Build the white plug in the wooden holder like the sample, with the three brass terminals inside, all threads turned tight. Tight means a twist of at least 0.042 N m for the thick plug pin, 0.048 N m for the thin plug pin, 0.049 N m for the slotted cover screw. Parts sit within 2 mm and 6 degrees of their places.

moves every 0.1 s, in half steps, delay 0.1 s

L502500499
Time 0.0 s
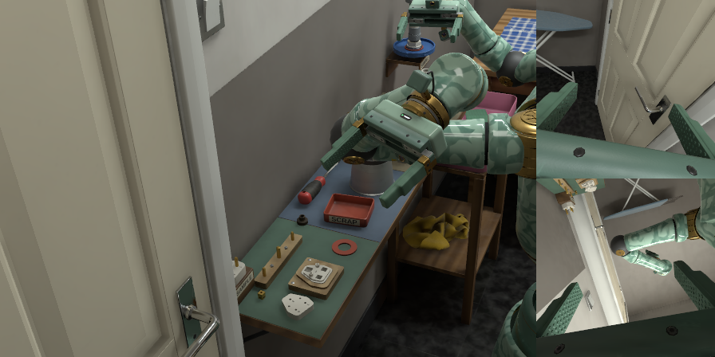C533 R579658632464518409593497463110e647703677 L520639457425539446441496580110e529663532

R502494499e505492505 L502496499
R503484497e515474510 L503484497e507478509
R503470497e523454514 L503470497e513460515
R504458499501500502500e524438512 L506460498501500502500e515452515
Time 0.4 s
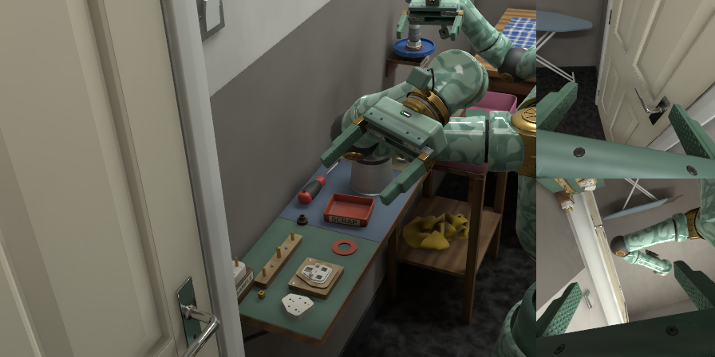C533 R579657632464518408593496463110e648701678 L520637457425539446441497580110e529661533

R504448499e520432511 L504450499e516448512
R503446497e517432508 L502448499e515446508
R501452498e513440502 L502452499e514454506
R500458500e513444501 L502456499e514460504
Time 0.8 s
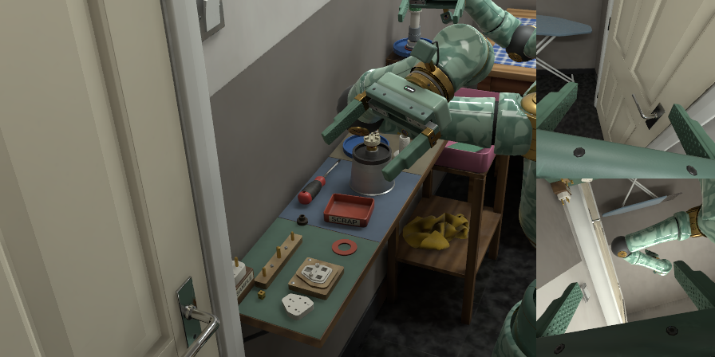C533 R579646631464518409593497463110e652687680 L521626457425539447441496580110e533650536

R500458500e510446499 L500458500e511462503
R500460500e510448499 L500460500e511464503
R502460499e510448499 L500460500e511464503
R502462499e510450497 L500462500e511464503
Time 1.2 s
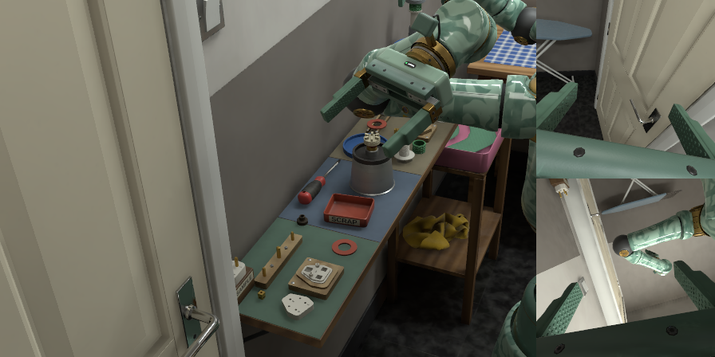C533 R579637632464518409593497463110e654676680 L521618457425539446441496580110e535642537

R500458500e508446498 L500458500e511460503
R500458500e508446498 L500456500e511460503
R500458500e508446498 L500456500e511460501
R500458500e508446498 L500458500e511460503
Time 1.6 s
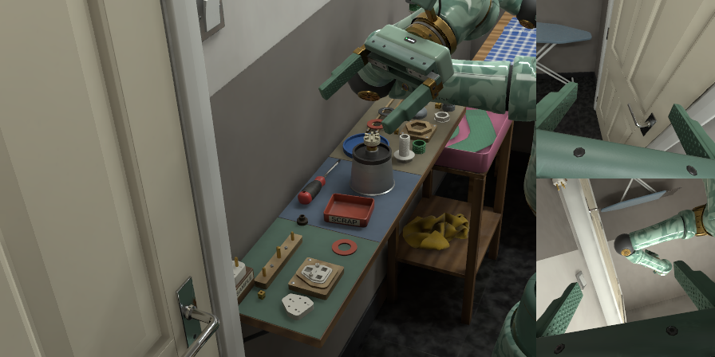C533 R579628632463518409593497462110e656665679 L520609457425539446441496580110e537634537

R500456500e508442500 L500456500e512458505
R500460500e508444500 L501460502e510462505
R500472500e510452499 L501470502e510470505
R500484500499500498500e508470500 L498484501e508482506
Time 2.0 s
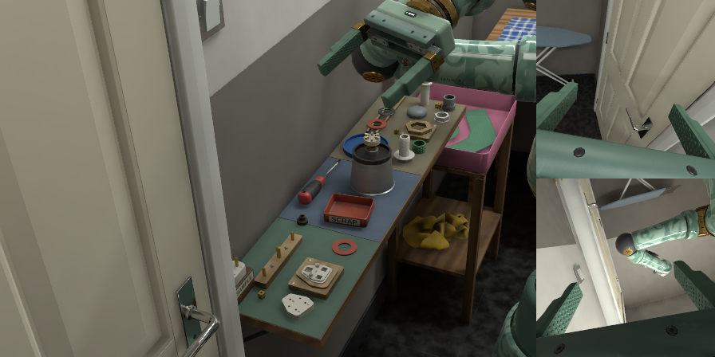C533 R579620632463518409593497462110e658653679 L520601457425539446441496580110e540625538

Re504486501 L498494501499500498500
L500500500
hold
hold
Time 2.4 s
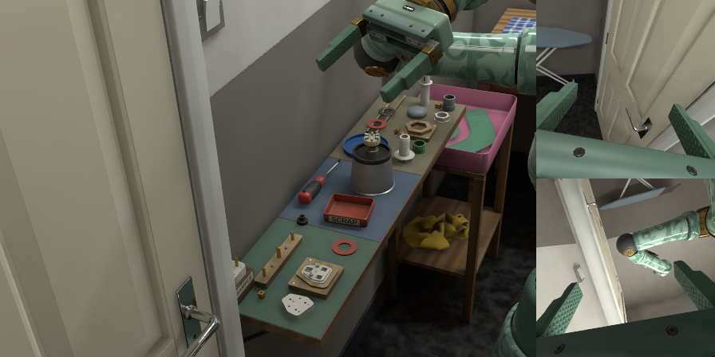C533 R578619632464518409593496462110e659650679 L520600457425539446441497580110e541623539

R502498499
hold
R499496498498500499500
R496494495493504496500
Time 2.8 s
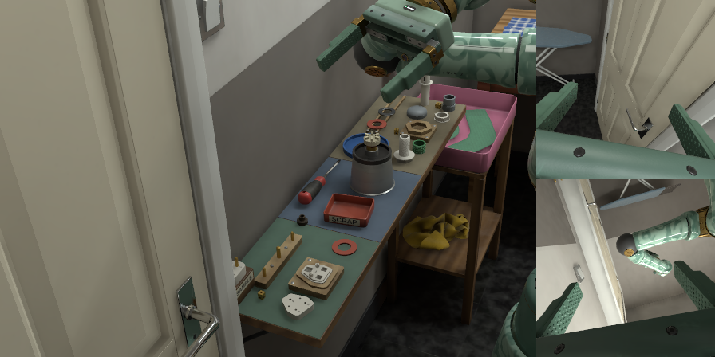C533 R579619632464518409593496462110e659650679 L520600457425539446441497580110e541623539

R492490494487506491500e505500503
R489486491482508487500e507496504
R487482491476512482500e507498504
R485478490471514477500e509502502
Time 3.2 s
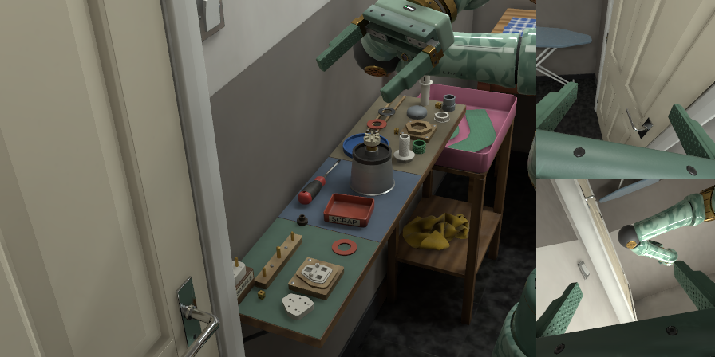C533 R576617631460511409590485459110e660650679 L520599457425539446441497580110e541623539

R480474489463514473500e509502504
R477470492455516467500e511502503
R474472495447516461500e513504502
R471470502440516457500e516504504
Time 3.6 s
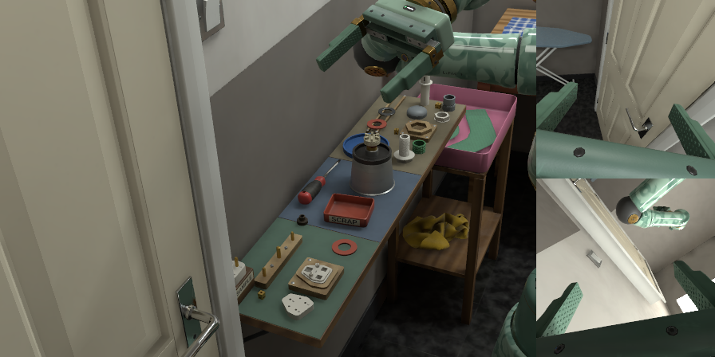C533 R572612629451495413579454459110e662650680 L520599457425539446441497580110e541623539

R467474509432516453500e516504504
R463478517424516447500e518504503
R462486526419514442500e518504503
R460500536412514438500e520506505
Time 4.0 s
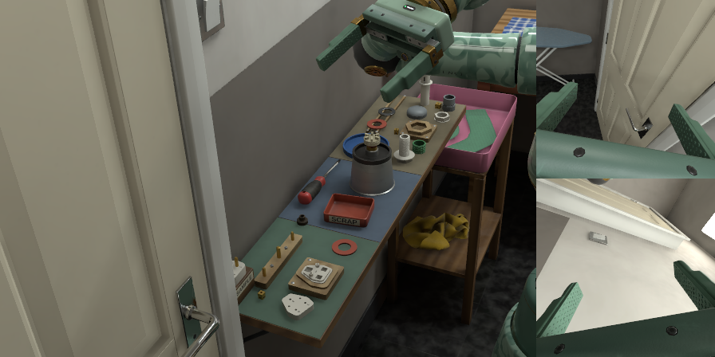C533 R565607631436474427551415486110e665650681 L520599457425539446441497580110e541623539

R457516546407514435500
R457532554402516434500
R461552559398518435500
R468574563396522436500
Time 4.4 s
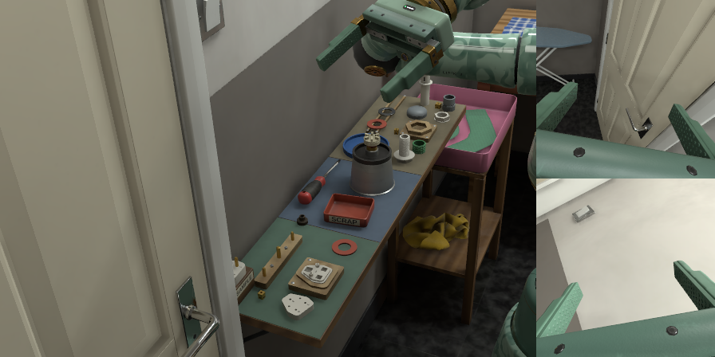C533 R556612641416468456510412545110e669651682 L520599457425539446441497580110e541623539

R477594565397526438500e521504502
R488610562400530441500e520500503
R502622558405534444500e520500503
R517634551409538445500e520500503
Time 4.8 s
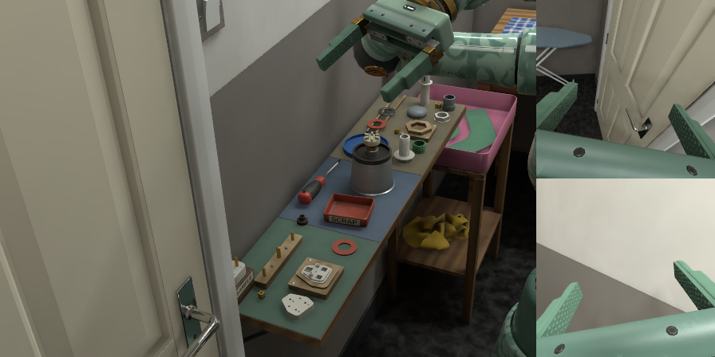C533 R552633655401489492496465594110e673652682 L520599457425539446440497580110e541623539

R532638547417542449500e518498503
R546634539426544452500e518498503
R559626531435546456500e518498503
R565616525445546460500e515498502
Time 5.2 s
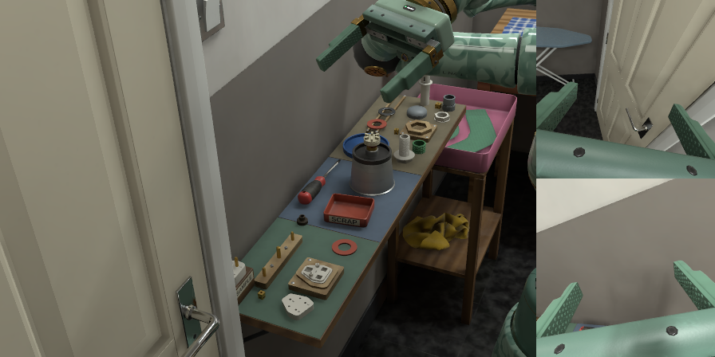C533 R560661664405527518524520595110e678652683 L520599457425539446441497580110e541623539

R570604519453544466500e513498502
R571590515462542469500e511500501
R568576512471538473500e509500502
R561560510479532477500e506498500
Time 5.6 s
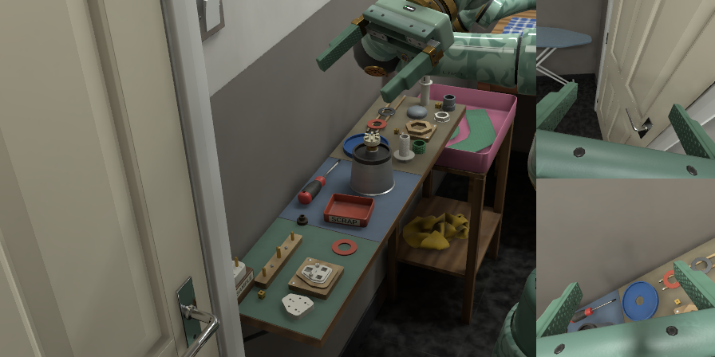C533 R575682667423556532557538573110e681653683 L520599457425539446441497580110e541623539

R554546507484528480500e506498500
R543534504487522485500e504500499
R532524501493516490500e500500500
R519514501496510493500
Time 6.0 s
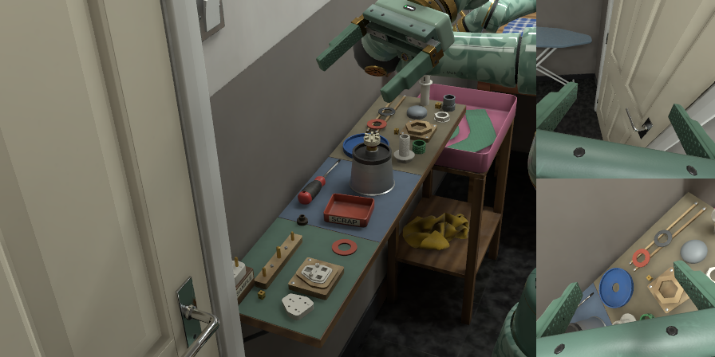C533 R585691669437568538574537556110e683652683 L520599457425539446440497580110e541623539

R509504502 L500498500
hold
hold
hold
hold
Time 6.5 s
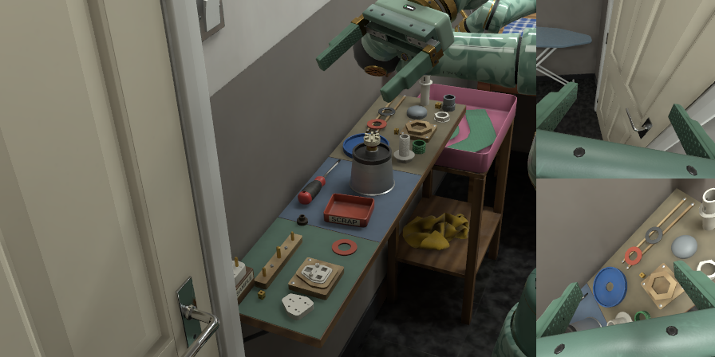C533 R587693669440570539577536554110e683652683 L520599457425539446441497580110e541623539

R503512512500496492460
R510530526499490482460
R519550545498484471460
R525562557495478462460
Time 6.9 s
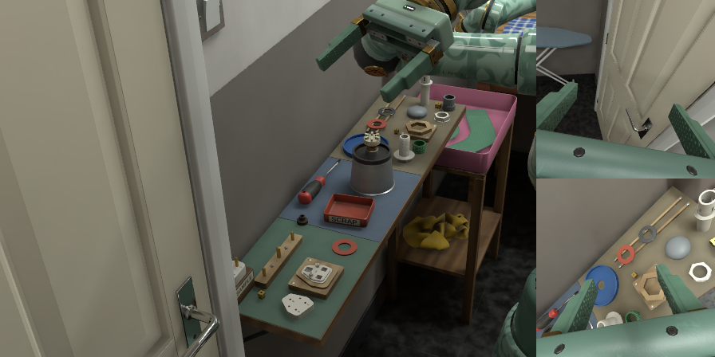C533 R588697672445575536577529557070e683651683 L520599457425539446441497580110e541623539

R526570563494476458461
R527570565492474459500
R529570565490472459500
R528568563489472462500
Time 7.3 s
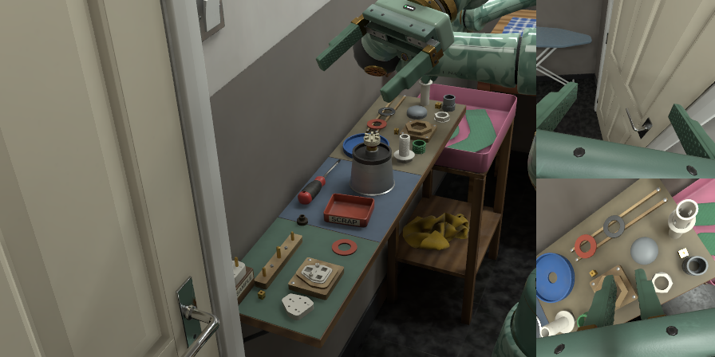C533 R594712686464591523572510569024e684648684 L520599457425539446441497580110e541623539

R524566555490474465500
R522560548491476469500
R517544530495484481500
R508528514497492490500
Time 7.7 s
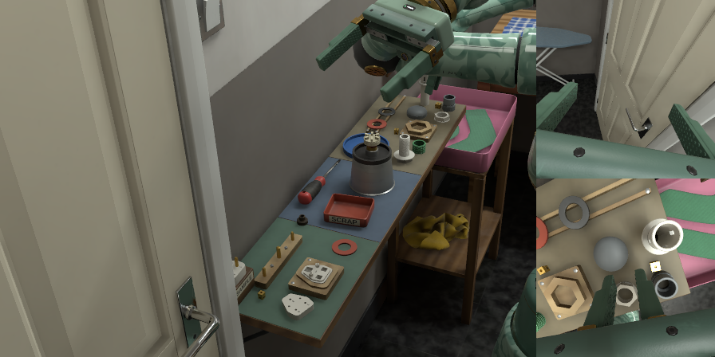C533 R598725697484598511559501580024e677650683 L520599457425539446441497580110e541623539

R503514503
R502504501
hold
hold
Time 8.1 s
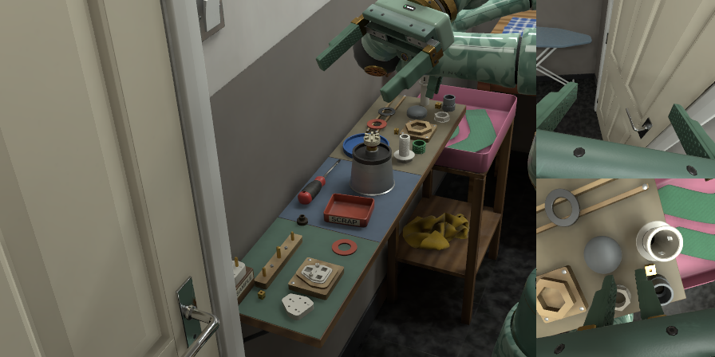C533 R599727698486599510558500582024e675651683 L520599457425539446441497580110e541623539

R504478499
R508452498
R513422496
R519406495
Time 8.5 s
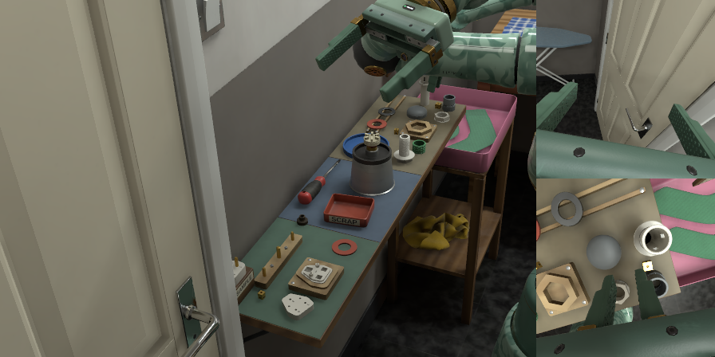C533 R600721697486598510558500582024e677649684 L520599457425539446441497580110e541623539

R526418503
R526452511
R521512521
R512564526500502500500
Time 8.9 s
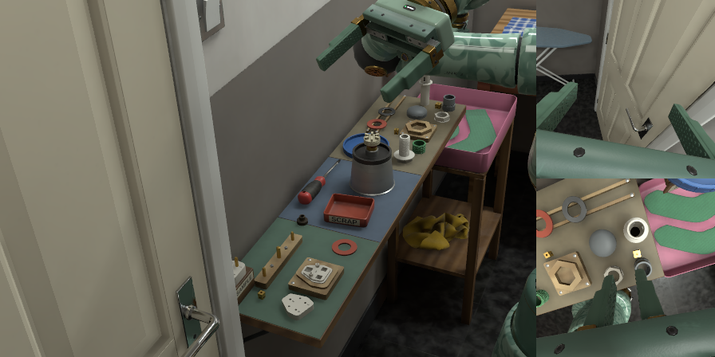C533 R605708699486598510558500582024e684642686 L520599457425539446440497580110e541623539

R500598523
R493606519
R493600512e468542484
R495586510e470534484
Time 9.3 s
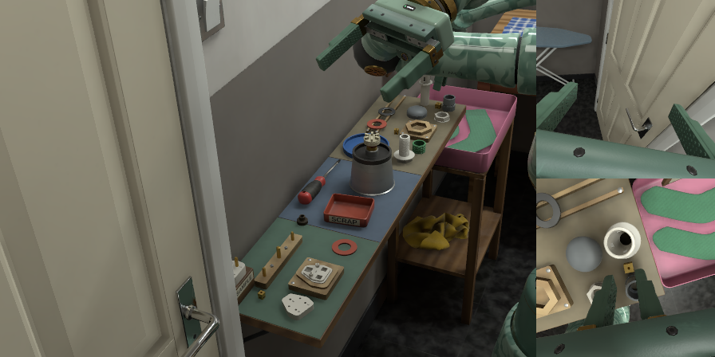C533 R605727703486599510559500581024e681650684 L520599457425539446441497580110e541623539

R495558505
R499532502
R500512500
hold
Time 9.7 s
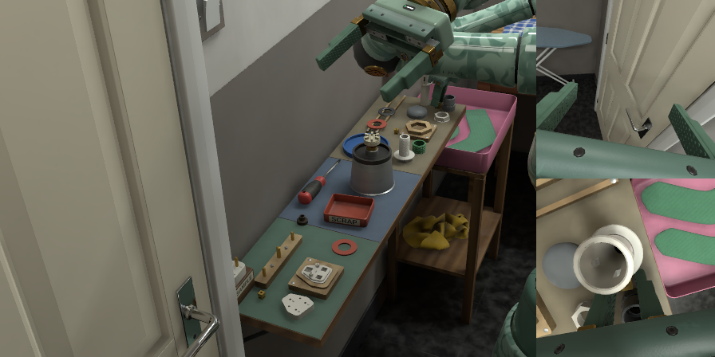C533 R604738705486599510559500581024e676655681 L520599457425539446441497580110e541623539

hold
hold
R502500499500500500476
hold
hold
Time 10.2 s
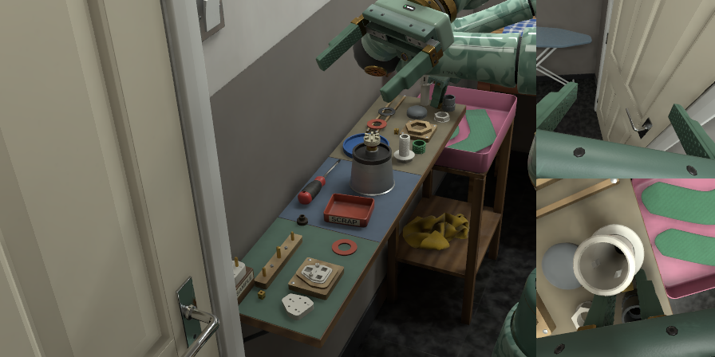C533 R604738704486598510559500581013e676655681 L520599457425539446441497580110e541623539

hold
R500496500
R500490500
R499474498
R499456498
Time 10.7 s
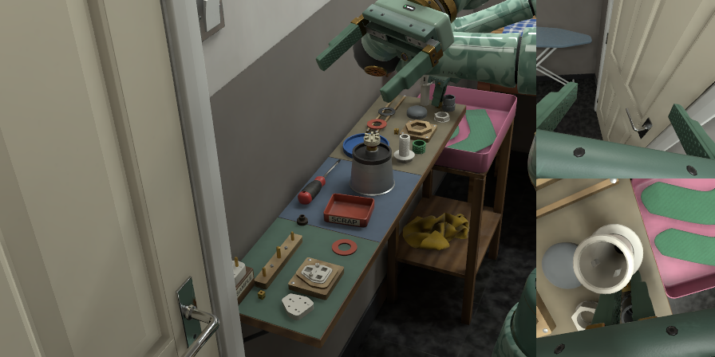C533 R604738704486598510558500581013e677655681 L520599457425539446441497580110e541623539

R497440490500498500500
R497432476501494502500
R495434454503486503500
R495446424505476503500
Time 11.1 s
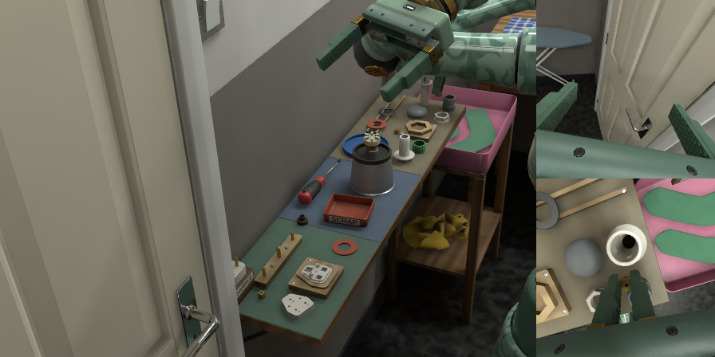C533 R604726702485598511557500582013e680650684 L520599457425539446440497580110e541623539

R495454404505468505500
R494458393508466506500
R493458390508464506500
R493458390508464506500
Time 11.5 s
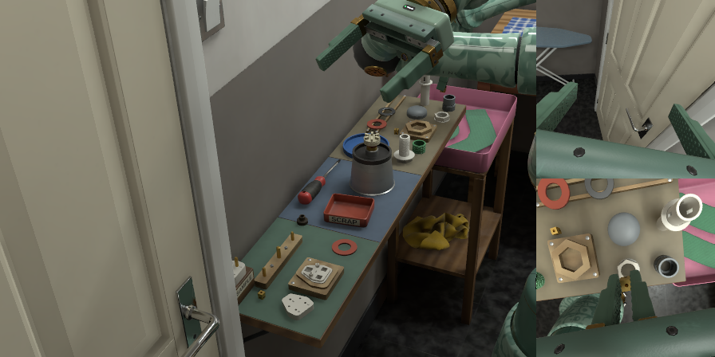C533 R603716684479597512539497592013e684647685 L520599457425539446440497580110e541623539

R494458391510464505500
R493460390510464505500
R495460389512466505500
R494460393512468505500e451496497
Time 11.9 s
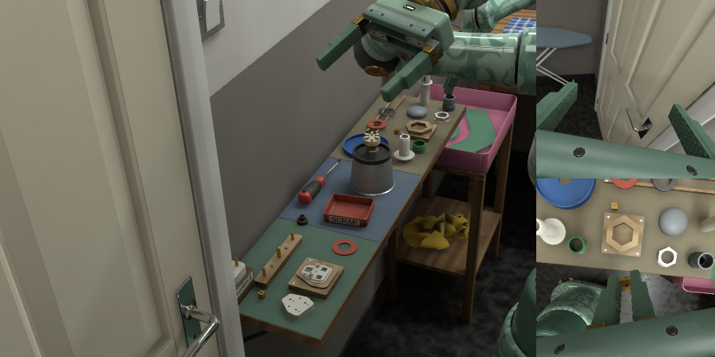C533 R601708662472595513515491599013e682646685 L520599457425539446440497580110e541623539

R494466408510472505500
R497474432507478502500
R499484459504486501500
R499494482
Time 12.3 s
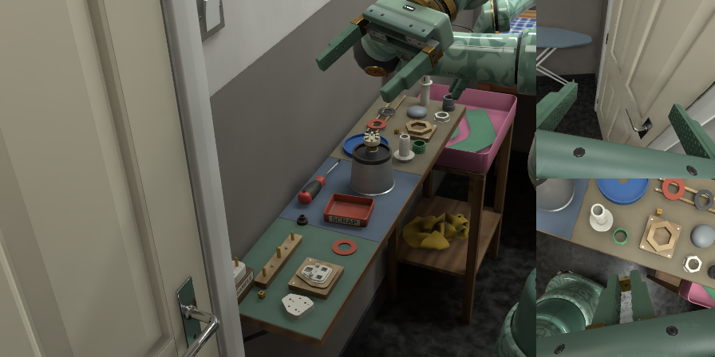C533 R600701643466593514495483598013e672646684 L520599457425539446440497580110e541623539

hold
hold
hold
B500502500
B500508501
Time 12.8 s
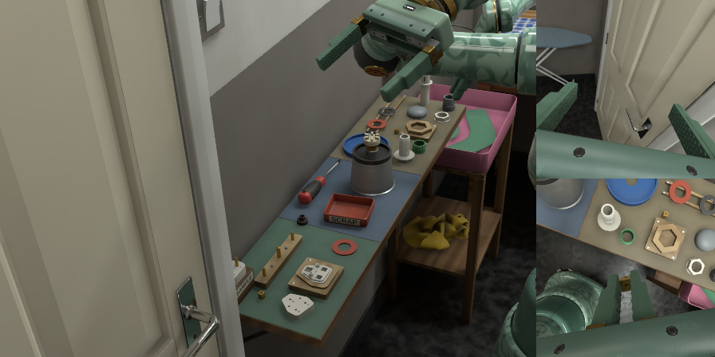C533 R600700641466593514493483598013e670646683 L520599457425539446441497580110e541623539

B500518503
B501527504
B501536505
B501542506
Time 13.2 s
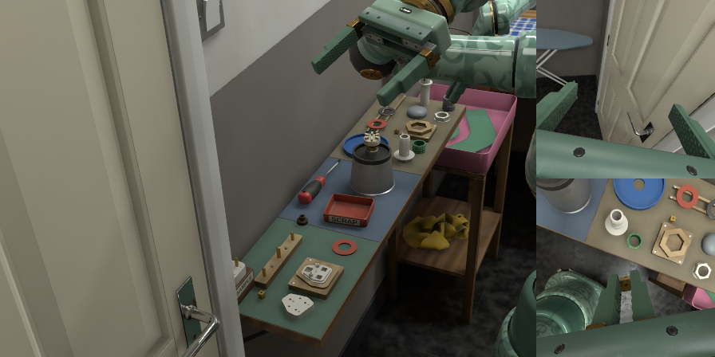C533 R596700635465593513492483598013e666646678 L517599451426539446440497580110e537623533

B500548506
B501551507
B501554507
B501554508
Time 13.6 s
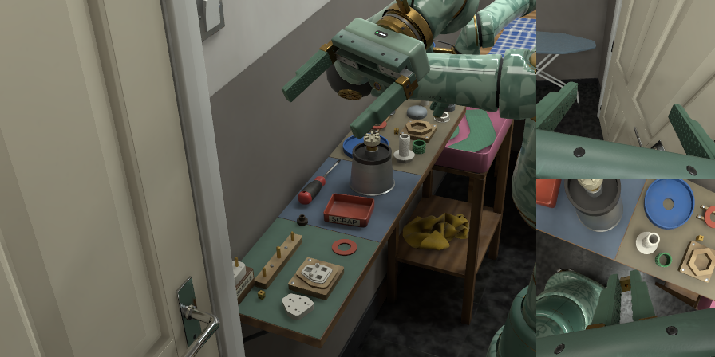C533 R582700619465593513490483598013e652646663 L507599433427539444439497579110e526623516

B500552507
B500548507
B501543506
B501537505
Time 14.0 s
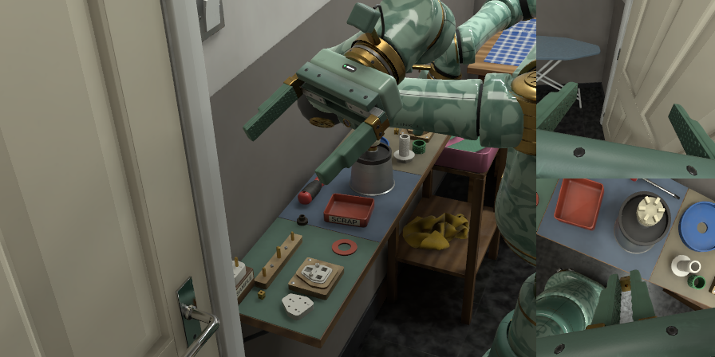C533 R568700599465593512488483598013e636646646 L496600412428539443437497578110e514623495

B501529504
B500520503
B500511502
B501508501
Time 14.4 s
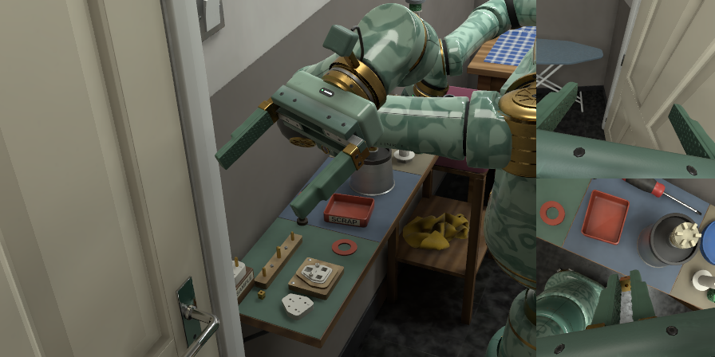C533 R559700588465593512487483598013e627646635 L490600400429539442436497577110e507623484

B505515503
B510529507
B514543510
B516552512
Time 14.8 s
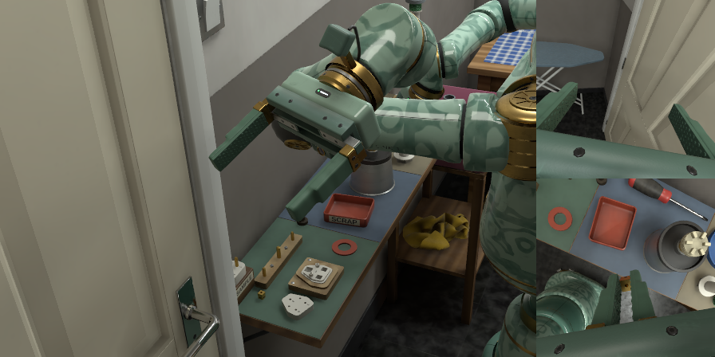C533 R555700584464593511486483598013e621646631 L488598396429539441435497576110e502623478

B517556513
B517554513
B515546511
B511535508
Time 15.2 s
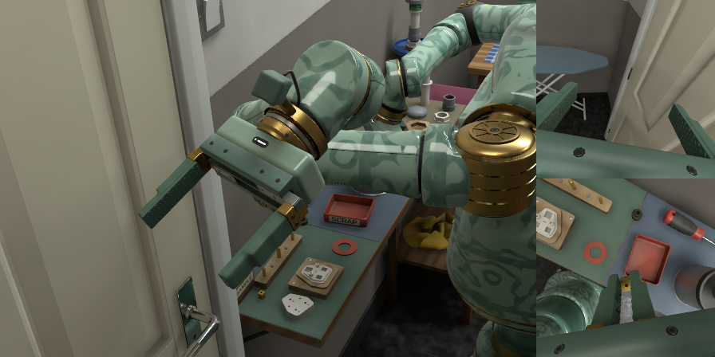C533 R533700565465593510482483597013e599646615 L473600374431539439432497574110e485623458

B506521504
hold
hold
hold
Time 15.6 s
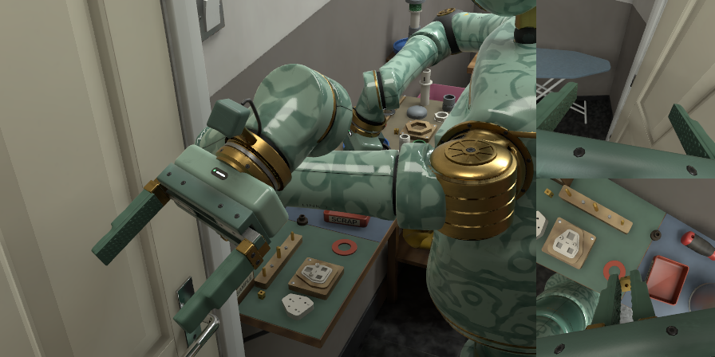C533 R523700557465593510481482597013e589646608 L466600364432540438431497573110e477623449

hold
hold
R499498498
hold
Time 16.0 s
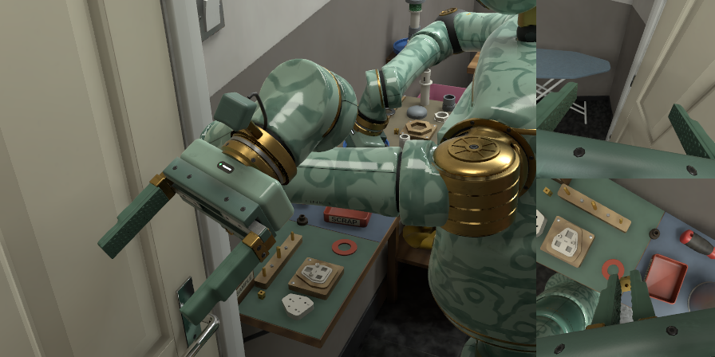C533 R524700557464593510481483597013e589646608 L467600365432539438431497573110e478623450

hold
hold
hold
R490510488498508499500
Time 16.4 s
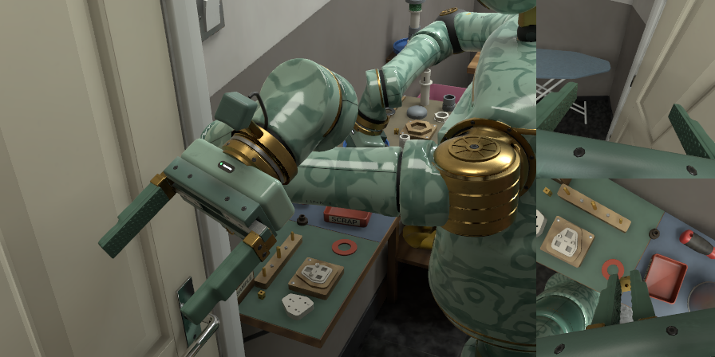C533 R524700558464593510481483597013e589646608 L467599366432539438431497573110e478623450

R481524476493518496500
R468542459490530493500
R457554446487540491500
R451560439485546492500
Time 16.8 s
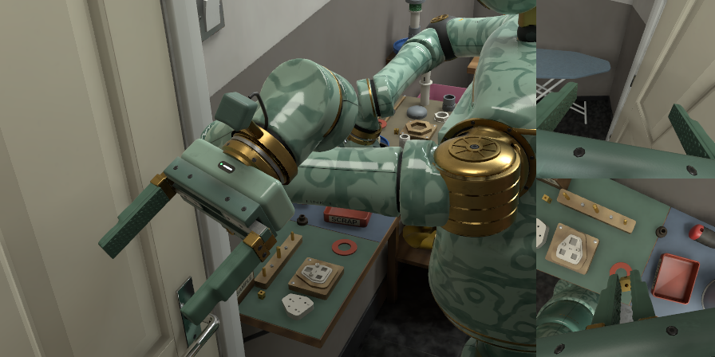C533 R521703554467594510489486598013e582649605 L467599366432539438431497573110e478623450

R451560439485546492500
R453560438487546491500
R454560440490546493500
R460558447490542495500
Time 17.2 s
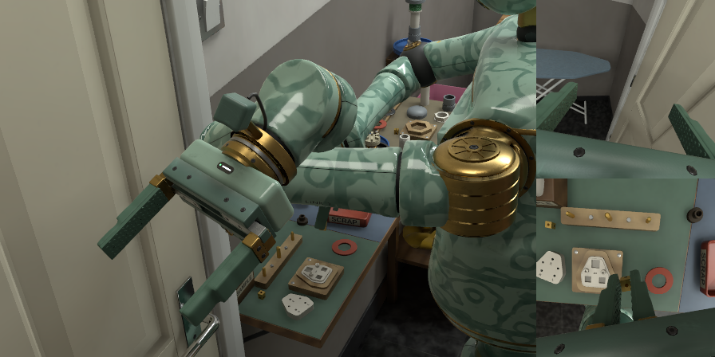C533 R510718541478597510525496597013e568658591 L467599366432539438431497573110e478623450

R467552457493534496500
R480538474495520497500
R491522490498508499500
R498510499
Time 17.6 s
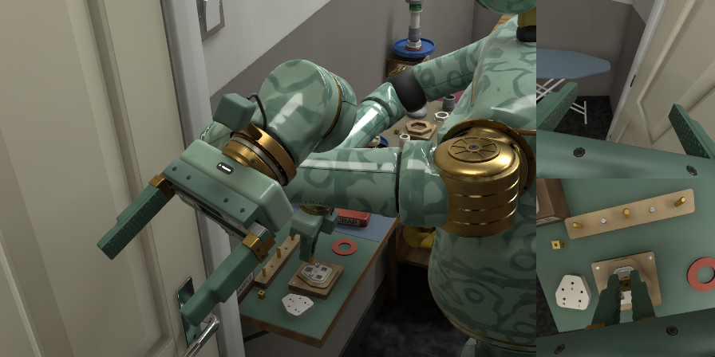C533 R503728532484598510547499588013e560664579 L467599365432539438431497573110e478623450

hold
hold
hold
R502504499
R502508499
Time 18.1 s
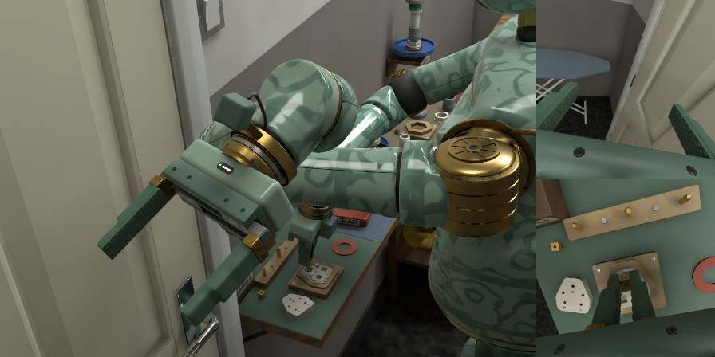C533 R503730532484598510548499588013e560665578 L467599365432539438431497573110e478623450

R499512498
R499514498
R500512500
R500508500
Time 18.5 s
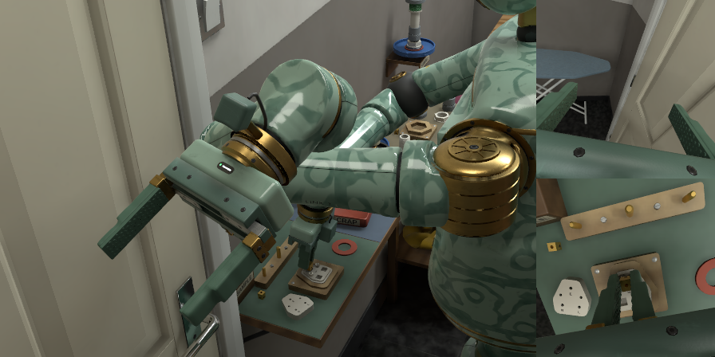C533 R502732531484598510548499588013e561666577 L467599366432539438431497573110e478623450

hold
R502500499
hold
hold
R500502500
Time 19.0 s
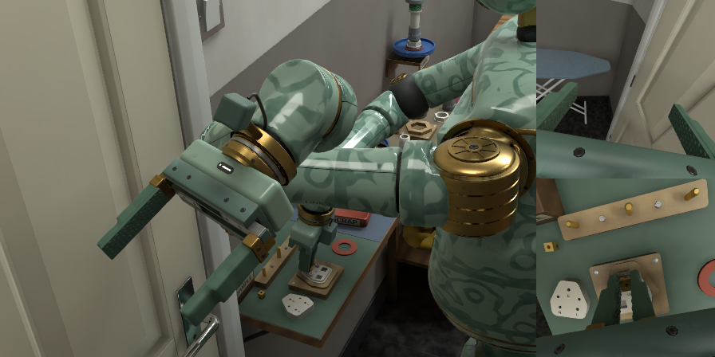C533 R503733531484598510548499588013e561667577 L467599365432539438431497573110e478623450

hold
R500504500
hold
R502502499
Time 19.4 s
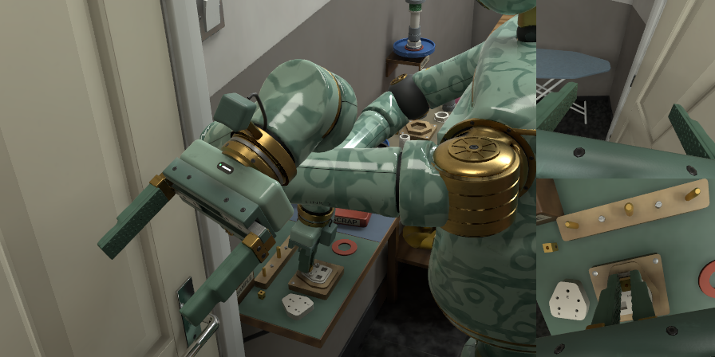C533 R502734532484598510548499588013e561667577 L467599366432539438431497573110e478623450

hold
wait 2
R500500500502500499510
R500500500502500499509
R500500500500500500500
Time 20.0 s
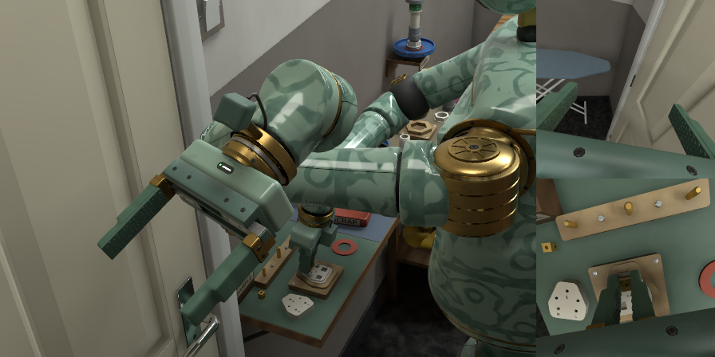C533 R502734531484598510548499588014e561667577 L467599366432539438431497573110e478623450

hold
R502494501
R502486499
R501474502
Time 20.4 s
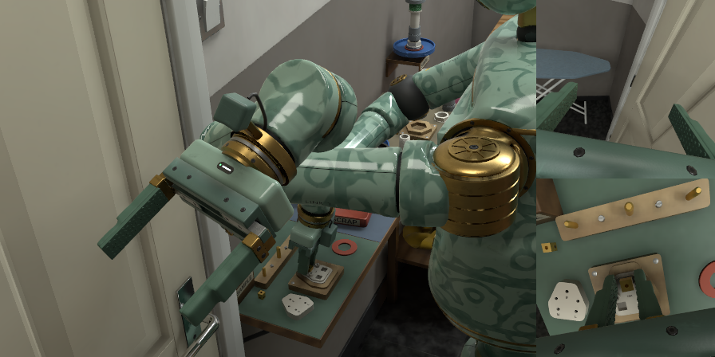C533 R503734531484598510548499588022e561667577 L467599366432539438431497573110e478623450

R500464508
R500460529501500502500
R500464558501498502500
R500468587501498504500
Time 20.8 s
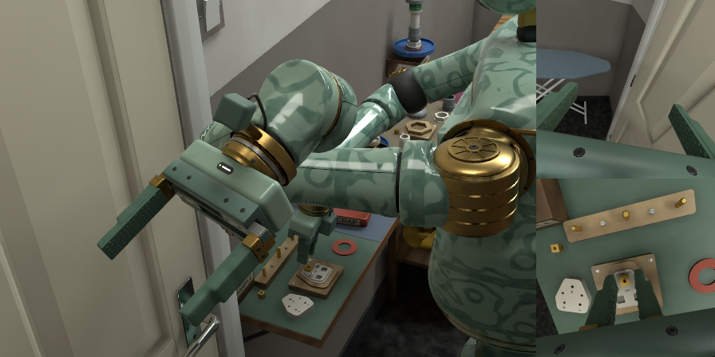C533 R503728534483598510548499588022e561664580 L467599365432539438431497573110e478623450

R499472606503498503500
R501474614503498503500
R503476613501498504500
R515480612502496506500
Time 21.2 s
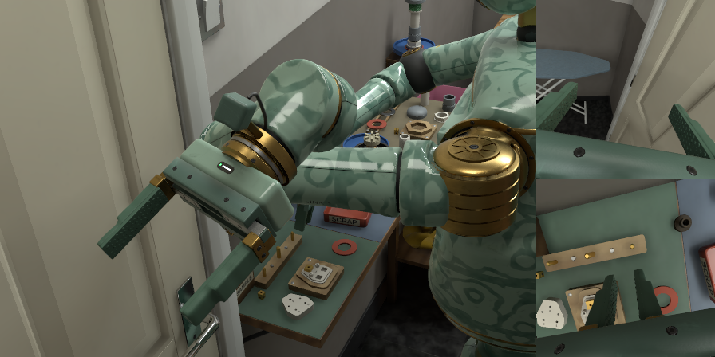C533 R503721554481598511546499589022e570658592 L467599366432539438431497573110e478623450

R527486611504496505500
R539494607504498505500
R547498605
R549500605503498503500
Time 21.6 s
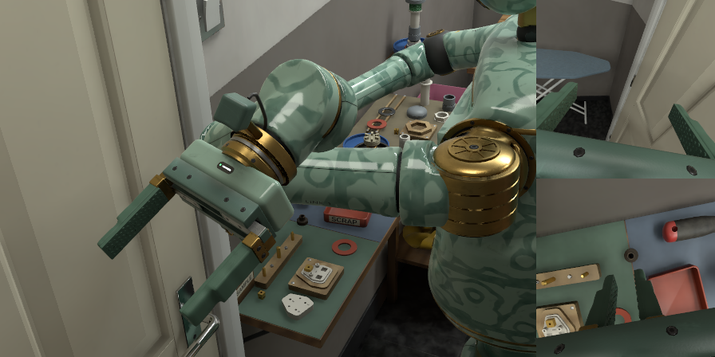C533 R508718577477597511544500590022e584655603 L467599366432539438431497573110e478623450

R549498607504498505500
R551500606504498505500
R551498606501498504500
R551498606503498503500
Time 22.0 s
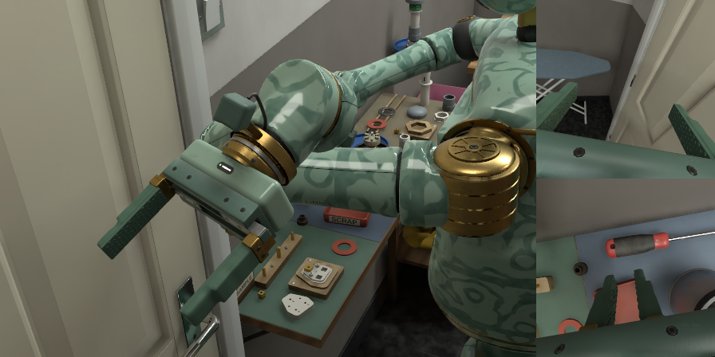C533 R518718599474596512543500590022e601651610 L467599366432539438431497573110e478623450

R551498604504498505500
R549500605504498505500
R549500607503498503500
R551498606503498503500
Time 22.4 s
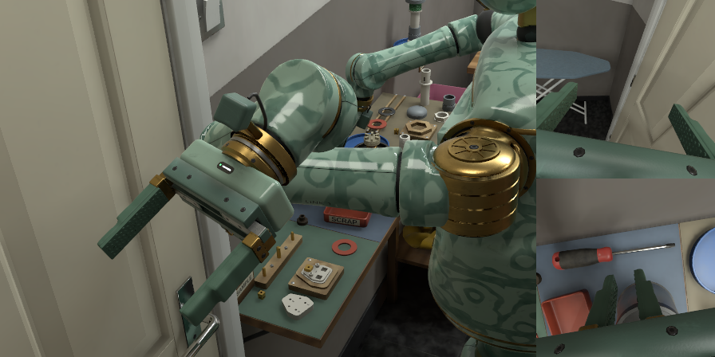C533 R527718618471595513542500591022e614647612 L467599366432539438431497573110e478623450

R551498606503498503500
R554500603503498503500
R556502601504498505500e523486502
R564508594504498505500
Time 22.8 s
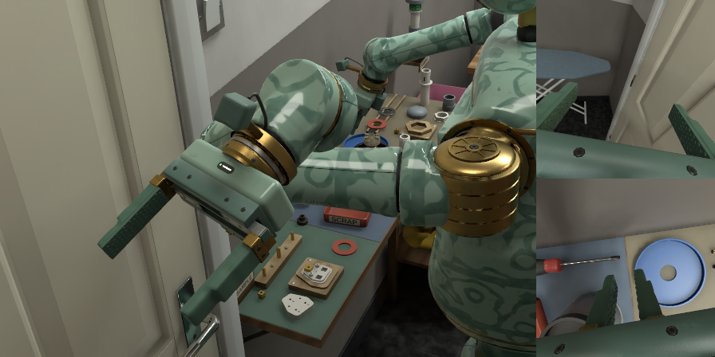C533 R539718643469594514540500592022e622644613 L467599366432539438431497573110e478623450

R574516583503496503500
R584522576503496503500
R589524572503498503500
R586526567503498503500
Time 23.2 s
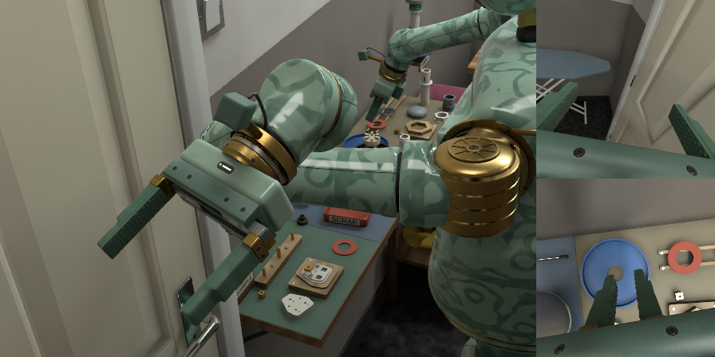C533 R554721661465593514538500592022e627643612 L467599366432539438431497573110e478623450

R575528560503498503500
R554528543
R529526523
R510518507
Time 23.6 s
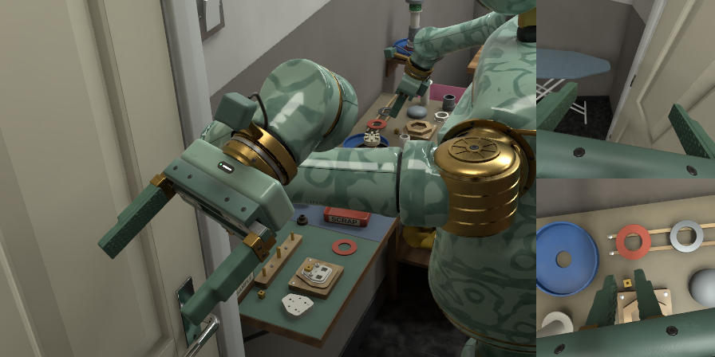C533 R570727673462591515537500593022e628646611 L467599366432539438431497573110e478623450

hold
R499502498
hold
hold
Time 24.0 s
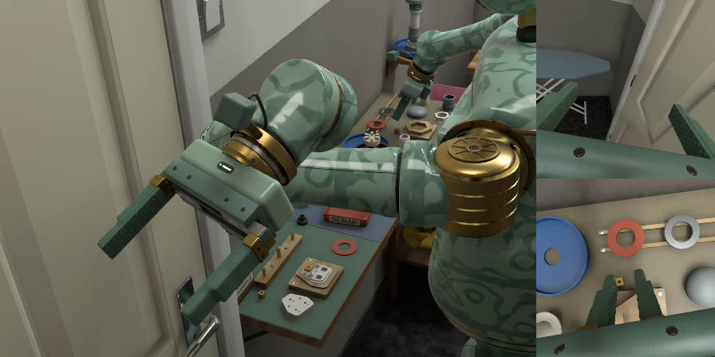C533 R571730674462591515537500593022e627647611 L467599366432539438431497573110e478623450

R496504495
R495510491
R492520486
R492526486501500502500
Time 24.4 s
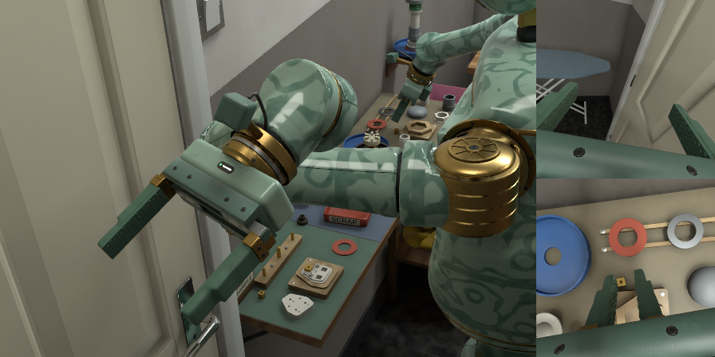C533 R570731673463592515537500593022e627648611 L467599366432539438431497573110e478623450

R495528491
R501526496
R499518498
R500510500
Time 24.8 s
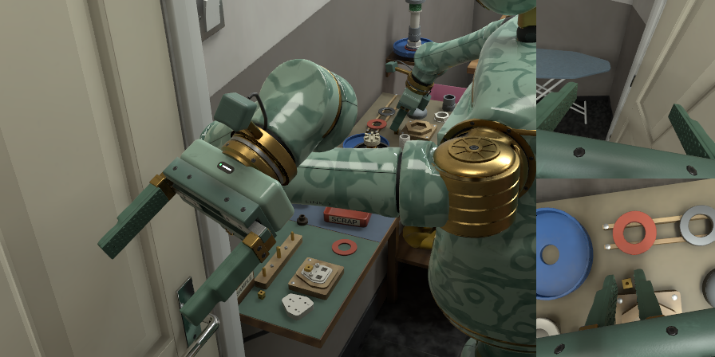C533 R569736671462591515537500593022e625651610 L467599366432539438431497573110e478623450

hold
hold
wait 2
R502500499500500500478
hold
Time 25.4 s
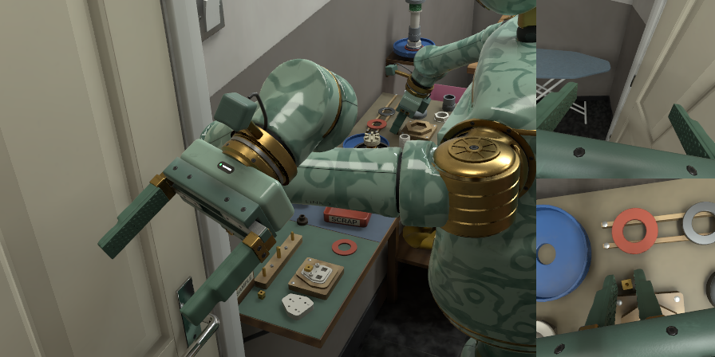C533 R569738671462591515537500593022e624652610 L467599366432539438431497573110e478623450

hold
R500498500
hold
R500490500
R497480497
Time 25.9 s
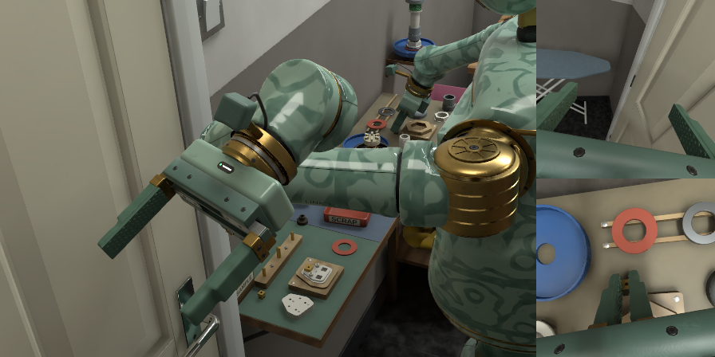C533 R569738671462591515537500593010e625652610 L467599366432539438431497573110e478623450

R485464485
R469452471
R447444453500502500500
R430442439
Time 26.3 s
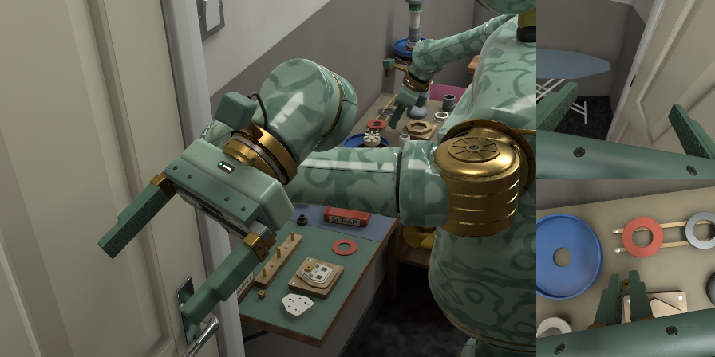C533 R566731668462591516537500593010e628647611 L467599366432539438431497573110e478623450

R424440432e500464508
R424440430498502501500e495474505
R427446427
R432454422500502500500
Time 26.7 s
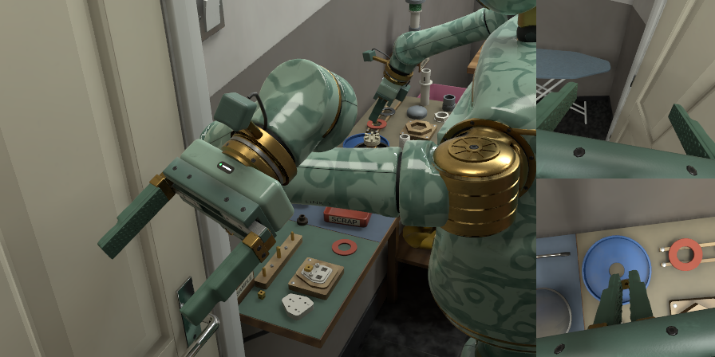C533 R551719655463591516539499592010e629640612 L467599366432539438431497573110e478623450

R439468411501502502500
R446482399
R453490393498504501500
R455494392
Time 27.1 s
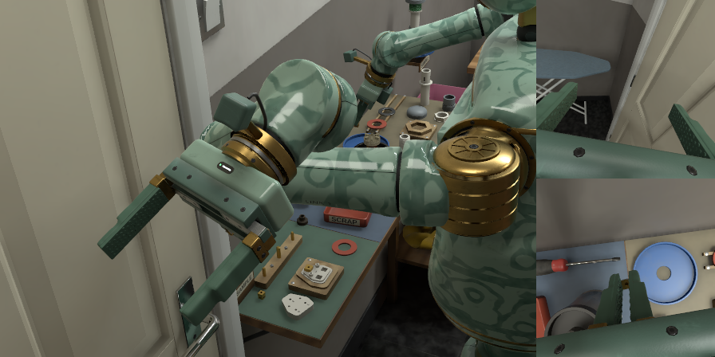C533 R538712637463591518540499592010e627640613 L467599366432539438431497573110e478623450

R454496390
R456496390498502501500
R457494392e448520498
R457494392500504500500e436522495
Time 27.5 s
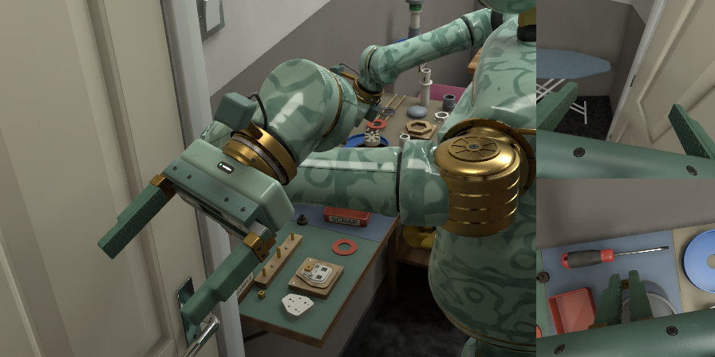C533 R530711617463591518541499591010e619644613 L467599366432539438431497573110e478623450

R454494390e429526491
R454494390
R457494392498502501500
R457494392
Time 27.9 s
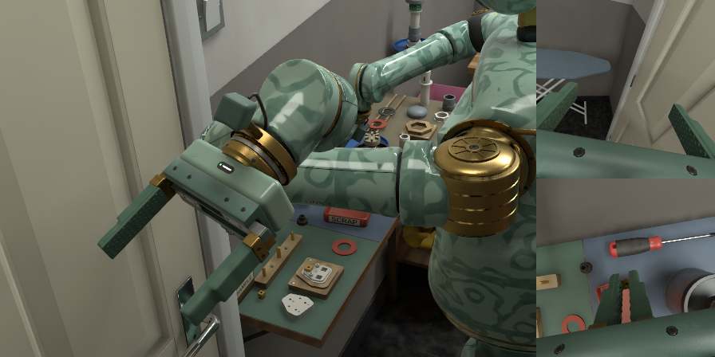C533 R519710592463591520543498590010e605650611 L467599366432539438431497573110e478623450

R457496392498502499500
R457496392499504498500
R463502392
R473514391500502500500
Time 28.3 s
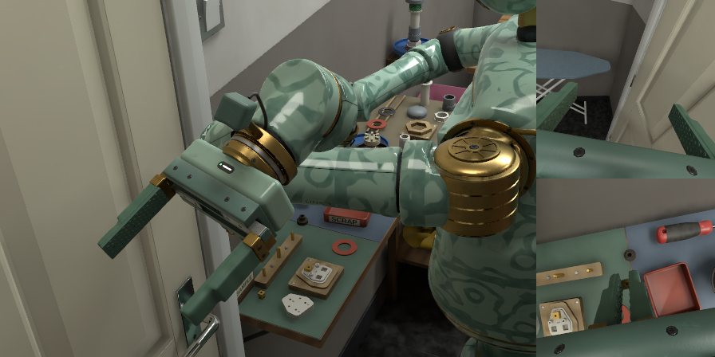C533 R511709573464591520545498590010e586656604 L467599366432539438431497573110e478623450

R488530393498502501500
R501542394
R506550396500502500500e452540435
R508552396500504500500e457538429
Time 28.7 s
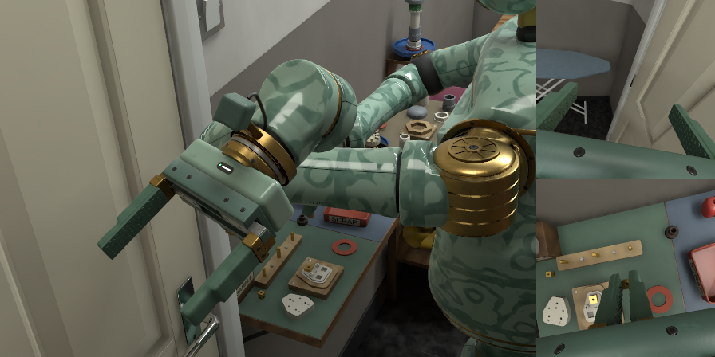C533 R506715548464591521546498589010e572663592 L467599366432539438431497573110e478623450

R506550405
R504546420
R504536449500500500500
R502522477
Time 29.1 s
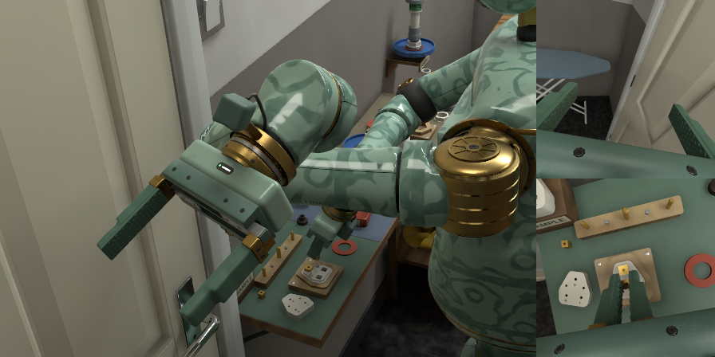C533 R507726528464591522548497588010e565671577 L467599365432539438431497573110e478623450

R503510495
R502504499
hold
hold
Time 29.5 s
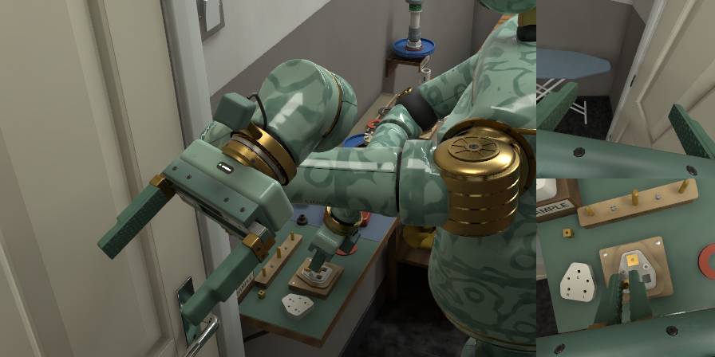C533 R507729525464591522548498588010e565673574 L467599366432539438431497573110e478623450

R500504500
R502510501501500502500
R502514499
R502516499501500502500
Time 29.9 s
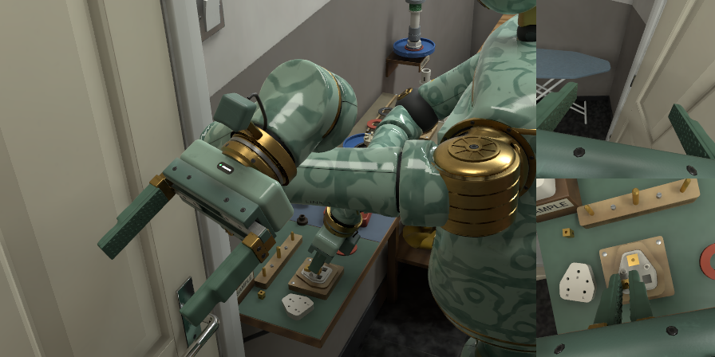C533 R507730525464591522548498588010e565673574 L467599366432539438431497573110e478623450

R500514500
R500508500
R500502500
R502500499
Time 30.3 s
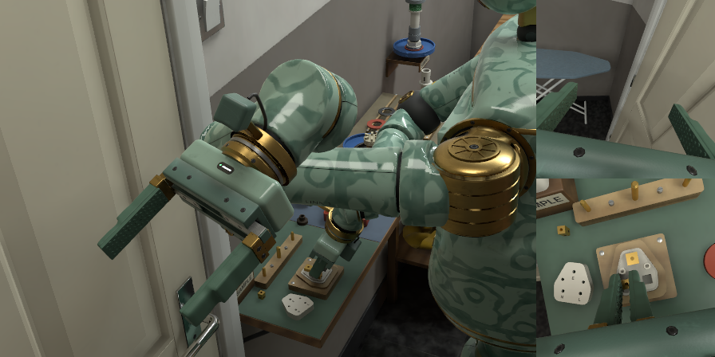C533 R507733525463590522548498588010e566674573 L467599365432539438431497573110e478623450

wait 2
R500502500
R500504500
hold
R502502499
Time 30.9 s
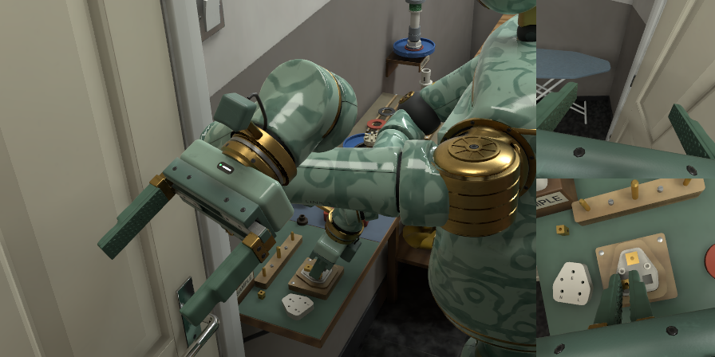C533 R507733525463590522548498588010e566675573 L467599366432539438431497573110e478623450

R502502499
hold
R500500500
hold
R500500500500500500510
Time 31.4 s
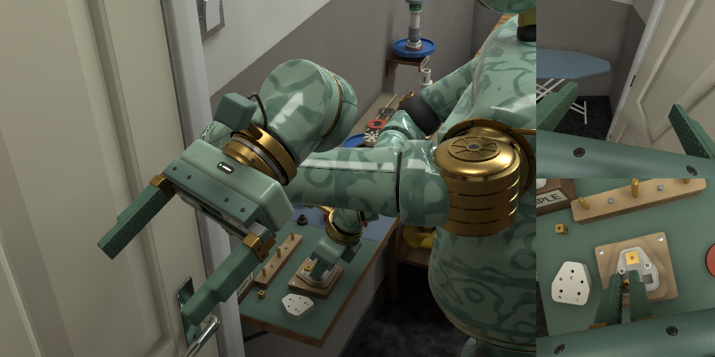C533 R507734525463590522548498588010e566675573 L467599366432539438431497573110e478623450

R500500500500500500507
R500498500
R502490499
R500480500
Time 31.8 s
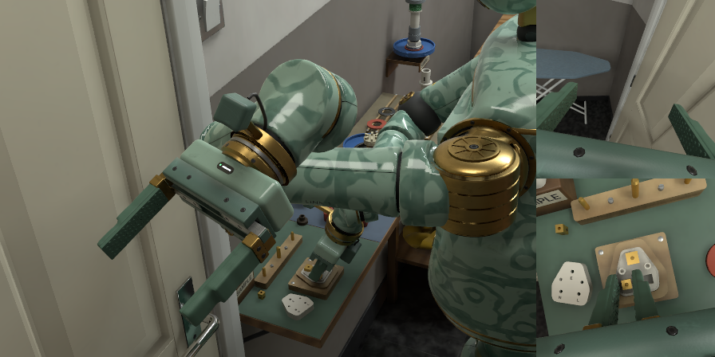C533 R507734525463590522548498588017e566675573 L467599366432539438431497573110e478623450

R496472499499494498500
R487466498499480496500
R467474493498452492500
R448486486495424489500
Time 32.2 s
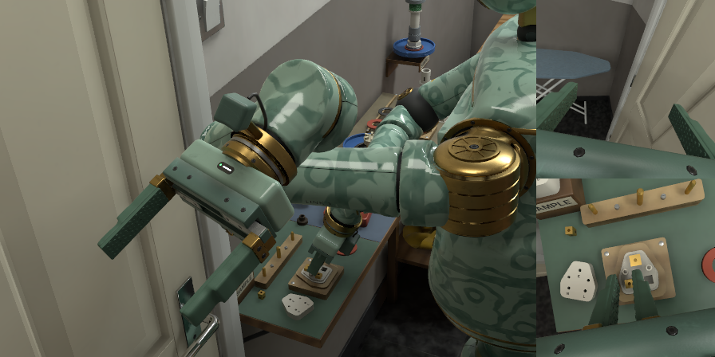C533 R506729525463591520542497591017e565672575 L467599365432539438431497573110e478623450

R437492483491406492500
R432494482491398498500
R432494482490400507500
R434492481489404513500e479472500
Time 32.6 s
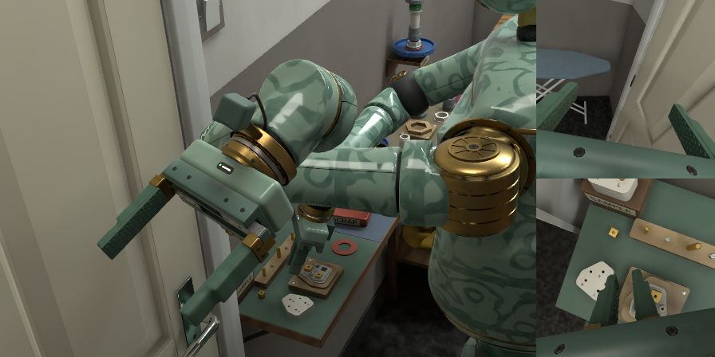C533 R494727522466594493482501598017e561665578 L467599366432539438431497573110e478623450

R439496484489412520500
R444502487490422524500
R462510492491444519500
R480516495495472512500
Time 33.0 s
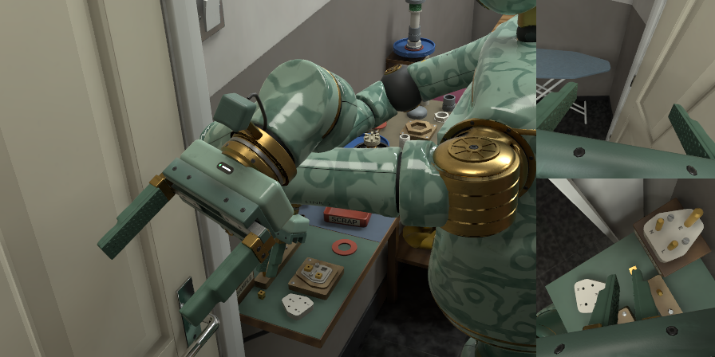C533 R481727518470589465427502568017e557662576 L467599366432539438431497573110e478623450

R495514497499490504500
hold
hold
R501508502
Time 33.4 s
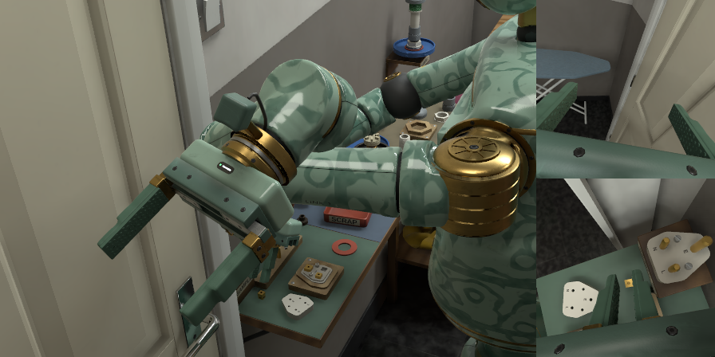C533 R479729518471587459418500558017e557664574 L467599366432539438431497573110e478623450

R500516500
R500526500498502501500
R502530499
R502530499
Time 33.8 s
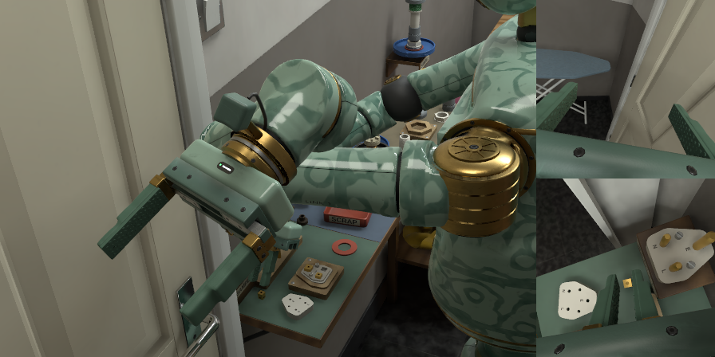C533 R479732518471587459419500558017e557666572 L467599366432539438431497573110e478623450

R501524498
R500518500
R500510500
hold
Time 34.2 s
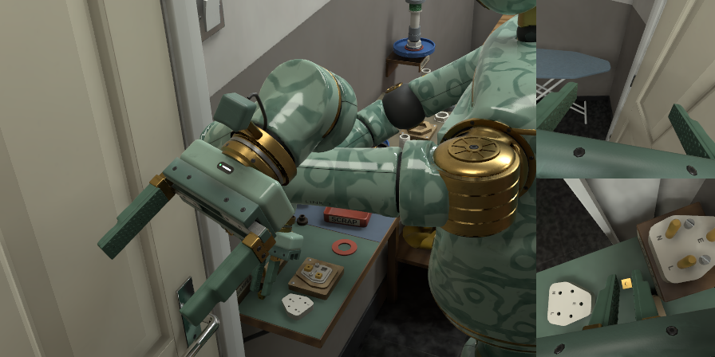C533 R479737518471586459419500558017e557668570 L467599365432539438431497573110e478623450

hold
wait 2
R501500502502500499483
hold
R500500500500500500500
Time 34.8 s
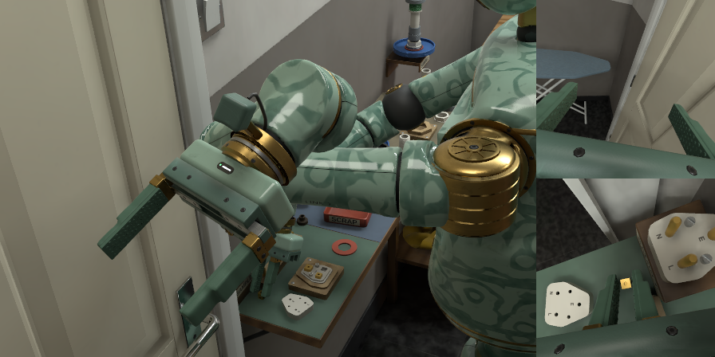C533 R479738518471587459419500558017e557668569 L467599366432539438431497573110e478623450

hold
hold
hold
R502498499
R502490499
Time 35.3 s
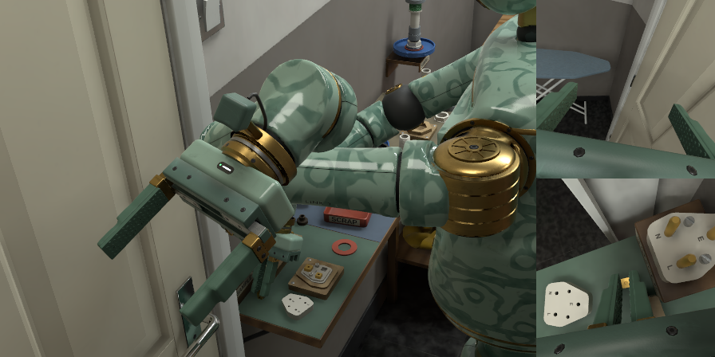C533 R479738518471587459419500558010e557668569 L467599366432539438431497573110e478623450

R504482501500504500500
R514472506503520495500
R528464511505538488500
R546466516508560485500e525500537
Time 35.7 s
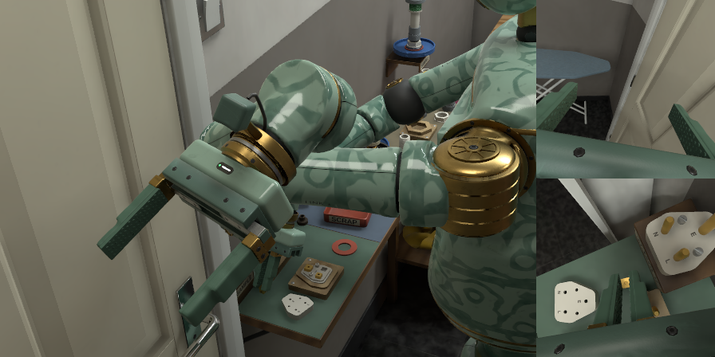C533 R481734519469588464425501566010e558667572 L467599366432539438431497573110e478623450

R556472521510576485500e540526524
R564476527510588491500e544536515
R569478530510592497500e538530510
R573482531507596504500e536534502
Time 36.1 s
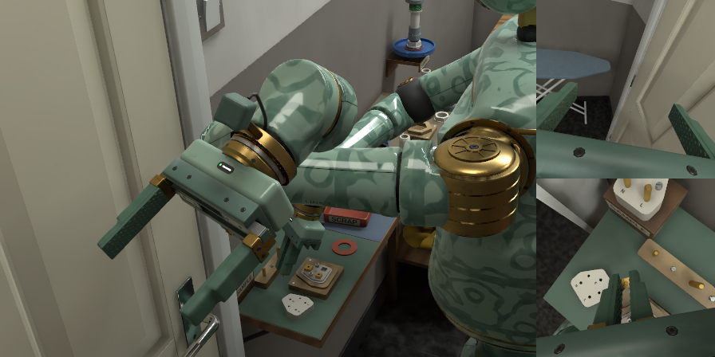C533 R493728523462592489471499596010e565670578 L467599365432539438431497573110e478623450

R573486529505596511500
R566494527502586516500
R557504523503572518500
R540512516501548512500
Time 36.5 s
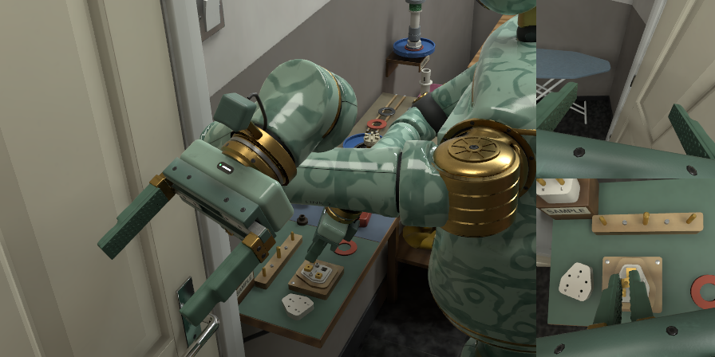C533 R506725529455587518533497594010e573678578 L467599365432539438431497573110e478623450

R521516507502524506500
R507512502
hold
R502500499500500500500
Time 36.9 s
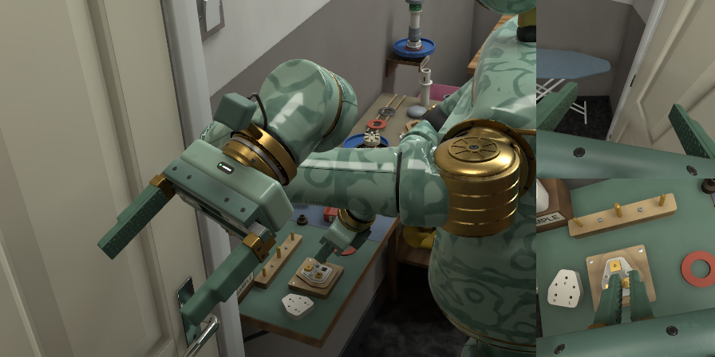C533 R510728530455585526548498588010e578684574 L467599366432539438431497573110e478623450

R502500499
hold
R500504500
R502506499
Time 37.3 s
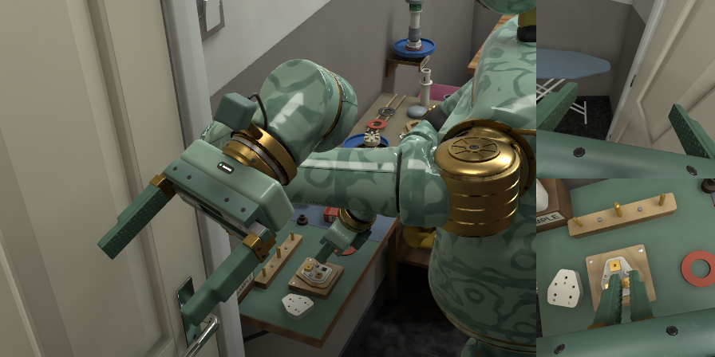C533 R510728530455585526548498588010e578684574 L467599365432539438431497573110e478623450

R502512499502502499500e496498499
R504516499
R502516499502502499500
R501514498
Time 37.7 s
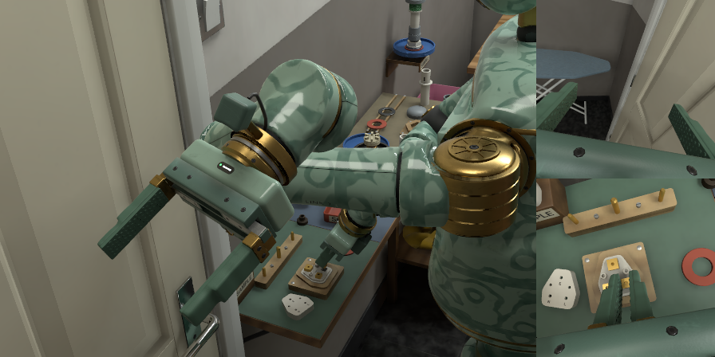C533 R511731530455585528549497587010e578684574 L467599365432539438431497573110e478623450

R502510499
R502506499
hold
R500502500
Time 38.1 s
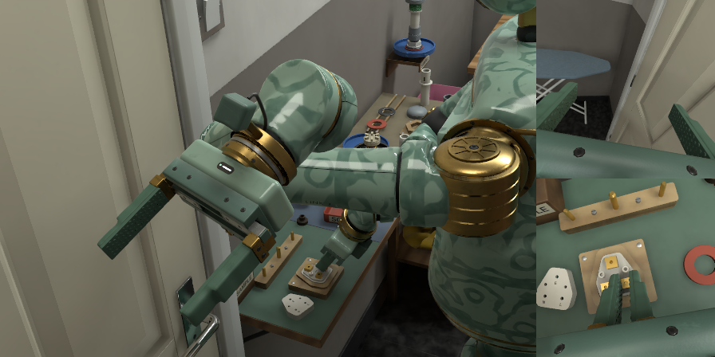C533 R511733530455585528549497587010e578684573 L467599366432539438431497573110e478623450

R500500500
hold
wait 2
R500502500
hold
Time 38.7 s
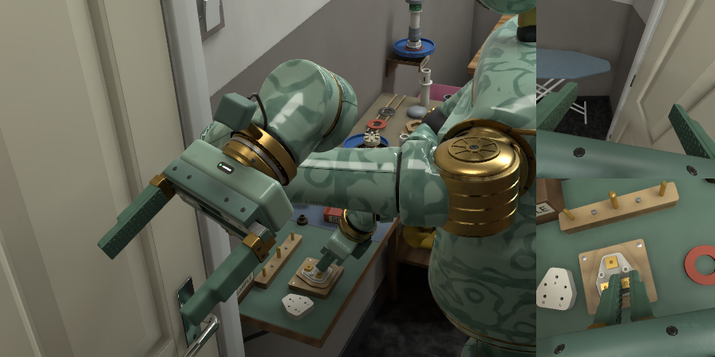C533 R511733530455585528549497587010e578684573 L467599366432539438431497573110e478623450

R502504499
R502504499
hold
hold
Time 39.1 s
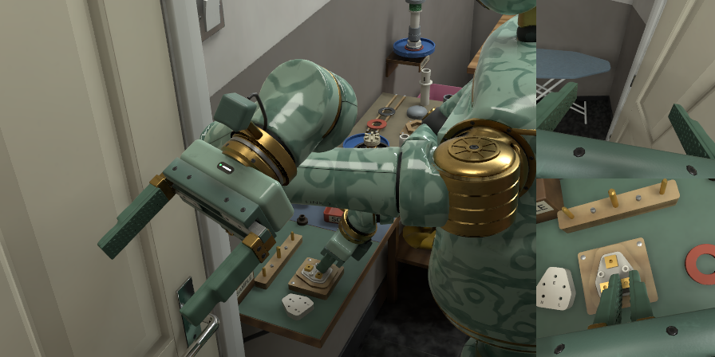C533 R511734530455585528549497587010e578684573 L467599366432539438431497573110e478623450

R500500500499500498510
R500500500499500498507
hold
hold
R500496500
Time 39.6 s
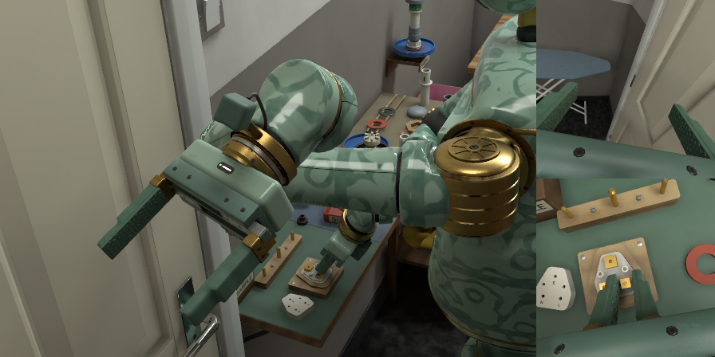C533 R511734530456585528549497587017e578684573 L467599366432539438431497573110e478623450

R501490502
R500484500
R500480500
R502484499
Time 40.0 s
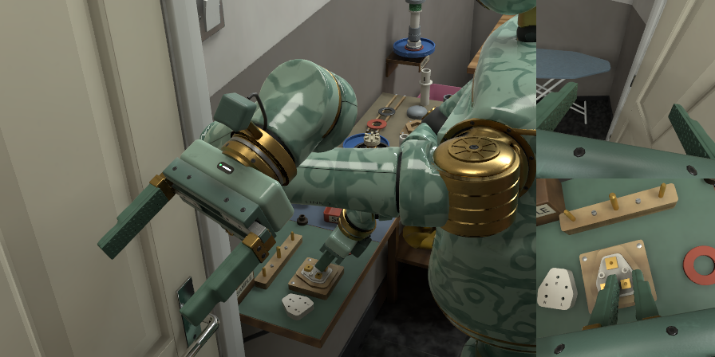C533 R511732530456585528549497587017e578684573 L467599366432539438431497573110e478623450

R502492499
hold
R500498500
hold
R496498493501490498540
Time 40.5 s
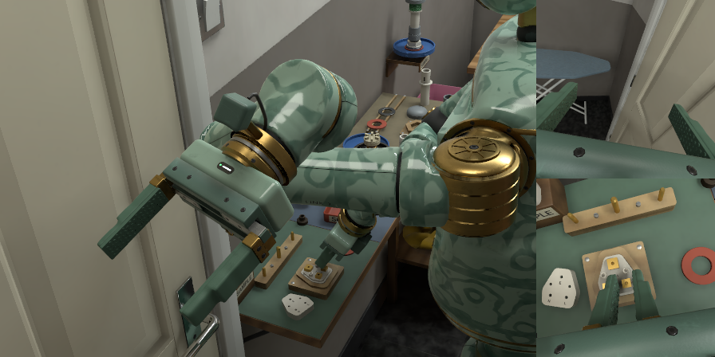C533 R511730530456585528549497587017e578684573 L467599366432539438431497573110e478623450

R487498483501472489540
R474496466499446482540
R463494450497420476521e445446520
R458492439498400478500
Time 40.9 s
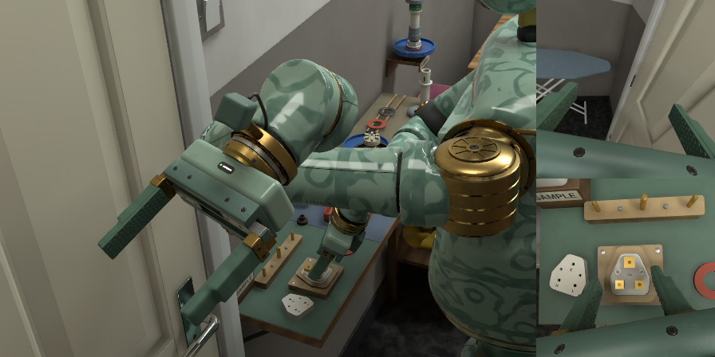C533 R507730525459590516524493597071e574681574 L467599366432539438431497573110e478623450

R455490436496392485500
R458492439491398492500
R462496446489408499500
R472504460491432505500
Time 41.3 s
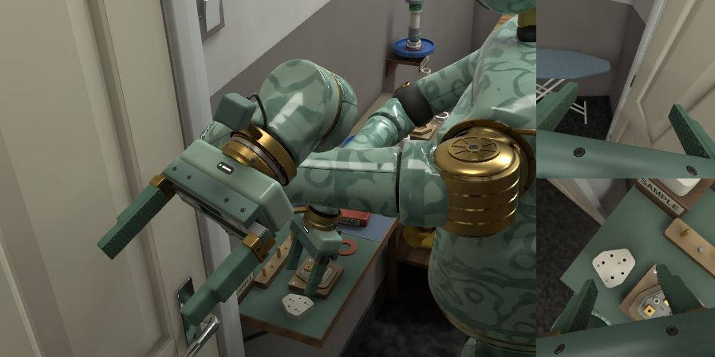C533 R498729513469594486453497588071e563670576 L467599365432539438431497573110e478623450

R485510477493462504500
R495512491
R499506498498496501500
hold
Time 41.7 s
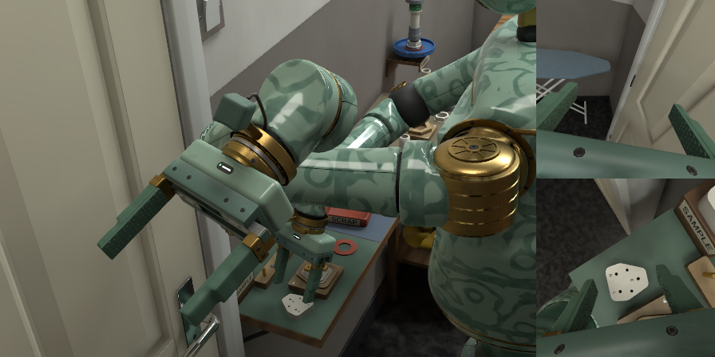C533 R495731509472593475433500574071e561669574 L467599366432539438431497573110e478623450

hold
hold
R502508499
R502516499
R502526499
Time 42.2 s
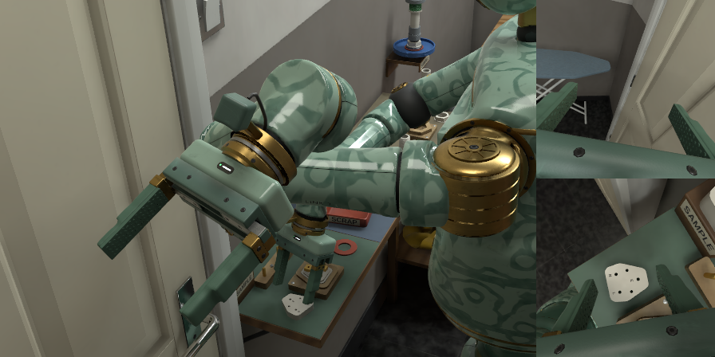C533 R495732509472593475432500573071e561670573 L467599366432539438431497573110e478623450

R502530499
R502530499
R502526499
R502516499
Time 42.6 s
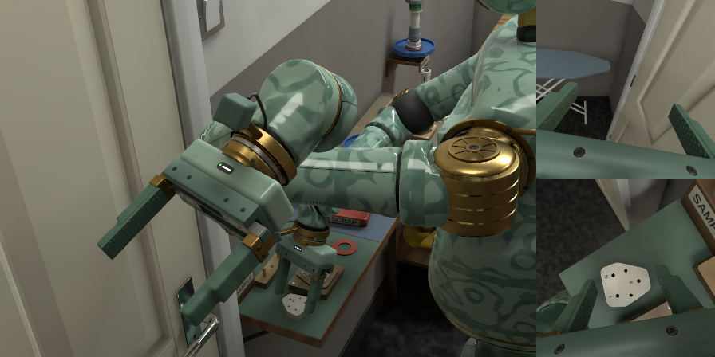C533 R495738509472593474432500574071e562672572 L467599366432539438431497573110e478623450

R502510499
hold
hold
hold
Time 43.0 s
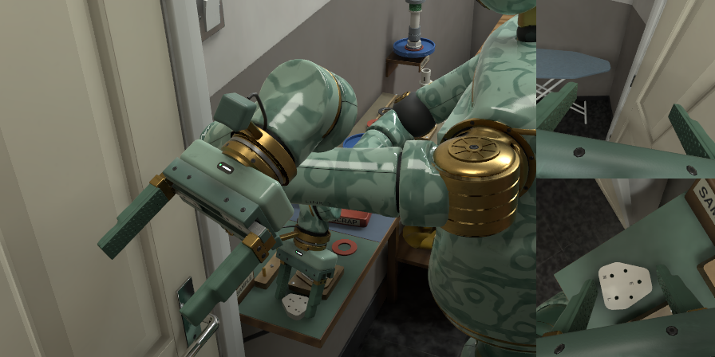C533 R495740509472593475432500573071e563674571 L467599366432539438431497573110e478623450

hold
R500498500500502500479
hold
R500500500
hold
R500496500500498500500
R502482499502494499493
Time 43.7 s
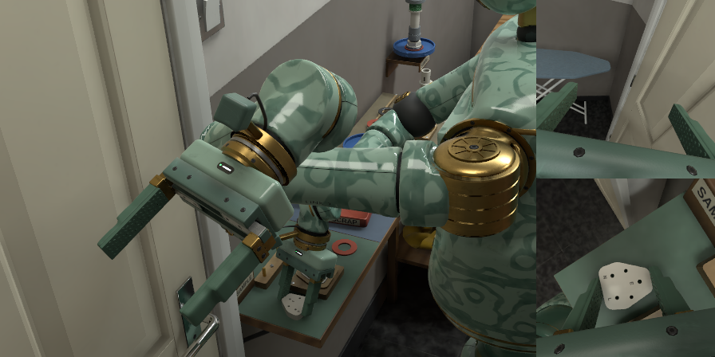C533 R495740509472593475433500574056e563674571 L467599365432539438431497573110e478623450

R502462501500488500504
R507436509500478500500
R514418521500470500500
R529426544500466500500
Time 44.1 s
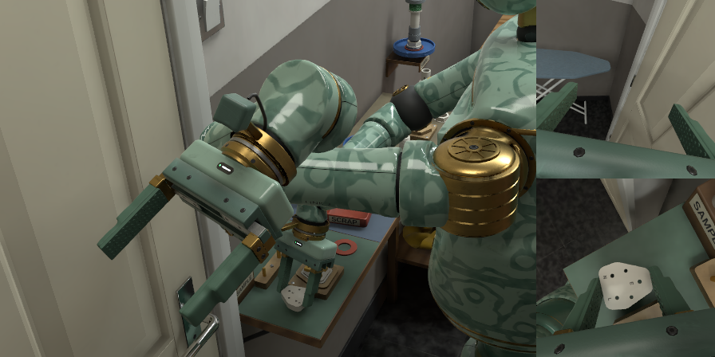C533 R496733509474593473427500568056e561670574 L467599365432539438431497573110e478623450

R540450566500466500500
R544486575499476498500
R541514570499486498500
R526524547
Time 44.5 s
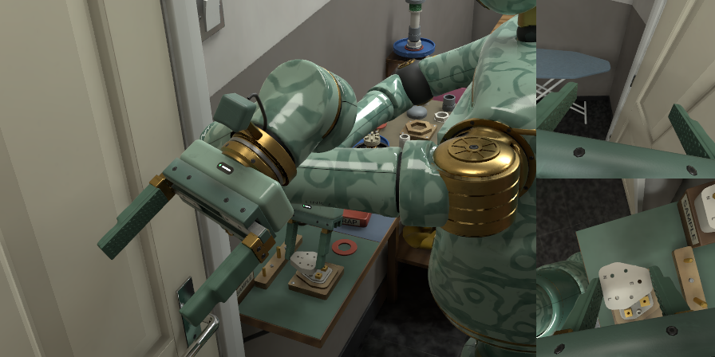C533 R503722521481593468414500551056e567663587 L467599366432539438431497573110e478623450

R512520521
R504512507
hold
hold
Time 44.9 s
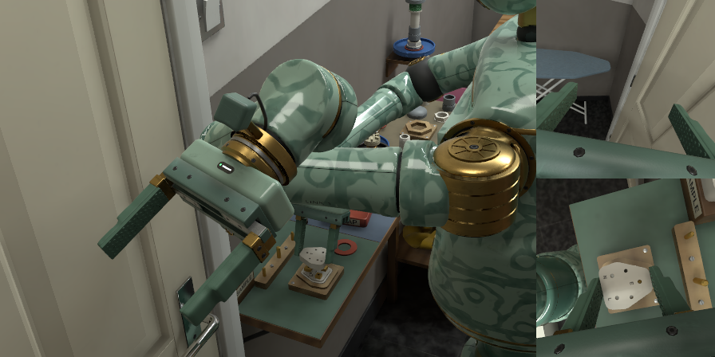C533 R507726527483593467412501548056e572664590 L467599365432539438431497573110e478623450

hold
R500504500
R502512499
R502524499
R502530501500502500500
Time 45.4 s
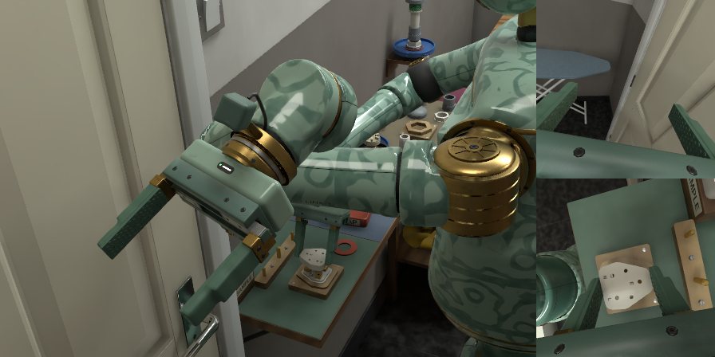C533 R507727528483593467412501548056e572665590 L467599366432539438431497573110e478623450

R502528501
R502522501
R502516501
R500508500
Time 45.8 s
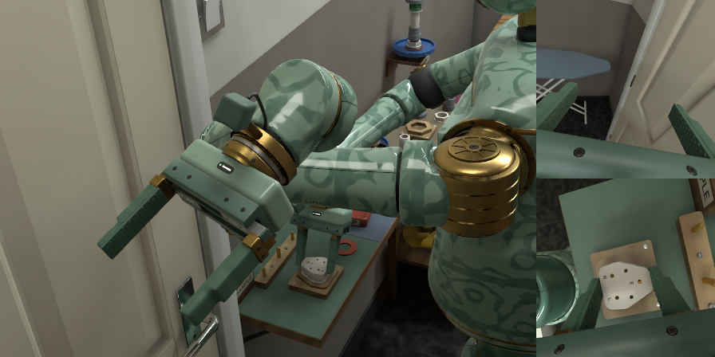C533 R507733528483593467413501549056e573668589 L467599366432539438431497573110e478623450

R500504500
hold
hold
R502498499
R502496499
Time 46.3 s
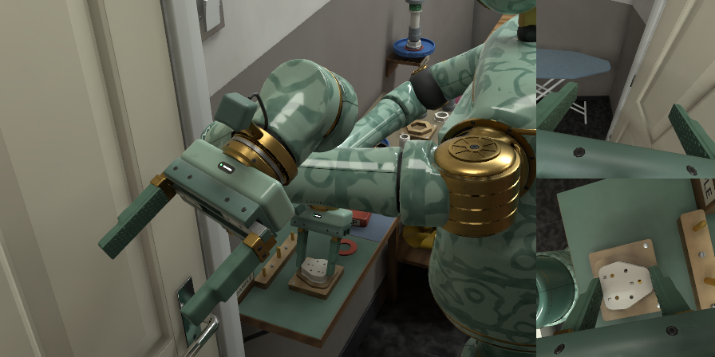C533 R507734528482593467413501549056e573668588 L467599366432539438431497573110e478623450

R500496500
hold
R500502500
R500506500
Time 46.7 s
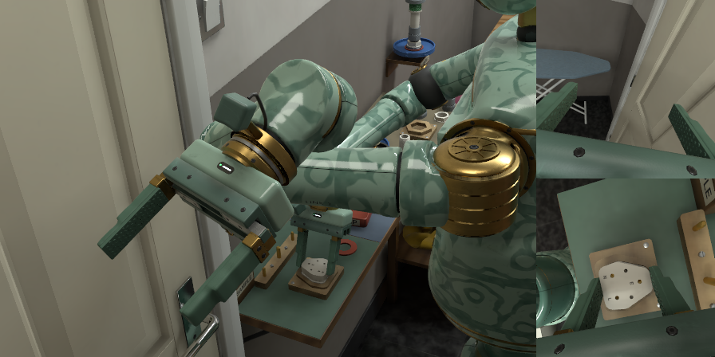C533 R507734528482593467413501549056e573668588 L467599366432539438431497573110e478623450

hold
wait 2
R502500499
R502494499
R500486500
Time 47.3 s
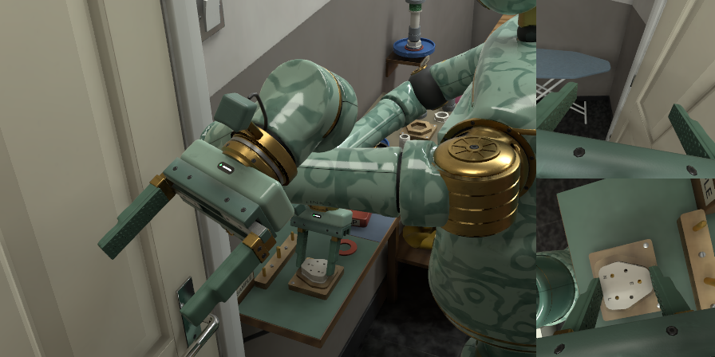C533 R507734528482593467413501549056e573668588 L467599366432539438431497573110e478623450

R500478500
R500474500499500498500
R502476499
R502480499
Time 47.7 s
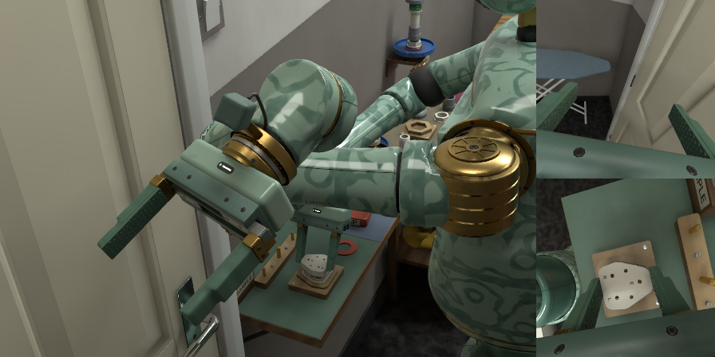C533 R507730528483593467413501549056e573666589 L467599366432539438431497573110e478623450

R500486500
hold
hold
hold
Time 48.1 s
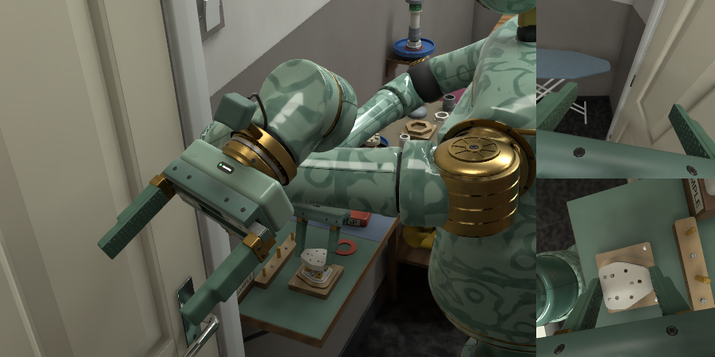C533 R507727528483593467413502549056e572665590 L467599366432539438431497573110e478623450

R502504499
R502512499501500502500
R502522499
R500526500
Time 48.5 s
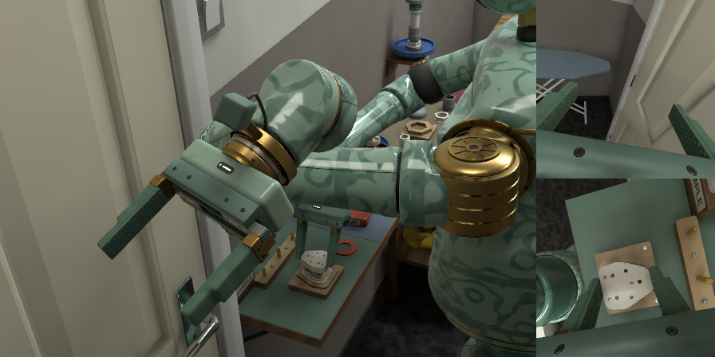C533 R507729528483593467413501549056e573665590 L467599366432539438431497573110e478623450

R500524500501500502500
R502520499
R502514499
R500508500
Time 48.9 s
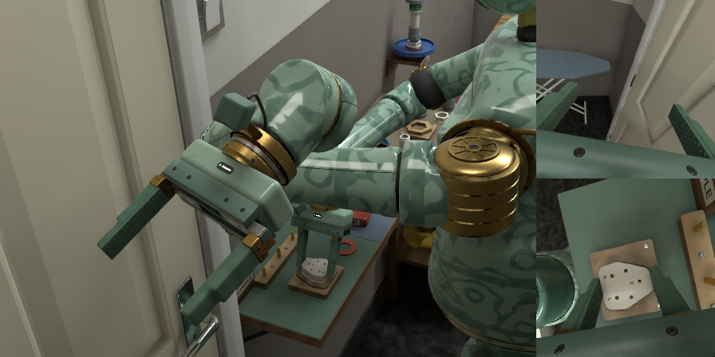C533 R507734528482593467413500549056e573668589 L467599366432539438431497573110e478623450

hold
hold
R502500499501500502510
hold
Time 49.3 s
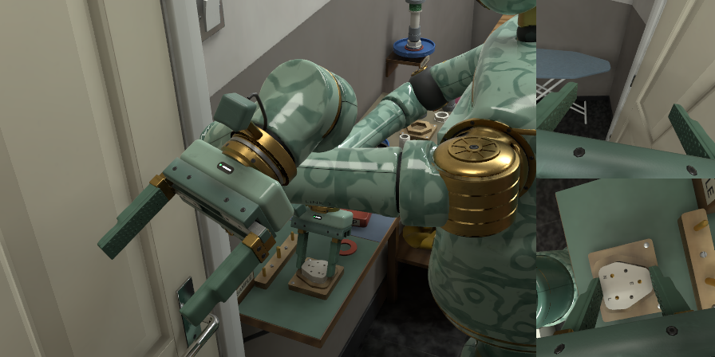C533 R507735528482593467413500549056e574668588 L467599366432539438431497573110e478623450

hold
hold
R500498500
R500492500
R500482500
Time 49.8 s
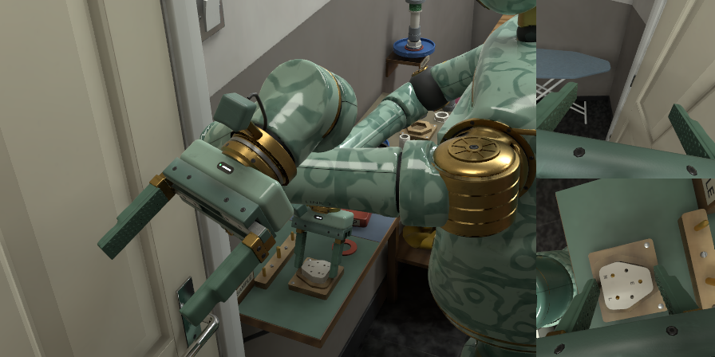C533 R507735528481593467413500549066e574669588 L467599366432539438431497573110e478623450

R500476500
R500474500
R500482500
hold
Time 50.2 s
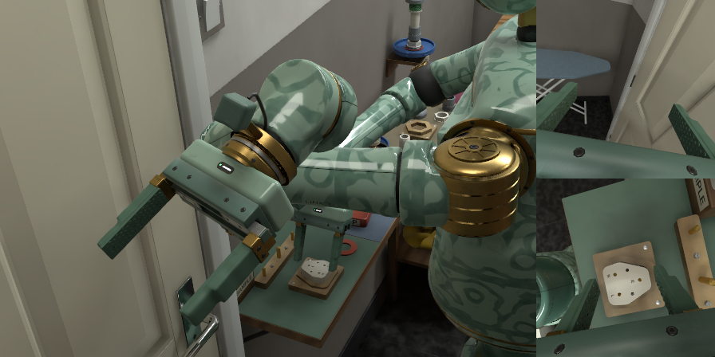C533 R507730528481593468413499549066e573667590 L467599366432539438431497573110e478623450

hold
R495488510505500496460
R486478525512498492460
R472474548522496490460
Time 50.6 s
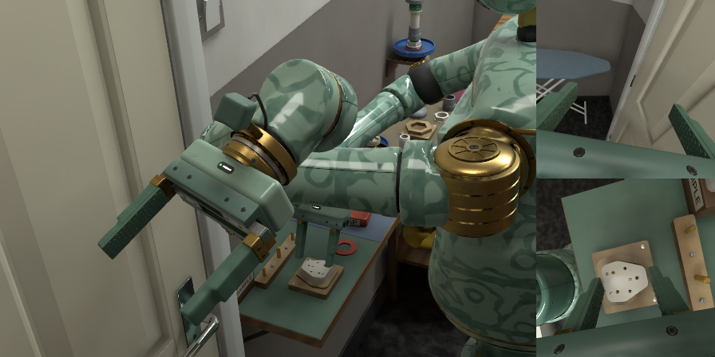C533 R506728529483594470413500549039e573665590 L467599366432539438431497573110e478623450

R460480565529494485500
R453490576532492482500
R453506576532492482500
R464526562527494486500
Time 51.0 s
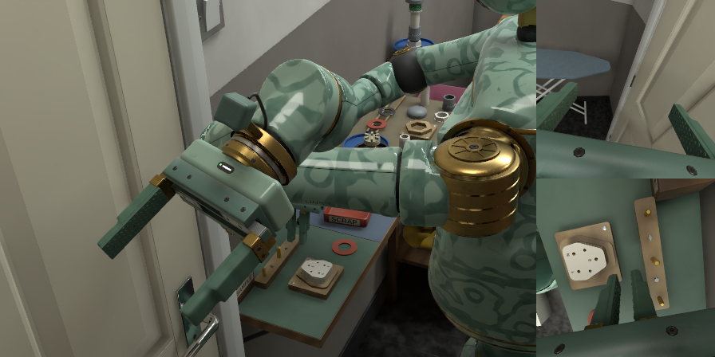C533 R498725543494599489411500545015e563657587 L467599366432539438431497573110e478623450

R475536545520496490500
R488534524513498494500
R496526509
hold
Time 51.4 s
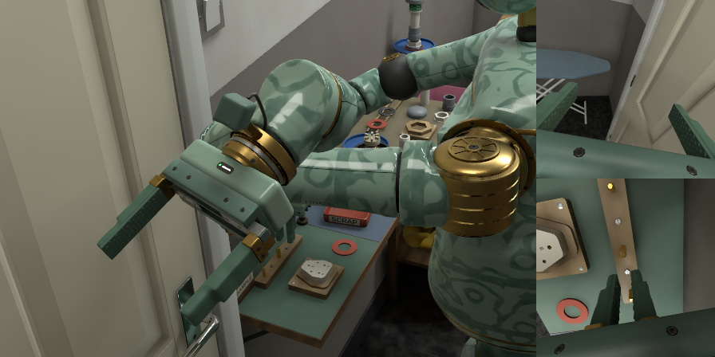C533 R493731551501600501409501542015e556656580 L467599366432539438431497573110e478623450

R500504500
hold
hold
R500504500
R500510500
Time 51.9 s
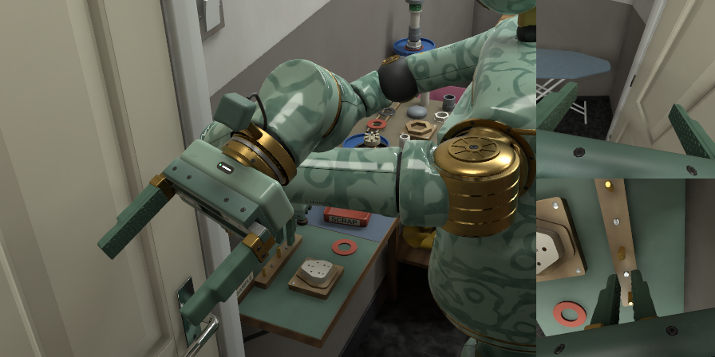C533 R493732551501600501409500542015e556657579 L467599366432539438431497573110e478623450

R501516502
R501518502
R500516500
R500510500501500502500
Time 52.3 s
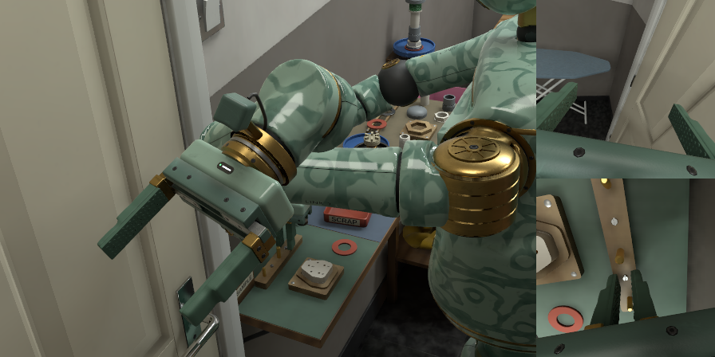C533 R493735552501600501409500542015e556659578 L467599366432539438431497573110e478623450

hold
hold
R502500499500500500485
hold
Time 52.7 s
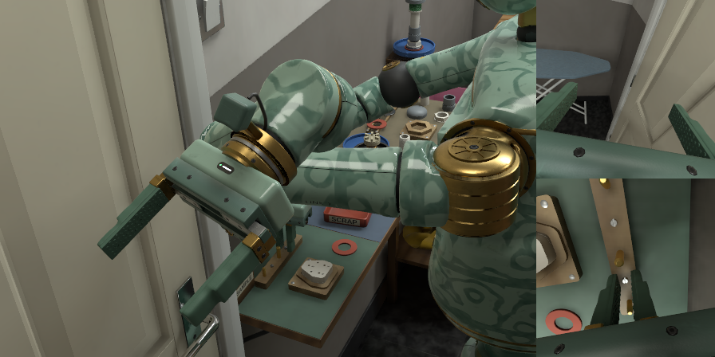C533 R493737552500600502409499542012e556660577 L467599365432539438431497573110e478623450

hold
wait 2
R500492500
R500482500
R502470499500494500500
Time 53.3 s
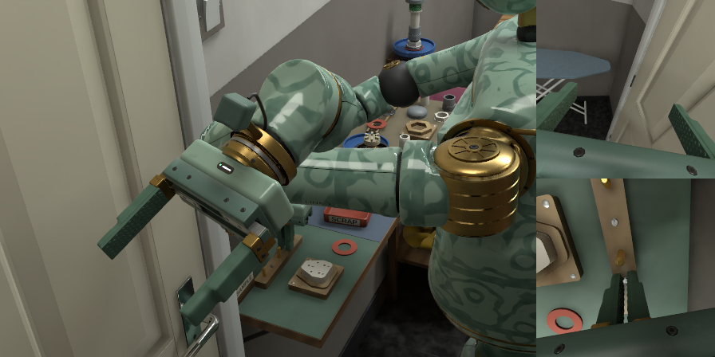C533 R493736552500600502409499542006e556659578 L467599366432539438431497573110e478623450

R503464497500482500500
R508466491500454500500
R513474486500426500500
R517482480502406499500
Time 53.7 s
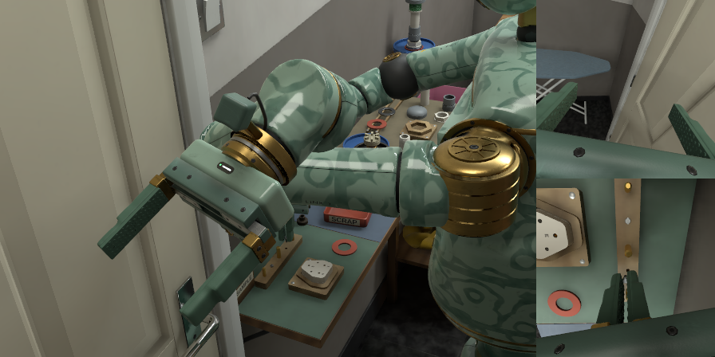C533 R494729550500600502402500521006e557657580 L467599366432539438431497573110e478623450

R519484478502396499500
R519488478500392500500
R521494477499390498500
R520496476500390500500
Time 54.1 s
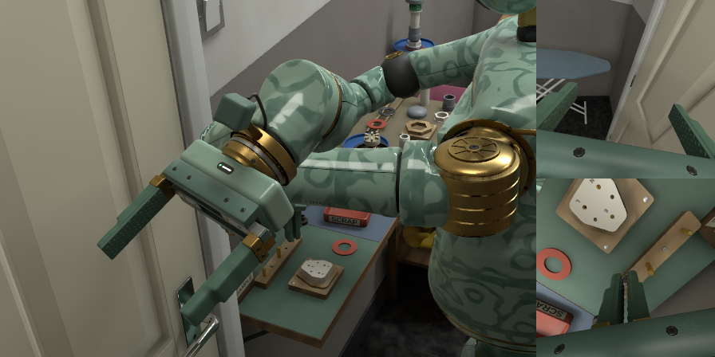C533 R498726546500600502414501448006e558656582 L467599365432539438431497573110e478623450

R521494473500390500500
R520494476500392500500
R520496476500392500500
R520496476500390500500
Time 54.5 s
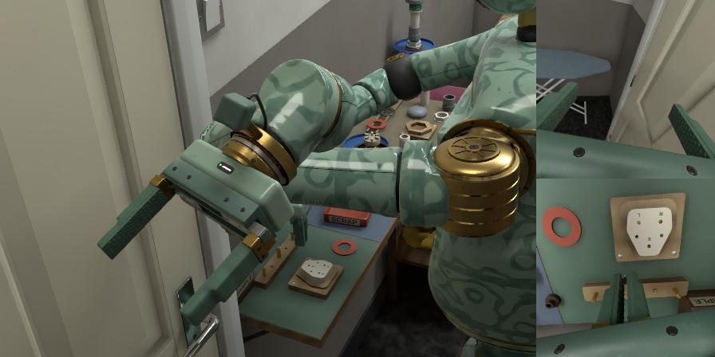C533 R502726541500600502476502403006e559658582 L467599365432539438431497573110e478623450

R522496475500390500500
R522500475499390498500
R521504477499392498500
R519508478500398500500
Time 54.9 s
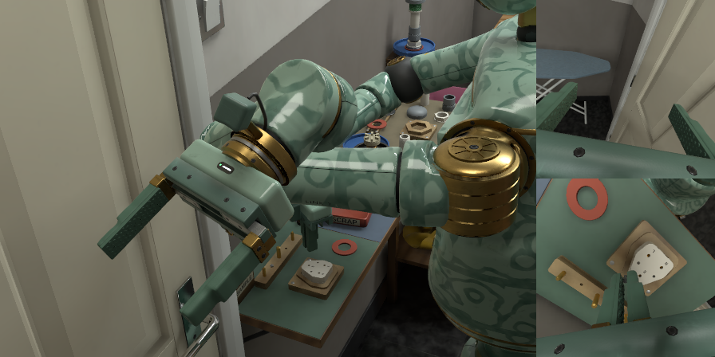C533 R506726536501600502553501415006e559659582 L467599366432539438431497573110e478623450

R515512481500410500500
R513514486500440500500
R506512492498468501500
R501508498
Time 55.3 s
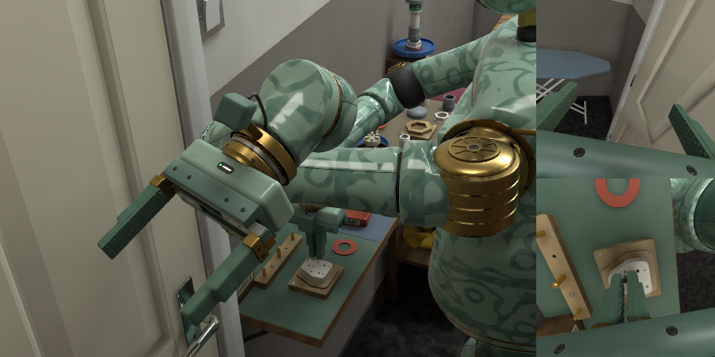C533 R509728532501600502589500455006e560662580 L467599365432539438431497573110e478623450

hold
R502500499500500500500
R502498499
hold
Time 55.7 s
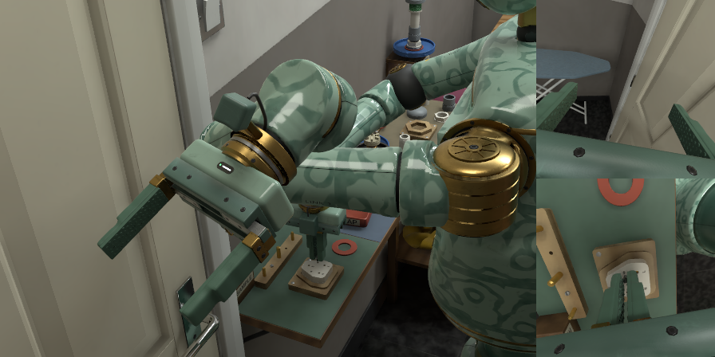C533 R509729532501600501591500458006e560663580 L467599366432539438431497573110e478623450

R501500502
R501504504
R501506504
R501506502
R500506500
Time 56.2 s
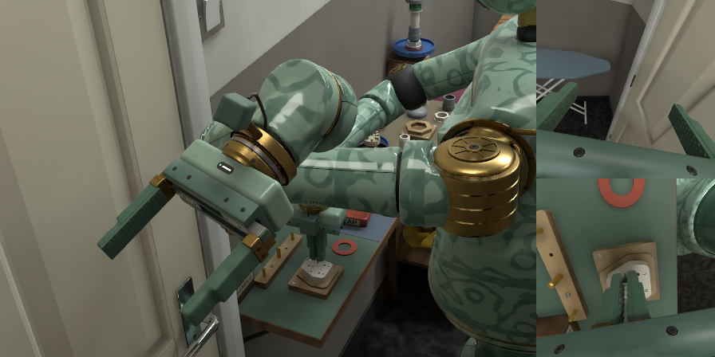C533 R509730533501600501591500458006e561663580 L467599366432539438431497573110e478623450

R500506500
R500504500
R500502500
hold
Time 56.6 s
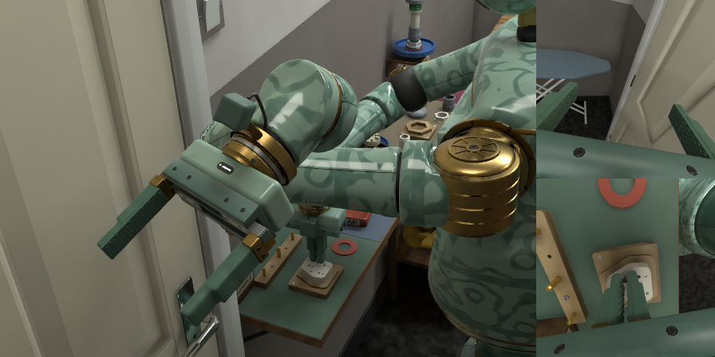C533 R509731533501600501591500458006e561664580 L467599365432539438431497573110e478623450

hold
hold
R500504500
R501506502502508499500
R502506499502548499500
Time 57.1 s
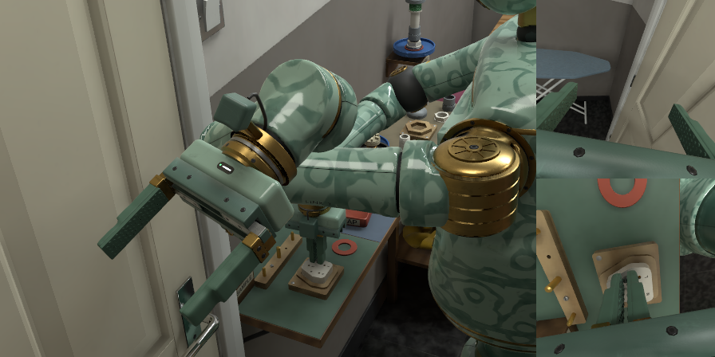C533 R509732533501600501590500457006e561664580 L467599366432539438431497573110e478623450

R502502501500594500500
R502502501500620500500
R502502501500624500500
R502502499502624499500
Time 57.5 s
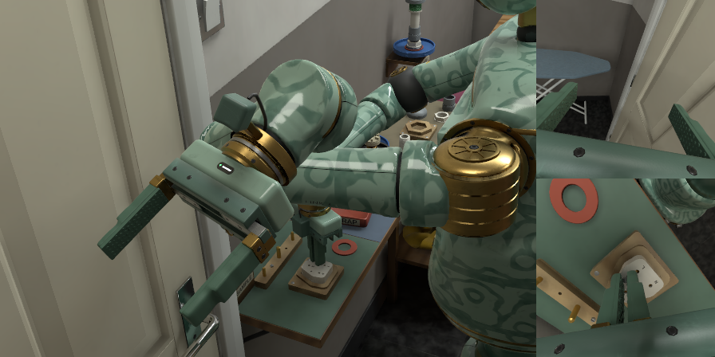C533 R509732533501600501545501411006e561664580 L467599365432539438431497573110e478623450

R502502501502624499500
R502502501500624500500
R502502501500624500500
R502502501499626498500
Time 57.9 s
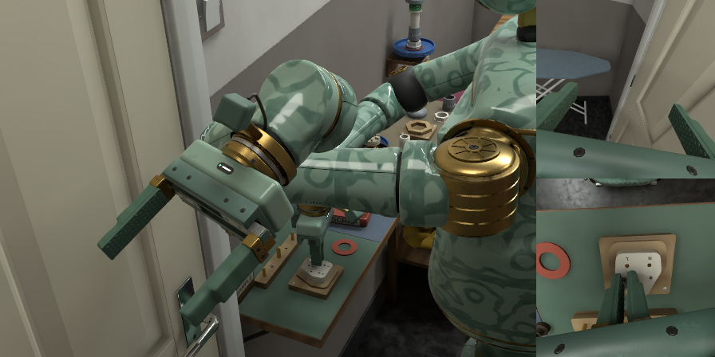C533 R509732533500600502459501409006e561664580 L467599365432539438431497573110e478623450

R502502501499626498500
R502502501502624499500
R502502501502624499500
R502502501499624498500
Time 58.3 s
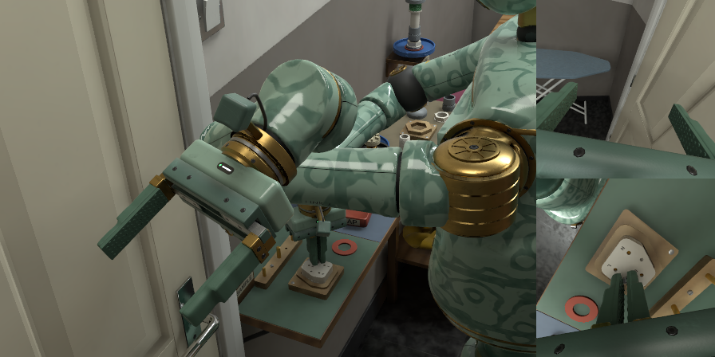C533 R509732533500600502403501475006e561664580 L467599365432539438431497573110e478623450

R502502501499626498500
R502502501499626498500
R502502501500624500500
R502502501500624500500
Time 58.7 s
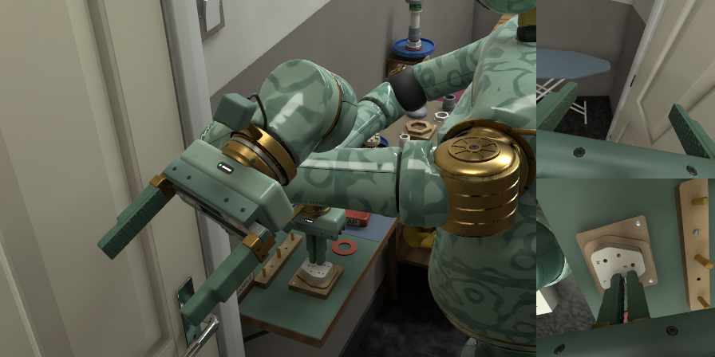C533 R509732533500600502420499560006e561663580 L467599365432539438431497573110e478623450

R502502501499624498500
R502502501499626498500
R502502501500626500500
R502502499500624500500
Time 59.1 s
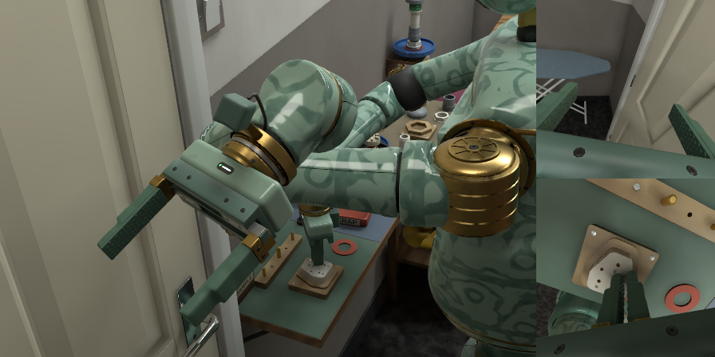C533 R509732533500600502497498600006e561663580 L467599365432539438431497573110e478623450

R502502501499624498500
R502502501499624498500
R502502501500624500500
R502502499500624500500
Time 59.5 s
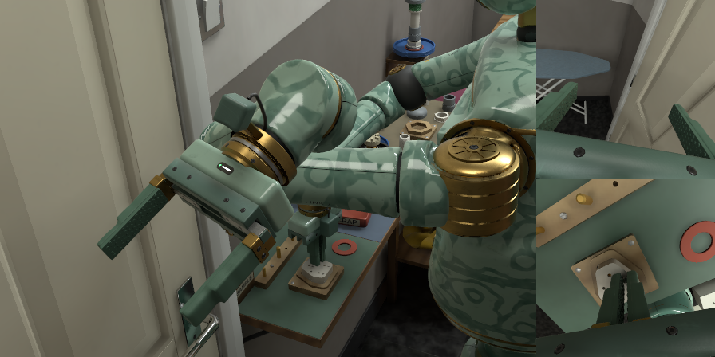C533 R509732533500600502576499565006e560663580 L467599365432539438431497573110e478623450

R502502499500616500500
R502502499500576500500
R502502499500530500500
hold
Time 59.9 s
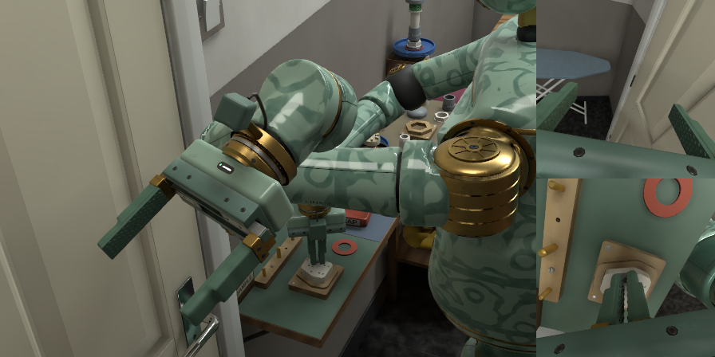C533 R509732533500600502600500506006e560663580 L467599366432539438431497573110e478623450

hold
R502500501500450500510
R502500501500400500505
R502500499500376500500
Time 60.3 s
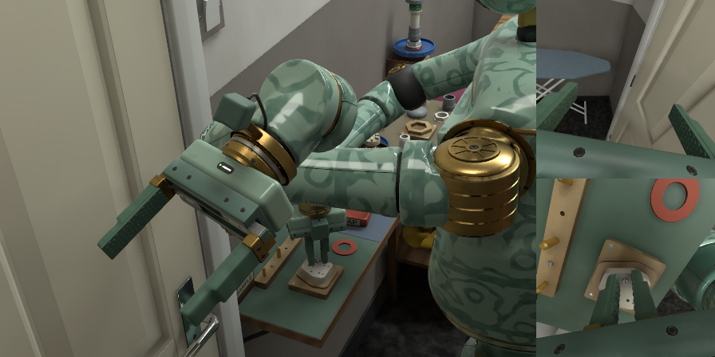C533 R509732533500600502597499526016e560663580 L467599366432539438431497573110e478623450

R500500500500376500500
R500500500500376500500
R500500500500376500500
R502500499500376500500
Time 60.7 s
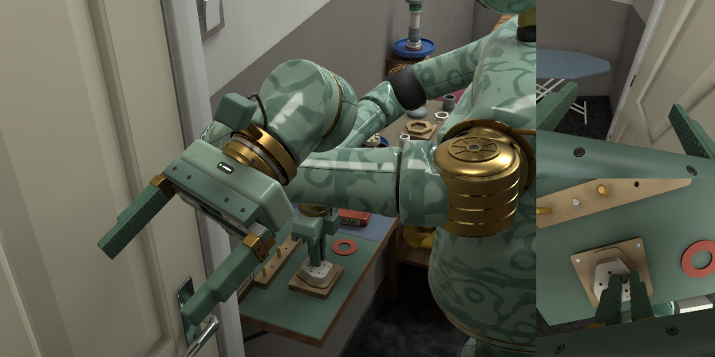C533 R509732533500600501540499592011e561663580 L467599365432539438431497573110e478623450

R502500499500376500500
R500498500500376500500
R500498500501376502500
R500498500501376502500
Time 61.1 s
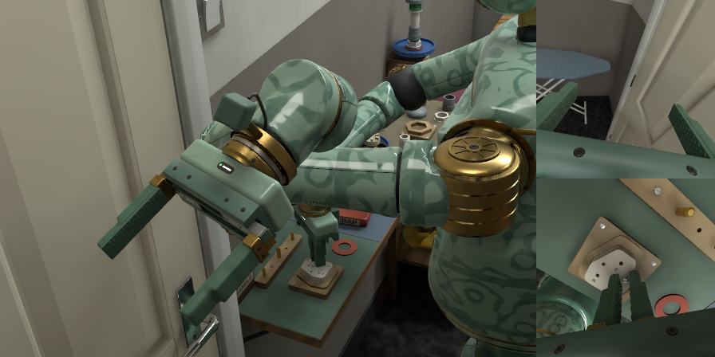C533 R509732533501600501454499589011e560663580 L467599366432539438431497573110e478623450

R502500499500376500500
R500500500500376500500
R500500500500376500500
R500500500501376502500
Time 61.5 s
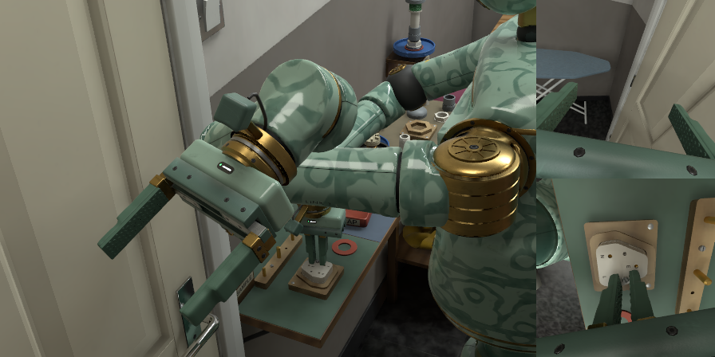C533 R509732533501600501405500531011e560663580 L467599366432539438431497573110e478623450

R502498499501376502500
R502498499500376500500
R500500500500376500500
R500500500500376500500
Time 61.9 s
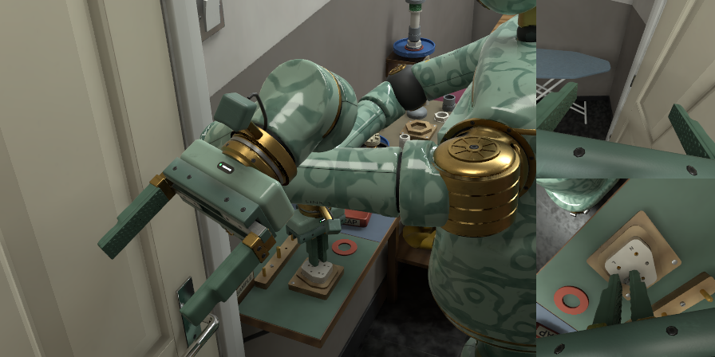C533 R509732533501600502416502445011e560663580 L467599366432539438431497573110e478623450

R500500500501376502500
R500498500501376502500
R502500499500376500500
R502500499500376500500
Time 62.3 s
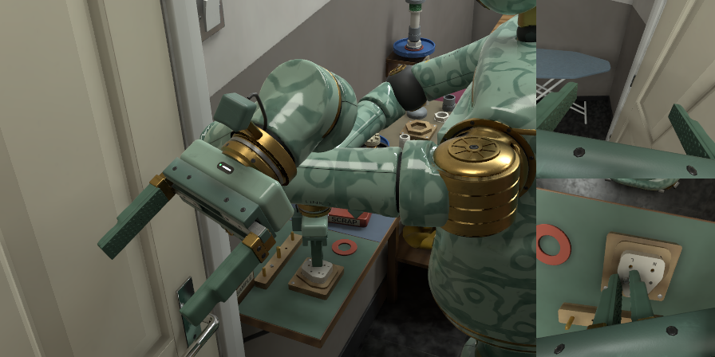C533 R509732533500600502490502400011e560663580 L467599366432539438431497573110e478623450

R500500500500376500500
R500498500500376500500
R500498500500384500500
R502498499500426500500
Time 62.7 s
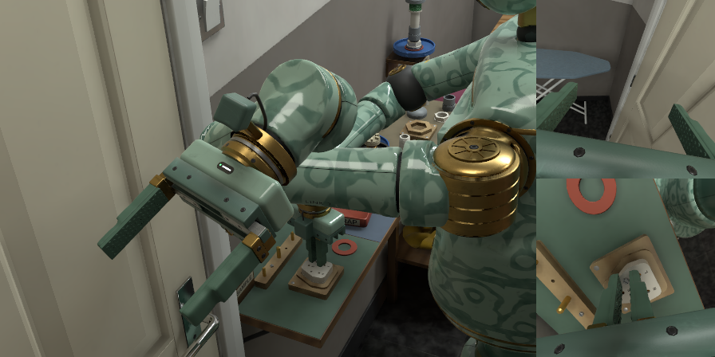C533 R509732533501600502579501438011e560663580 L467599366432539438431497573110e478623450

R502500499500472500500
hold
R500500500500500500500
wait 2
R500498500500550500489
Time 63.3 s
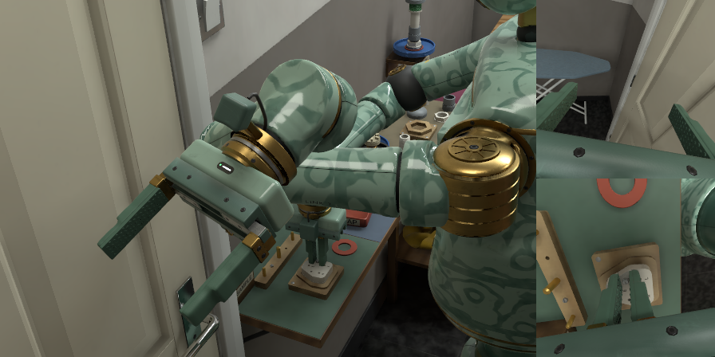C533 R509732533501600502590500457011e560663580 L467599366432539438431497573110e478623450

R500498500500600500500
R500500500500622500500
R501500502500624500500
R502500501500624500500
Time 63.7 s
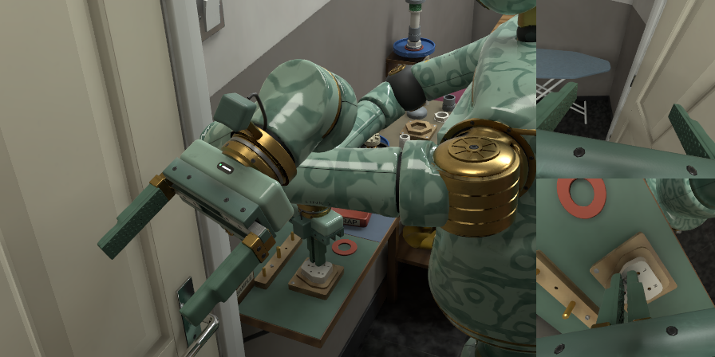C533 R509732533501600502563501422006e560663580 L467599366432539438431497573110e478623450

R502500501500624500500
R500500500500624500500
R501500502500624500500
R501500502502624499500
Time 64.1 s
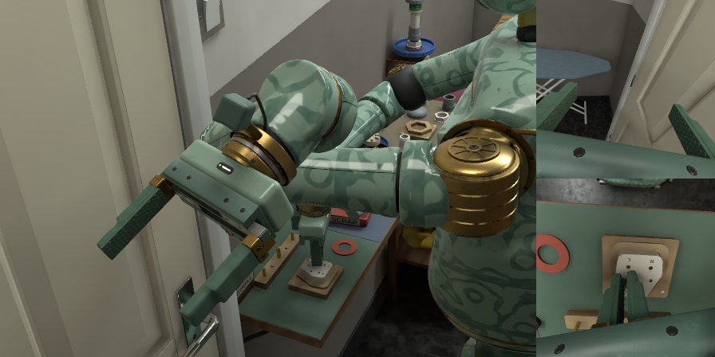C533 R509732533500600501468502405006e560663580 L467599365432539438431497573110e478623450

R501500502502624499500
R502500501500624500500
R502500501500624500500
R502500501499624498500
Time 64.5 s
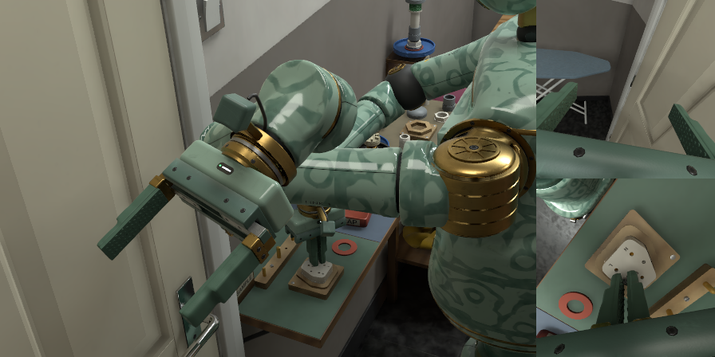C533 R509732533500600502411501455006e560663580 L467599365432539438431497573110e478623450

R502500501499624498500
R502500501501624498500
R502500501501624498500
R502500501500624500500
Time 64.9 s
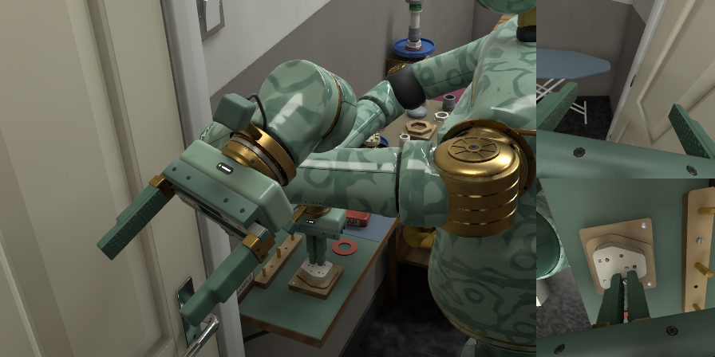C533 R509732533500600502414500551006e560662580 L467599365432539438431497573110e478623450

R502500501500624500500
R502500501500624500500
R502500501499624498500
R502500501499624498500
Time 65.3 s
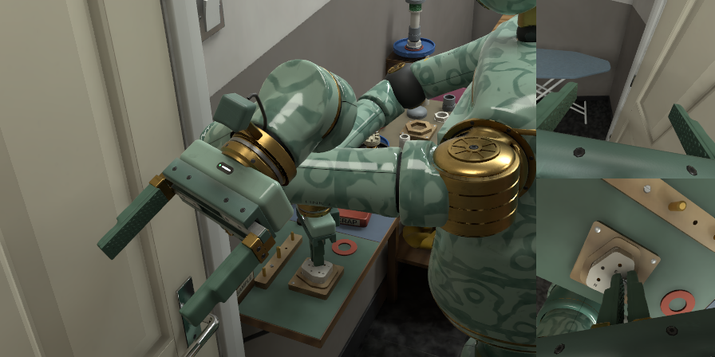C533 R509732533500600502486498599006e560662580 L467599365432539438431497573110e478623450

R502500501500624500500
R502500499502624499500
R502500499499624498500
R502500499499624498500e501506498
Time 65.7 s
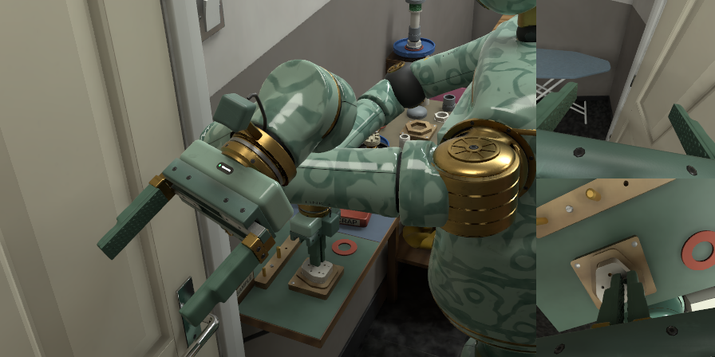C533 R509732533500600502568498573006e560662580 L467599365432539438431497573110e478623450

R502500499500616500500
R502500499500574500500
R500500500500530500500
hold
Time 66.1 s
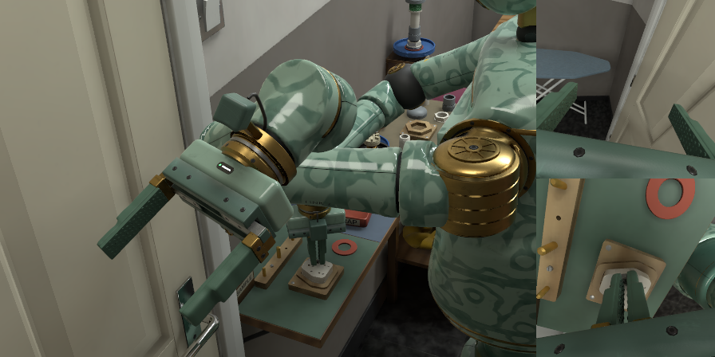C533 R509732533501600502600499509006e560662580 L467599366432539438431497573110e478623450

hold
R502498499501450502510
R502498499501400502505
R500498500500378500500
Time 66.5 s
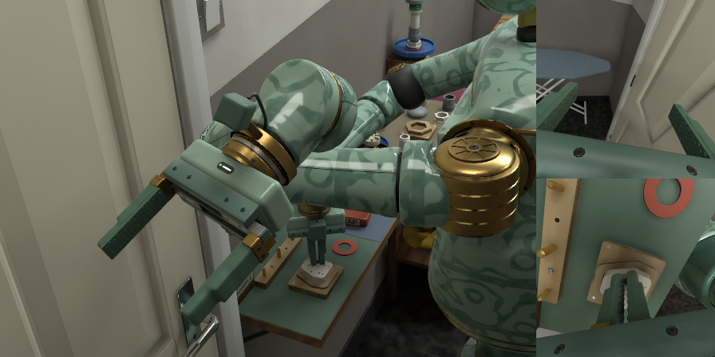C533 R509732533501600502599499516014e560662580 L467599366432539438431497573110e478623450

R501500502500376500500
R500498500500376500500
R502498499500376500500
R500498500500376500500
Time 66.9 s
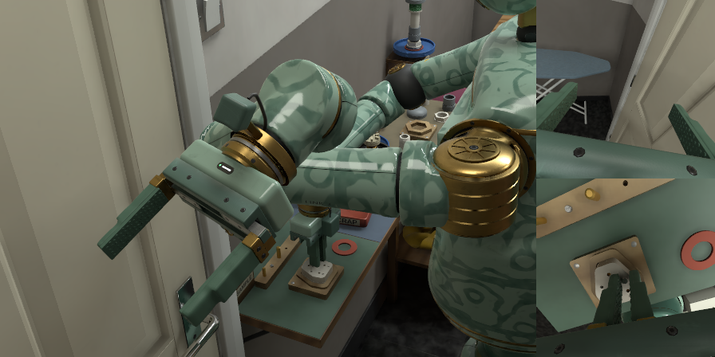C533 R509732533501600502550498586011e560662580 L467599366432539438431497573110e478623450

R500500500500376500500
R500500500500376500500
R502500499500376500500
R502500499500376500500
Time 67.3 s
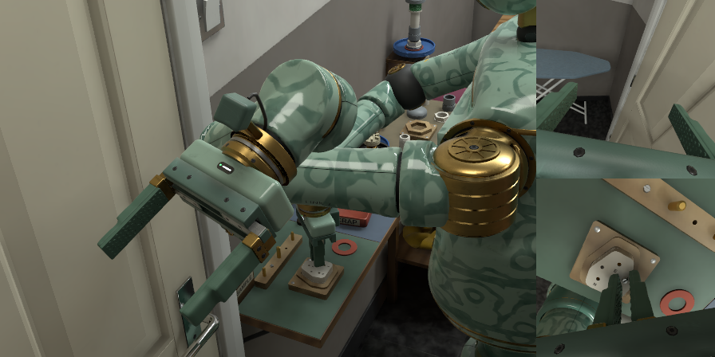C533 R509732533501600502464499593011e560662580 L467599366432539438431497573110e478623450

R500500500500376500500
R500498500500376500500
R500498500500376500500
R500500500499376502500
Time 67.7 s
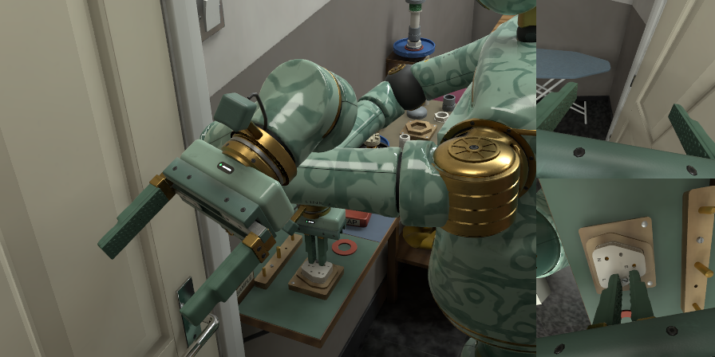C533 R509732533501600502405500531011e560663580 L467599366432539438431497573110e478623450

R502500499498376501500
R502500499500376500500
R500498500501376502500
R500500500501376502500
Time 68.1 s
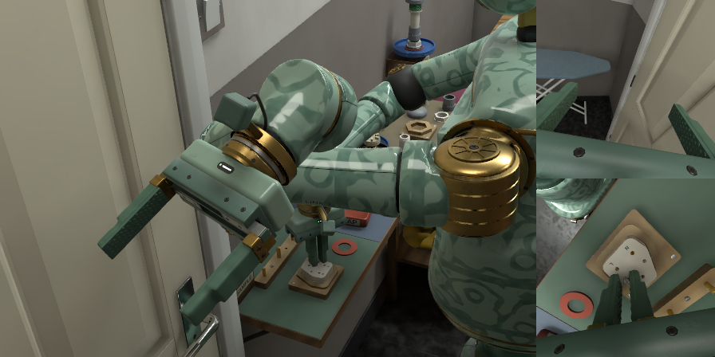C533 R509732533501600502416502445011e560663580 L467599366432539438431497573110e478623450

R500500500500376500500
R502500499500376500500
R502498499500376500500
R500498500500376500500
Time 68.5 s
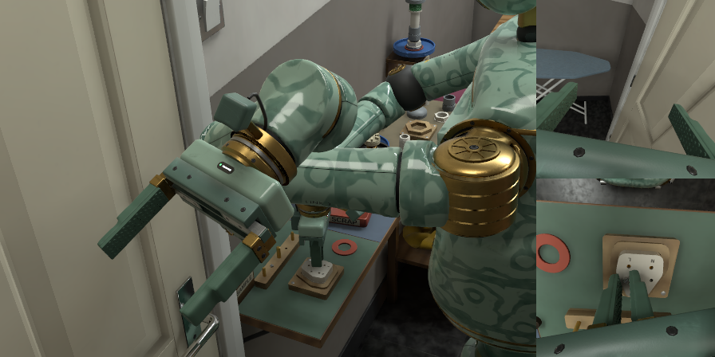C533 R509732533501600502490502401011e560663580 L467599366432539438431497573110e478623450

R500498500500376500500
R500500500498376501500
R502500499498384501500
R501500502500426500500
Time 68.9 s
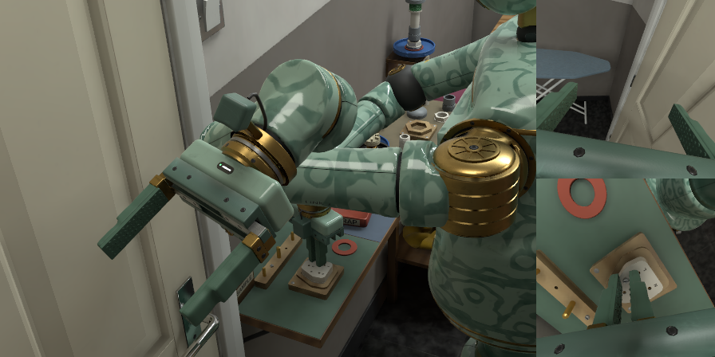C533 R509732533501600502571501430011e560663580 L467599365432539438431497573110e478623450

R500498500500470500500
hold
hold
hold
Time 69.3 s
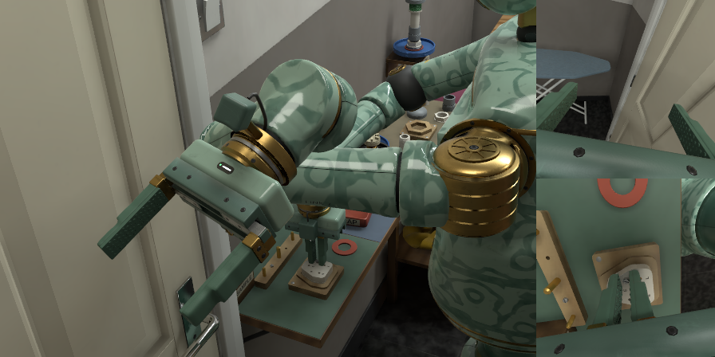C533 R509732533501600502591500457011e560663580 L467599366432539438431497573110e478623450

hold
R502500499500550500489
R502500499500600500500
R501500502500622500500
R501500502502624499500e504506499
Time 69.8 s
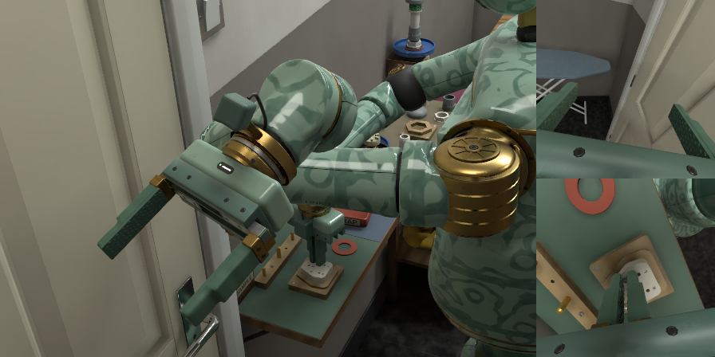C533 R509732533501600501563501422006e560663580 L467599365432539438431497573110e478623450

R501500502502624499500
R500500500500624500500
R501500502500624500500
R501500502500624500500
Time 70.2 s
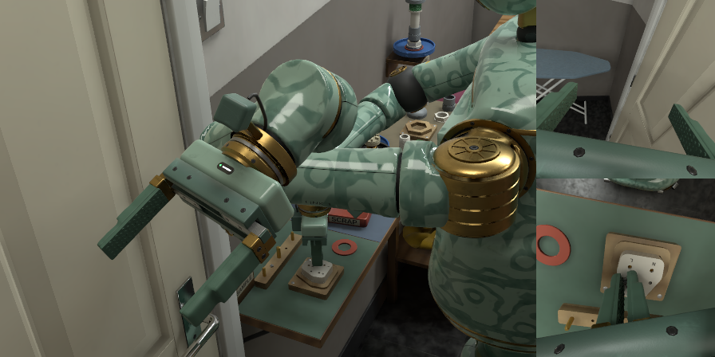C533 R509732533501600501479501402006e561664580 L467599365432539438431497573110e478623450

R501500502502624499500
R501500502502624499500
R501500502502624499500
R502500501500624500500
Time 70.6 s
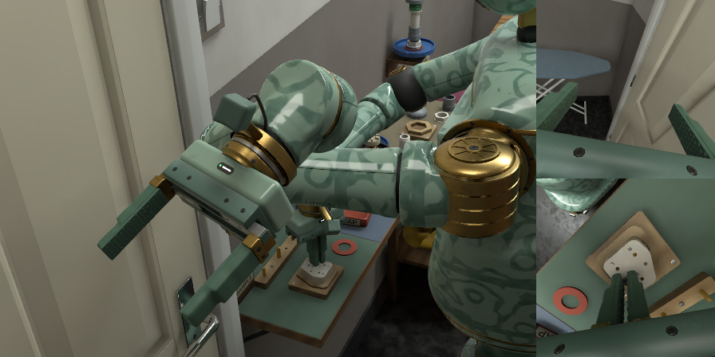C533 R509732533500600502411501455006e561664580 L467599365432539438431497573110e478623450

R502500501500624500500
R502500501499624498500
R502500501499624498500
R502500501499624498500
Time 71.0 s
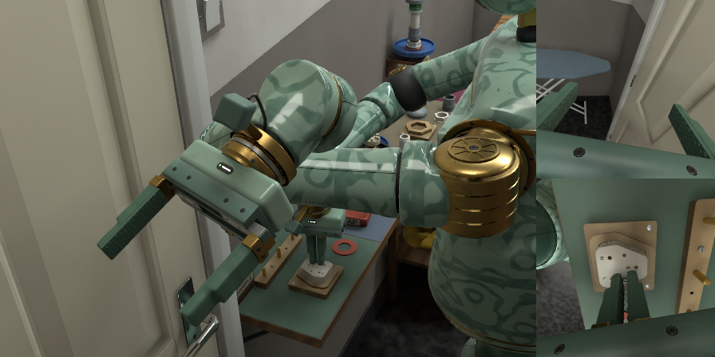C533 R509732533500600501409500541006e561663580 L467599365432539438431497573110e478623450

R502500501502624499500
R502500501502624499500
R502500499500624500500
R502500499500624500500
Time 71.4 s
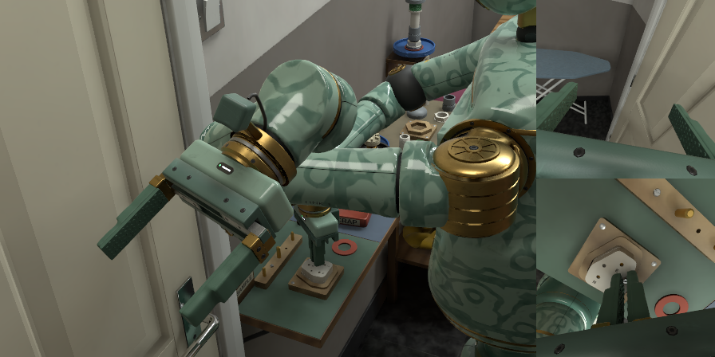C533 R509732533500600502475498597006e560663580 L467599365432539438431497573110e478623450

R502500499499624498500
R502502501500624500500
R501502502500626500500
R502500501500624500500
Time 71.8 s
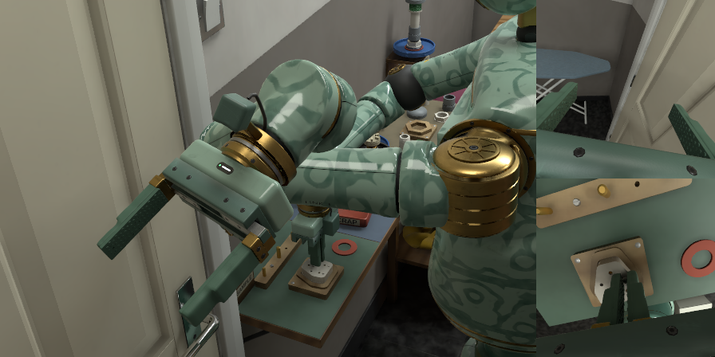C533 R509732533500600502560498580006e560663580 L467599365432539438431497573110e478623450

R502500499500624500500
R502500499500616500500
R502500499500574500500
R502500499500530500500
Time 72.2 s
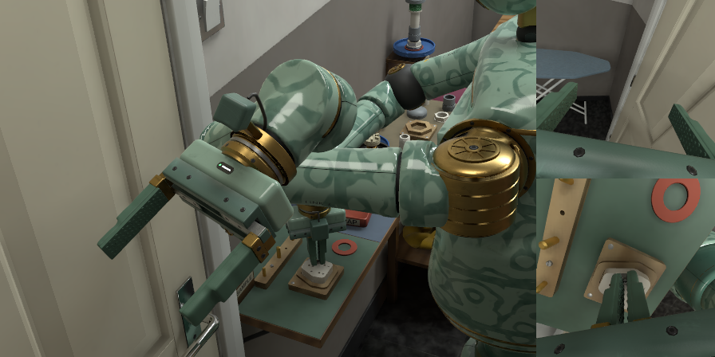C533 R509732533501600502599499517006e560662580 L467599366432539438431497573110e478623450

hold
hold
R500500500500450500510
R500500500500400500505
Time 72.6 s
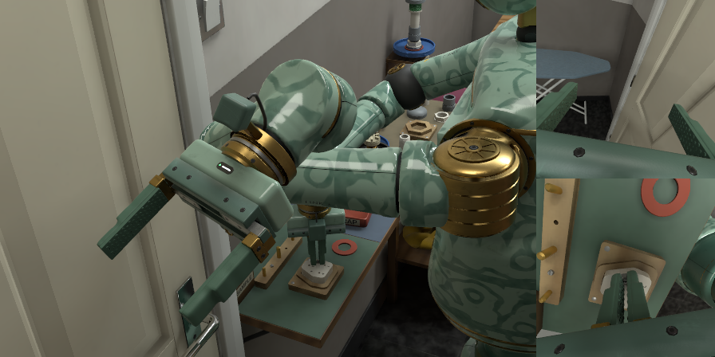C533 R509732533501600502600499506006e560662580 L467599366432539438431497573110e478623450

R502500499500376500500
R502498499500376500500
R500498500500376500500
R500498500500376500500
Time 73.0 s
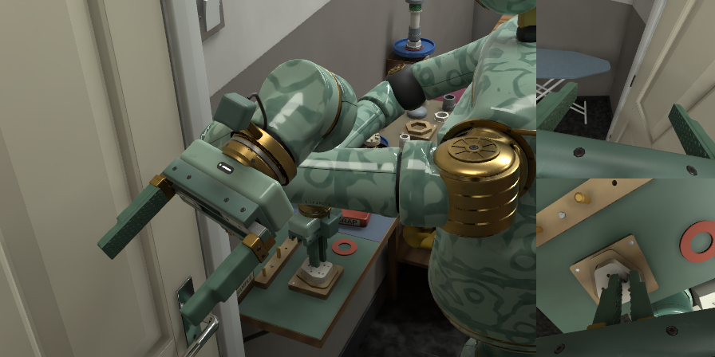C533 R509732533501600502560498580011e560663580 L467599366432539438431497573110e478623450

R500500500500376500500
R500500500500376500500
R500500500500376500500
R502498499500376500500
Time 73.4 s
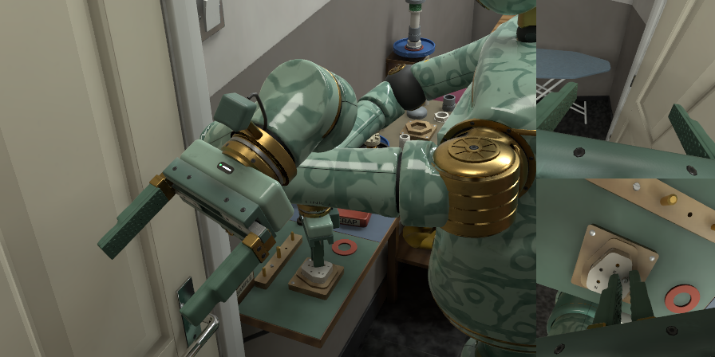C533 R509732533501600502486498599011e560663580 L467599366432539438431497573110e478623450

R502498499500376500500
R501500502500376500500
R500500500500376500500
R500500500500376500500
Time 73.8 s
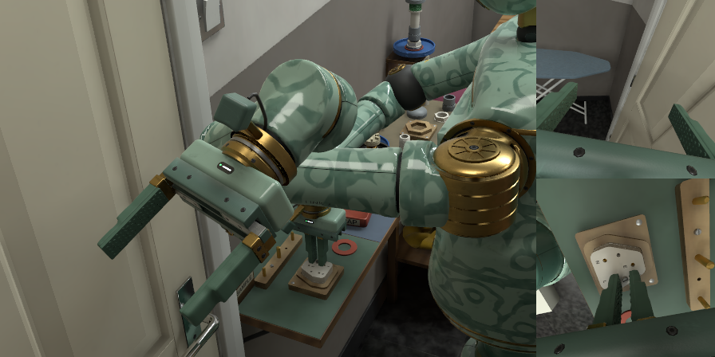C533 R509732533501600502409500541011e560663580 L467599366432539438431497573110e478623450

R500498500500376500500
R502498499500376500500
R502500499500376500500
R500500500498376501500
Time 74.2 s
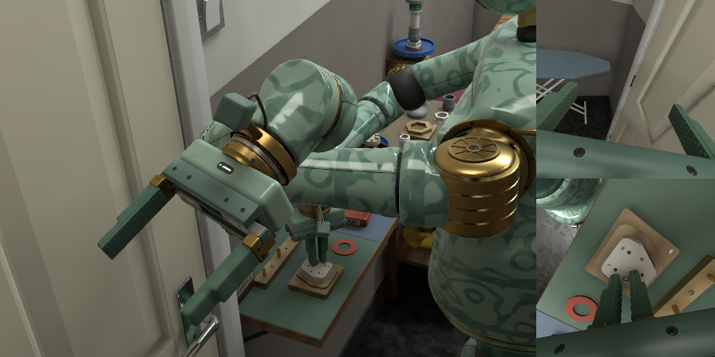C533 R509732533501600502411502455011e560663580 L467599366432539438431497573110e478623450

R500500500498376501500
R500498500500376500500
R502500499501376502500
R500500500501376502500
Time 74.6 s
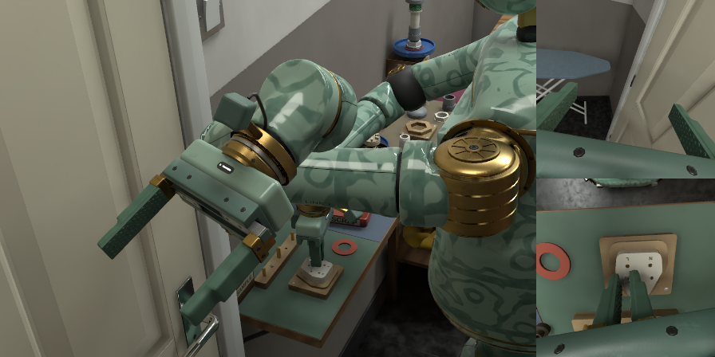C533 R509732533501600502479502402011e560663580 L467599366432539438431497573110e478623450

R500500500500376500500
R500498500500376500500
R502498499500376500500
R502498499500384500500
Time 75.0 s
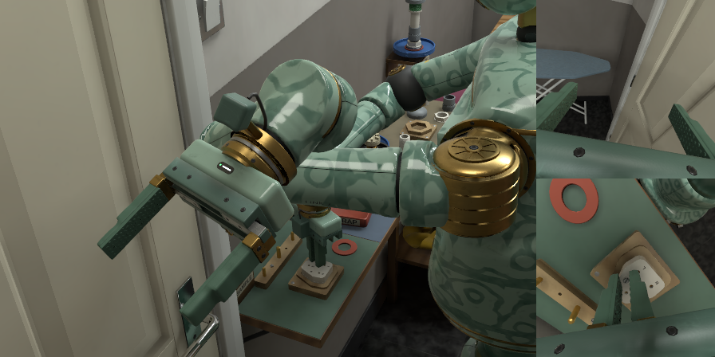C533 R509732533501600502563501423011e560663580 L467599366432539438431497573110e478623450

R500500500500426500500
R500500500500470500500
hold
hold
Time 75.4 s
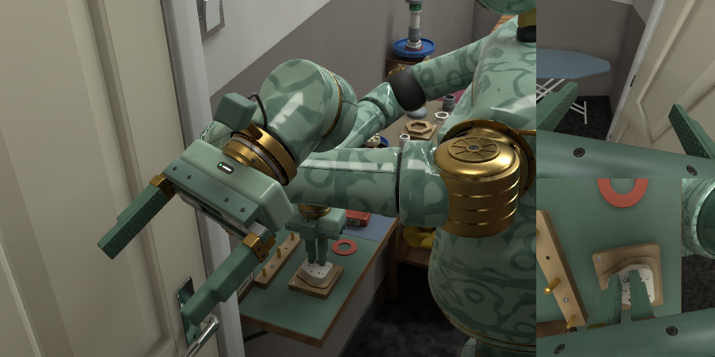C533 R509732533501600502591500458011e560663580 L467599366432539438431497573110e478623450

R500498500500552500489
R500498500500600500500
R501500502500622500500
R502500501500624500500
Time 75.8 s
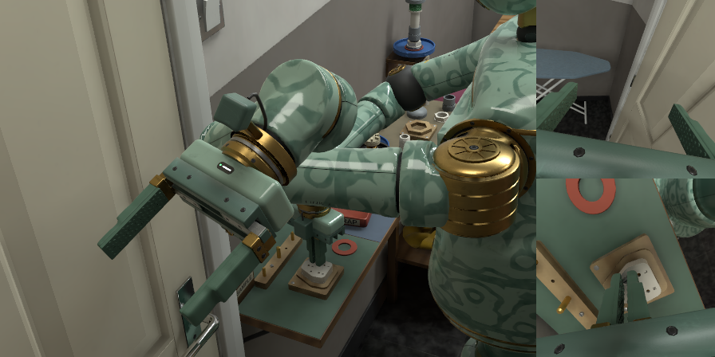C533 R509732533501600502563501422006e560663580 L467599365432539438431497573110e478623450

R502500499500624500500
R500500500500624500500e504506499
R501500502500624500500
R501500502500624500500
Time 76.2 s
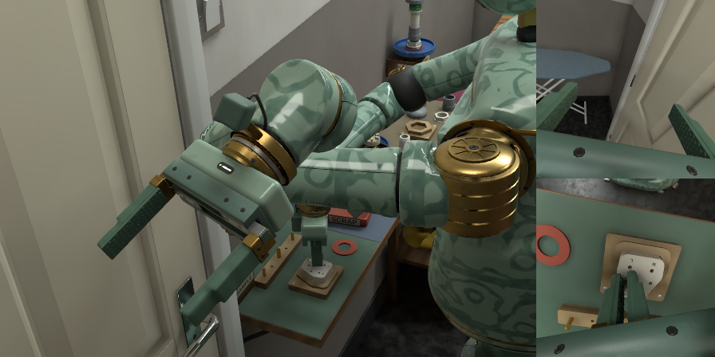C533 R509732533501600502479502402006e560663580 L467599365432539438431497573110e478623450

R501500502502624499500
R501500502502624499500
R501500502500624500500
R502500501500624500500
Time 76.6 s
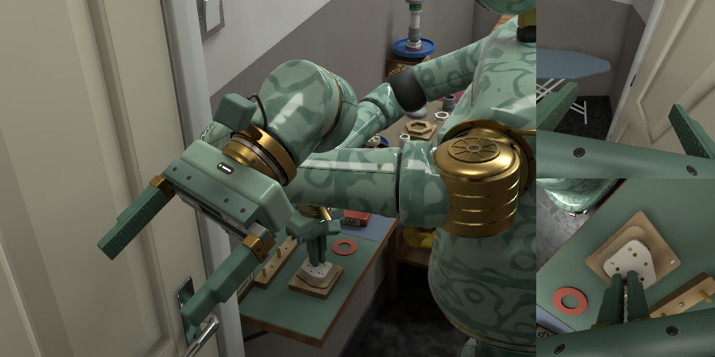C533 R509732533500600502411501455006e561664580 L467599365432539438431497573110e478623450

R502500501500624500500
R502500501501624498500
R502500501499624498500
R502500501499624498500
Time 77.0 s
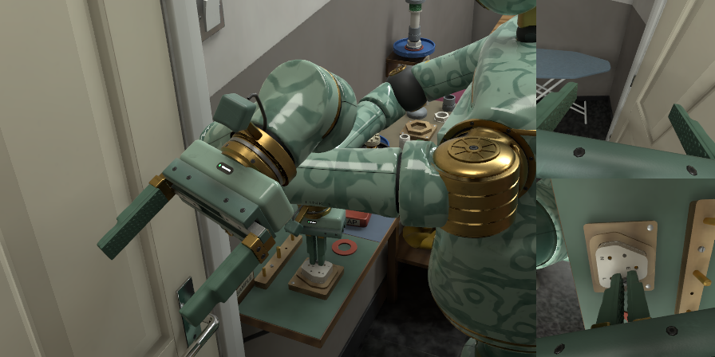C533 R509732533500600502409500541006e561663580 L467599365432539438431497573110e478623450

R502500501500626500500
R502500501502626499500
R502500501501624498500
R502500501499624498500
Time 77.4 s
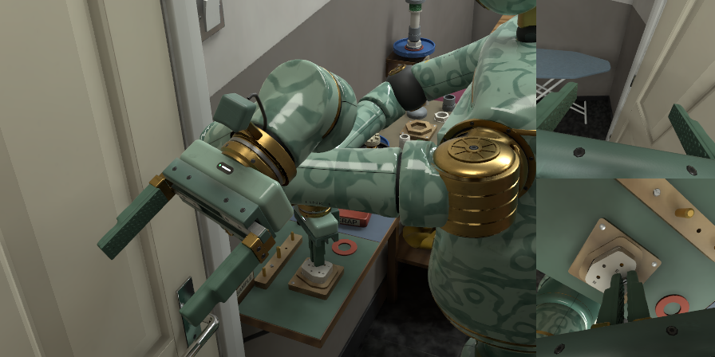C533 R509732533500600502475498597006e560663580 L467599365432539438431497573110e478623450

R502500501500624500500
R502500501500624500500
R502500501500624500500
R502500501500624500500
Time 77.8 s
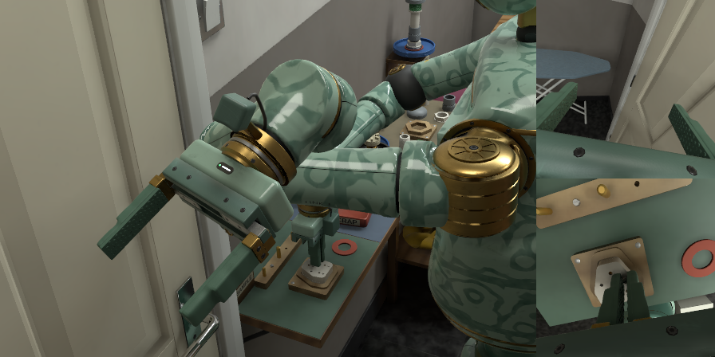C533 R509732533500600501560499580006e560663580 L467599365432539438431497573110e478623450

R502500501502624499500
R502500499499616498500
R502500499500574500500
R502500499500528500500
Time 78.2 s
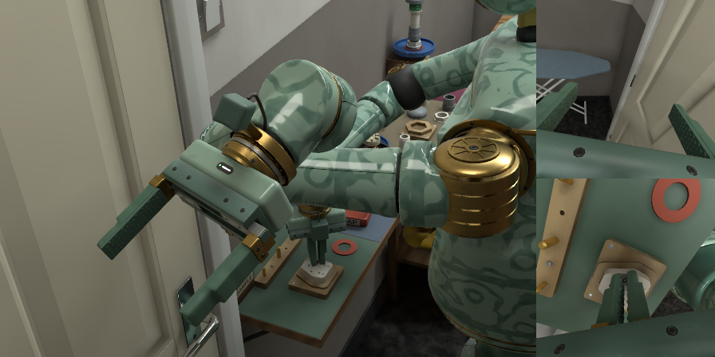C533 R509733533501600502600499509006e560663580 L467599365432539438431497573110e478623450

hold
hold
R502498499500452500510
R502498499500404500505
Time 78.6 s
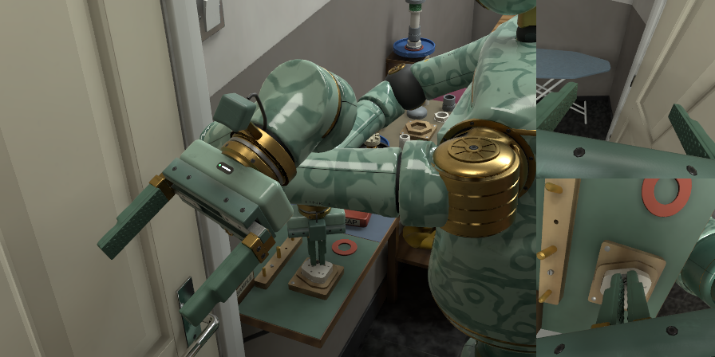C533 R509733533500600502600499507006e560663580 L467599366432539438431497573110e478623450

R501498502500380500500
R500498500500380500500
R500500500500380500500
R500500500500378500500
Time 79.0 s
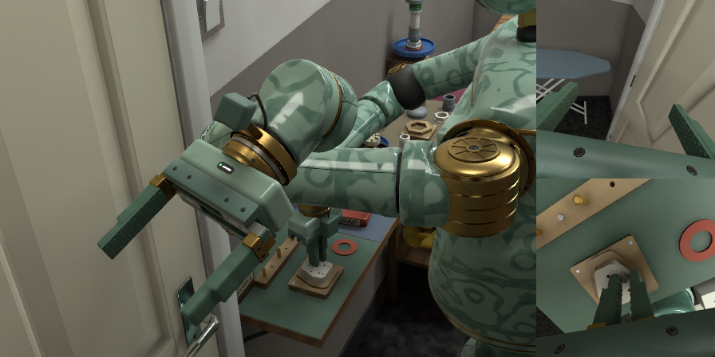C533 R509732533501600502570498572011e560663580 L467599366432539438431497573110e478623450

R500498500500378500500
R500498500500378500500
R500500500500378500500
R502500499500380500500
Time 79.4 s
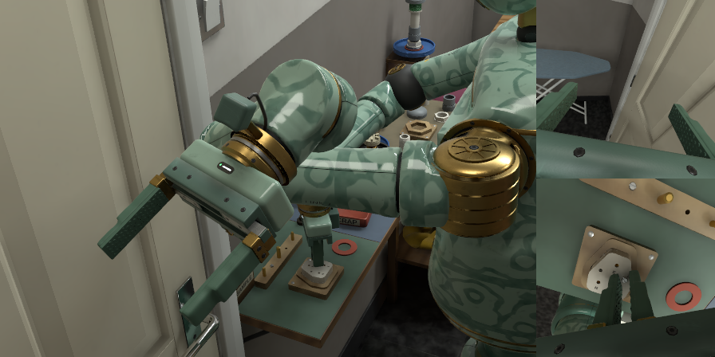C533 R509732533501600502489498599011e560663580 L467599366432539438431497573110e478623450

R502498499500380500500
R502498499500380500500
R500500500498378501500
R500500500498378501500
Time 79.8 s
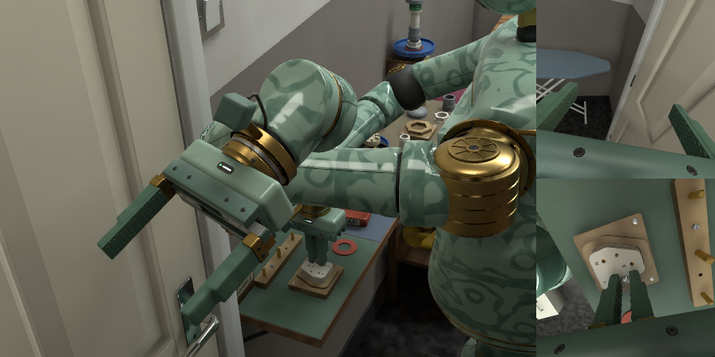C533 R509732533501600502417500556011e560663580 L467599366432539438431497573110e478623450

R500500500501380502500
R500500500501380502500
R502500499500378500500
R502498499500378500500
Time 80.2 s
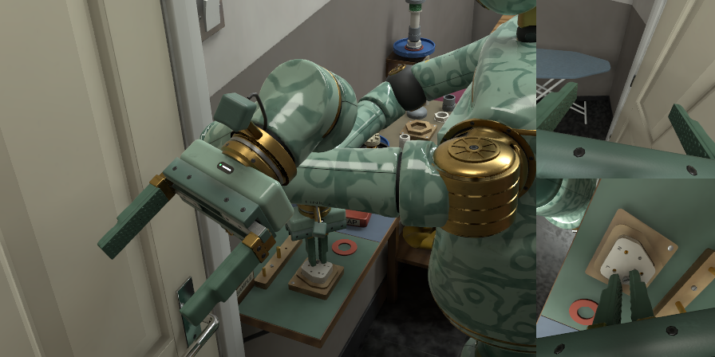C533 R509732533501600502407501463011e560663580 L467599366432539438431497573110e478623450

R500498500500378500500
R500500500500380500500
R500500500500380500500
R502500499499380502500
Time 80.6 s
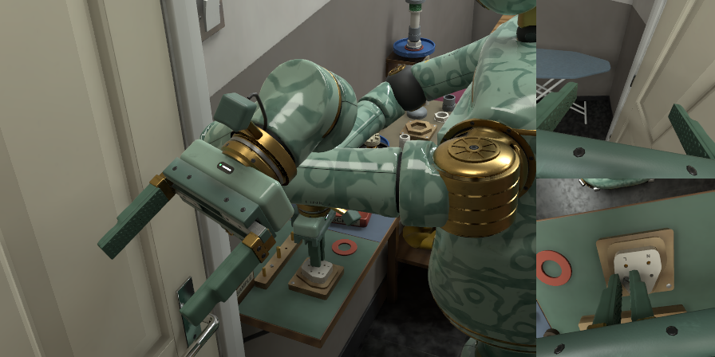C533 R509732533501600502469502405011e560663580 L467599366432539438431497573110e478623450

R500498500499378502500
R500498500500378500500
R500498500500378500500
R502500499500388500500
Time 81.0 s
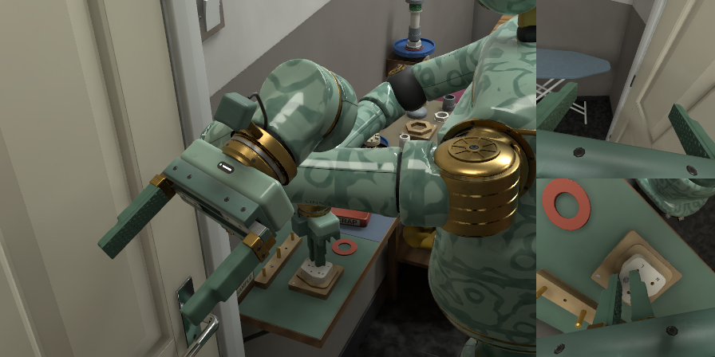C533 R509732533501600502553501415011e560663580 L467599366432539438431497573110e478623450

R502500499500428500500
R500500500500472500500
hold
hold
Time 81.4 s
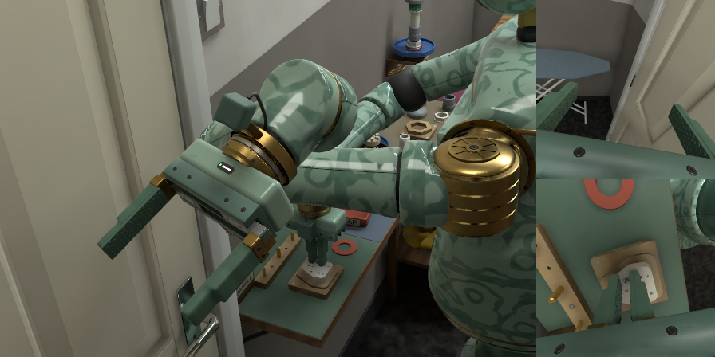C533 R509732533501600502584500445011e560663580 L467599366432539438431497573110e478623450

R502498499500548500489
R502498499500596500500
R502500499500620500500
R500500500500622500500
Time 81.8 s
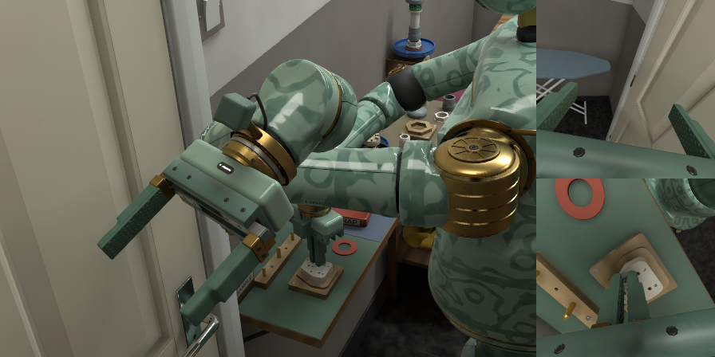C533 R509732533501600502553501415006e560663580 L467599365432539438431497573110e478623450

R500500500500622500500
R500500500500620500500
R502500499500620500500
R502500499500622500500
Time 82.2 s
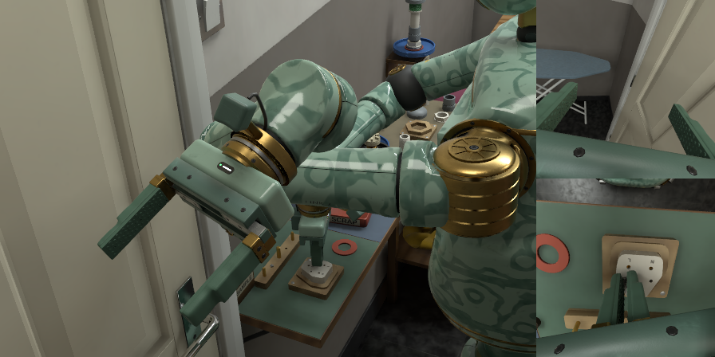C533 R509732533500600502469502405006e560663580 L467599365432539438431497573110e478623450

R500500500499622498500
R500500500499622498500
R500500500502620499500e501504498
R501500502502620499500
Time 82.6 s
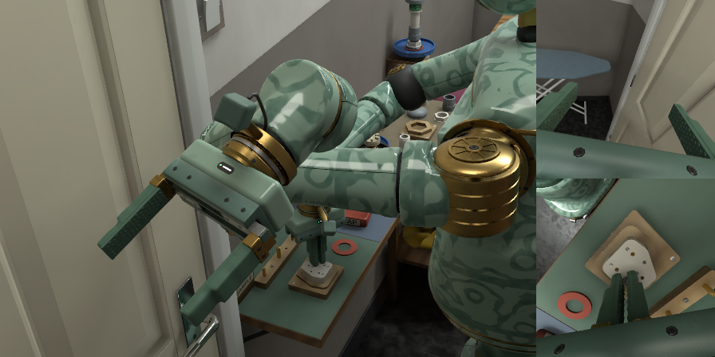C533 R509732533501600501407501463006e560663580 L467599365432539438431497573110e478623450

R500500500500620500500
R501500502500622500500
R500500500500622500500
R500500500500622500500
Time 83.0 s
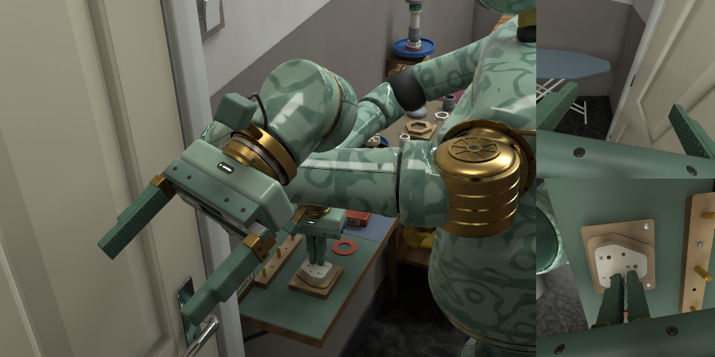C533 R509732533500600502407500537006e560663580 L467599365432539438431497573110e478623450

R500500500500622500500
R500498500500622500500
R501498502500622500500
R501500502500622500500
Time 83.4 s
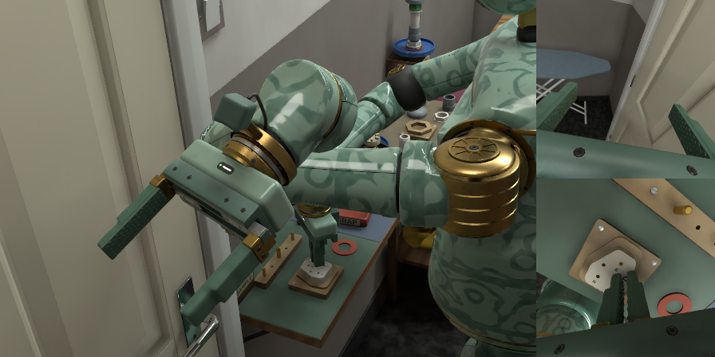C533 R509732533501600502469498595006e560663580 L467599365432539438431497573110e478623450

R501500502500622500500
R501500502500620500500
R501500502500620500500
R501500502500622500500
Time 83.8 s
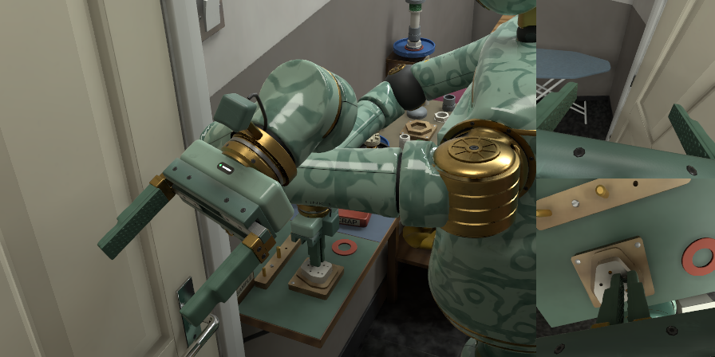C533 R508732533501600502561498579006e560663580 L467599365432539438431497573110e478623450

R502500501500622500500
R502500501500614500500
R502500499500574500500
hold
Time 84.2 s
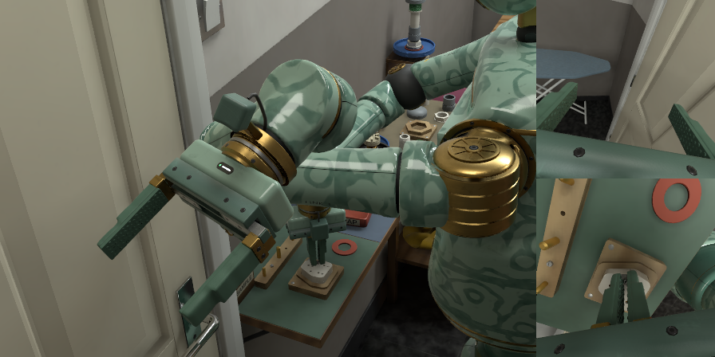C533 R509732533500600502600499509006e560662580 L467599365432539438431497573110e478623450

hold
hold
R502498499500500500510
R502498499500500500508
hold
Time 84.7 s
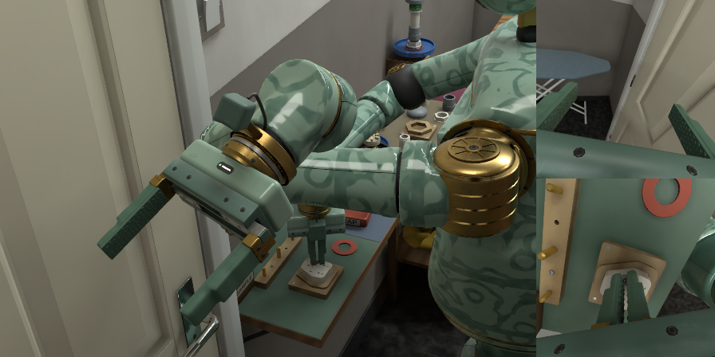C533 R509732533500600502600500504006e560662580 L467599366432539438431497573110e478623450

R500500500
R500494500
R500484500500498500500
R496476501500484500500
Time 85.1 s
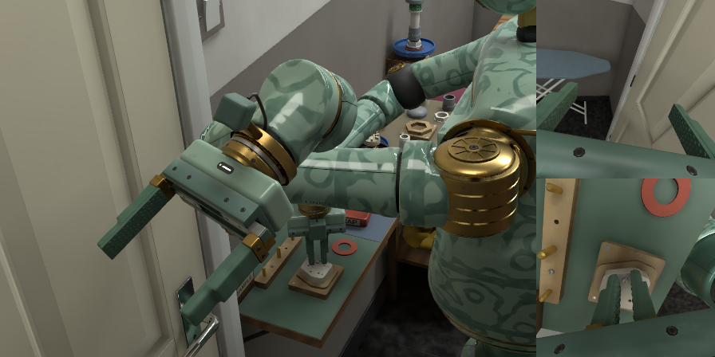C533 R509732533500600502600500504014e560662580 L467599366432539438431497573110e478623450

R488472501500460500500
R480474504500432500500
R471482506500406500500
R467490507500392500500
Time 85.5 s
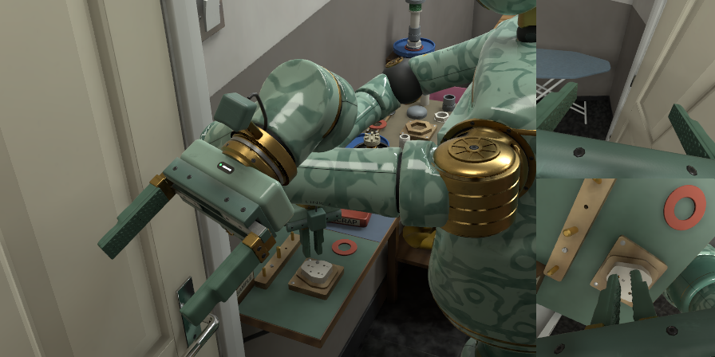C533 R506726534500600502592499539014e558659581 L467599365432539438431497573110e478623450

R464498506500386500500
R464502506500386500500
R466502505500386500500
R467502507501386502500
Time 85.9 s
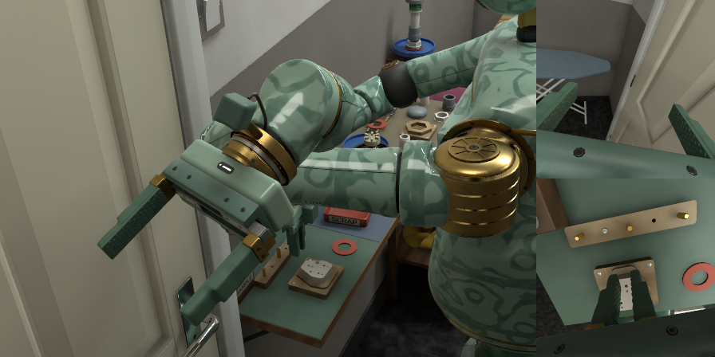C533 R498726535501600502535498593014e555659577 L467599366432539438431497573110e478623450

R465504508501386502500
R465506508501386502500
R466508505500384500500
R469512507502390501500
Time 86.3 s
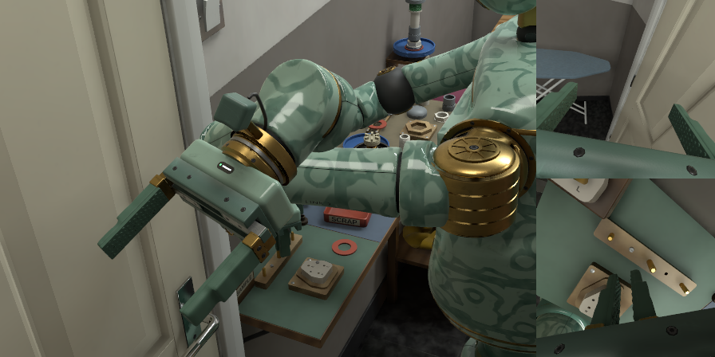C533 R491727537501600502456499590014e553660572 L467599366432539438431497573110e478623450

R473520506501402502500
R480522504501426502500
R490522503500456500500
R496516501500480500500
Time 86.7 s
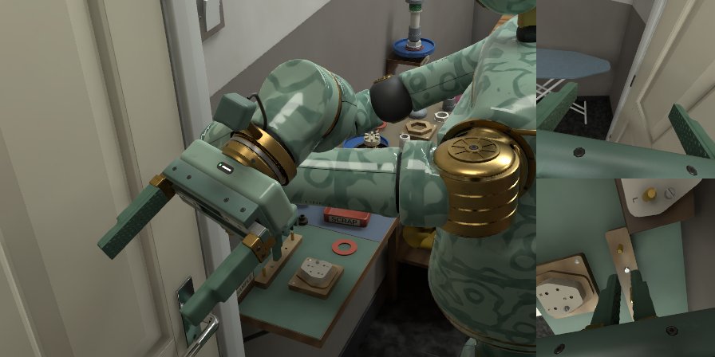C533 R486731537501600502412500547014e550661565 L467599366432539438431497573110e478623450

hold
hold
hold
hold
R502504499
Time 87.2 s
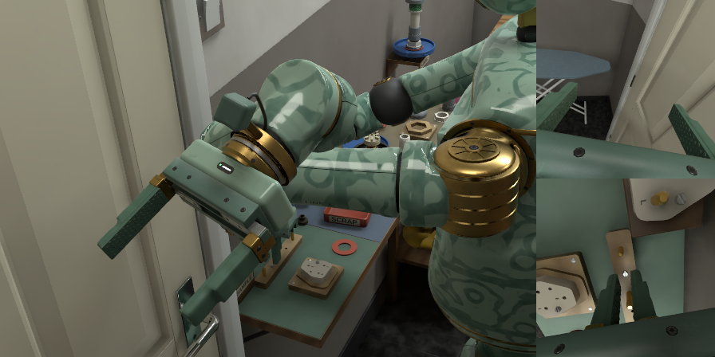C533 R485733538501600502409500542014e550662564 L467599366432539438431497573110e478623450

R502508499
R502514499
R500516500501500502500
R500514500
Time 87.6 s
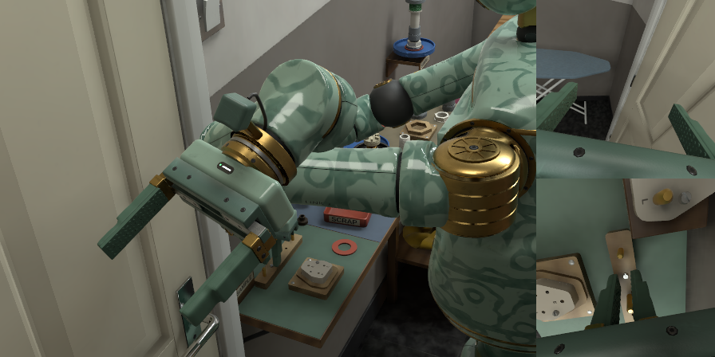C533 R485735538501600502410500543014e550663563 L467599366432539438431497573110e478623450

R500510500
R502504499
hold
hold
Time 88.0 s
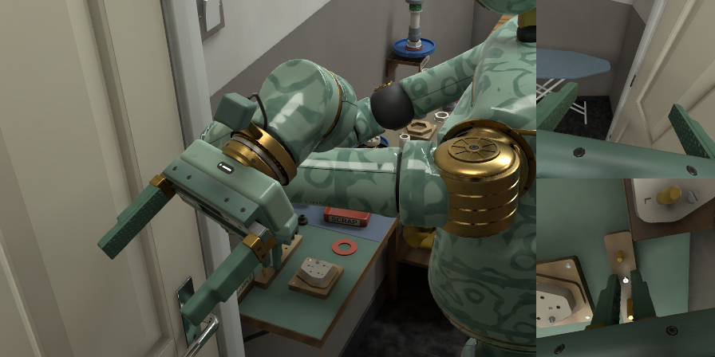C533 R485737538500600502409499543014e550663562 L467599366432539438431497573110e478623450

hold
R500500500500500500486
hold
hold
hold
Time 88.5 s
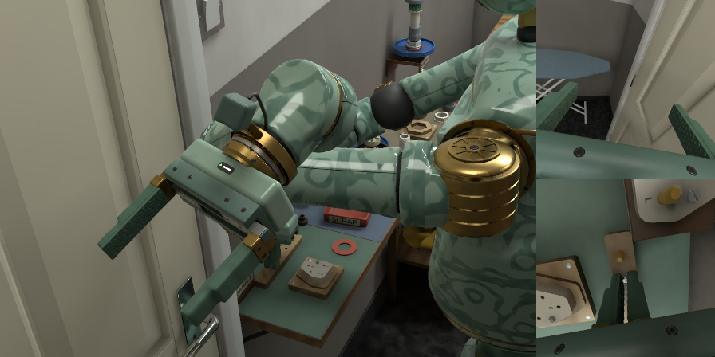C533 R485737538500600502409499543006e550663562 L467599365432539438431497573110e478623450

R500494500
R502486499
R502476499500496500500
R502468499500490500500
R507470496500470500500
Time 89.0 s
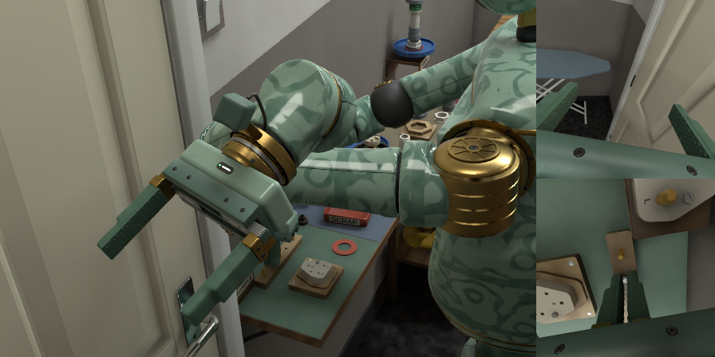C533 R485734537500600502409499542006e550663564 L467599366432539438431497573110e478623450

R514478492499440498500
R520486490501414498500
R521492488500398500500
R525496487500392500500
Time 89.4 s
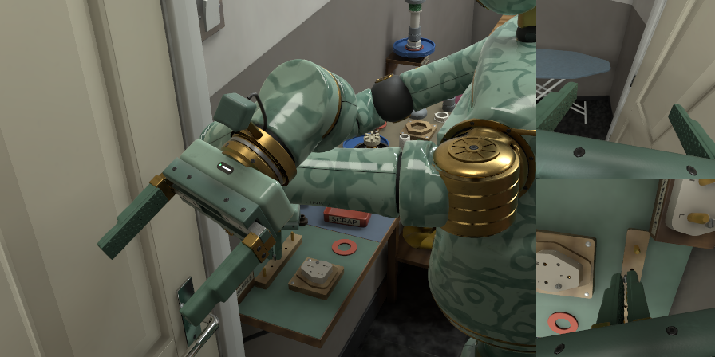C533 R488729536501600502400500504006e551662567 L467599366432539438431497573110e478623450

R525496487500390500500
R525496487500390500500
R525496485499390498500
R525496487499392498500
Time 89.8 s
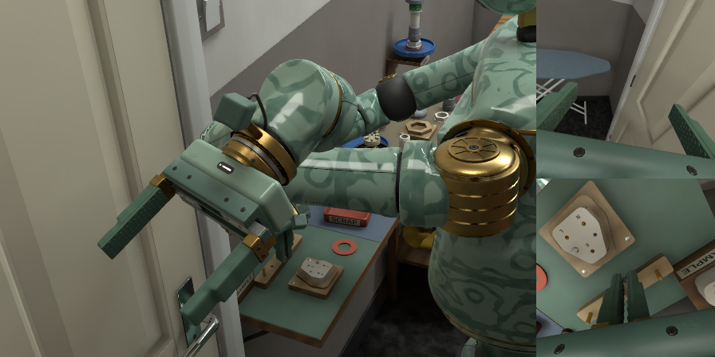C533 R493729533500600502427501432006e554663570 L467599366432539438431497573110e478623450

R525494487500390500500
R525494485500390500500
R523494485500390500500
R523496487500390500500
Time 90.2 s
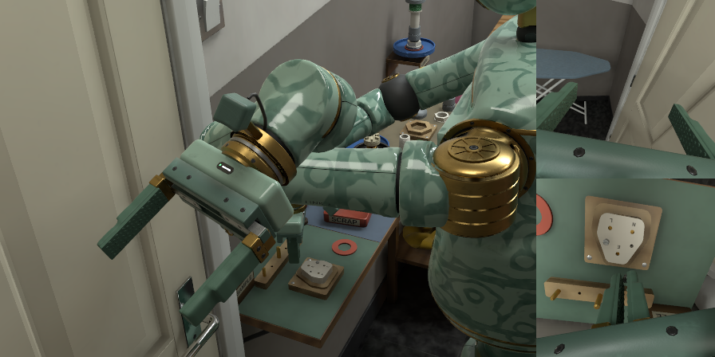C533 R498728530500600502497502400006e555664572 L467599366432539438431497573110e478623450

R523496487500390500500
R523498487499394498500
R523500487499402498500
R518504491500424500500
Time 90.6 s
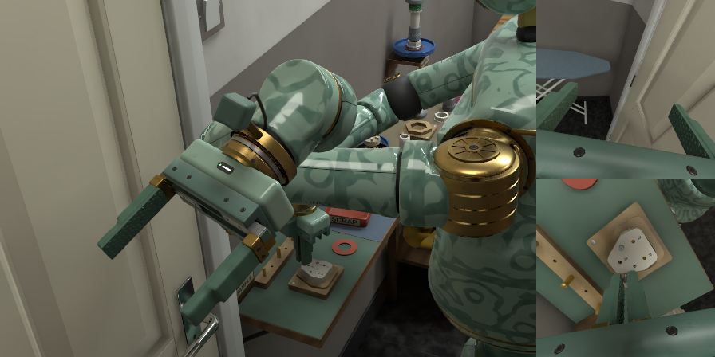C533 R502727527500600502569501427006e557665573 L467599366432539438431497573110e478623450

R511508495500454500500
R505508496499480498500
hold
hold
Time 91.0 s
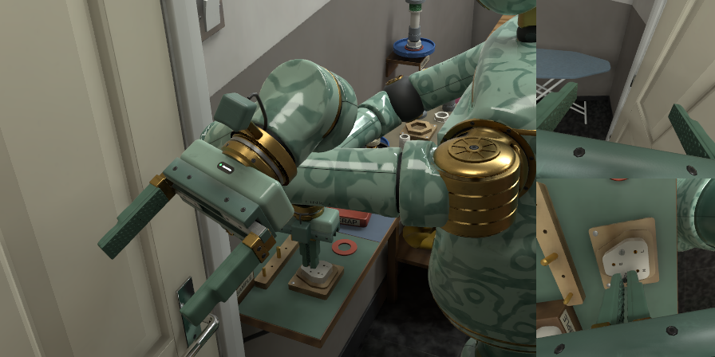C533 R505729526501600502591500458006e558666573 L467599366432539438431497573110e478623450

R501498502501500502500
hold
hold
R499502498
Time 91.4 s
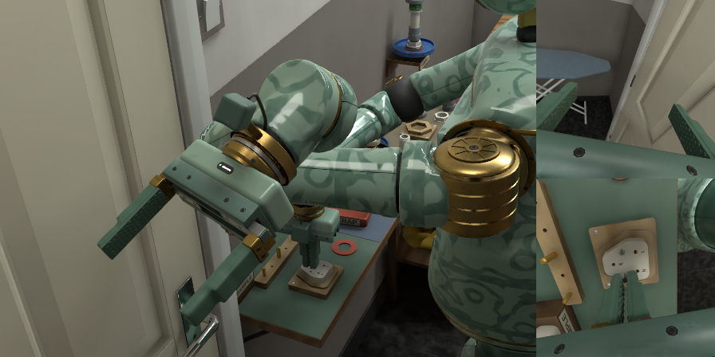C533 R505729526500600502591501459006e558666574 L467599366432539438431497573110e478623450

R499504498
R498506499
R498508501
R500508500
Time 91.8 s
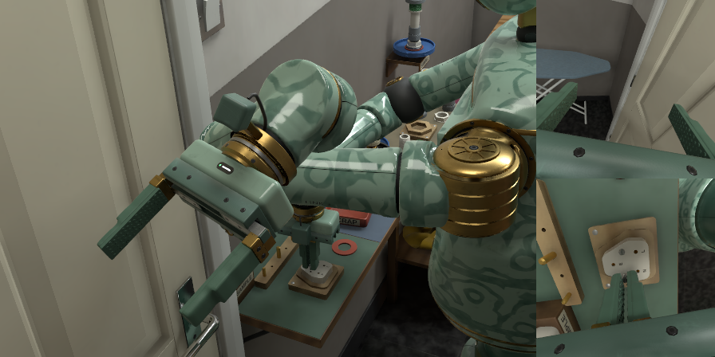C533 R505729526500600502591501459006e558666573 L467599365432539438431497573110e478623450

R502506499
R502504499
hold
hold
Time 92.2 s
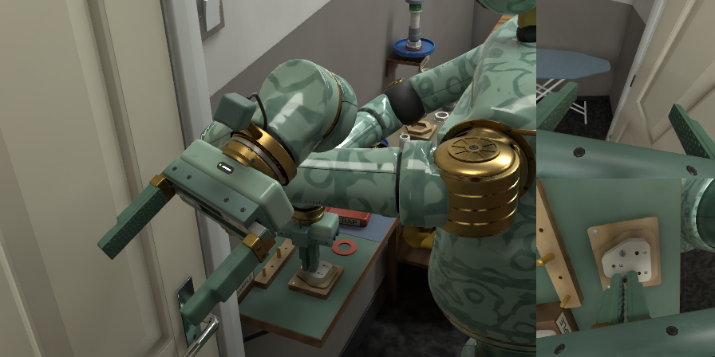C533 R505731526500600502591501459006e558667573 L467599366432539438431497573110e478623450

R500500500
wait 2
R502504499
R502506499500508500500
R500504500500550500500
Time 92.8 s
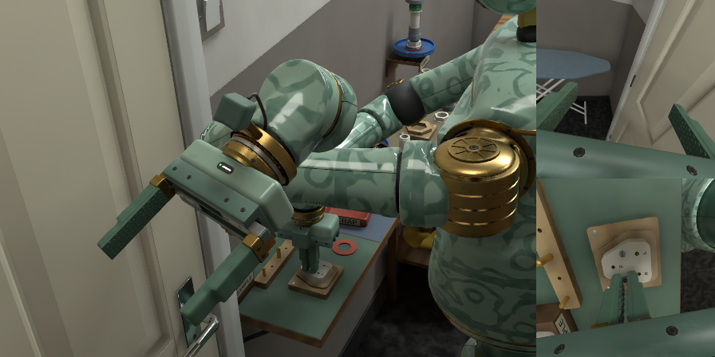C533 R505732526500600502591500458006e558667572 L467599366432539438431497573110e478623450

R500502500500594500500
R501502502500618500500
R501502502500624500500
R501502502500624500500
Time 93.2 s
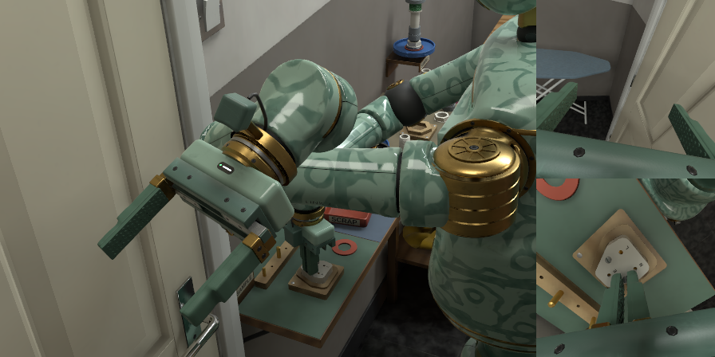C533 R505732526500600502546502411006e558668572 L467599365432539438431497573110e478623450

R501502502500624500500
R501502502500624500500
R501502502500624500500
R501502502500624500500
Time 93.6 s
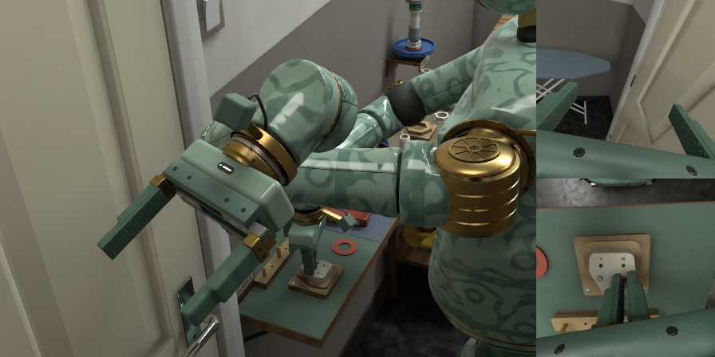C533 R505732526500600502460502409006e558668572 L467599365432539438431497573110e478623450

R501502502500624500500
R501502502500624500500
R501502502499624498500
R501502502499624498500
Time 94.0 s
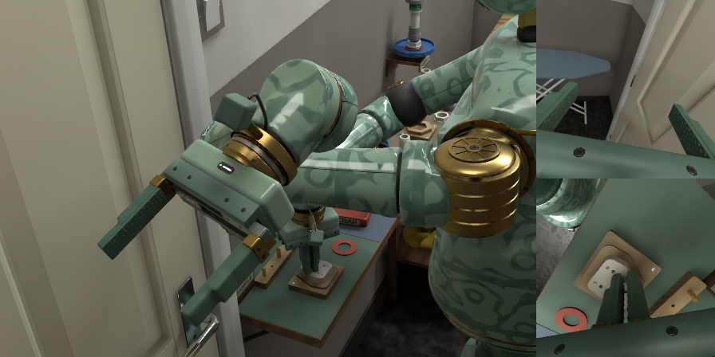C533 R505732526500600502403501474006e559668572 L467599365432539438431497573110e478623450

R501502502502624499500
R502502501502624499500
R502502501500624500500
R502502499500624500500
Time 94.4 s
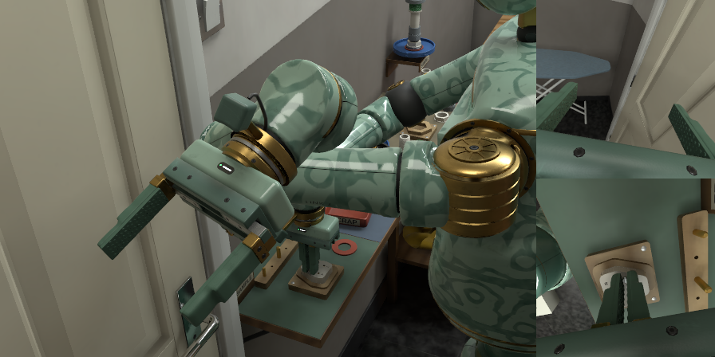C533 R505732526500600502419499559006e559668572 L467599365432539438431497573110e478623450

R500502500500624500500
R500502500500624500500
R500502500500624500500
R500502500500624500500
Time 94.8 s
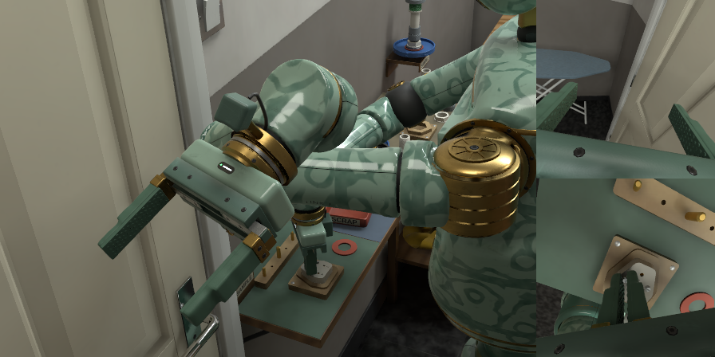C533 R505732526500600502495498600006e559668572 L467599365432539438431497573110e478623450

R500502500500626500500
R500502500500626500500
R500502500500624500500
R500502500500624500500
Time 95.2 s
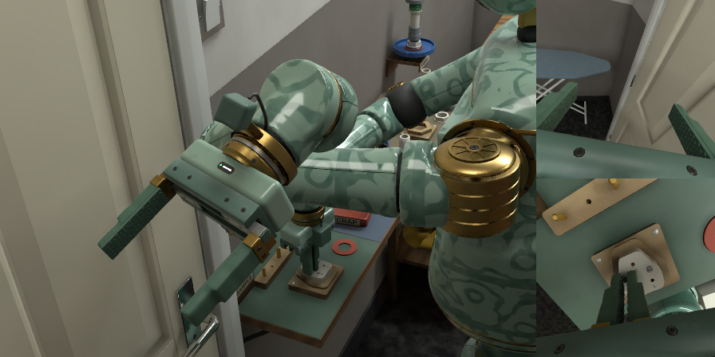C533 R505732526501600502575498566006e559668572 L467599365432539438431497573110e478623450

R500502500500616500500
R501502502500574500500
R501502502500528500500
hold
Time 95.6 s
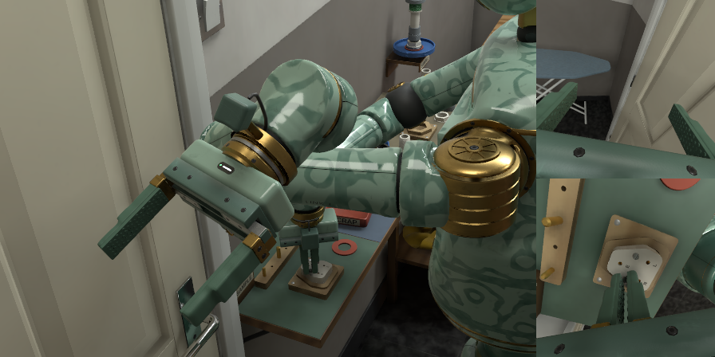C533 R505732526501600502600499506006e559669571 L467599365432539438431497573110e478623450

R501502502500500500500
R501502502500492500510
R501502502500450500505
R502500499500404500500
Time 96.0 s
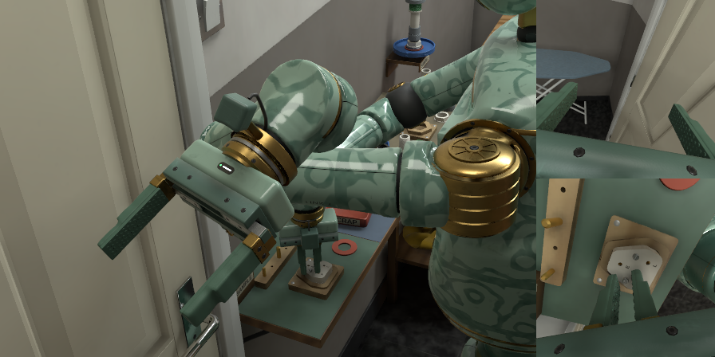C533 R505732526501600502600499507016e559669572 L467599365432539438431497573110e478623450

R502498499501380502500
R502498499500376500500
R500500500500376500500
R500500500500376500500
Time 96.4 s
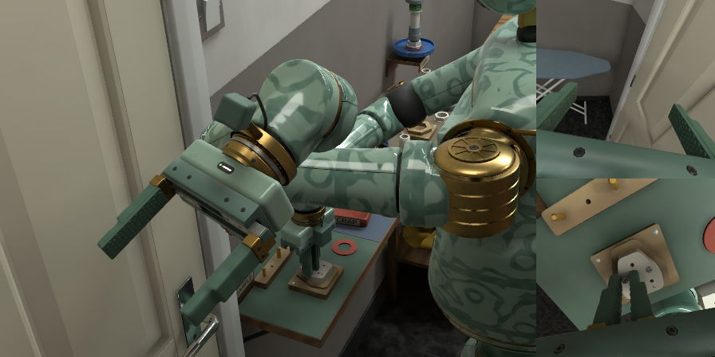C533 R505732526501600502558498581011e559668572 L467599365432539438431497573110e478623450

R500500500500376500500
R500498500500376500500
R500498500500376500500e503504497
R500500500500376500500
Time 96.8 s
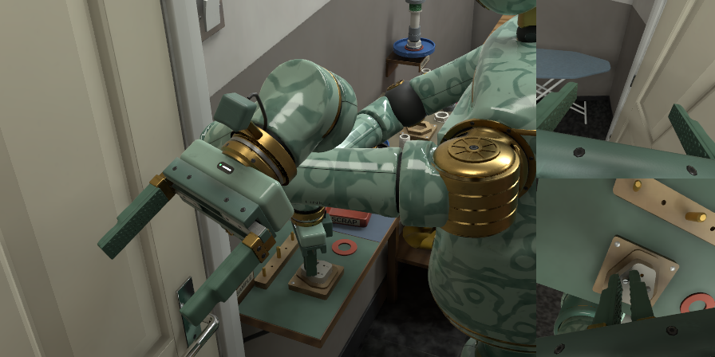C533 R505732526500600502473498596011e558668572 L467599366432539438431497573110e478623450

R502500499500376500500
R502500499500376500500
R500500500500376500500
R500500500500376500500
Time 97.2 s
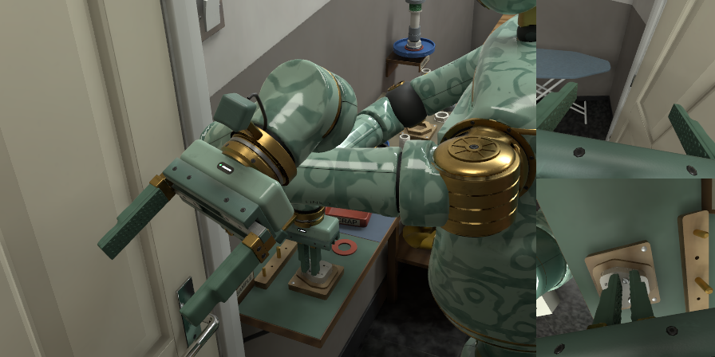C533 R505732526500600502408500540011e559668572 L467599366432539438431497573110e478623450

R502498499500376500500
R502498499500376500500
R500498500500376500500
R500500500500376500500
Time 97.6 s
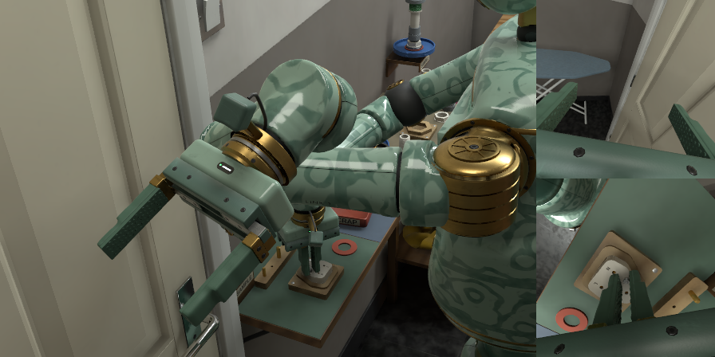C533 R505732526501600502412502453011e558668572 L467599366432539438431497573110e478623450

R500500500500376500500
R500500500498376501500
R500498500498376501500
R502498499500376500500
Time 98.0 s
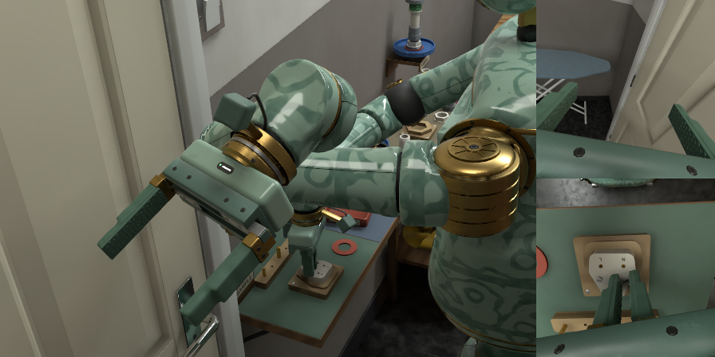C533 R505732526501600502481502402011e558667572 L467599365432539438431497573110e478623450

R502500499501376502500
R502500499500376500500
R501500502500376500500e504506499
R500498500500384500500
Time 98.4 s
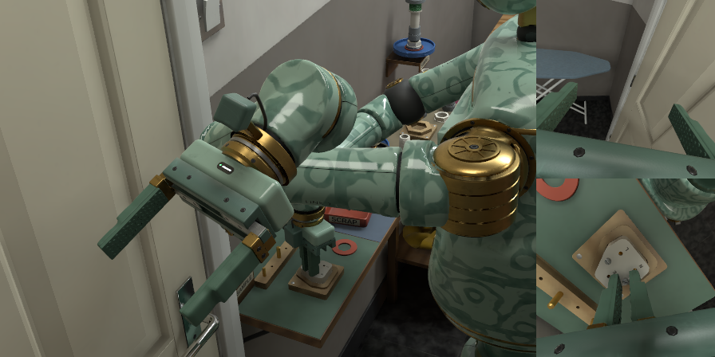C533 R505732526501600502555502417011e558667572 L467599365432539438431497573110e478623450

R502500499498426501500
hold
R500500500500496500500
hold
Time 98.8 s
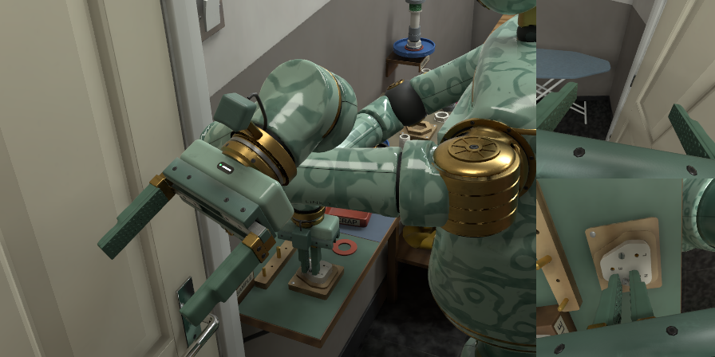C533 R505732526501600502591500458011e559668572 L467599366432539438431497573110e478623450

R500498500500508500489
R500498500500550500500
R501500502500596500500
R500500500500618500500
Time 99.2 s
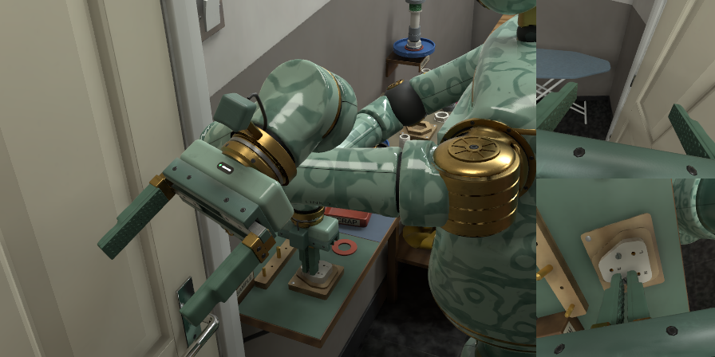C533 R505732526501600502584500446006e558668572 L467599365432539438431497573110e478623450

R500500500500624500500
R500500500500624500500
R500500500500624500500
R500500500500624500500
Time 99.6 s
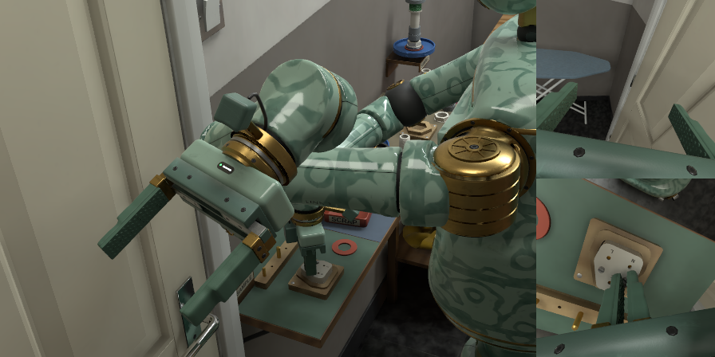C533 R505732526501600502503502400006e558668572 L467599366432539438431497573110e478623450

R500500500500624500500
R500500500500624500500
R500500500500624500500
R500500500500624500500
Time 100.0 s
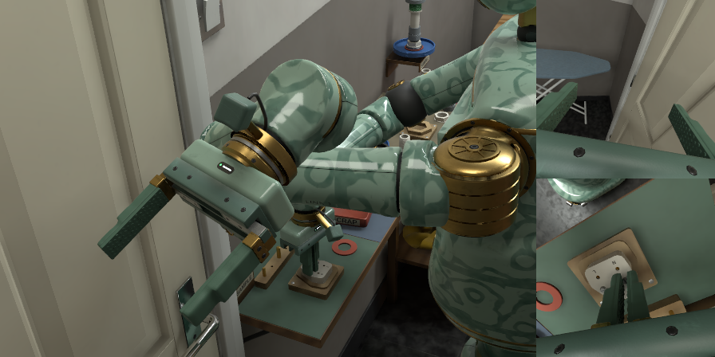C533 R505732526500600502424501435006e559668572 L467599365432539438431497573110e478623450

R500500500500624500500
R500500500500624500500
R500500500499624498500
R500500500499624498500
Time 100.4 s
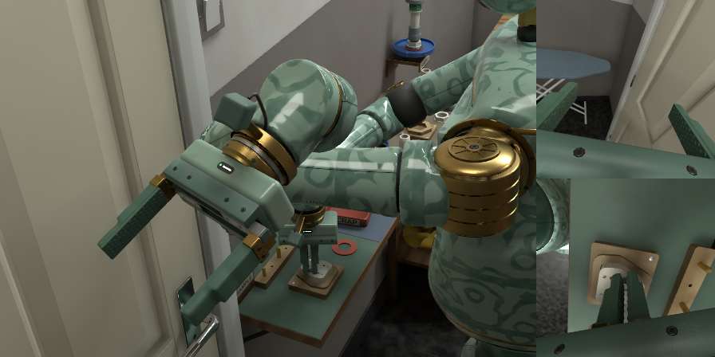C533 R505732526500600502402500519006e559668572 L467599366432539438431497573110e478623450

R500500500500624500500
R500500500500624500500
R500500500500624500500
R500500500500624500500
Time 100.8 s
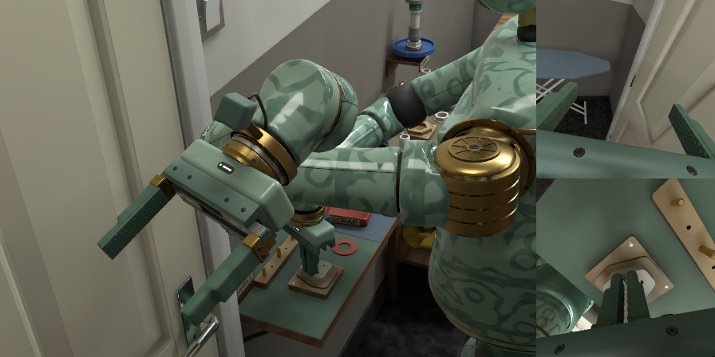C533 R505732526501600502453499588006e559668572 L467599366432539438431497573110e478623450

R500500500500624500500
R500500500500624500500
R500500500500624500500
R500500500500624500500
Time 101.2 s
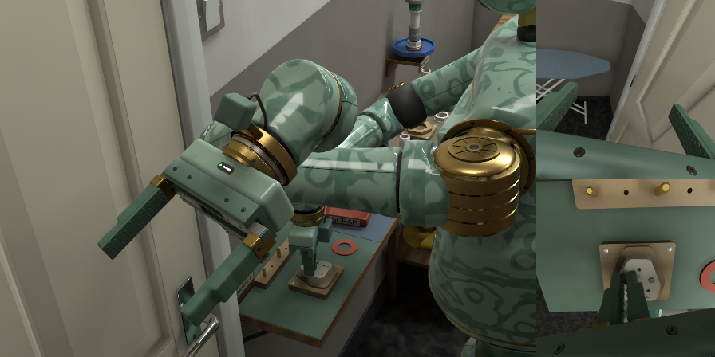C533 R505732526501600502539498592006e559669571 L467599365432539438431497573110e478623450

R501500502500624500500
R501500502500624500500
R501500502500616500500
R501500502501574502500
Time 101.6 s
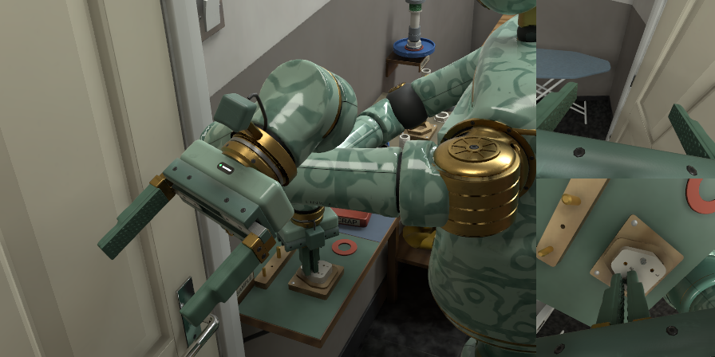C533 R505732526501600502596499528006e559669571 L467599365432539438431497573110e478623450

R501500502501530502500
hold
hold
R500500500502450499510
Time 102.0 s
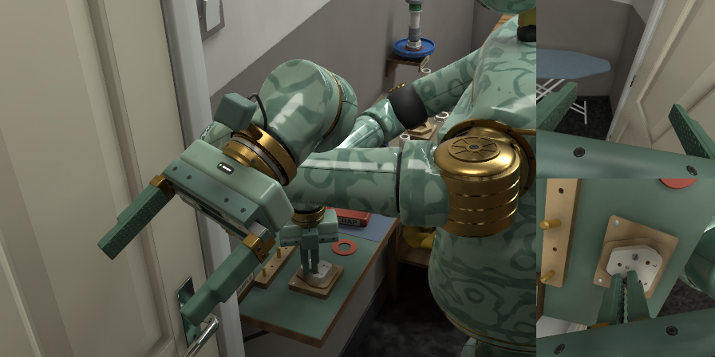C533 R505732526500600501600500505006e559669572 L467599365432539438431497573110e478623450

R500500500502400499505
R500498500500376500500
R502498499500376500500
R502498499500376500500
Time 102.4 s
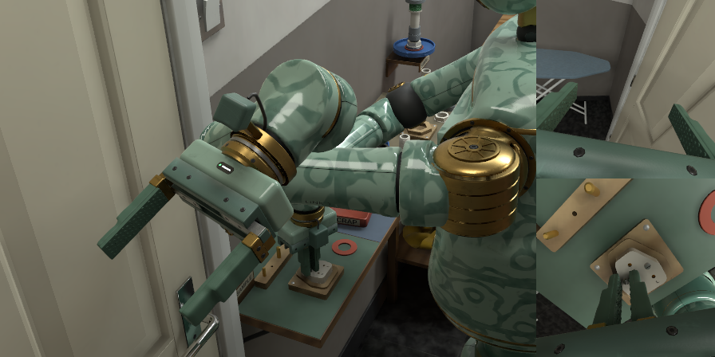C533 R504732526500600502575498566011e559669572 L467599366432539438431497573110e478623450

R500498500500376500500
R500498500500376500500
R500500500500376500500
R500500500500376500500
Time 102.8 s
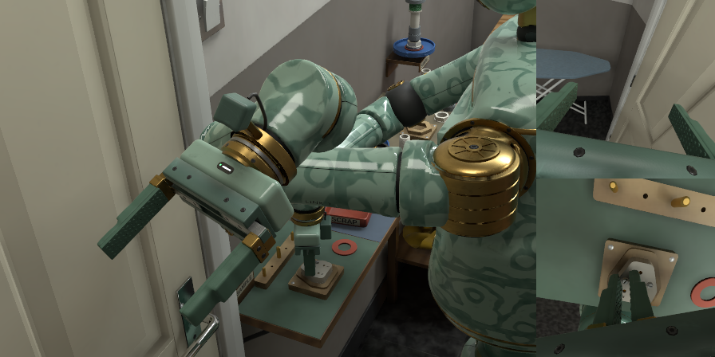C533 R504732526500600502495498600011e559668572 L467599366432539438431497573110e478623450

R500500500500376500500e501504498
R502498499500376500500
R502498499500376500500
R500500500500376500500
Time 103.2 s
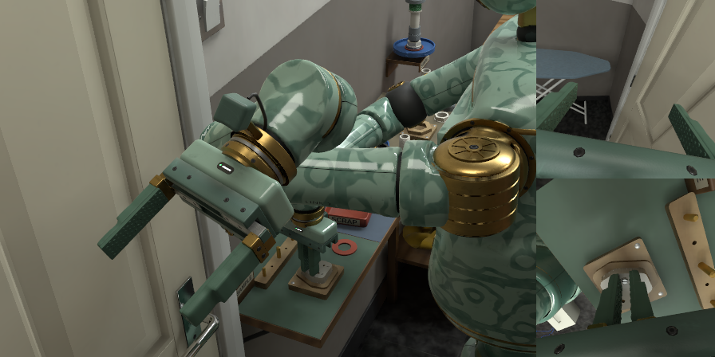C533 R505732526501600502419499559011e559668572 L467599366432539438431497573110e478623450

R500500500500376500500
R500498500500376500500
R500498500501376502500
R502500499501378502500
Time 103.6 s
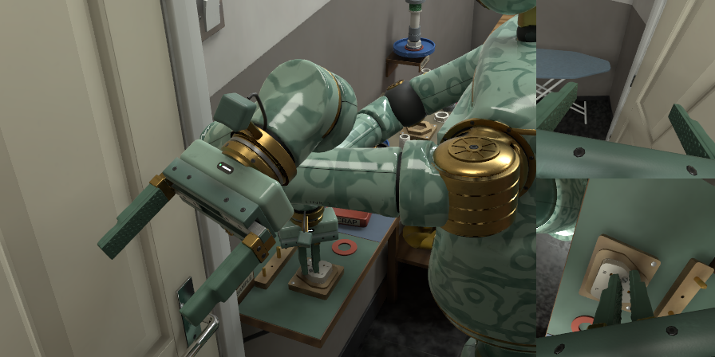C533 R504732526501600502403501474011e558668572 L467599366432539438431497573110e478623450

R502500499500378500500
R500500500500376500500
R500500500500376500500
R502498499500376500500
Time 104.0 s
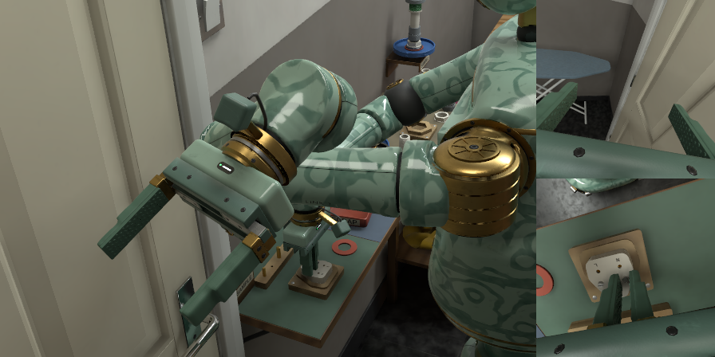C533 R504732526501600502459502409011e558667572 L467599366432539438431497573110e478623450

R502498499500376500500
R500500500500376500500e504506499
R500500500500376500500
R502500499500376500500
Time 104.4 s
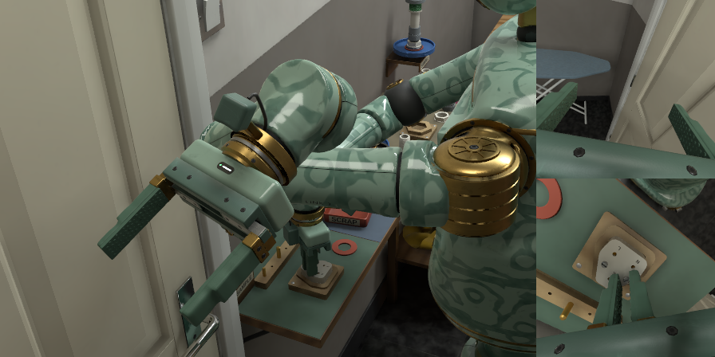C533 R504732526501600502545502411011e558667572 L467599366432539438431497573110e478623450

R500498500498384501500
R500500500500426500500
R500500500500472500500
hold
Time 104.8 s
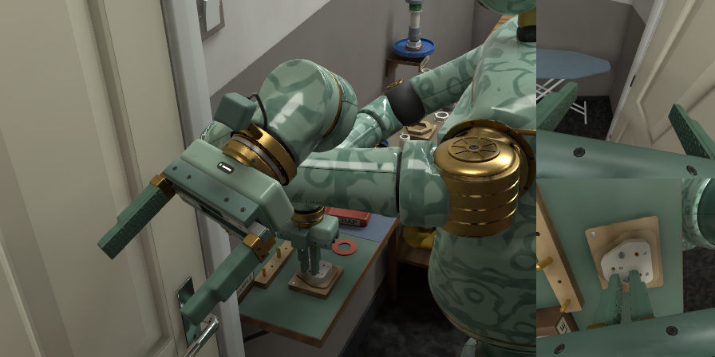C533 R504732526500600502590501456011e558667572 L467599366432539438431497573110e478623450

hold
R502498499500550500489
R502498499500598500500
R502498499500622500500
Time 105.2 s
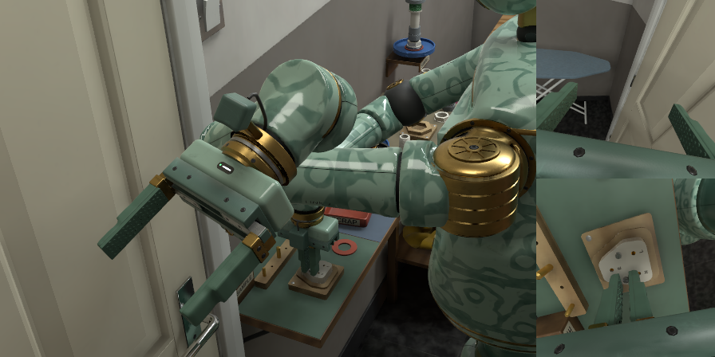C533 R505732526501600502579501438006e558667572 L467599366432539438431497573110e478623450

R501500502500624500500
R501500502500624500500
R501500502500624500500
R500500500500624500500
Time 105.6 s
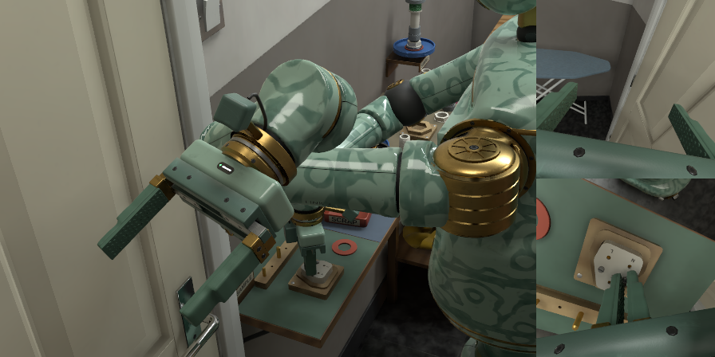C533 R505732526500600502502502400006e558668572 L467599365432539438431497573110e478623450

R500500500500624500500
R500500500500624500500
R500500500500624500500
R502500499500624500500
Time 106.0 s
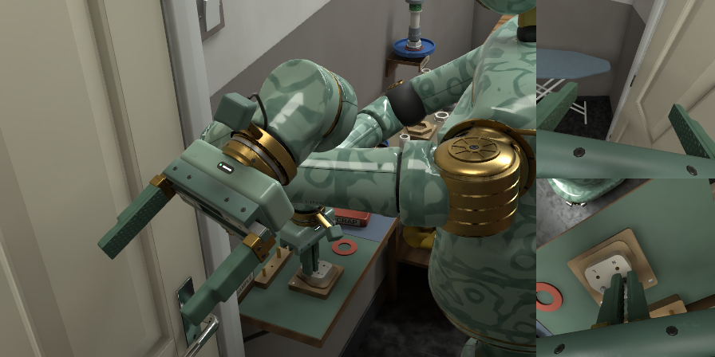C533 R505732526500600502423501436006e558668572 L467599366432539438431497573110e478623450

R502500499500624500500
R501500502499624498500
R501498502499624498500
R500500500500624500500
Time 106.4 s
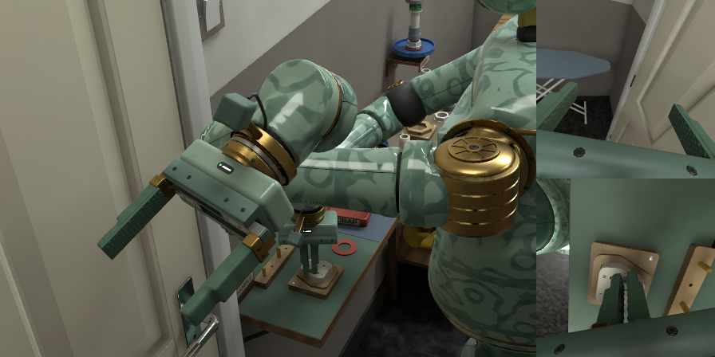C533 R505732526501600502402500519006e559668572 L467599365432539438431497573110e478623450

R500500500502624499500
R502500499500624500500
R502500499500624500500
R500500500500624500500
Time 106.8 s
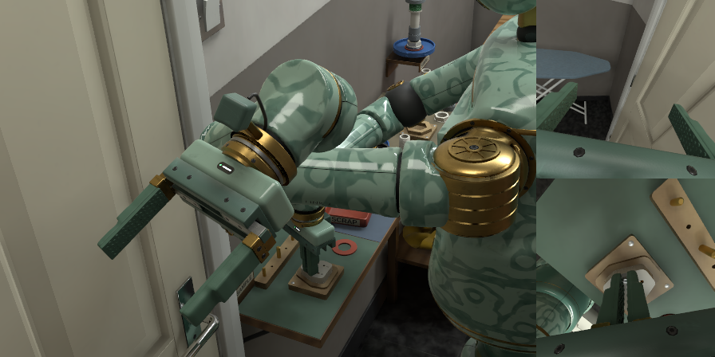C533 R505732526500600502454498589006e559668572 L467599365432539438431497573110e478623450

R500500500500624500500
R500500500500624500500
R500498500500624500500
R500500500500624500500
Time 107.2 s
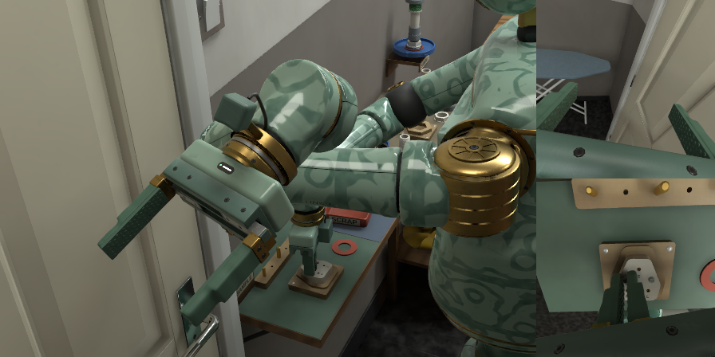C533 R505732526501600502540498592006e559668572 L467599365432539438431497573110e478623450

R500500500500622500500
R501500502500622500500e506508498
R501500502500616500500
R500500500500576500500
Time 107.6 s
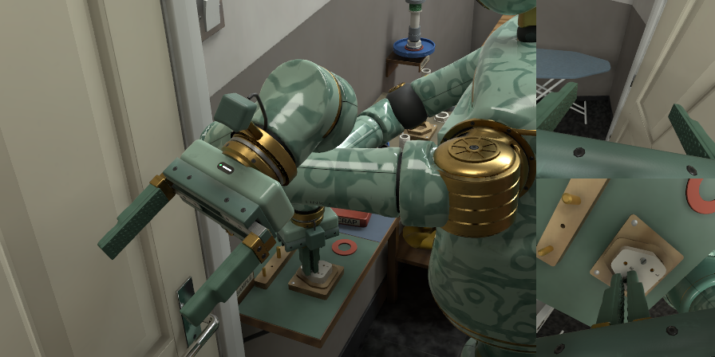C533 R505732526501600502596499528006e559669571 L467599365432539438431497573110e478623450

hold
hold
hold
R502498501501450502510
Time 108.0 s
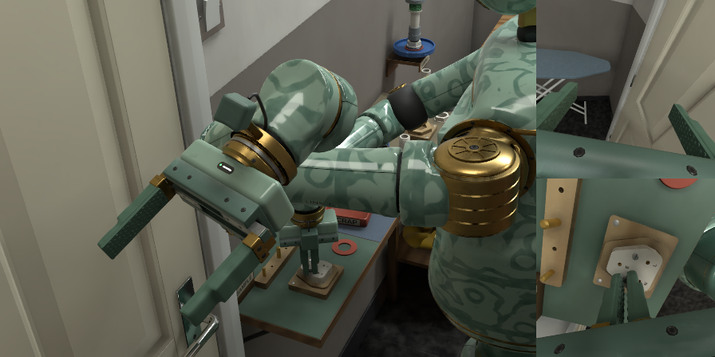C533 R505732526501600502600499505006e559669571 L467599365432539438431497573110e478623450

R502498501501402502505
R500498500500378500500
R500500500500376500500
R499500498500376500500
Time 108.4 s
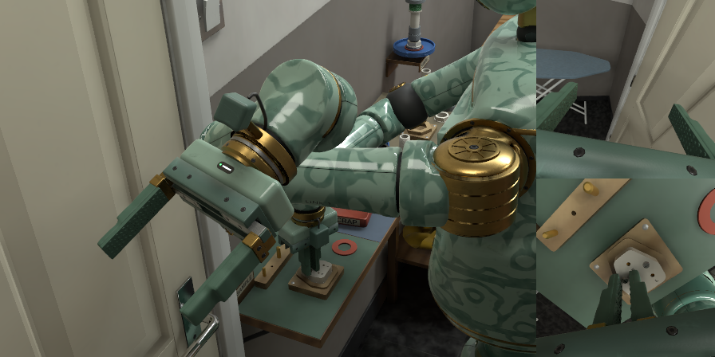C533 R505732526500600502575498566011e559669572 L467599366432539438431497573110e478623450

R502498499500376500500
R502498499500376500500
R500500500500376500500
R500500500500376500500
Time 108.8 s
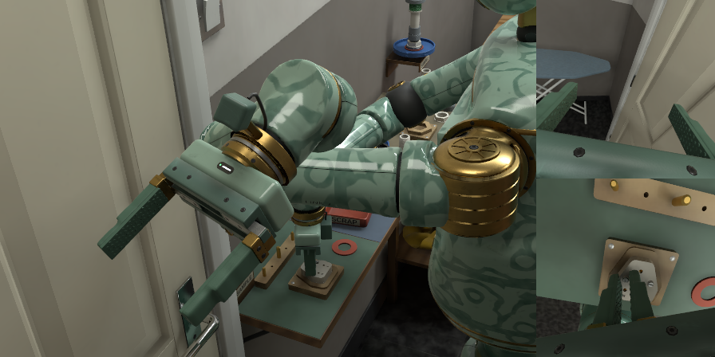C533 R505732526500600502495498600011e559668572 L467599366432539438431497573110e478623450

R500498500500376500500
R500498500500376500500
R500500500500376500500
R502500499500376500500
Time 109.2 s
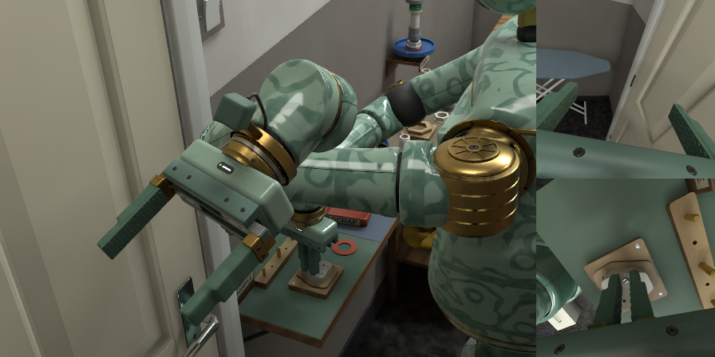C533 R505732526501600502419500559011e558668572 L467599366432539438431497573110e478623450

R502498499501376502500
R500498500501376502500e504504499
R500500500500376500500
R500500500500376500500
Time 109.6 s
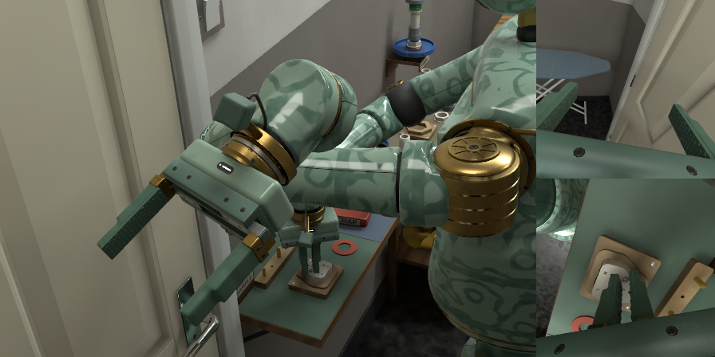C533 R505732526500600502403501474011e558668572 L467599366432539438431497573110e478623450

R500500500500376500500
R500498500500376500500
R502498499500376500500
R502498499500376500500
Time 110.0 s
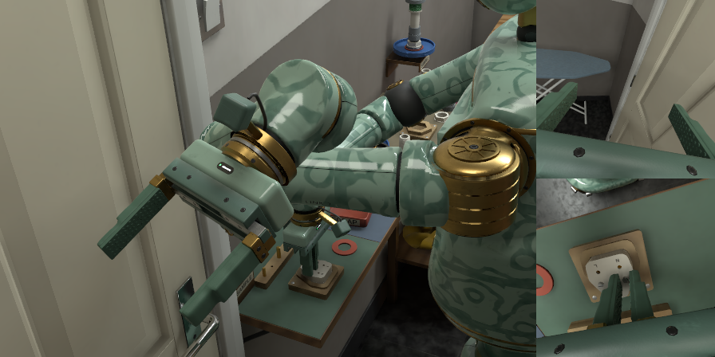C533 R505732526501600502450502414011e558668572 L467599366432539438431497573110e478623450

R502500499498378501500
R500500500498376501500
R500500500500376500500
R500500500500376500500
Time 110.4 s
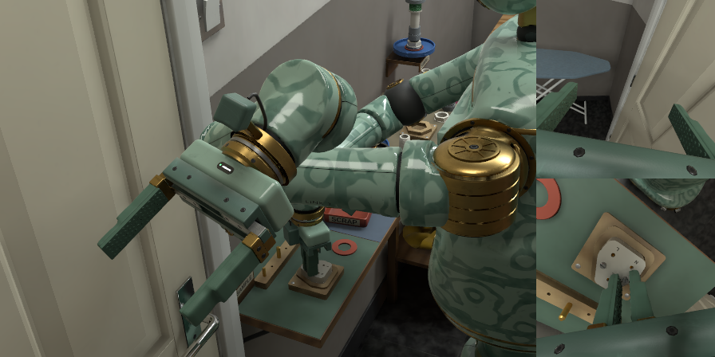C533 R505732526501600502546501411011e558667572 L467599366432539438431497573110e478623450

R502500499500384500500
R502498499500426500500
R500498500500472500500
hold
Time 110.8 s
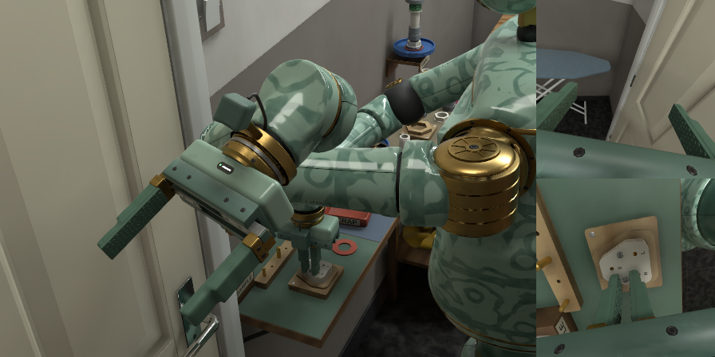C533 R505732526501600502591500458011e558667572 L467599366432539438431497573110e478623450

hold
R502500499500550500489
R502500499500598500500
R501500502500622500500
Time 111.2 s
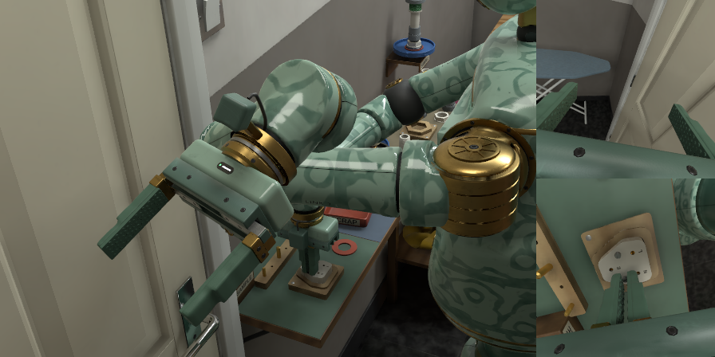C533 R505732526501600502579501438006e558667572 L467599365432539438431497573110e478623450

R501500502500624500500e506508498
R501500502500624500500
R501500502500624500500
R501500502502624499500
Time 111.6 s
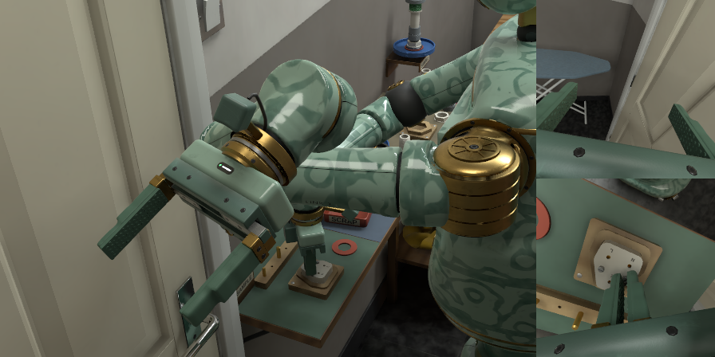C533 R505732526501600502513501401006e559668572 L467599365432539438431497573110e478623450

R502500499502624499500
R502500499502624499500
R502500499500624500500
R500500500500624500500
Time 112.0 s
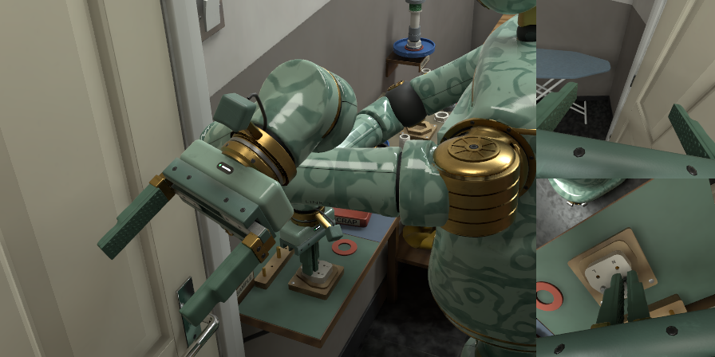C533 R505732526501600502423502436006e559668572 L467599366432539438431497573110e478623450

R500500500500624500500
R502500499500624500500
R502500499500624500500
R502500499500624500500
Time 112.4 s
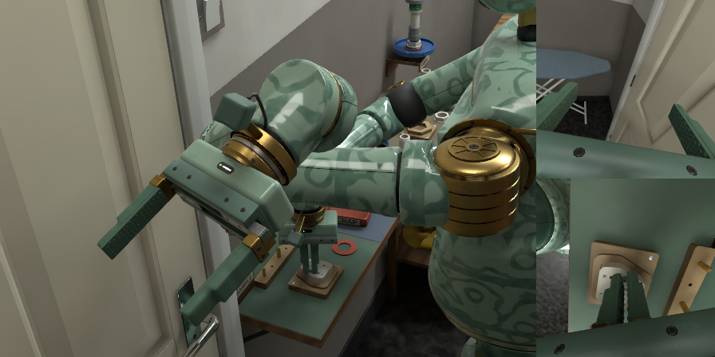C533 R505732526500600502402500519006e559668572 L467599366432539438431497573110e478623450

R500500500500624500500
R500500500500624500500
R500500500499624498500
R500500500500624500500
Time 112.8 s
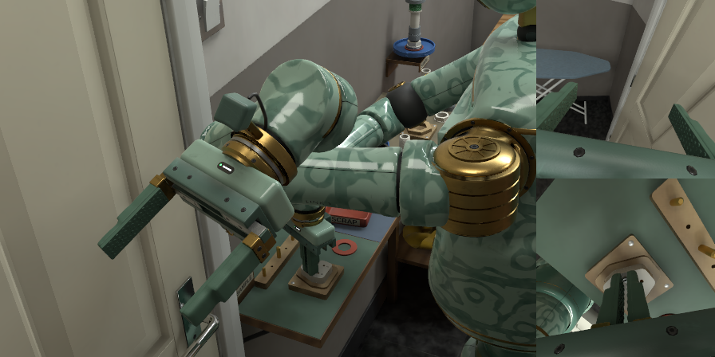C533 R505732526500600502453498588006e559668572 L467599365432539438431497573110e478623450

R500500500500624500500
R500500500500624500500
R500500500500624500500
R500500500500624500500
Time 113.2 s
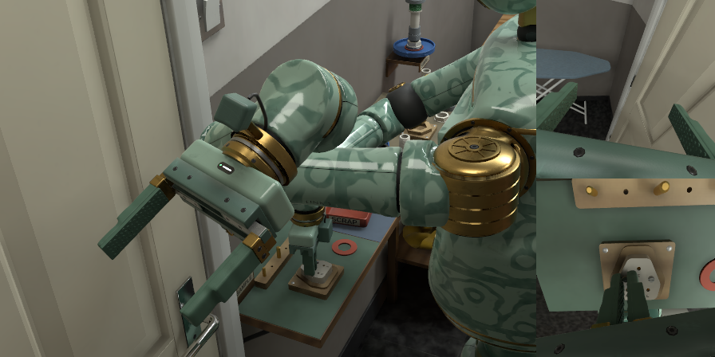C533 R505732526501600502540498592006e559669571 L467599365432539438431497573110e478623450

R500500500500624500500
R501500502500624500500
R501500502501616502500
R501500502501574502500
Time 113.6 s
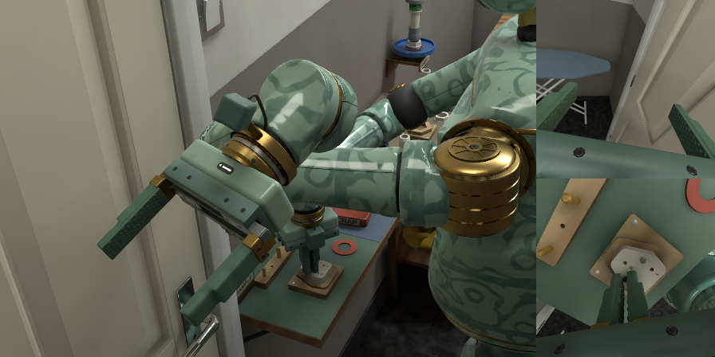C533 R505732526501600502596499527006e559669571 L467599365432539438431497573110e478623450

R501500502500528500500
hold
hold
R501500502502452499510
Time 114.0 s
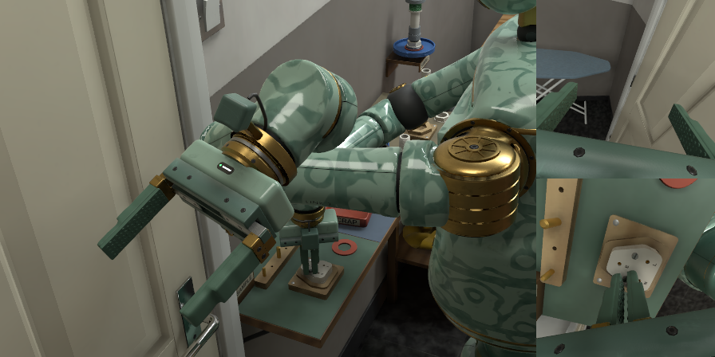C533 R505732526501600501600499505006e559669571 L467599365432539438431497573110e478623450

R501500502502404499505
R500500500500380500500
R501498498498378501500
R502498499500378500500
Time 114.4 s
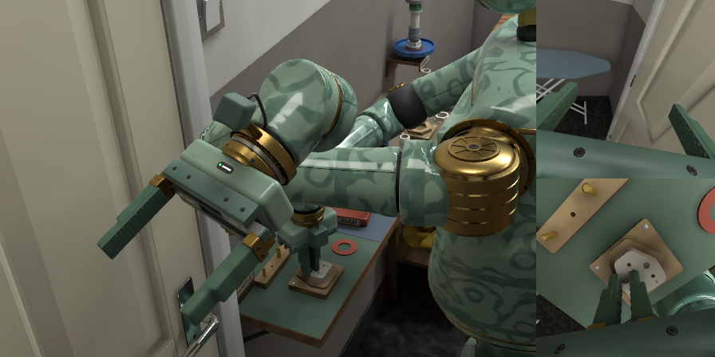C533 R505733526501600502576498565011e559669571 L467599366432539438431497573110e478623450

R502498499500378500500
R502500499500378500500
R500500500500378500500
R501500502500378500500
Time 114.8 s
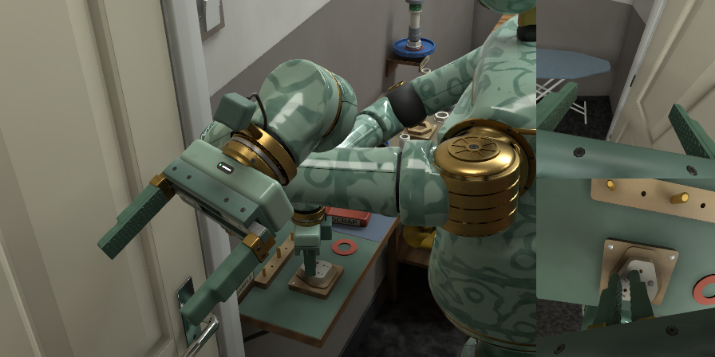C533 R505732526501600502499498600011e559668572 L467599366432539438431497573110e478623450

R500498500500378500500
R500498500500378500500
R500498500500378500500e502504499
R500500500500378500500
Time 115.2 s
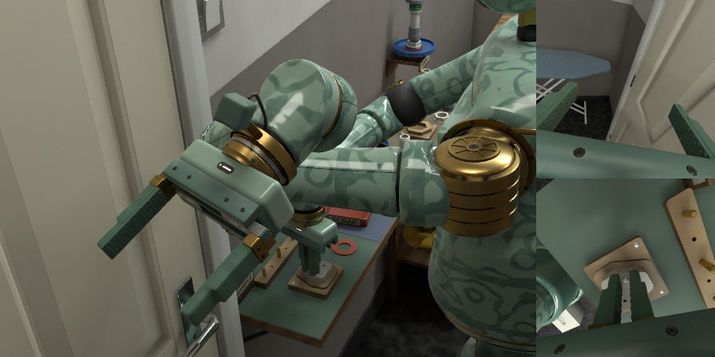C533 R505732526501600502429499571011e558668572 L467599366432539438431497573110e478623450

R502500499500378500500
R502500499500378500500
R502498499500378500500
R500498500500380500500
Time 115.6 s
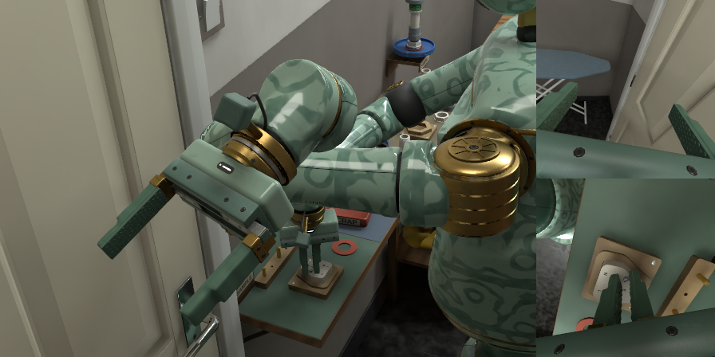C533 R505732526501600502402501480011e559668572 L467599366432539438431497573110e478623450

R500498500498380501500
R500500500498378501500
R500500500501378502500
R500500500501378502500
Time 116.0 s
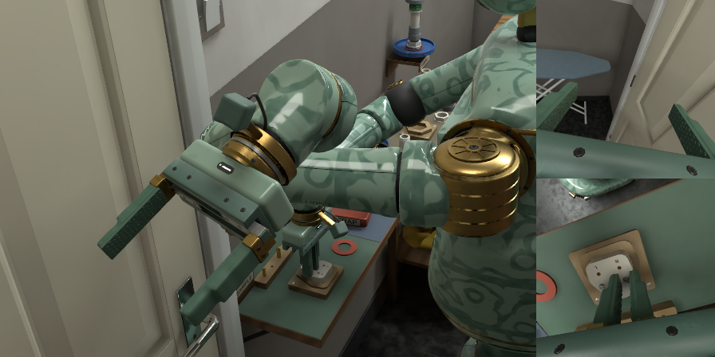C533 R505732526501600502452502412011e558668572 L467599366432539438431497573110e478623450

R500498500500378500500
R502500499500380500500
R502500499500380500500
R502500499500378500500
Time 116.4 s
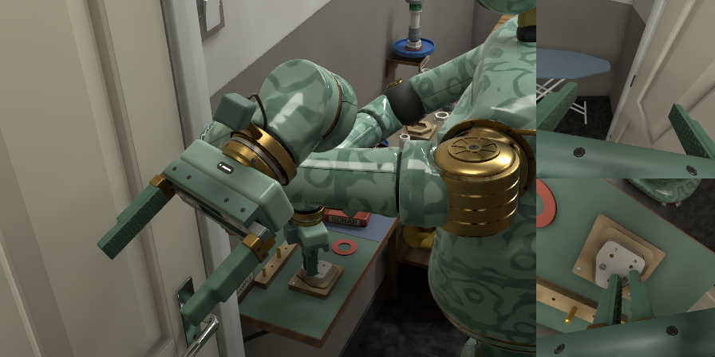C533 R505732526500600502536502407011e558667572 L467599366432539438431497573110e478623450

R500498500500386500500
R500500500500426500500
hold
hold
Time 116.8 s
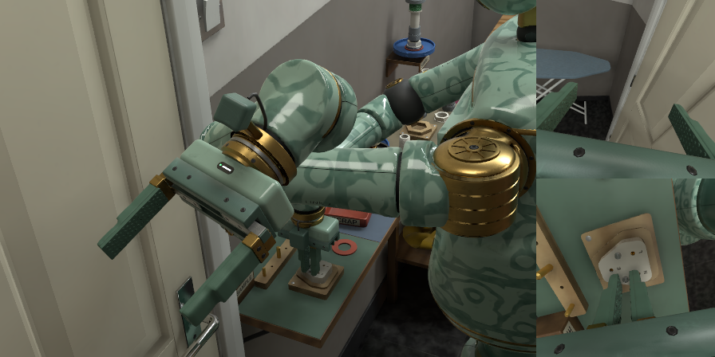C533 R505732526500600502586501448011e558667572 L467599366432539438431497573110e478623450

hold
R502498499500548500489
R502498499500596500500e504506499
R500498500500620500500
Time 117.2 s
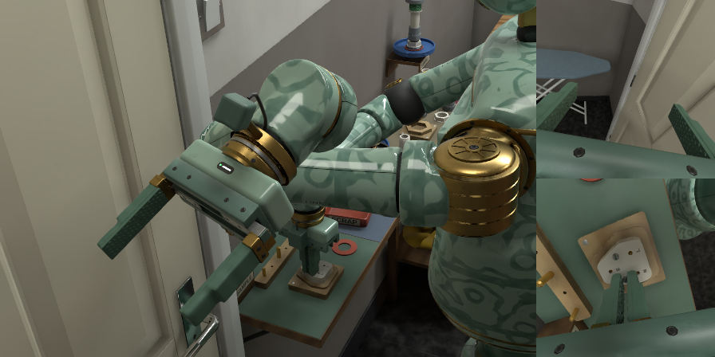C533 R505732526500600502572501431006e558667572 L467599366432539438431497573110e478623450

R500500500500622500500
R500498500500622500500
R502498499500622500500
R500498500500622500500
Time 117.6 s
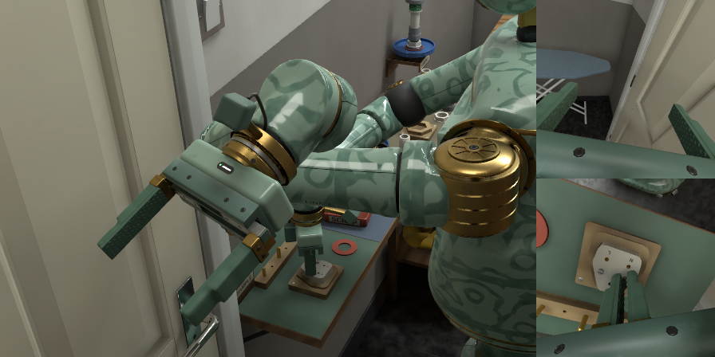C533 R505732526501600502494502400006e558668572 L467599365432539438431497573110e478623450

R500500500500622500500
R500500500500622500500
R502498499500622500500
R502498499500622500500
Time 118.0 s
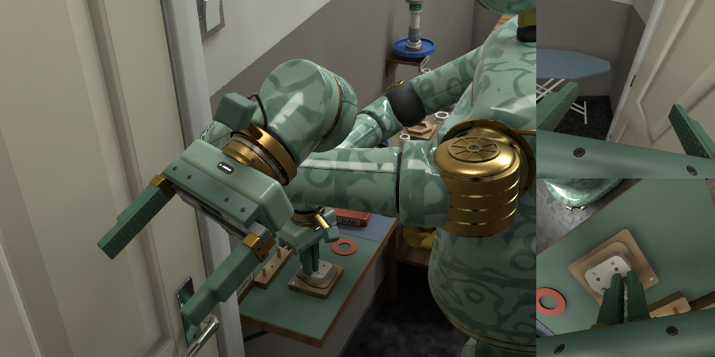C533 R505732526501600502419502441006e558668572 L467599366432539438431497573110e478623450

R500500500500620500500
R500500500500620500500
R500498500500622500500
R502498499500622500500
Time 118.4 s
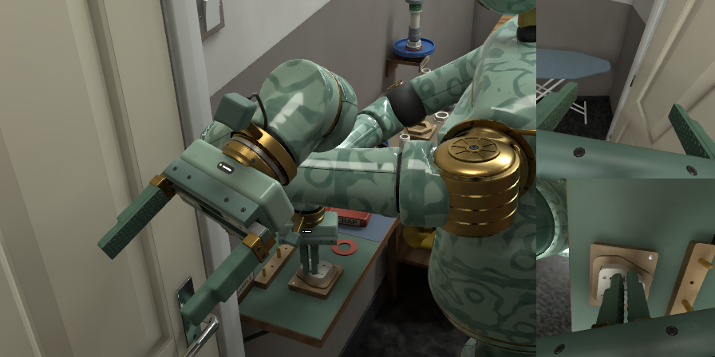C533 R505732526500600502403500524006e559668572 L467599366432539438431497573110e478623450

R502498499499622498500
R501500502499622498500
R500500500500622500500
R500500500500622500500
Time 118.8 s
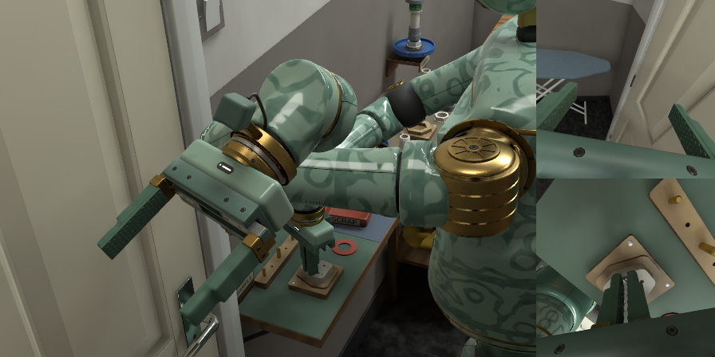C533 R505732526501600502456499590006e559668572 L467599365432539438431497573110e478623450

R500498500500622500500
R502498501500622500500
R502500501500622500500
R502500499500622500500
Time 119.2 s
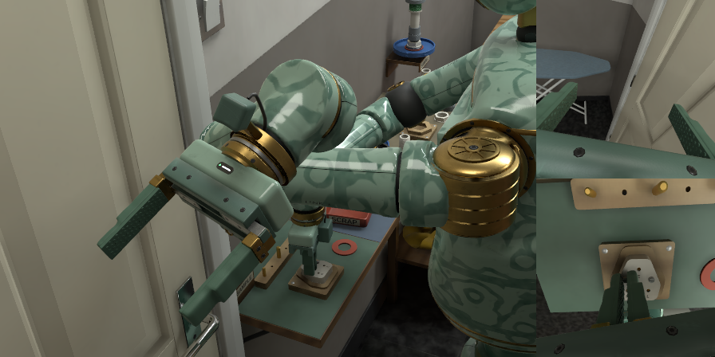C533 R505732526500600502541498591006e559668572 L467599366432539438431497573110e478623450

R500500500500622500500e503508495
R500500500500622500500
R500500500500614500500
R502498499500574500500
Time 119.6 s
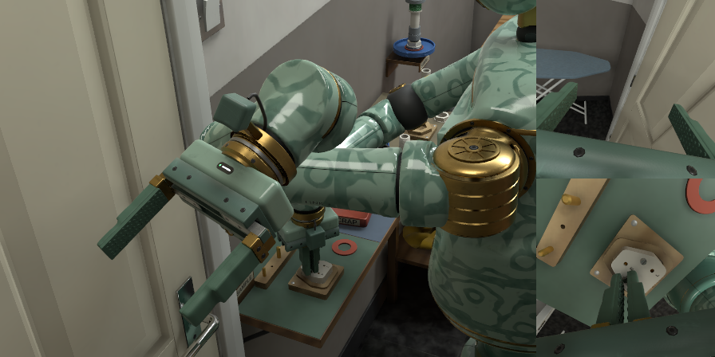C533 R505732526500600502596499528006e559669571 L467599366432539438431497573110e478623450

R502498499500530500500
hold
hold
hold
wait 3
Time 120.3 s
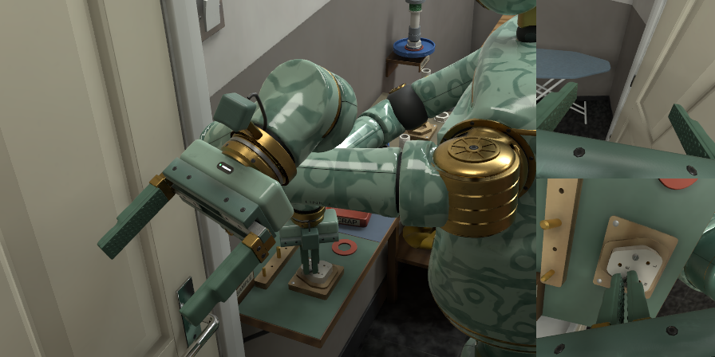C533 R505732526500600502600499505006e559670572 L467599366432539438431497573110e478623450

hold
R502498499500500500510
R502498499500500500508
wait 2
R501494502
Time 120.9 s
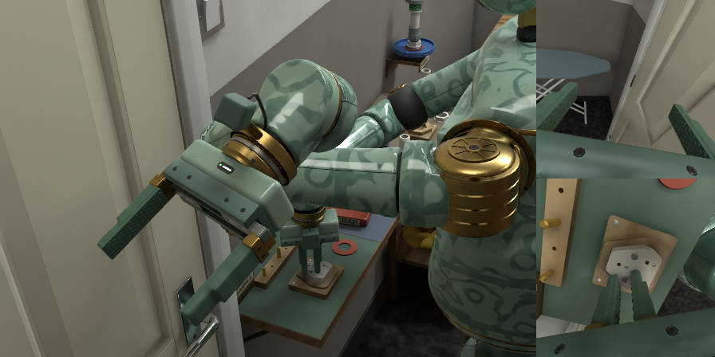C533 R505732526500600502600499506014e559670572 L467599365432539438431497573110e478623450

R501486502
R498478509500488500500
R494474523500466500500
R489478543500440500500
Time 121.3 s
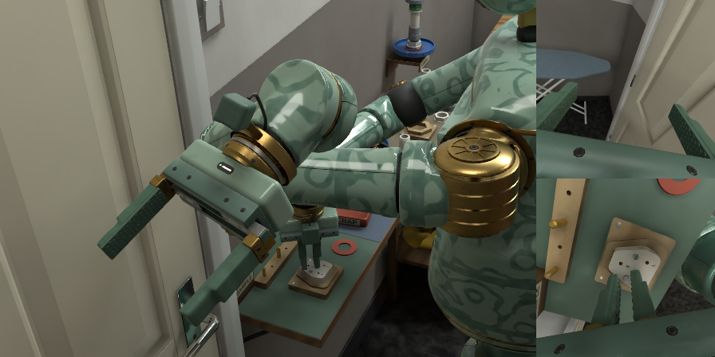C533 R505729527500600502599499512014e559668573 L467599365432539438431497573110e478623450

R486486560500416500500
R483494571500400500500
R482496574500394500500
R482496574500394500500
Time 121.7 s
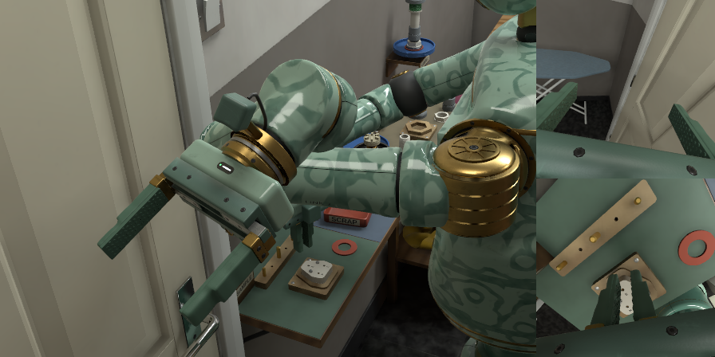C533 R501727540501600502574498567014e561666578 L467599366432539438431497573110e478623450

R482494574502394499500
R484498569502402501500
R488506560501416502500
R491514540500442500500
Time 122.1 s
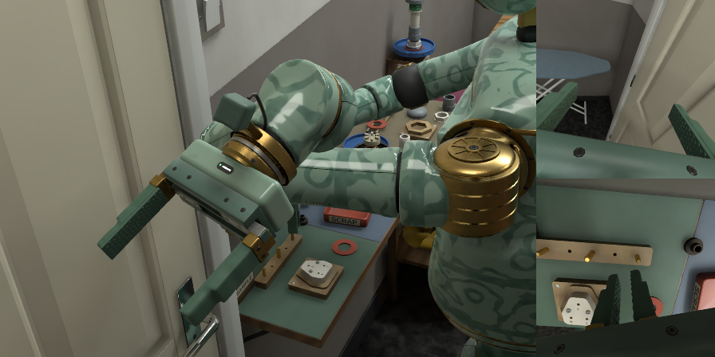C533 R498726555500600502512498599014e563664583 L467599366432539438431497573110e478623450

R495516520502470499500
R499514504
R500508500501498502500
hold
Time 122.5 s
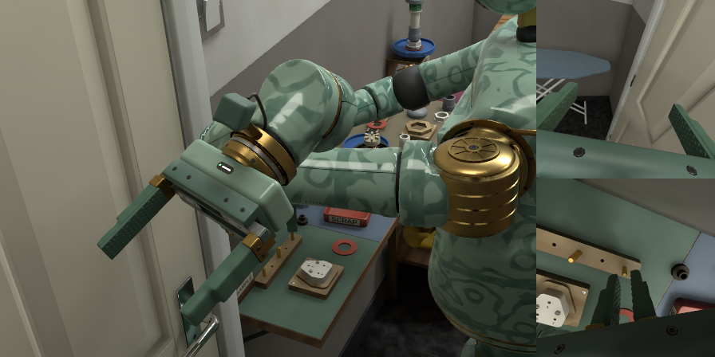C533 R497729559501600502491498600014e564664583 L467599365432539438431497573110e478623450

R502498499500500500500
R502498499
hold
R500502500
R500506500
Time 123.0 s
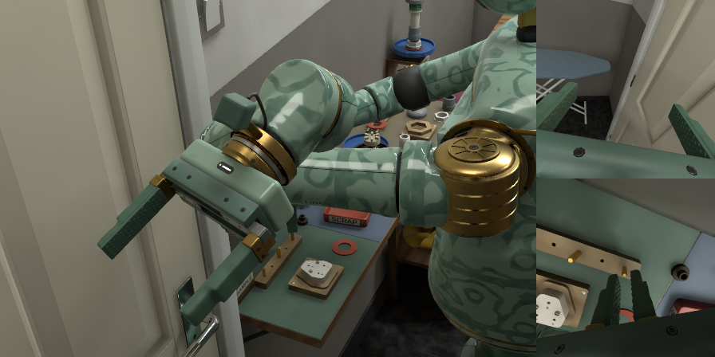C533 R497729559501600502491498600014e564665583 L467599366432539438431497573110e478623450

R501512498
R501516498
R501518498
R502518499
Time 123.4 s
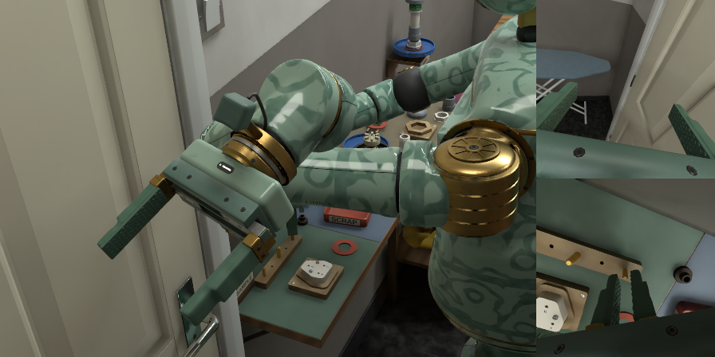C533 R497731558501600502491498600014e564666582 L467599366432539438431497573110e478623450

R502516499
R502510499
R500504500
hold
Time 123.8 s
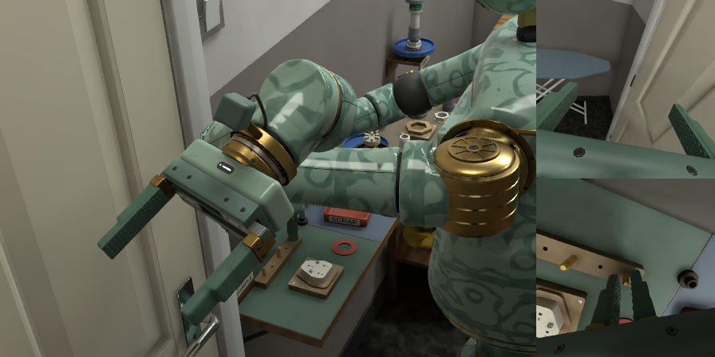C533 R497735558501600502491498600014e564667581 L467599366432539438431497573110e478623450

hold
hold
R502500499500500500486
hold
hold
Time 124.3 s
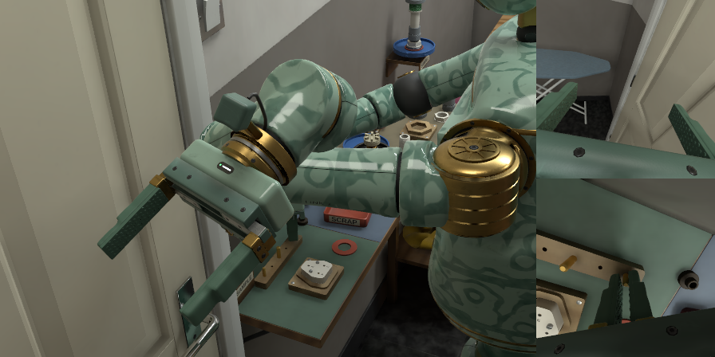C533 R497735558501600502491498600006e564667581 L467599366432539438431497573110e478623450

hold
R501494502
R501486502
R502476499500494500500
R503468495500484500500
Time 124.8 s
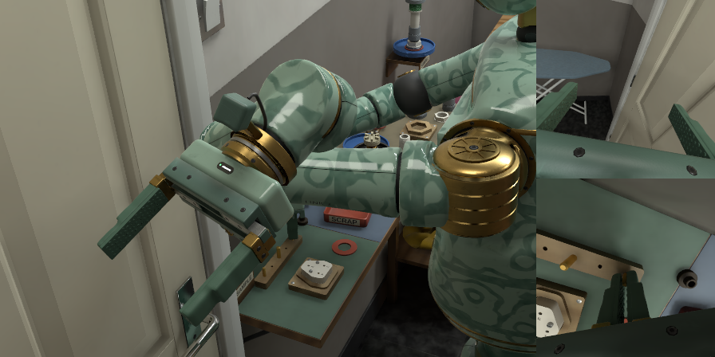C533 R497734558501600502491498600006e564667581 L467599366432539438431497573110e478623450

R505470490500460500500
R510480483500428500500
R512490476500402500500
R513494473500390500500
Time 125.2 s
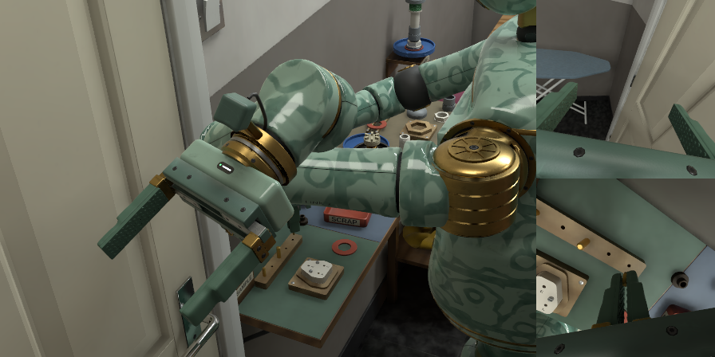C533 R498728556500600502463498593006e564665583 L467599366432539438431497573110e478623450

R515494473499386498500
R515494473499384498500
R513496473500384500500
R515496473500384500500
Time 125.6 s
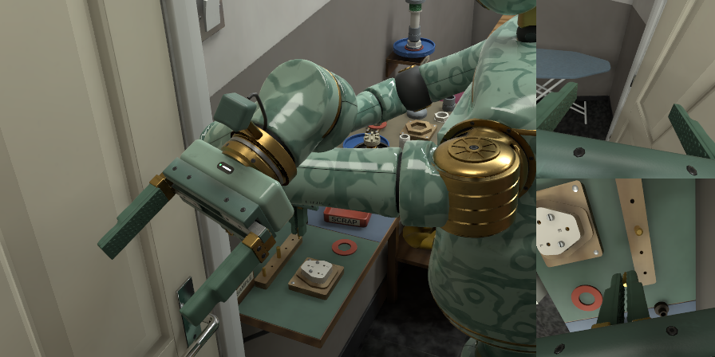C533 R501727551501600502407500537006e565665583 L467599366432539438431497573110e478623450

R515496473500384500500
R515496473500382500500e504510493
R515496473500382500500
R515496473500384500500
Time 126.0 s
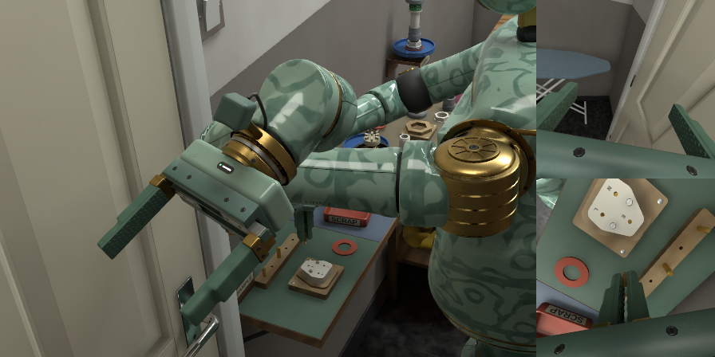C533 R504727545501600502411501455006e565666582 L467599366432539438431497573110e478623450

R515496473500384500500
R515496473500384500500
R513496473500384500500
R513496473500382500500
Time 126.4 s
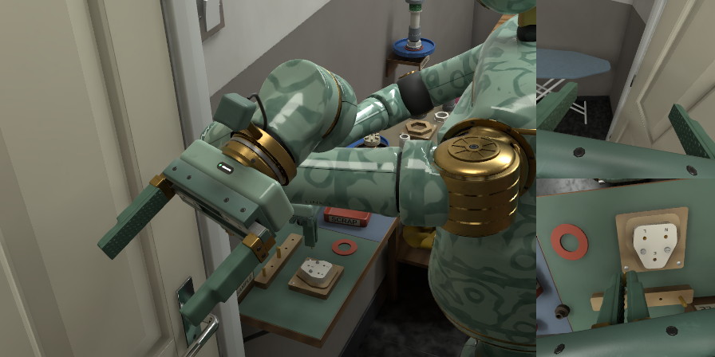C533 R507726540501600502474502404006e565667581 L467599366432539438431497573110e478623450

R515496473500382500500
R516496475500384500500e502510491
R516496475500388500500e502512491
R514498475499394498500
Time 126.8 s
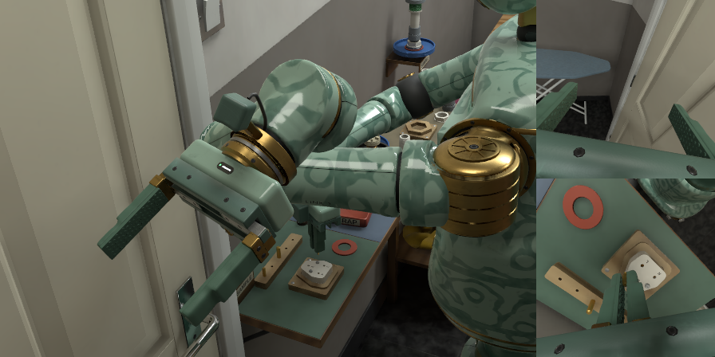C533 R509725534500600502555502416006e565668580 L467599366432539438431497573110e478623450

R511504480499416498500
R505508488498450501500
R503508495498478501500
R502504499500492500500
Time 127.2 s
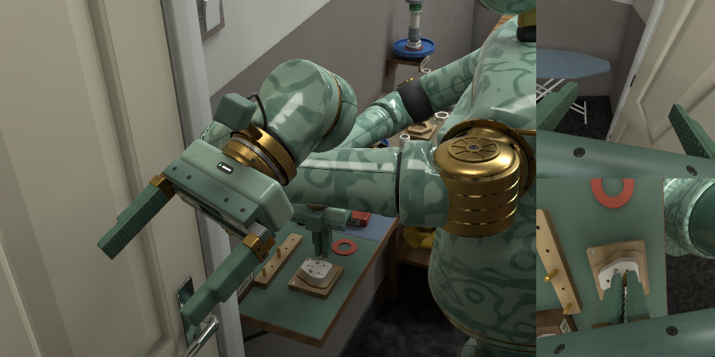C533 R511726530501600502592500461006e565670578 L467599365432539438431497573110e478623450

hold
hold
hold
R500502500
R500504500
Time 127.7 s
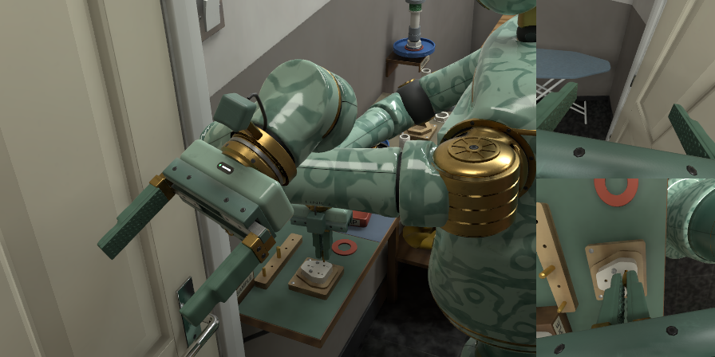C533 R512727530501600502594500465006e565670578 L467599365432539438431497573110e478623450

R501506498
R501508498
R501508498
R502508499
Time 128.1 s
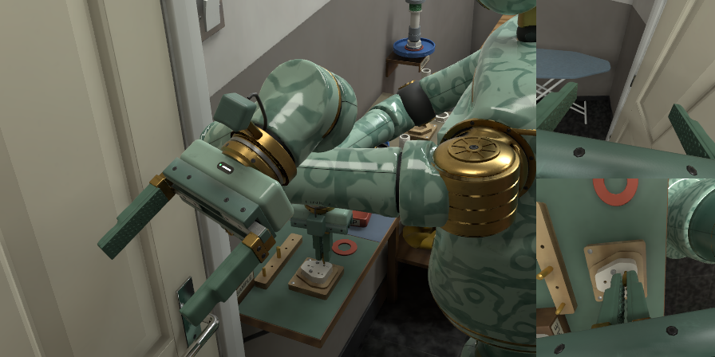C533 R512728530501600502594500465006e565671577 L467599366432539438431497573110e478623450

R500506500
hold
R500500500
hold
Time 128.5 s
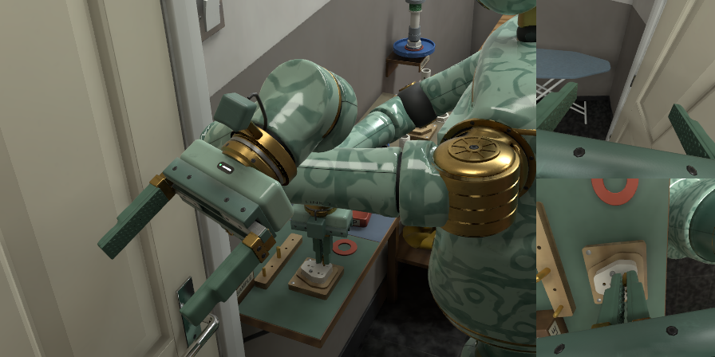C533 R512730530501600502594500465006e565672577 L467599366432539438431497573110e478623450

hold
R502502499
R502504499500508500500
R502504499500548500500
R500502500500594500500
R501502502500618500500
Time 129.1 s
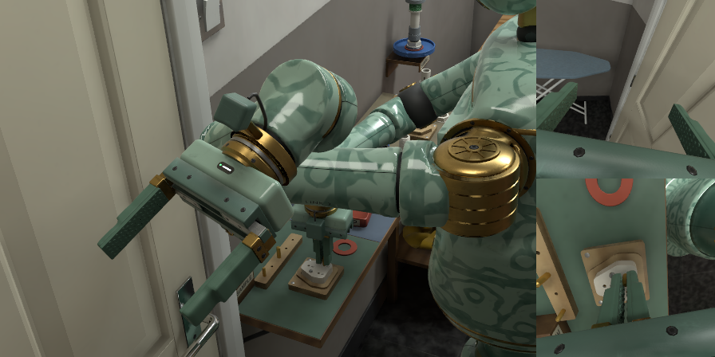C533 R512730530501600502588500452006e565672577 L467599366432539438431497573110e478623450

R501502502500624500500e505508496
R501502502500626500500
R500502500500626500500
R500502500500624500500
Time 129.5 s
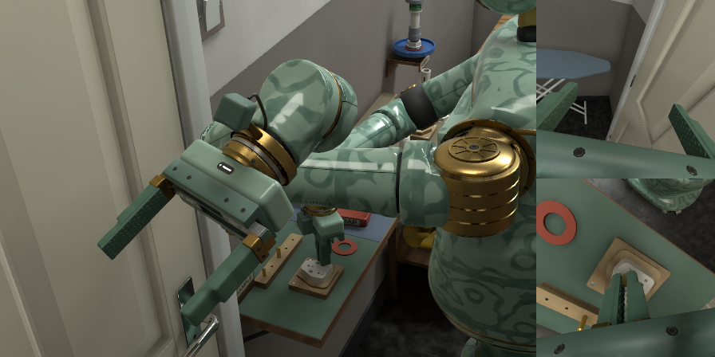C533 R512730530500600501531501405006e566673576 L467599365432539438431497573110e478623450

R502502499500624500500
R502502501500624500500
R502502501499624498500
R502502501499624498500e503506495
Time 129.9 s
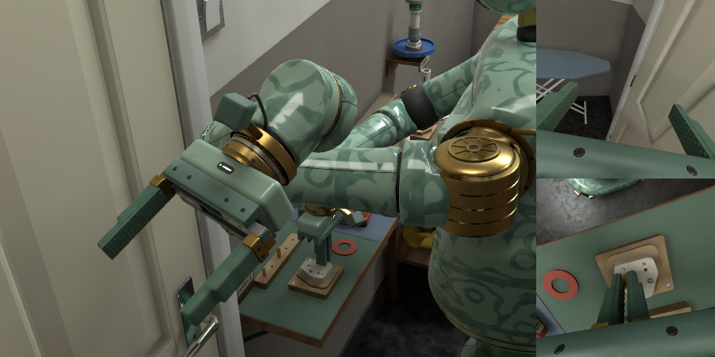C533 R512730530500600502437501423006e566673577 L467599366432539438431497573110e478623450

R502502499499624498500
R502502499500626500500
R502502499500626500500
R502502499500624500500
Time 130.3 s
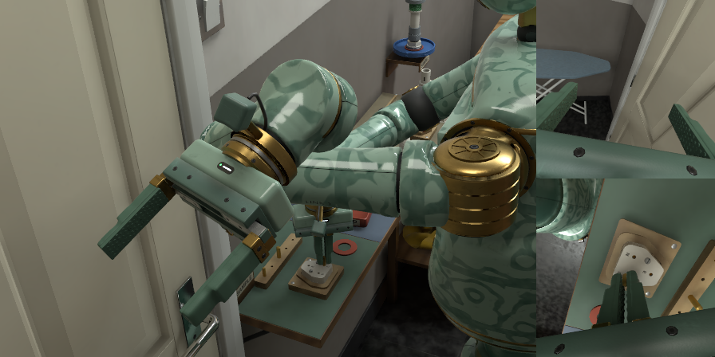C533 R512730530500600502400500501006e567674576 L467599366432539438431497573110e478623450

R500502500499624498500
R500502500499626498500
R500502500500626500500e505508495
R502502499500624500500
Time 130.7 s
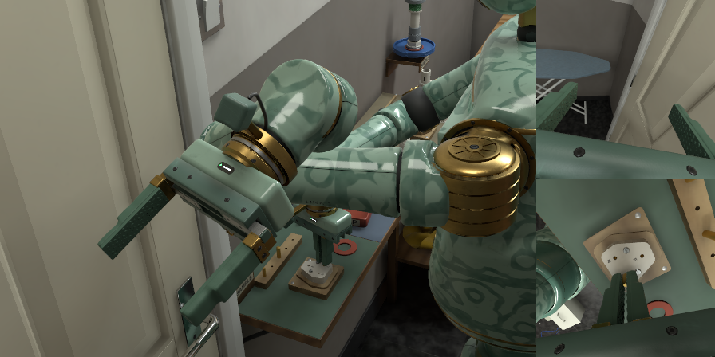C533 R512730530501600502438499579006e567674576 L467599365432539438431497573110e478623450

R502502499500624500500
R502502499500624500500
R500502500500624500500
R500502500500624500500
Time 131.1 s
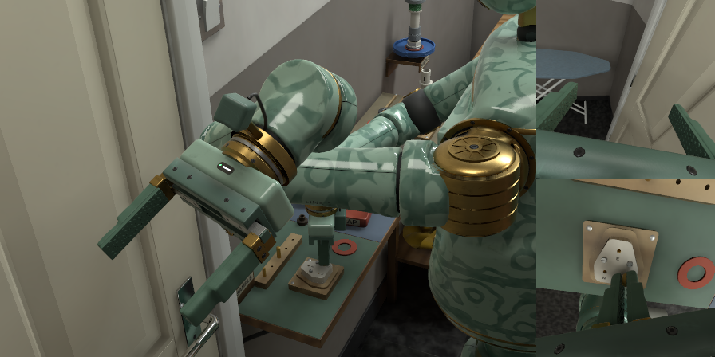C533 R512730530500600502522498597006e567675575 L467599365432539438431497573110e478623450

R500502500500626500500
R501502502500626500500e505510495
R501502502500616500500
R500502500500574500500
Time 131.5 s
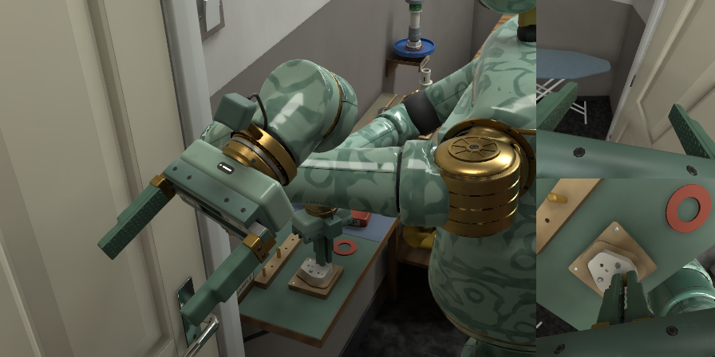C533 R512730530501600502590499543006e568676575 L467599365432539438431497573110e478623450

R502502499500530500500
hold
hold
R500502500500450500510
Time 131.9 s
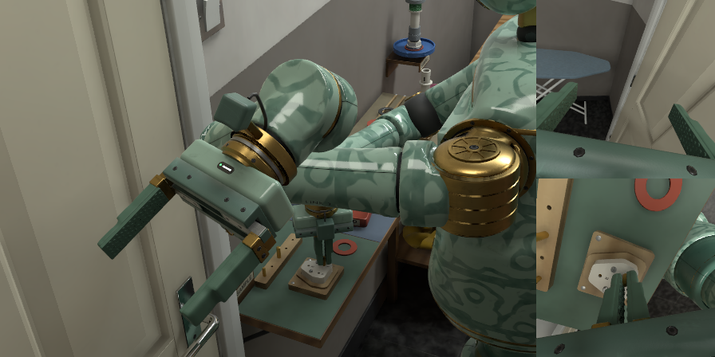C533 R512730530500600502599500511006e568676574 L467599366432539438431497573110e478623450

R500502500500400500505
R501502502500376500500
R502498499500374500500
R502498499500376500500e500500500
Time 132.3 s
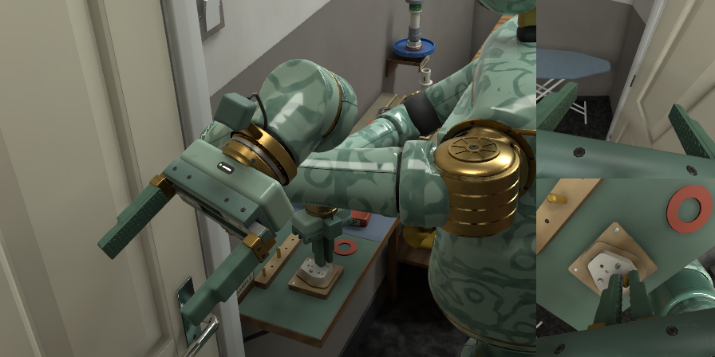C533 R512731530500600502578499562011e568675575 L467599366432539438431497573110e478623450

R500498500500376500500
R500500500500376500500
R500500500500376500500
R500500500500376500500
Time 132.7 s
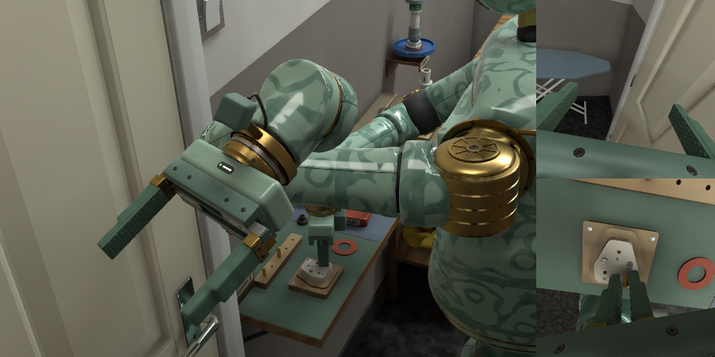C533 R512731530500600502500498600011e567675575 L467599365432539438431497573110e478623450

R500498500500376500500
R502498499501376502500e502500499
R502500499501376502500
R502500499500376500500
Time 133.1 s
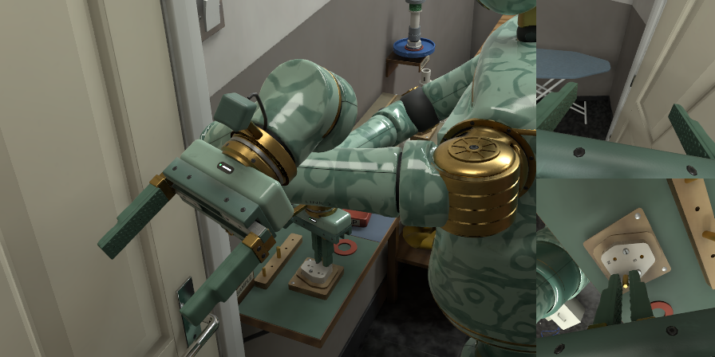C533 R512730530500600502422499563011e567674576 L467599365432539438431497573110e478623450

R501500502500376500500
R500500500500376500500e498500501
R500500500500376500500
R500498500500376500500
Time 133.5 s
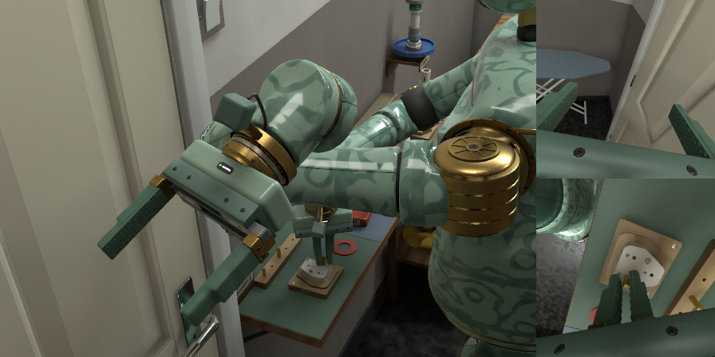C533 R512731530501600502402501479011e567673576 L467599366432539438431497573110e478623450

R500498500501376502500
R502500499501376502500
R502500499500376500500e502502499
R500498500500376500500
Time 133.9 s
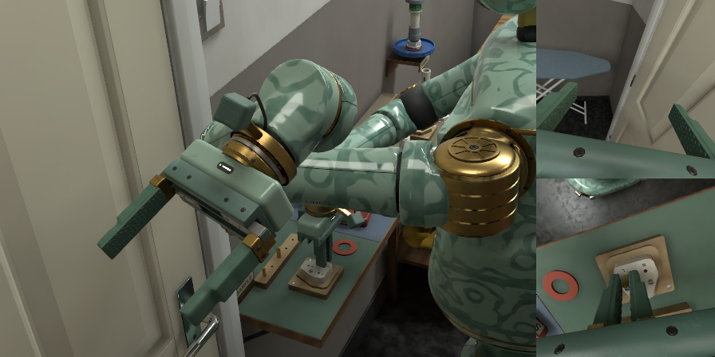C533 R512731530500600502455502411011e566673577 L467599366432539438431497573110e478623450

R500498500500376500500
R500500500500376500500
R502500499500376500500
R502500499500376500500e502502499
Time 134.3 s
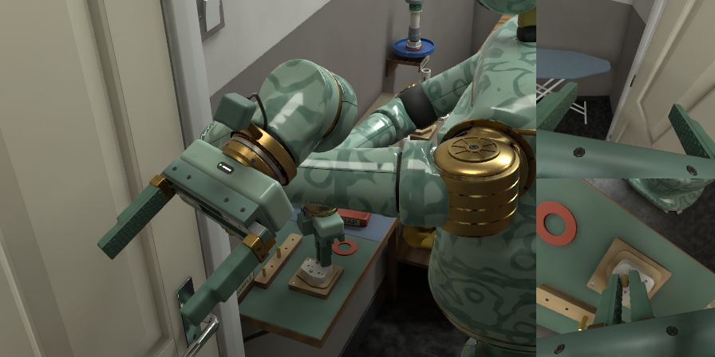C533 R512731530501600502541502409011e566672577 L467599365432539438431497573110e478623450

R500498500500384500500
R500500500500426500500
R500498500500470500500
hold
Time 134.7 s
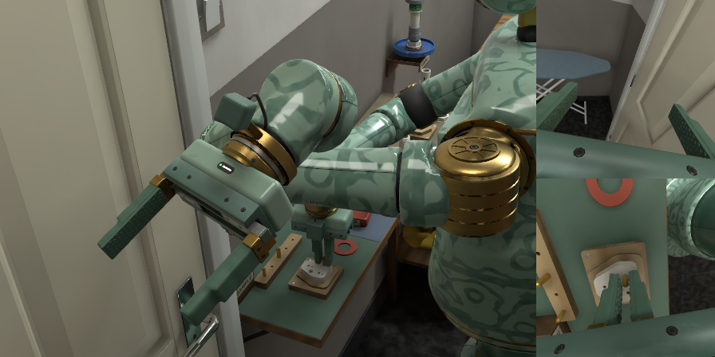C533 R512730530500600502593501462011e566672577 L467599365432539438431497573110e478623450

hold
R502500499498550501489
R500500500498600501500
R501500502500624500500
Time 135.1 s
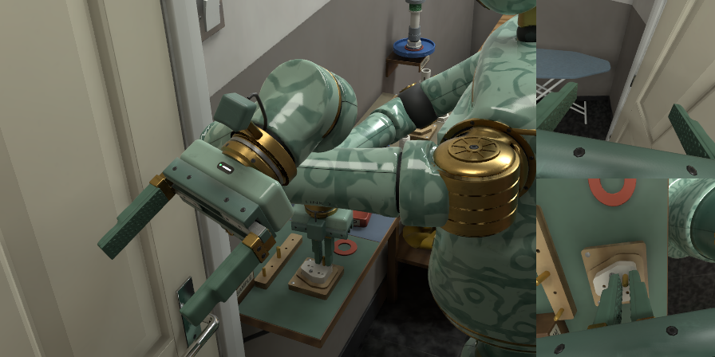C533 R512730530500600502593500462011e566672577 L467599366432539438431497573110e478623450

R501500502500624500500
R500500500500624500500e503506495
R500500500500624500500
R500500500500624500500
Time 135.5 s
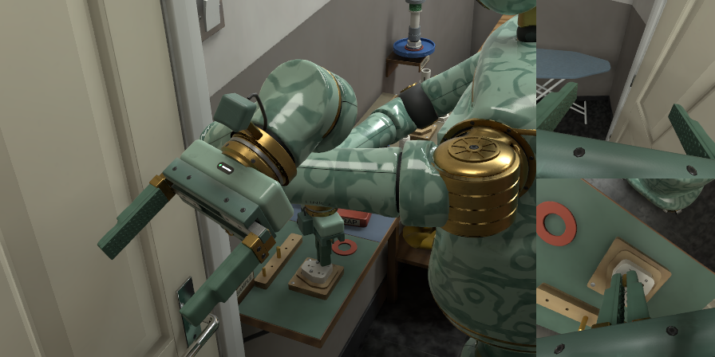C533 R512731530500600501520501402005e566673577 L467599365432539438431497573110e478623450

R501500502500624500500
R501500502500624500500
R502500501499624498500
R502500501499624498500
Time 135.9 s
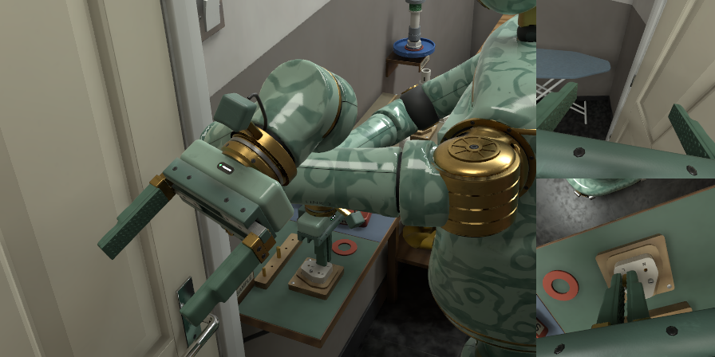C533 R512731530500600502436501423005e567673576 L467599365432539438431497573110e478623450

R502500499500624500500e503506495
R500500500502624499500
R500500500500624500500
R500500500500624500500
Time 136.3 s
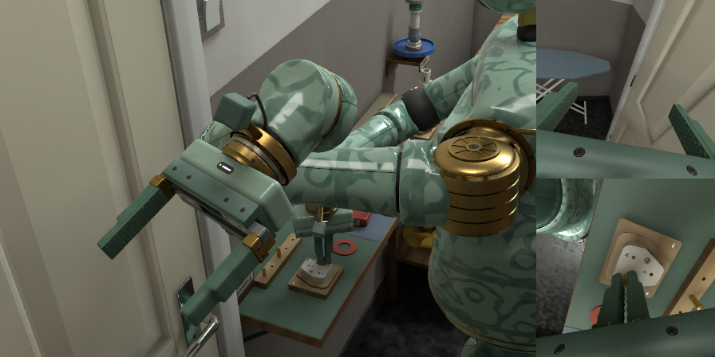C533 R512731530500600502400500501005e567674576 L467599365432539438431497573110e478623450

R502500499500624500500
R502500499499624498500
R502500499500624500500
R502500499500624500500e505508496
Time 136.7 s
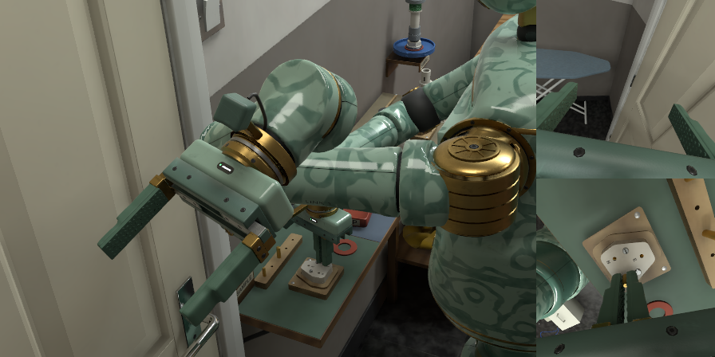C533 R512731530500600502430499571005e567674576 L467599366432539438431497573110e478623450

R502500499500624500500
R500500500498624501500
R500500500500624500500
R500500500500624500500
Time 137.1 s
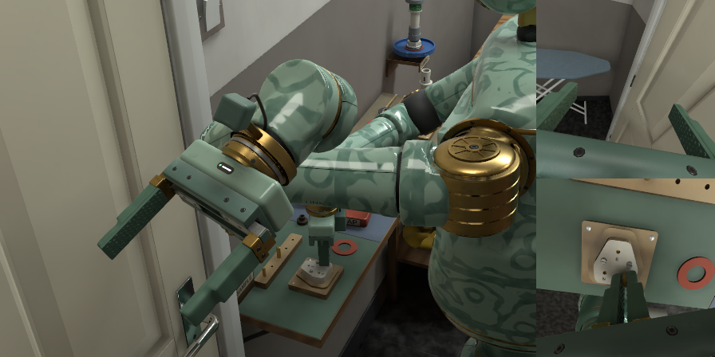C533 R512731530500600502522498597005e568675575 L467599365432539438431497573110e478623450

R500500500500624500500
R500500500500624500500
R500500500500616500500e505508495
R502500499500576500500
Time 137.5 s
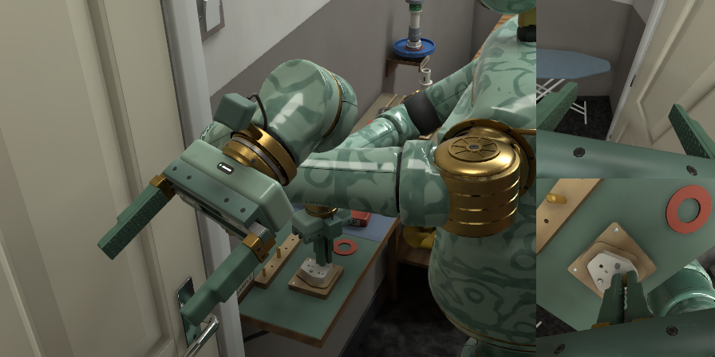C533 R512731530501600502590499544005e568675575 L467599365432539438431497573110e478623450

hold
hold
R501500502500500500500
R501500502500492500510
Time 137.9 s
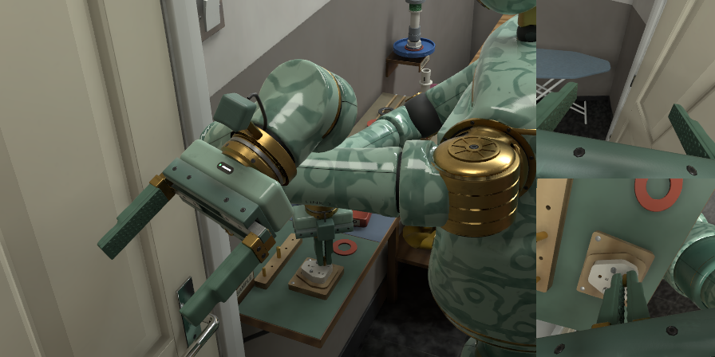C533 R512731530500600502599499512005e568676574 L467599365432539438431497573110e478623450

R501500502500450500506
R500498500500406500500
R500498500500382500500
R500498500500376500500
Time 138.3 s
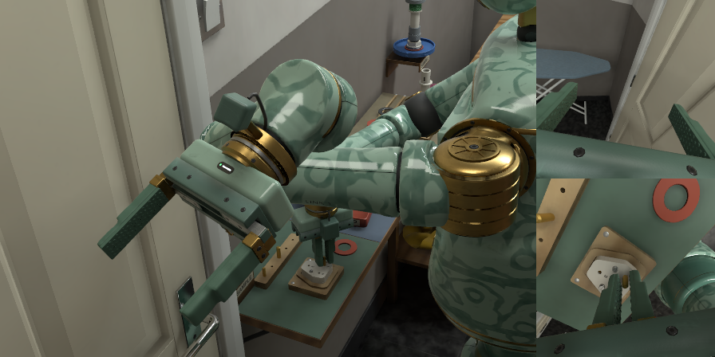C533 R512731530501600502590499544011e568676575 L467599366432539438431497573110e478623450

R502500499500376500500e500500500
R502498499500376500500
R502498499500376500500
R500500500500376500500
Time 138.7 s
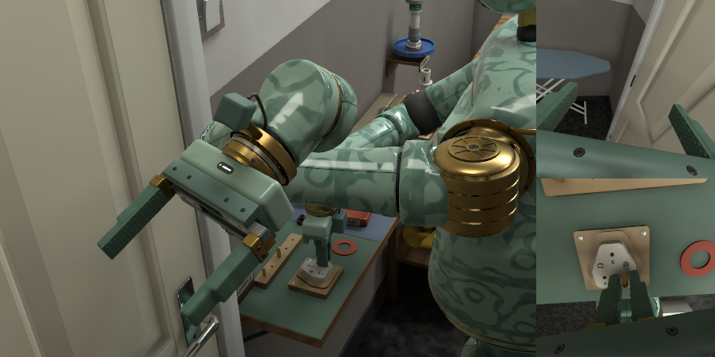C533 R512731530501600502523498597011e568675575 L467599366432539438431497573110e478623450

R500500500500376500500
R500498500501376502500e500500500
R500498500501376502500
R502500499500376500500
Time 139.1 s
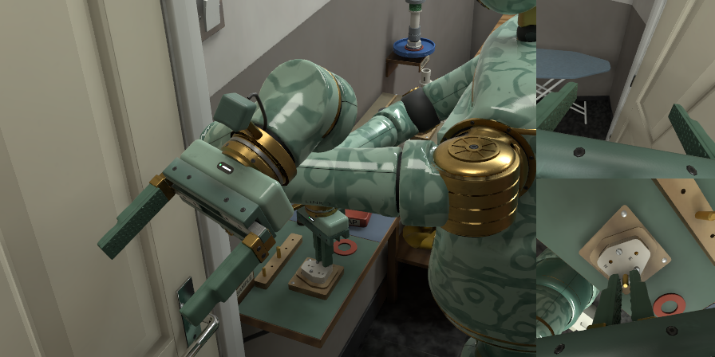C533 R512730530500600502438499579011e567674576 L467599366432539438431497573110e478623450

R500500500500376500500
R500500500500376500500
R500500500500376500500e500502500
R502500499500376500500
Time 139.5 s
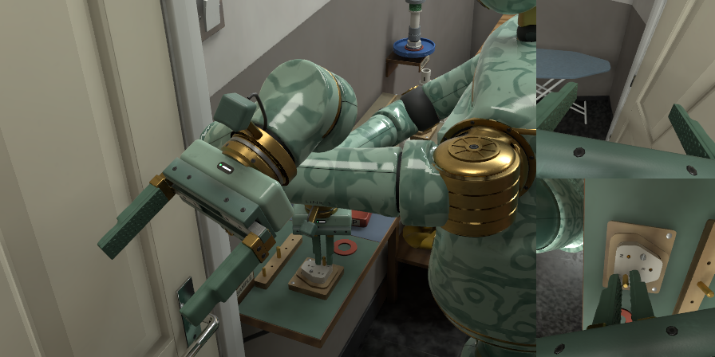C533 R512731530500600502400500501011e566673576 L467599366432539438431497573110e478623450

R502498499500376500500
R500498500501376502500
R500500500500376500500
R500500500500376500500e502500499
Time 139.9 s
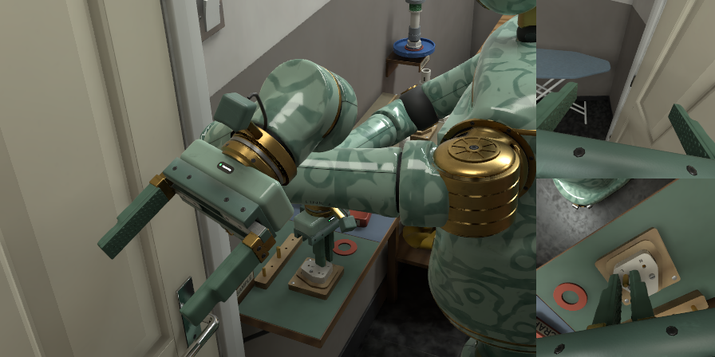C533 R512731530500600502436502423011e566673576 L467599366432539438431497573110e478623450

R500498500500376500500
R502498499500376500500
R502500499500376500500
R500500500498376501500
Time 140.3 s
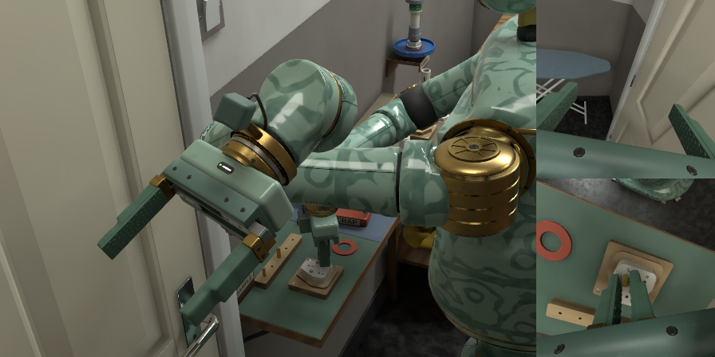C533 R512730530501600502520502402011e566672576 L467599365432539438431497573110e478623450

R500500500498376501500e502502501
R500498500500384500500
R502498499500426500500
R500498500500470500500
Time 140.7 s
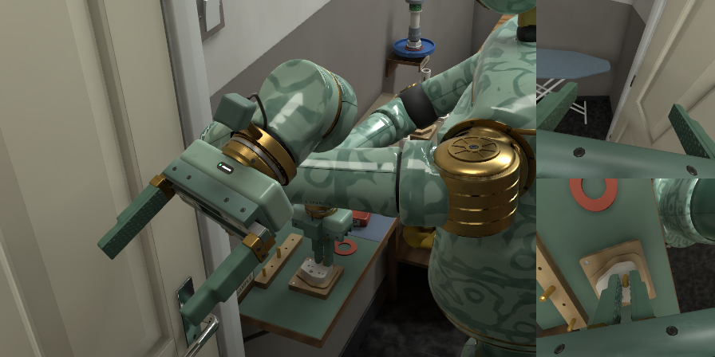C533 R512731530501600502588500452011e566672577 L467599366432539438431497573110e478623450

hold
hold
R502500499500552500489
R502500499500600500500
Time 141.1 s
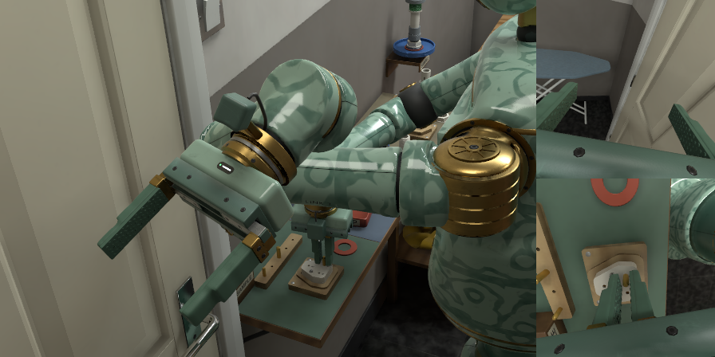C533 R512730530501600502594500465011e566672577 L467599366432539438431497573110e478623450

R501500502500622500500
R501500502500624500500e505508496
R501500502500624500500
R502500499500624500500
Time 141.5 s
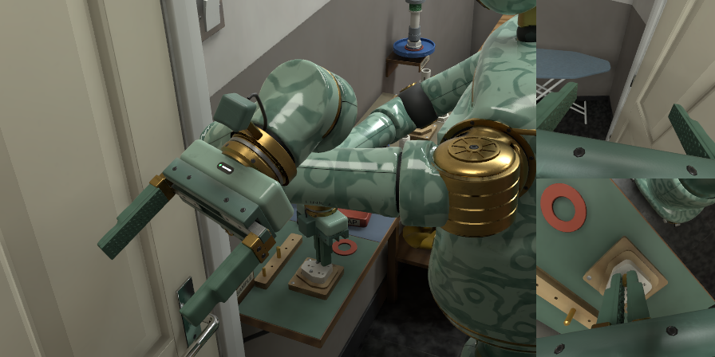C533 R512730530501600501541501409006e566672577 L467599365432539438431497573110e478623450

R502500501502624499500
R501500502502624499500
R501500502500624500500
R501500502500624500500
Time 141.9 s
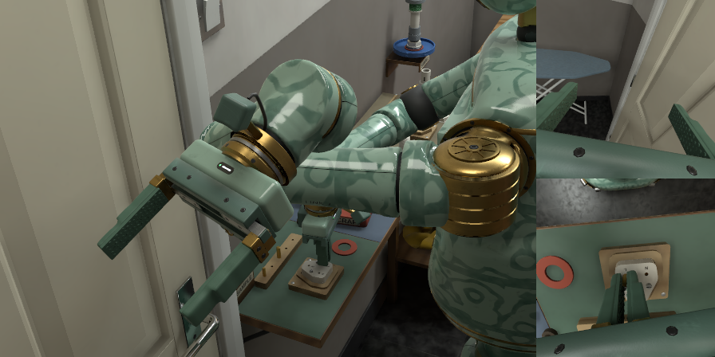C533 R512731530500600502465502406006e566673576 L467599365432539438431497573110e478623450

R502500501500624500500
R502500501499624498500e503506495
R500500500499624498500
R500500500500624500500
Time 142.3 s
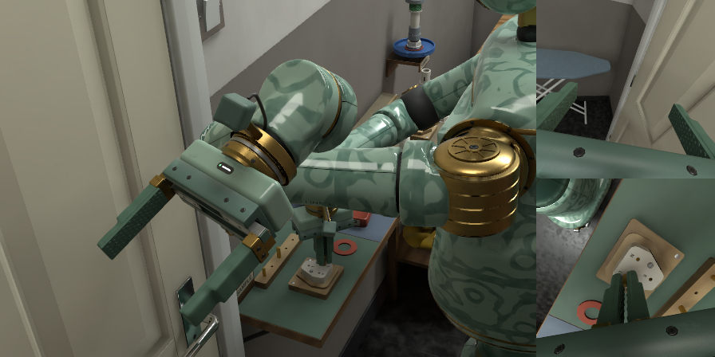C533 R512731530500600501402500479006e567674576 L467599365432539438431497573110e478623450

R502500499502624499500
R502500501500624500500
R502500499500624500500
R502500501500624500500
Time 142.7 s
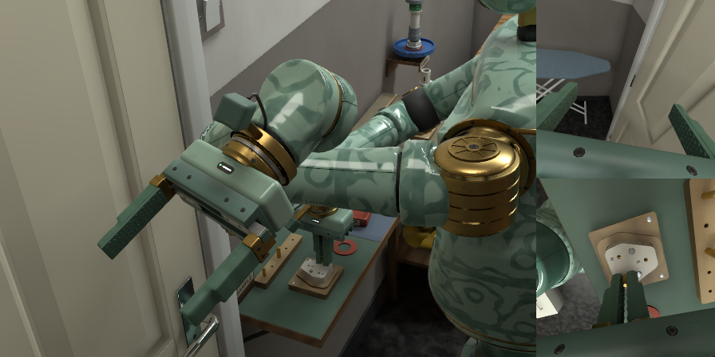C533 R512731530500600502422499563006e567674576 L467599365432539438431497573110e478623450

R502500499499624498500e503508495
R500500500499624498500
R500500500500624500500
R500500500500624500500
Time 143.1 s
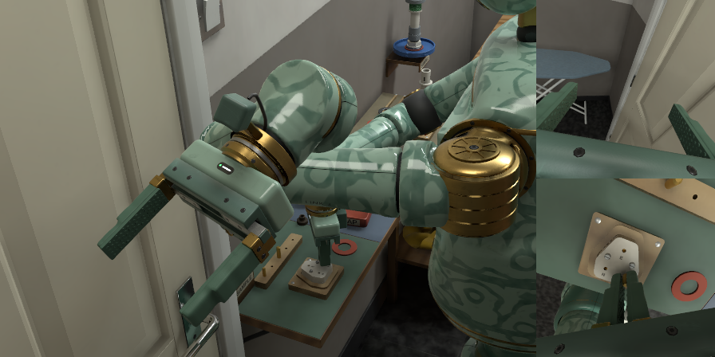C533 R512731530501600502501498600006e567675575 L467599365432539438431497573110e478623450

R502500499500624500500
R502500499500624500500
R500500500500624500500e505508495
R501500502500616500500
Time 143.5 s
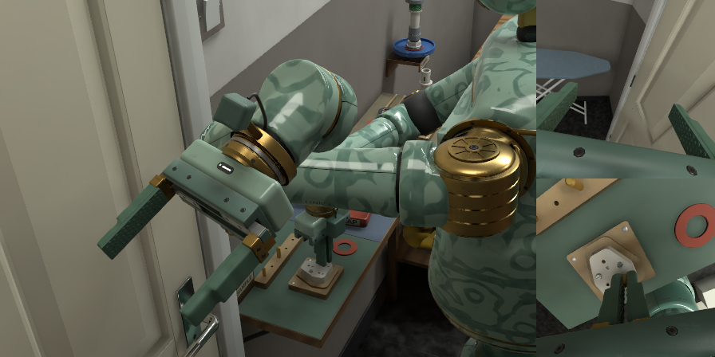C533 R512731530500600502578499562006e568675575 L467599365432539438431497573110e478623450

R501500502500576500500
hold
hold
hold
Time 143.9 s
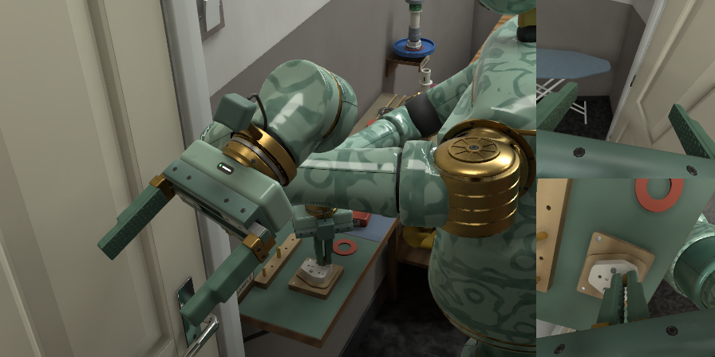C533 R512731530500600501599499512006e568676574 L467599365432539438431497573110e478623450

R502500501502450499510
R502500501502402499505
R500498500500378500500
R499498498500376500500
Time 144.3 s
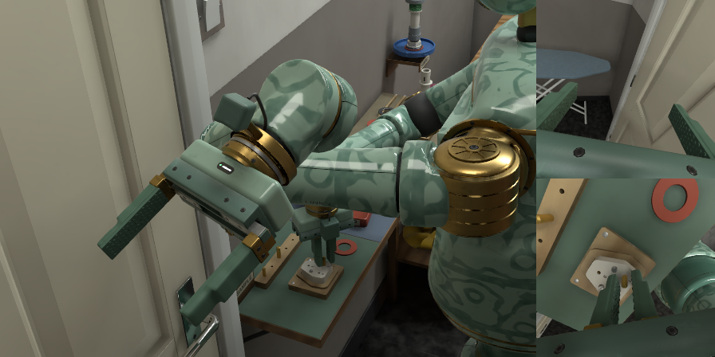C533 R512731530501600502590499544012e568676575 L467599366432539438431497573110e478623450

R500498500500376500500e500500500
R500498500500376500500
R502500499500376500500
R502500499500376500500
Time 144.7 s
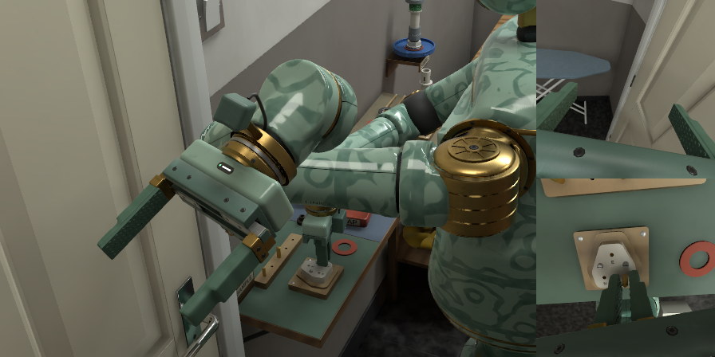C533 R512730530500600502523498597011e568675575 L467599366432539438431497573110e478623450

R500500500500376500500
R500498500500376500500
R500500500500376500500e500500500
R500500500500376500500
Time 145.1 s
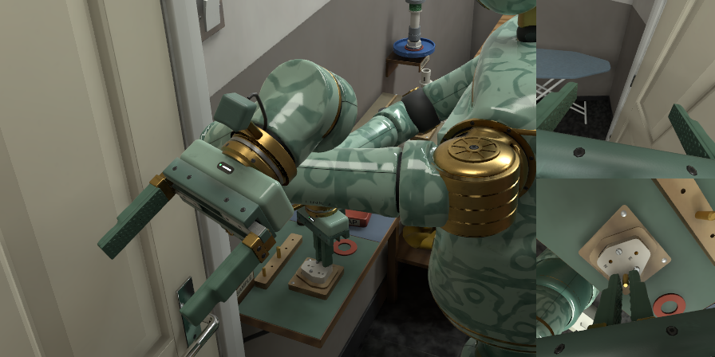C533 R512731530501600502438499579011e567674576 L467599366432539438431497573110e478623450

R502500499500376500500
R500498500500376500500
R500498500500376500500
R500500500500376500500e502502499
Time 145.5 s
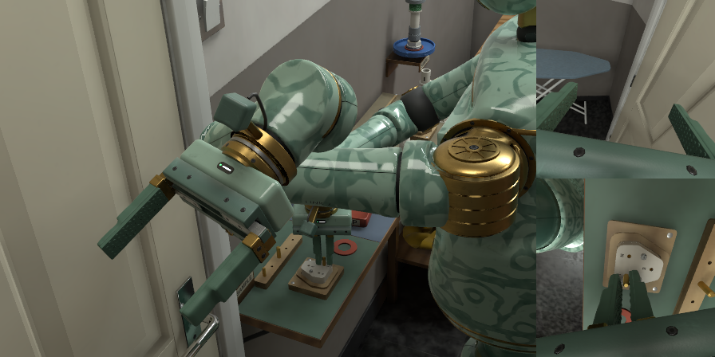C533 R512731530501600502400501501011e566673576 L467599366432539438431497573110e478623450

R502500499501376502500
R502500499500376500500
R500498500500376500500
R500498500498376501500
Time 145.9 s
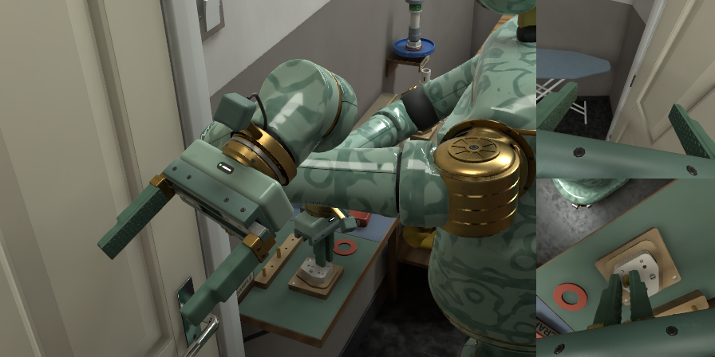C533 R512731530501600502436502423011e566673576 L467599366432539438431497573110e478623450

R502498499498376501500
R502500499500376500500e502502499
R500500500500376500500
R500500500500376500500
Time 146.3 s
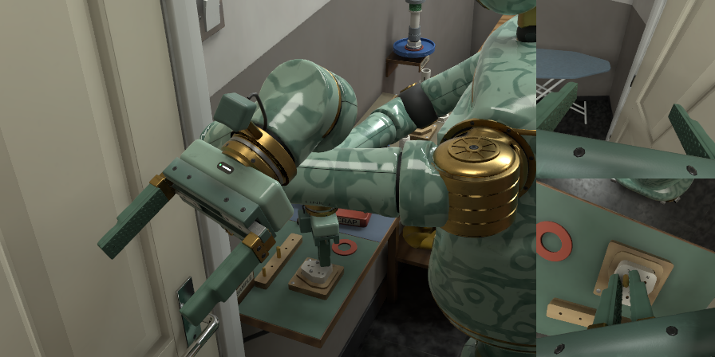C533 R512731530501600502520502402011e566672577 L467599366432539438431497573110e478623450

R500498500501376502500
R502500499500384500500
R502500499500426500500
R500500500500470500500
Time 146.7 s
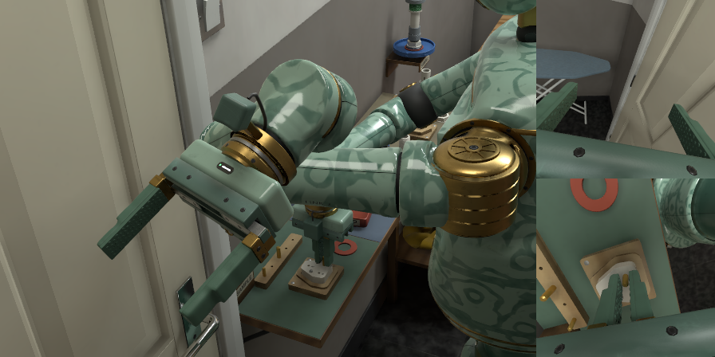C533 R512731530500600502588501452011e566672577 L467599366432539438431497573110e478623450

hold
hold
R502498499498550501489e505506496
R500498500500600500500
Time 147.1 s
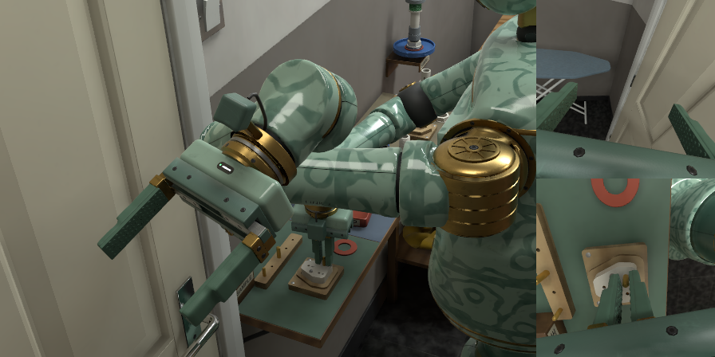C533 R512731530501600502594500465011e565672577 L467599366432539438431497573110e478623450

R500500500500624500500
R500500500500624500500
R502500501500624500500
R501498502500624500500
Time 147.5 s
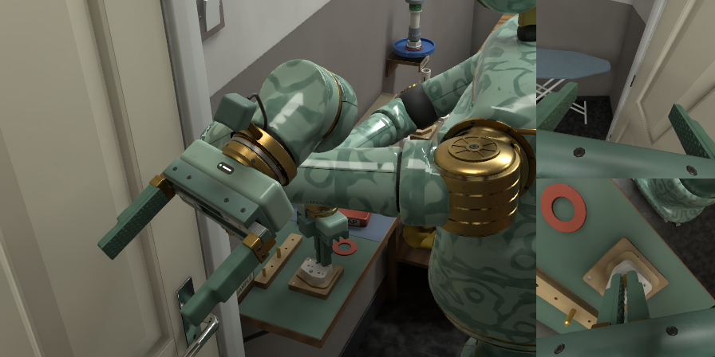C533 R512731530500600502541501409006e566672577 L467599365432539438431497573110e478623450

R500498500500624500500
R500500500500624500500e503506495
R500500500500624500500
R502500499500624500500
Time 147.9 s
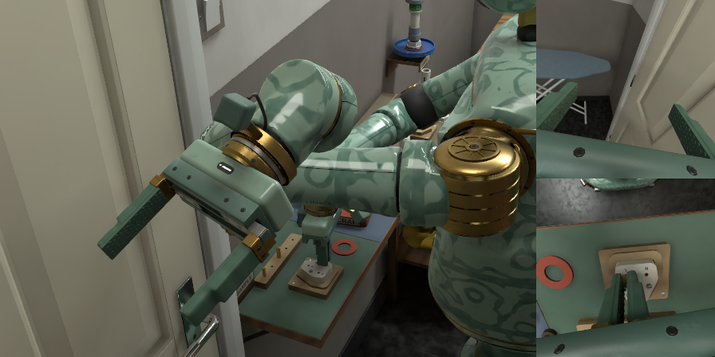C533 R512731530500600501455501411006e567673576 L467599365432539438431497573110e478623450

R502498501500624500500
R502500501499624498500
R500500500499624498500
R500500500501624498500
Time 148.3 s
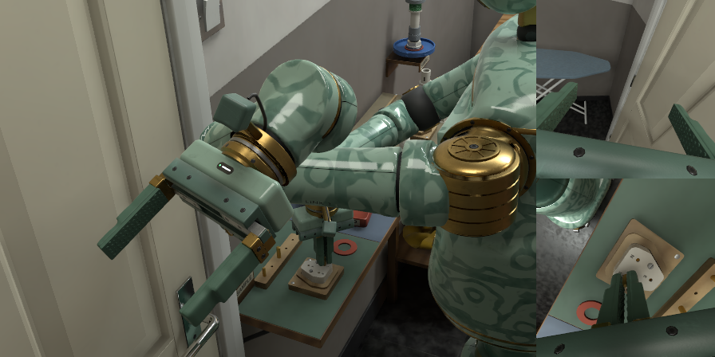C533 R512731530500600501402500479006e567674576 L467599365432539438431497573110e478623450

R501498502502624499500e501508496
R501498502500624500500
R502500499500624500500
R500500500500624500500
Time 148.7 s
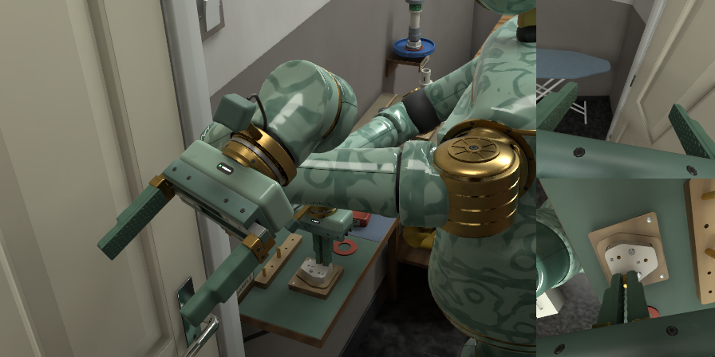C533 R512731530500600502422499563006e567675576 L467599365432539438431497573110e478623450

R500500500500624500500
R501498502500624500500
R502498501500624500500
R502500501500624500500
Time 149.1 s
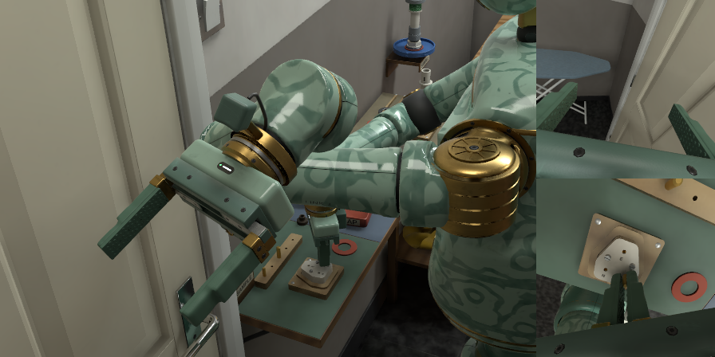C533 R512731530500600502489498599006e567675575 L467599365432539438431497573110e478623450

R502500499500624500500e505508495
R500500500500624500500
R500500500500624500500
R501498502500616500500
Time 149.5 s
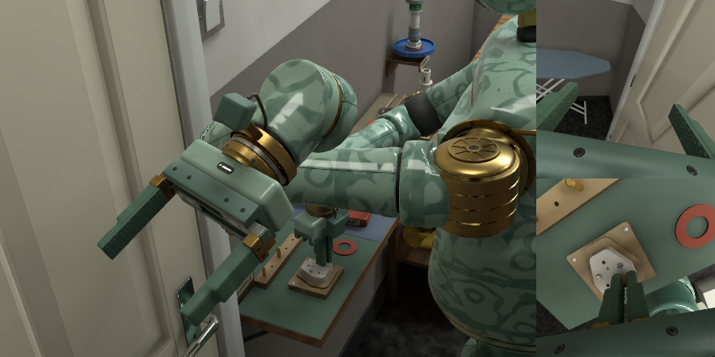C533 R512731530500600502578499562006e568676575 L467599365432539438431497573110e478623450

R501498502500576500500
hold
hold
hold
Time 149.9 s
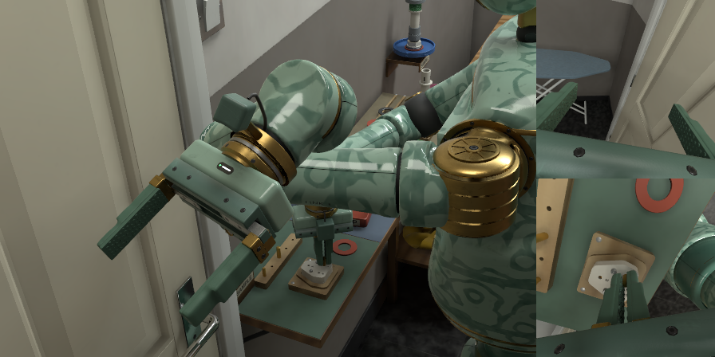C533 R512731530500600502599499512006e568676574 L467599365432539438431497573110e478623450

R502500499500452500510
R502498499500404500505
R500498500500380500500e498498501
R500498500500378500500
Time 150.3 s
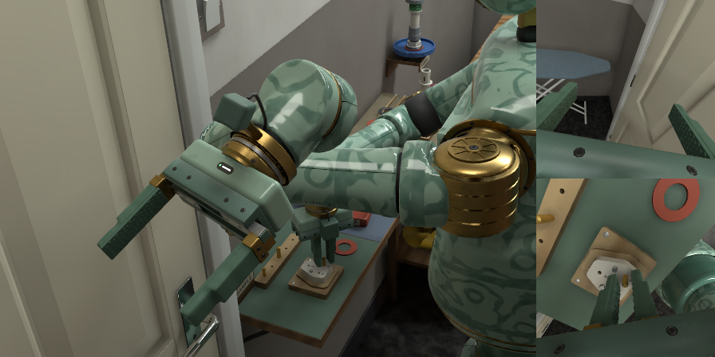C533 R512731530500600501590499543011e568676575 L467599366432539438431497573110e478623450

R502500499500378500500
R502498499501380502500
R502500499501380502500
R500500500500380500500e499498498
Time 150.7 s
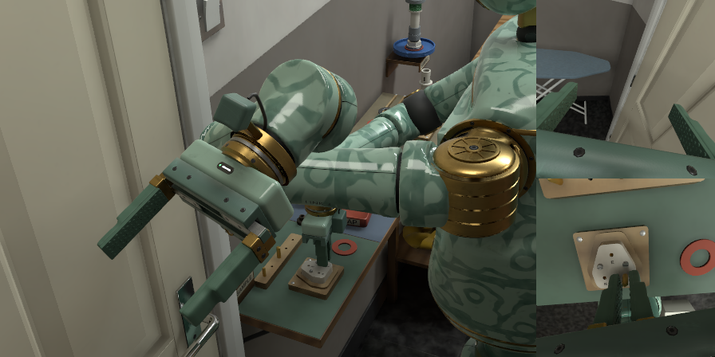C533 R512731530500600501525499597011e568675575 L467599366432539438431497573110e478623450

R500498500502378499500
R500498500500378500500
R500500500500378500500
R501500502500380500500
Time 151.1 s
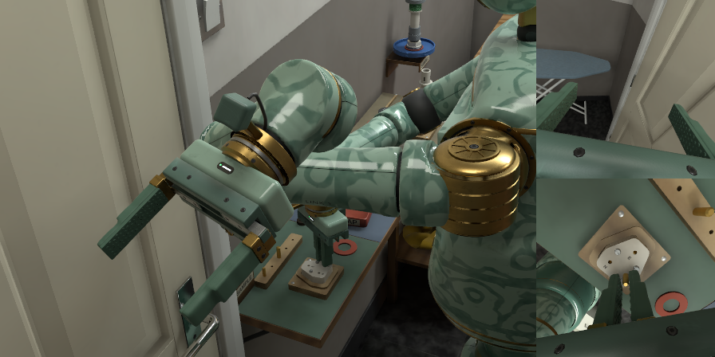C533 R512730530501600502442499581011e567674576 L467599365432539438431497573110e478623450

R502500499501380502500e500502500
R502498499500378500500
R502500499500378500500
R500498500500378500500
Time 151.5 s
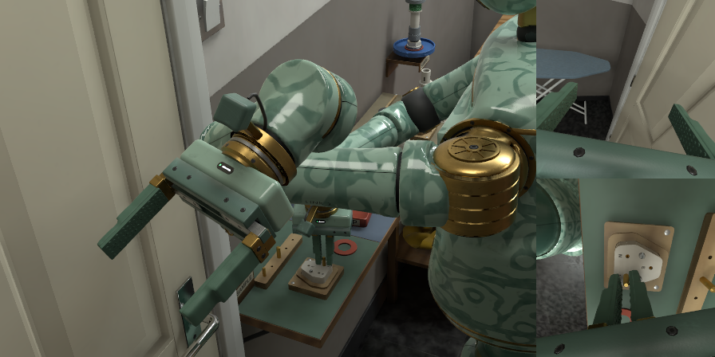C533 R512731530500600502402500519011e567674576 L467599366432539438431497573110e478623450

R500500500500380500500
R500498500501380502500e502502499
R500500500501380502500
R502500499500378500500
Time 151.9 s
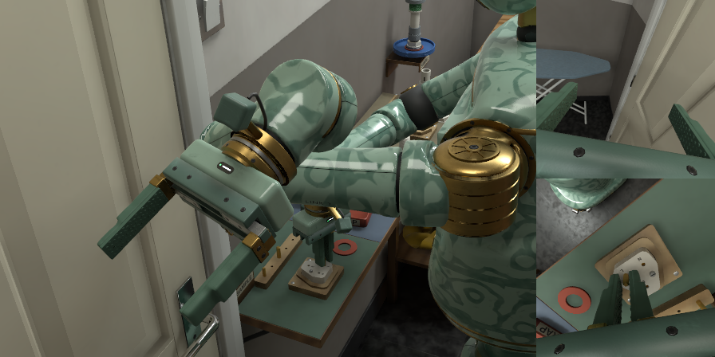C533 R512731530501600502422502437011e566673576 L467599366432539438431497573110e478623450

R500500500500378500500
R500498500500378500500
R500498500500380500500e502502499
R502498499500380500500
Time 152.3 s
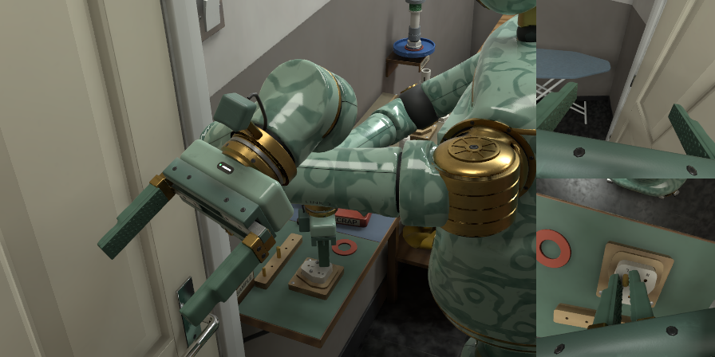C533 R512731530500600502509502400011e566672577 L467599366432539438431497573110e478623450

R502500499500378500500
R500500500500386500500
R500500500500428500500
R500500500500472500500
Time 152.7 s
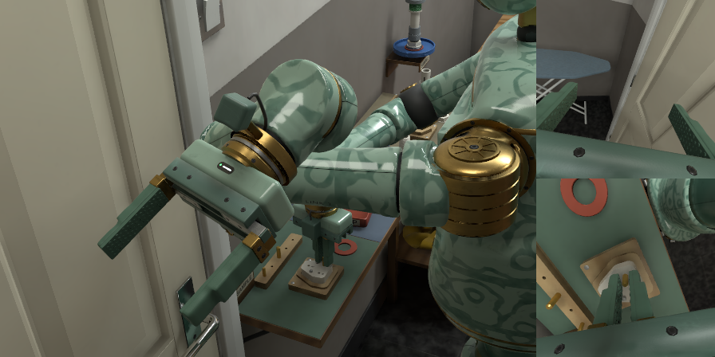C533 R512731530500600502581501442011e566672577 L467599366432539438431497573110e478623450

hold
hold
R502498499498548501489
R502498499498598501500
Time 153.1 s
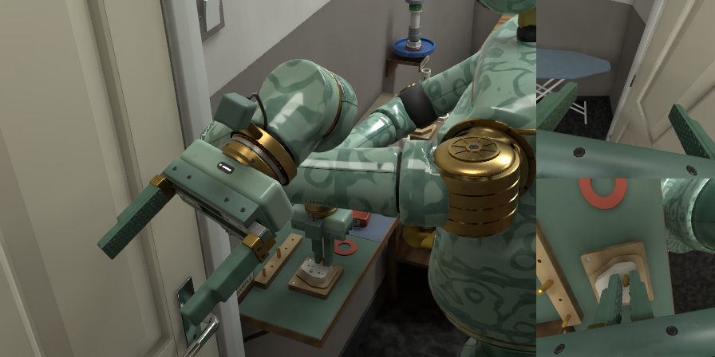C533 R512731530500600502588501452011e566672577 L467599366432539438431497573110e478623450

R500500500500620500500
R500500500500620500500e503506495
R500498500500622500500
R502500501500622500500
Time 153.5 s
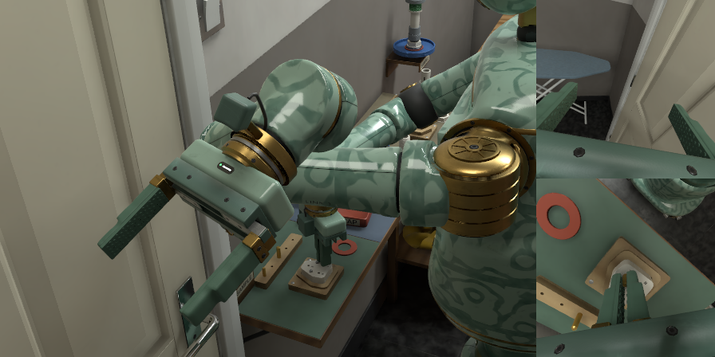C533 R512731530500600502530501405006e566673577 L467599365432539438431497573110e478623450

R501500502500620500500
R500500500500620500500
R500500500499622498500
R500500500499622498500
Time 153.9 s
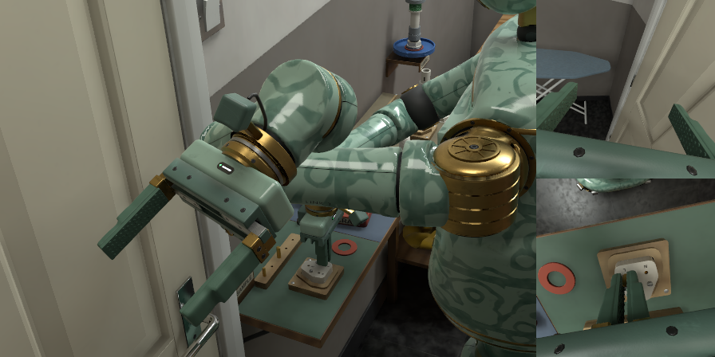C533 R512731530500600501447501415006e567673577 L467599365432539438431497573110e478623450

R502500501500622500500e503506497
R502500501502620499500
R501500502500620500500
R500500500499622498500
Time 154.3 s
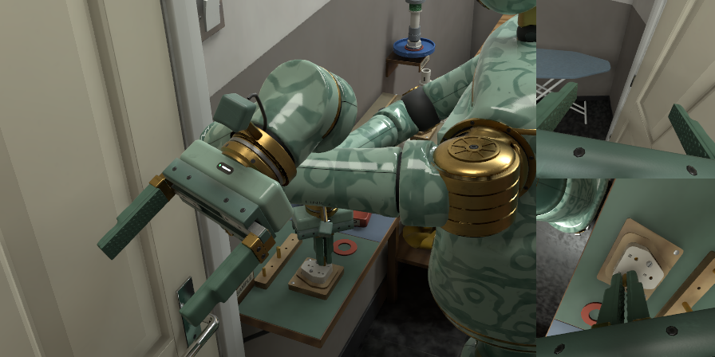C533 R512731530500600502403500476006e567674576 L467599365432539438431497573110e478623450

R500500500500622500500
R500500500500622500500
R500500500500622500500e505508496
R500500500500622500500
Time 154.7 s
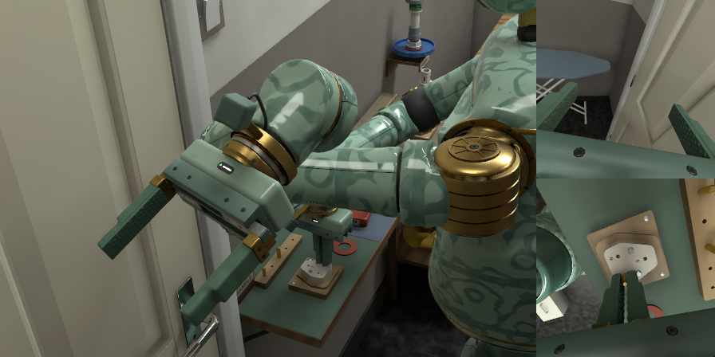C533 R512731530500600502426499567006e567674576 L467599365432539438431497573110e478623450

R501500502500622500500
R501500502500622500500
R501500502500620500500
R501500502500620500500
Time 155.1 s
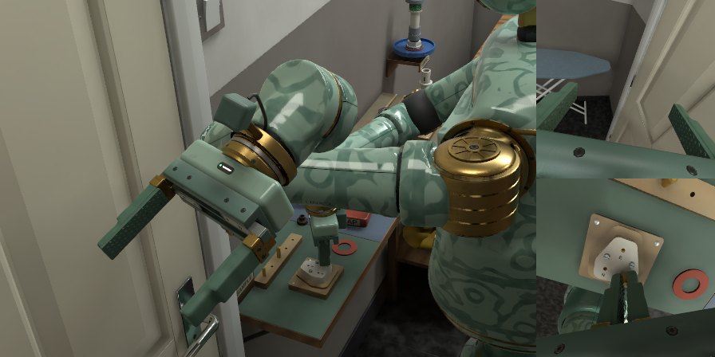C533 R512731530501600502504498600006e568675575 L467599365432539438431497573110e478623450

R501500502500622500500
R501500502500622500500e505508495
R502500501500622500500
R502500501500614500500
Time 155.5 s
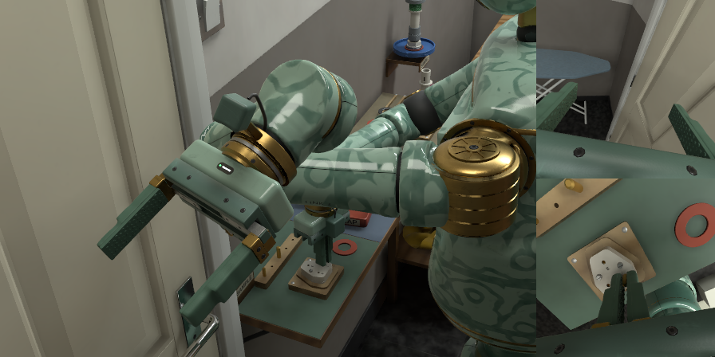C533 R512731530500600501579499561006e568676575 L467599365432539438431497573110e478623450

R500500500500574500500
hold
hold
hold
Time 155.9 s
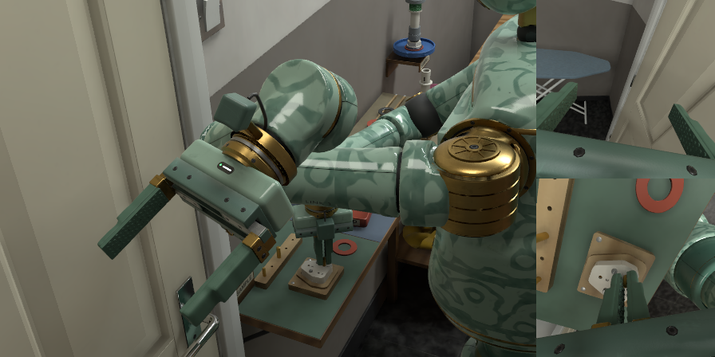C533 R512731530500600502599500512006e568676574 L467599365432539438431497573110e478623450

R502500501500500500510
R502500499500500500508
hold
R500498500
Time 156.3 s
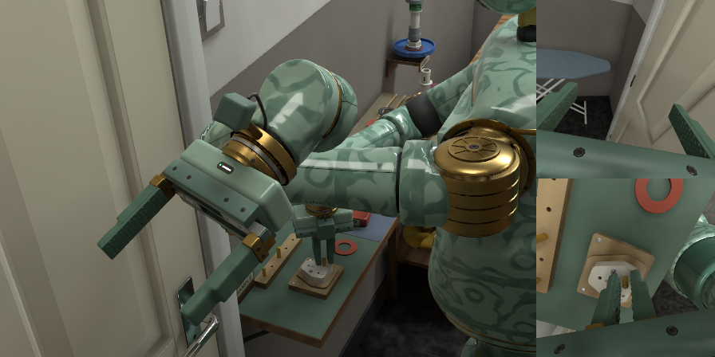C533 R512731530500600502599500512014e569676574 L467599366432539438431497573110e478623450

R500492500
R500484500
R500472500
R500460500500498500500
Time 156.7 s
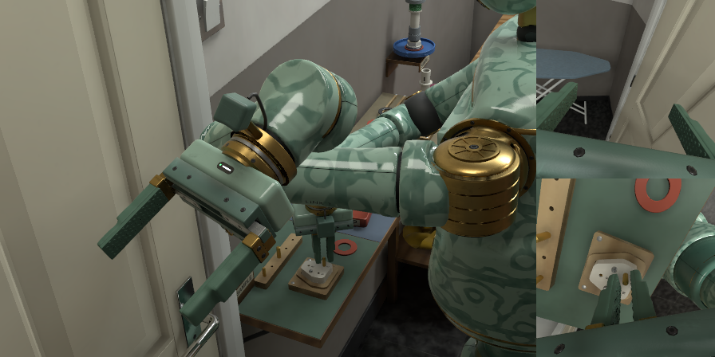C533 R512729530500600502599500512014e568676575 L467599366432539438431497573110e478623450

R489462499500482500500
R473476501500456500500
R458492499499430498500
R444502499502410499500e471496463
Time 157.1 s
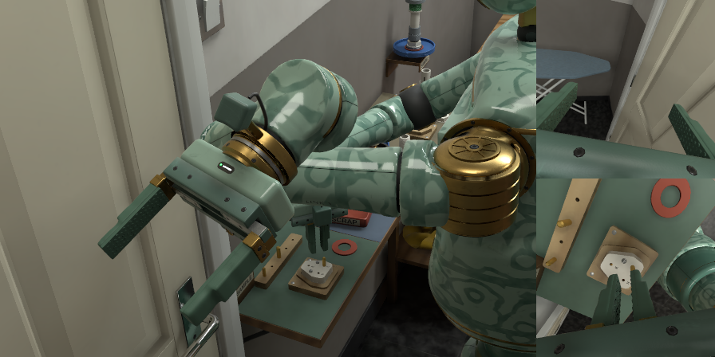C533 R508722530500600501595499532014e565672576 L467599366432539438431497573110e478623450

R437508499501398502500e468498455
R435512500501394502500e466494455
R435512500501394502500
R434512500501392502500
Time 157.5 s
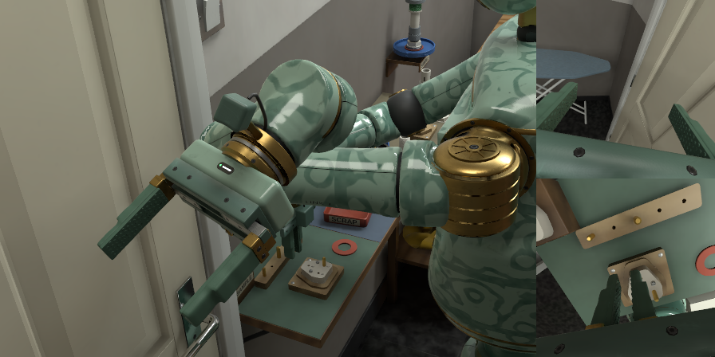C533 R495724530501600502549498587014e558671567 L467599365432539438431497573110e478623450

R439514499501400502500
R448520498501416502500
R465522500501440502500
R482522501501468502500
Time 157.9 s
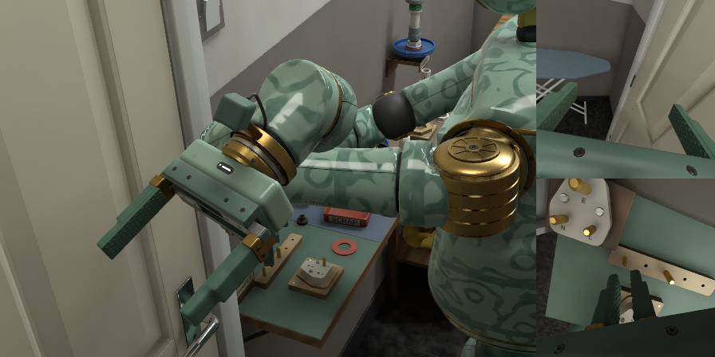C533 R483728530501600502486498599014e550666557 L467599365432539438431497573110e478623450

R494516502
hold
hold
hold
R500504500
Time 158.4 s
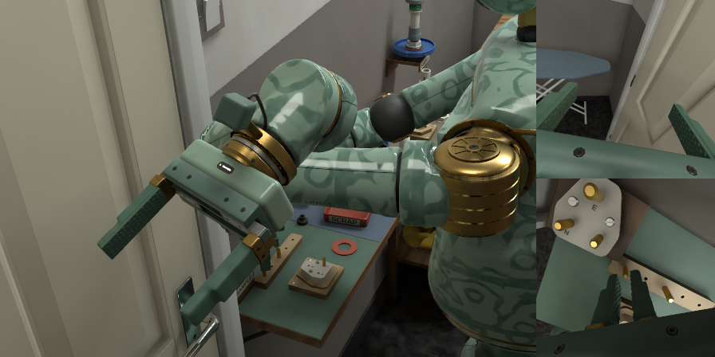C533 R482730530500600502477498597014e549666554 L467599366432539438431497573110e478623450

R498510501
R498516501
R500518500
R500516500
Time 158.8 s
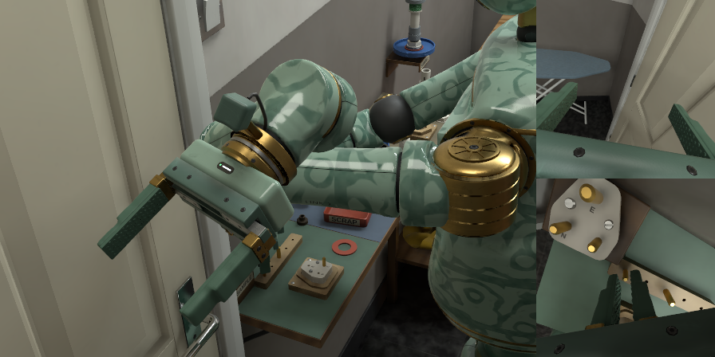C533 R481732530500600502477498597014e549666553 L467599366432539438431497573110e478623450

R499512498
hold
R502500499
hold
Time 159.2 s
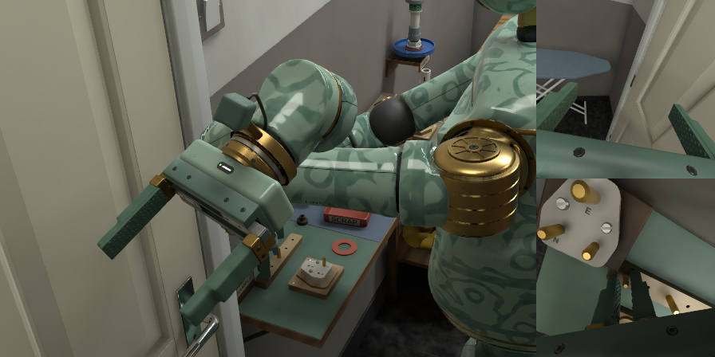C533 R481735530500600502478498597014e549666551 L467599366432539438431497573110e478623450

hold
R500500500500500500486
hold
hold
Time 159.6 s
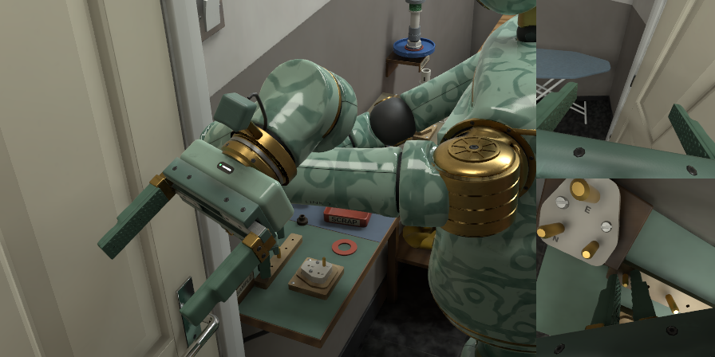C533 R481735530500600502478498597009e549666552 L467599366432539438431497573110e478623450

hold
R502496499
R502490499
R500482500500498500500
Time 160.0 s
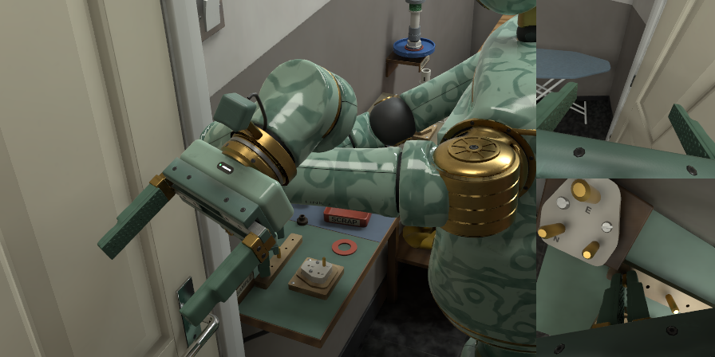C533 R481735530500600502477498597006e549666552 L467599366432539438431497573110e478623450

R502472501500490500500
R506466500500478500500
R514474498500448500500
R519484495499418498500
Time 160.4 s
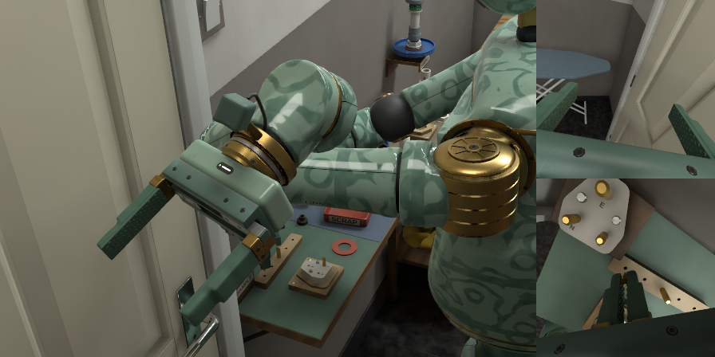C533 R482729530500600502466498594006e549666555 L467599366432539438431497573110e478623450

R524492495499398498500
R526496495500390500500
R528498496500386500500
R527496494500386500500
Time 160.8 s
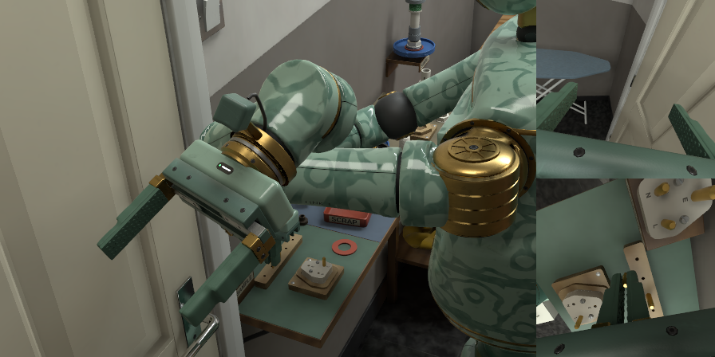C533 R487728529500600502411499546006e552667559 L467599365432539438431497573110e478623450

R527496494500386500500
R527496494500386500500
R527496494500388500500
R526496495500388500500
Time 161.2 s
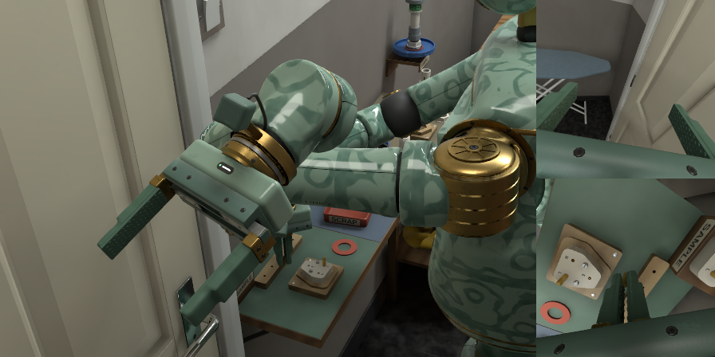C533 R493727528500600502406501467006e555669563 L467599365432539438431497573110e478623450

R526496495500386500500
R527496494500386500500
R527496494500386500500
R527496494500386500500
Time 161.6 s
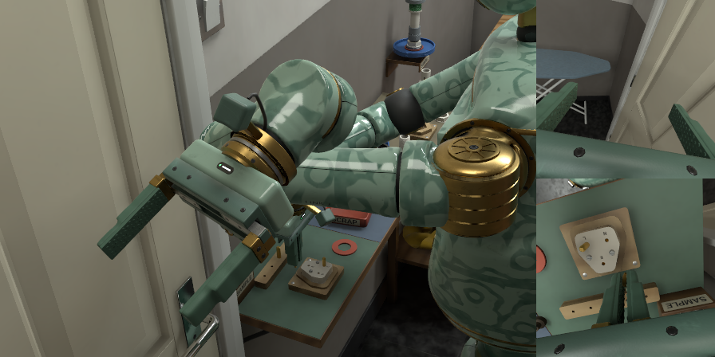C533 R498726527500600502460502408006e557670567 L467599365432539438431497573110e478623450

R526496495500386500500
R526496495500386500500
R527496494500386500500
R527498494500388500500
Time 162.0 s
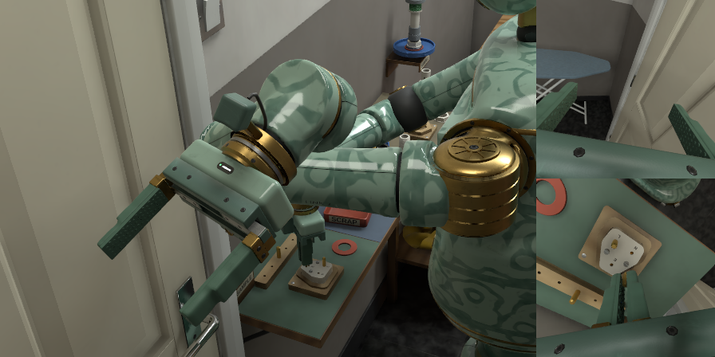C533 R503726526500600502540502408006e559670570 L467599365432539438431497573110e478623450

R525500493500394500500
R522502496500406500500
R516506498500436500500e510510499
R508510498499466498500e507512496
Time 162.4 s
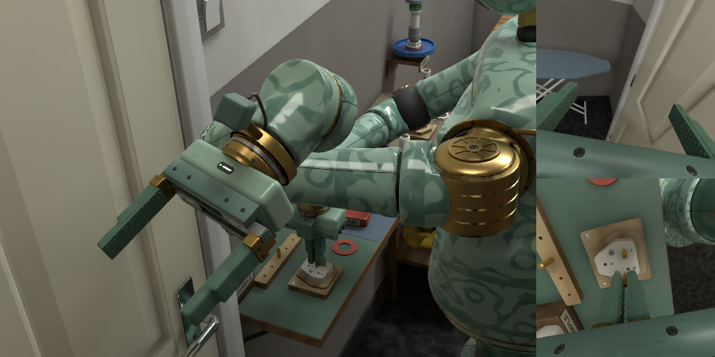C533 R508726525500600502590501457006e561671573 L467599365432539438431497573110e478623450

hold
R502502499500496500500
hold
hold
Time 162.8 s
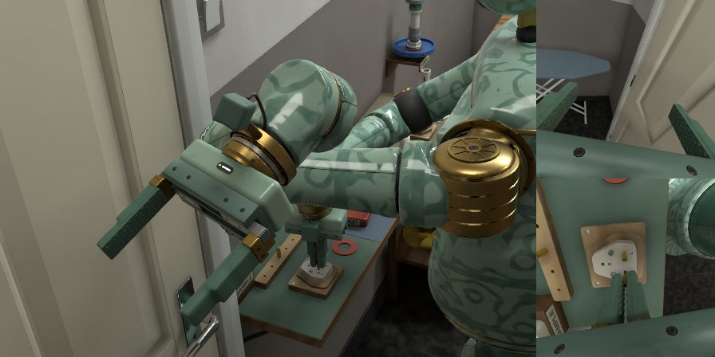C533 R509727524501600502594500466006e562672572 L467599366432539438431497573110e478623450

R500502500
R499504498
R499506498
R499506498
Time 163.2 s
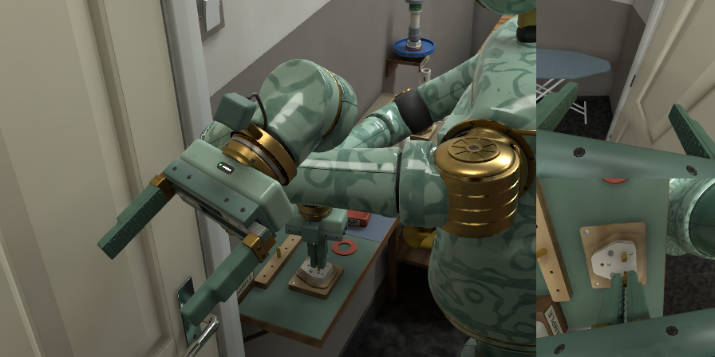C533 R509728524501600502594500466006e562673572 L467599366432539438431497573110e478623450

R500506500
R500506500
R500504500
R500502500
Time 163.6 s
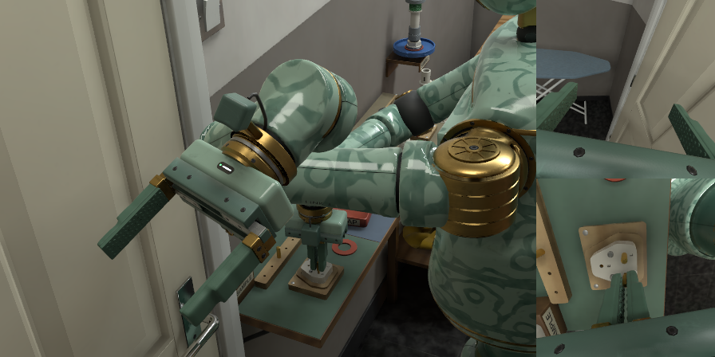C533 R509729524501600502594500466006e563673571 L467599366432539438431497573110e478623450

hold
hold
R502500499
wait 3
R500502500
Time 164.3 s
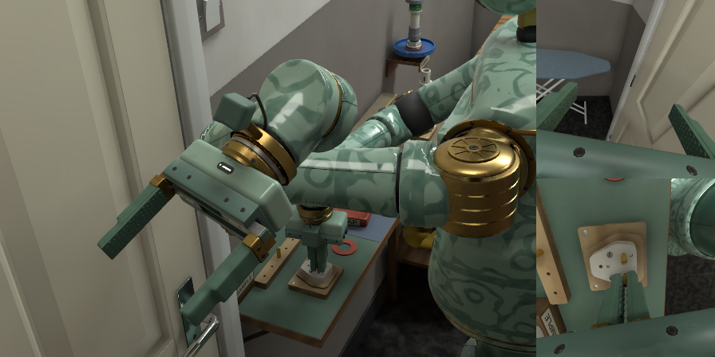C533 R509730524500600502594500466006e563673571 L467599366432539438431497573110e478623450

R500504500500508500500
R500504500500550500500
R500502500500596500500
R501500502500618500500
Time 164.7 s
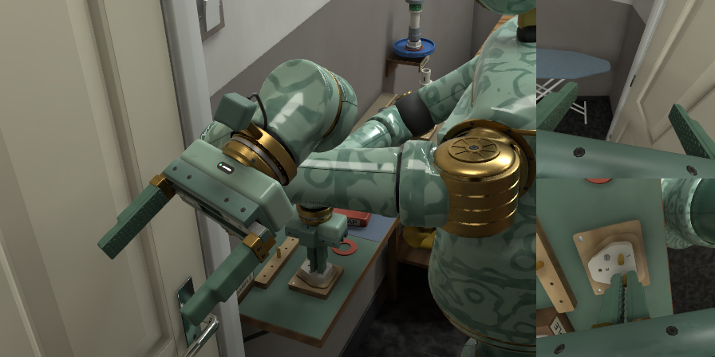C533 R508730524501600501584500445006e563674571 L467599365432539438431497573110e478623450

R501500502500624500500
R501502502500624500500e505508495
R501502502502624499500
R501502502502624499500
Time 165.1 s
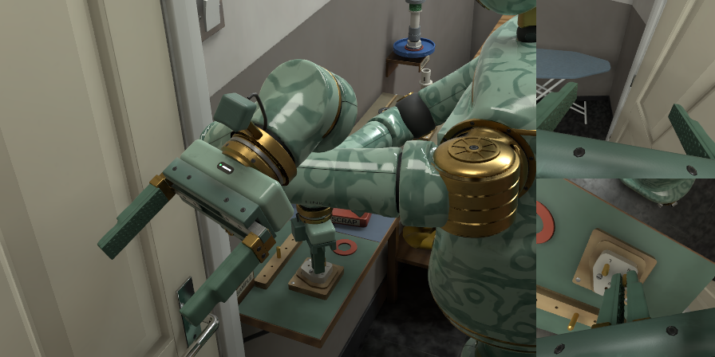C533 R508730524500600501511501401006e563674571 L467599365432539438431497573110e478623450

R501500502500624500500
R501500502500626500500
R501502502500626500500
R501502502502624499500e504508493
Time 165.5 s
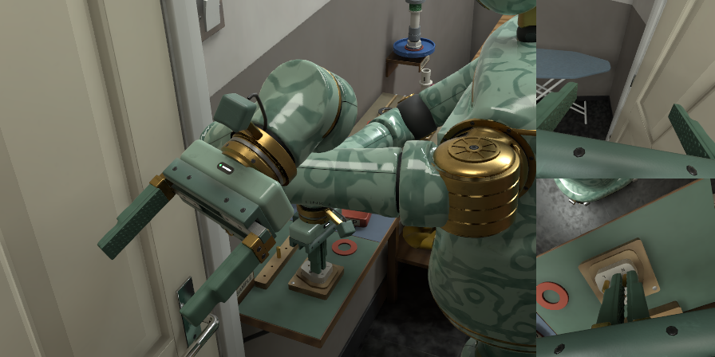C533 R508730524500600501429501430006e564675570 L467599365432539438431497573110e478623450

R501500502500624500500
R501500502500624500500
R501502502500624500500
R501502502499624498500
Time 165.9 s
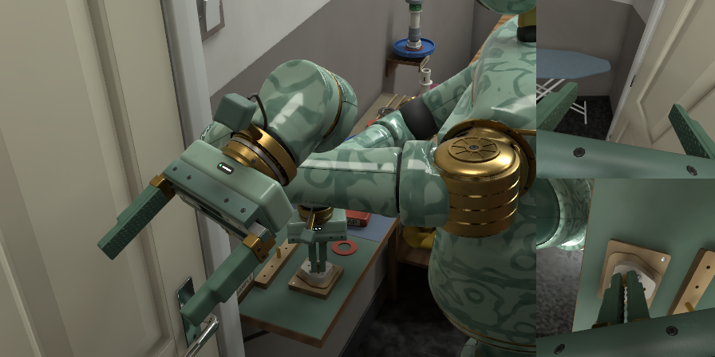C533 R509730524500600501401500511006e565676570 L467599365432539438431497573110e478623450

R501500502499624498500
R501500502502626499500
R502502499502626499500e506510492
R502502499500624500500
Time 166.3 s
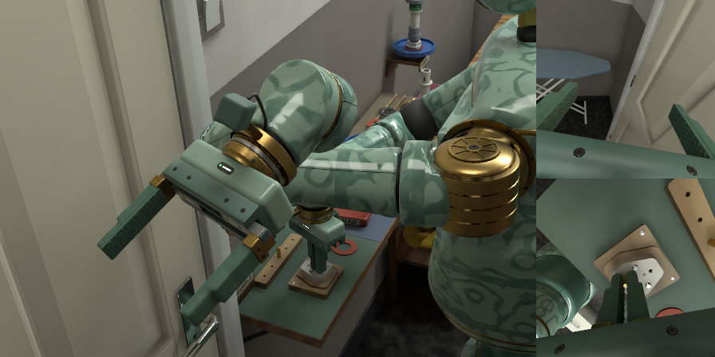C533 R509730524500600502447499585006e565677569 L467599365432539438431497573110e478623450

R502500499500624500500
R500500500500624500500
R500502500500624500500
R500502500500624500500
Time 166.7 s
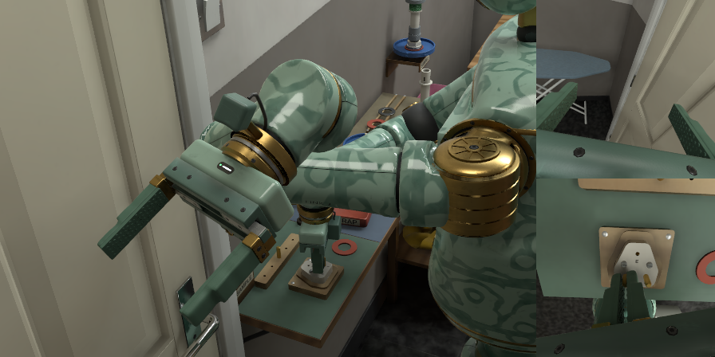C533 R509730524500600502533498594006e566678568 L467599365432539438431497573110e478623450

R500500500500624500500
R500502500500624500500e507512490
R500502500500616500500
R500500500500576500500
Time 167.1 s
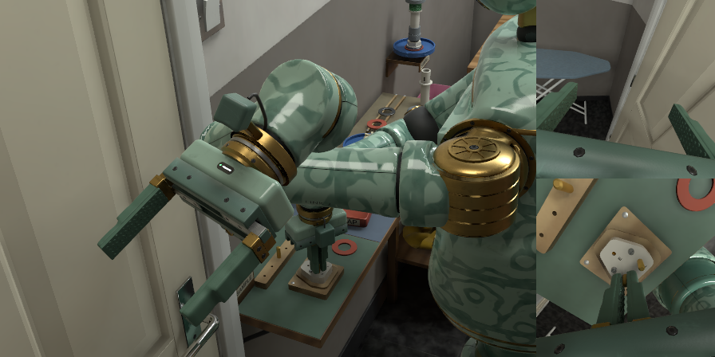C533 R509731524501600502594499534006e567680566 L467599365432539438431497573110e478623450

R500502500500530500500
hold
hold
R502500501500450500510
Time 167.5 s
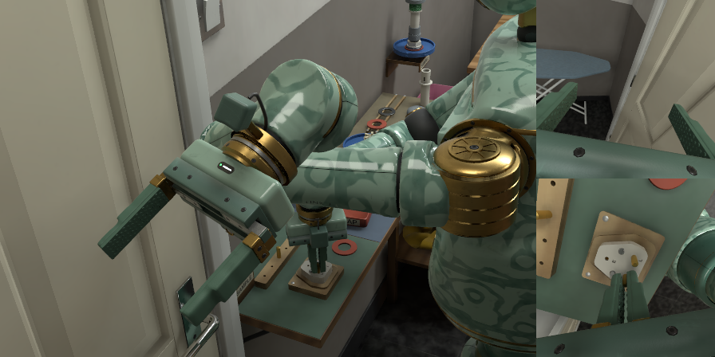C533 R508731524501600502599499511006e567681565 L467599365432539438431497573110e478623450

R502500501500400500505
R500500500500376500500
R499498498498376501500
R500498500498376501500
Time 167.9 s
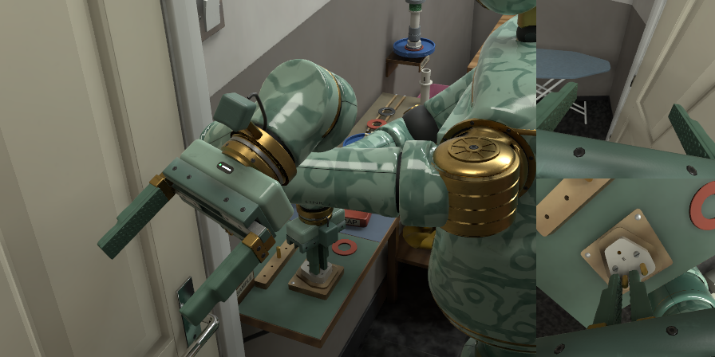C533 R509731524501600502570498571011e566679567 L467599366432539438431497573110e478623450

R500498500500376500500e499498502
R500498500500376500500
R502500499500376500500
R502500499500376500500
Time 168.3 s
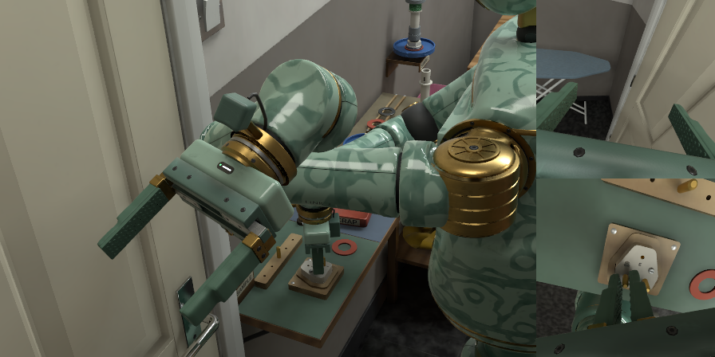C533 R508730524501600502489498599011e566678568 L467599366432539438431497573110e478623450

R500500500500376500500
R500498500500376500500
R500498500500376500500
R500498500500376500500e501498502
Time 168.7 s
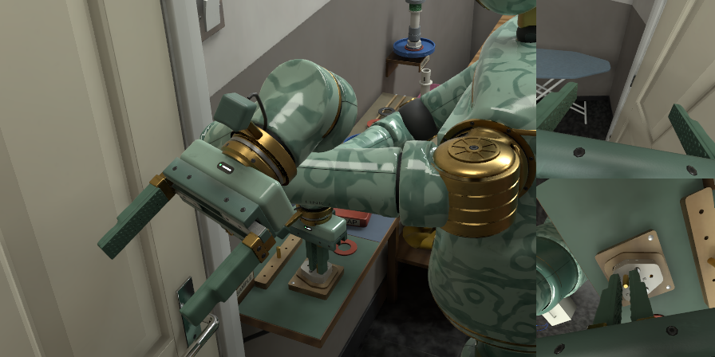C533 R509731524501600502416500554011e564677569 L467599366432539438431497573110e478623450

R502500499500376500500
R502500499498374501500
R500500500498374501500
R500500500500376500500
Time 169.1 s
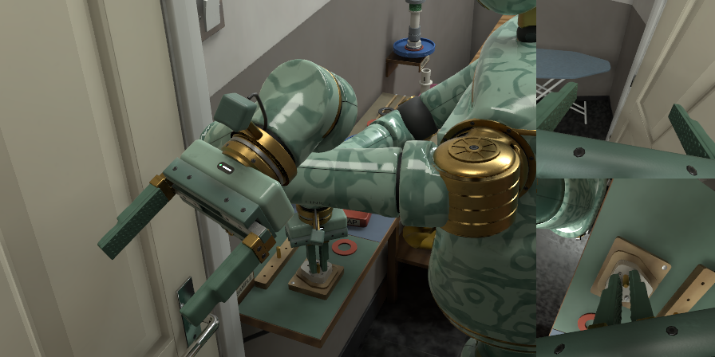C533 R508730524501600502405501467011e564676570 L467599365432539438431497573110e478623450

R502498499501376502500
R500498500501376502500e502500501
R500500500500376500500
R502500499500376500500
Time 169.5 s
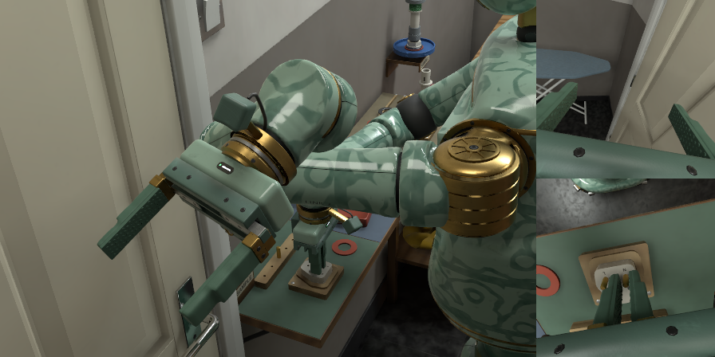C533 R508731524500600502466502406011e564675570 L467599366432539438431497573110e478623450

R500498500500376500500
R500500500500376500500
R500500500498376501500e500500500
R502498499498376501500
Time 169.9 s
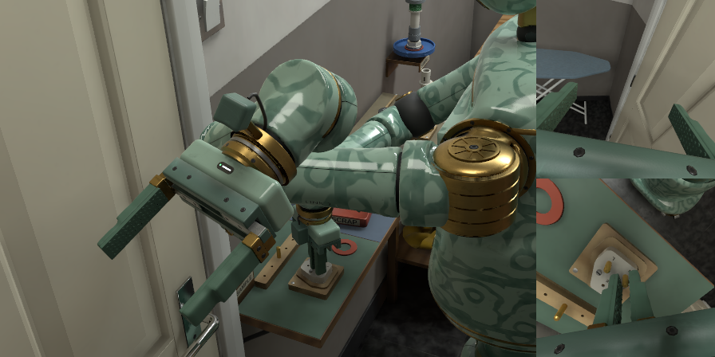C533 R508731524501600502552502415011e563674571 L467599366432539438431497573110e478623450

R502498499500384500500
R500500500500426500500
R500500500500472500500
hold
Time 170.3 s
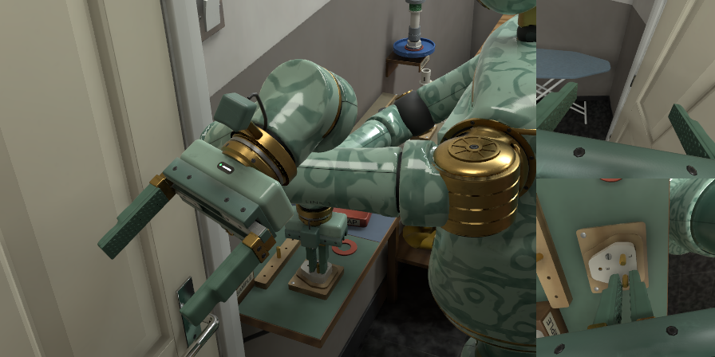C533 R508731524501600502593500464011e563673571 L467599366432539438431497573110e478623450

hold
R500498500500550500489
R500498500500598500500
R500500500500622500500e505508496
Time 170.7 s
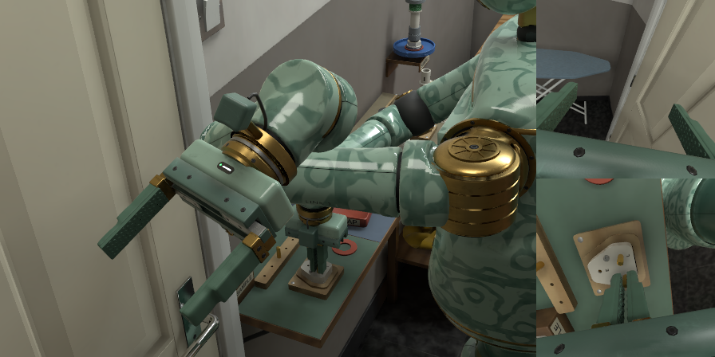C533 R508731524501600502583500444006e563673571 L467599366432539438431497573110e478623450

R500500500500624500500
R501500502500624500500
R502500501500624500500
R502500501502624499500
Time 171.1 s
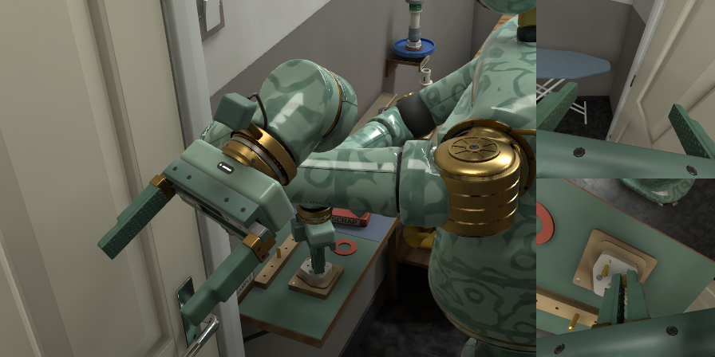C533 R508731524500600501509501400006e563674571 L467599365432539438431497573110e478623450

R500500500502624499500
R500500500500624500500e505508495
R501500502500624500500
R502500501500624500500
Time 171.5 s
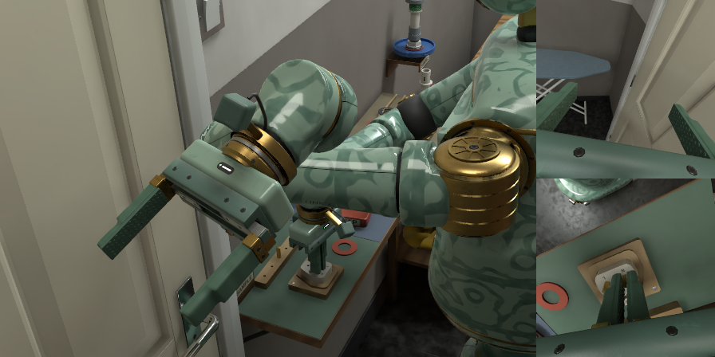C533 R508731524500600502428501430006e564675570 L467599365432539438431497573110e478623450

R501500502500624500500
R501500502500626500500
R502500501499626498500
R502500501499624498500
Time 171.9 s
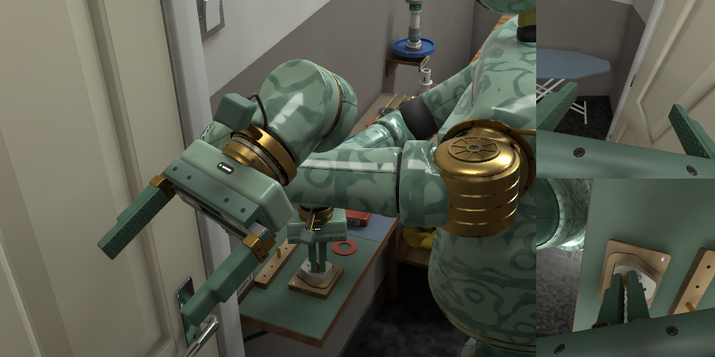C533 R509731524500600502401500513006e565676570 L467599365432539438431497573110e478623450

R500500500500624500500e504508493
R500500500502624499500
R502500499499624498500
R502500501500624500500
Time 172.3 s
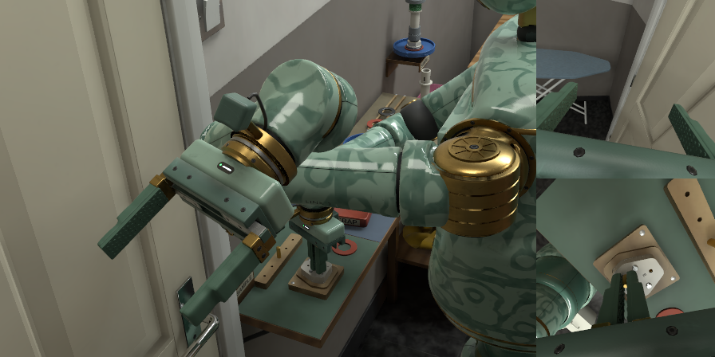C533 R509731524500600502438499579006e565677569 L467599365432539438431497573110e478623450

R502500501500624500500
R500500500500624500500
R500500500499624498500e505510490
R500500500500624500500
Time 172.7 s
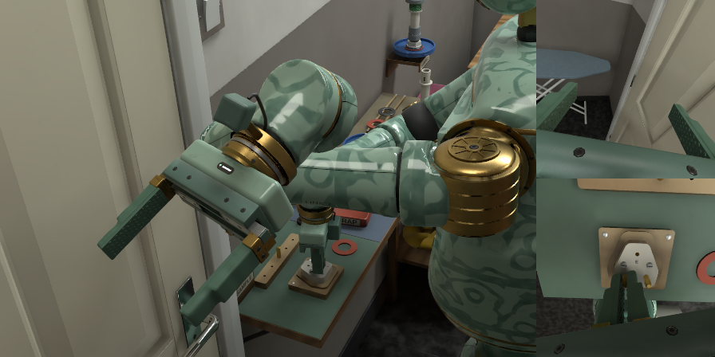C533 R509731524500600502533498594006e566678568 L467599365432539438431497573110e478623450

R500500500500624500500
R500500500500624500500
R501500502500616500500
R501500502500574500500
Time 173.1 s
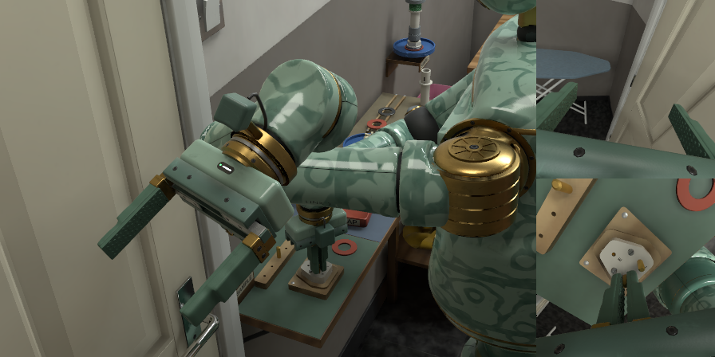C533 R509731524501600502594499534006e567680566 L467599365432539438431497573110e478623450

R501500502500530500500
hold
hold
R500498500502450501510
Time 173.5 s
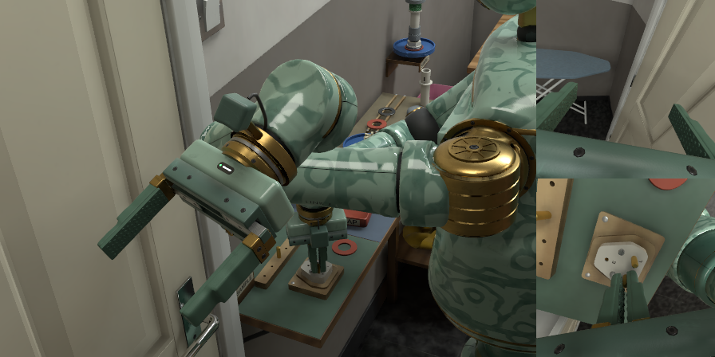C533 R509731524501600501599499511006e567681566 L467599365432539438431497573110e478623450

R500498500502400501505
R500498500500378500500
R502498499500376500500e497496503
R502498499500376500500
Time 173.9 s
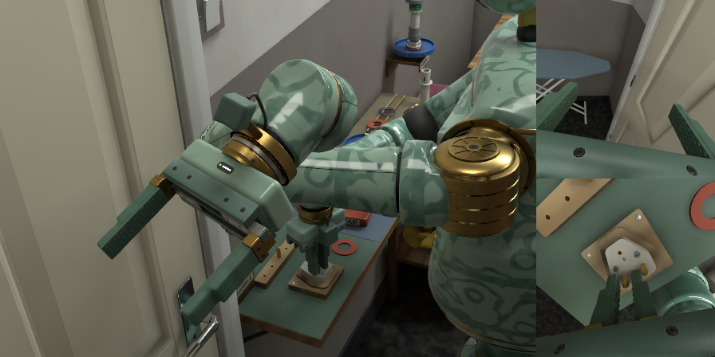C533 R508731525500600502571498571016e566679567 L467599366432539438431497573110e478623450

R502498499500376500500
R500500500500376500500
R500500500500376500500
R500498500500376500500e497498503
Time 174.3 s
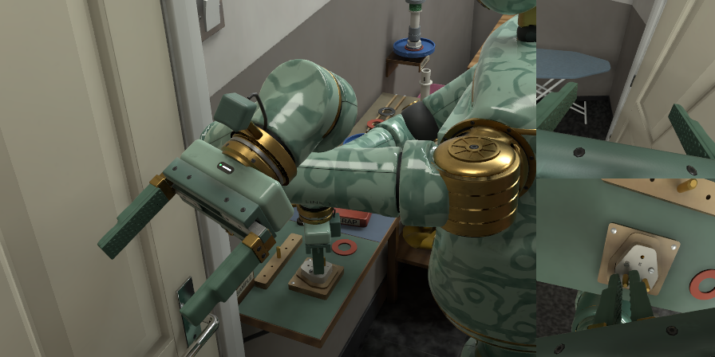C533 R509731524500600502489498599011e566678568 L467599366432539438431497573110e478623450

R502498499500376500500
R502500499500376500500
R500500500500376500500
R500500500500376500500
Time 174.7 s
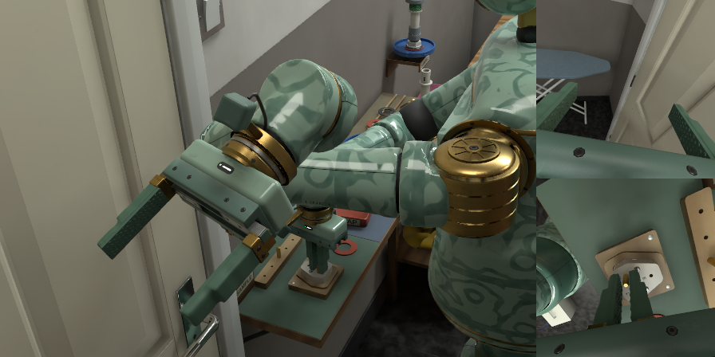C533 R509730524500600502416500554011e565677569 L467599366432539438431497573110e478623450

R500498500501376502500
R502498499501376502500e500498500
R502500499500376500500
R500500500500376500500
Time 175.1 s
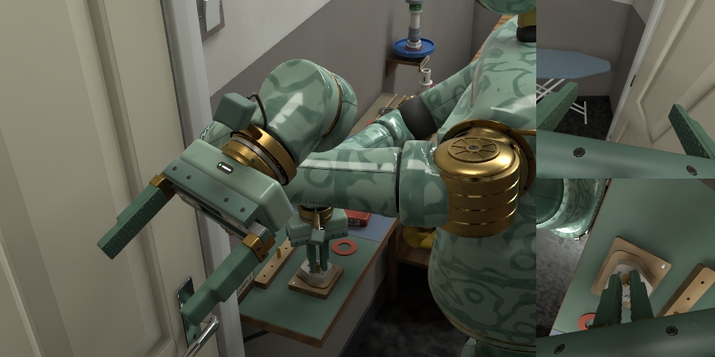C533 R509730524500600502402500479011e564676570 L467599366432539438431497573110e478623450

R500500500500376500500
R500498500500376500500e499498502
R500498500500376500500
R502500499500376500500
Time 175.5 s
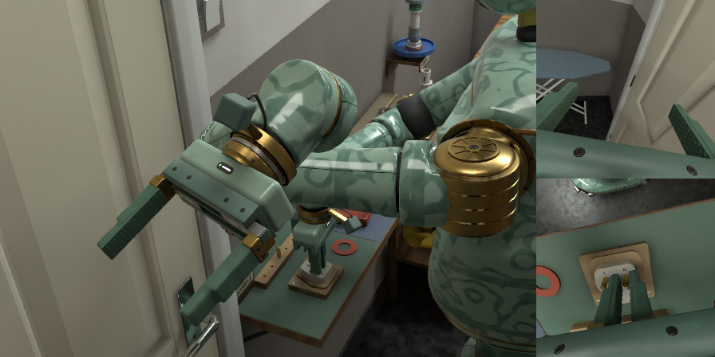C533 R509730524501600502465502406011e564675570 L467599366432539438431497573110e478623450

R500500500501376502500
R502500499498376501500
R500498500498376501500e502500501
R500498500500376500500
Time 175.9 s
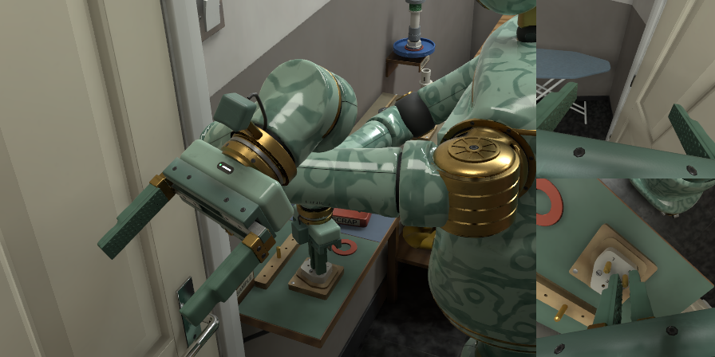C533 R509731524501600502551501414011e563674571 L467599366432539438431497573110e478623450

R500500500500384500500
R502500499500424500500
hold
hold
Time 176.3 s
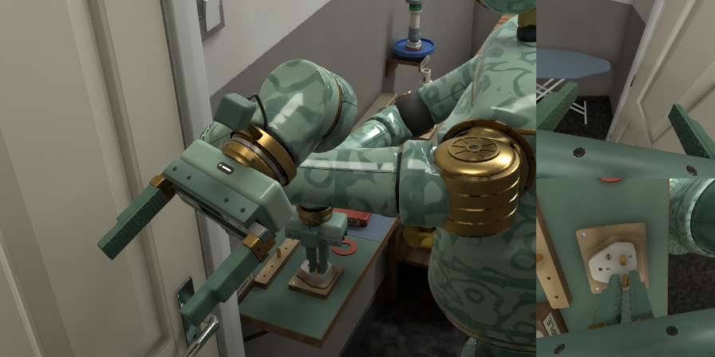C533 R509731524501600502593500464011e563673571 L467599365432539438431497573110e478623450

hold
R500498500500550500489
R498498501500600500500
R500500500500622500500e503508495
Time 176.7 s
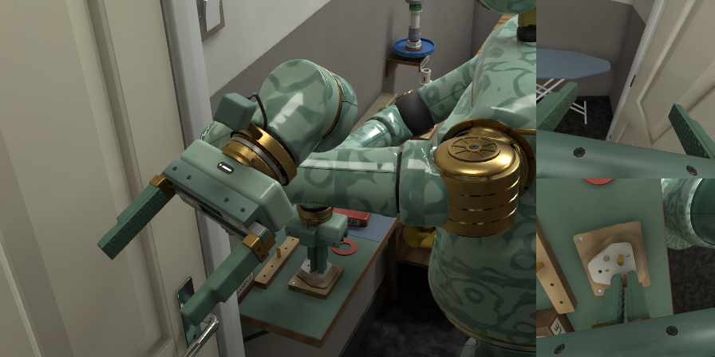C533 R509730524501600502583500444006e563673571 L467599365432539438431497573110e478623450

R500500500500624500500
R500500500500624500500
R500500500500624500500
R502500501502624499500
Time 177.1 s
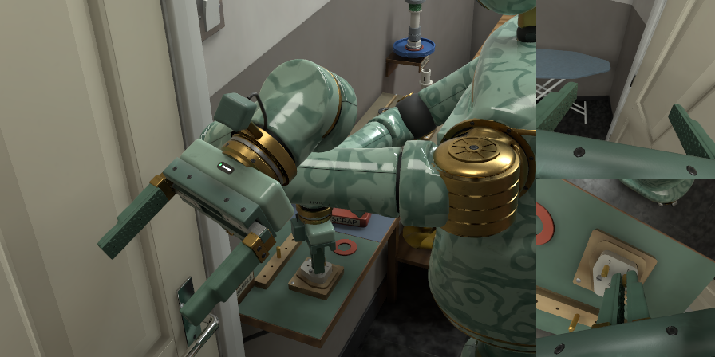C533 R508731524500600501509501400006e563675571 L467599366432539438431497573110e478623450

R502500501502624499500
R500500500500624500500e505506495
R500500500500624500500
R500498500500624500500
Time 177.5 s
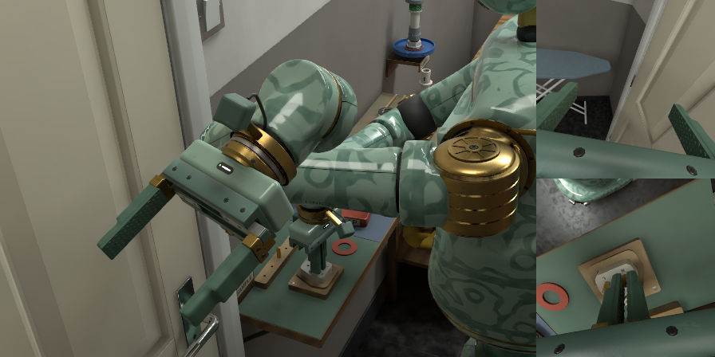C533 R508731524500600502428501431006e564675570 L467599365432539438431497573110e478623450

R501500502500624500500
R501500502500624500500
R501500502499624498500
R501500502499624498500e504508493
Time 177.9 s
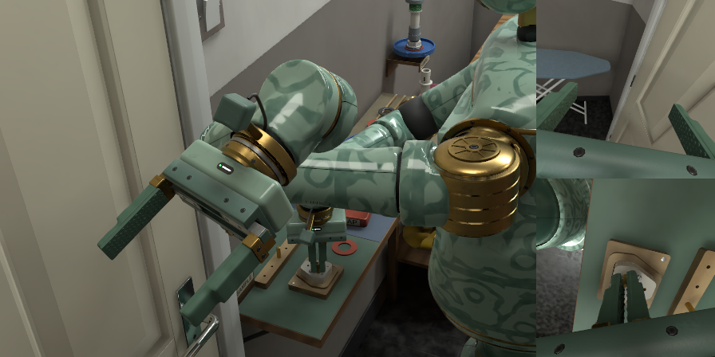C533 R508731524500600502400500501006e564676570 L467599365432539438431497573110e478623450

R500500500500624500500
R500500500502624499500
R502500499502624499500
R502500501500624500500
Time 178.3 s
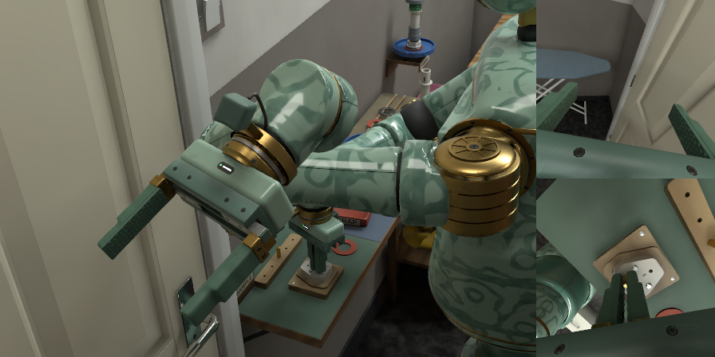C533 R508731524501600502447499585006e565677568 L467599365432539438431497573110e478623450

R501500502500624500500
R501500502500624500500
R500500500500624500500e506510492
R500500500500624500500
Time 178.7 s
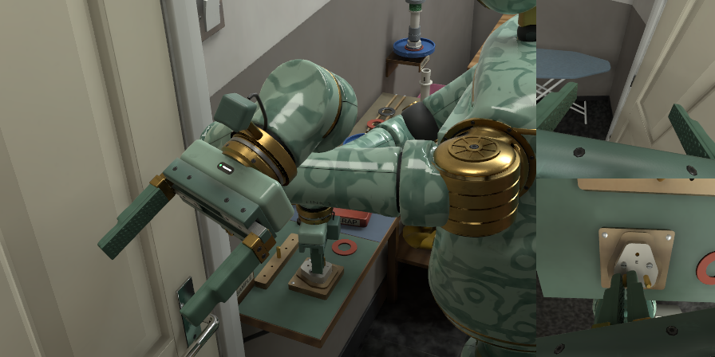C533 R508731524500600502533498594006e566678568 L467599365432539438431497573110e478623450

R501500502500624500500
R501500502500624500500
R501500502500616500500
R501500502502576499500
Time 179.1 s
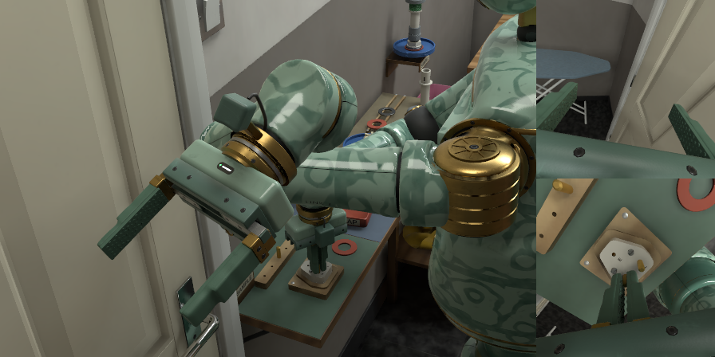C533 R508731524501600501594499534006e567680566 L467599365432539438431497573110e478623450

hold
hold
hold
R501498502500450500510
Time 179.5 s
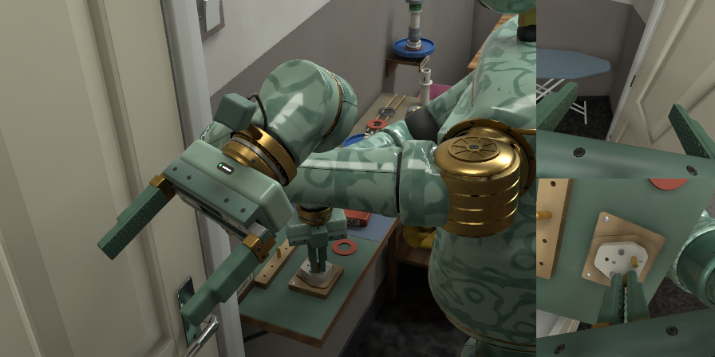C533 R508731524501600502599499512006e567680566 L467599365432539438431497573110e478623450

R501498502501400502505
R502498499501378502500e497496505
R501498498500376500500
R501500498500376500500
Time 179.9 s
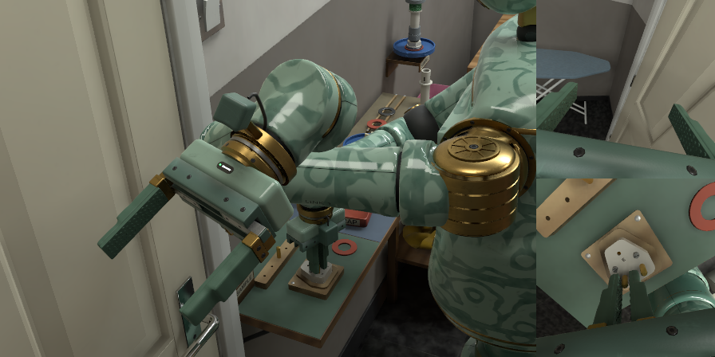C533 R509731525500600502571499571011e567679567 L467599366432539438431497573110e478623450

R500498500500376500500
R500498500500376500500
R500500500500376500500e496498501
R500500500500376500500
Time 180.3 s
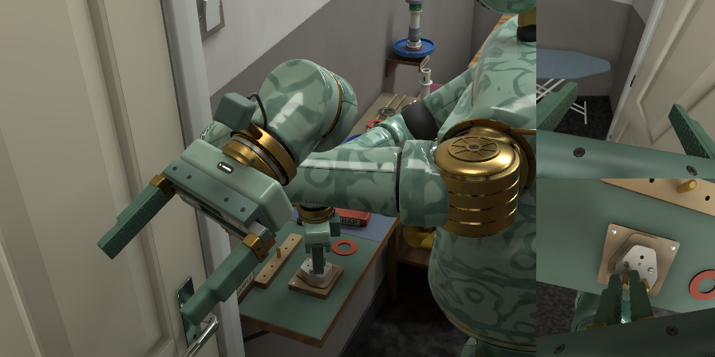C533 R508730525500600502489498599011e565678568 L467599366432539438431497573110e478623450

R502500499500376500500
R500498500500376500500
R502500499500376500500
R500498500500376500500e500498500
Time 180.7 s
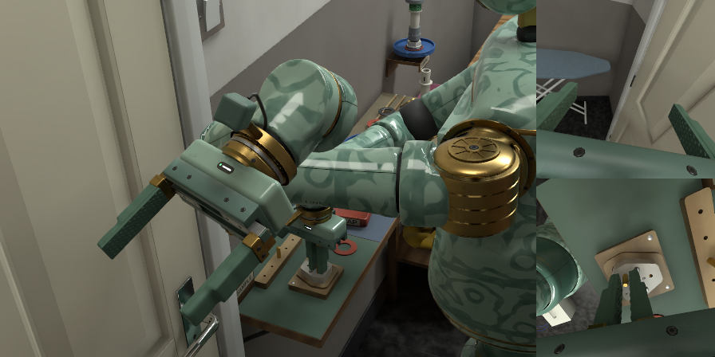C533 R508731524501600502416500554011e565677569 L467599366432539438431497573110e478623450

R500498500501376502500
R502500499501376502500
R502500499500376500500
R500500500500376500500
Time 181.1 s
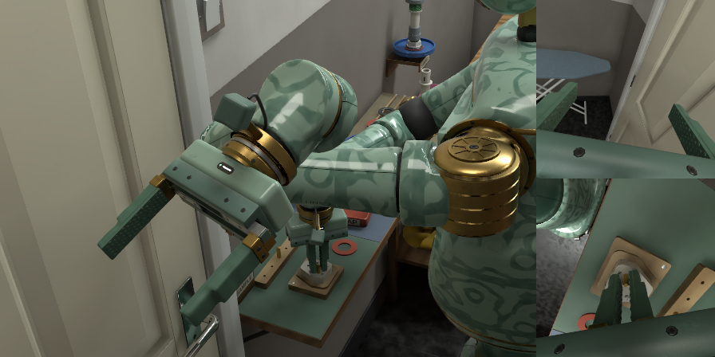C533 R509730524500600502402501479011e564676570 L467599365432539438431497573110e478623450

R500500500500376500500
R500498500500376500500e501500502
R502498499500376500500
R502500499500376500500
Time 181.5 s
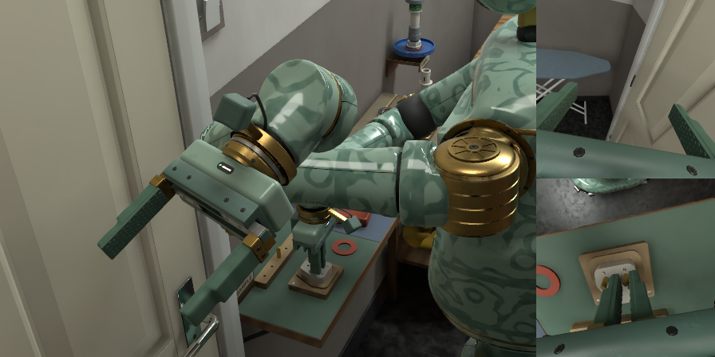C533 R508731524501600502465502406011e564675570 L467599366432539438431497573110e478623450

R500498500501376502500
R500498500498376501500
R500500500498376501500
R500500500500376500500e502500499
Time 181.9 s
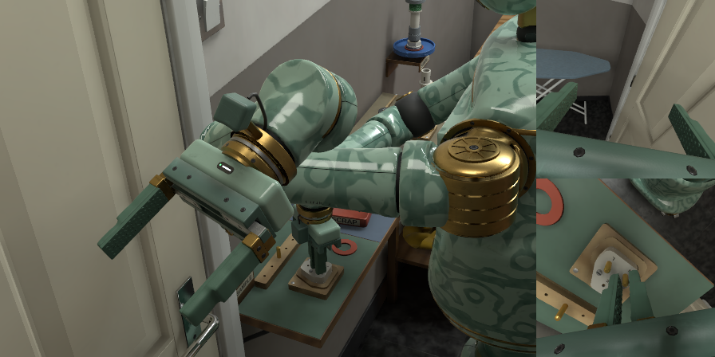C533 R508730524501600502551501414011e563674571 L467599365432539438431497573110e478623450

R500500500500384500500
R502498499500426500500
R502498499500470500500
hold
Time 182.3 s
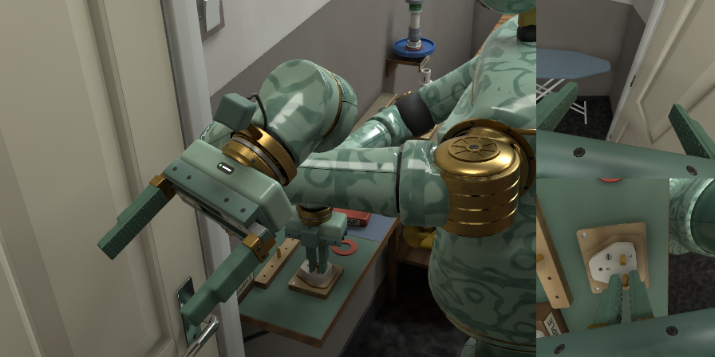C533 R509730525501600502593500464011e563674571 L467599365432539438431497573110e478623450

R500500500
R500500500500510500489
R500500500500550500500
R500500500500596500500
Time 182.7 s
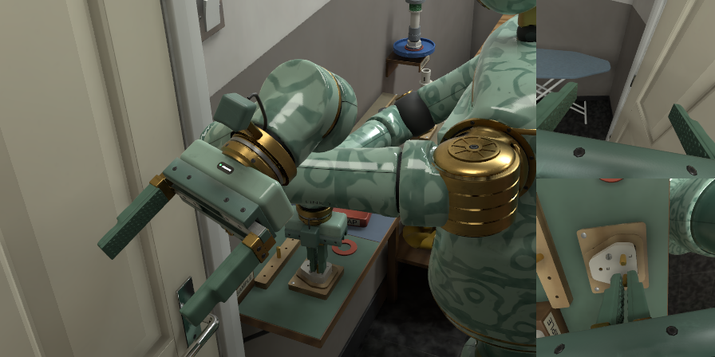C533 R508730525501600502593500463006e563673571 L467599366432539438431497573110e478623450

R500500500500620500500
R500500500500624500500e503508497
R500500500500624500500
R501498502502624499500
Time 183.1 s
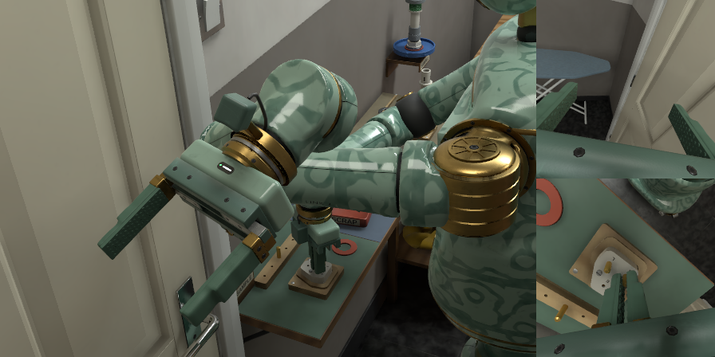C533 R508731524501600501530501405006e563674571 L467599366432539438431497573110e478623450

R501500502502624499500
R500500500500624500500
R500500500500624500500e505508495
R500500500500624500500
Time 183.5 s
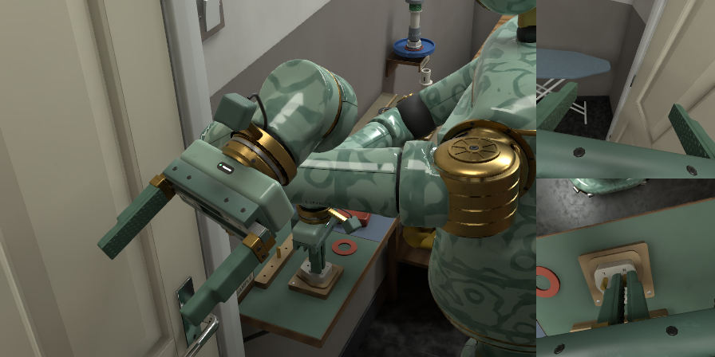C533 R508731524500600501445501417006e563675571 L467599365432539438431497573110e478623450

R500500500502624499500
R501500502502624499500
R501500502500624500500
R501500502500624500500
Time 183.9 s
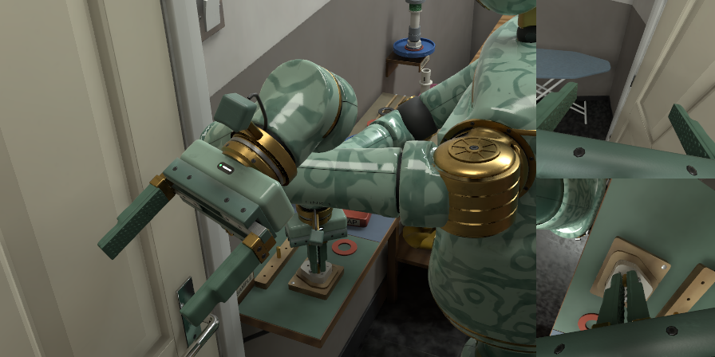C533 R508731524501600502400501490006e564676570 L467599365432539438431497573110e478623450

R501500502500624500500e506508492
R500500500500624500500
R500500500500624500500
R501500502500624500500
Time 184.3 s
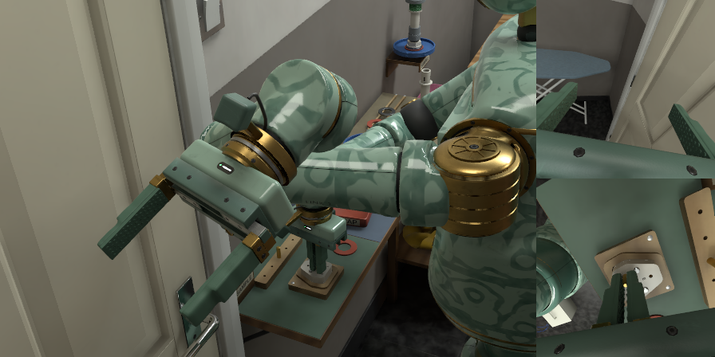C533 R508731524500600501423499563006e565677569 L467599365432539438431497573110e478623450

R501500502500624500500
R501500502500624500500
R501500502500624500500
R501500502500624500500
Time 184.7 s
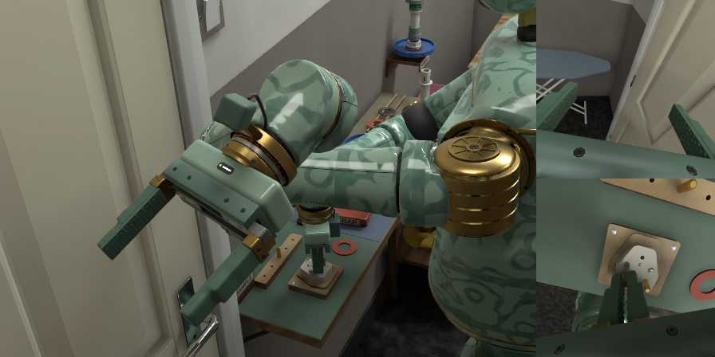C533 R508731524500600501501499600006e566678568 L467599365432539438431497573110e478623450

R500500500502624499500
R500500500502624499500e505510490
R501500502500624500500
R501500502500616500500
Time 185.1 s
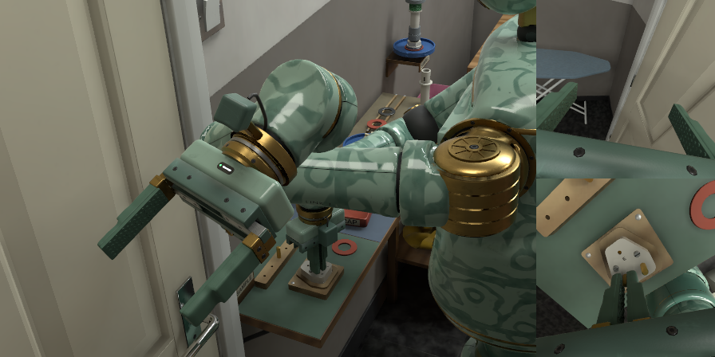C533 R508731524501600502585498553006e566679566 L467599365432539438431497573110e478623450

R501500502500574500500
R501500502500530500500
hold
hold
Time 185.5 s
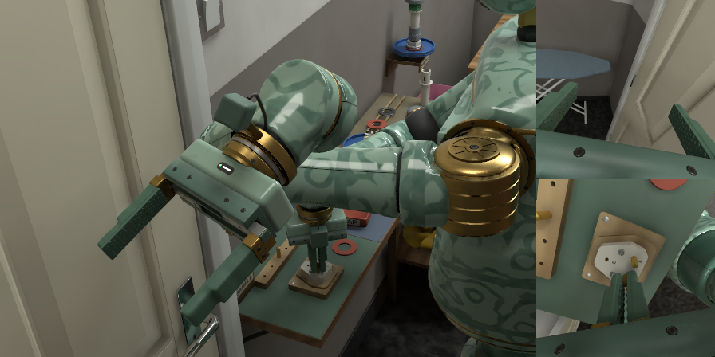C533 R508731524501600501599499511006e567681566 L467599365432539438431497573110e478623450

R501498502502450501510
R500498500501402502506
R499500498500380500500
R500500500500380500500e497496503
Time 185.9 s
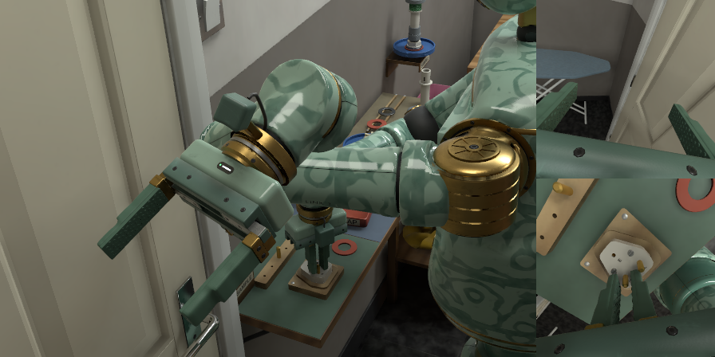C533 R508731525500600502590499543014e567680567 L467599366432539438431497573110e478623450

R502498499500378500500
R502498499500378500500
R500498500500378500500
R500500500500380500500
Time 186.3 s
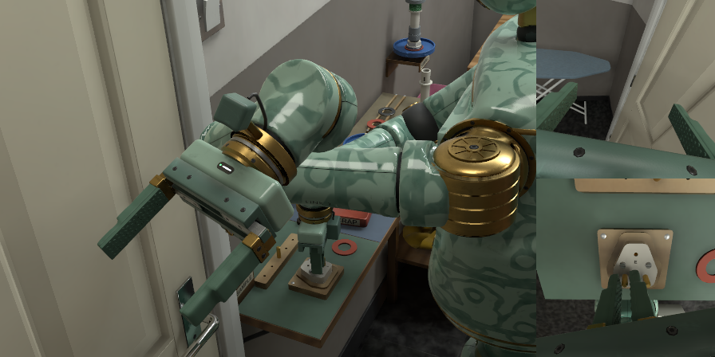C533 R508731525500600502515498599012e566678568 L467599366432539438431497573110e478623450

R500500500500380500500
R502498499500380500500e498498501
R502498499500378500500
R501500498500378500500
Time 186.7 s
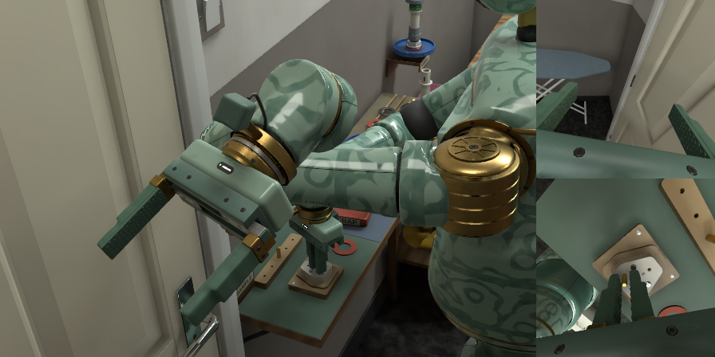C533 R508730525501600502443499582012e565677569 L467599365432539438431497573110e478623450

R500500500500380500500
R500500500500380500500
R500498500501380502500
R502500499500380500500e501500502
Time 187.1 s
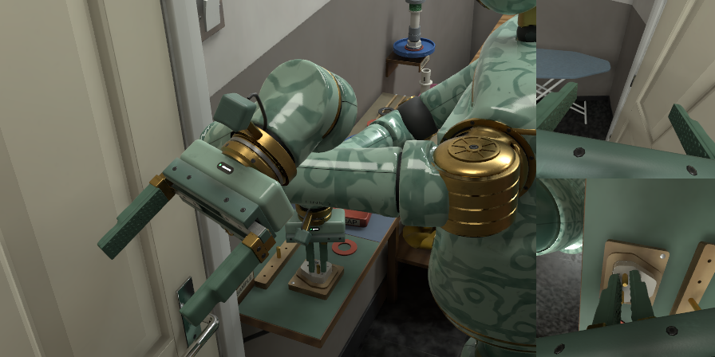C533 R508731525501600502400501498012e564676569 L467599366432539438431497573110e478623450

R502498499500378500500
R500500500500378500500
R500498500498380501500
R500500500500380500500
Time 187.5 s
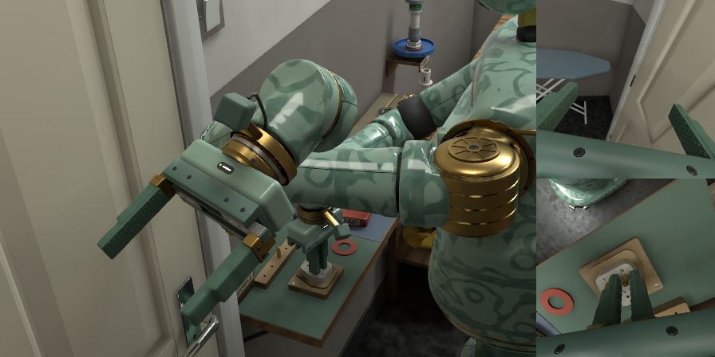C533 R508731524501600502437502422012e564675570 L467599366432539438431497573110e478623450

R500498500500380500500e500500500
R500500500500378500500
R502500499498378501500
R502498499498380501500
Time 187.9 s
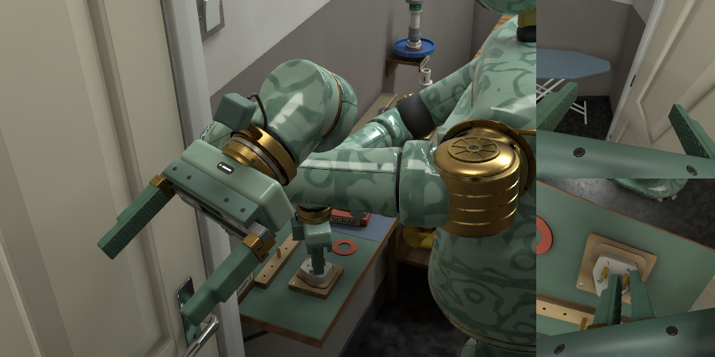C533 R508731524501600502519502402012e563675570 L467599365432539438431497573110e478623450

R502498499500380500500
R500500500501388502500
R500500500501428502500
R500498500500470500500
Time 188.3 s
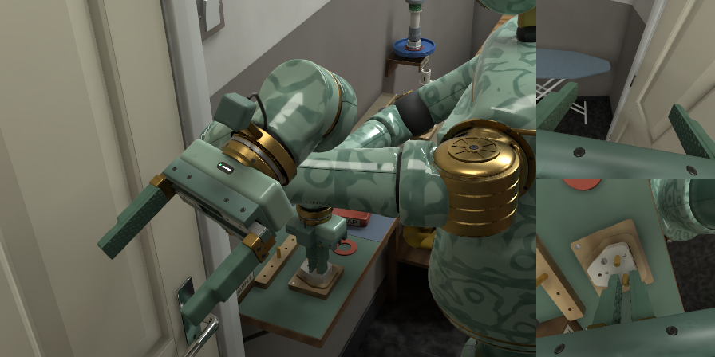C533 R508731524501600502580501440012e563673571 L467599366432539438431497573110e478623450

R500498500
hold
R500500500500510500489
R502500499500550500500e505508496
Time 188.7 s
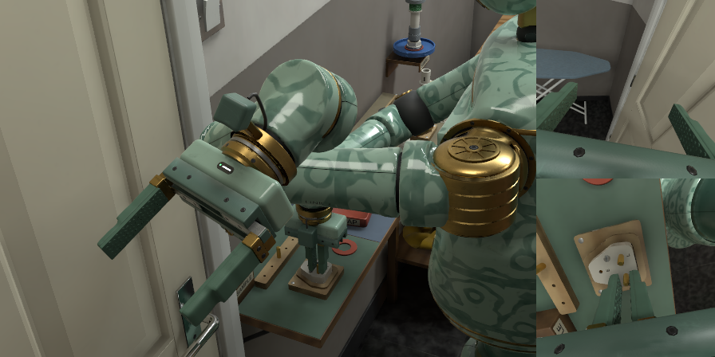C533 R508730525501600502587500451012e562673571 L467599366432539438431497573110e478623450

R502500499500592500500
R500500500500616500500
R500500500500620500500
R501500502500622500500
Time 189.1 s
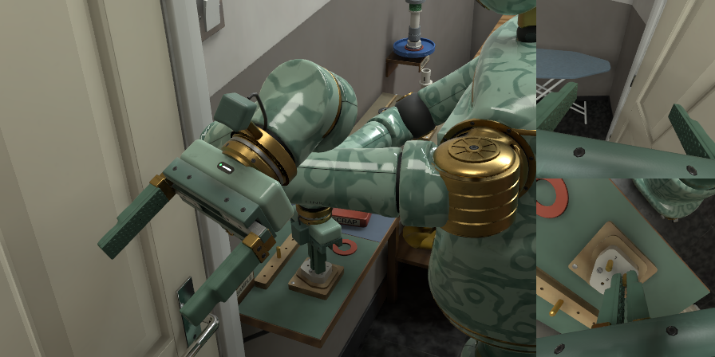C533 R508731524501600502549501413006e563674571 L467599366432539438431497573110e478623450

R501500502500620500500
R501500502500620500500
R501500502502622499500e504508493
R501500502502622499500
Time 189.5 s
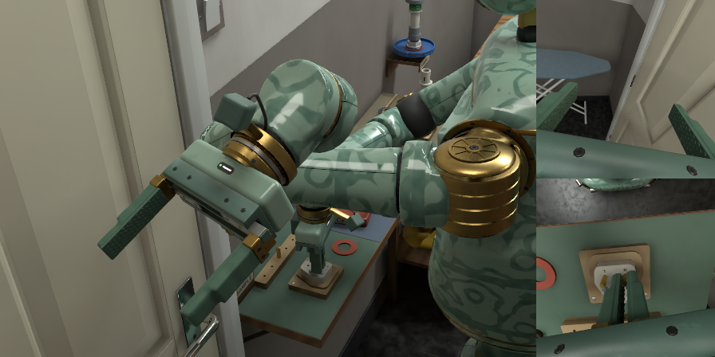C533 R508730524500600501455501411006e563675571 L467599365432539438431497573110e478623450

R500500500500622500500
R501500502500620500500
R501500502500620500500
R500500500500620500500
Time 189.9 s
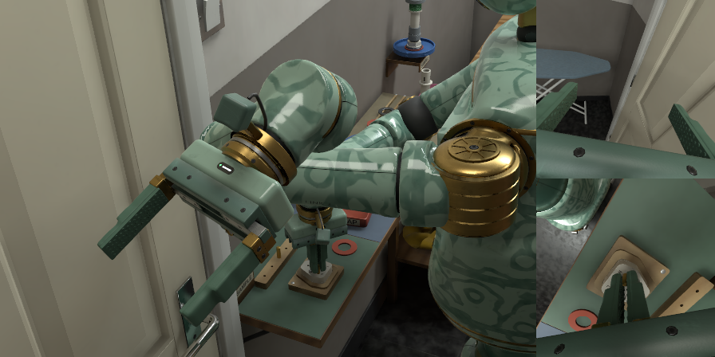C533 R508730525500600502403501476006e564676570 L467599365432539438431497573110e478623450

R502500499500622500500
R500500500500622500500
R500500500500622500500e506510492
R500500500500622500500
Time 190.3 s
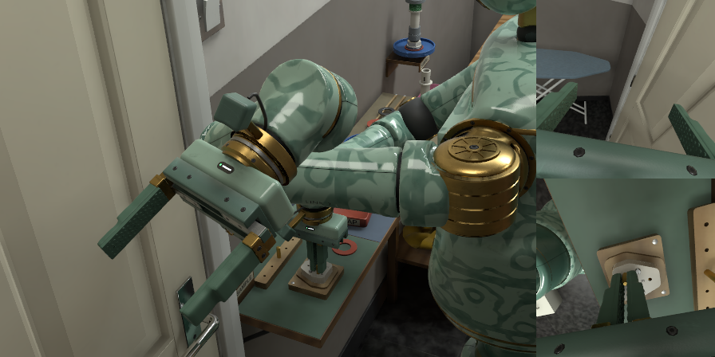C533 R509731524500600502419499559006e565676569 L467599366432539438431497573110e478623450

R498500501500620500500
R499500502500620500500
R499500502500622500500
R501500502500622500500
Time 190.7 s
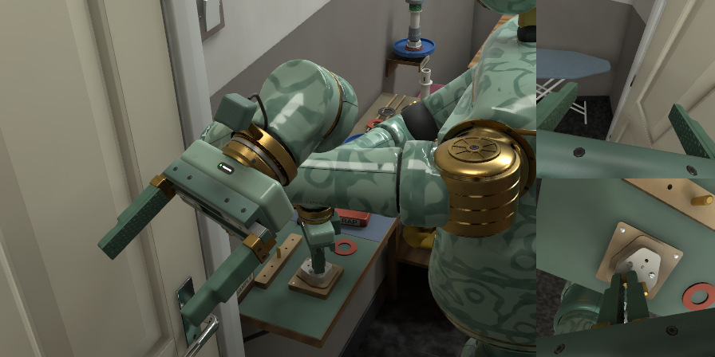C533 R508730524501600502493498600006e565678568 L467599365432539438431497573110e478623450

R501500502500622500500
R501500502500622500500
R501500502500620500500e506510492
R501500502500620500500
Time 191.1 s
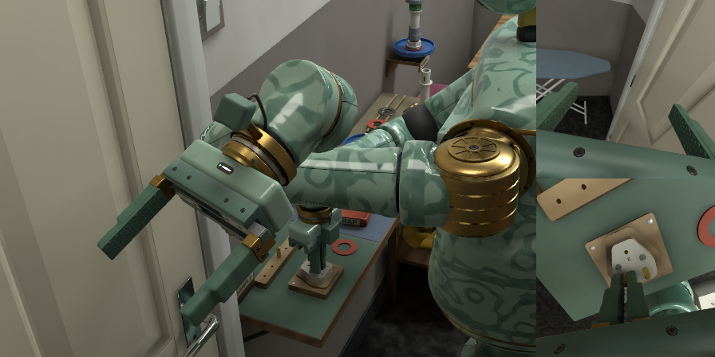C533 R508731524500600502564499577006e566679567 L467599365432539438431497573110e478623450

R502500501500612500500
R500500500500574500500
R500500500500530500500
hold
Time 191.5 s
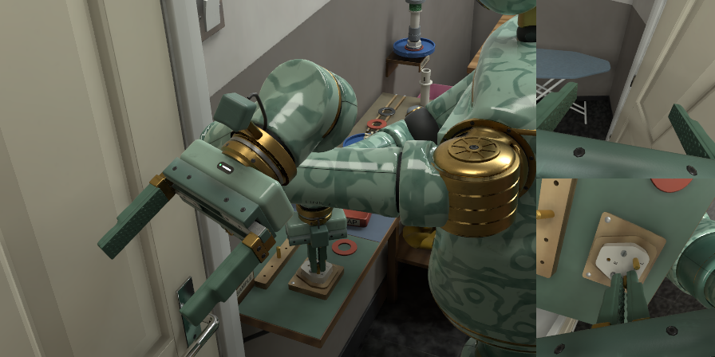C533 R508731525500600502599499512006e567681566 L467599366432539438431497573110e478623450

hold
R502500499500500500510
R502500499500500500508
hold
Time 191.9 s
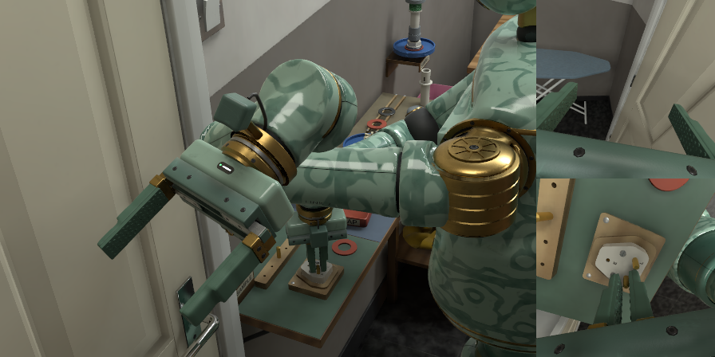C533 R508731525500600502599499511014e567681566 L467599366432539438431497573110e478623450

hold
R500498500
R500490500
R500478500
R500464500
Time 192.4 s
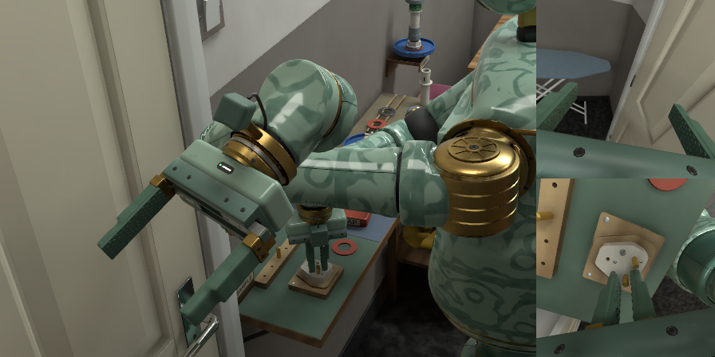C533 R508729524500600502599500511014e567680566 L467599366432539438431497573110e478623450

R499458502500496500500
R492462509500478500500
R483474520500458500500e488486503
R470490532500430500500e491492498
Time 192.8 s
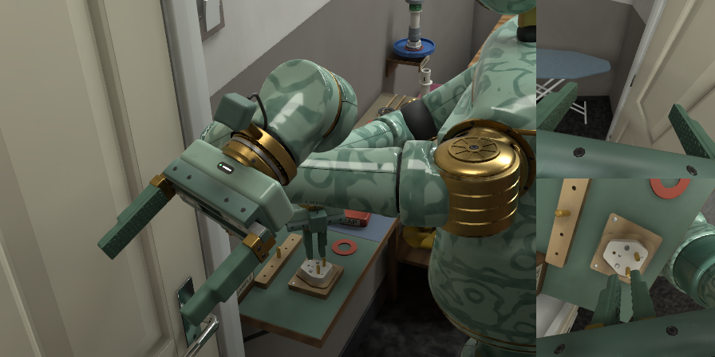C533 R507722526500600502598500522014e565677568 L467599365432539438431497573110e478623450

R462502540500410500500e491492496
R456508544500400500500e487490498
R454508544500398500500e484488496
R455508546502396501500
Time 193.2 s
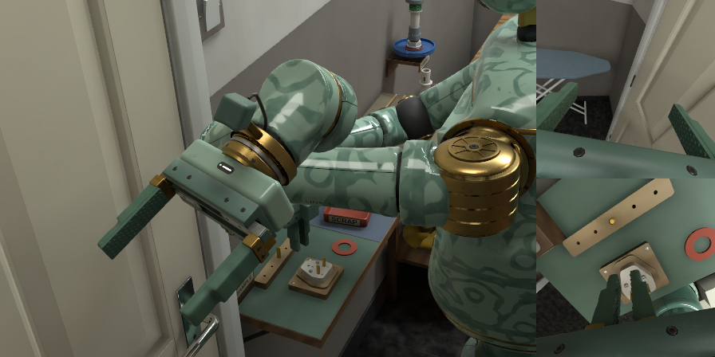C533 R499722534501600501566498575014e562675568 L467599366432539438431497573110e478623450

R456508544501398502500
R463512538501412502500
R471518531501430502500
R483520520501456502500
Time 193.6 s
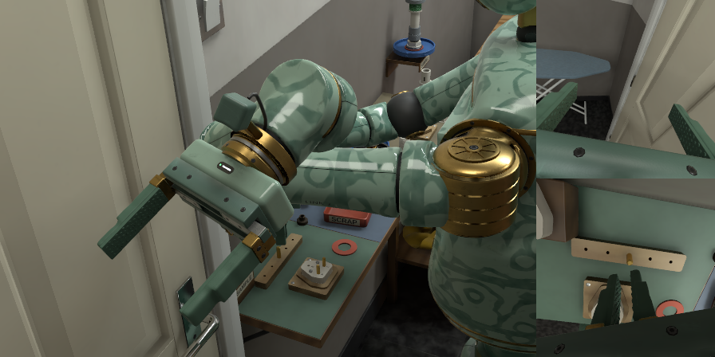C533 R491725543501600502505498600014e559672567 L467599366432539438431497573110e478623450

R494518508
R500512500500496500500
hold
hold
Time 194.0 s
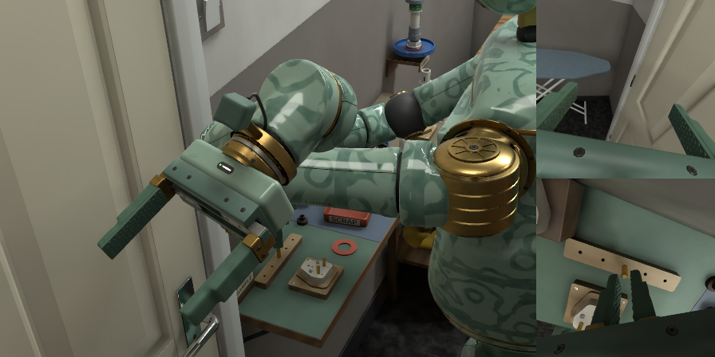C533 R489728544501600501491499600014e558671566 L467599366432539438431497573110e478623450

hold
R502504499
R502510499
R502518499
R502524499
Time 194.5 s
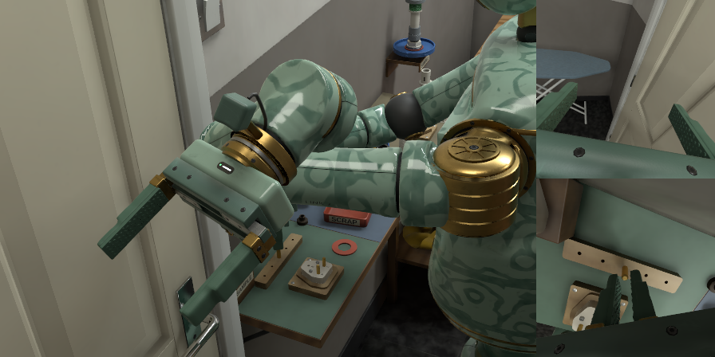C533 R489729544501600502491498600014e558672566 L467599366432539438431497573110e478623450

R502524499
R500522500
R500514500
R502510499
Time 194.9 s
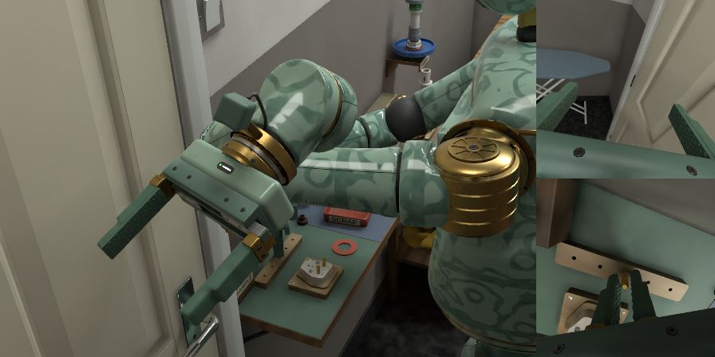C533 R489734544501600502491499600014e558673564 L467599366432539438431497573110e478623450

hold
hold
hold
R500498500502500501486
hold
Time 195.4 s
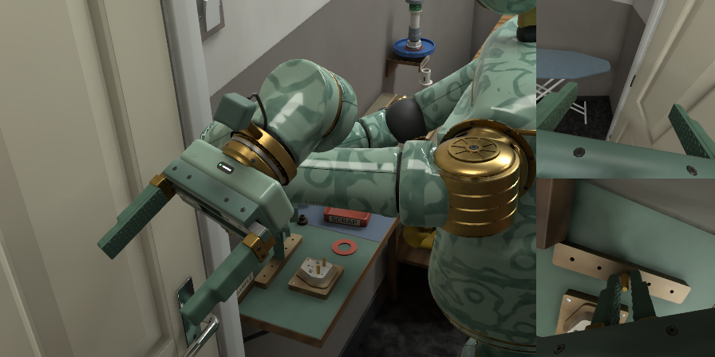C533 R489735544501600502491499600014e558673564 L467599366432539438431497573110e478623450

R500500500500498500500
hold
R500494500500500500500
R502486499
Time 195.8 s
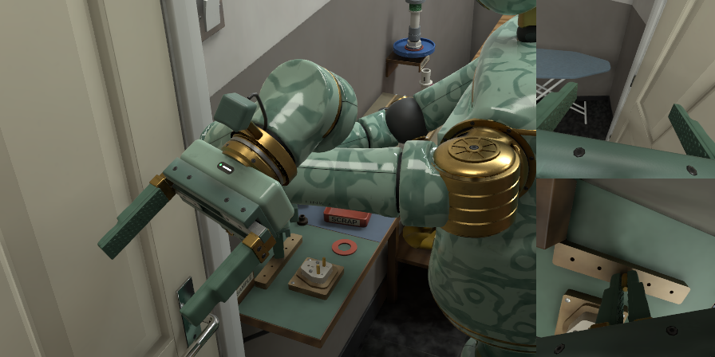C533 R489735544500600502491498600007e558673564 L467599365432539438431497573110e478623450

R502478499500494500500
R503470497500480500500
R507472494500456500500
R510482491499424498500
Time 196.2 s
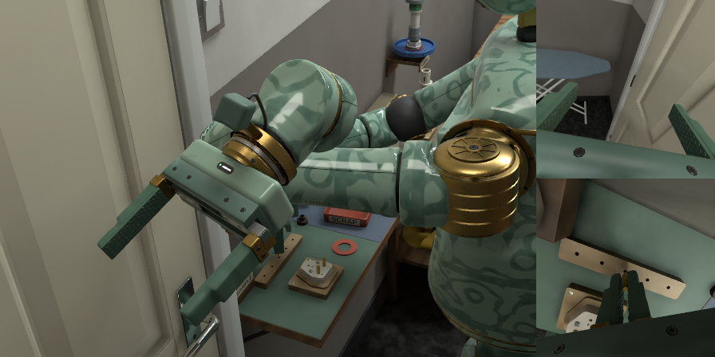C533 R489731544500600502485498599007e558672565 L467599366432539438431497573110e478623450

R512492490499402498500
R513494488500392500500
R515494487500388500500
R515496487500386500500
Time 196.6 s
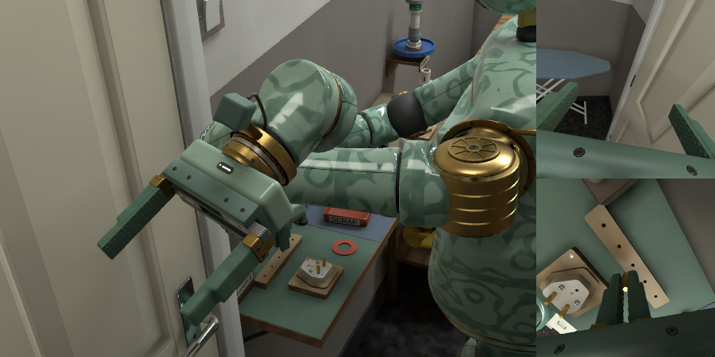C533 R491728542500600502429499570007e559672567 L467599366432539438431497573110e478623450

R513496488500388500500
R513494486500388500500
R515494485502386499500
R515496487502386499500
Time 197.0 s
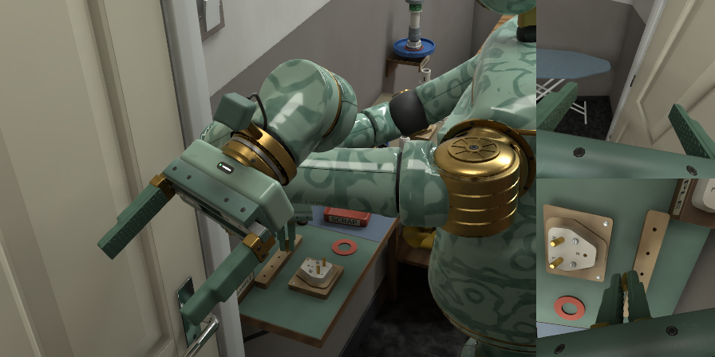C533 R494728539500600502400500496007e560672569 L467599366432539438431497573110e478623450

R515496487500388500500
R515496487499388498500
R515496485499388498500
R515496487500386500500
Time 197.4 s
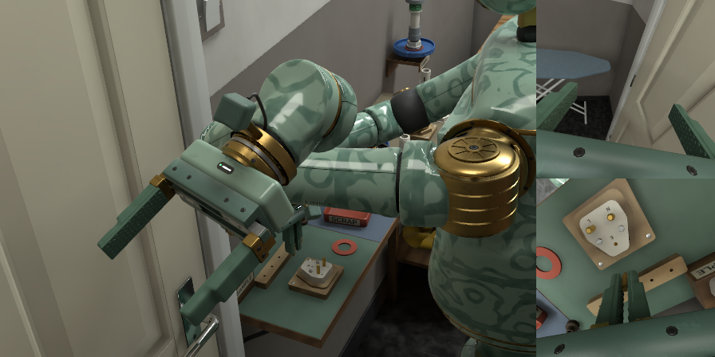C533 R497727537500600502434502424007e561672571 L467599366432539438431497573110e478623450

R513494488500386500500e507504502
R513494488500386500500e506506500
R515496485500388500500
R515496487500388500500
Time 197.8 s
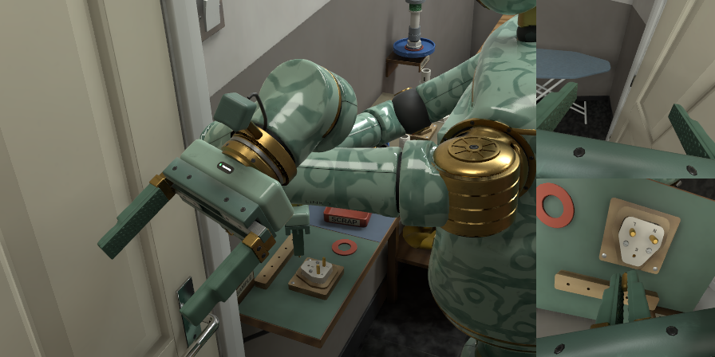C533 R500726534500600502500502400007e561672571 L467599366432539438431497573110e478623450

R513496488499390498500
R514500490499398498500
R510504491500420500500
R507508494500452500500
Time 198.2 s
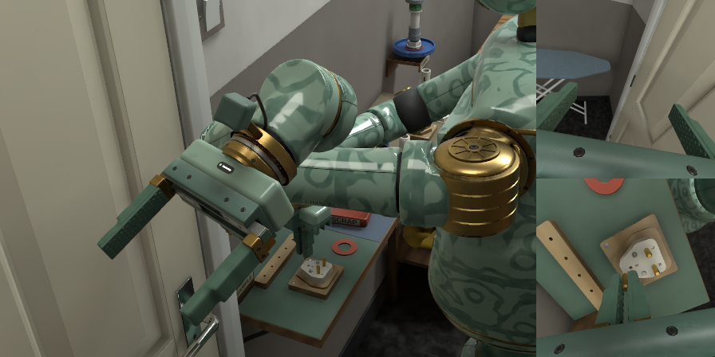C533 R503726531501600502578501437007e562672572 L467599366432539438431497573110e478623450

R503508497500478500500
hold
hold
hold
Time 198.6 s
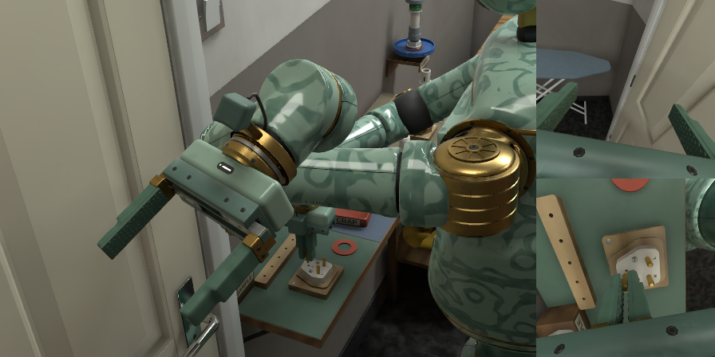C533 R504727531500600502590501456007e562673572 L467599366432539438431497573110e478623450

R502500499
R502504499
R502506499
R502508499
R502508501
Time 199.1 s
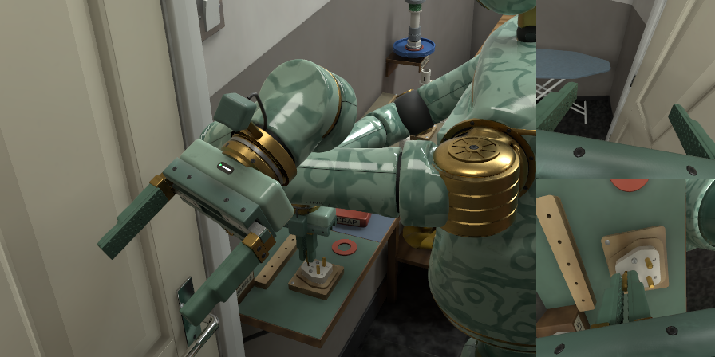C533 R504728531500600502590500456007e563673572 L467599366432539438431497573110e478623450

R502506501
R500504500
R500504500
hold
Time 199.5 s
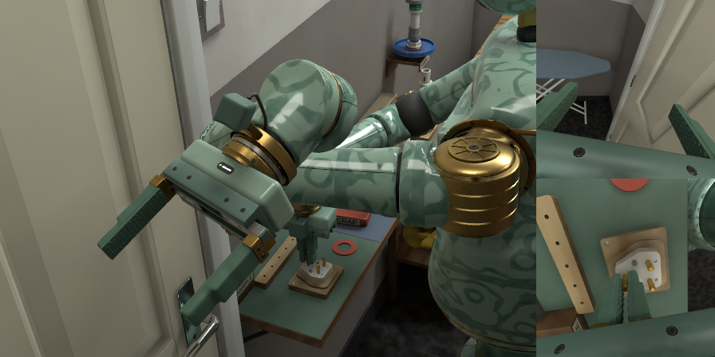C533 R504730531500600502590501456007e563674571 L467599365432539438431497573110e478623450

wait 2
R502502499
R502504499500508500500
R502504499500548500500e505508495
R500502500501594502500
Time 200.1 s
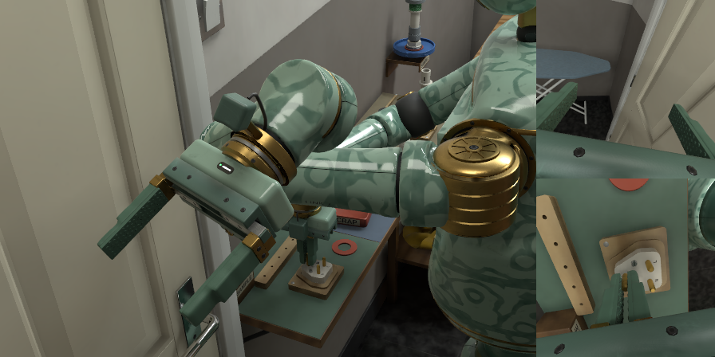C533 R504730531500600502589501454007e563674571 L467599365432539438431497573110e478623450

R500502500500620500500
R501502502500626500500
R502502501500626500500
R502502501501626502500e506512492
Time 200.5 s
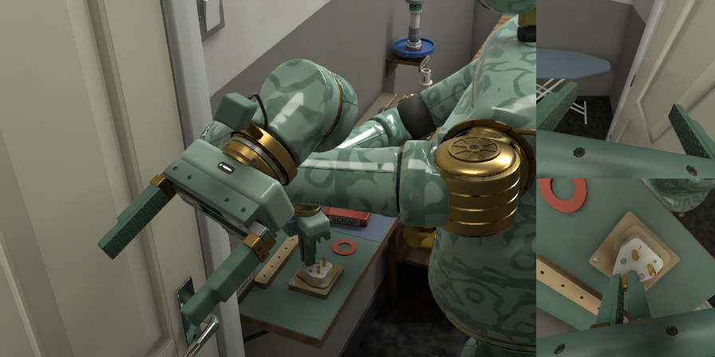C533 R504730531500600502533502406007e564675570 L467599366432539438431497573110e478623450

R502502499500626500500
R502502499500626500500
R501502502500626500500
R501502502500626500500
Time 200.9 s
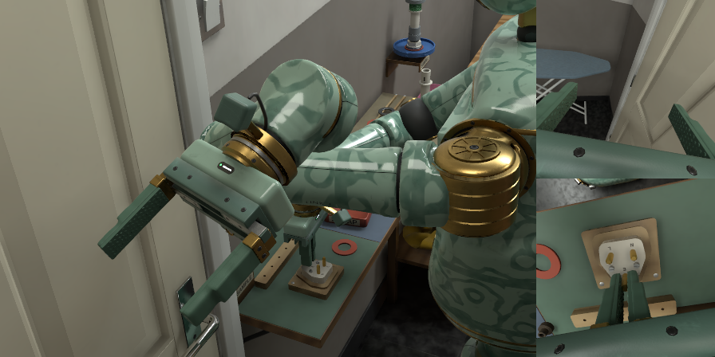C533 R504730530500600502457502410007e565677569 L467599366432539438431497573110e478623450

R501502502500626500500
R501502502500626500500e507512490
R501502502500626500500
R501502502501626502500
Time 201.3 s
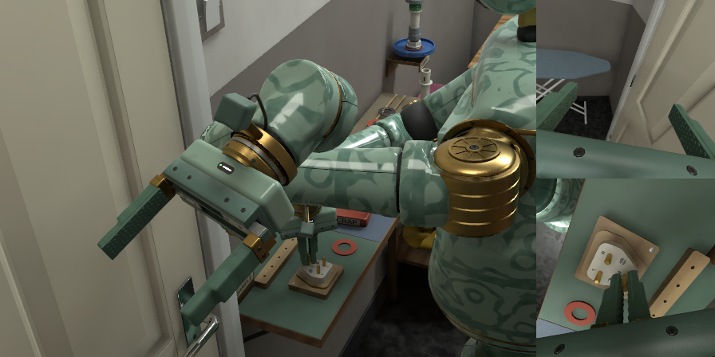C533 R504730530500600502401501489007e565678568 L467599365432539438431497573110e478623450

R501502502501626502500
R501502502500626500500
R501502502500628500500
R501502502500628500500
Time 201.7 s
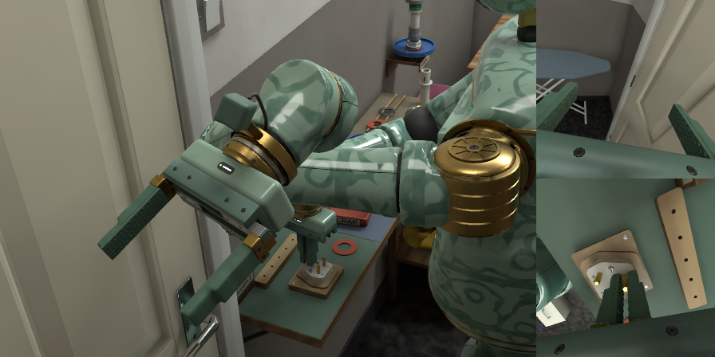C533 R504730530500600502429499570007e567680566 L467599365432539438431497573110e478623450

R501502502500626500500e510514483
R501502502500626500500
R501504502501626502500
R501504502501626502500
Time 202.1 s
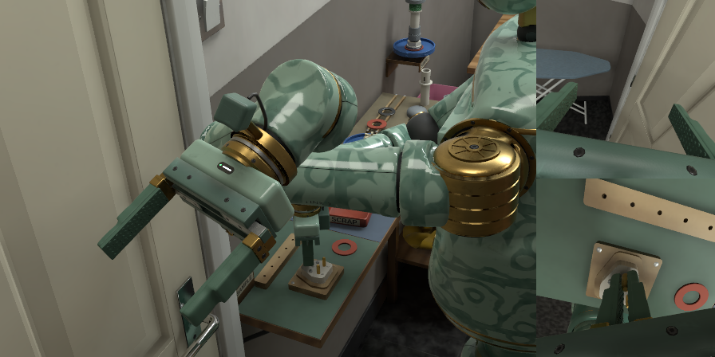C533 R504730530500600502511498599007e568682563 L467599365432539438431497573110e478623450

R501504504500626500500
R501504504500626500500
R501504504500626500500
R501504504501618502500
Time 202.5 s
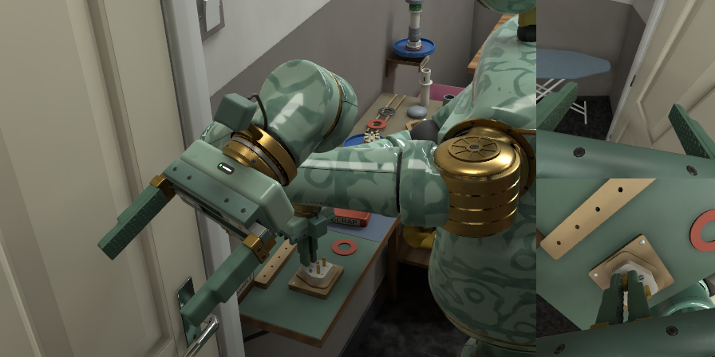C533 R504730530500600502585499553007e569685560 L467599365432539438431497573110e478623450

R501504504502578499500
R501504504502532499500
hold
hold
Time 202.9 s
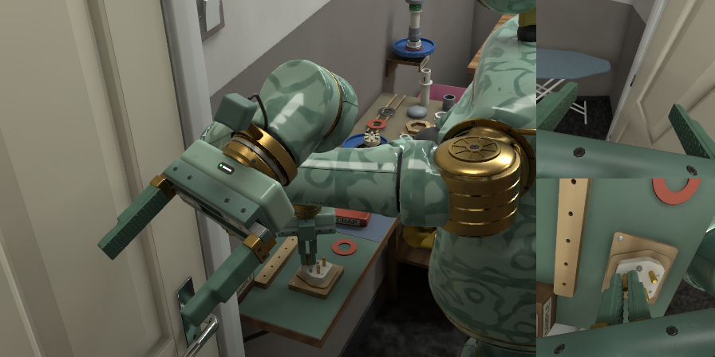C533 R504730530500600502600500500007e570687556 L467599365432539438431497573110e478623450

R501502504502450499510
R501502504502400499505
R501498502500378500500
R502496499500376500500
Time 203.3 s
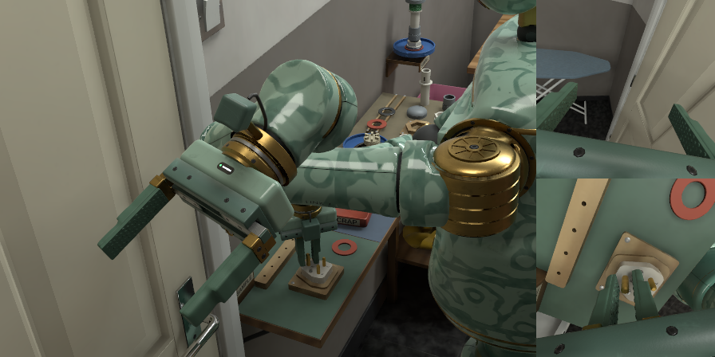C533 R504731531500600502594499533012e570686559 L467599366432539438431497573110e478623450

R500496500500376500500
R500498500499376498500
R500498500501376498500
R502498499502376499500
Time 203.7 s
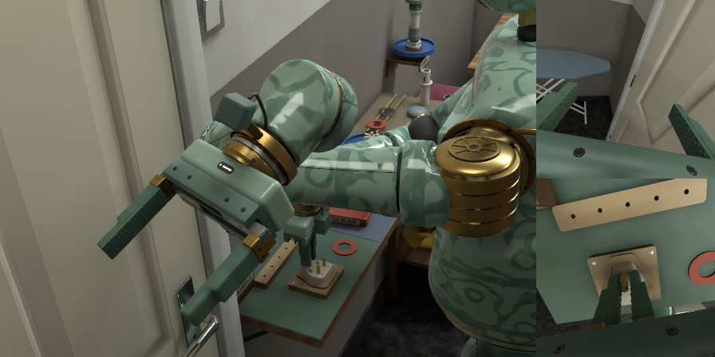C533 R504730531500600502534498594012e568683563 L467599365432539438431497573110e478623450

R500498500500376500500e496494509
R500498500499374498500
R499500498499374498500
R500500500500376500500
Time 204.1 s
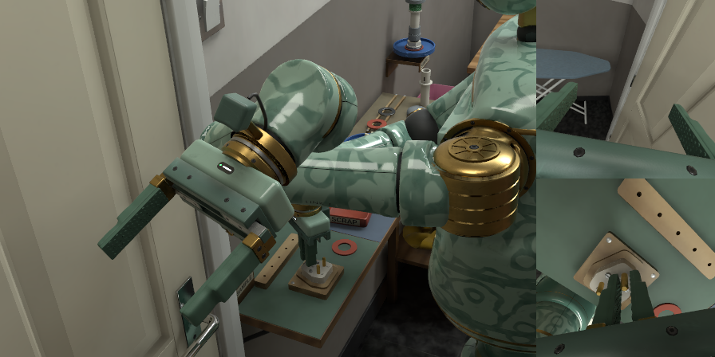C533 R504730531500600502458498591012e567681565 L467599366432539438431497573110e478623450

R502500499500376500500
R502498499500376500500
R502498499500376500500e497496505
R500500500500376500500
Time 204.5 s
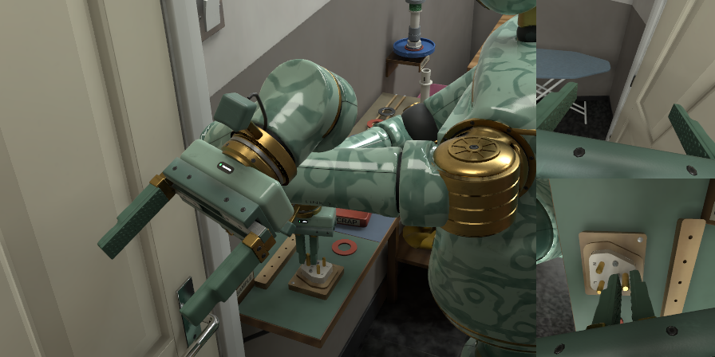C533 R504730531500600502401500512012e566678568 L467599366432539438431497573110e478623450

R500500500500376500500
R500498500500374500500
R500498500502374499500
R500500500500376500500e499496502
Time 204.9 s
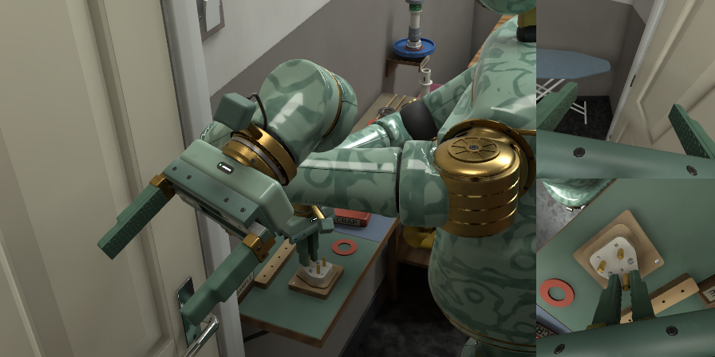C533 R504730531500600502429502430012e565677569 L467599366432539438431497573110e478623450

R502500499500376500500
R502500499500376500500
R500498500500376500500
R500498500500376500500e499498502
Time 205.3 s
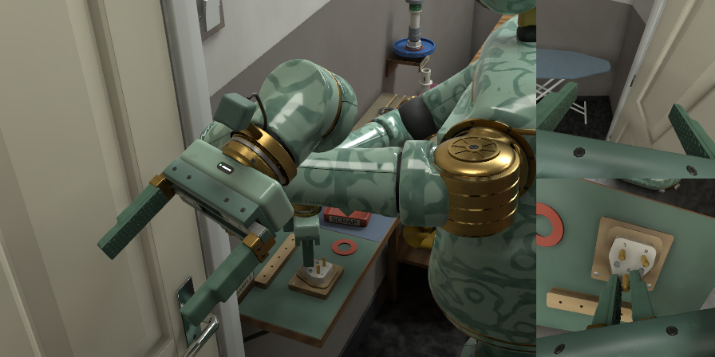C533 R504730531500600502499502400012e564676570 L467599365432539438431497573110e478623450

R502500499500376500500
R502500499500384500500
R500498500500424500500
hold
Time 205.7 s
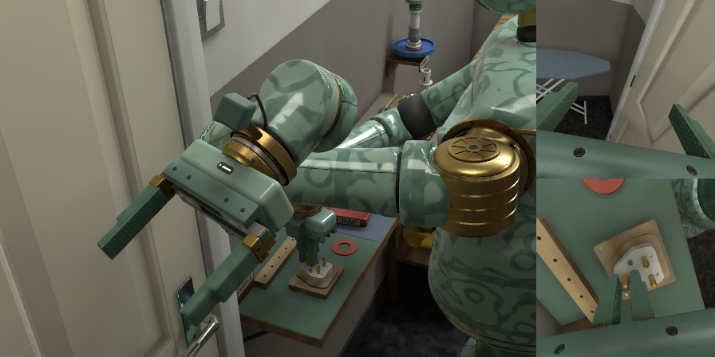C533 R504730531500600502583501444012e564675571 L467599366432539438431497573110e478623450

hold
R500500500500500500500
hold
hold
R502498499500550500488
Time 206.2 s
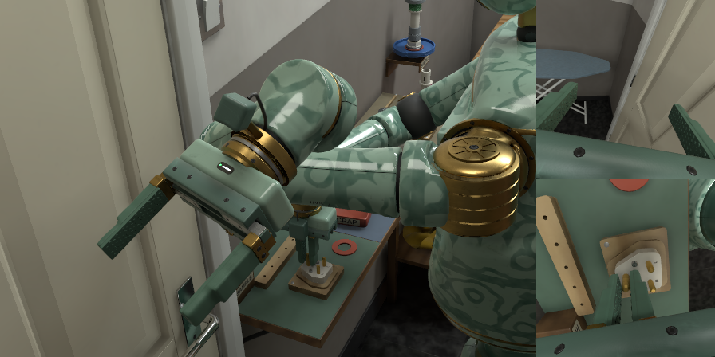C533 R504730531500600502589501455012e564675571 L467599366432539438431497573110e478623450

R502498499500600500500
R500500500500624500500
R500500500500624500500e504510493
R500500500500624500500
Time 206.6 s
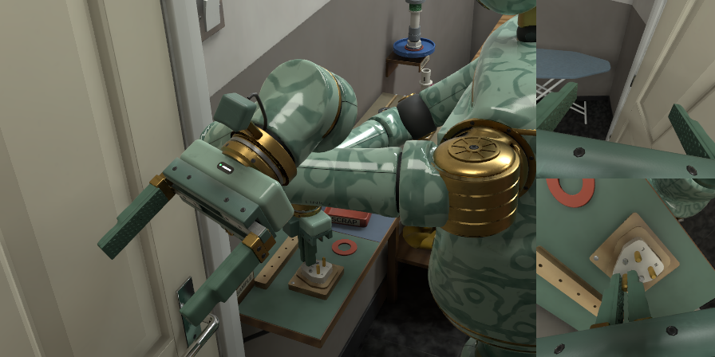C533 R504730531500600502542502409007e564675570 L467599365432539438431497573110e478623450

R502500501501624502500
R501500502501624502500
R501500502500624500500
R501500502500626500500
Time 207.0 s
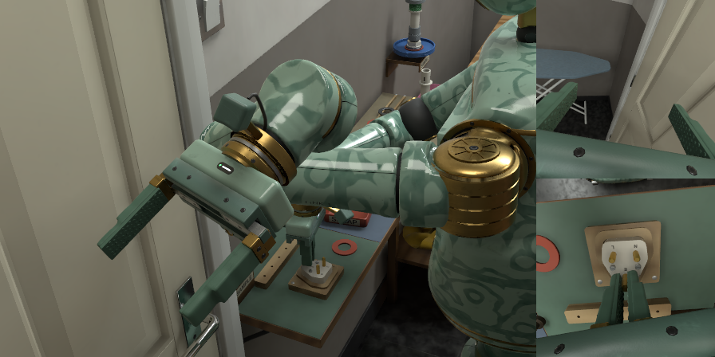C533 R504730530500600502466502406007e565677569 L467599365432539438431497573110e478623450

R502500501500626500500e505510490
R502500501500624500500
R501500502500624500500
R501500502500624500500
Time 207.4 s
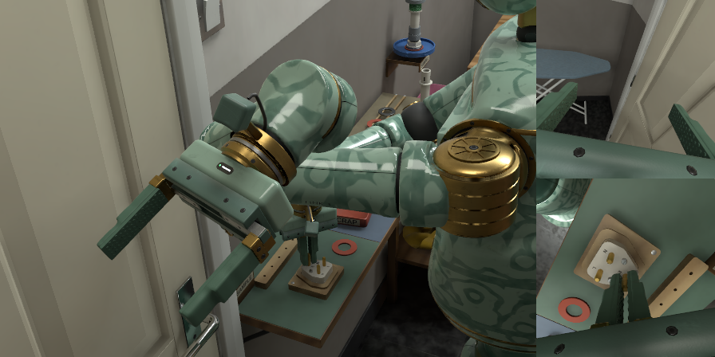C533 R504730530500600502402500479007e566678568 L467599365432539438431497573110e478623450

R501500502500624500500
R501500502502624499500
R501500502502626499500e504510486
R501500502500626500500
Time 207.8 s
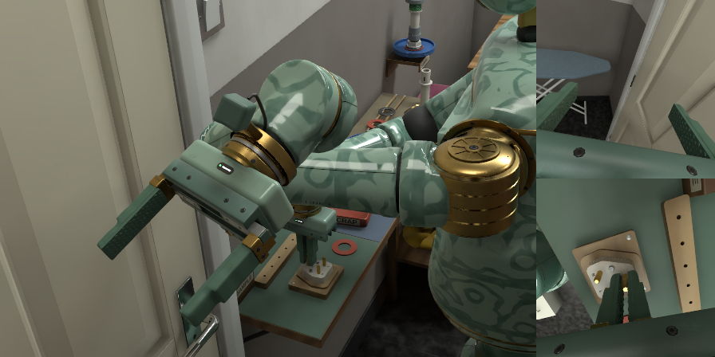C533 R504730530500600502422499563007e566679567 L467599365432539438431497573110e478623450

R501500502500624500500
R502500501500624500500
R502500501501624502500
R501500502501624502500
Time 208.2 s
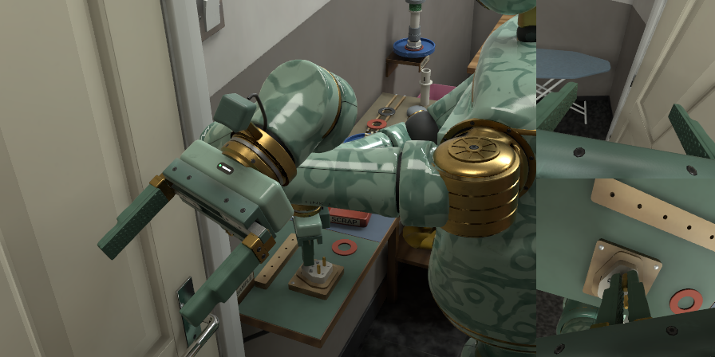C533 R504730530500600502490498599007e567682564 L467599365432539438431497573110e478623450

R501500502500624500500
R501500502500626500500e509514479
R501500502500624500500
R501500504500624500500
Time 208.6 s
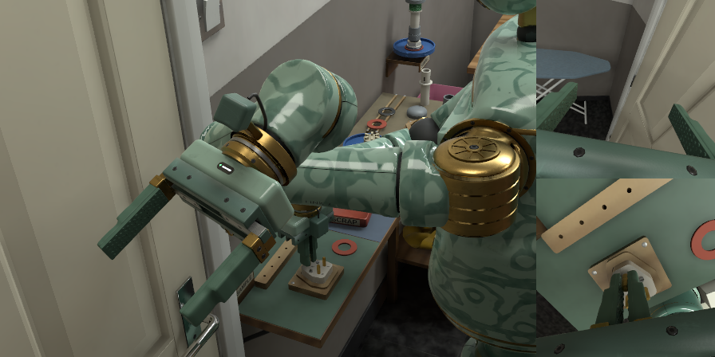C533 R504730530500600502579499561007e569684561 L467599365432539438431497573110e478623450

R501500504501616502500
R503500503502576501500
R502500501502530499500
R501500502
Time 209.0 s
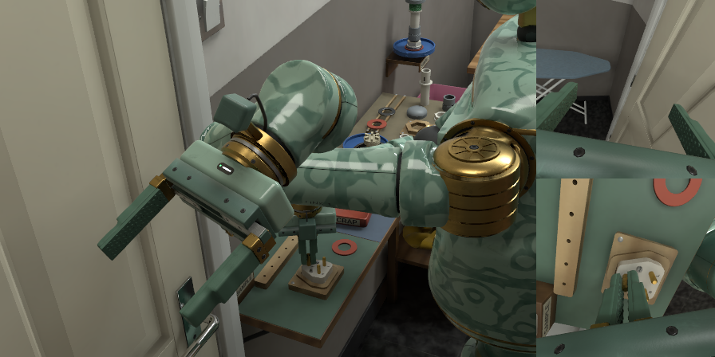C533 R504730530500600502600500500007e571687557 L467599365432539438431497573110e478623450

hold
R501500502502490499510
R501500502502448499505
R500498500500404500500
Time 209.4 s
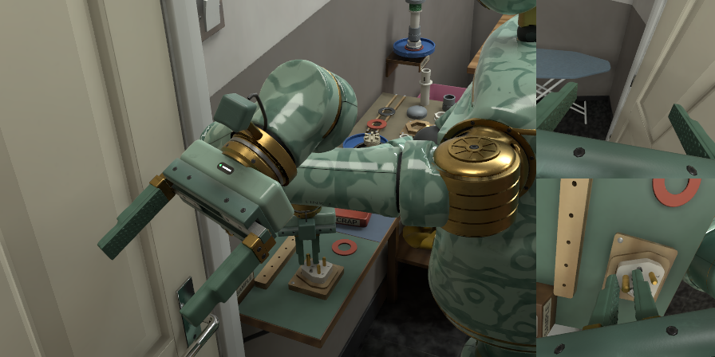C533 R504730531500600502600499505015e570686557 L467599365432539438431497573110e478623450

R501498498500380500500
R502498499500376500500
R499498498500376500500
R500498500500374500500
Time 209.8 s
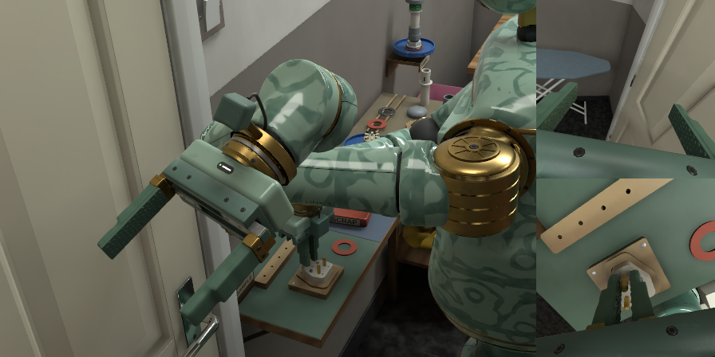C533 R504730531500600502563498578012e569684561 L467599366432539438431497573110e478623450

R500500500499374498500
R502500499501376498500
R501498498502376499500e495494505
R499498498500376500500
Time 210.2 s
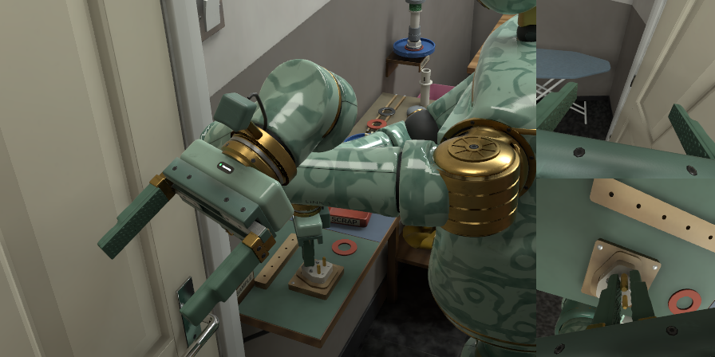C533 R504730531500600503478497598012e567681565 L467599366432539438431497573110e478623450

R500498500499376498500
R501500502500376500500
R502500499500374500500
R500498500500374500500
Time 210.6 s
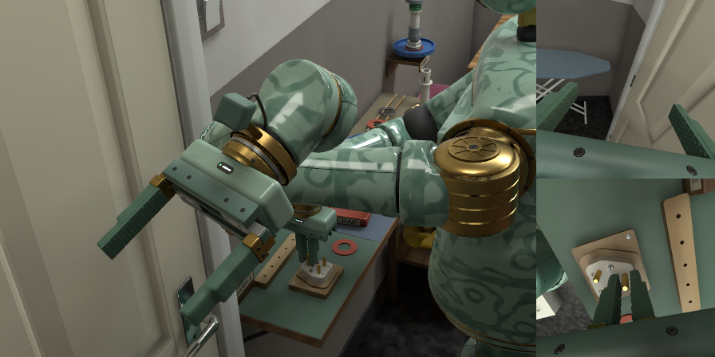C533 R504730531500600502416499554012e566679567 L467599366432539438431497573110e478623450

R500498500502376499500e497496503
R500500500500376500500
R501500498500376500500
R500498500500376500500
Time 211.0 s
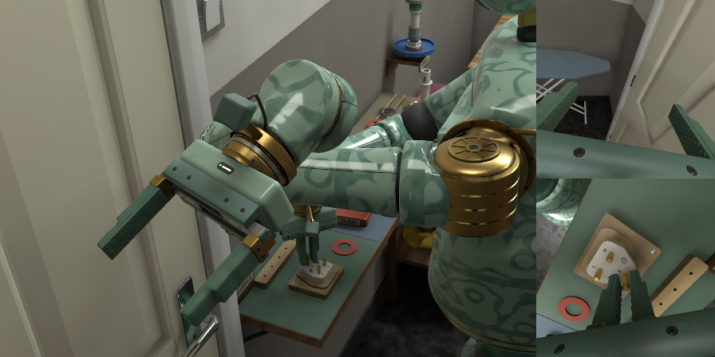C533 R504730531500600502410501457012e566678568 L467599365432539438431497573110e478623450

R500498500502376499500
R500500500502376499500
R502500499500374500500e499498502
R502498499499374498500
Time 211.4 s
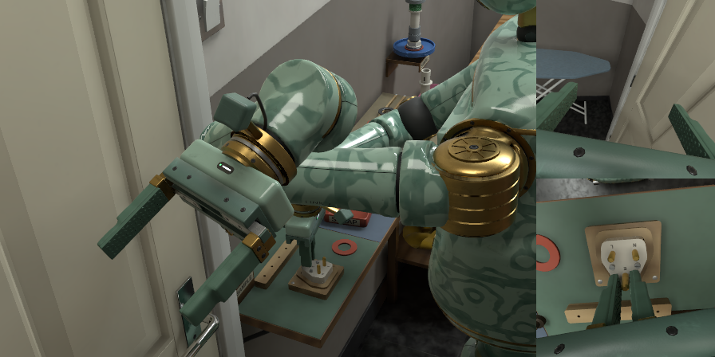C533 R504730531500600503477503403012e564676569 L467599365432539438431497573110e478623450

R502498499499376498500
R500498500500376500500
R500500500500376500500
R500500500500384500500e501500502
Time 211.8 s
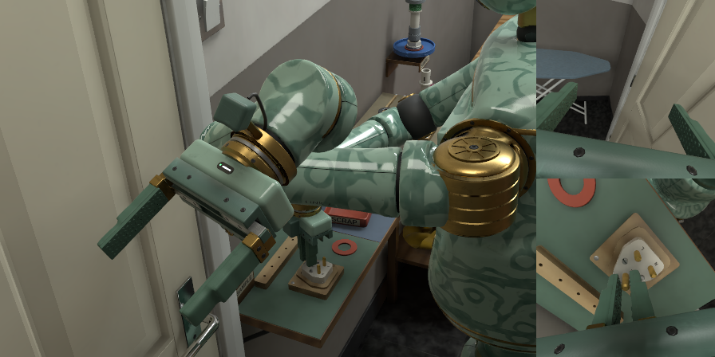C533 R504730531500600502562502421012e564675570 L467599365432539438431497573110e478623450

R500500500500424500500
hold
hold
hold
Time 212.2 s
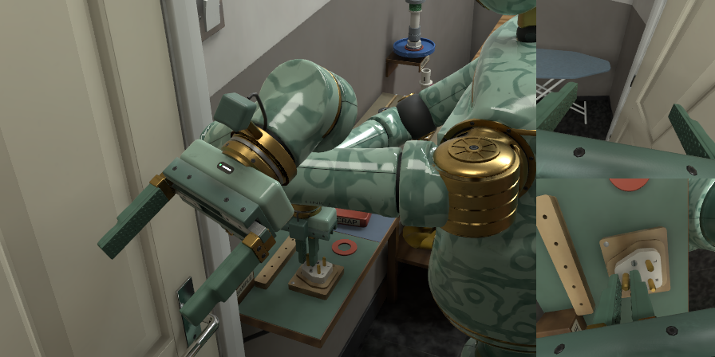C533 R504730531500600502590501456012e564675570 L467599366432539438431497573110e478623450

R501498502500550500488
R501498502500600500500
R502500499500622500500
R502500499501624502500
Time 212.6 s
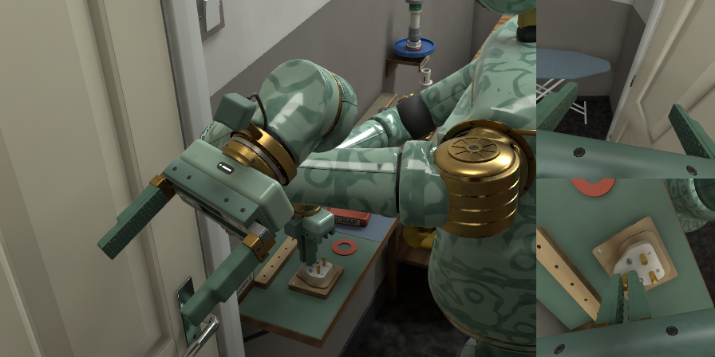C533 R504730531500600502561501421007e564675570 L467599365432539438431497573110e478623450

R501500502501626502500e507508494
R501500502500626500500
R501500502500624500500
R501500502500624500500
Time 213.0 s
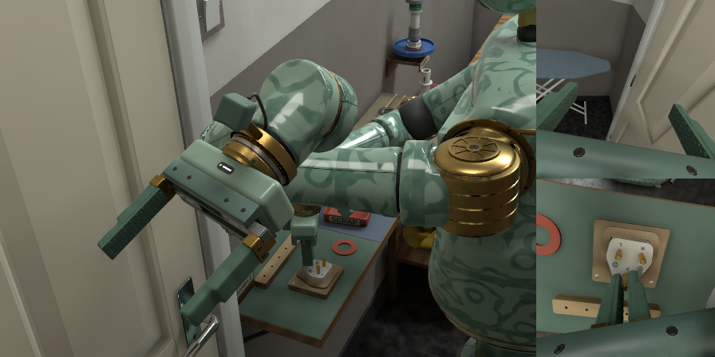C533 R504730531500600502476502403007e564676569 L467599365432539438431497573110e478623450

R501500502500624500500
R502500501500624500500
R502500501501624502500e506512492
R501500502500626500500
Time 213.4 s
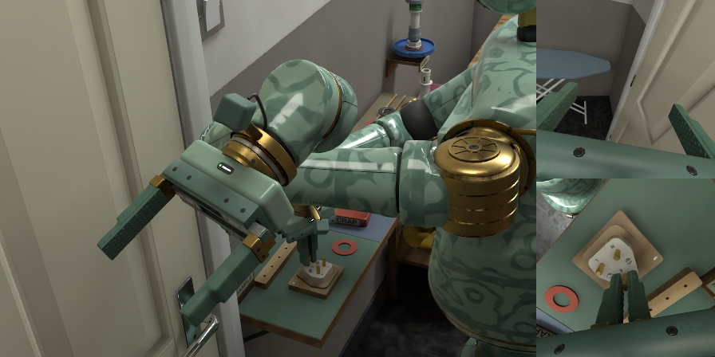C533 R504730531500600502415501448007e565677569 L467599365432539438431497573110e478623450

R501500502500626500500
R501500502502624499500
R502500501502624499500
R502500501500624500500
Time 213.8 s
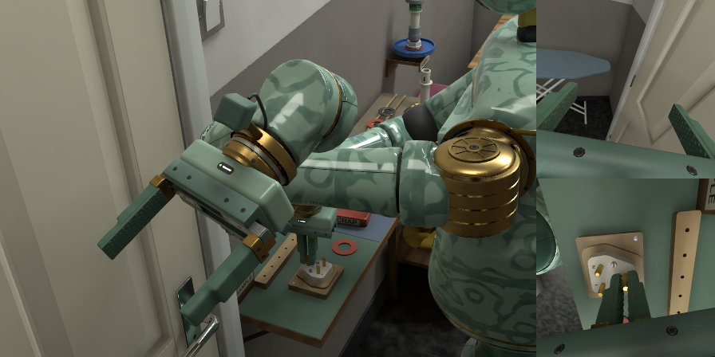C533 R504730531500600502410499544007e566679567 L467599365432539438431497573110e478623450

R500500500500624500500e509512487
R501500502500626500500
R501500502501626502500
R501500502501624502500
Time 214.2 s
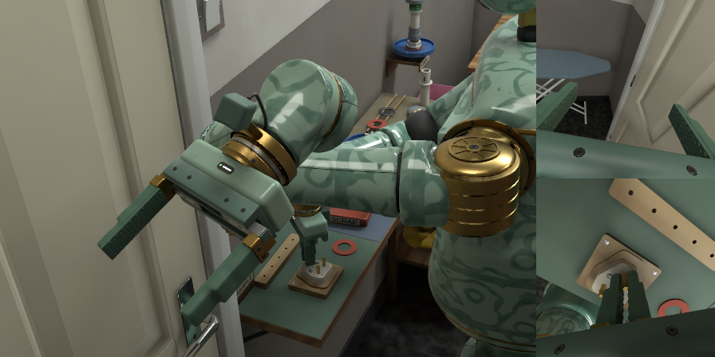C533 R504730530501600502479498598007e567681565 L467599365432539438431497573110e478623450

R501500502501624502500
R501500502501624502500
R501500504501624502500
R501500504500626500500
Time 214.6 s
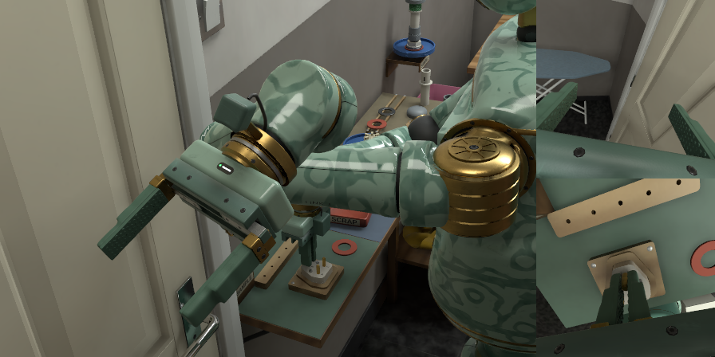C533 R504730530500600502563499578007e568683562 L467599365432539438431497573110e478623450

R501500504502626499500e508516477
R501500504502616499500
R501500504502574501500
R501500504502530501500
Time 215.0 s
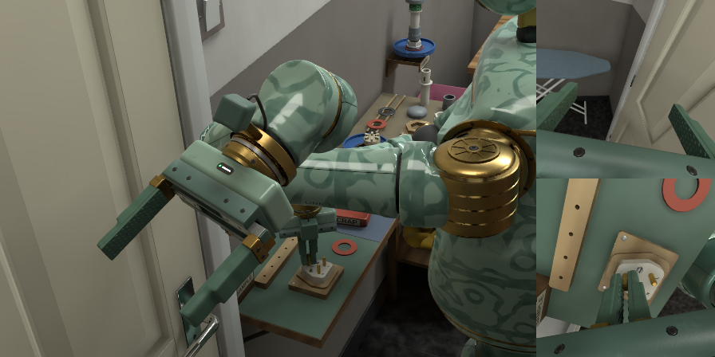C533 R504730530500600501600500505007e570686558 L467599365432539438431497573110e478623450

hold
hold
R501500502502450499510
R501500502502398499505
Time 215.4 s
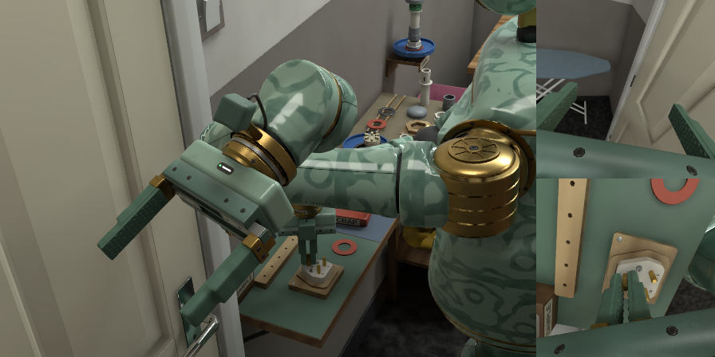C533 R504730530500600502600500502007e570687558 L467599365432539438431497573110e478623450

R501498502499374498500
R500498500499374498500
R501498498500376500500
R501498498500376500500
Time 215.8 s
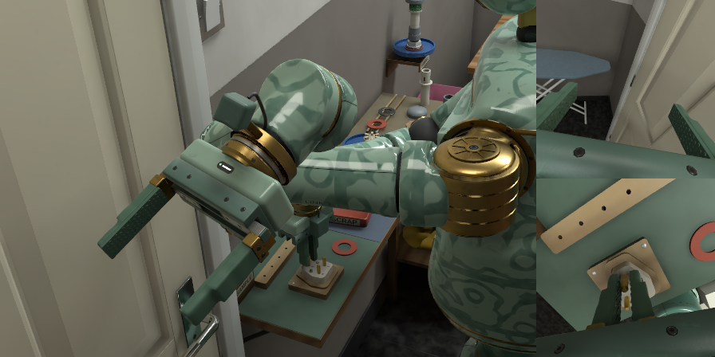C533 R504730531500600502562498578012e569684562 L467599366432539438431497573110e478623450

R502498499502376499500
R500498500502376499500
R500500500499374498500e495492505
R500500500499374498500
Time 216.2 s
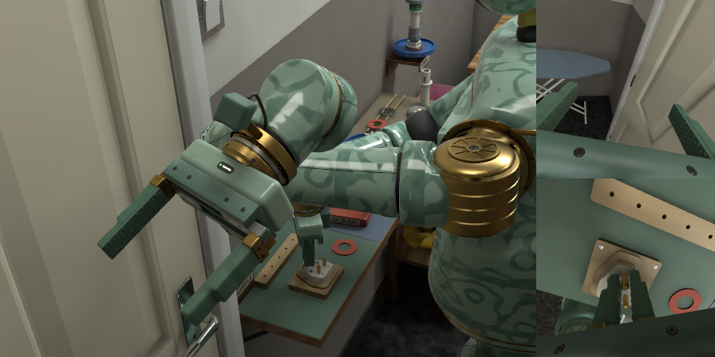C533 R504730531500600503478497598012e567681565 L467599366432539438431497573110e478623450

R500498500500376500500
R500498500500376500500
R502500499500376500500
R500500500500376500500
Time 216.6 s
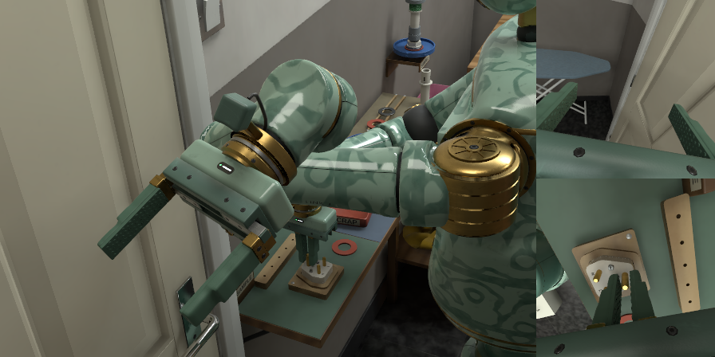C533 R504730531500600502410499544012e566679567 L467599366432539438431497573110e478623450

R502498499502374499500e497496503
R500498500502374499500
R499498498500376500500
R500500500500376500500
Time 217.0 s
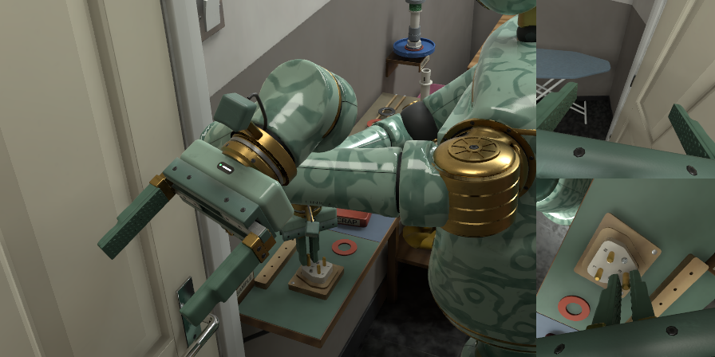C533 R504730531500600503410501457012e565678568 L467599365432539438431497573110e478623450

R502500499500376500500
R502500499500376500500
R500498500500376500500e499496502
R500498500500374500500
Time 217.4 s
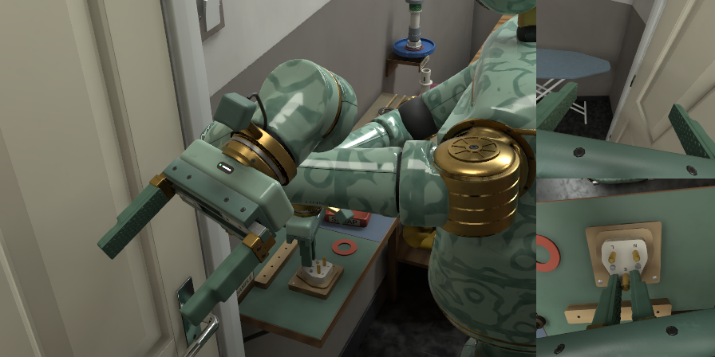C533 R504730531500600502477502403012e564676570 L467599366432539438431497573110e478623450

R502500499502374499500
R500500500502376499500
R500500500499376498500e499498502
R500498500499384498500
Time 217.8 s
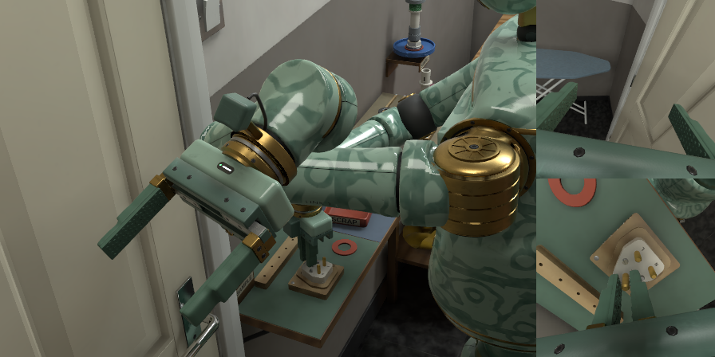C533 R504730531500600503562502421012e564675570 L467599366432539438431497573110e478623450

R502498499500424500500
hold
hold
hold
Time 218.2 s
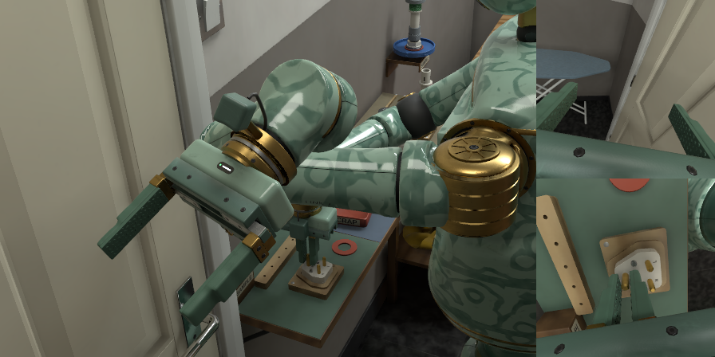C533 R504730531500600502590501456012e564675571 L467599366432539438431497573110e478623450

R500500500500550500488
R500500500500600500500
R500500500500622500500
R500500500501624502500
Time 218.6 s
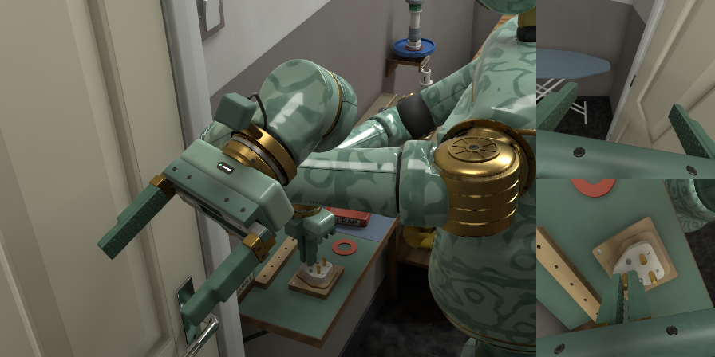C533 R504730531500600502562502421007e564675570 L467599365432539438431497573110e478623450

R501500502501626502500e507510494
R501500502498626501500
R501500502500624500500
R501500502500624500500
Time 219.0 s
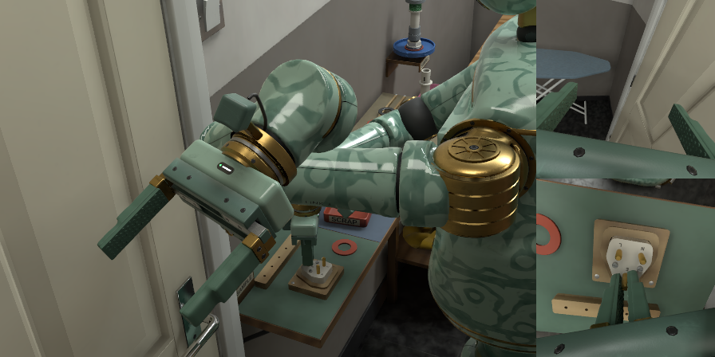C533 R504730531500600502477502403007e565676569 L467599365432539438431497573110e478623450

R501500502500624500500
R501500502500626500500
R501500502502626499500e505510490
R501500502502624499500
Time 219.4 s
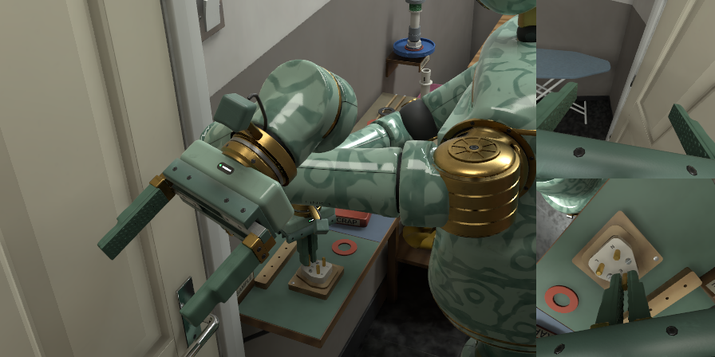C533 R504730531500600502409501458007e565677569 L467599365432539438431497573110e478623450

R501500502502624499500
R501500502501624502500
R502500501501624502500
R502500501500626500500
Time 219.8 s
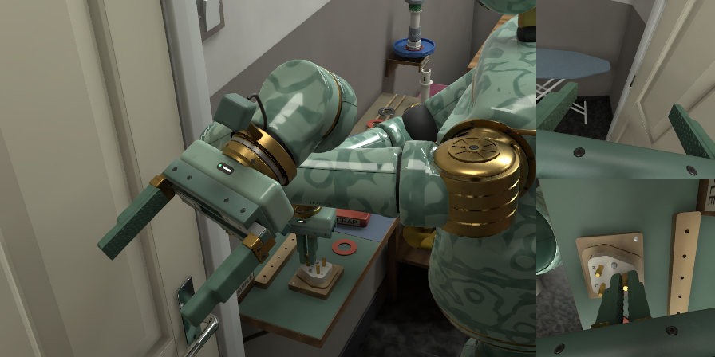C533 R504730530500600502410499544007e566679567 L467599365432539438431497573110e478623450

R501500502500626500500
R501500502500624500500e506512486
R501500502500624500500
R501500502500624500500
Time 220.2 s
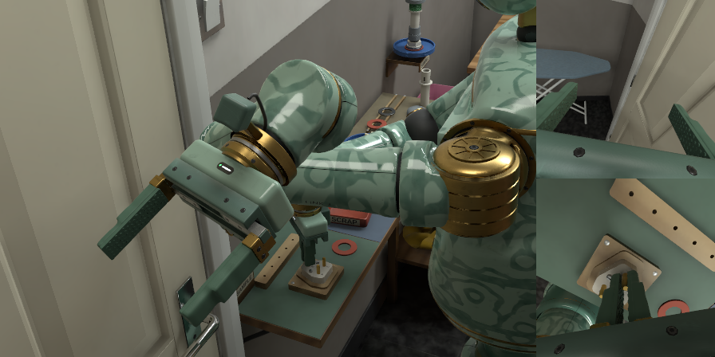C533 R504730530500600502478498598007e567681565 L467599365432539438431497573110e478623450

R501500502500624500500
R501500502500626500500
R501500502500626500500
R501500504502624501500
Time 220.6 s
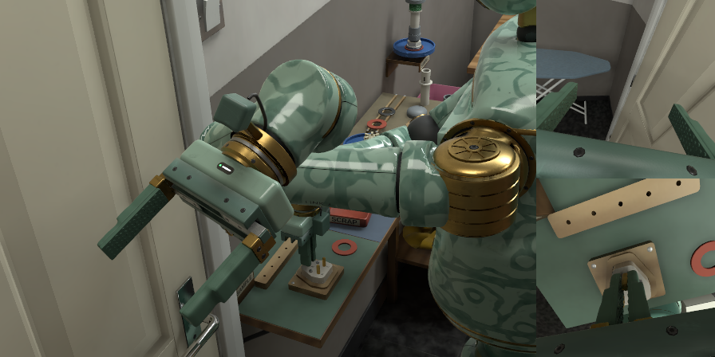C533 R504730530500600502563499577007e568683562 L467599365432539438431497573110e478623450

R501500504502624501500
R501500504500616500500
R501500504500576500500
hold
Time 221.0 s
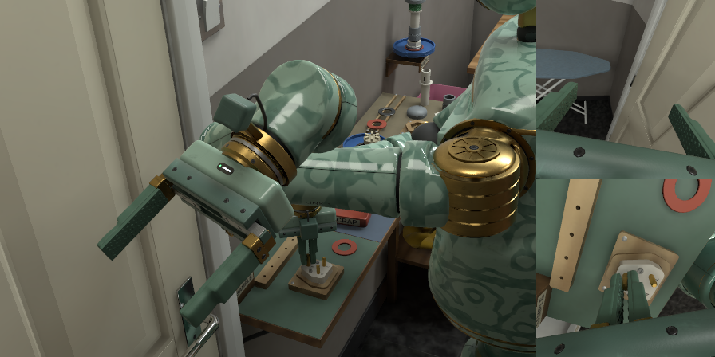C533 R504730530500600501600500505007e570685559 L467599365432539438431497573110e478623450

hold
R501500502502500499500
hold
hold
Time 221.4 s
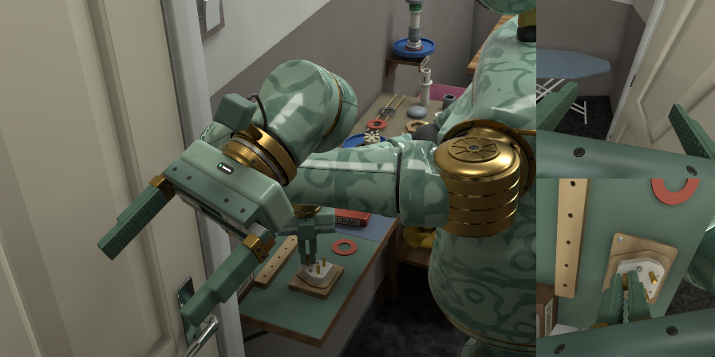C533 R504730530500600502600500499007e570686558 L467599365432539438431497573110e478623450

R501500502502452501510
R501500502502404499505
R501500502502380499500
R502498499500378500500e496492514
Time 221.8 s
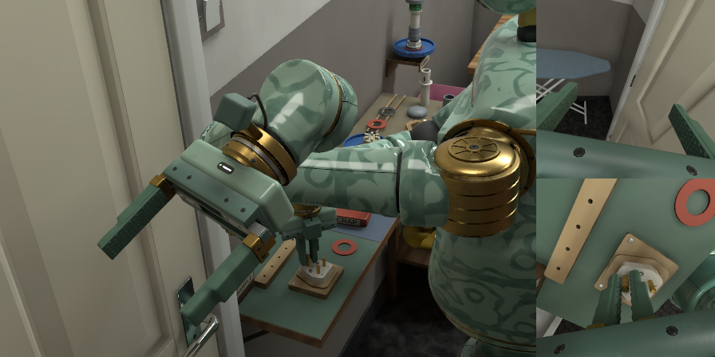C533 R504730531500600503591499541012e569685560 L467599366432539438431497573110e478623450

R501498498500380500500
R501498498499382498500
R500498500499382498500
R500498500500380500500
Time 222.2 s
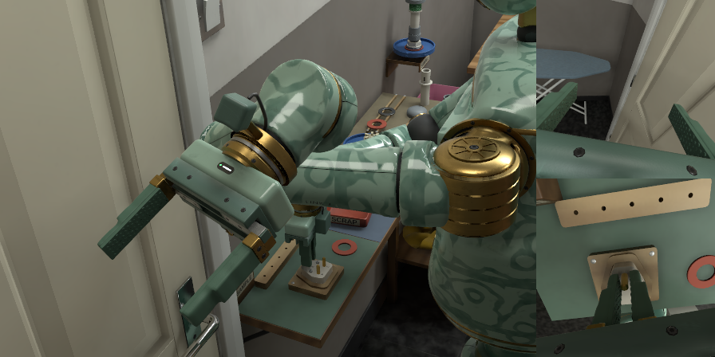C533 R504730531500600502539498592012e568683563 L467599365432539438431497573110e478623450

R500500500500380500500
R502500499500380500500
R502498499502382499500e495494505
R500498500502382499500
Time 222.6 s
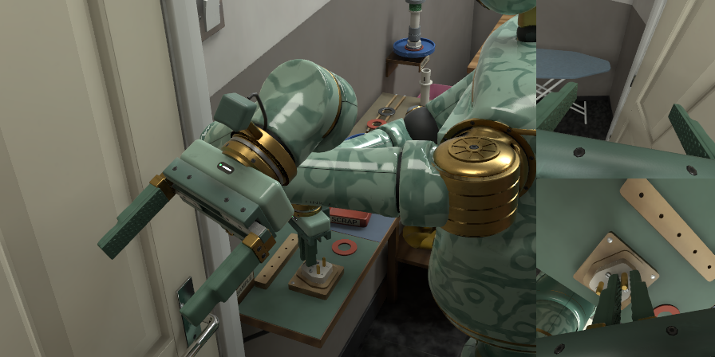C533 R504730531500600502446498584012e567680566 L467599365432539438431497573110e478623450

R499500498500380500500
R500500500499380498500
R502498499500382500500
R502498499500382500500
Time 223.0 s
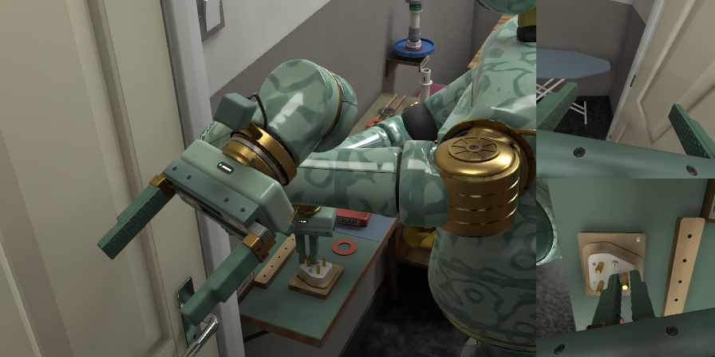C533 R504730531500600502403500525012e566679567 L467599365432539438431497573110e478623450

R500498500500380500500e499496502
R500500500502380499500
R500500500502382499500
R500500500500382500500
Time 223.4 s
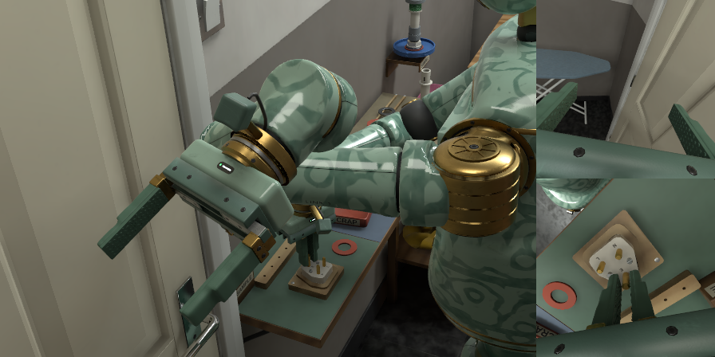C533 R504730531500600503424502435012e565677568 L467599365432539438431497573110e478623450

R502500499500382500500
R502498499500380500500e499498502
R500498500500380500500
R500500500500382500500
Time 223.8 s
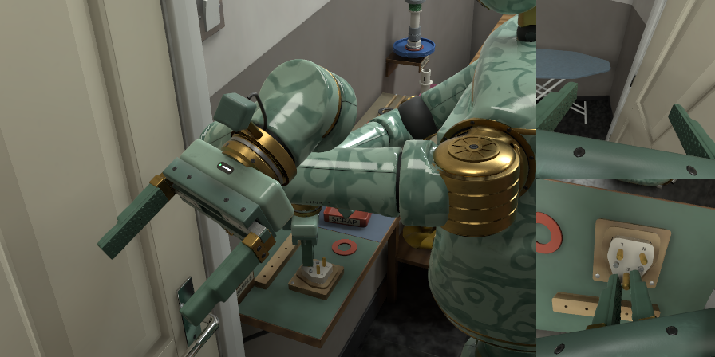C533 R504730531500600502500502400012e564676570 L467599366432539438431497573110e478623450

R500500500500382500500
R502498499500388500500
R502498499500428500500
R500498500500472500500
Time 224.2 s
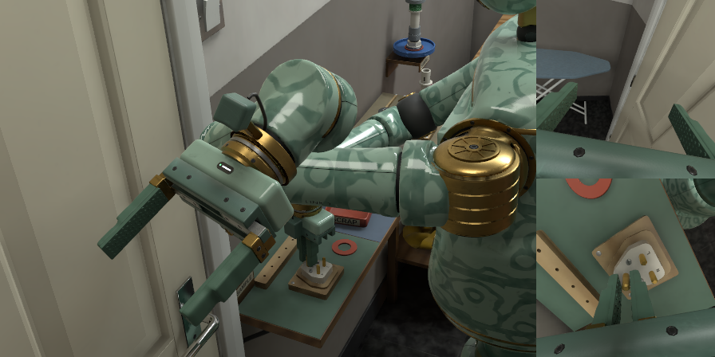C533 R504730531500600502572502430012e564675571 L467599366432539438431497573110e478623450

hold
hold
R500500500500548500488e502508493
R502500499500596500500
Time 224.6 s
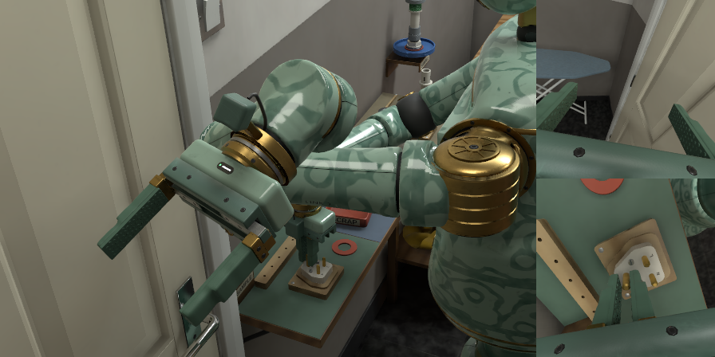C533 R504730531500600502573502432012e564674571 L467599366432539438431497573110e478623450

R502500499500618500500
R502500499500618500500
R500500500500620500500
R500500500500620500500
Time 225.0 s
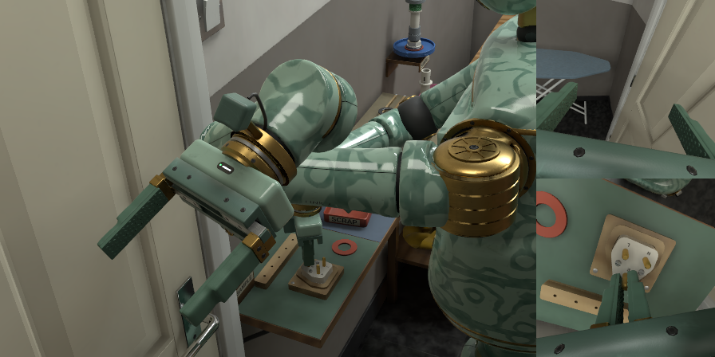C533 R504730530500600502499502400007e564676570 L467599365432539438431497573110e478623450

R500500500500620500500
R500500500501618502500e506510492
R500500500501618502500
R500500500500618500500
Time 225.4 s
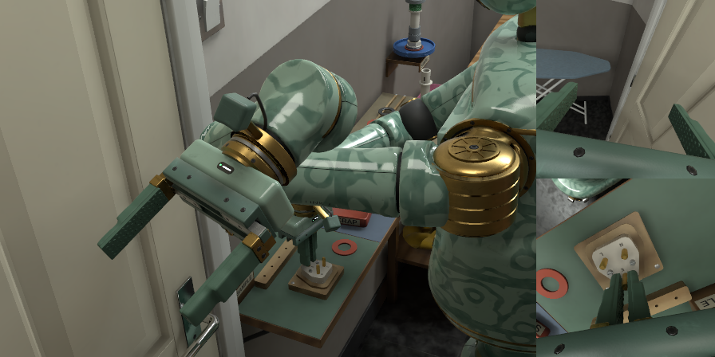C533 R504730530500600502424502435007e565677569 L467599365432539438431497573110e478623450

R500500500500620500500
R500500500500620500500
R501500502501620502500
R501500502499620502500
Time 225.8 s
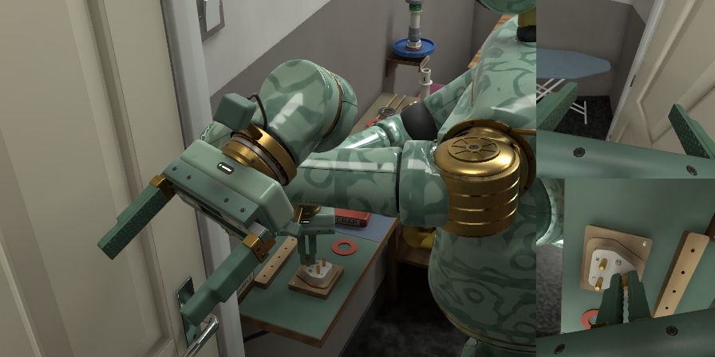C533 R504730530500600503401500515007e565678567 L467599365432539438431497573110e478623450

R500500500498618501500e507512490
R500500500500618500500
R500500500500620500500
R501500502501620502500
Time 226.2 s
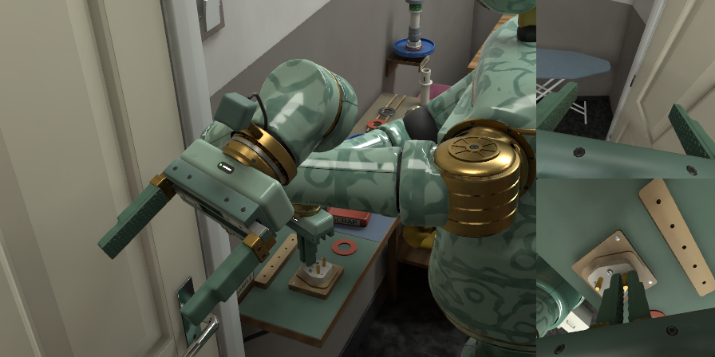C533 R504730530500600502446498584007e566680566 L467599366432539438431497573110e478623450

R501500502501620502500
R501500502500620500500
R501500502500620500500
R501500502500620500500e510514483
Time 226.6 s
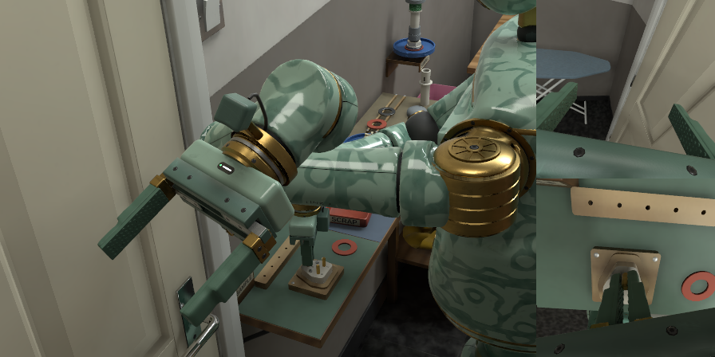C533 R504730530500600502529498596007e567682564 L467599365432539438431497573110e478623450

R501500502501618502500
R501500502501620502500
R502500501500620500500
R502500501500612500500
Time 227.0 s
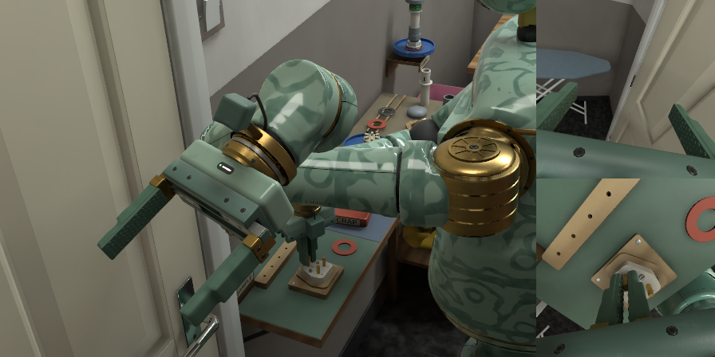C533 R504730531500600502591499541007e569684560 L467599365432539438431497573110e478623450

R502500501500572500500
hold
hold
hold
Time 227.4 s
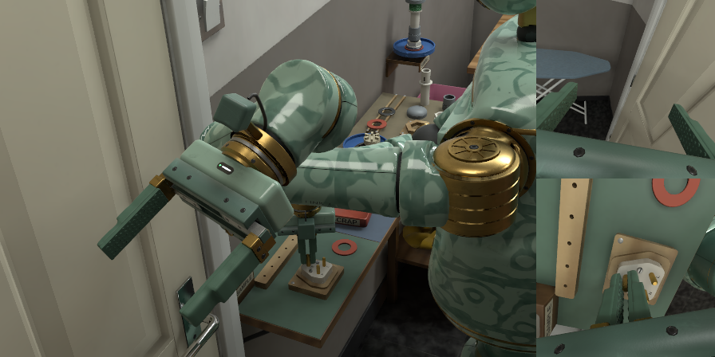C533 R504730531500600502600500500007e570686558 L467599365432539438431497573110e478623450

R502500499500452500510
R501500498500402500505
R499500498500378500500
R500498500500376500500
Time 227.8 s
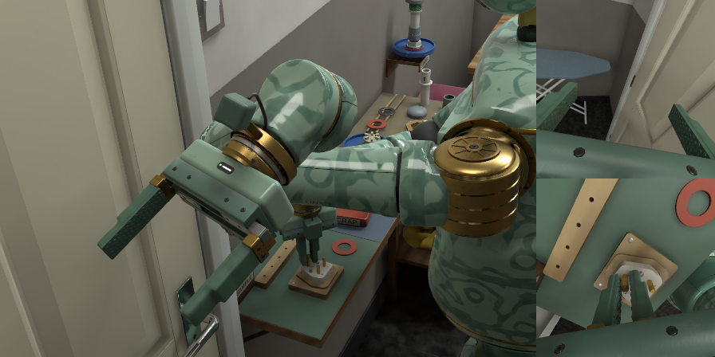C533 R504730531500600502590499543012e569685560 L467599366432539438431497573110e478623450

R500498500500376500500
R500498500500376500500
R502500499501376498500
R499498498502376499500
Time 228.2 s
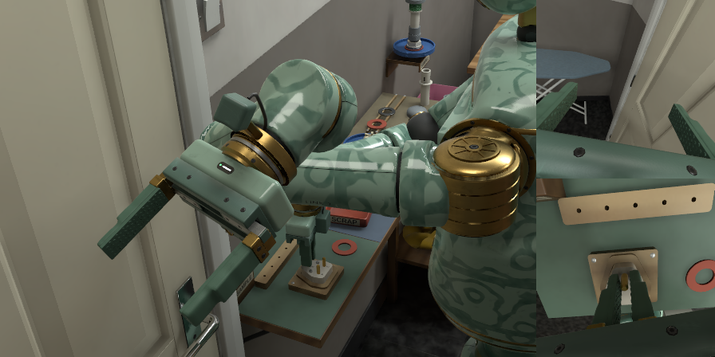C533 R504730531500600502524498597012e568682564 L467599366432539438431497573110e478623450

R499498498500376500500e495494505
R500498500499376498500
R502500499499376498500
R500500500500376500500
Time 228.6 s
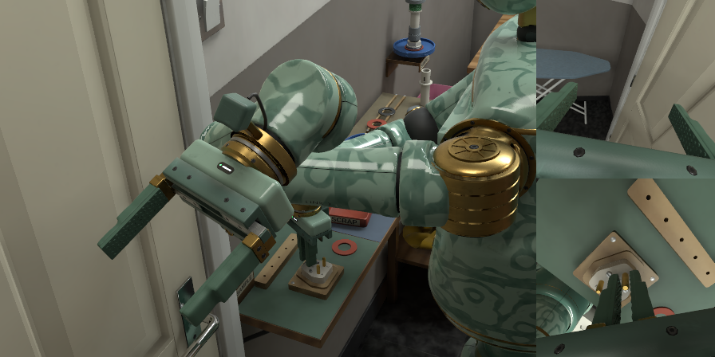C533 R504730531500600502439498579012e567680565 L467599365432539438431497573110e478623450

R500500500500376500500
R500498500502376499500
R502500499500376500500e497496505
R502498499500376500500
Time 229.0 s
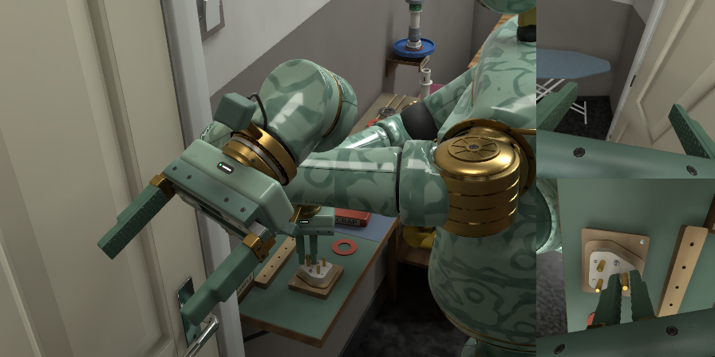C533 R504730531500600503400500502012e565678568 L467599366432539438431497573110e478623450

R502498499500376500500
R500498500500384500500
R500500500500426500500
R500500500500470500500
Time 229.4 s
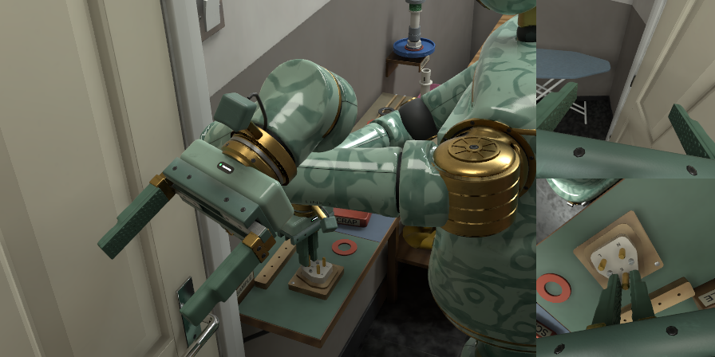C533 R504730531500600502431502427012e565677569 L467599366432539438431497573110e478623450

hold
hold
R502498499500550500488e505508495
R502500501500600500500
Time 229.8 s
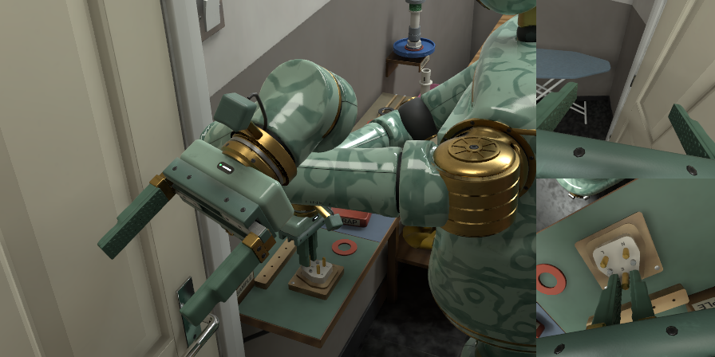C533 R504730531500600502433502425012e564676569 L467599366432539438431497573110e478623450

R502500499500624500500
R502500501500624500500
R502500501500624500500
R502500501500624500500
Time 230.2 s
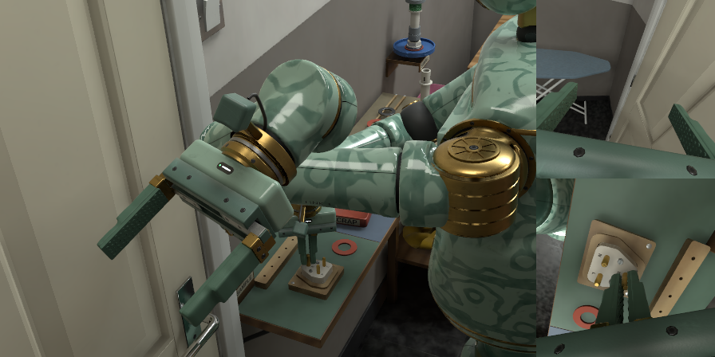C533 R504730531500600502400500502007e565678568 L467599365432539438431497573110e478623450

R502500499500624500500e507512488
R502500499501624502500
R500500500501626502500
R500500500500626500500
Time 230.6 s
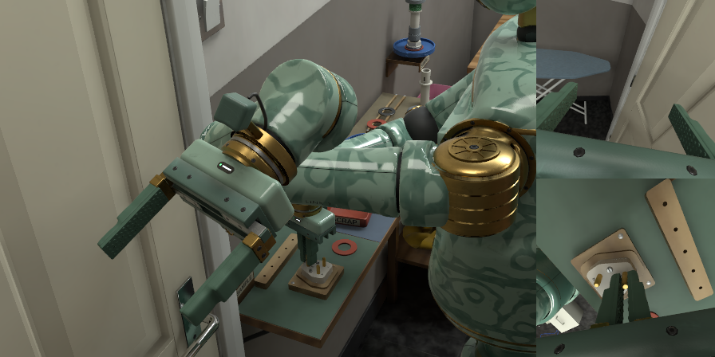C533 R504730531500600502439498579007e567680566 L467599365432539438431497573110e478623450

R500500500500624500500
R500500500501624502500
R501500502501624502500
R501500502500626500500
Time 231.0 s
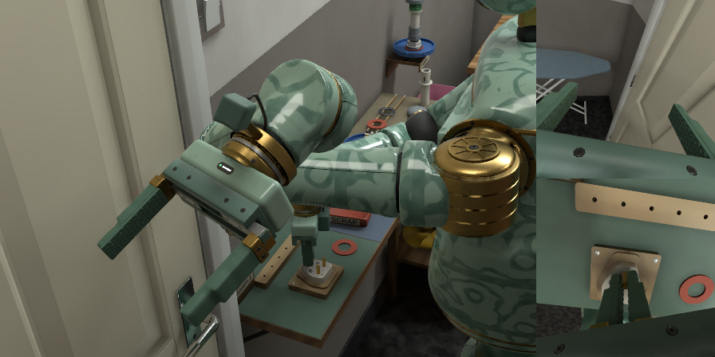C533 R504730530500600503523497597007e567682564 L467599365432539438431497573110e478623450

R501500502500624500500
R501500502501624502500e509516481
R501500502501624502500
R502500501500616500500
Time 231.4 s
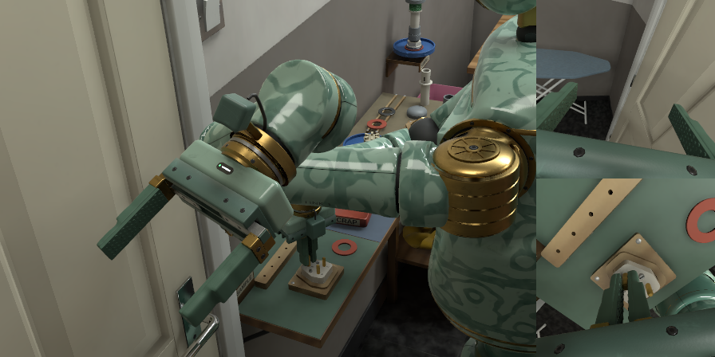C533 R504730530500600502590499543007e569684561 L467599365432539438431497573110e478623450

R502500501500576500500
R502500499500530500500
hold
hold
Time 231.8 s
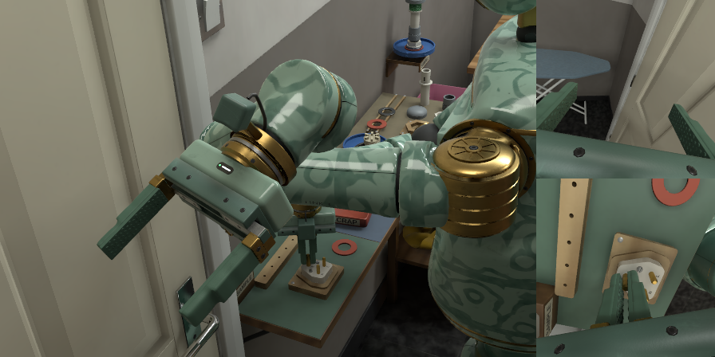C533 R504730530500600502600500500007e570686558 L467599366432539438431497573110e478623450

R502500499500500500510
R502500499500500500508
hold
hold
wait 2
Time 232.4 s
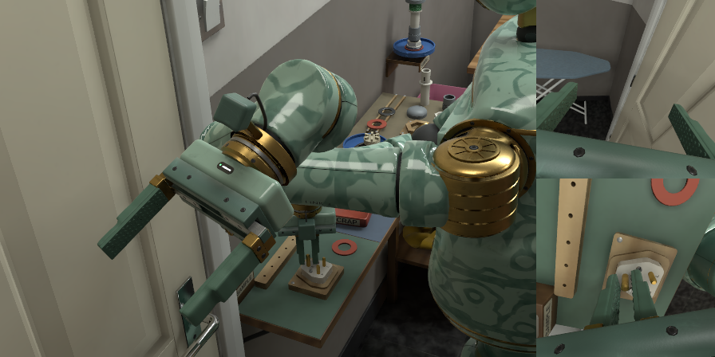C533 R504730530500600502600500500015e570686558 L467599366432539438431497573110e478623450

hold
R500494500500498500500
R500486500500494500500
R500474500500484500500
R501466502500474500500
R502466499500474500500
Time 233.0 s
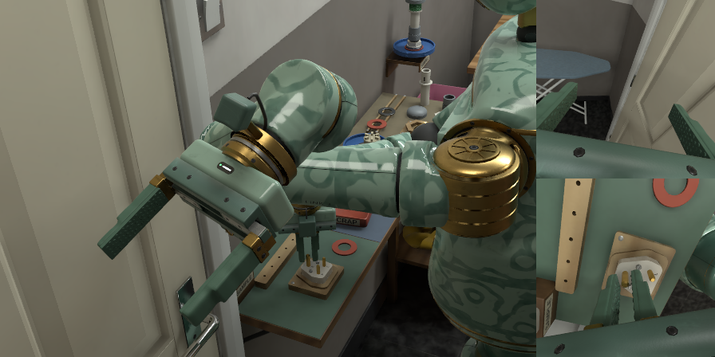C533 R504727530500600502600500505015e569685559 L467599365432539438431497573110e478623450

R502474499500478500500
hold
R500496500
hold
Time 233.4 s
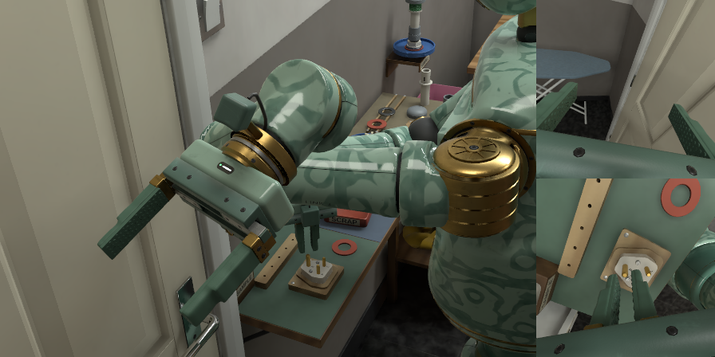C533 R504722530500600502598500520015e568683561 L467599365432539438431497573110e478623450

hold
R504492501499492504540
R511482501500484508540
R517468501501472516540
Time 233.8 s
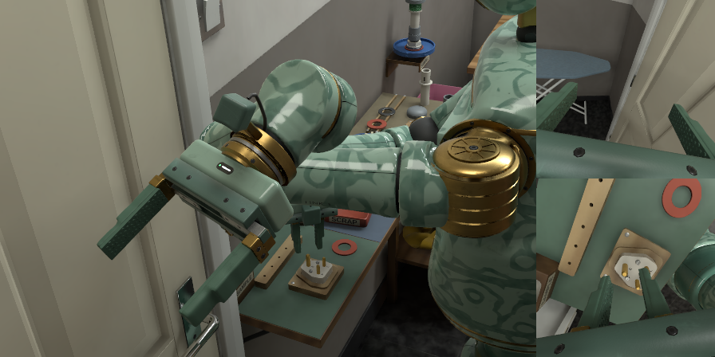C533 R504721531498600502597502524048e568684561 L467599365432539438431497573110e478623450

R521458502501460525540
R528450502504450530540
R532444501507446531519e547512534
R532440501512446534500
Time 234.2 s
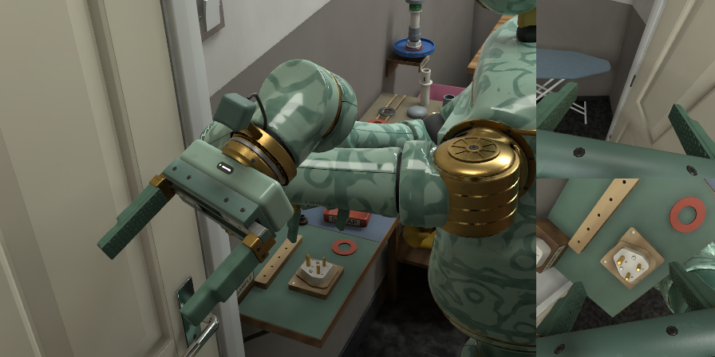C533 R509712531480598501584517552110e575685568 L467599366432539438431497573110e478623450

R530442502514448534500
R528446502515450531500
R526450503516456529500
R519462501512470521500
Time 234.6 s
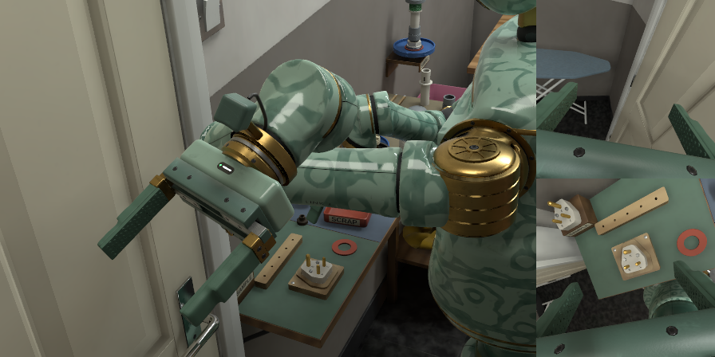C533 R515700531458591498553527580110e584686575 L467599365432539438431497573110e478623450

R513476501508482514500
R506490500504490507500
R502496499
hold
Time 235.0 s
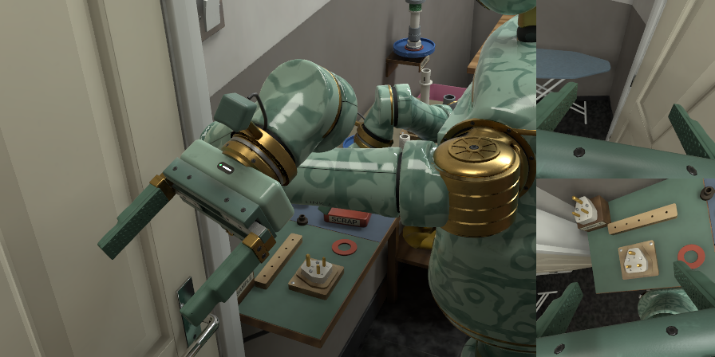C533 R518696531450586497540527588110e588686579 L467599365432539438431497573110e478623450

hold
hold
hold
hold
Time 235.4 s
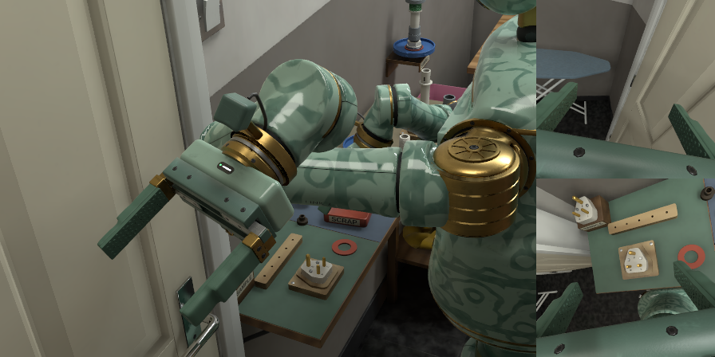C533 R518696531450587497540527588110e588686579 L467599366432539438431497573110e478623450

hold
hold
hold
hold
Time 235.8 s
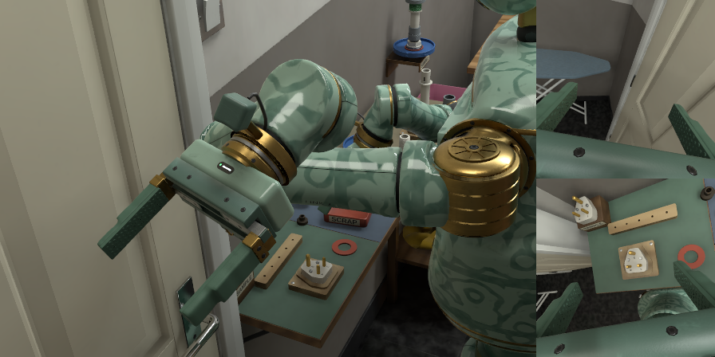C533 R518696531450587497540527588110e588686579 L467599366432539438431497573110e478623450

done
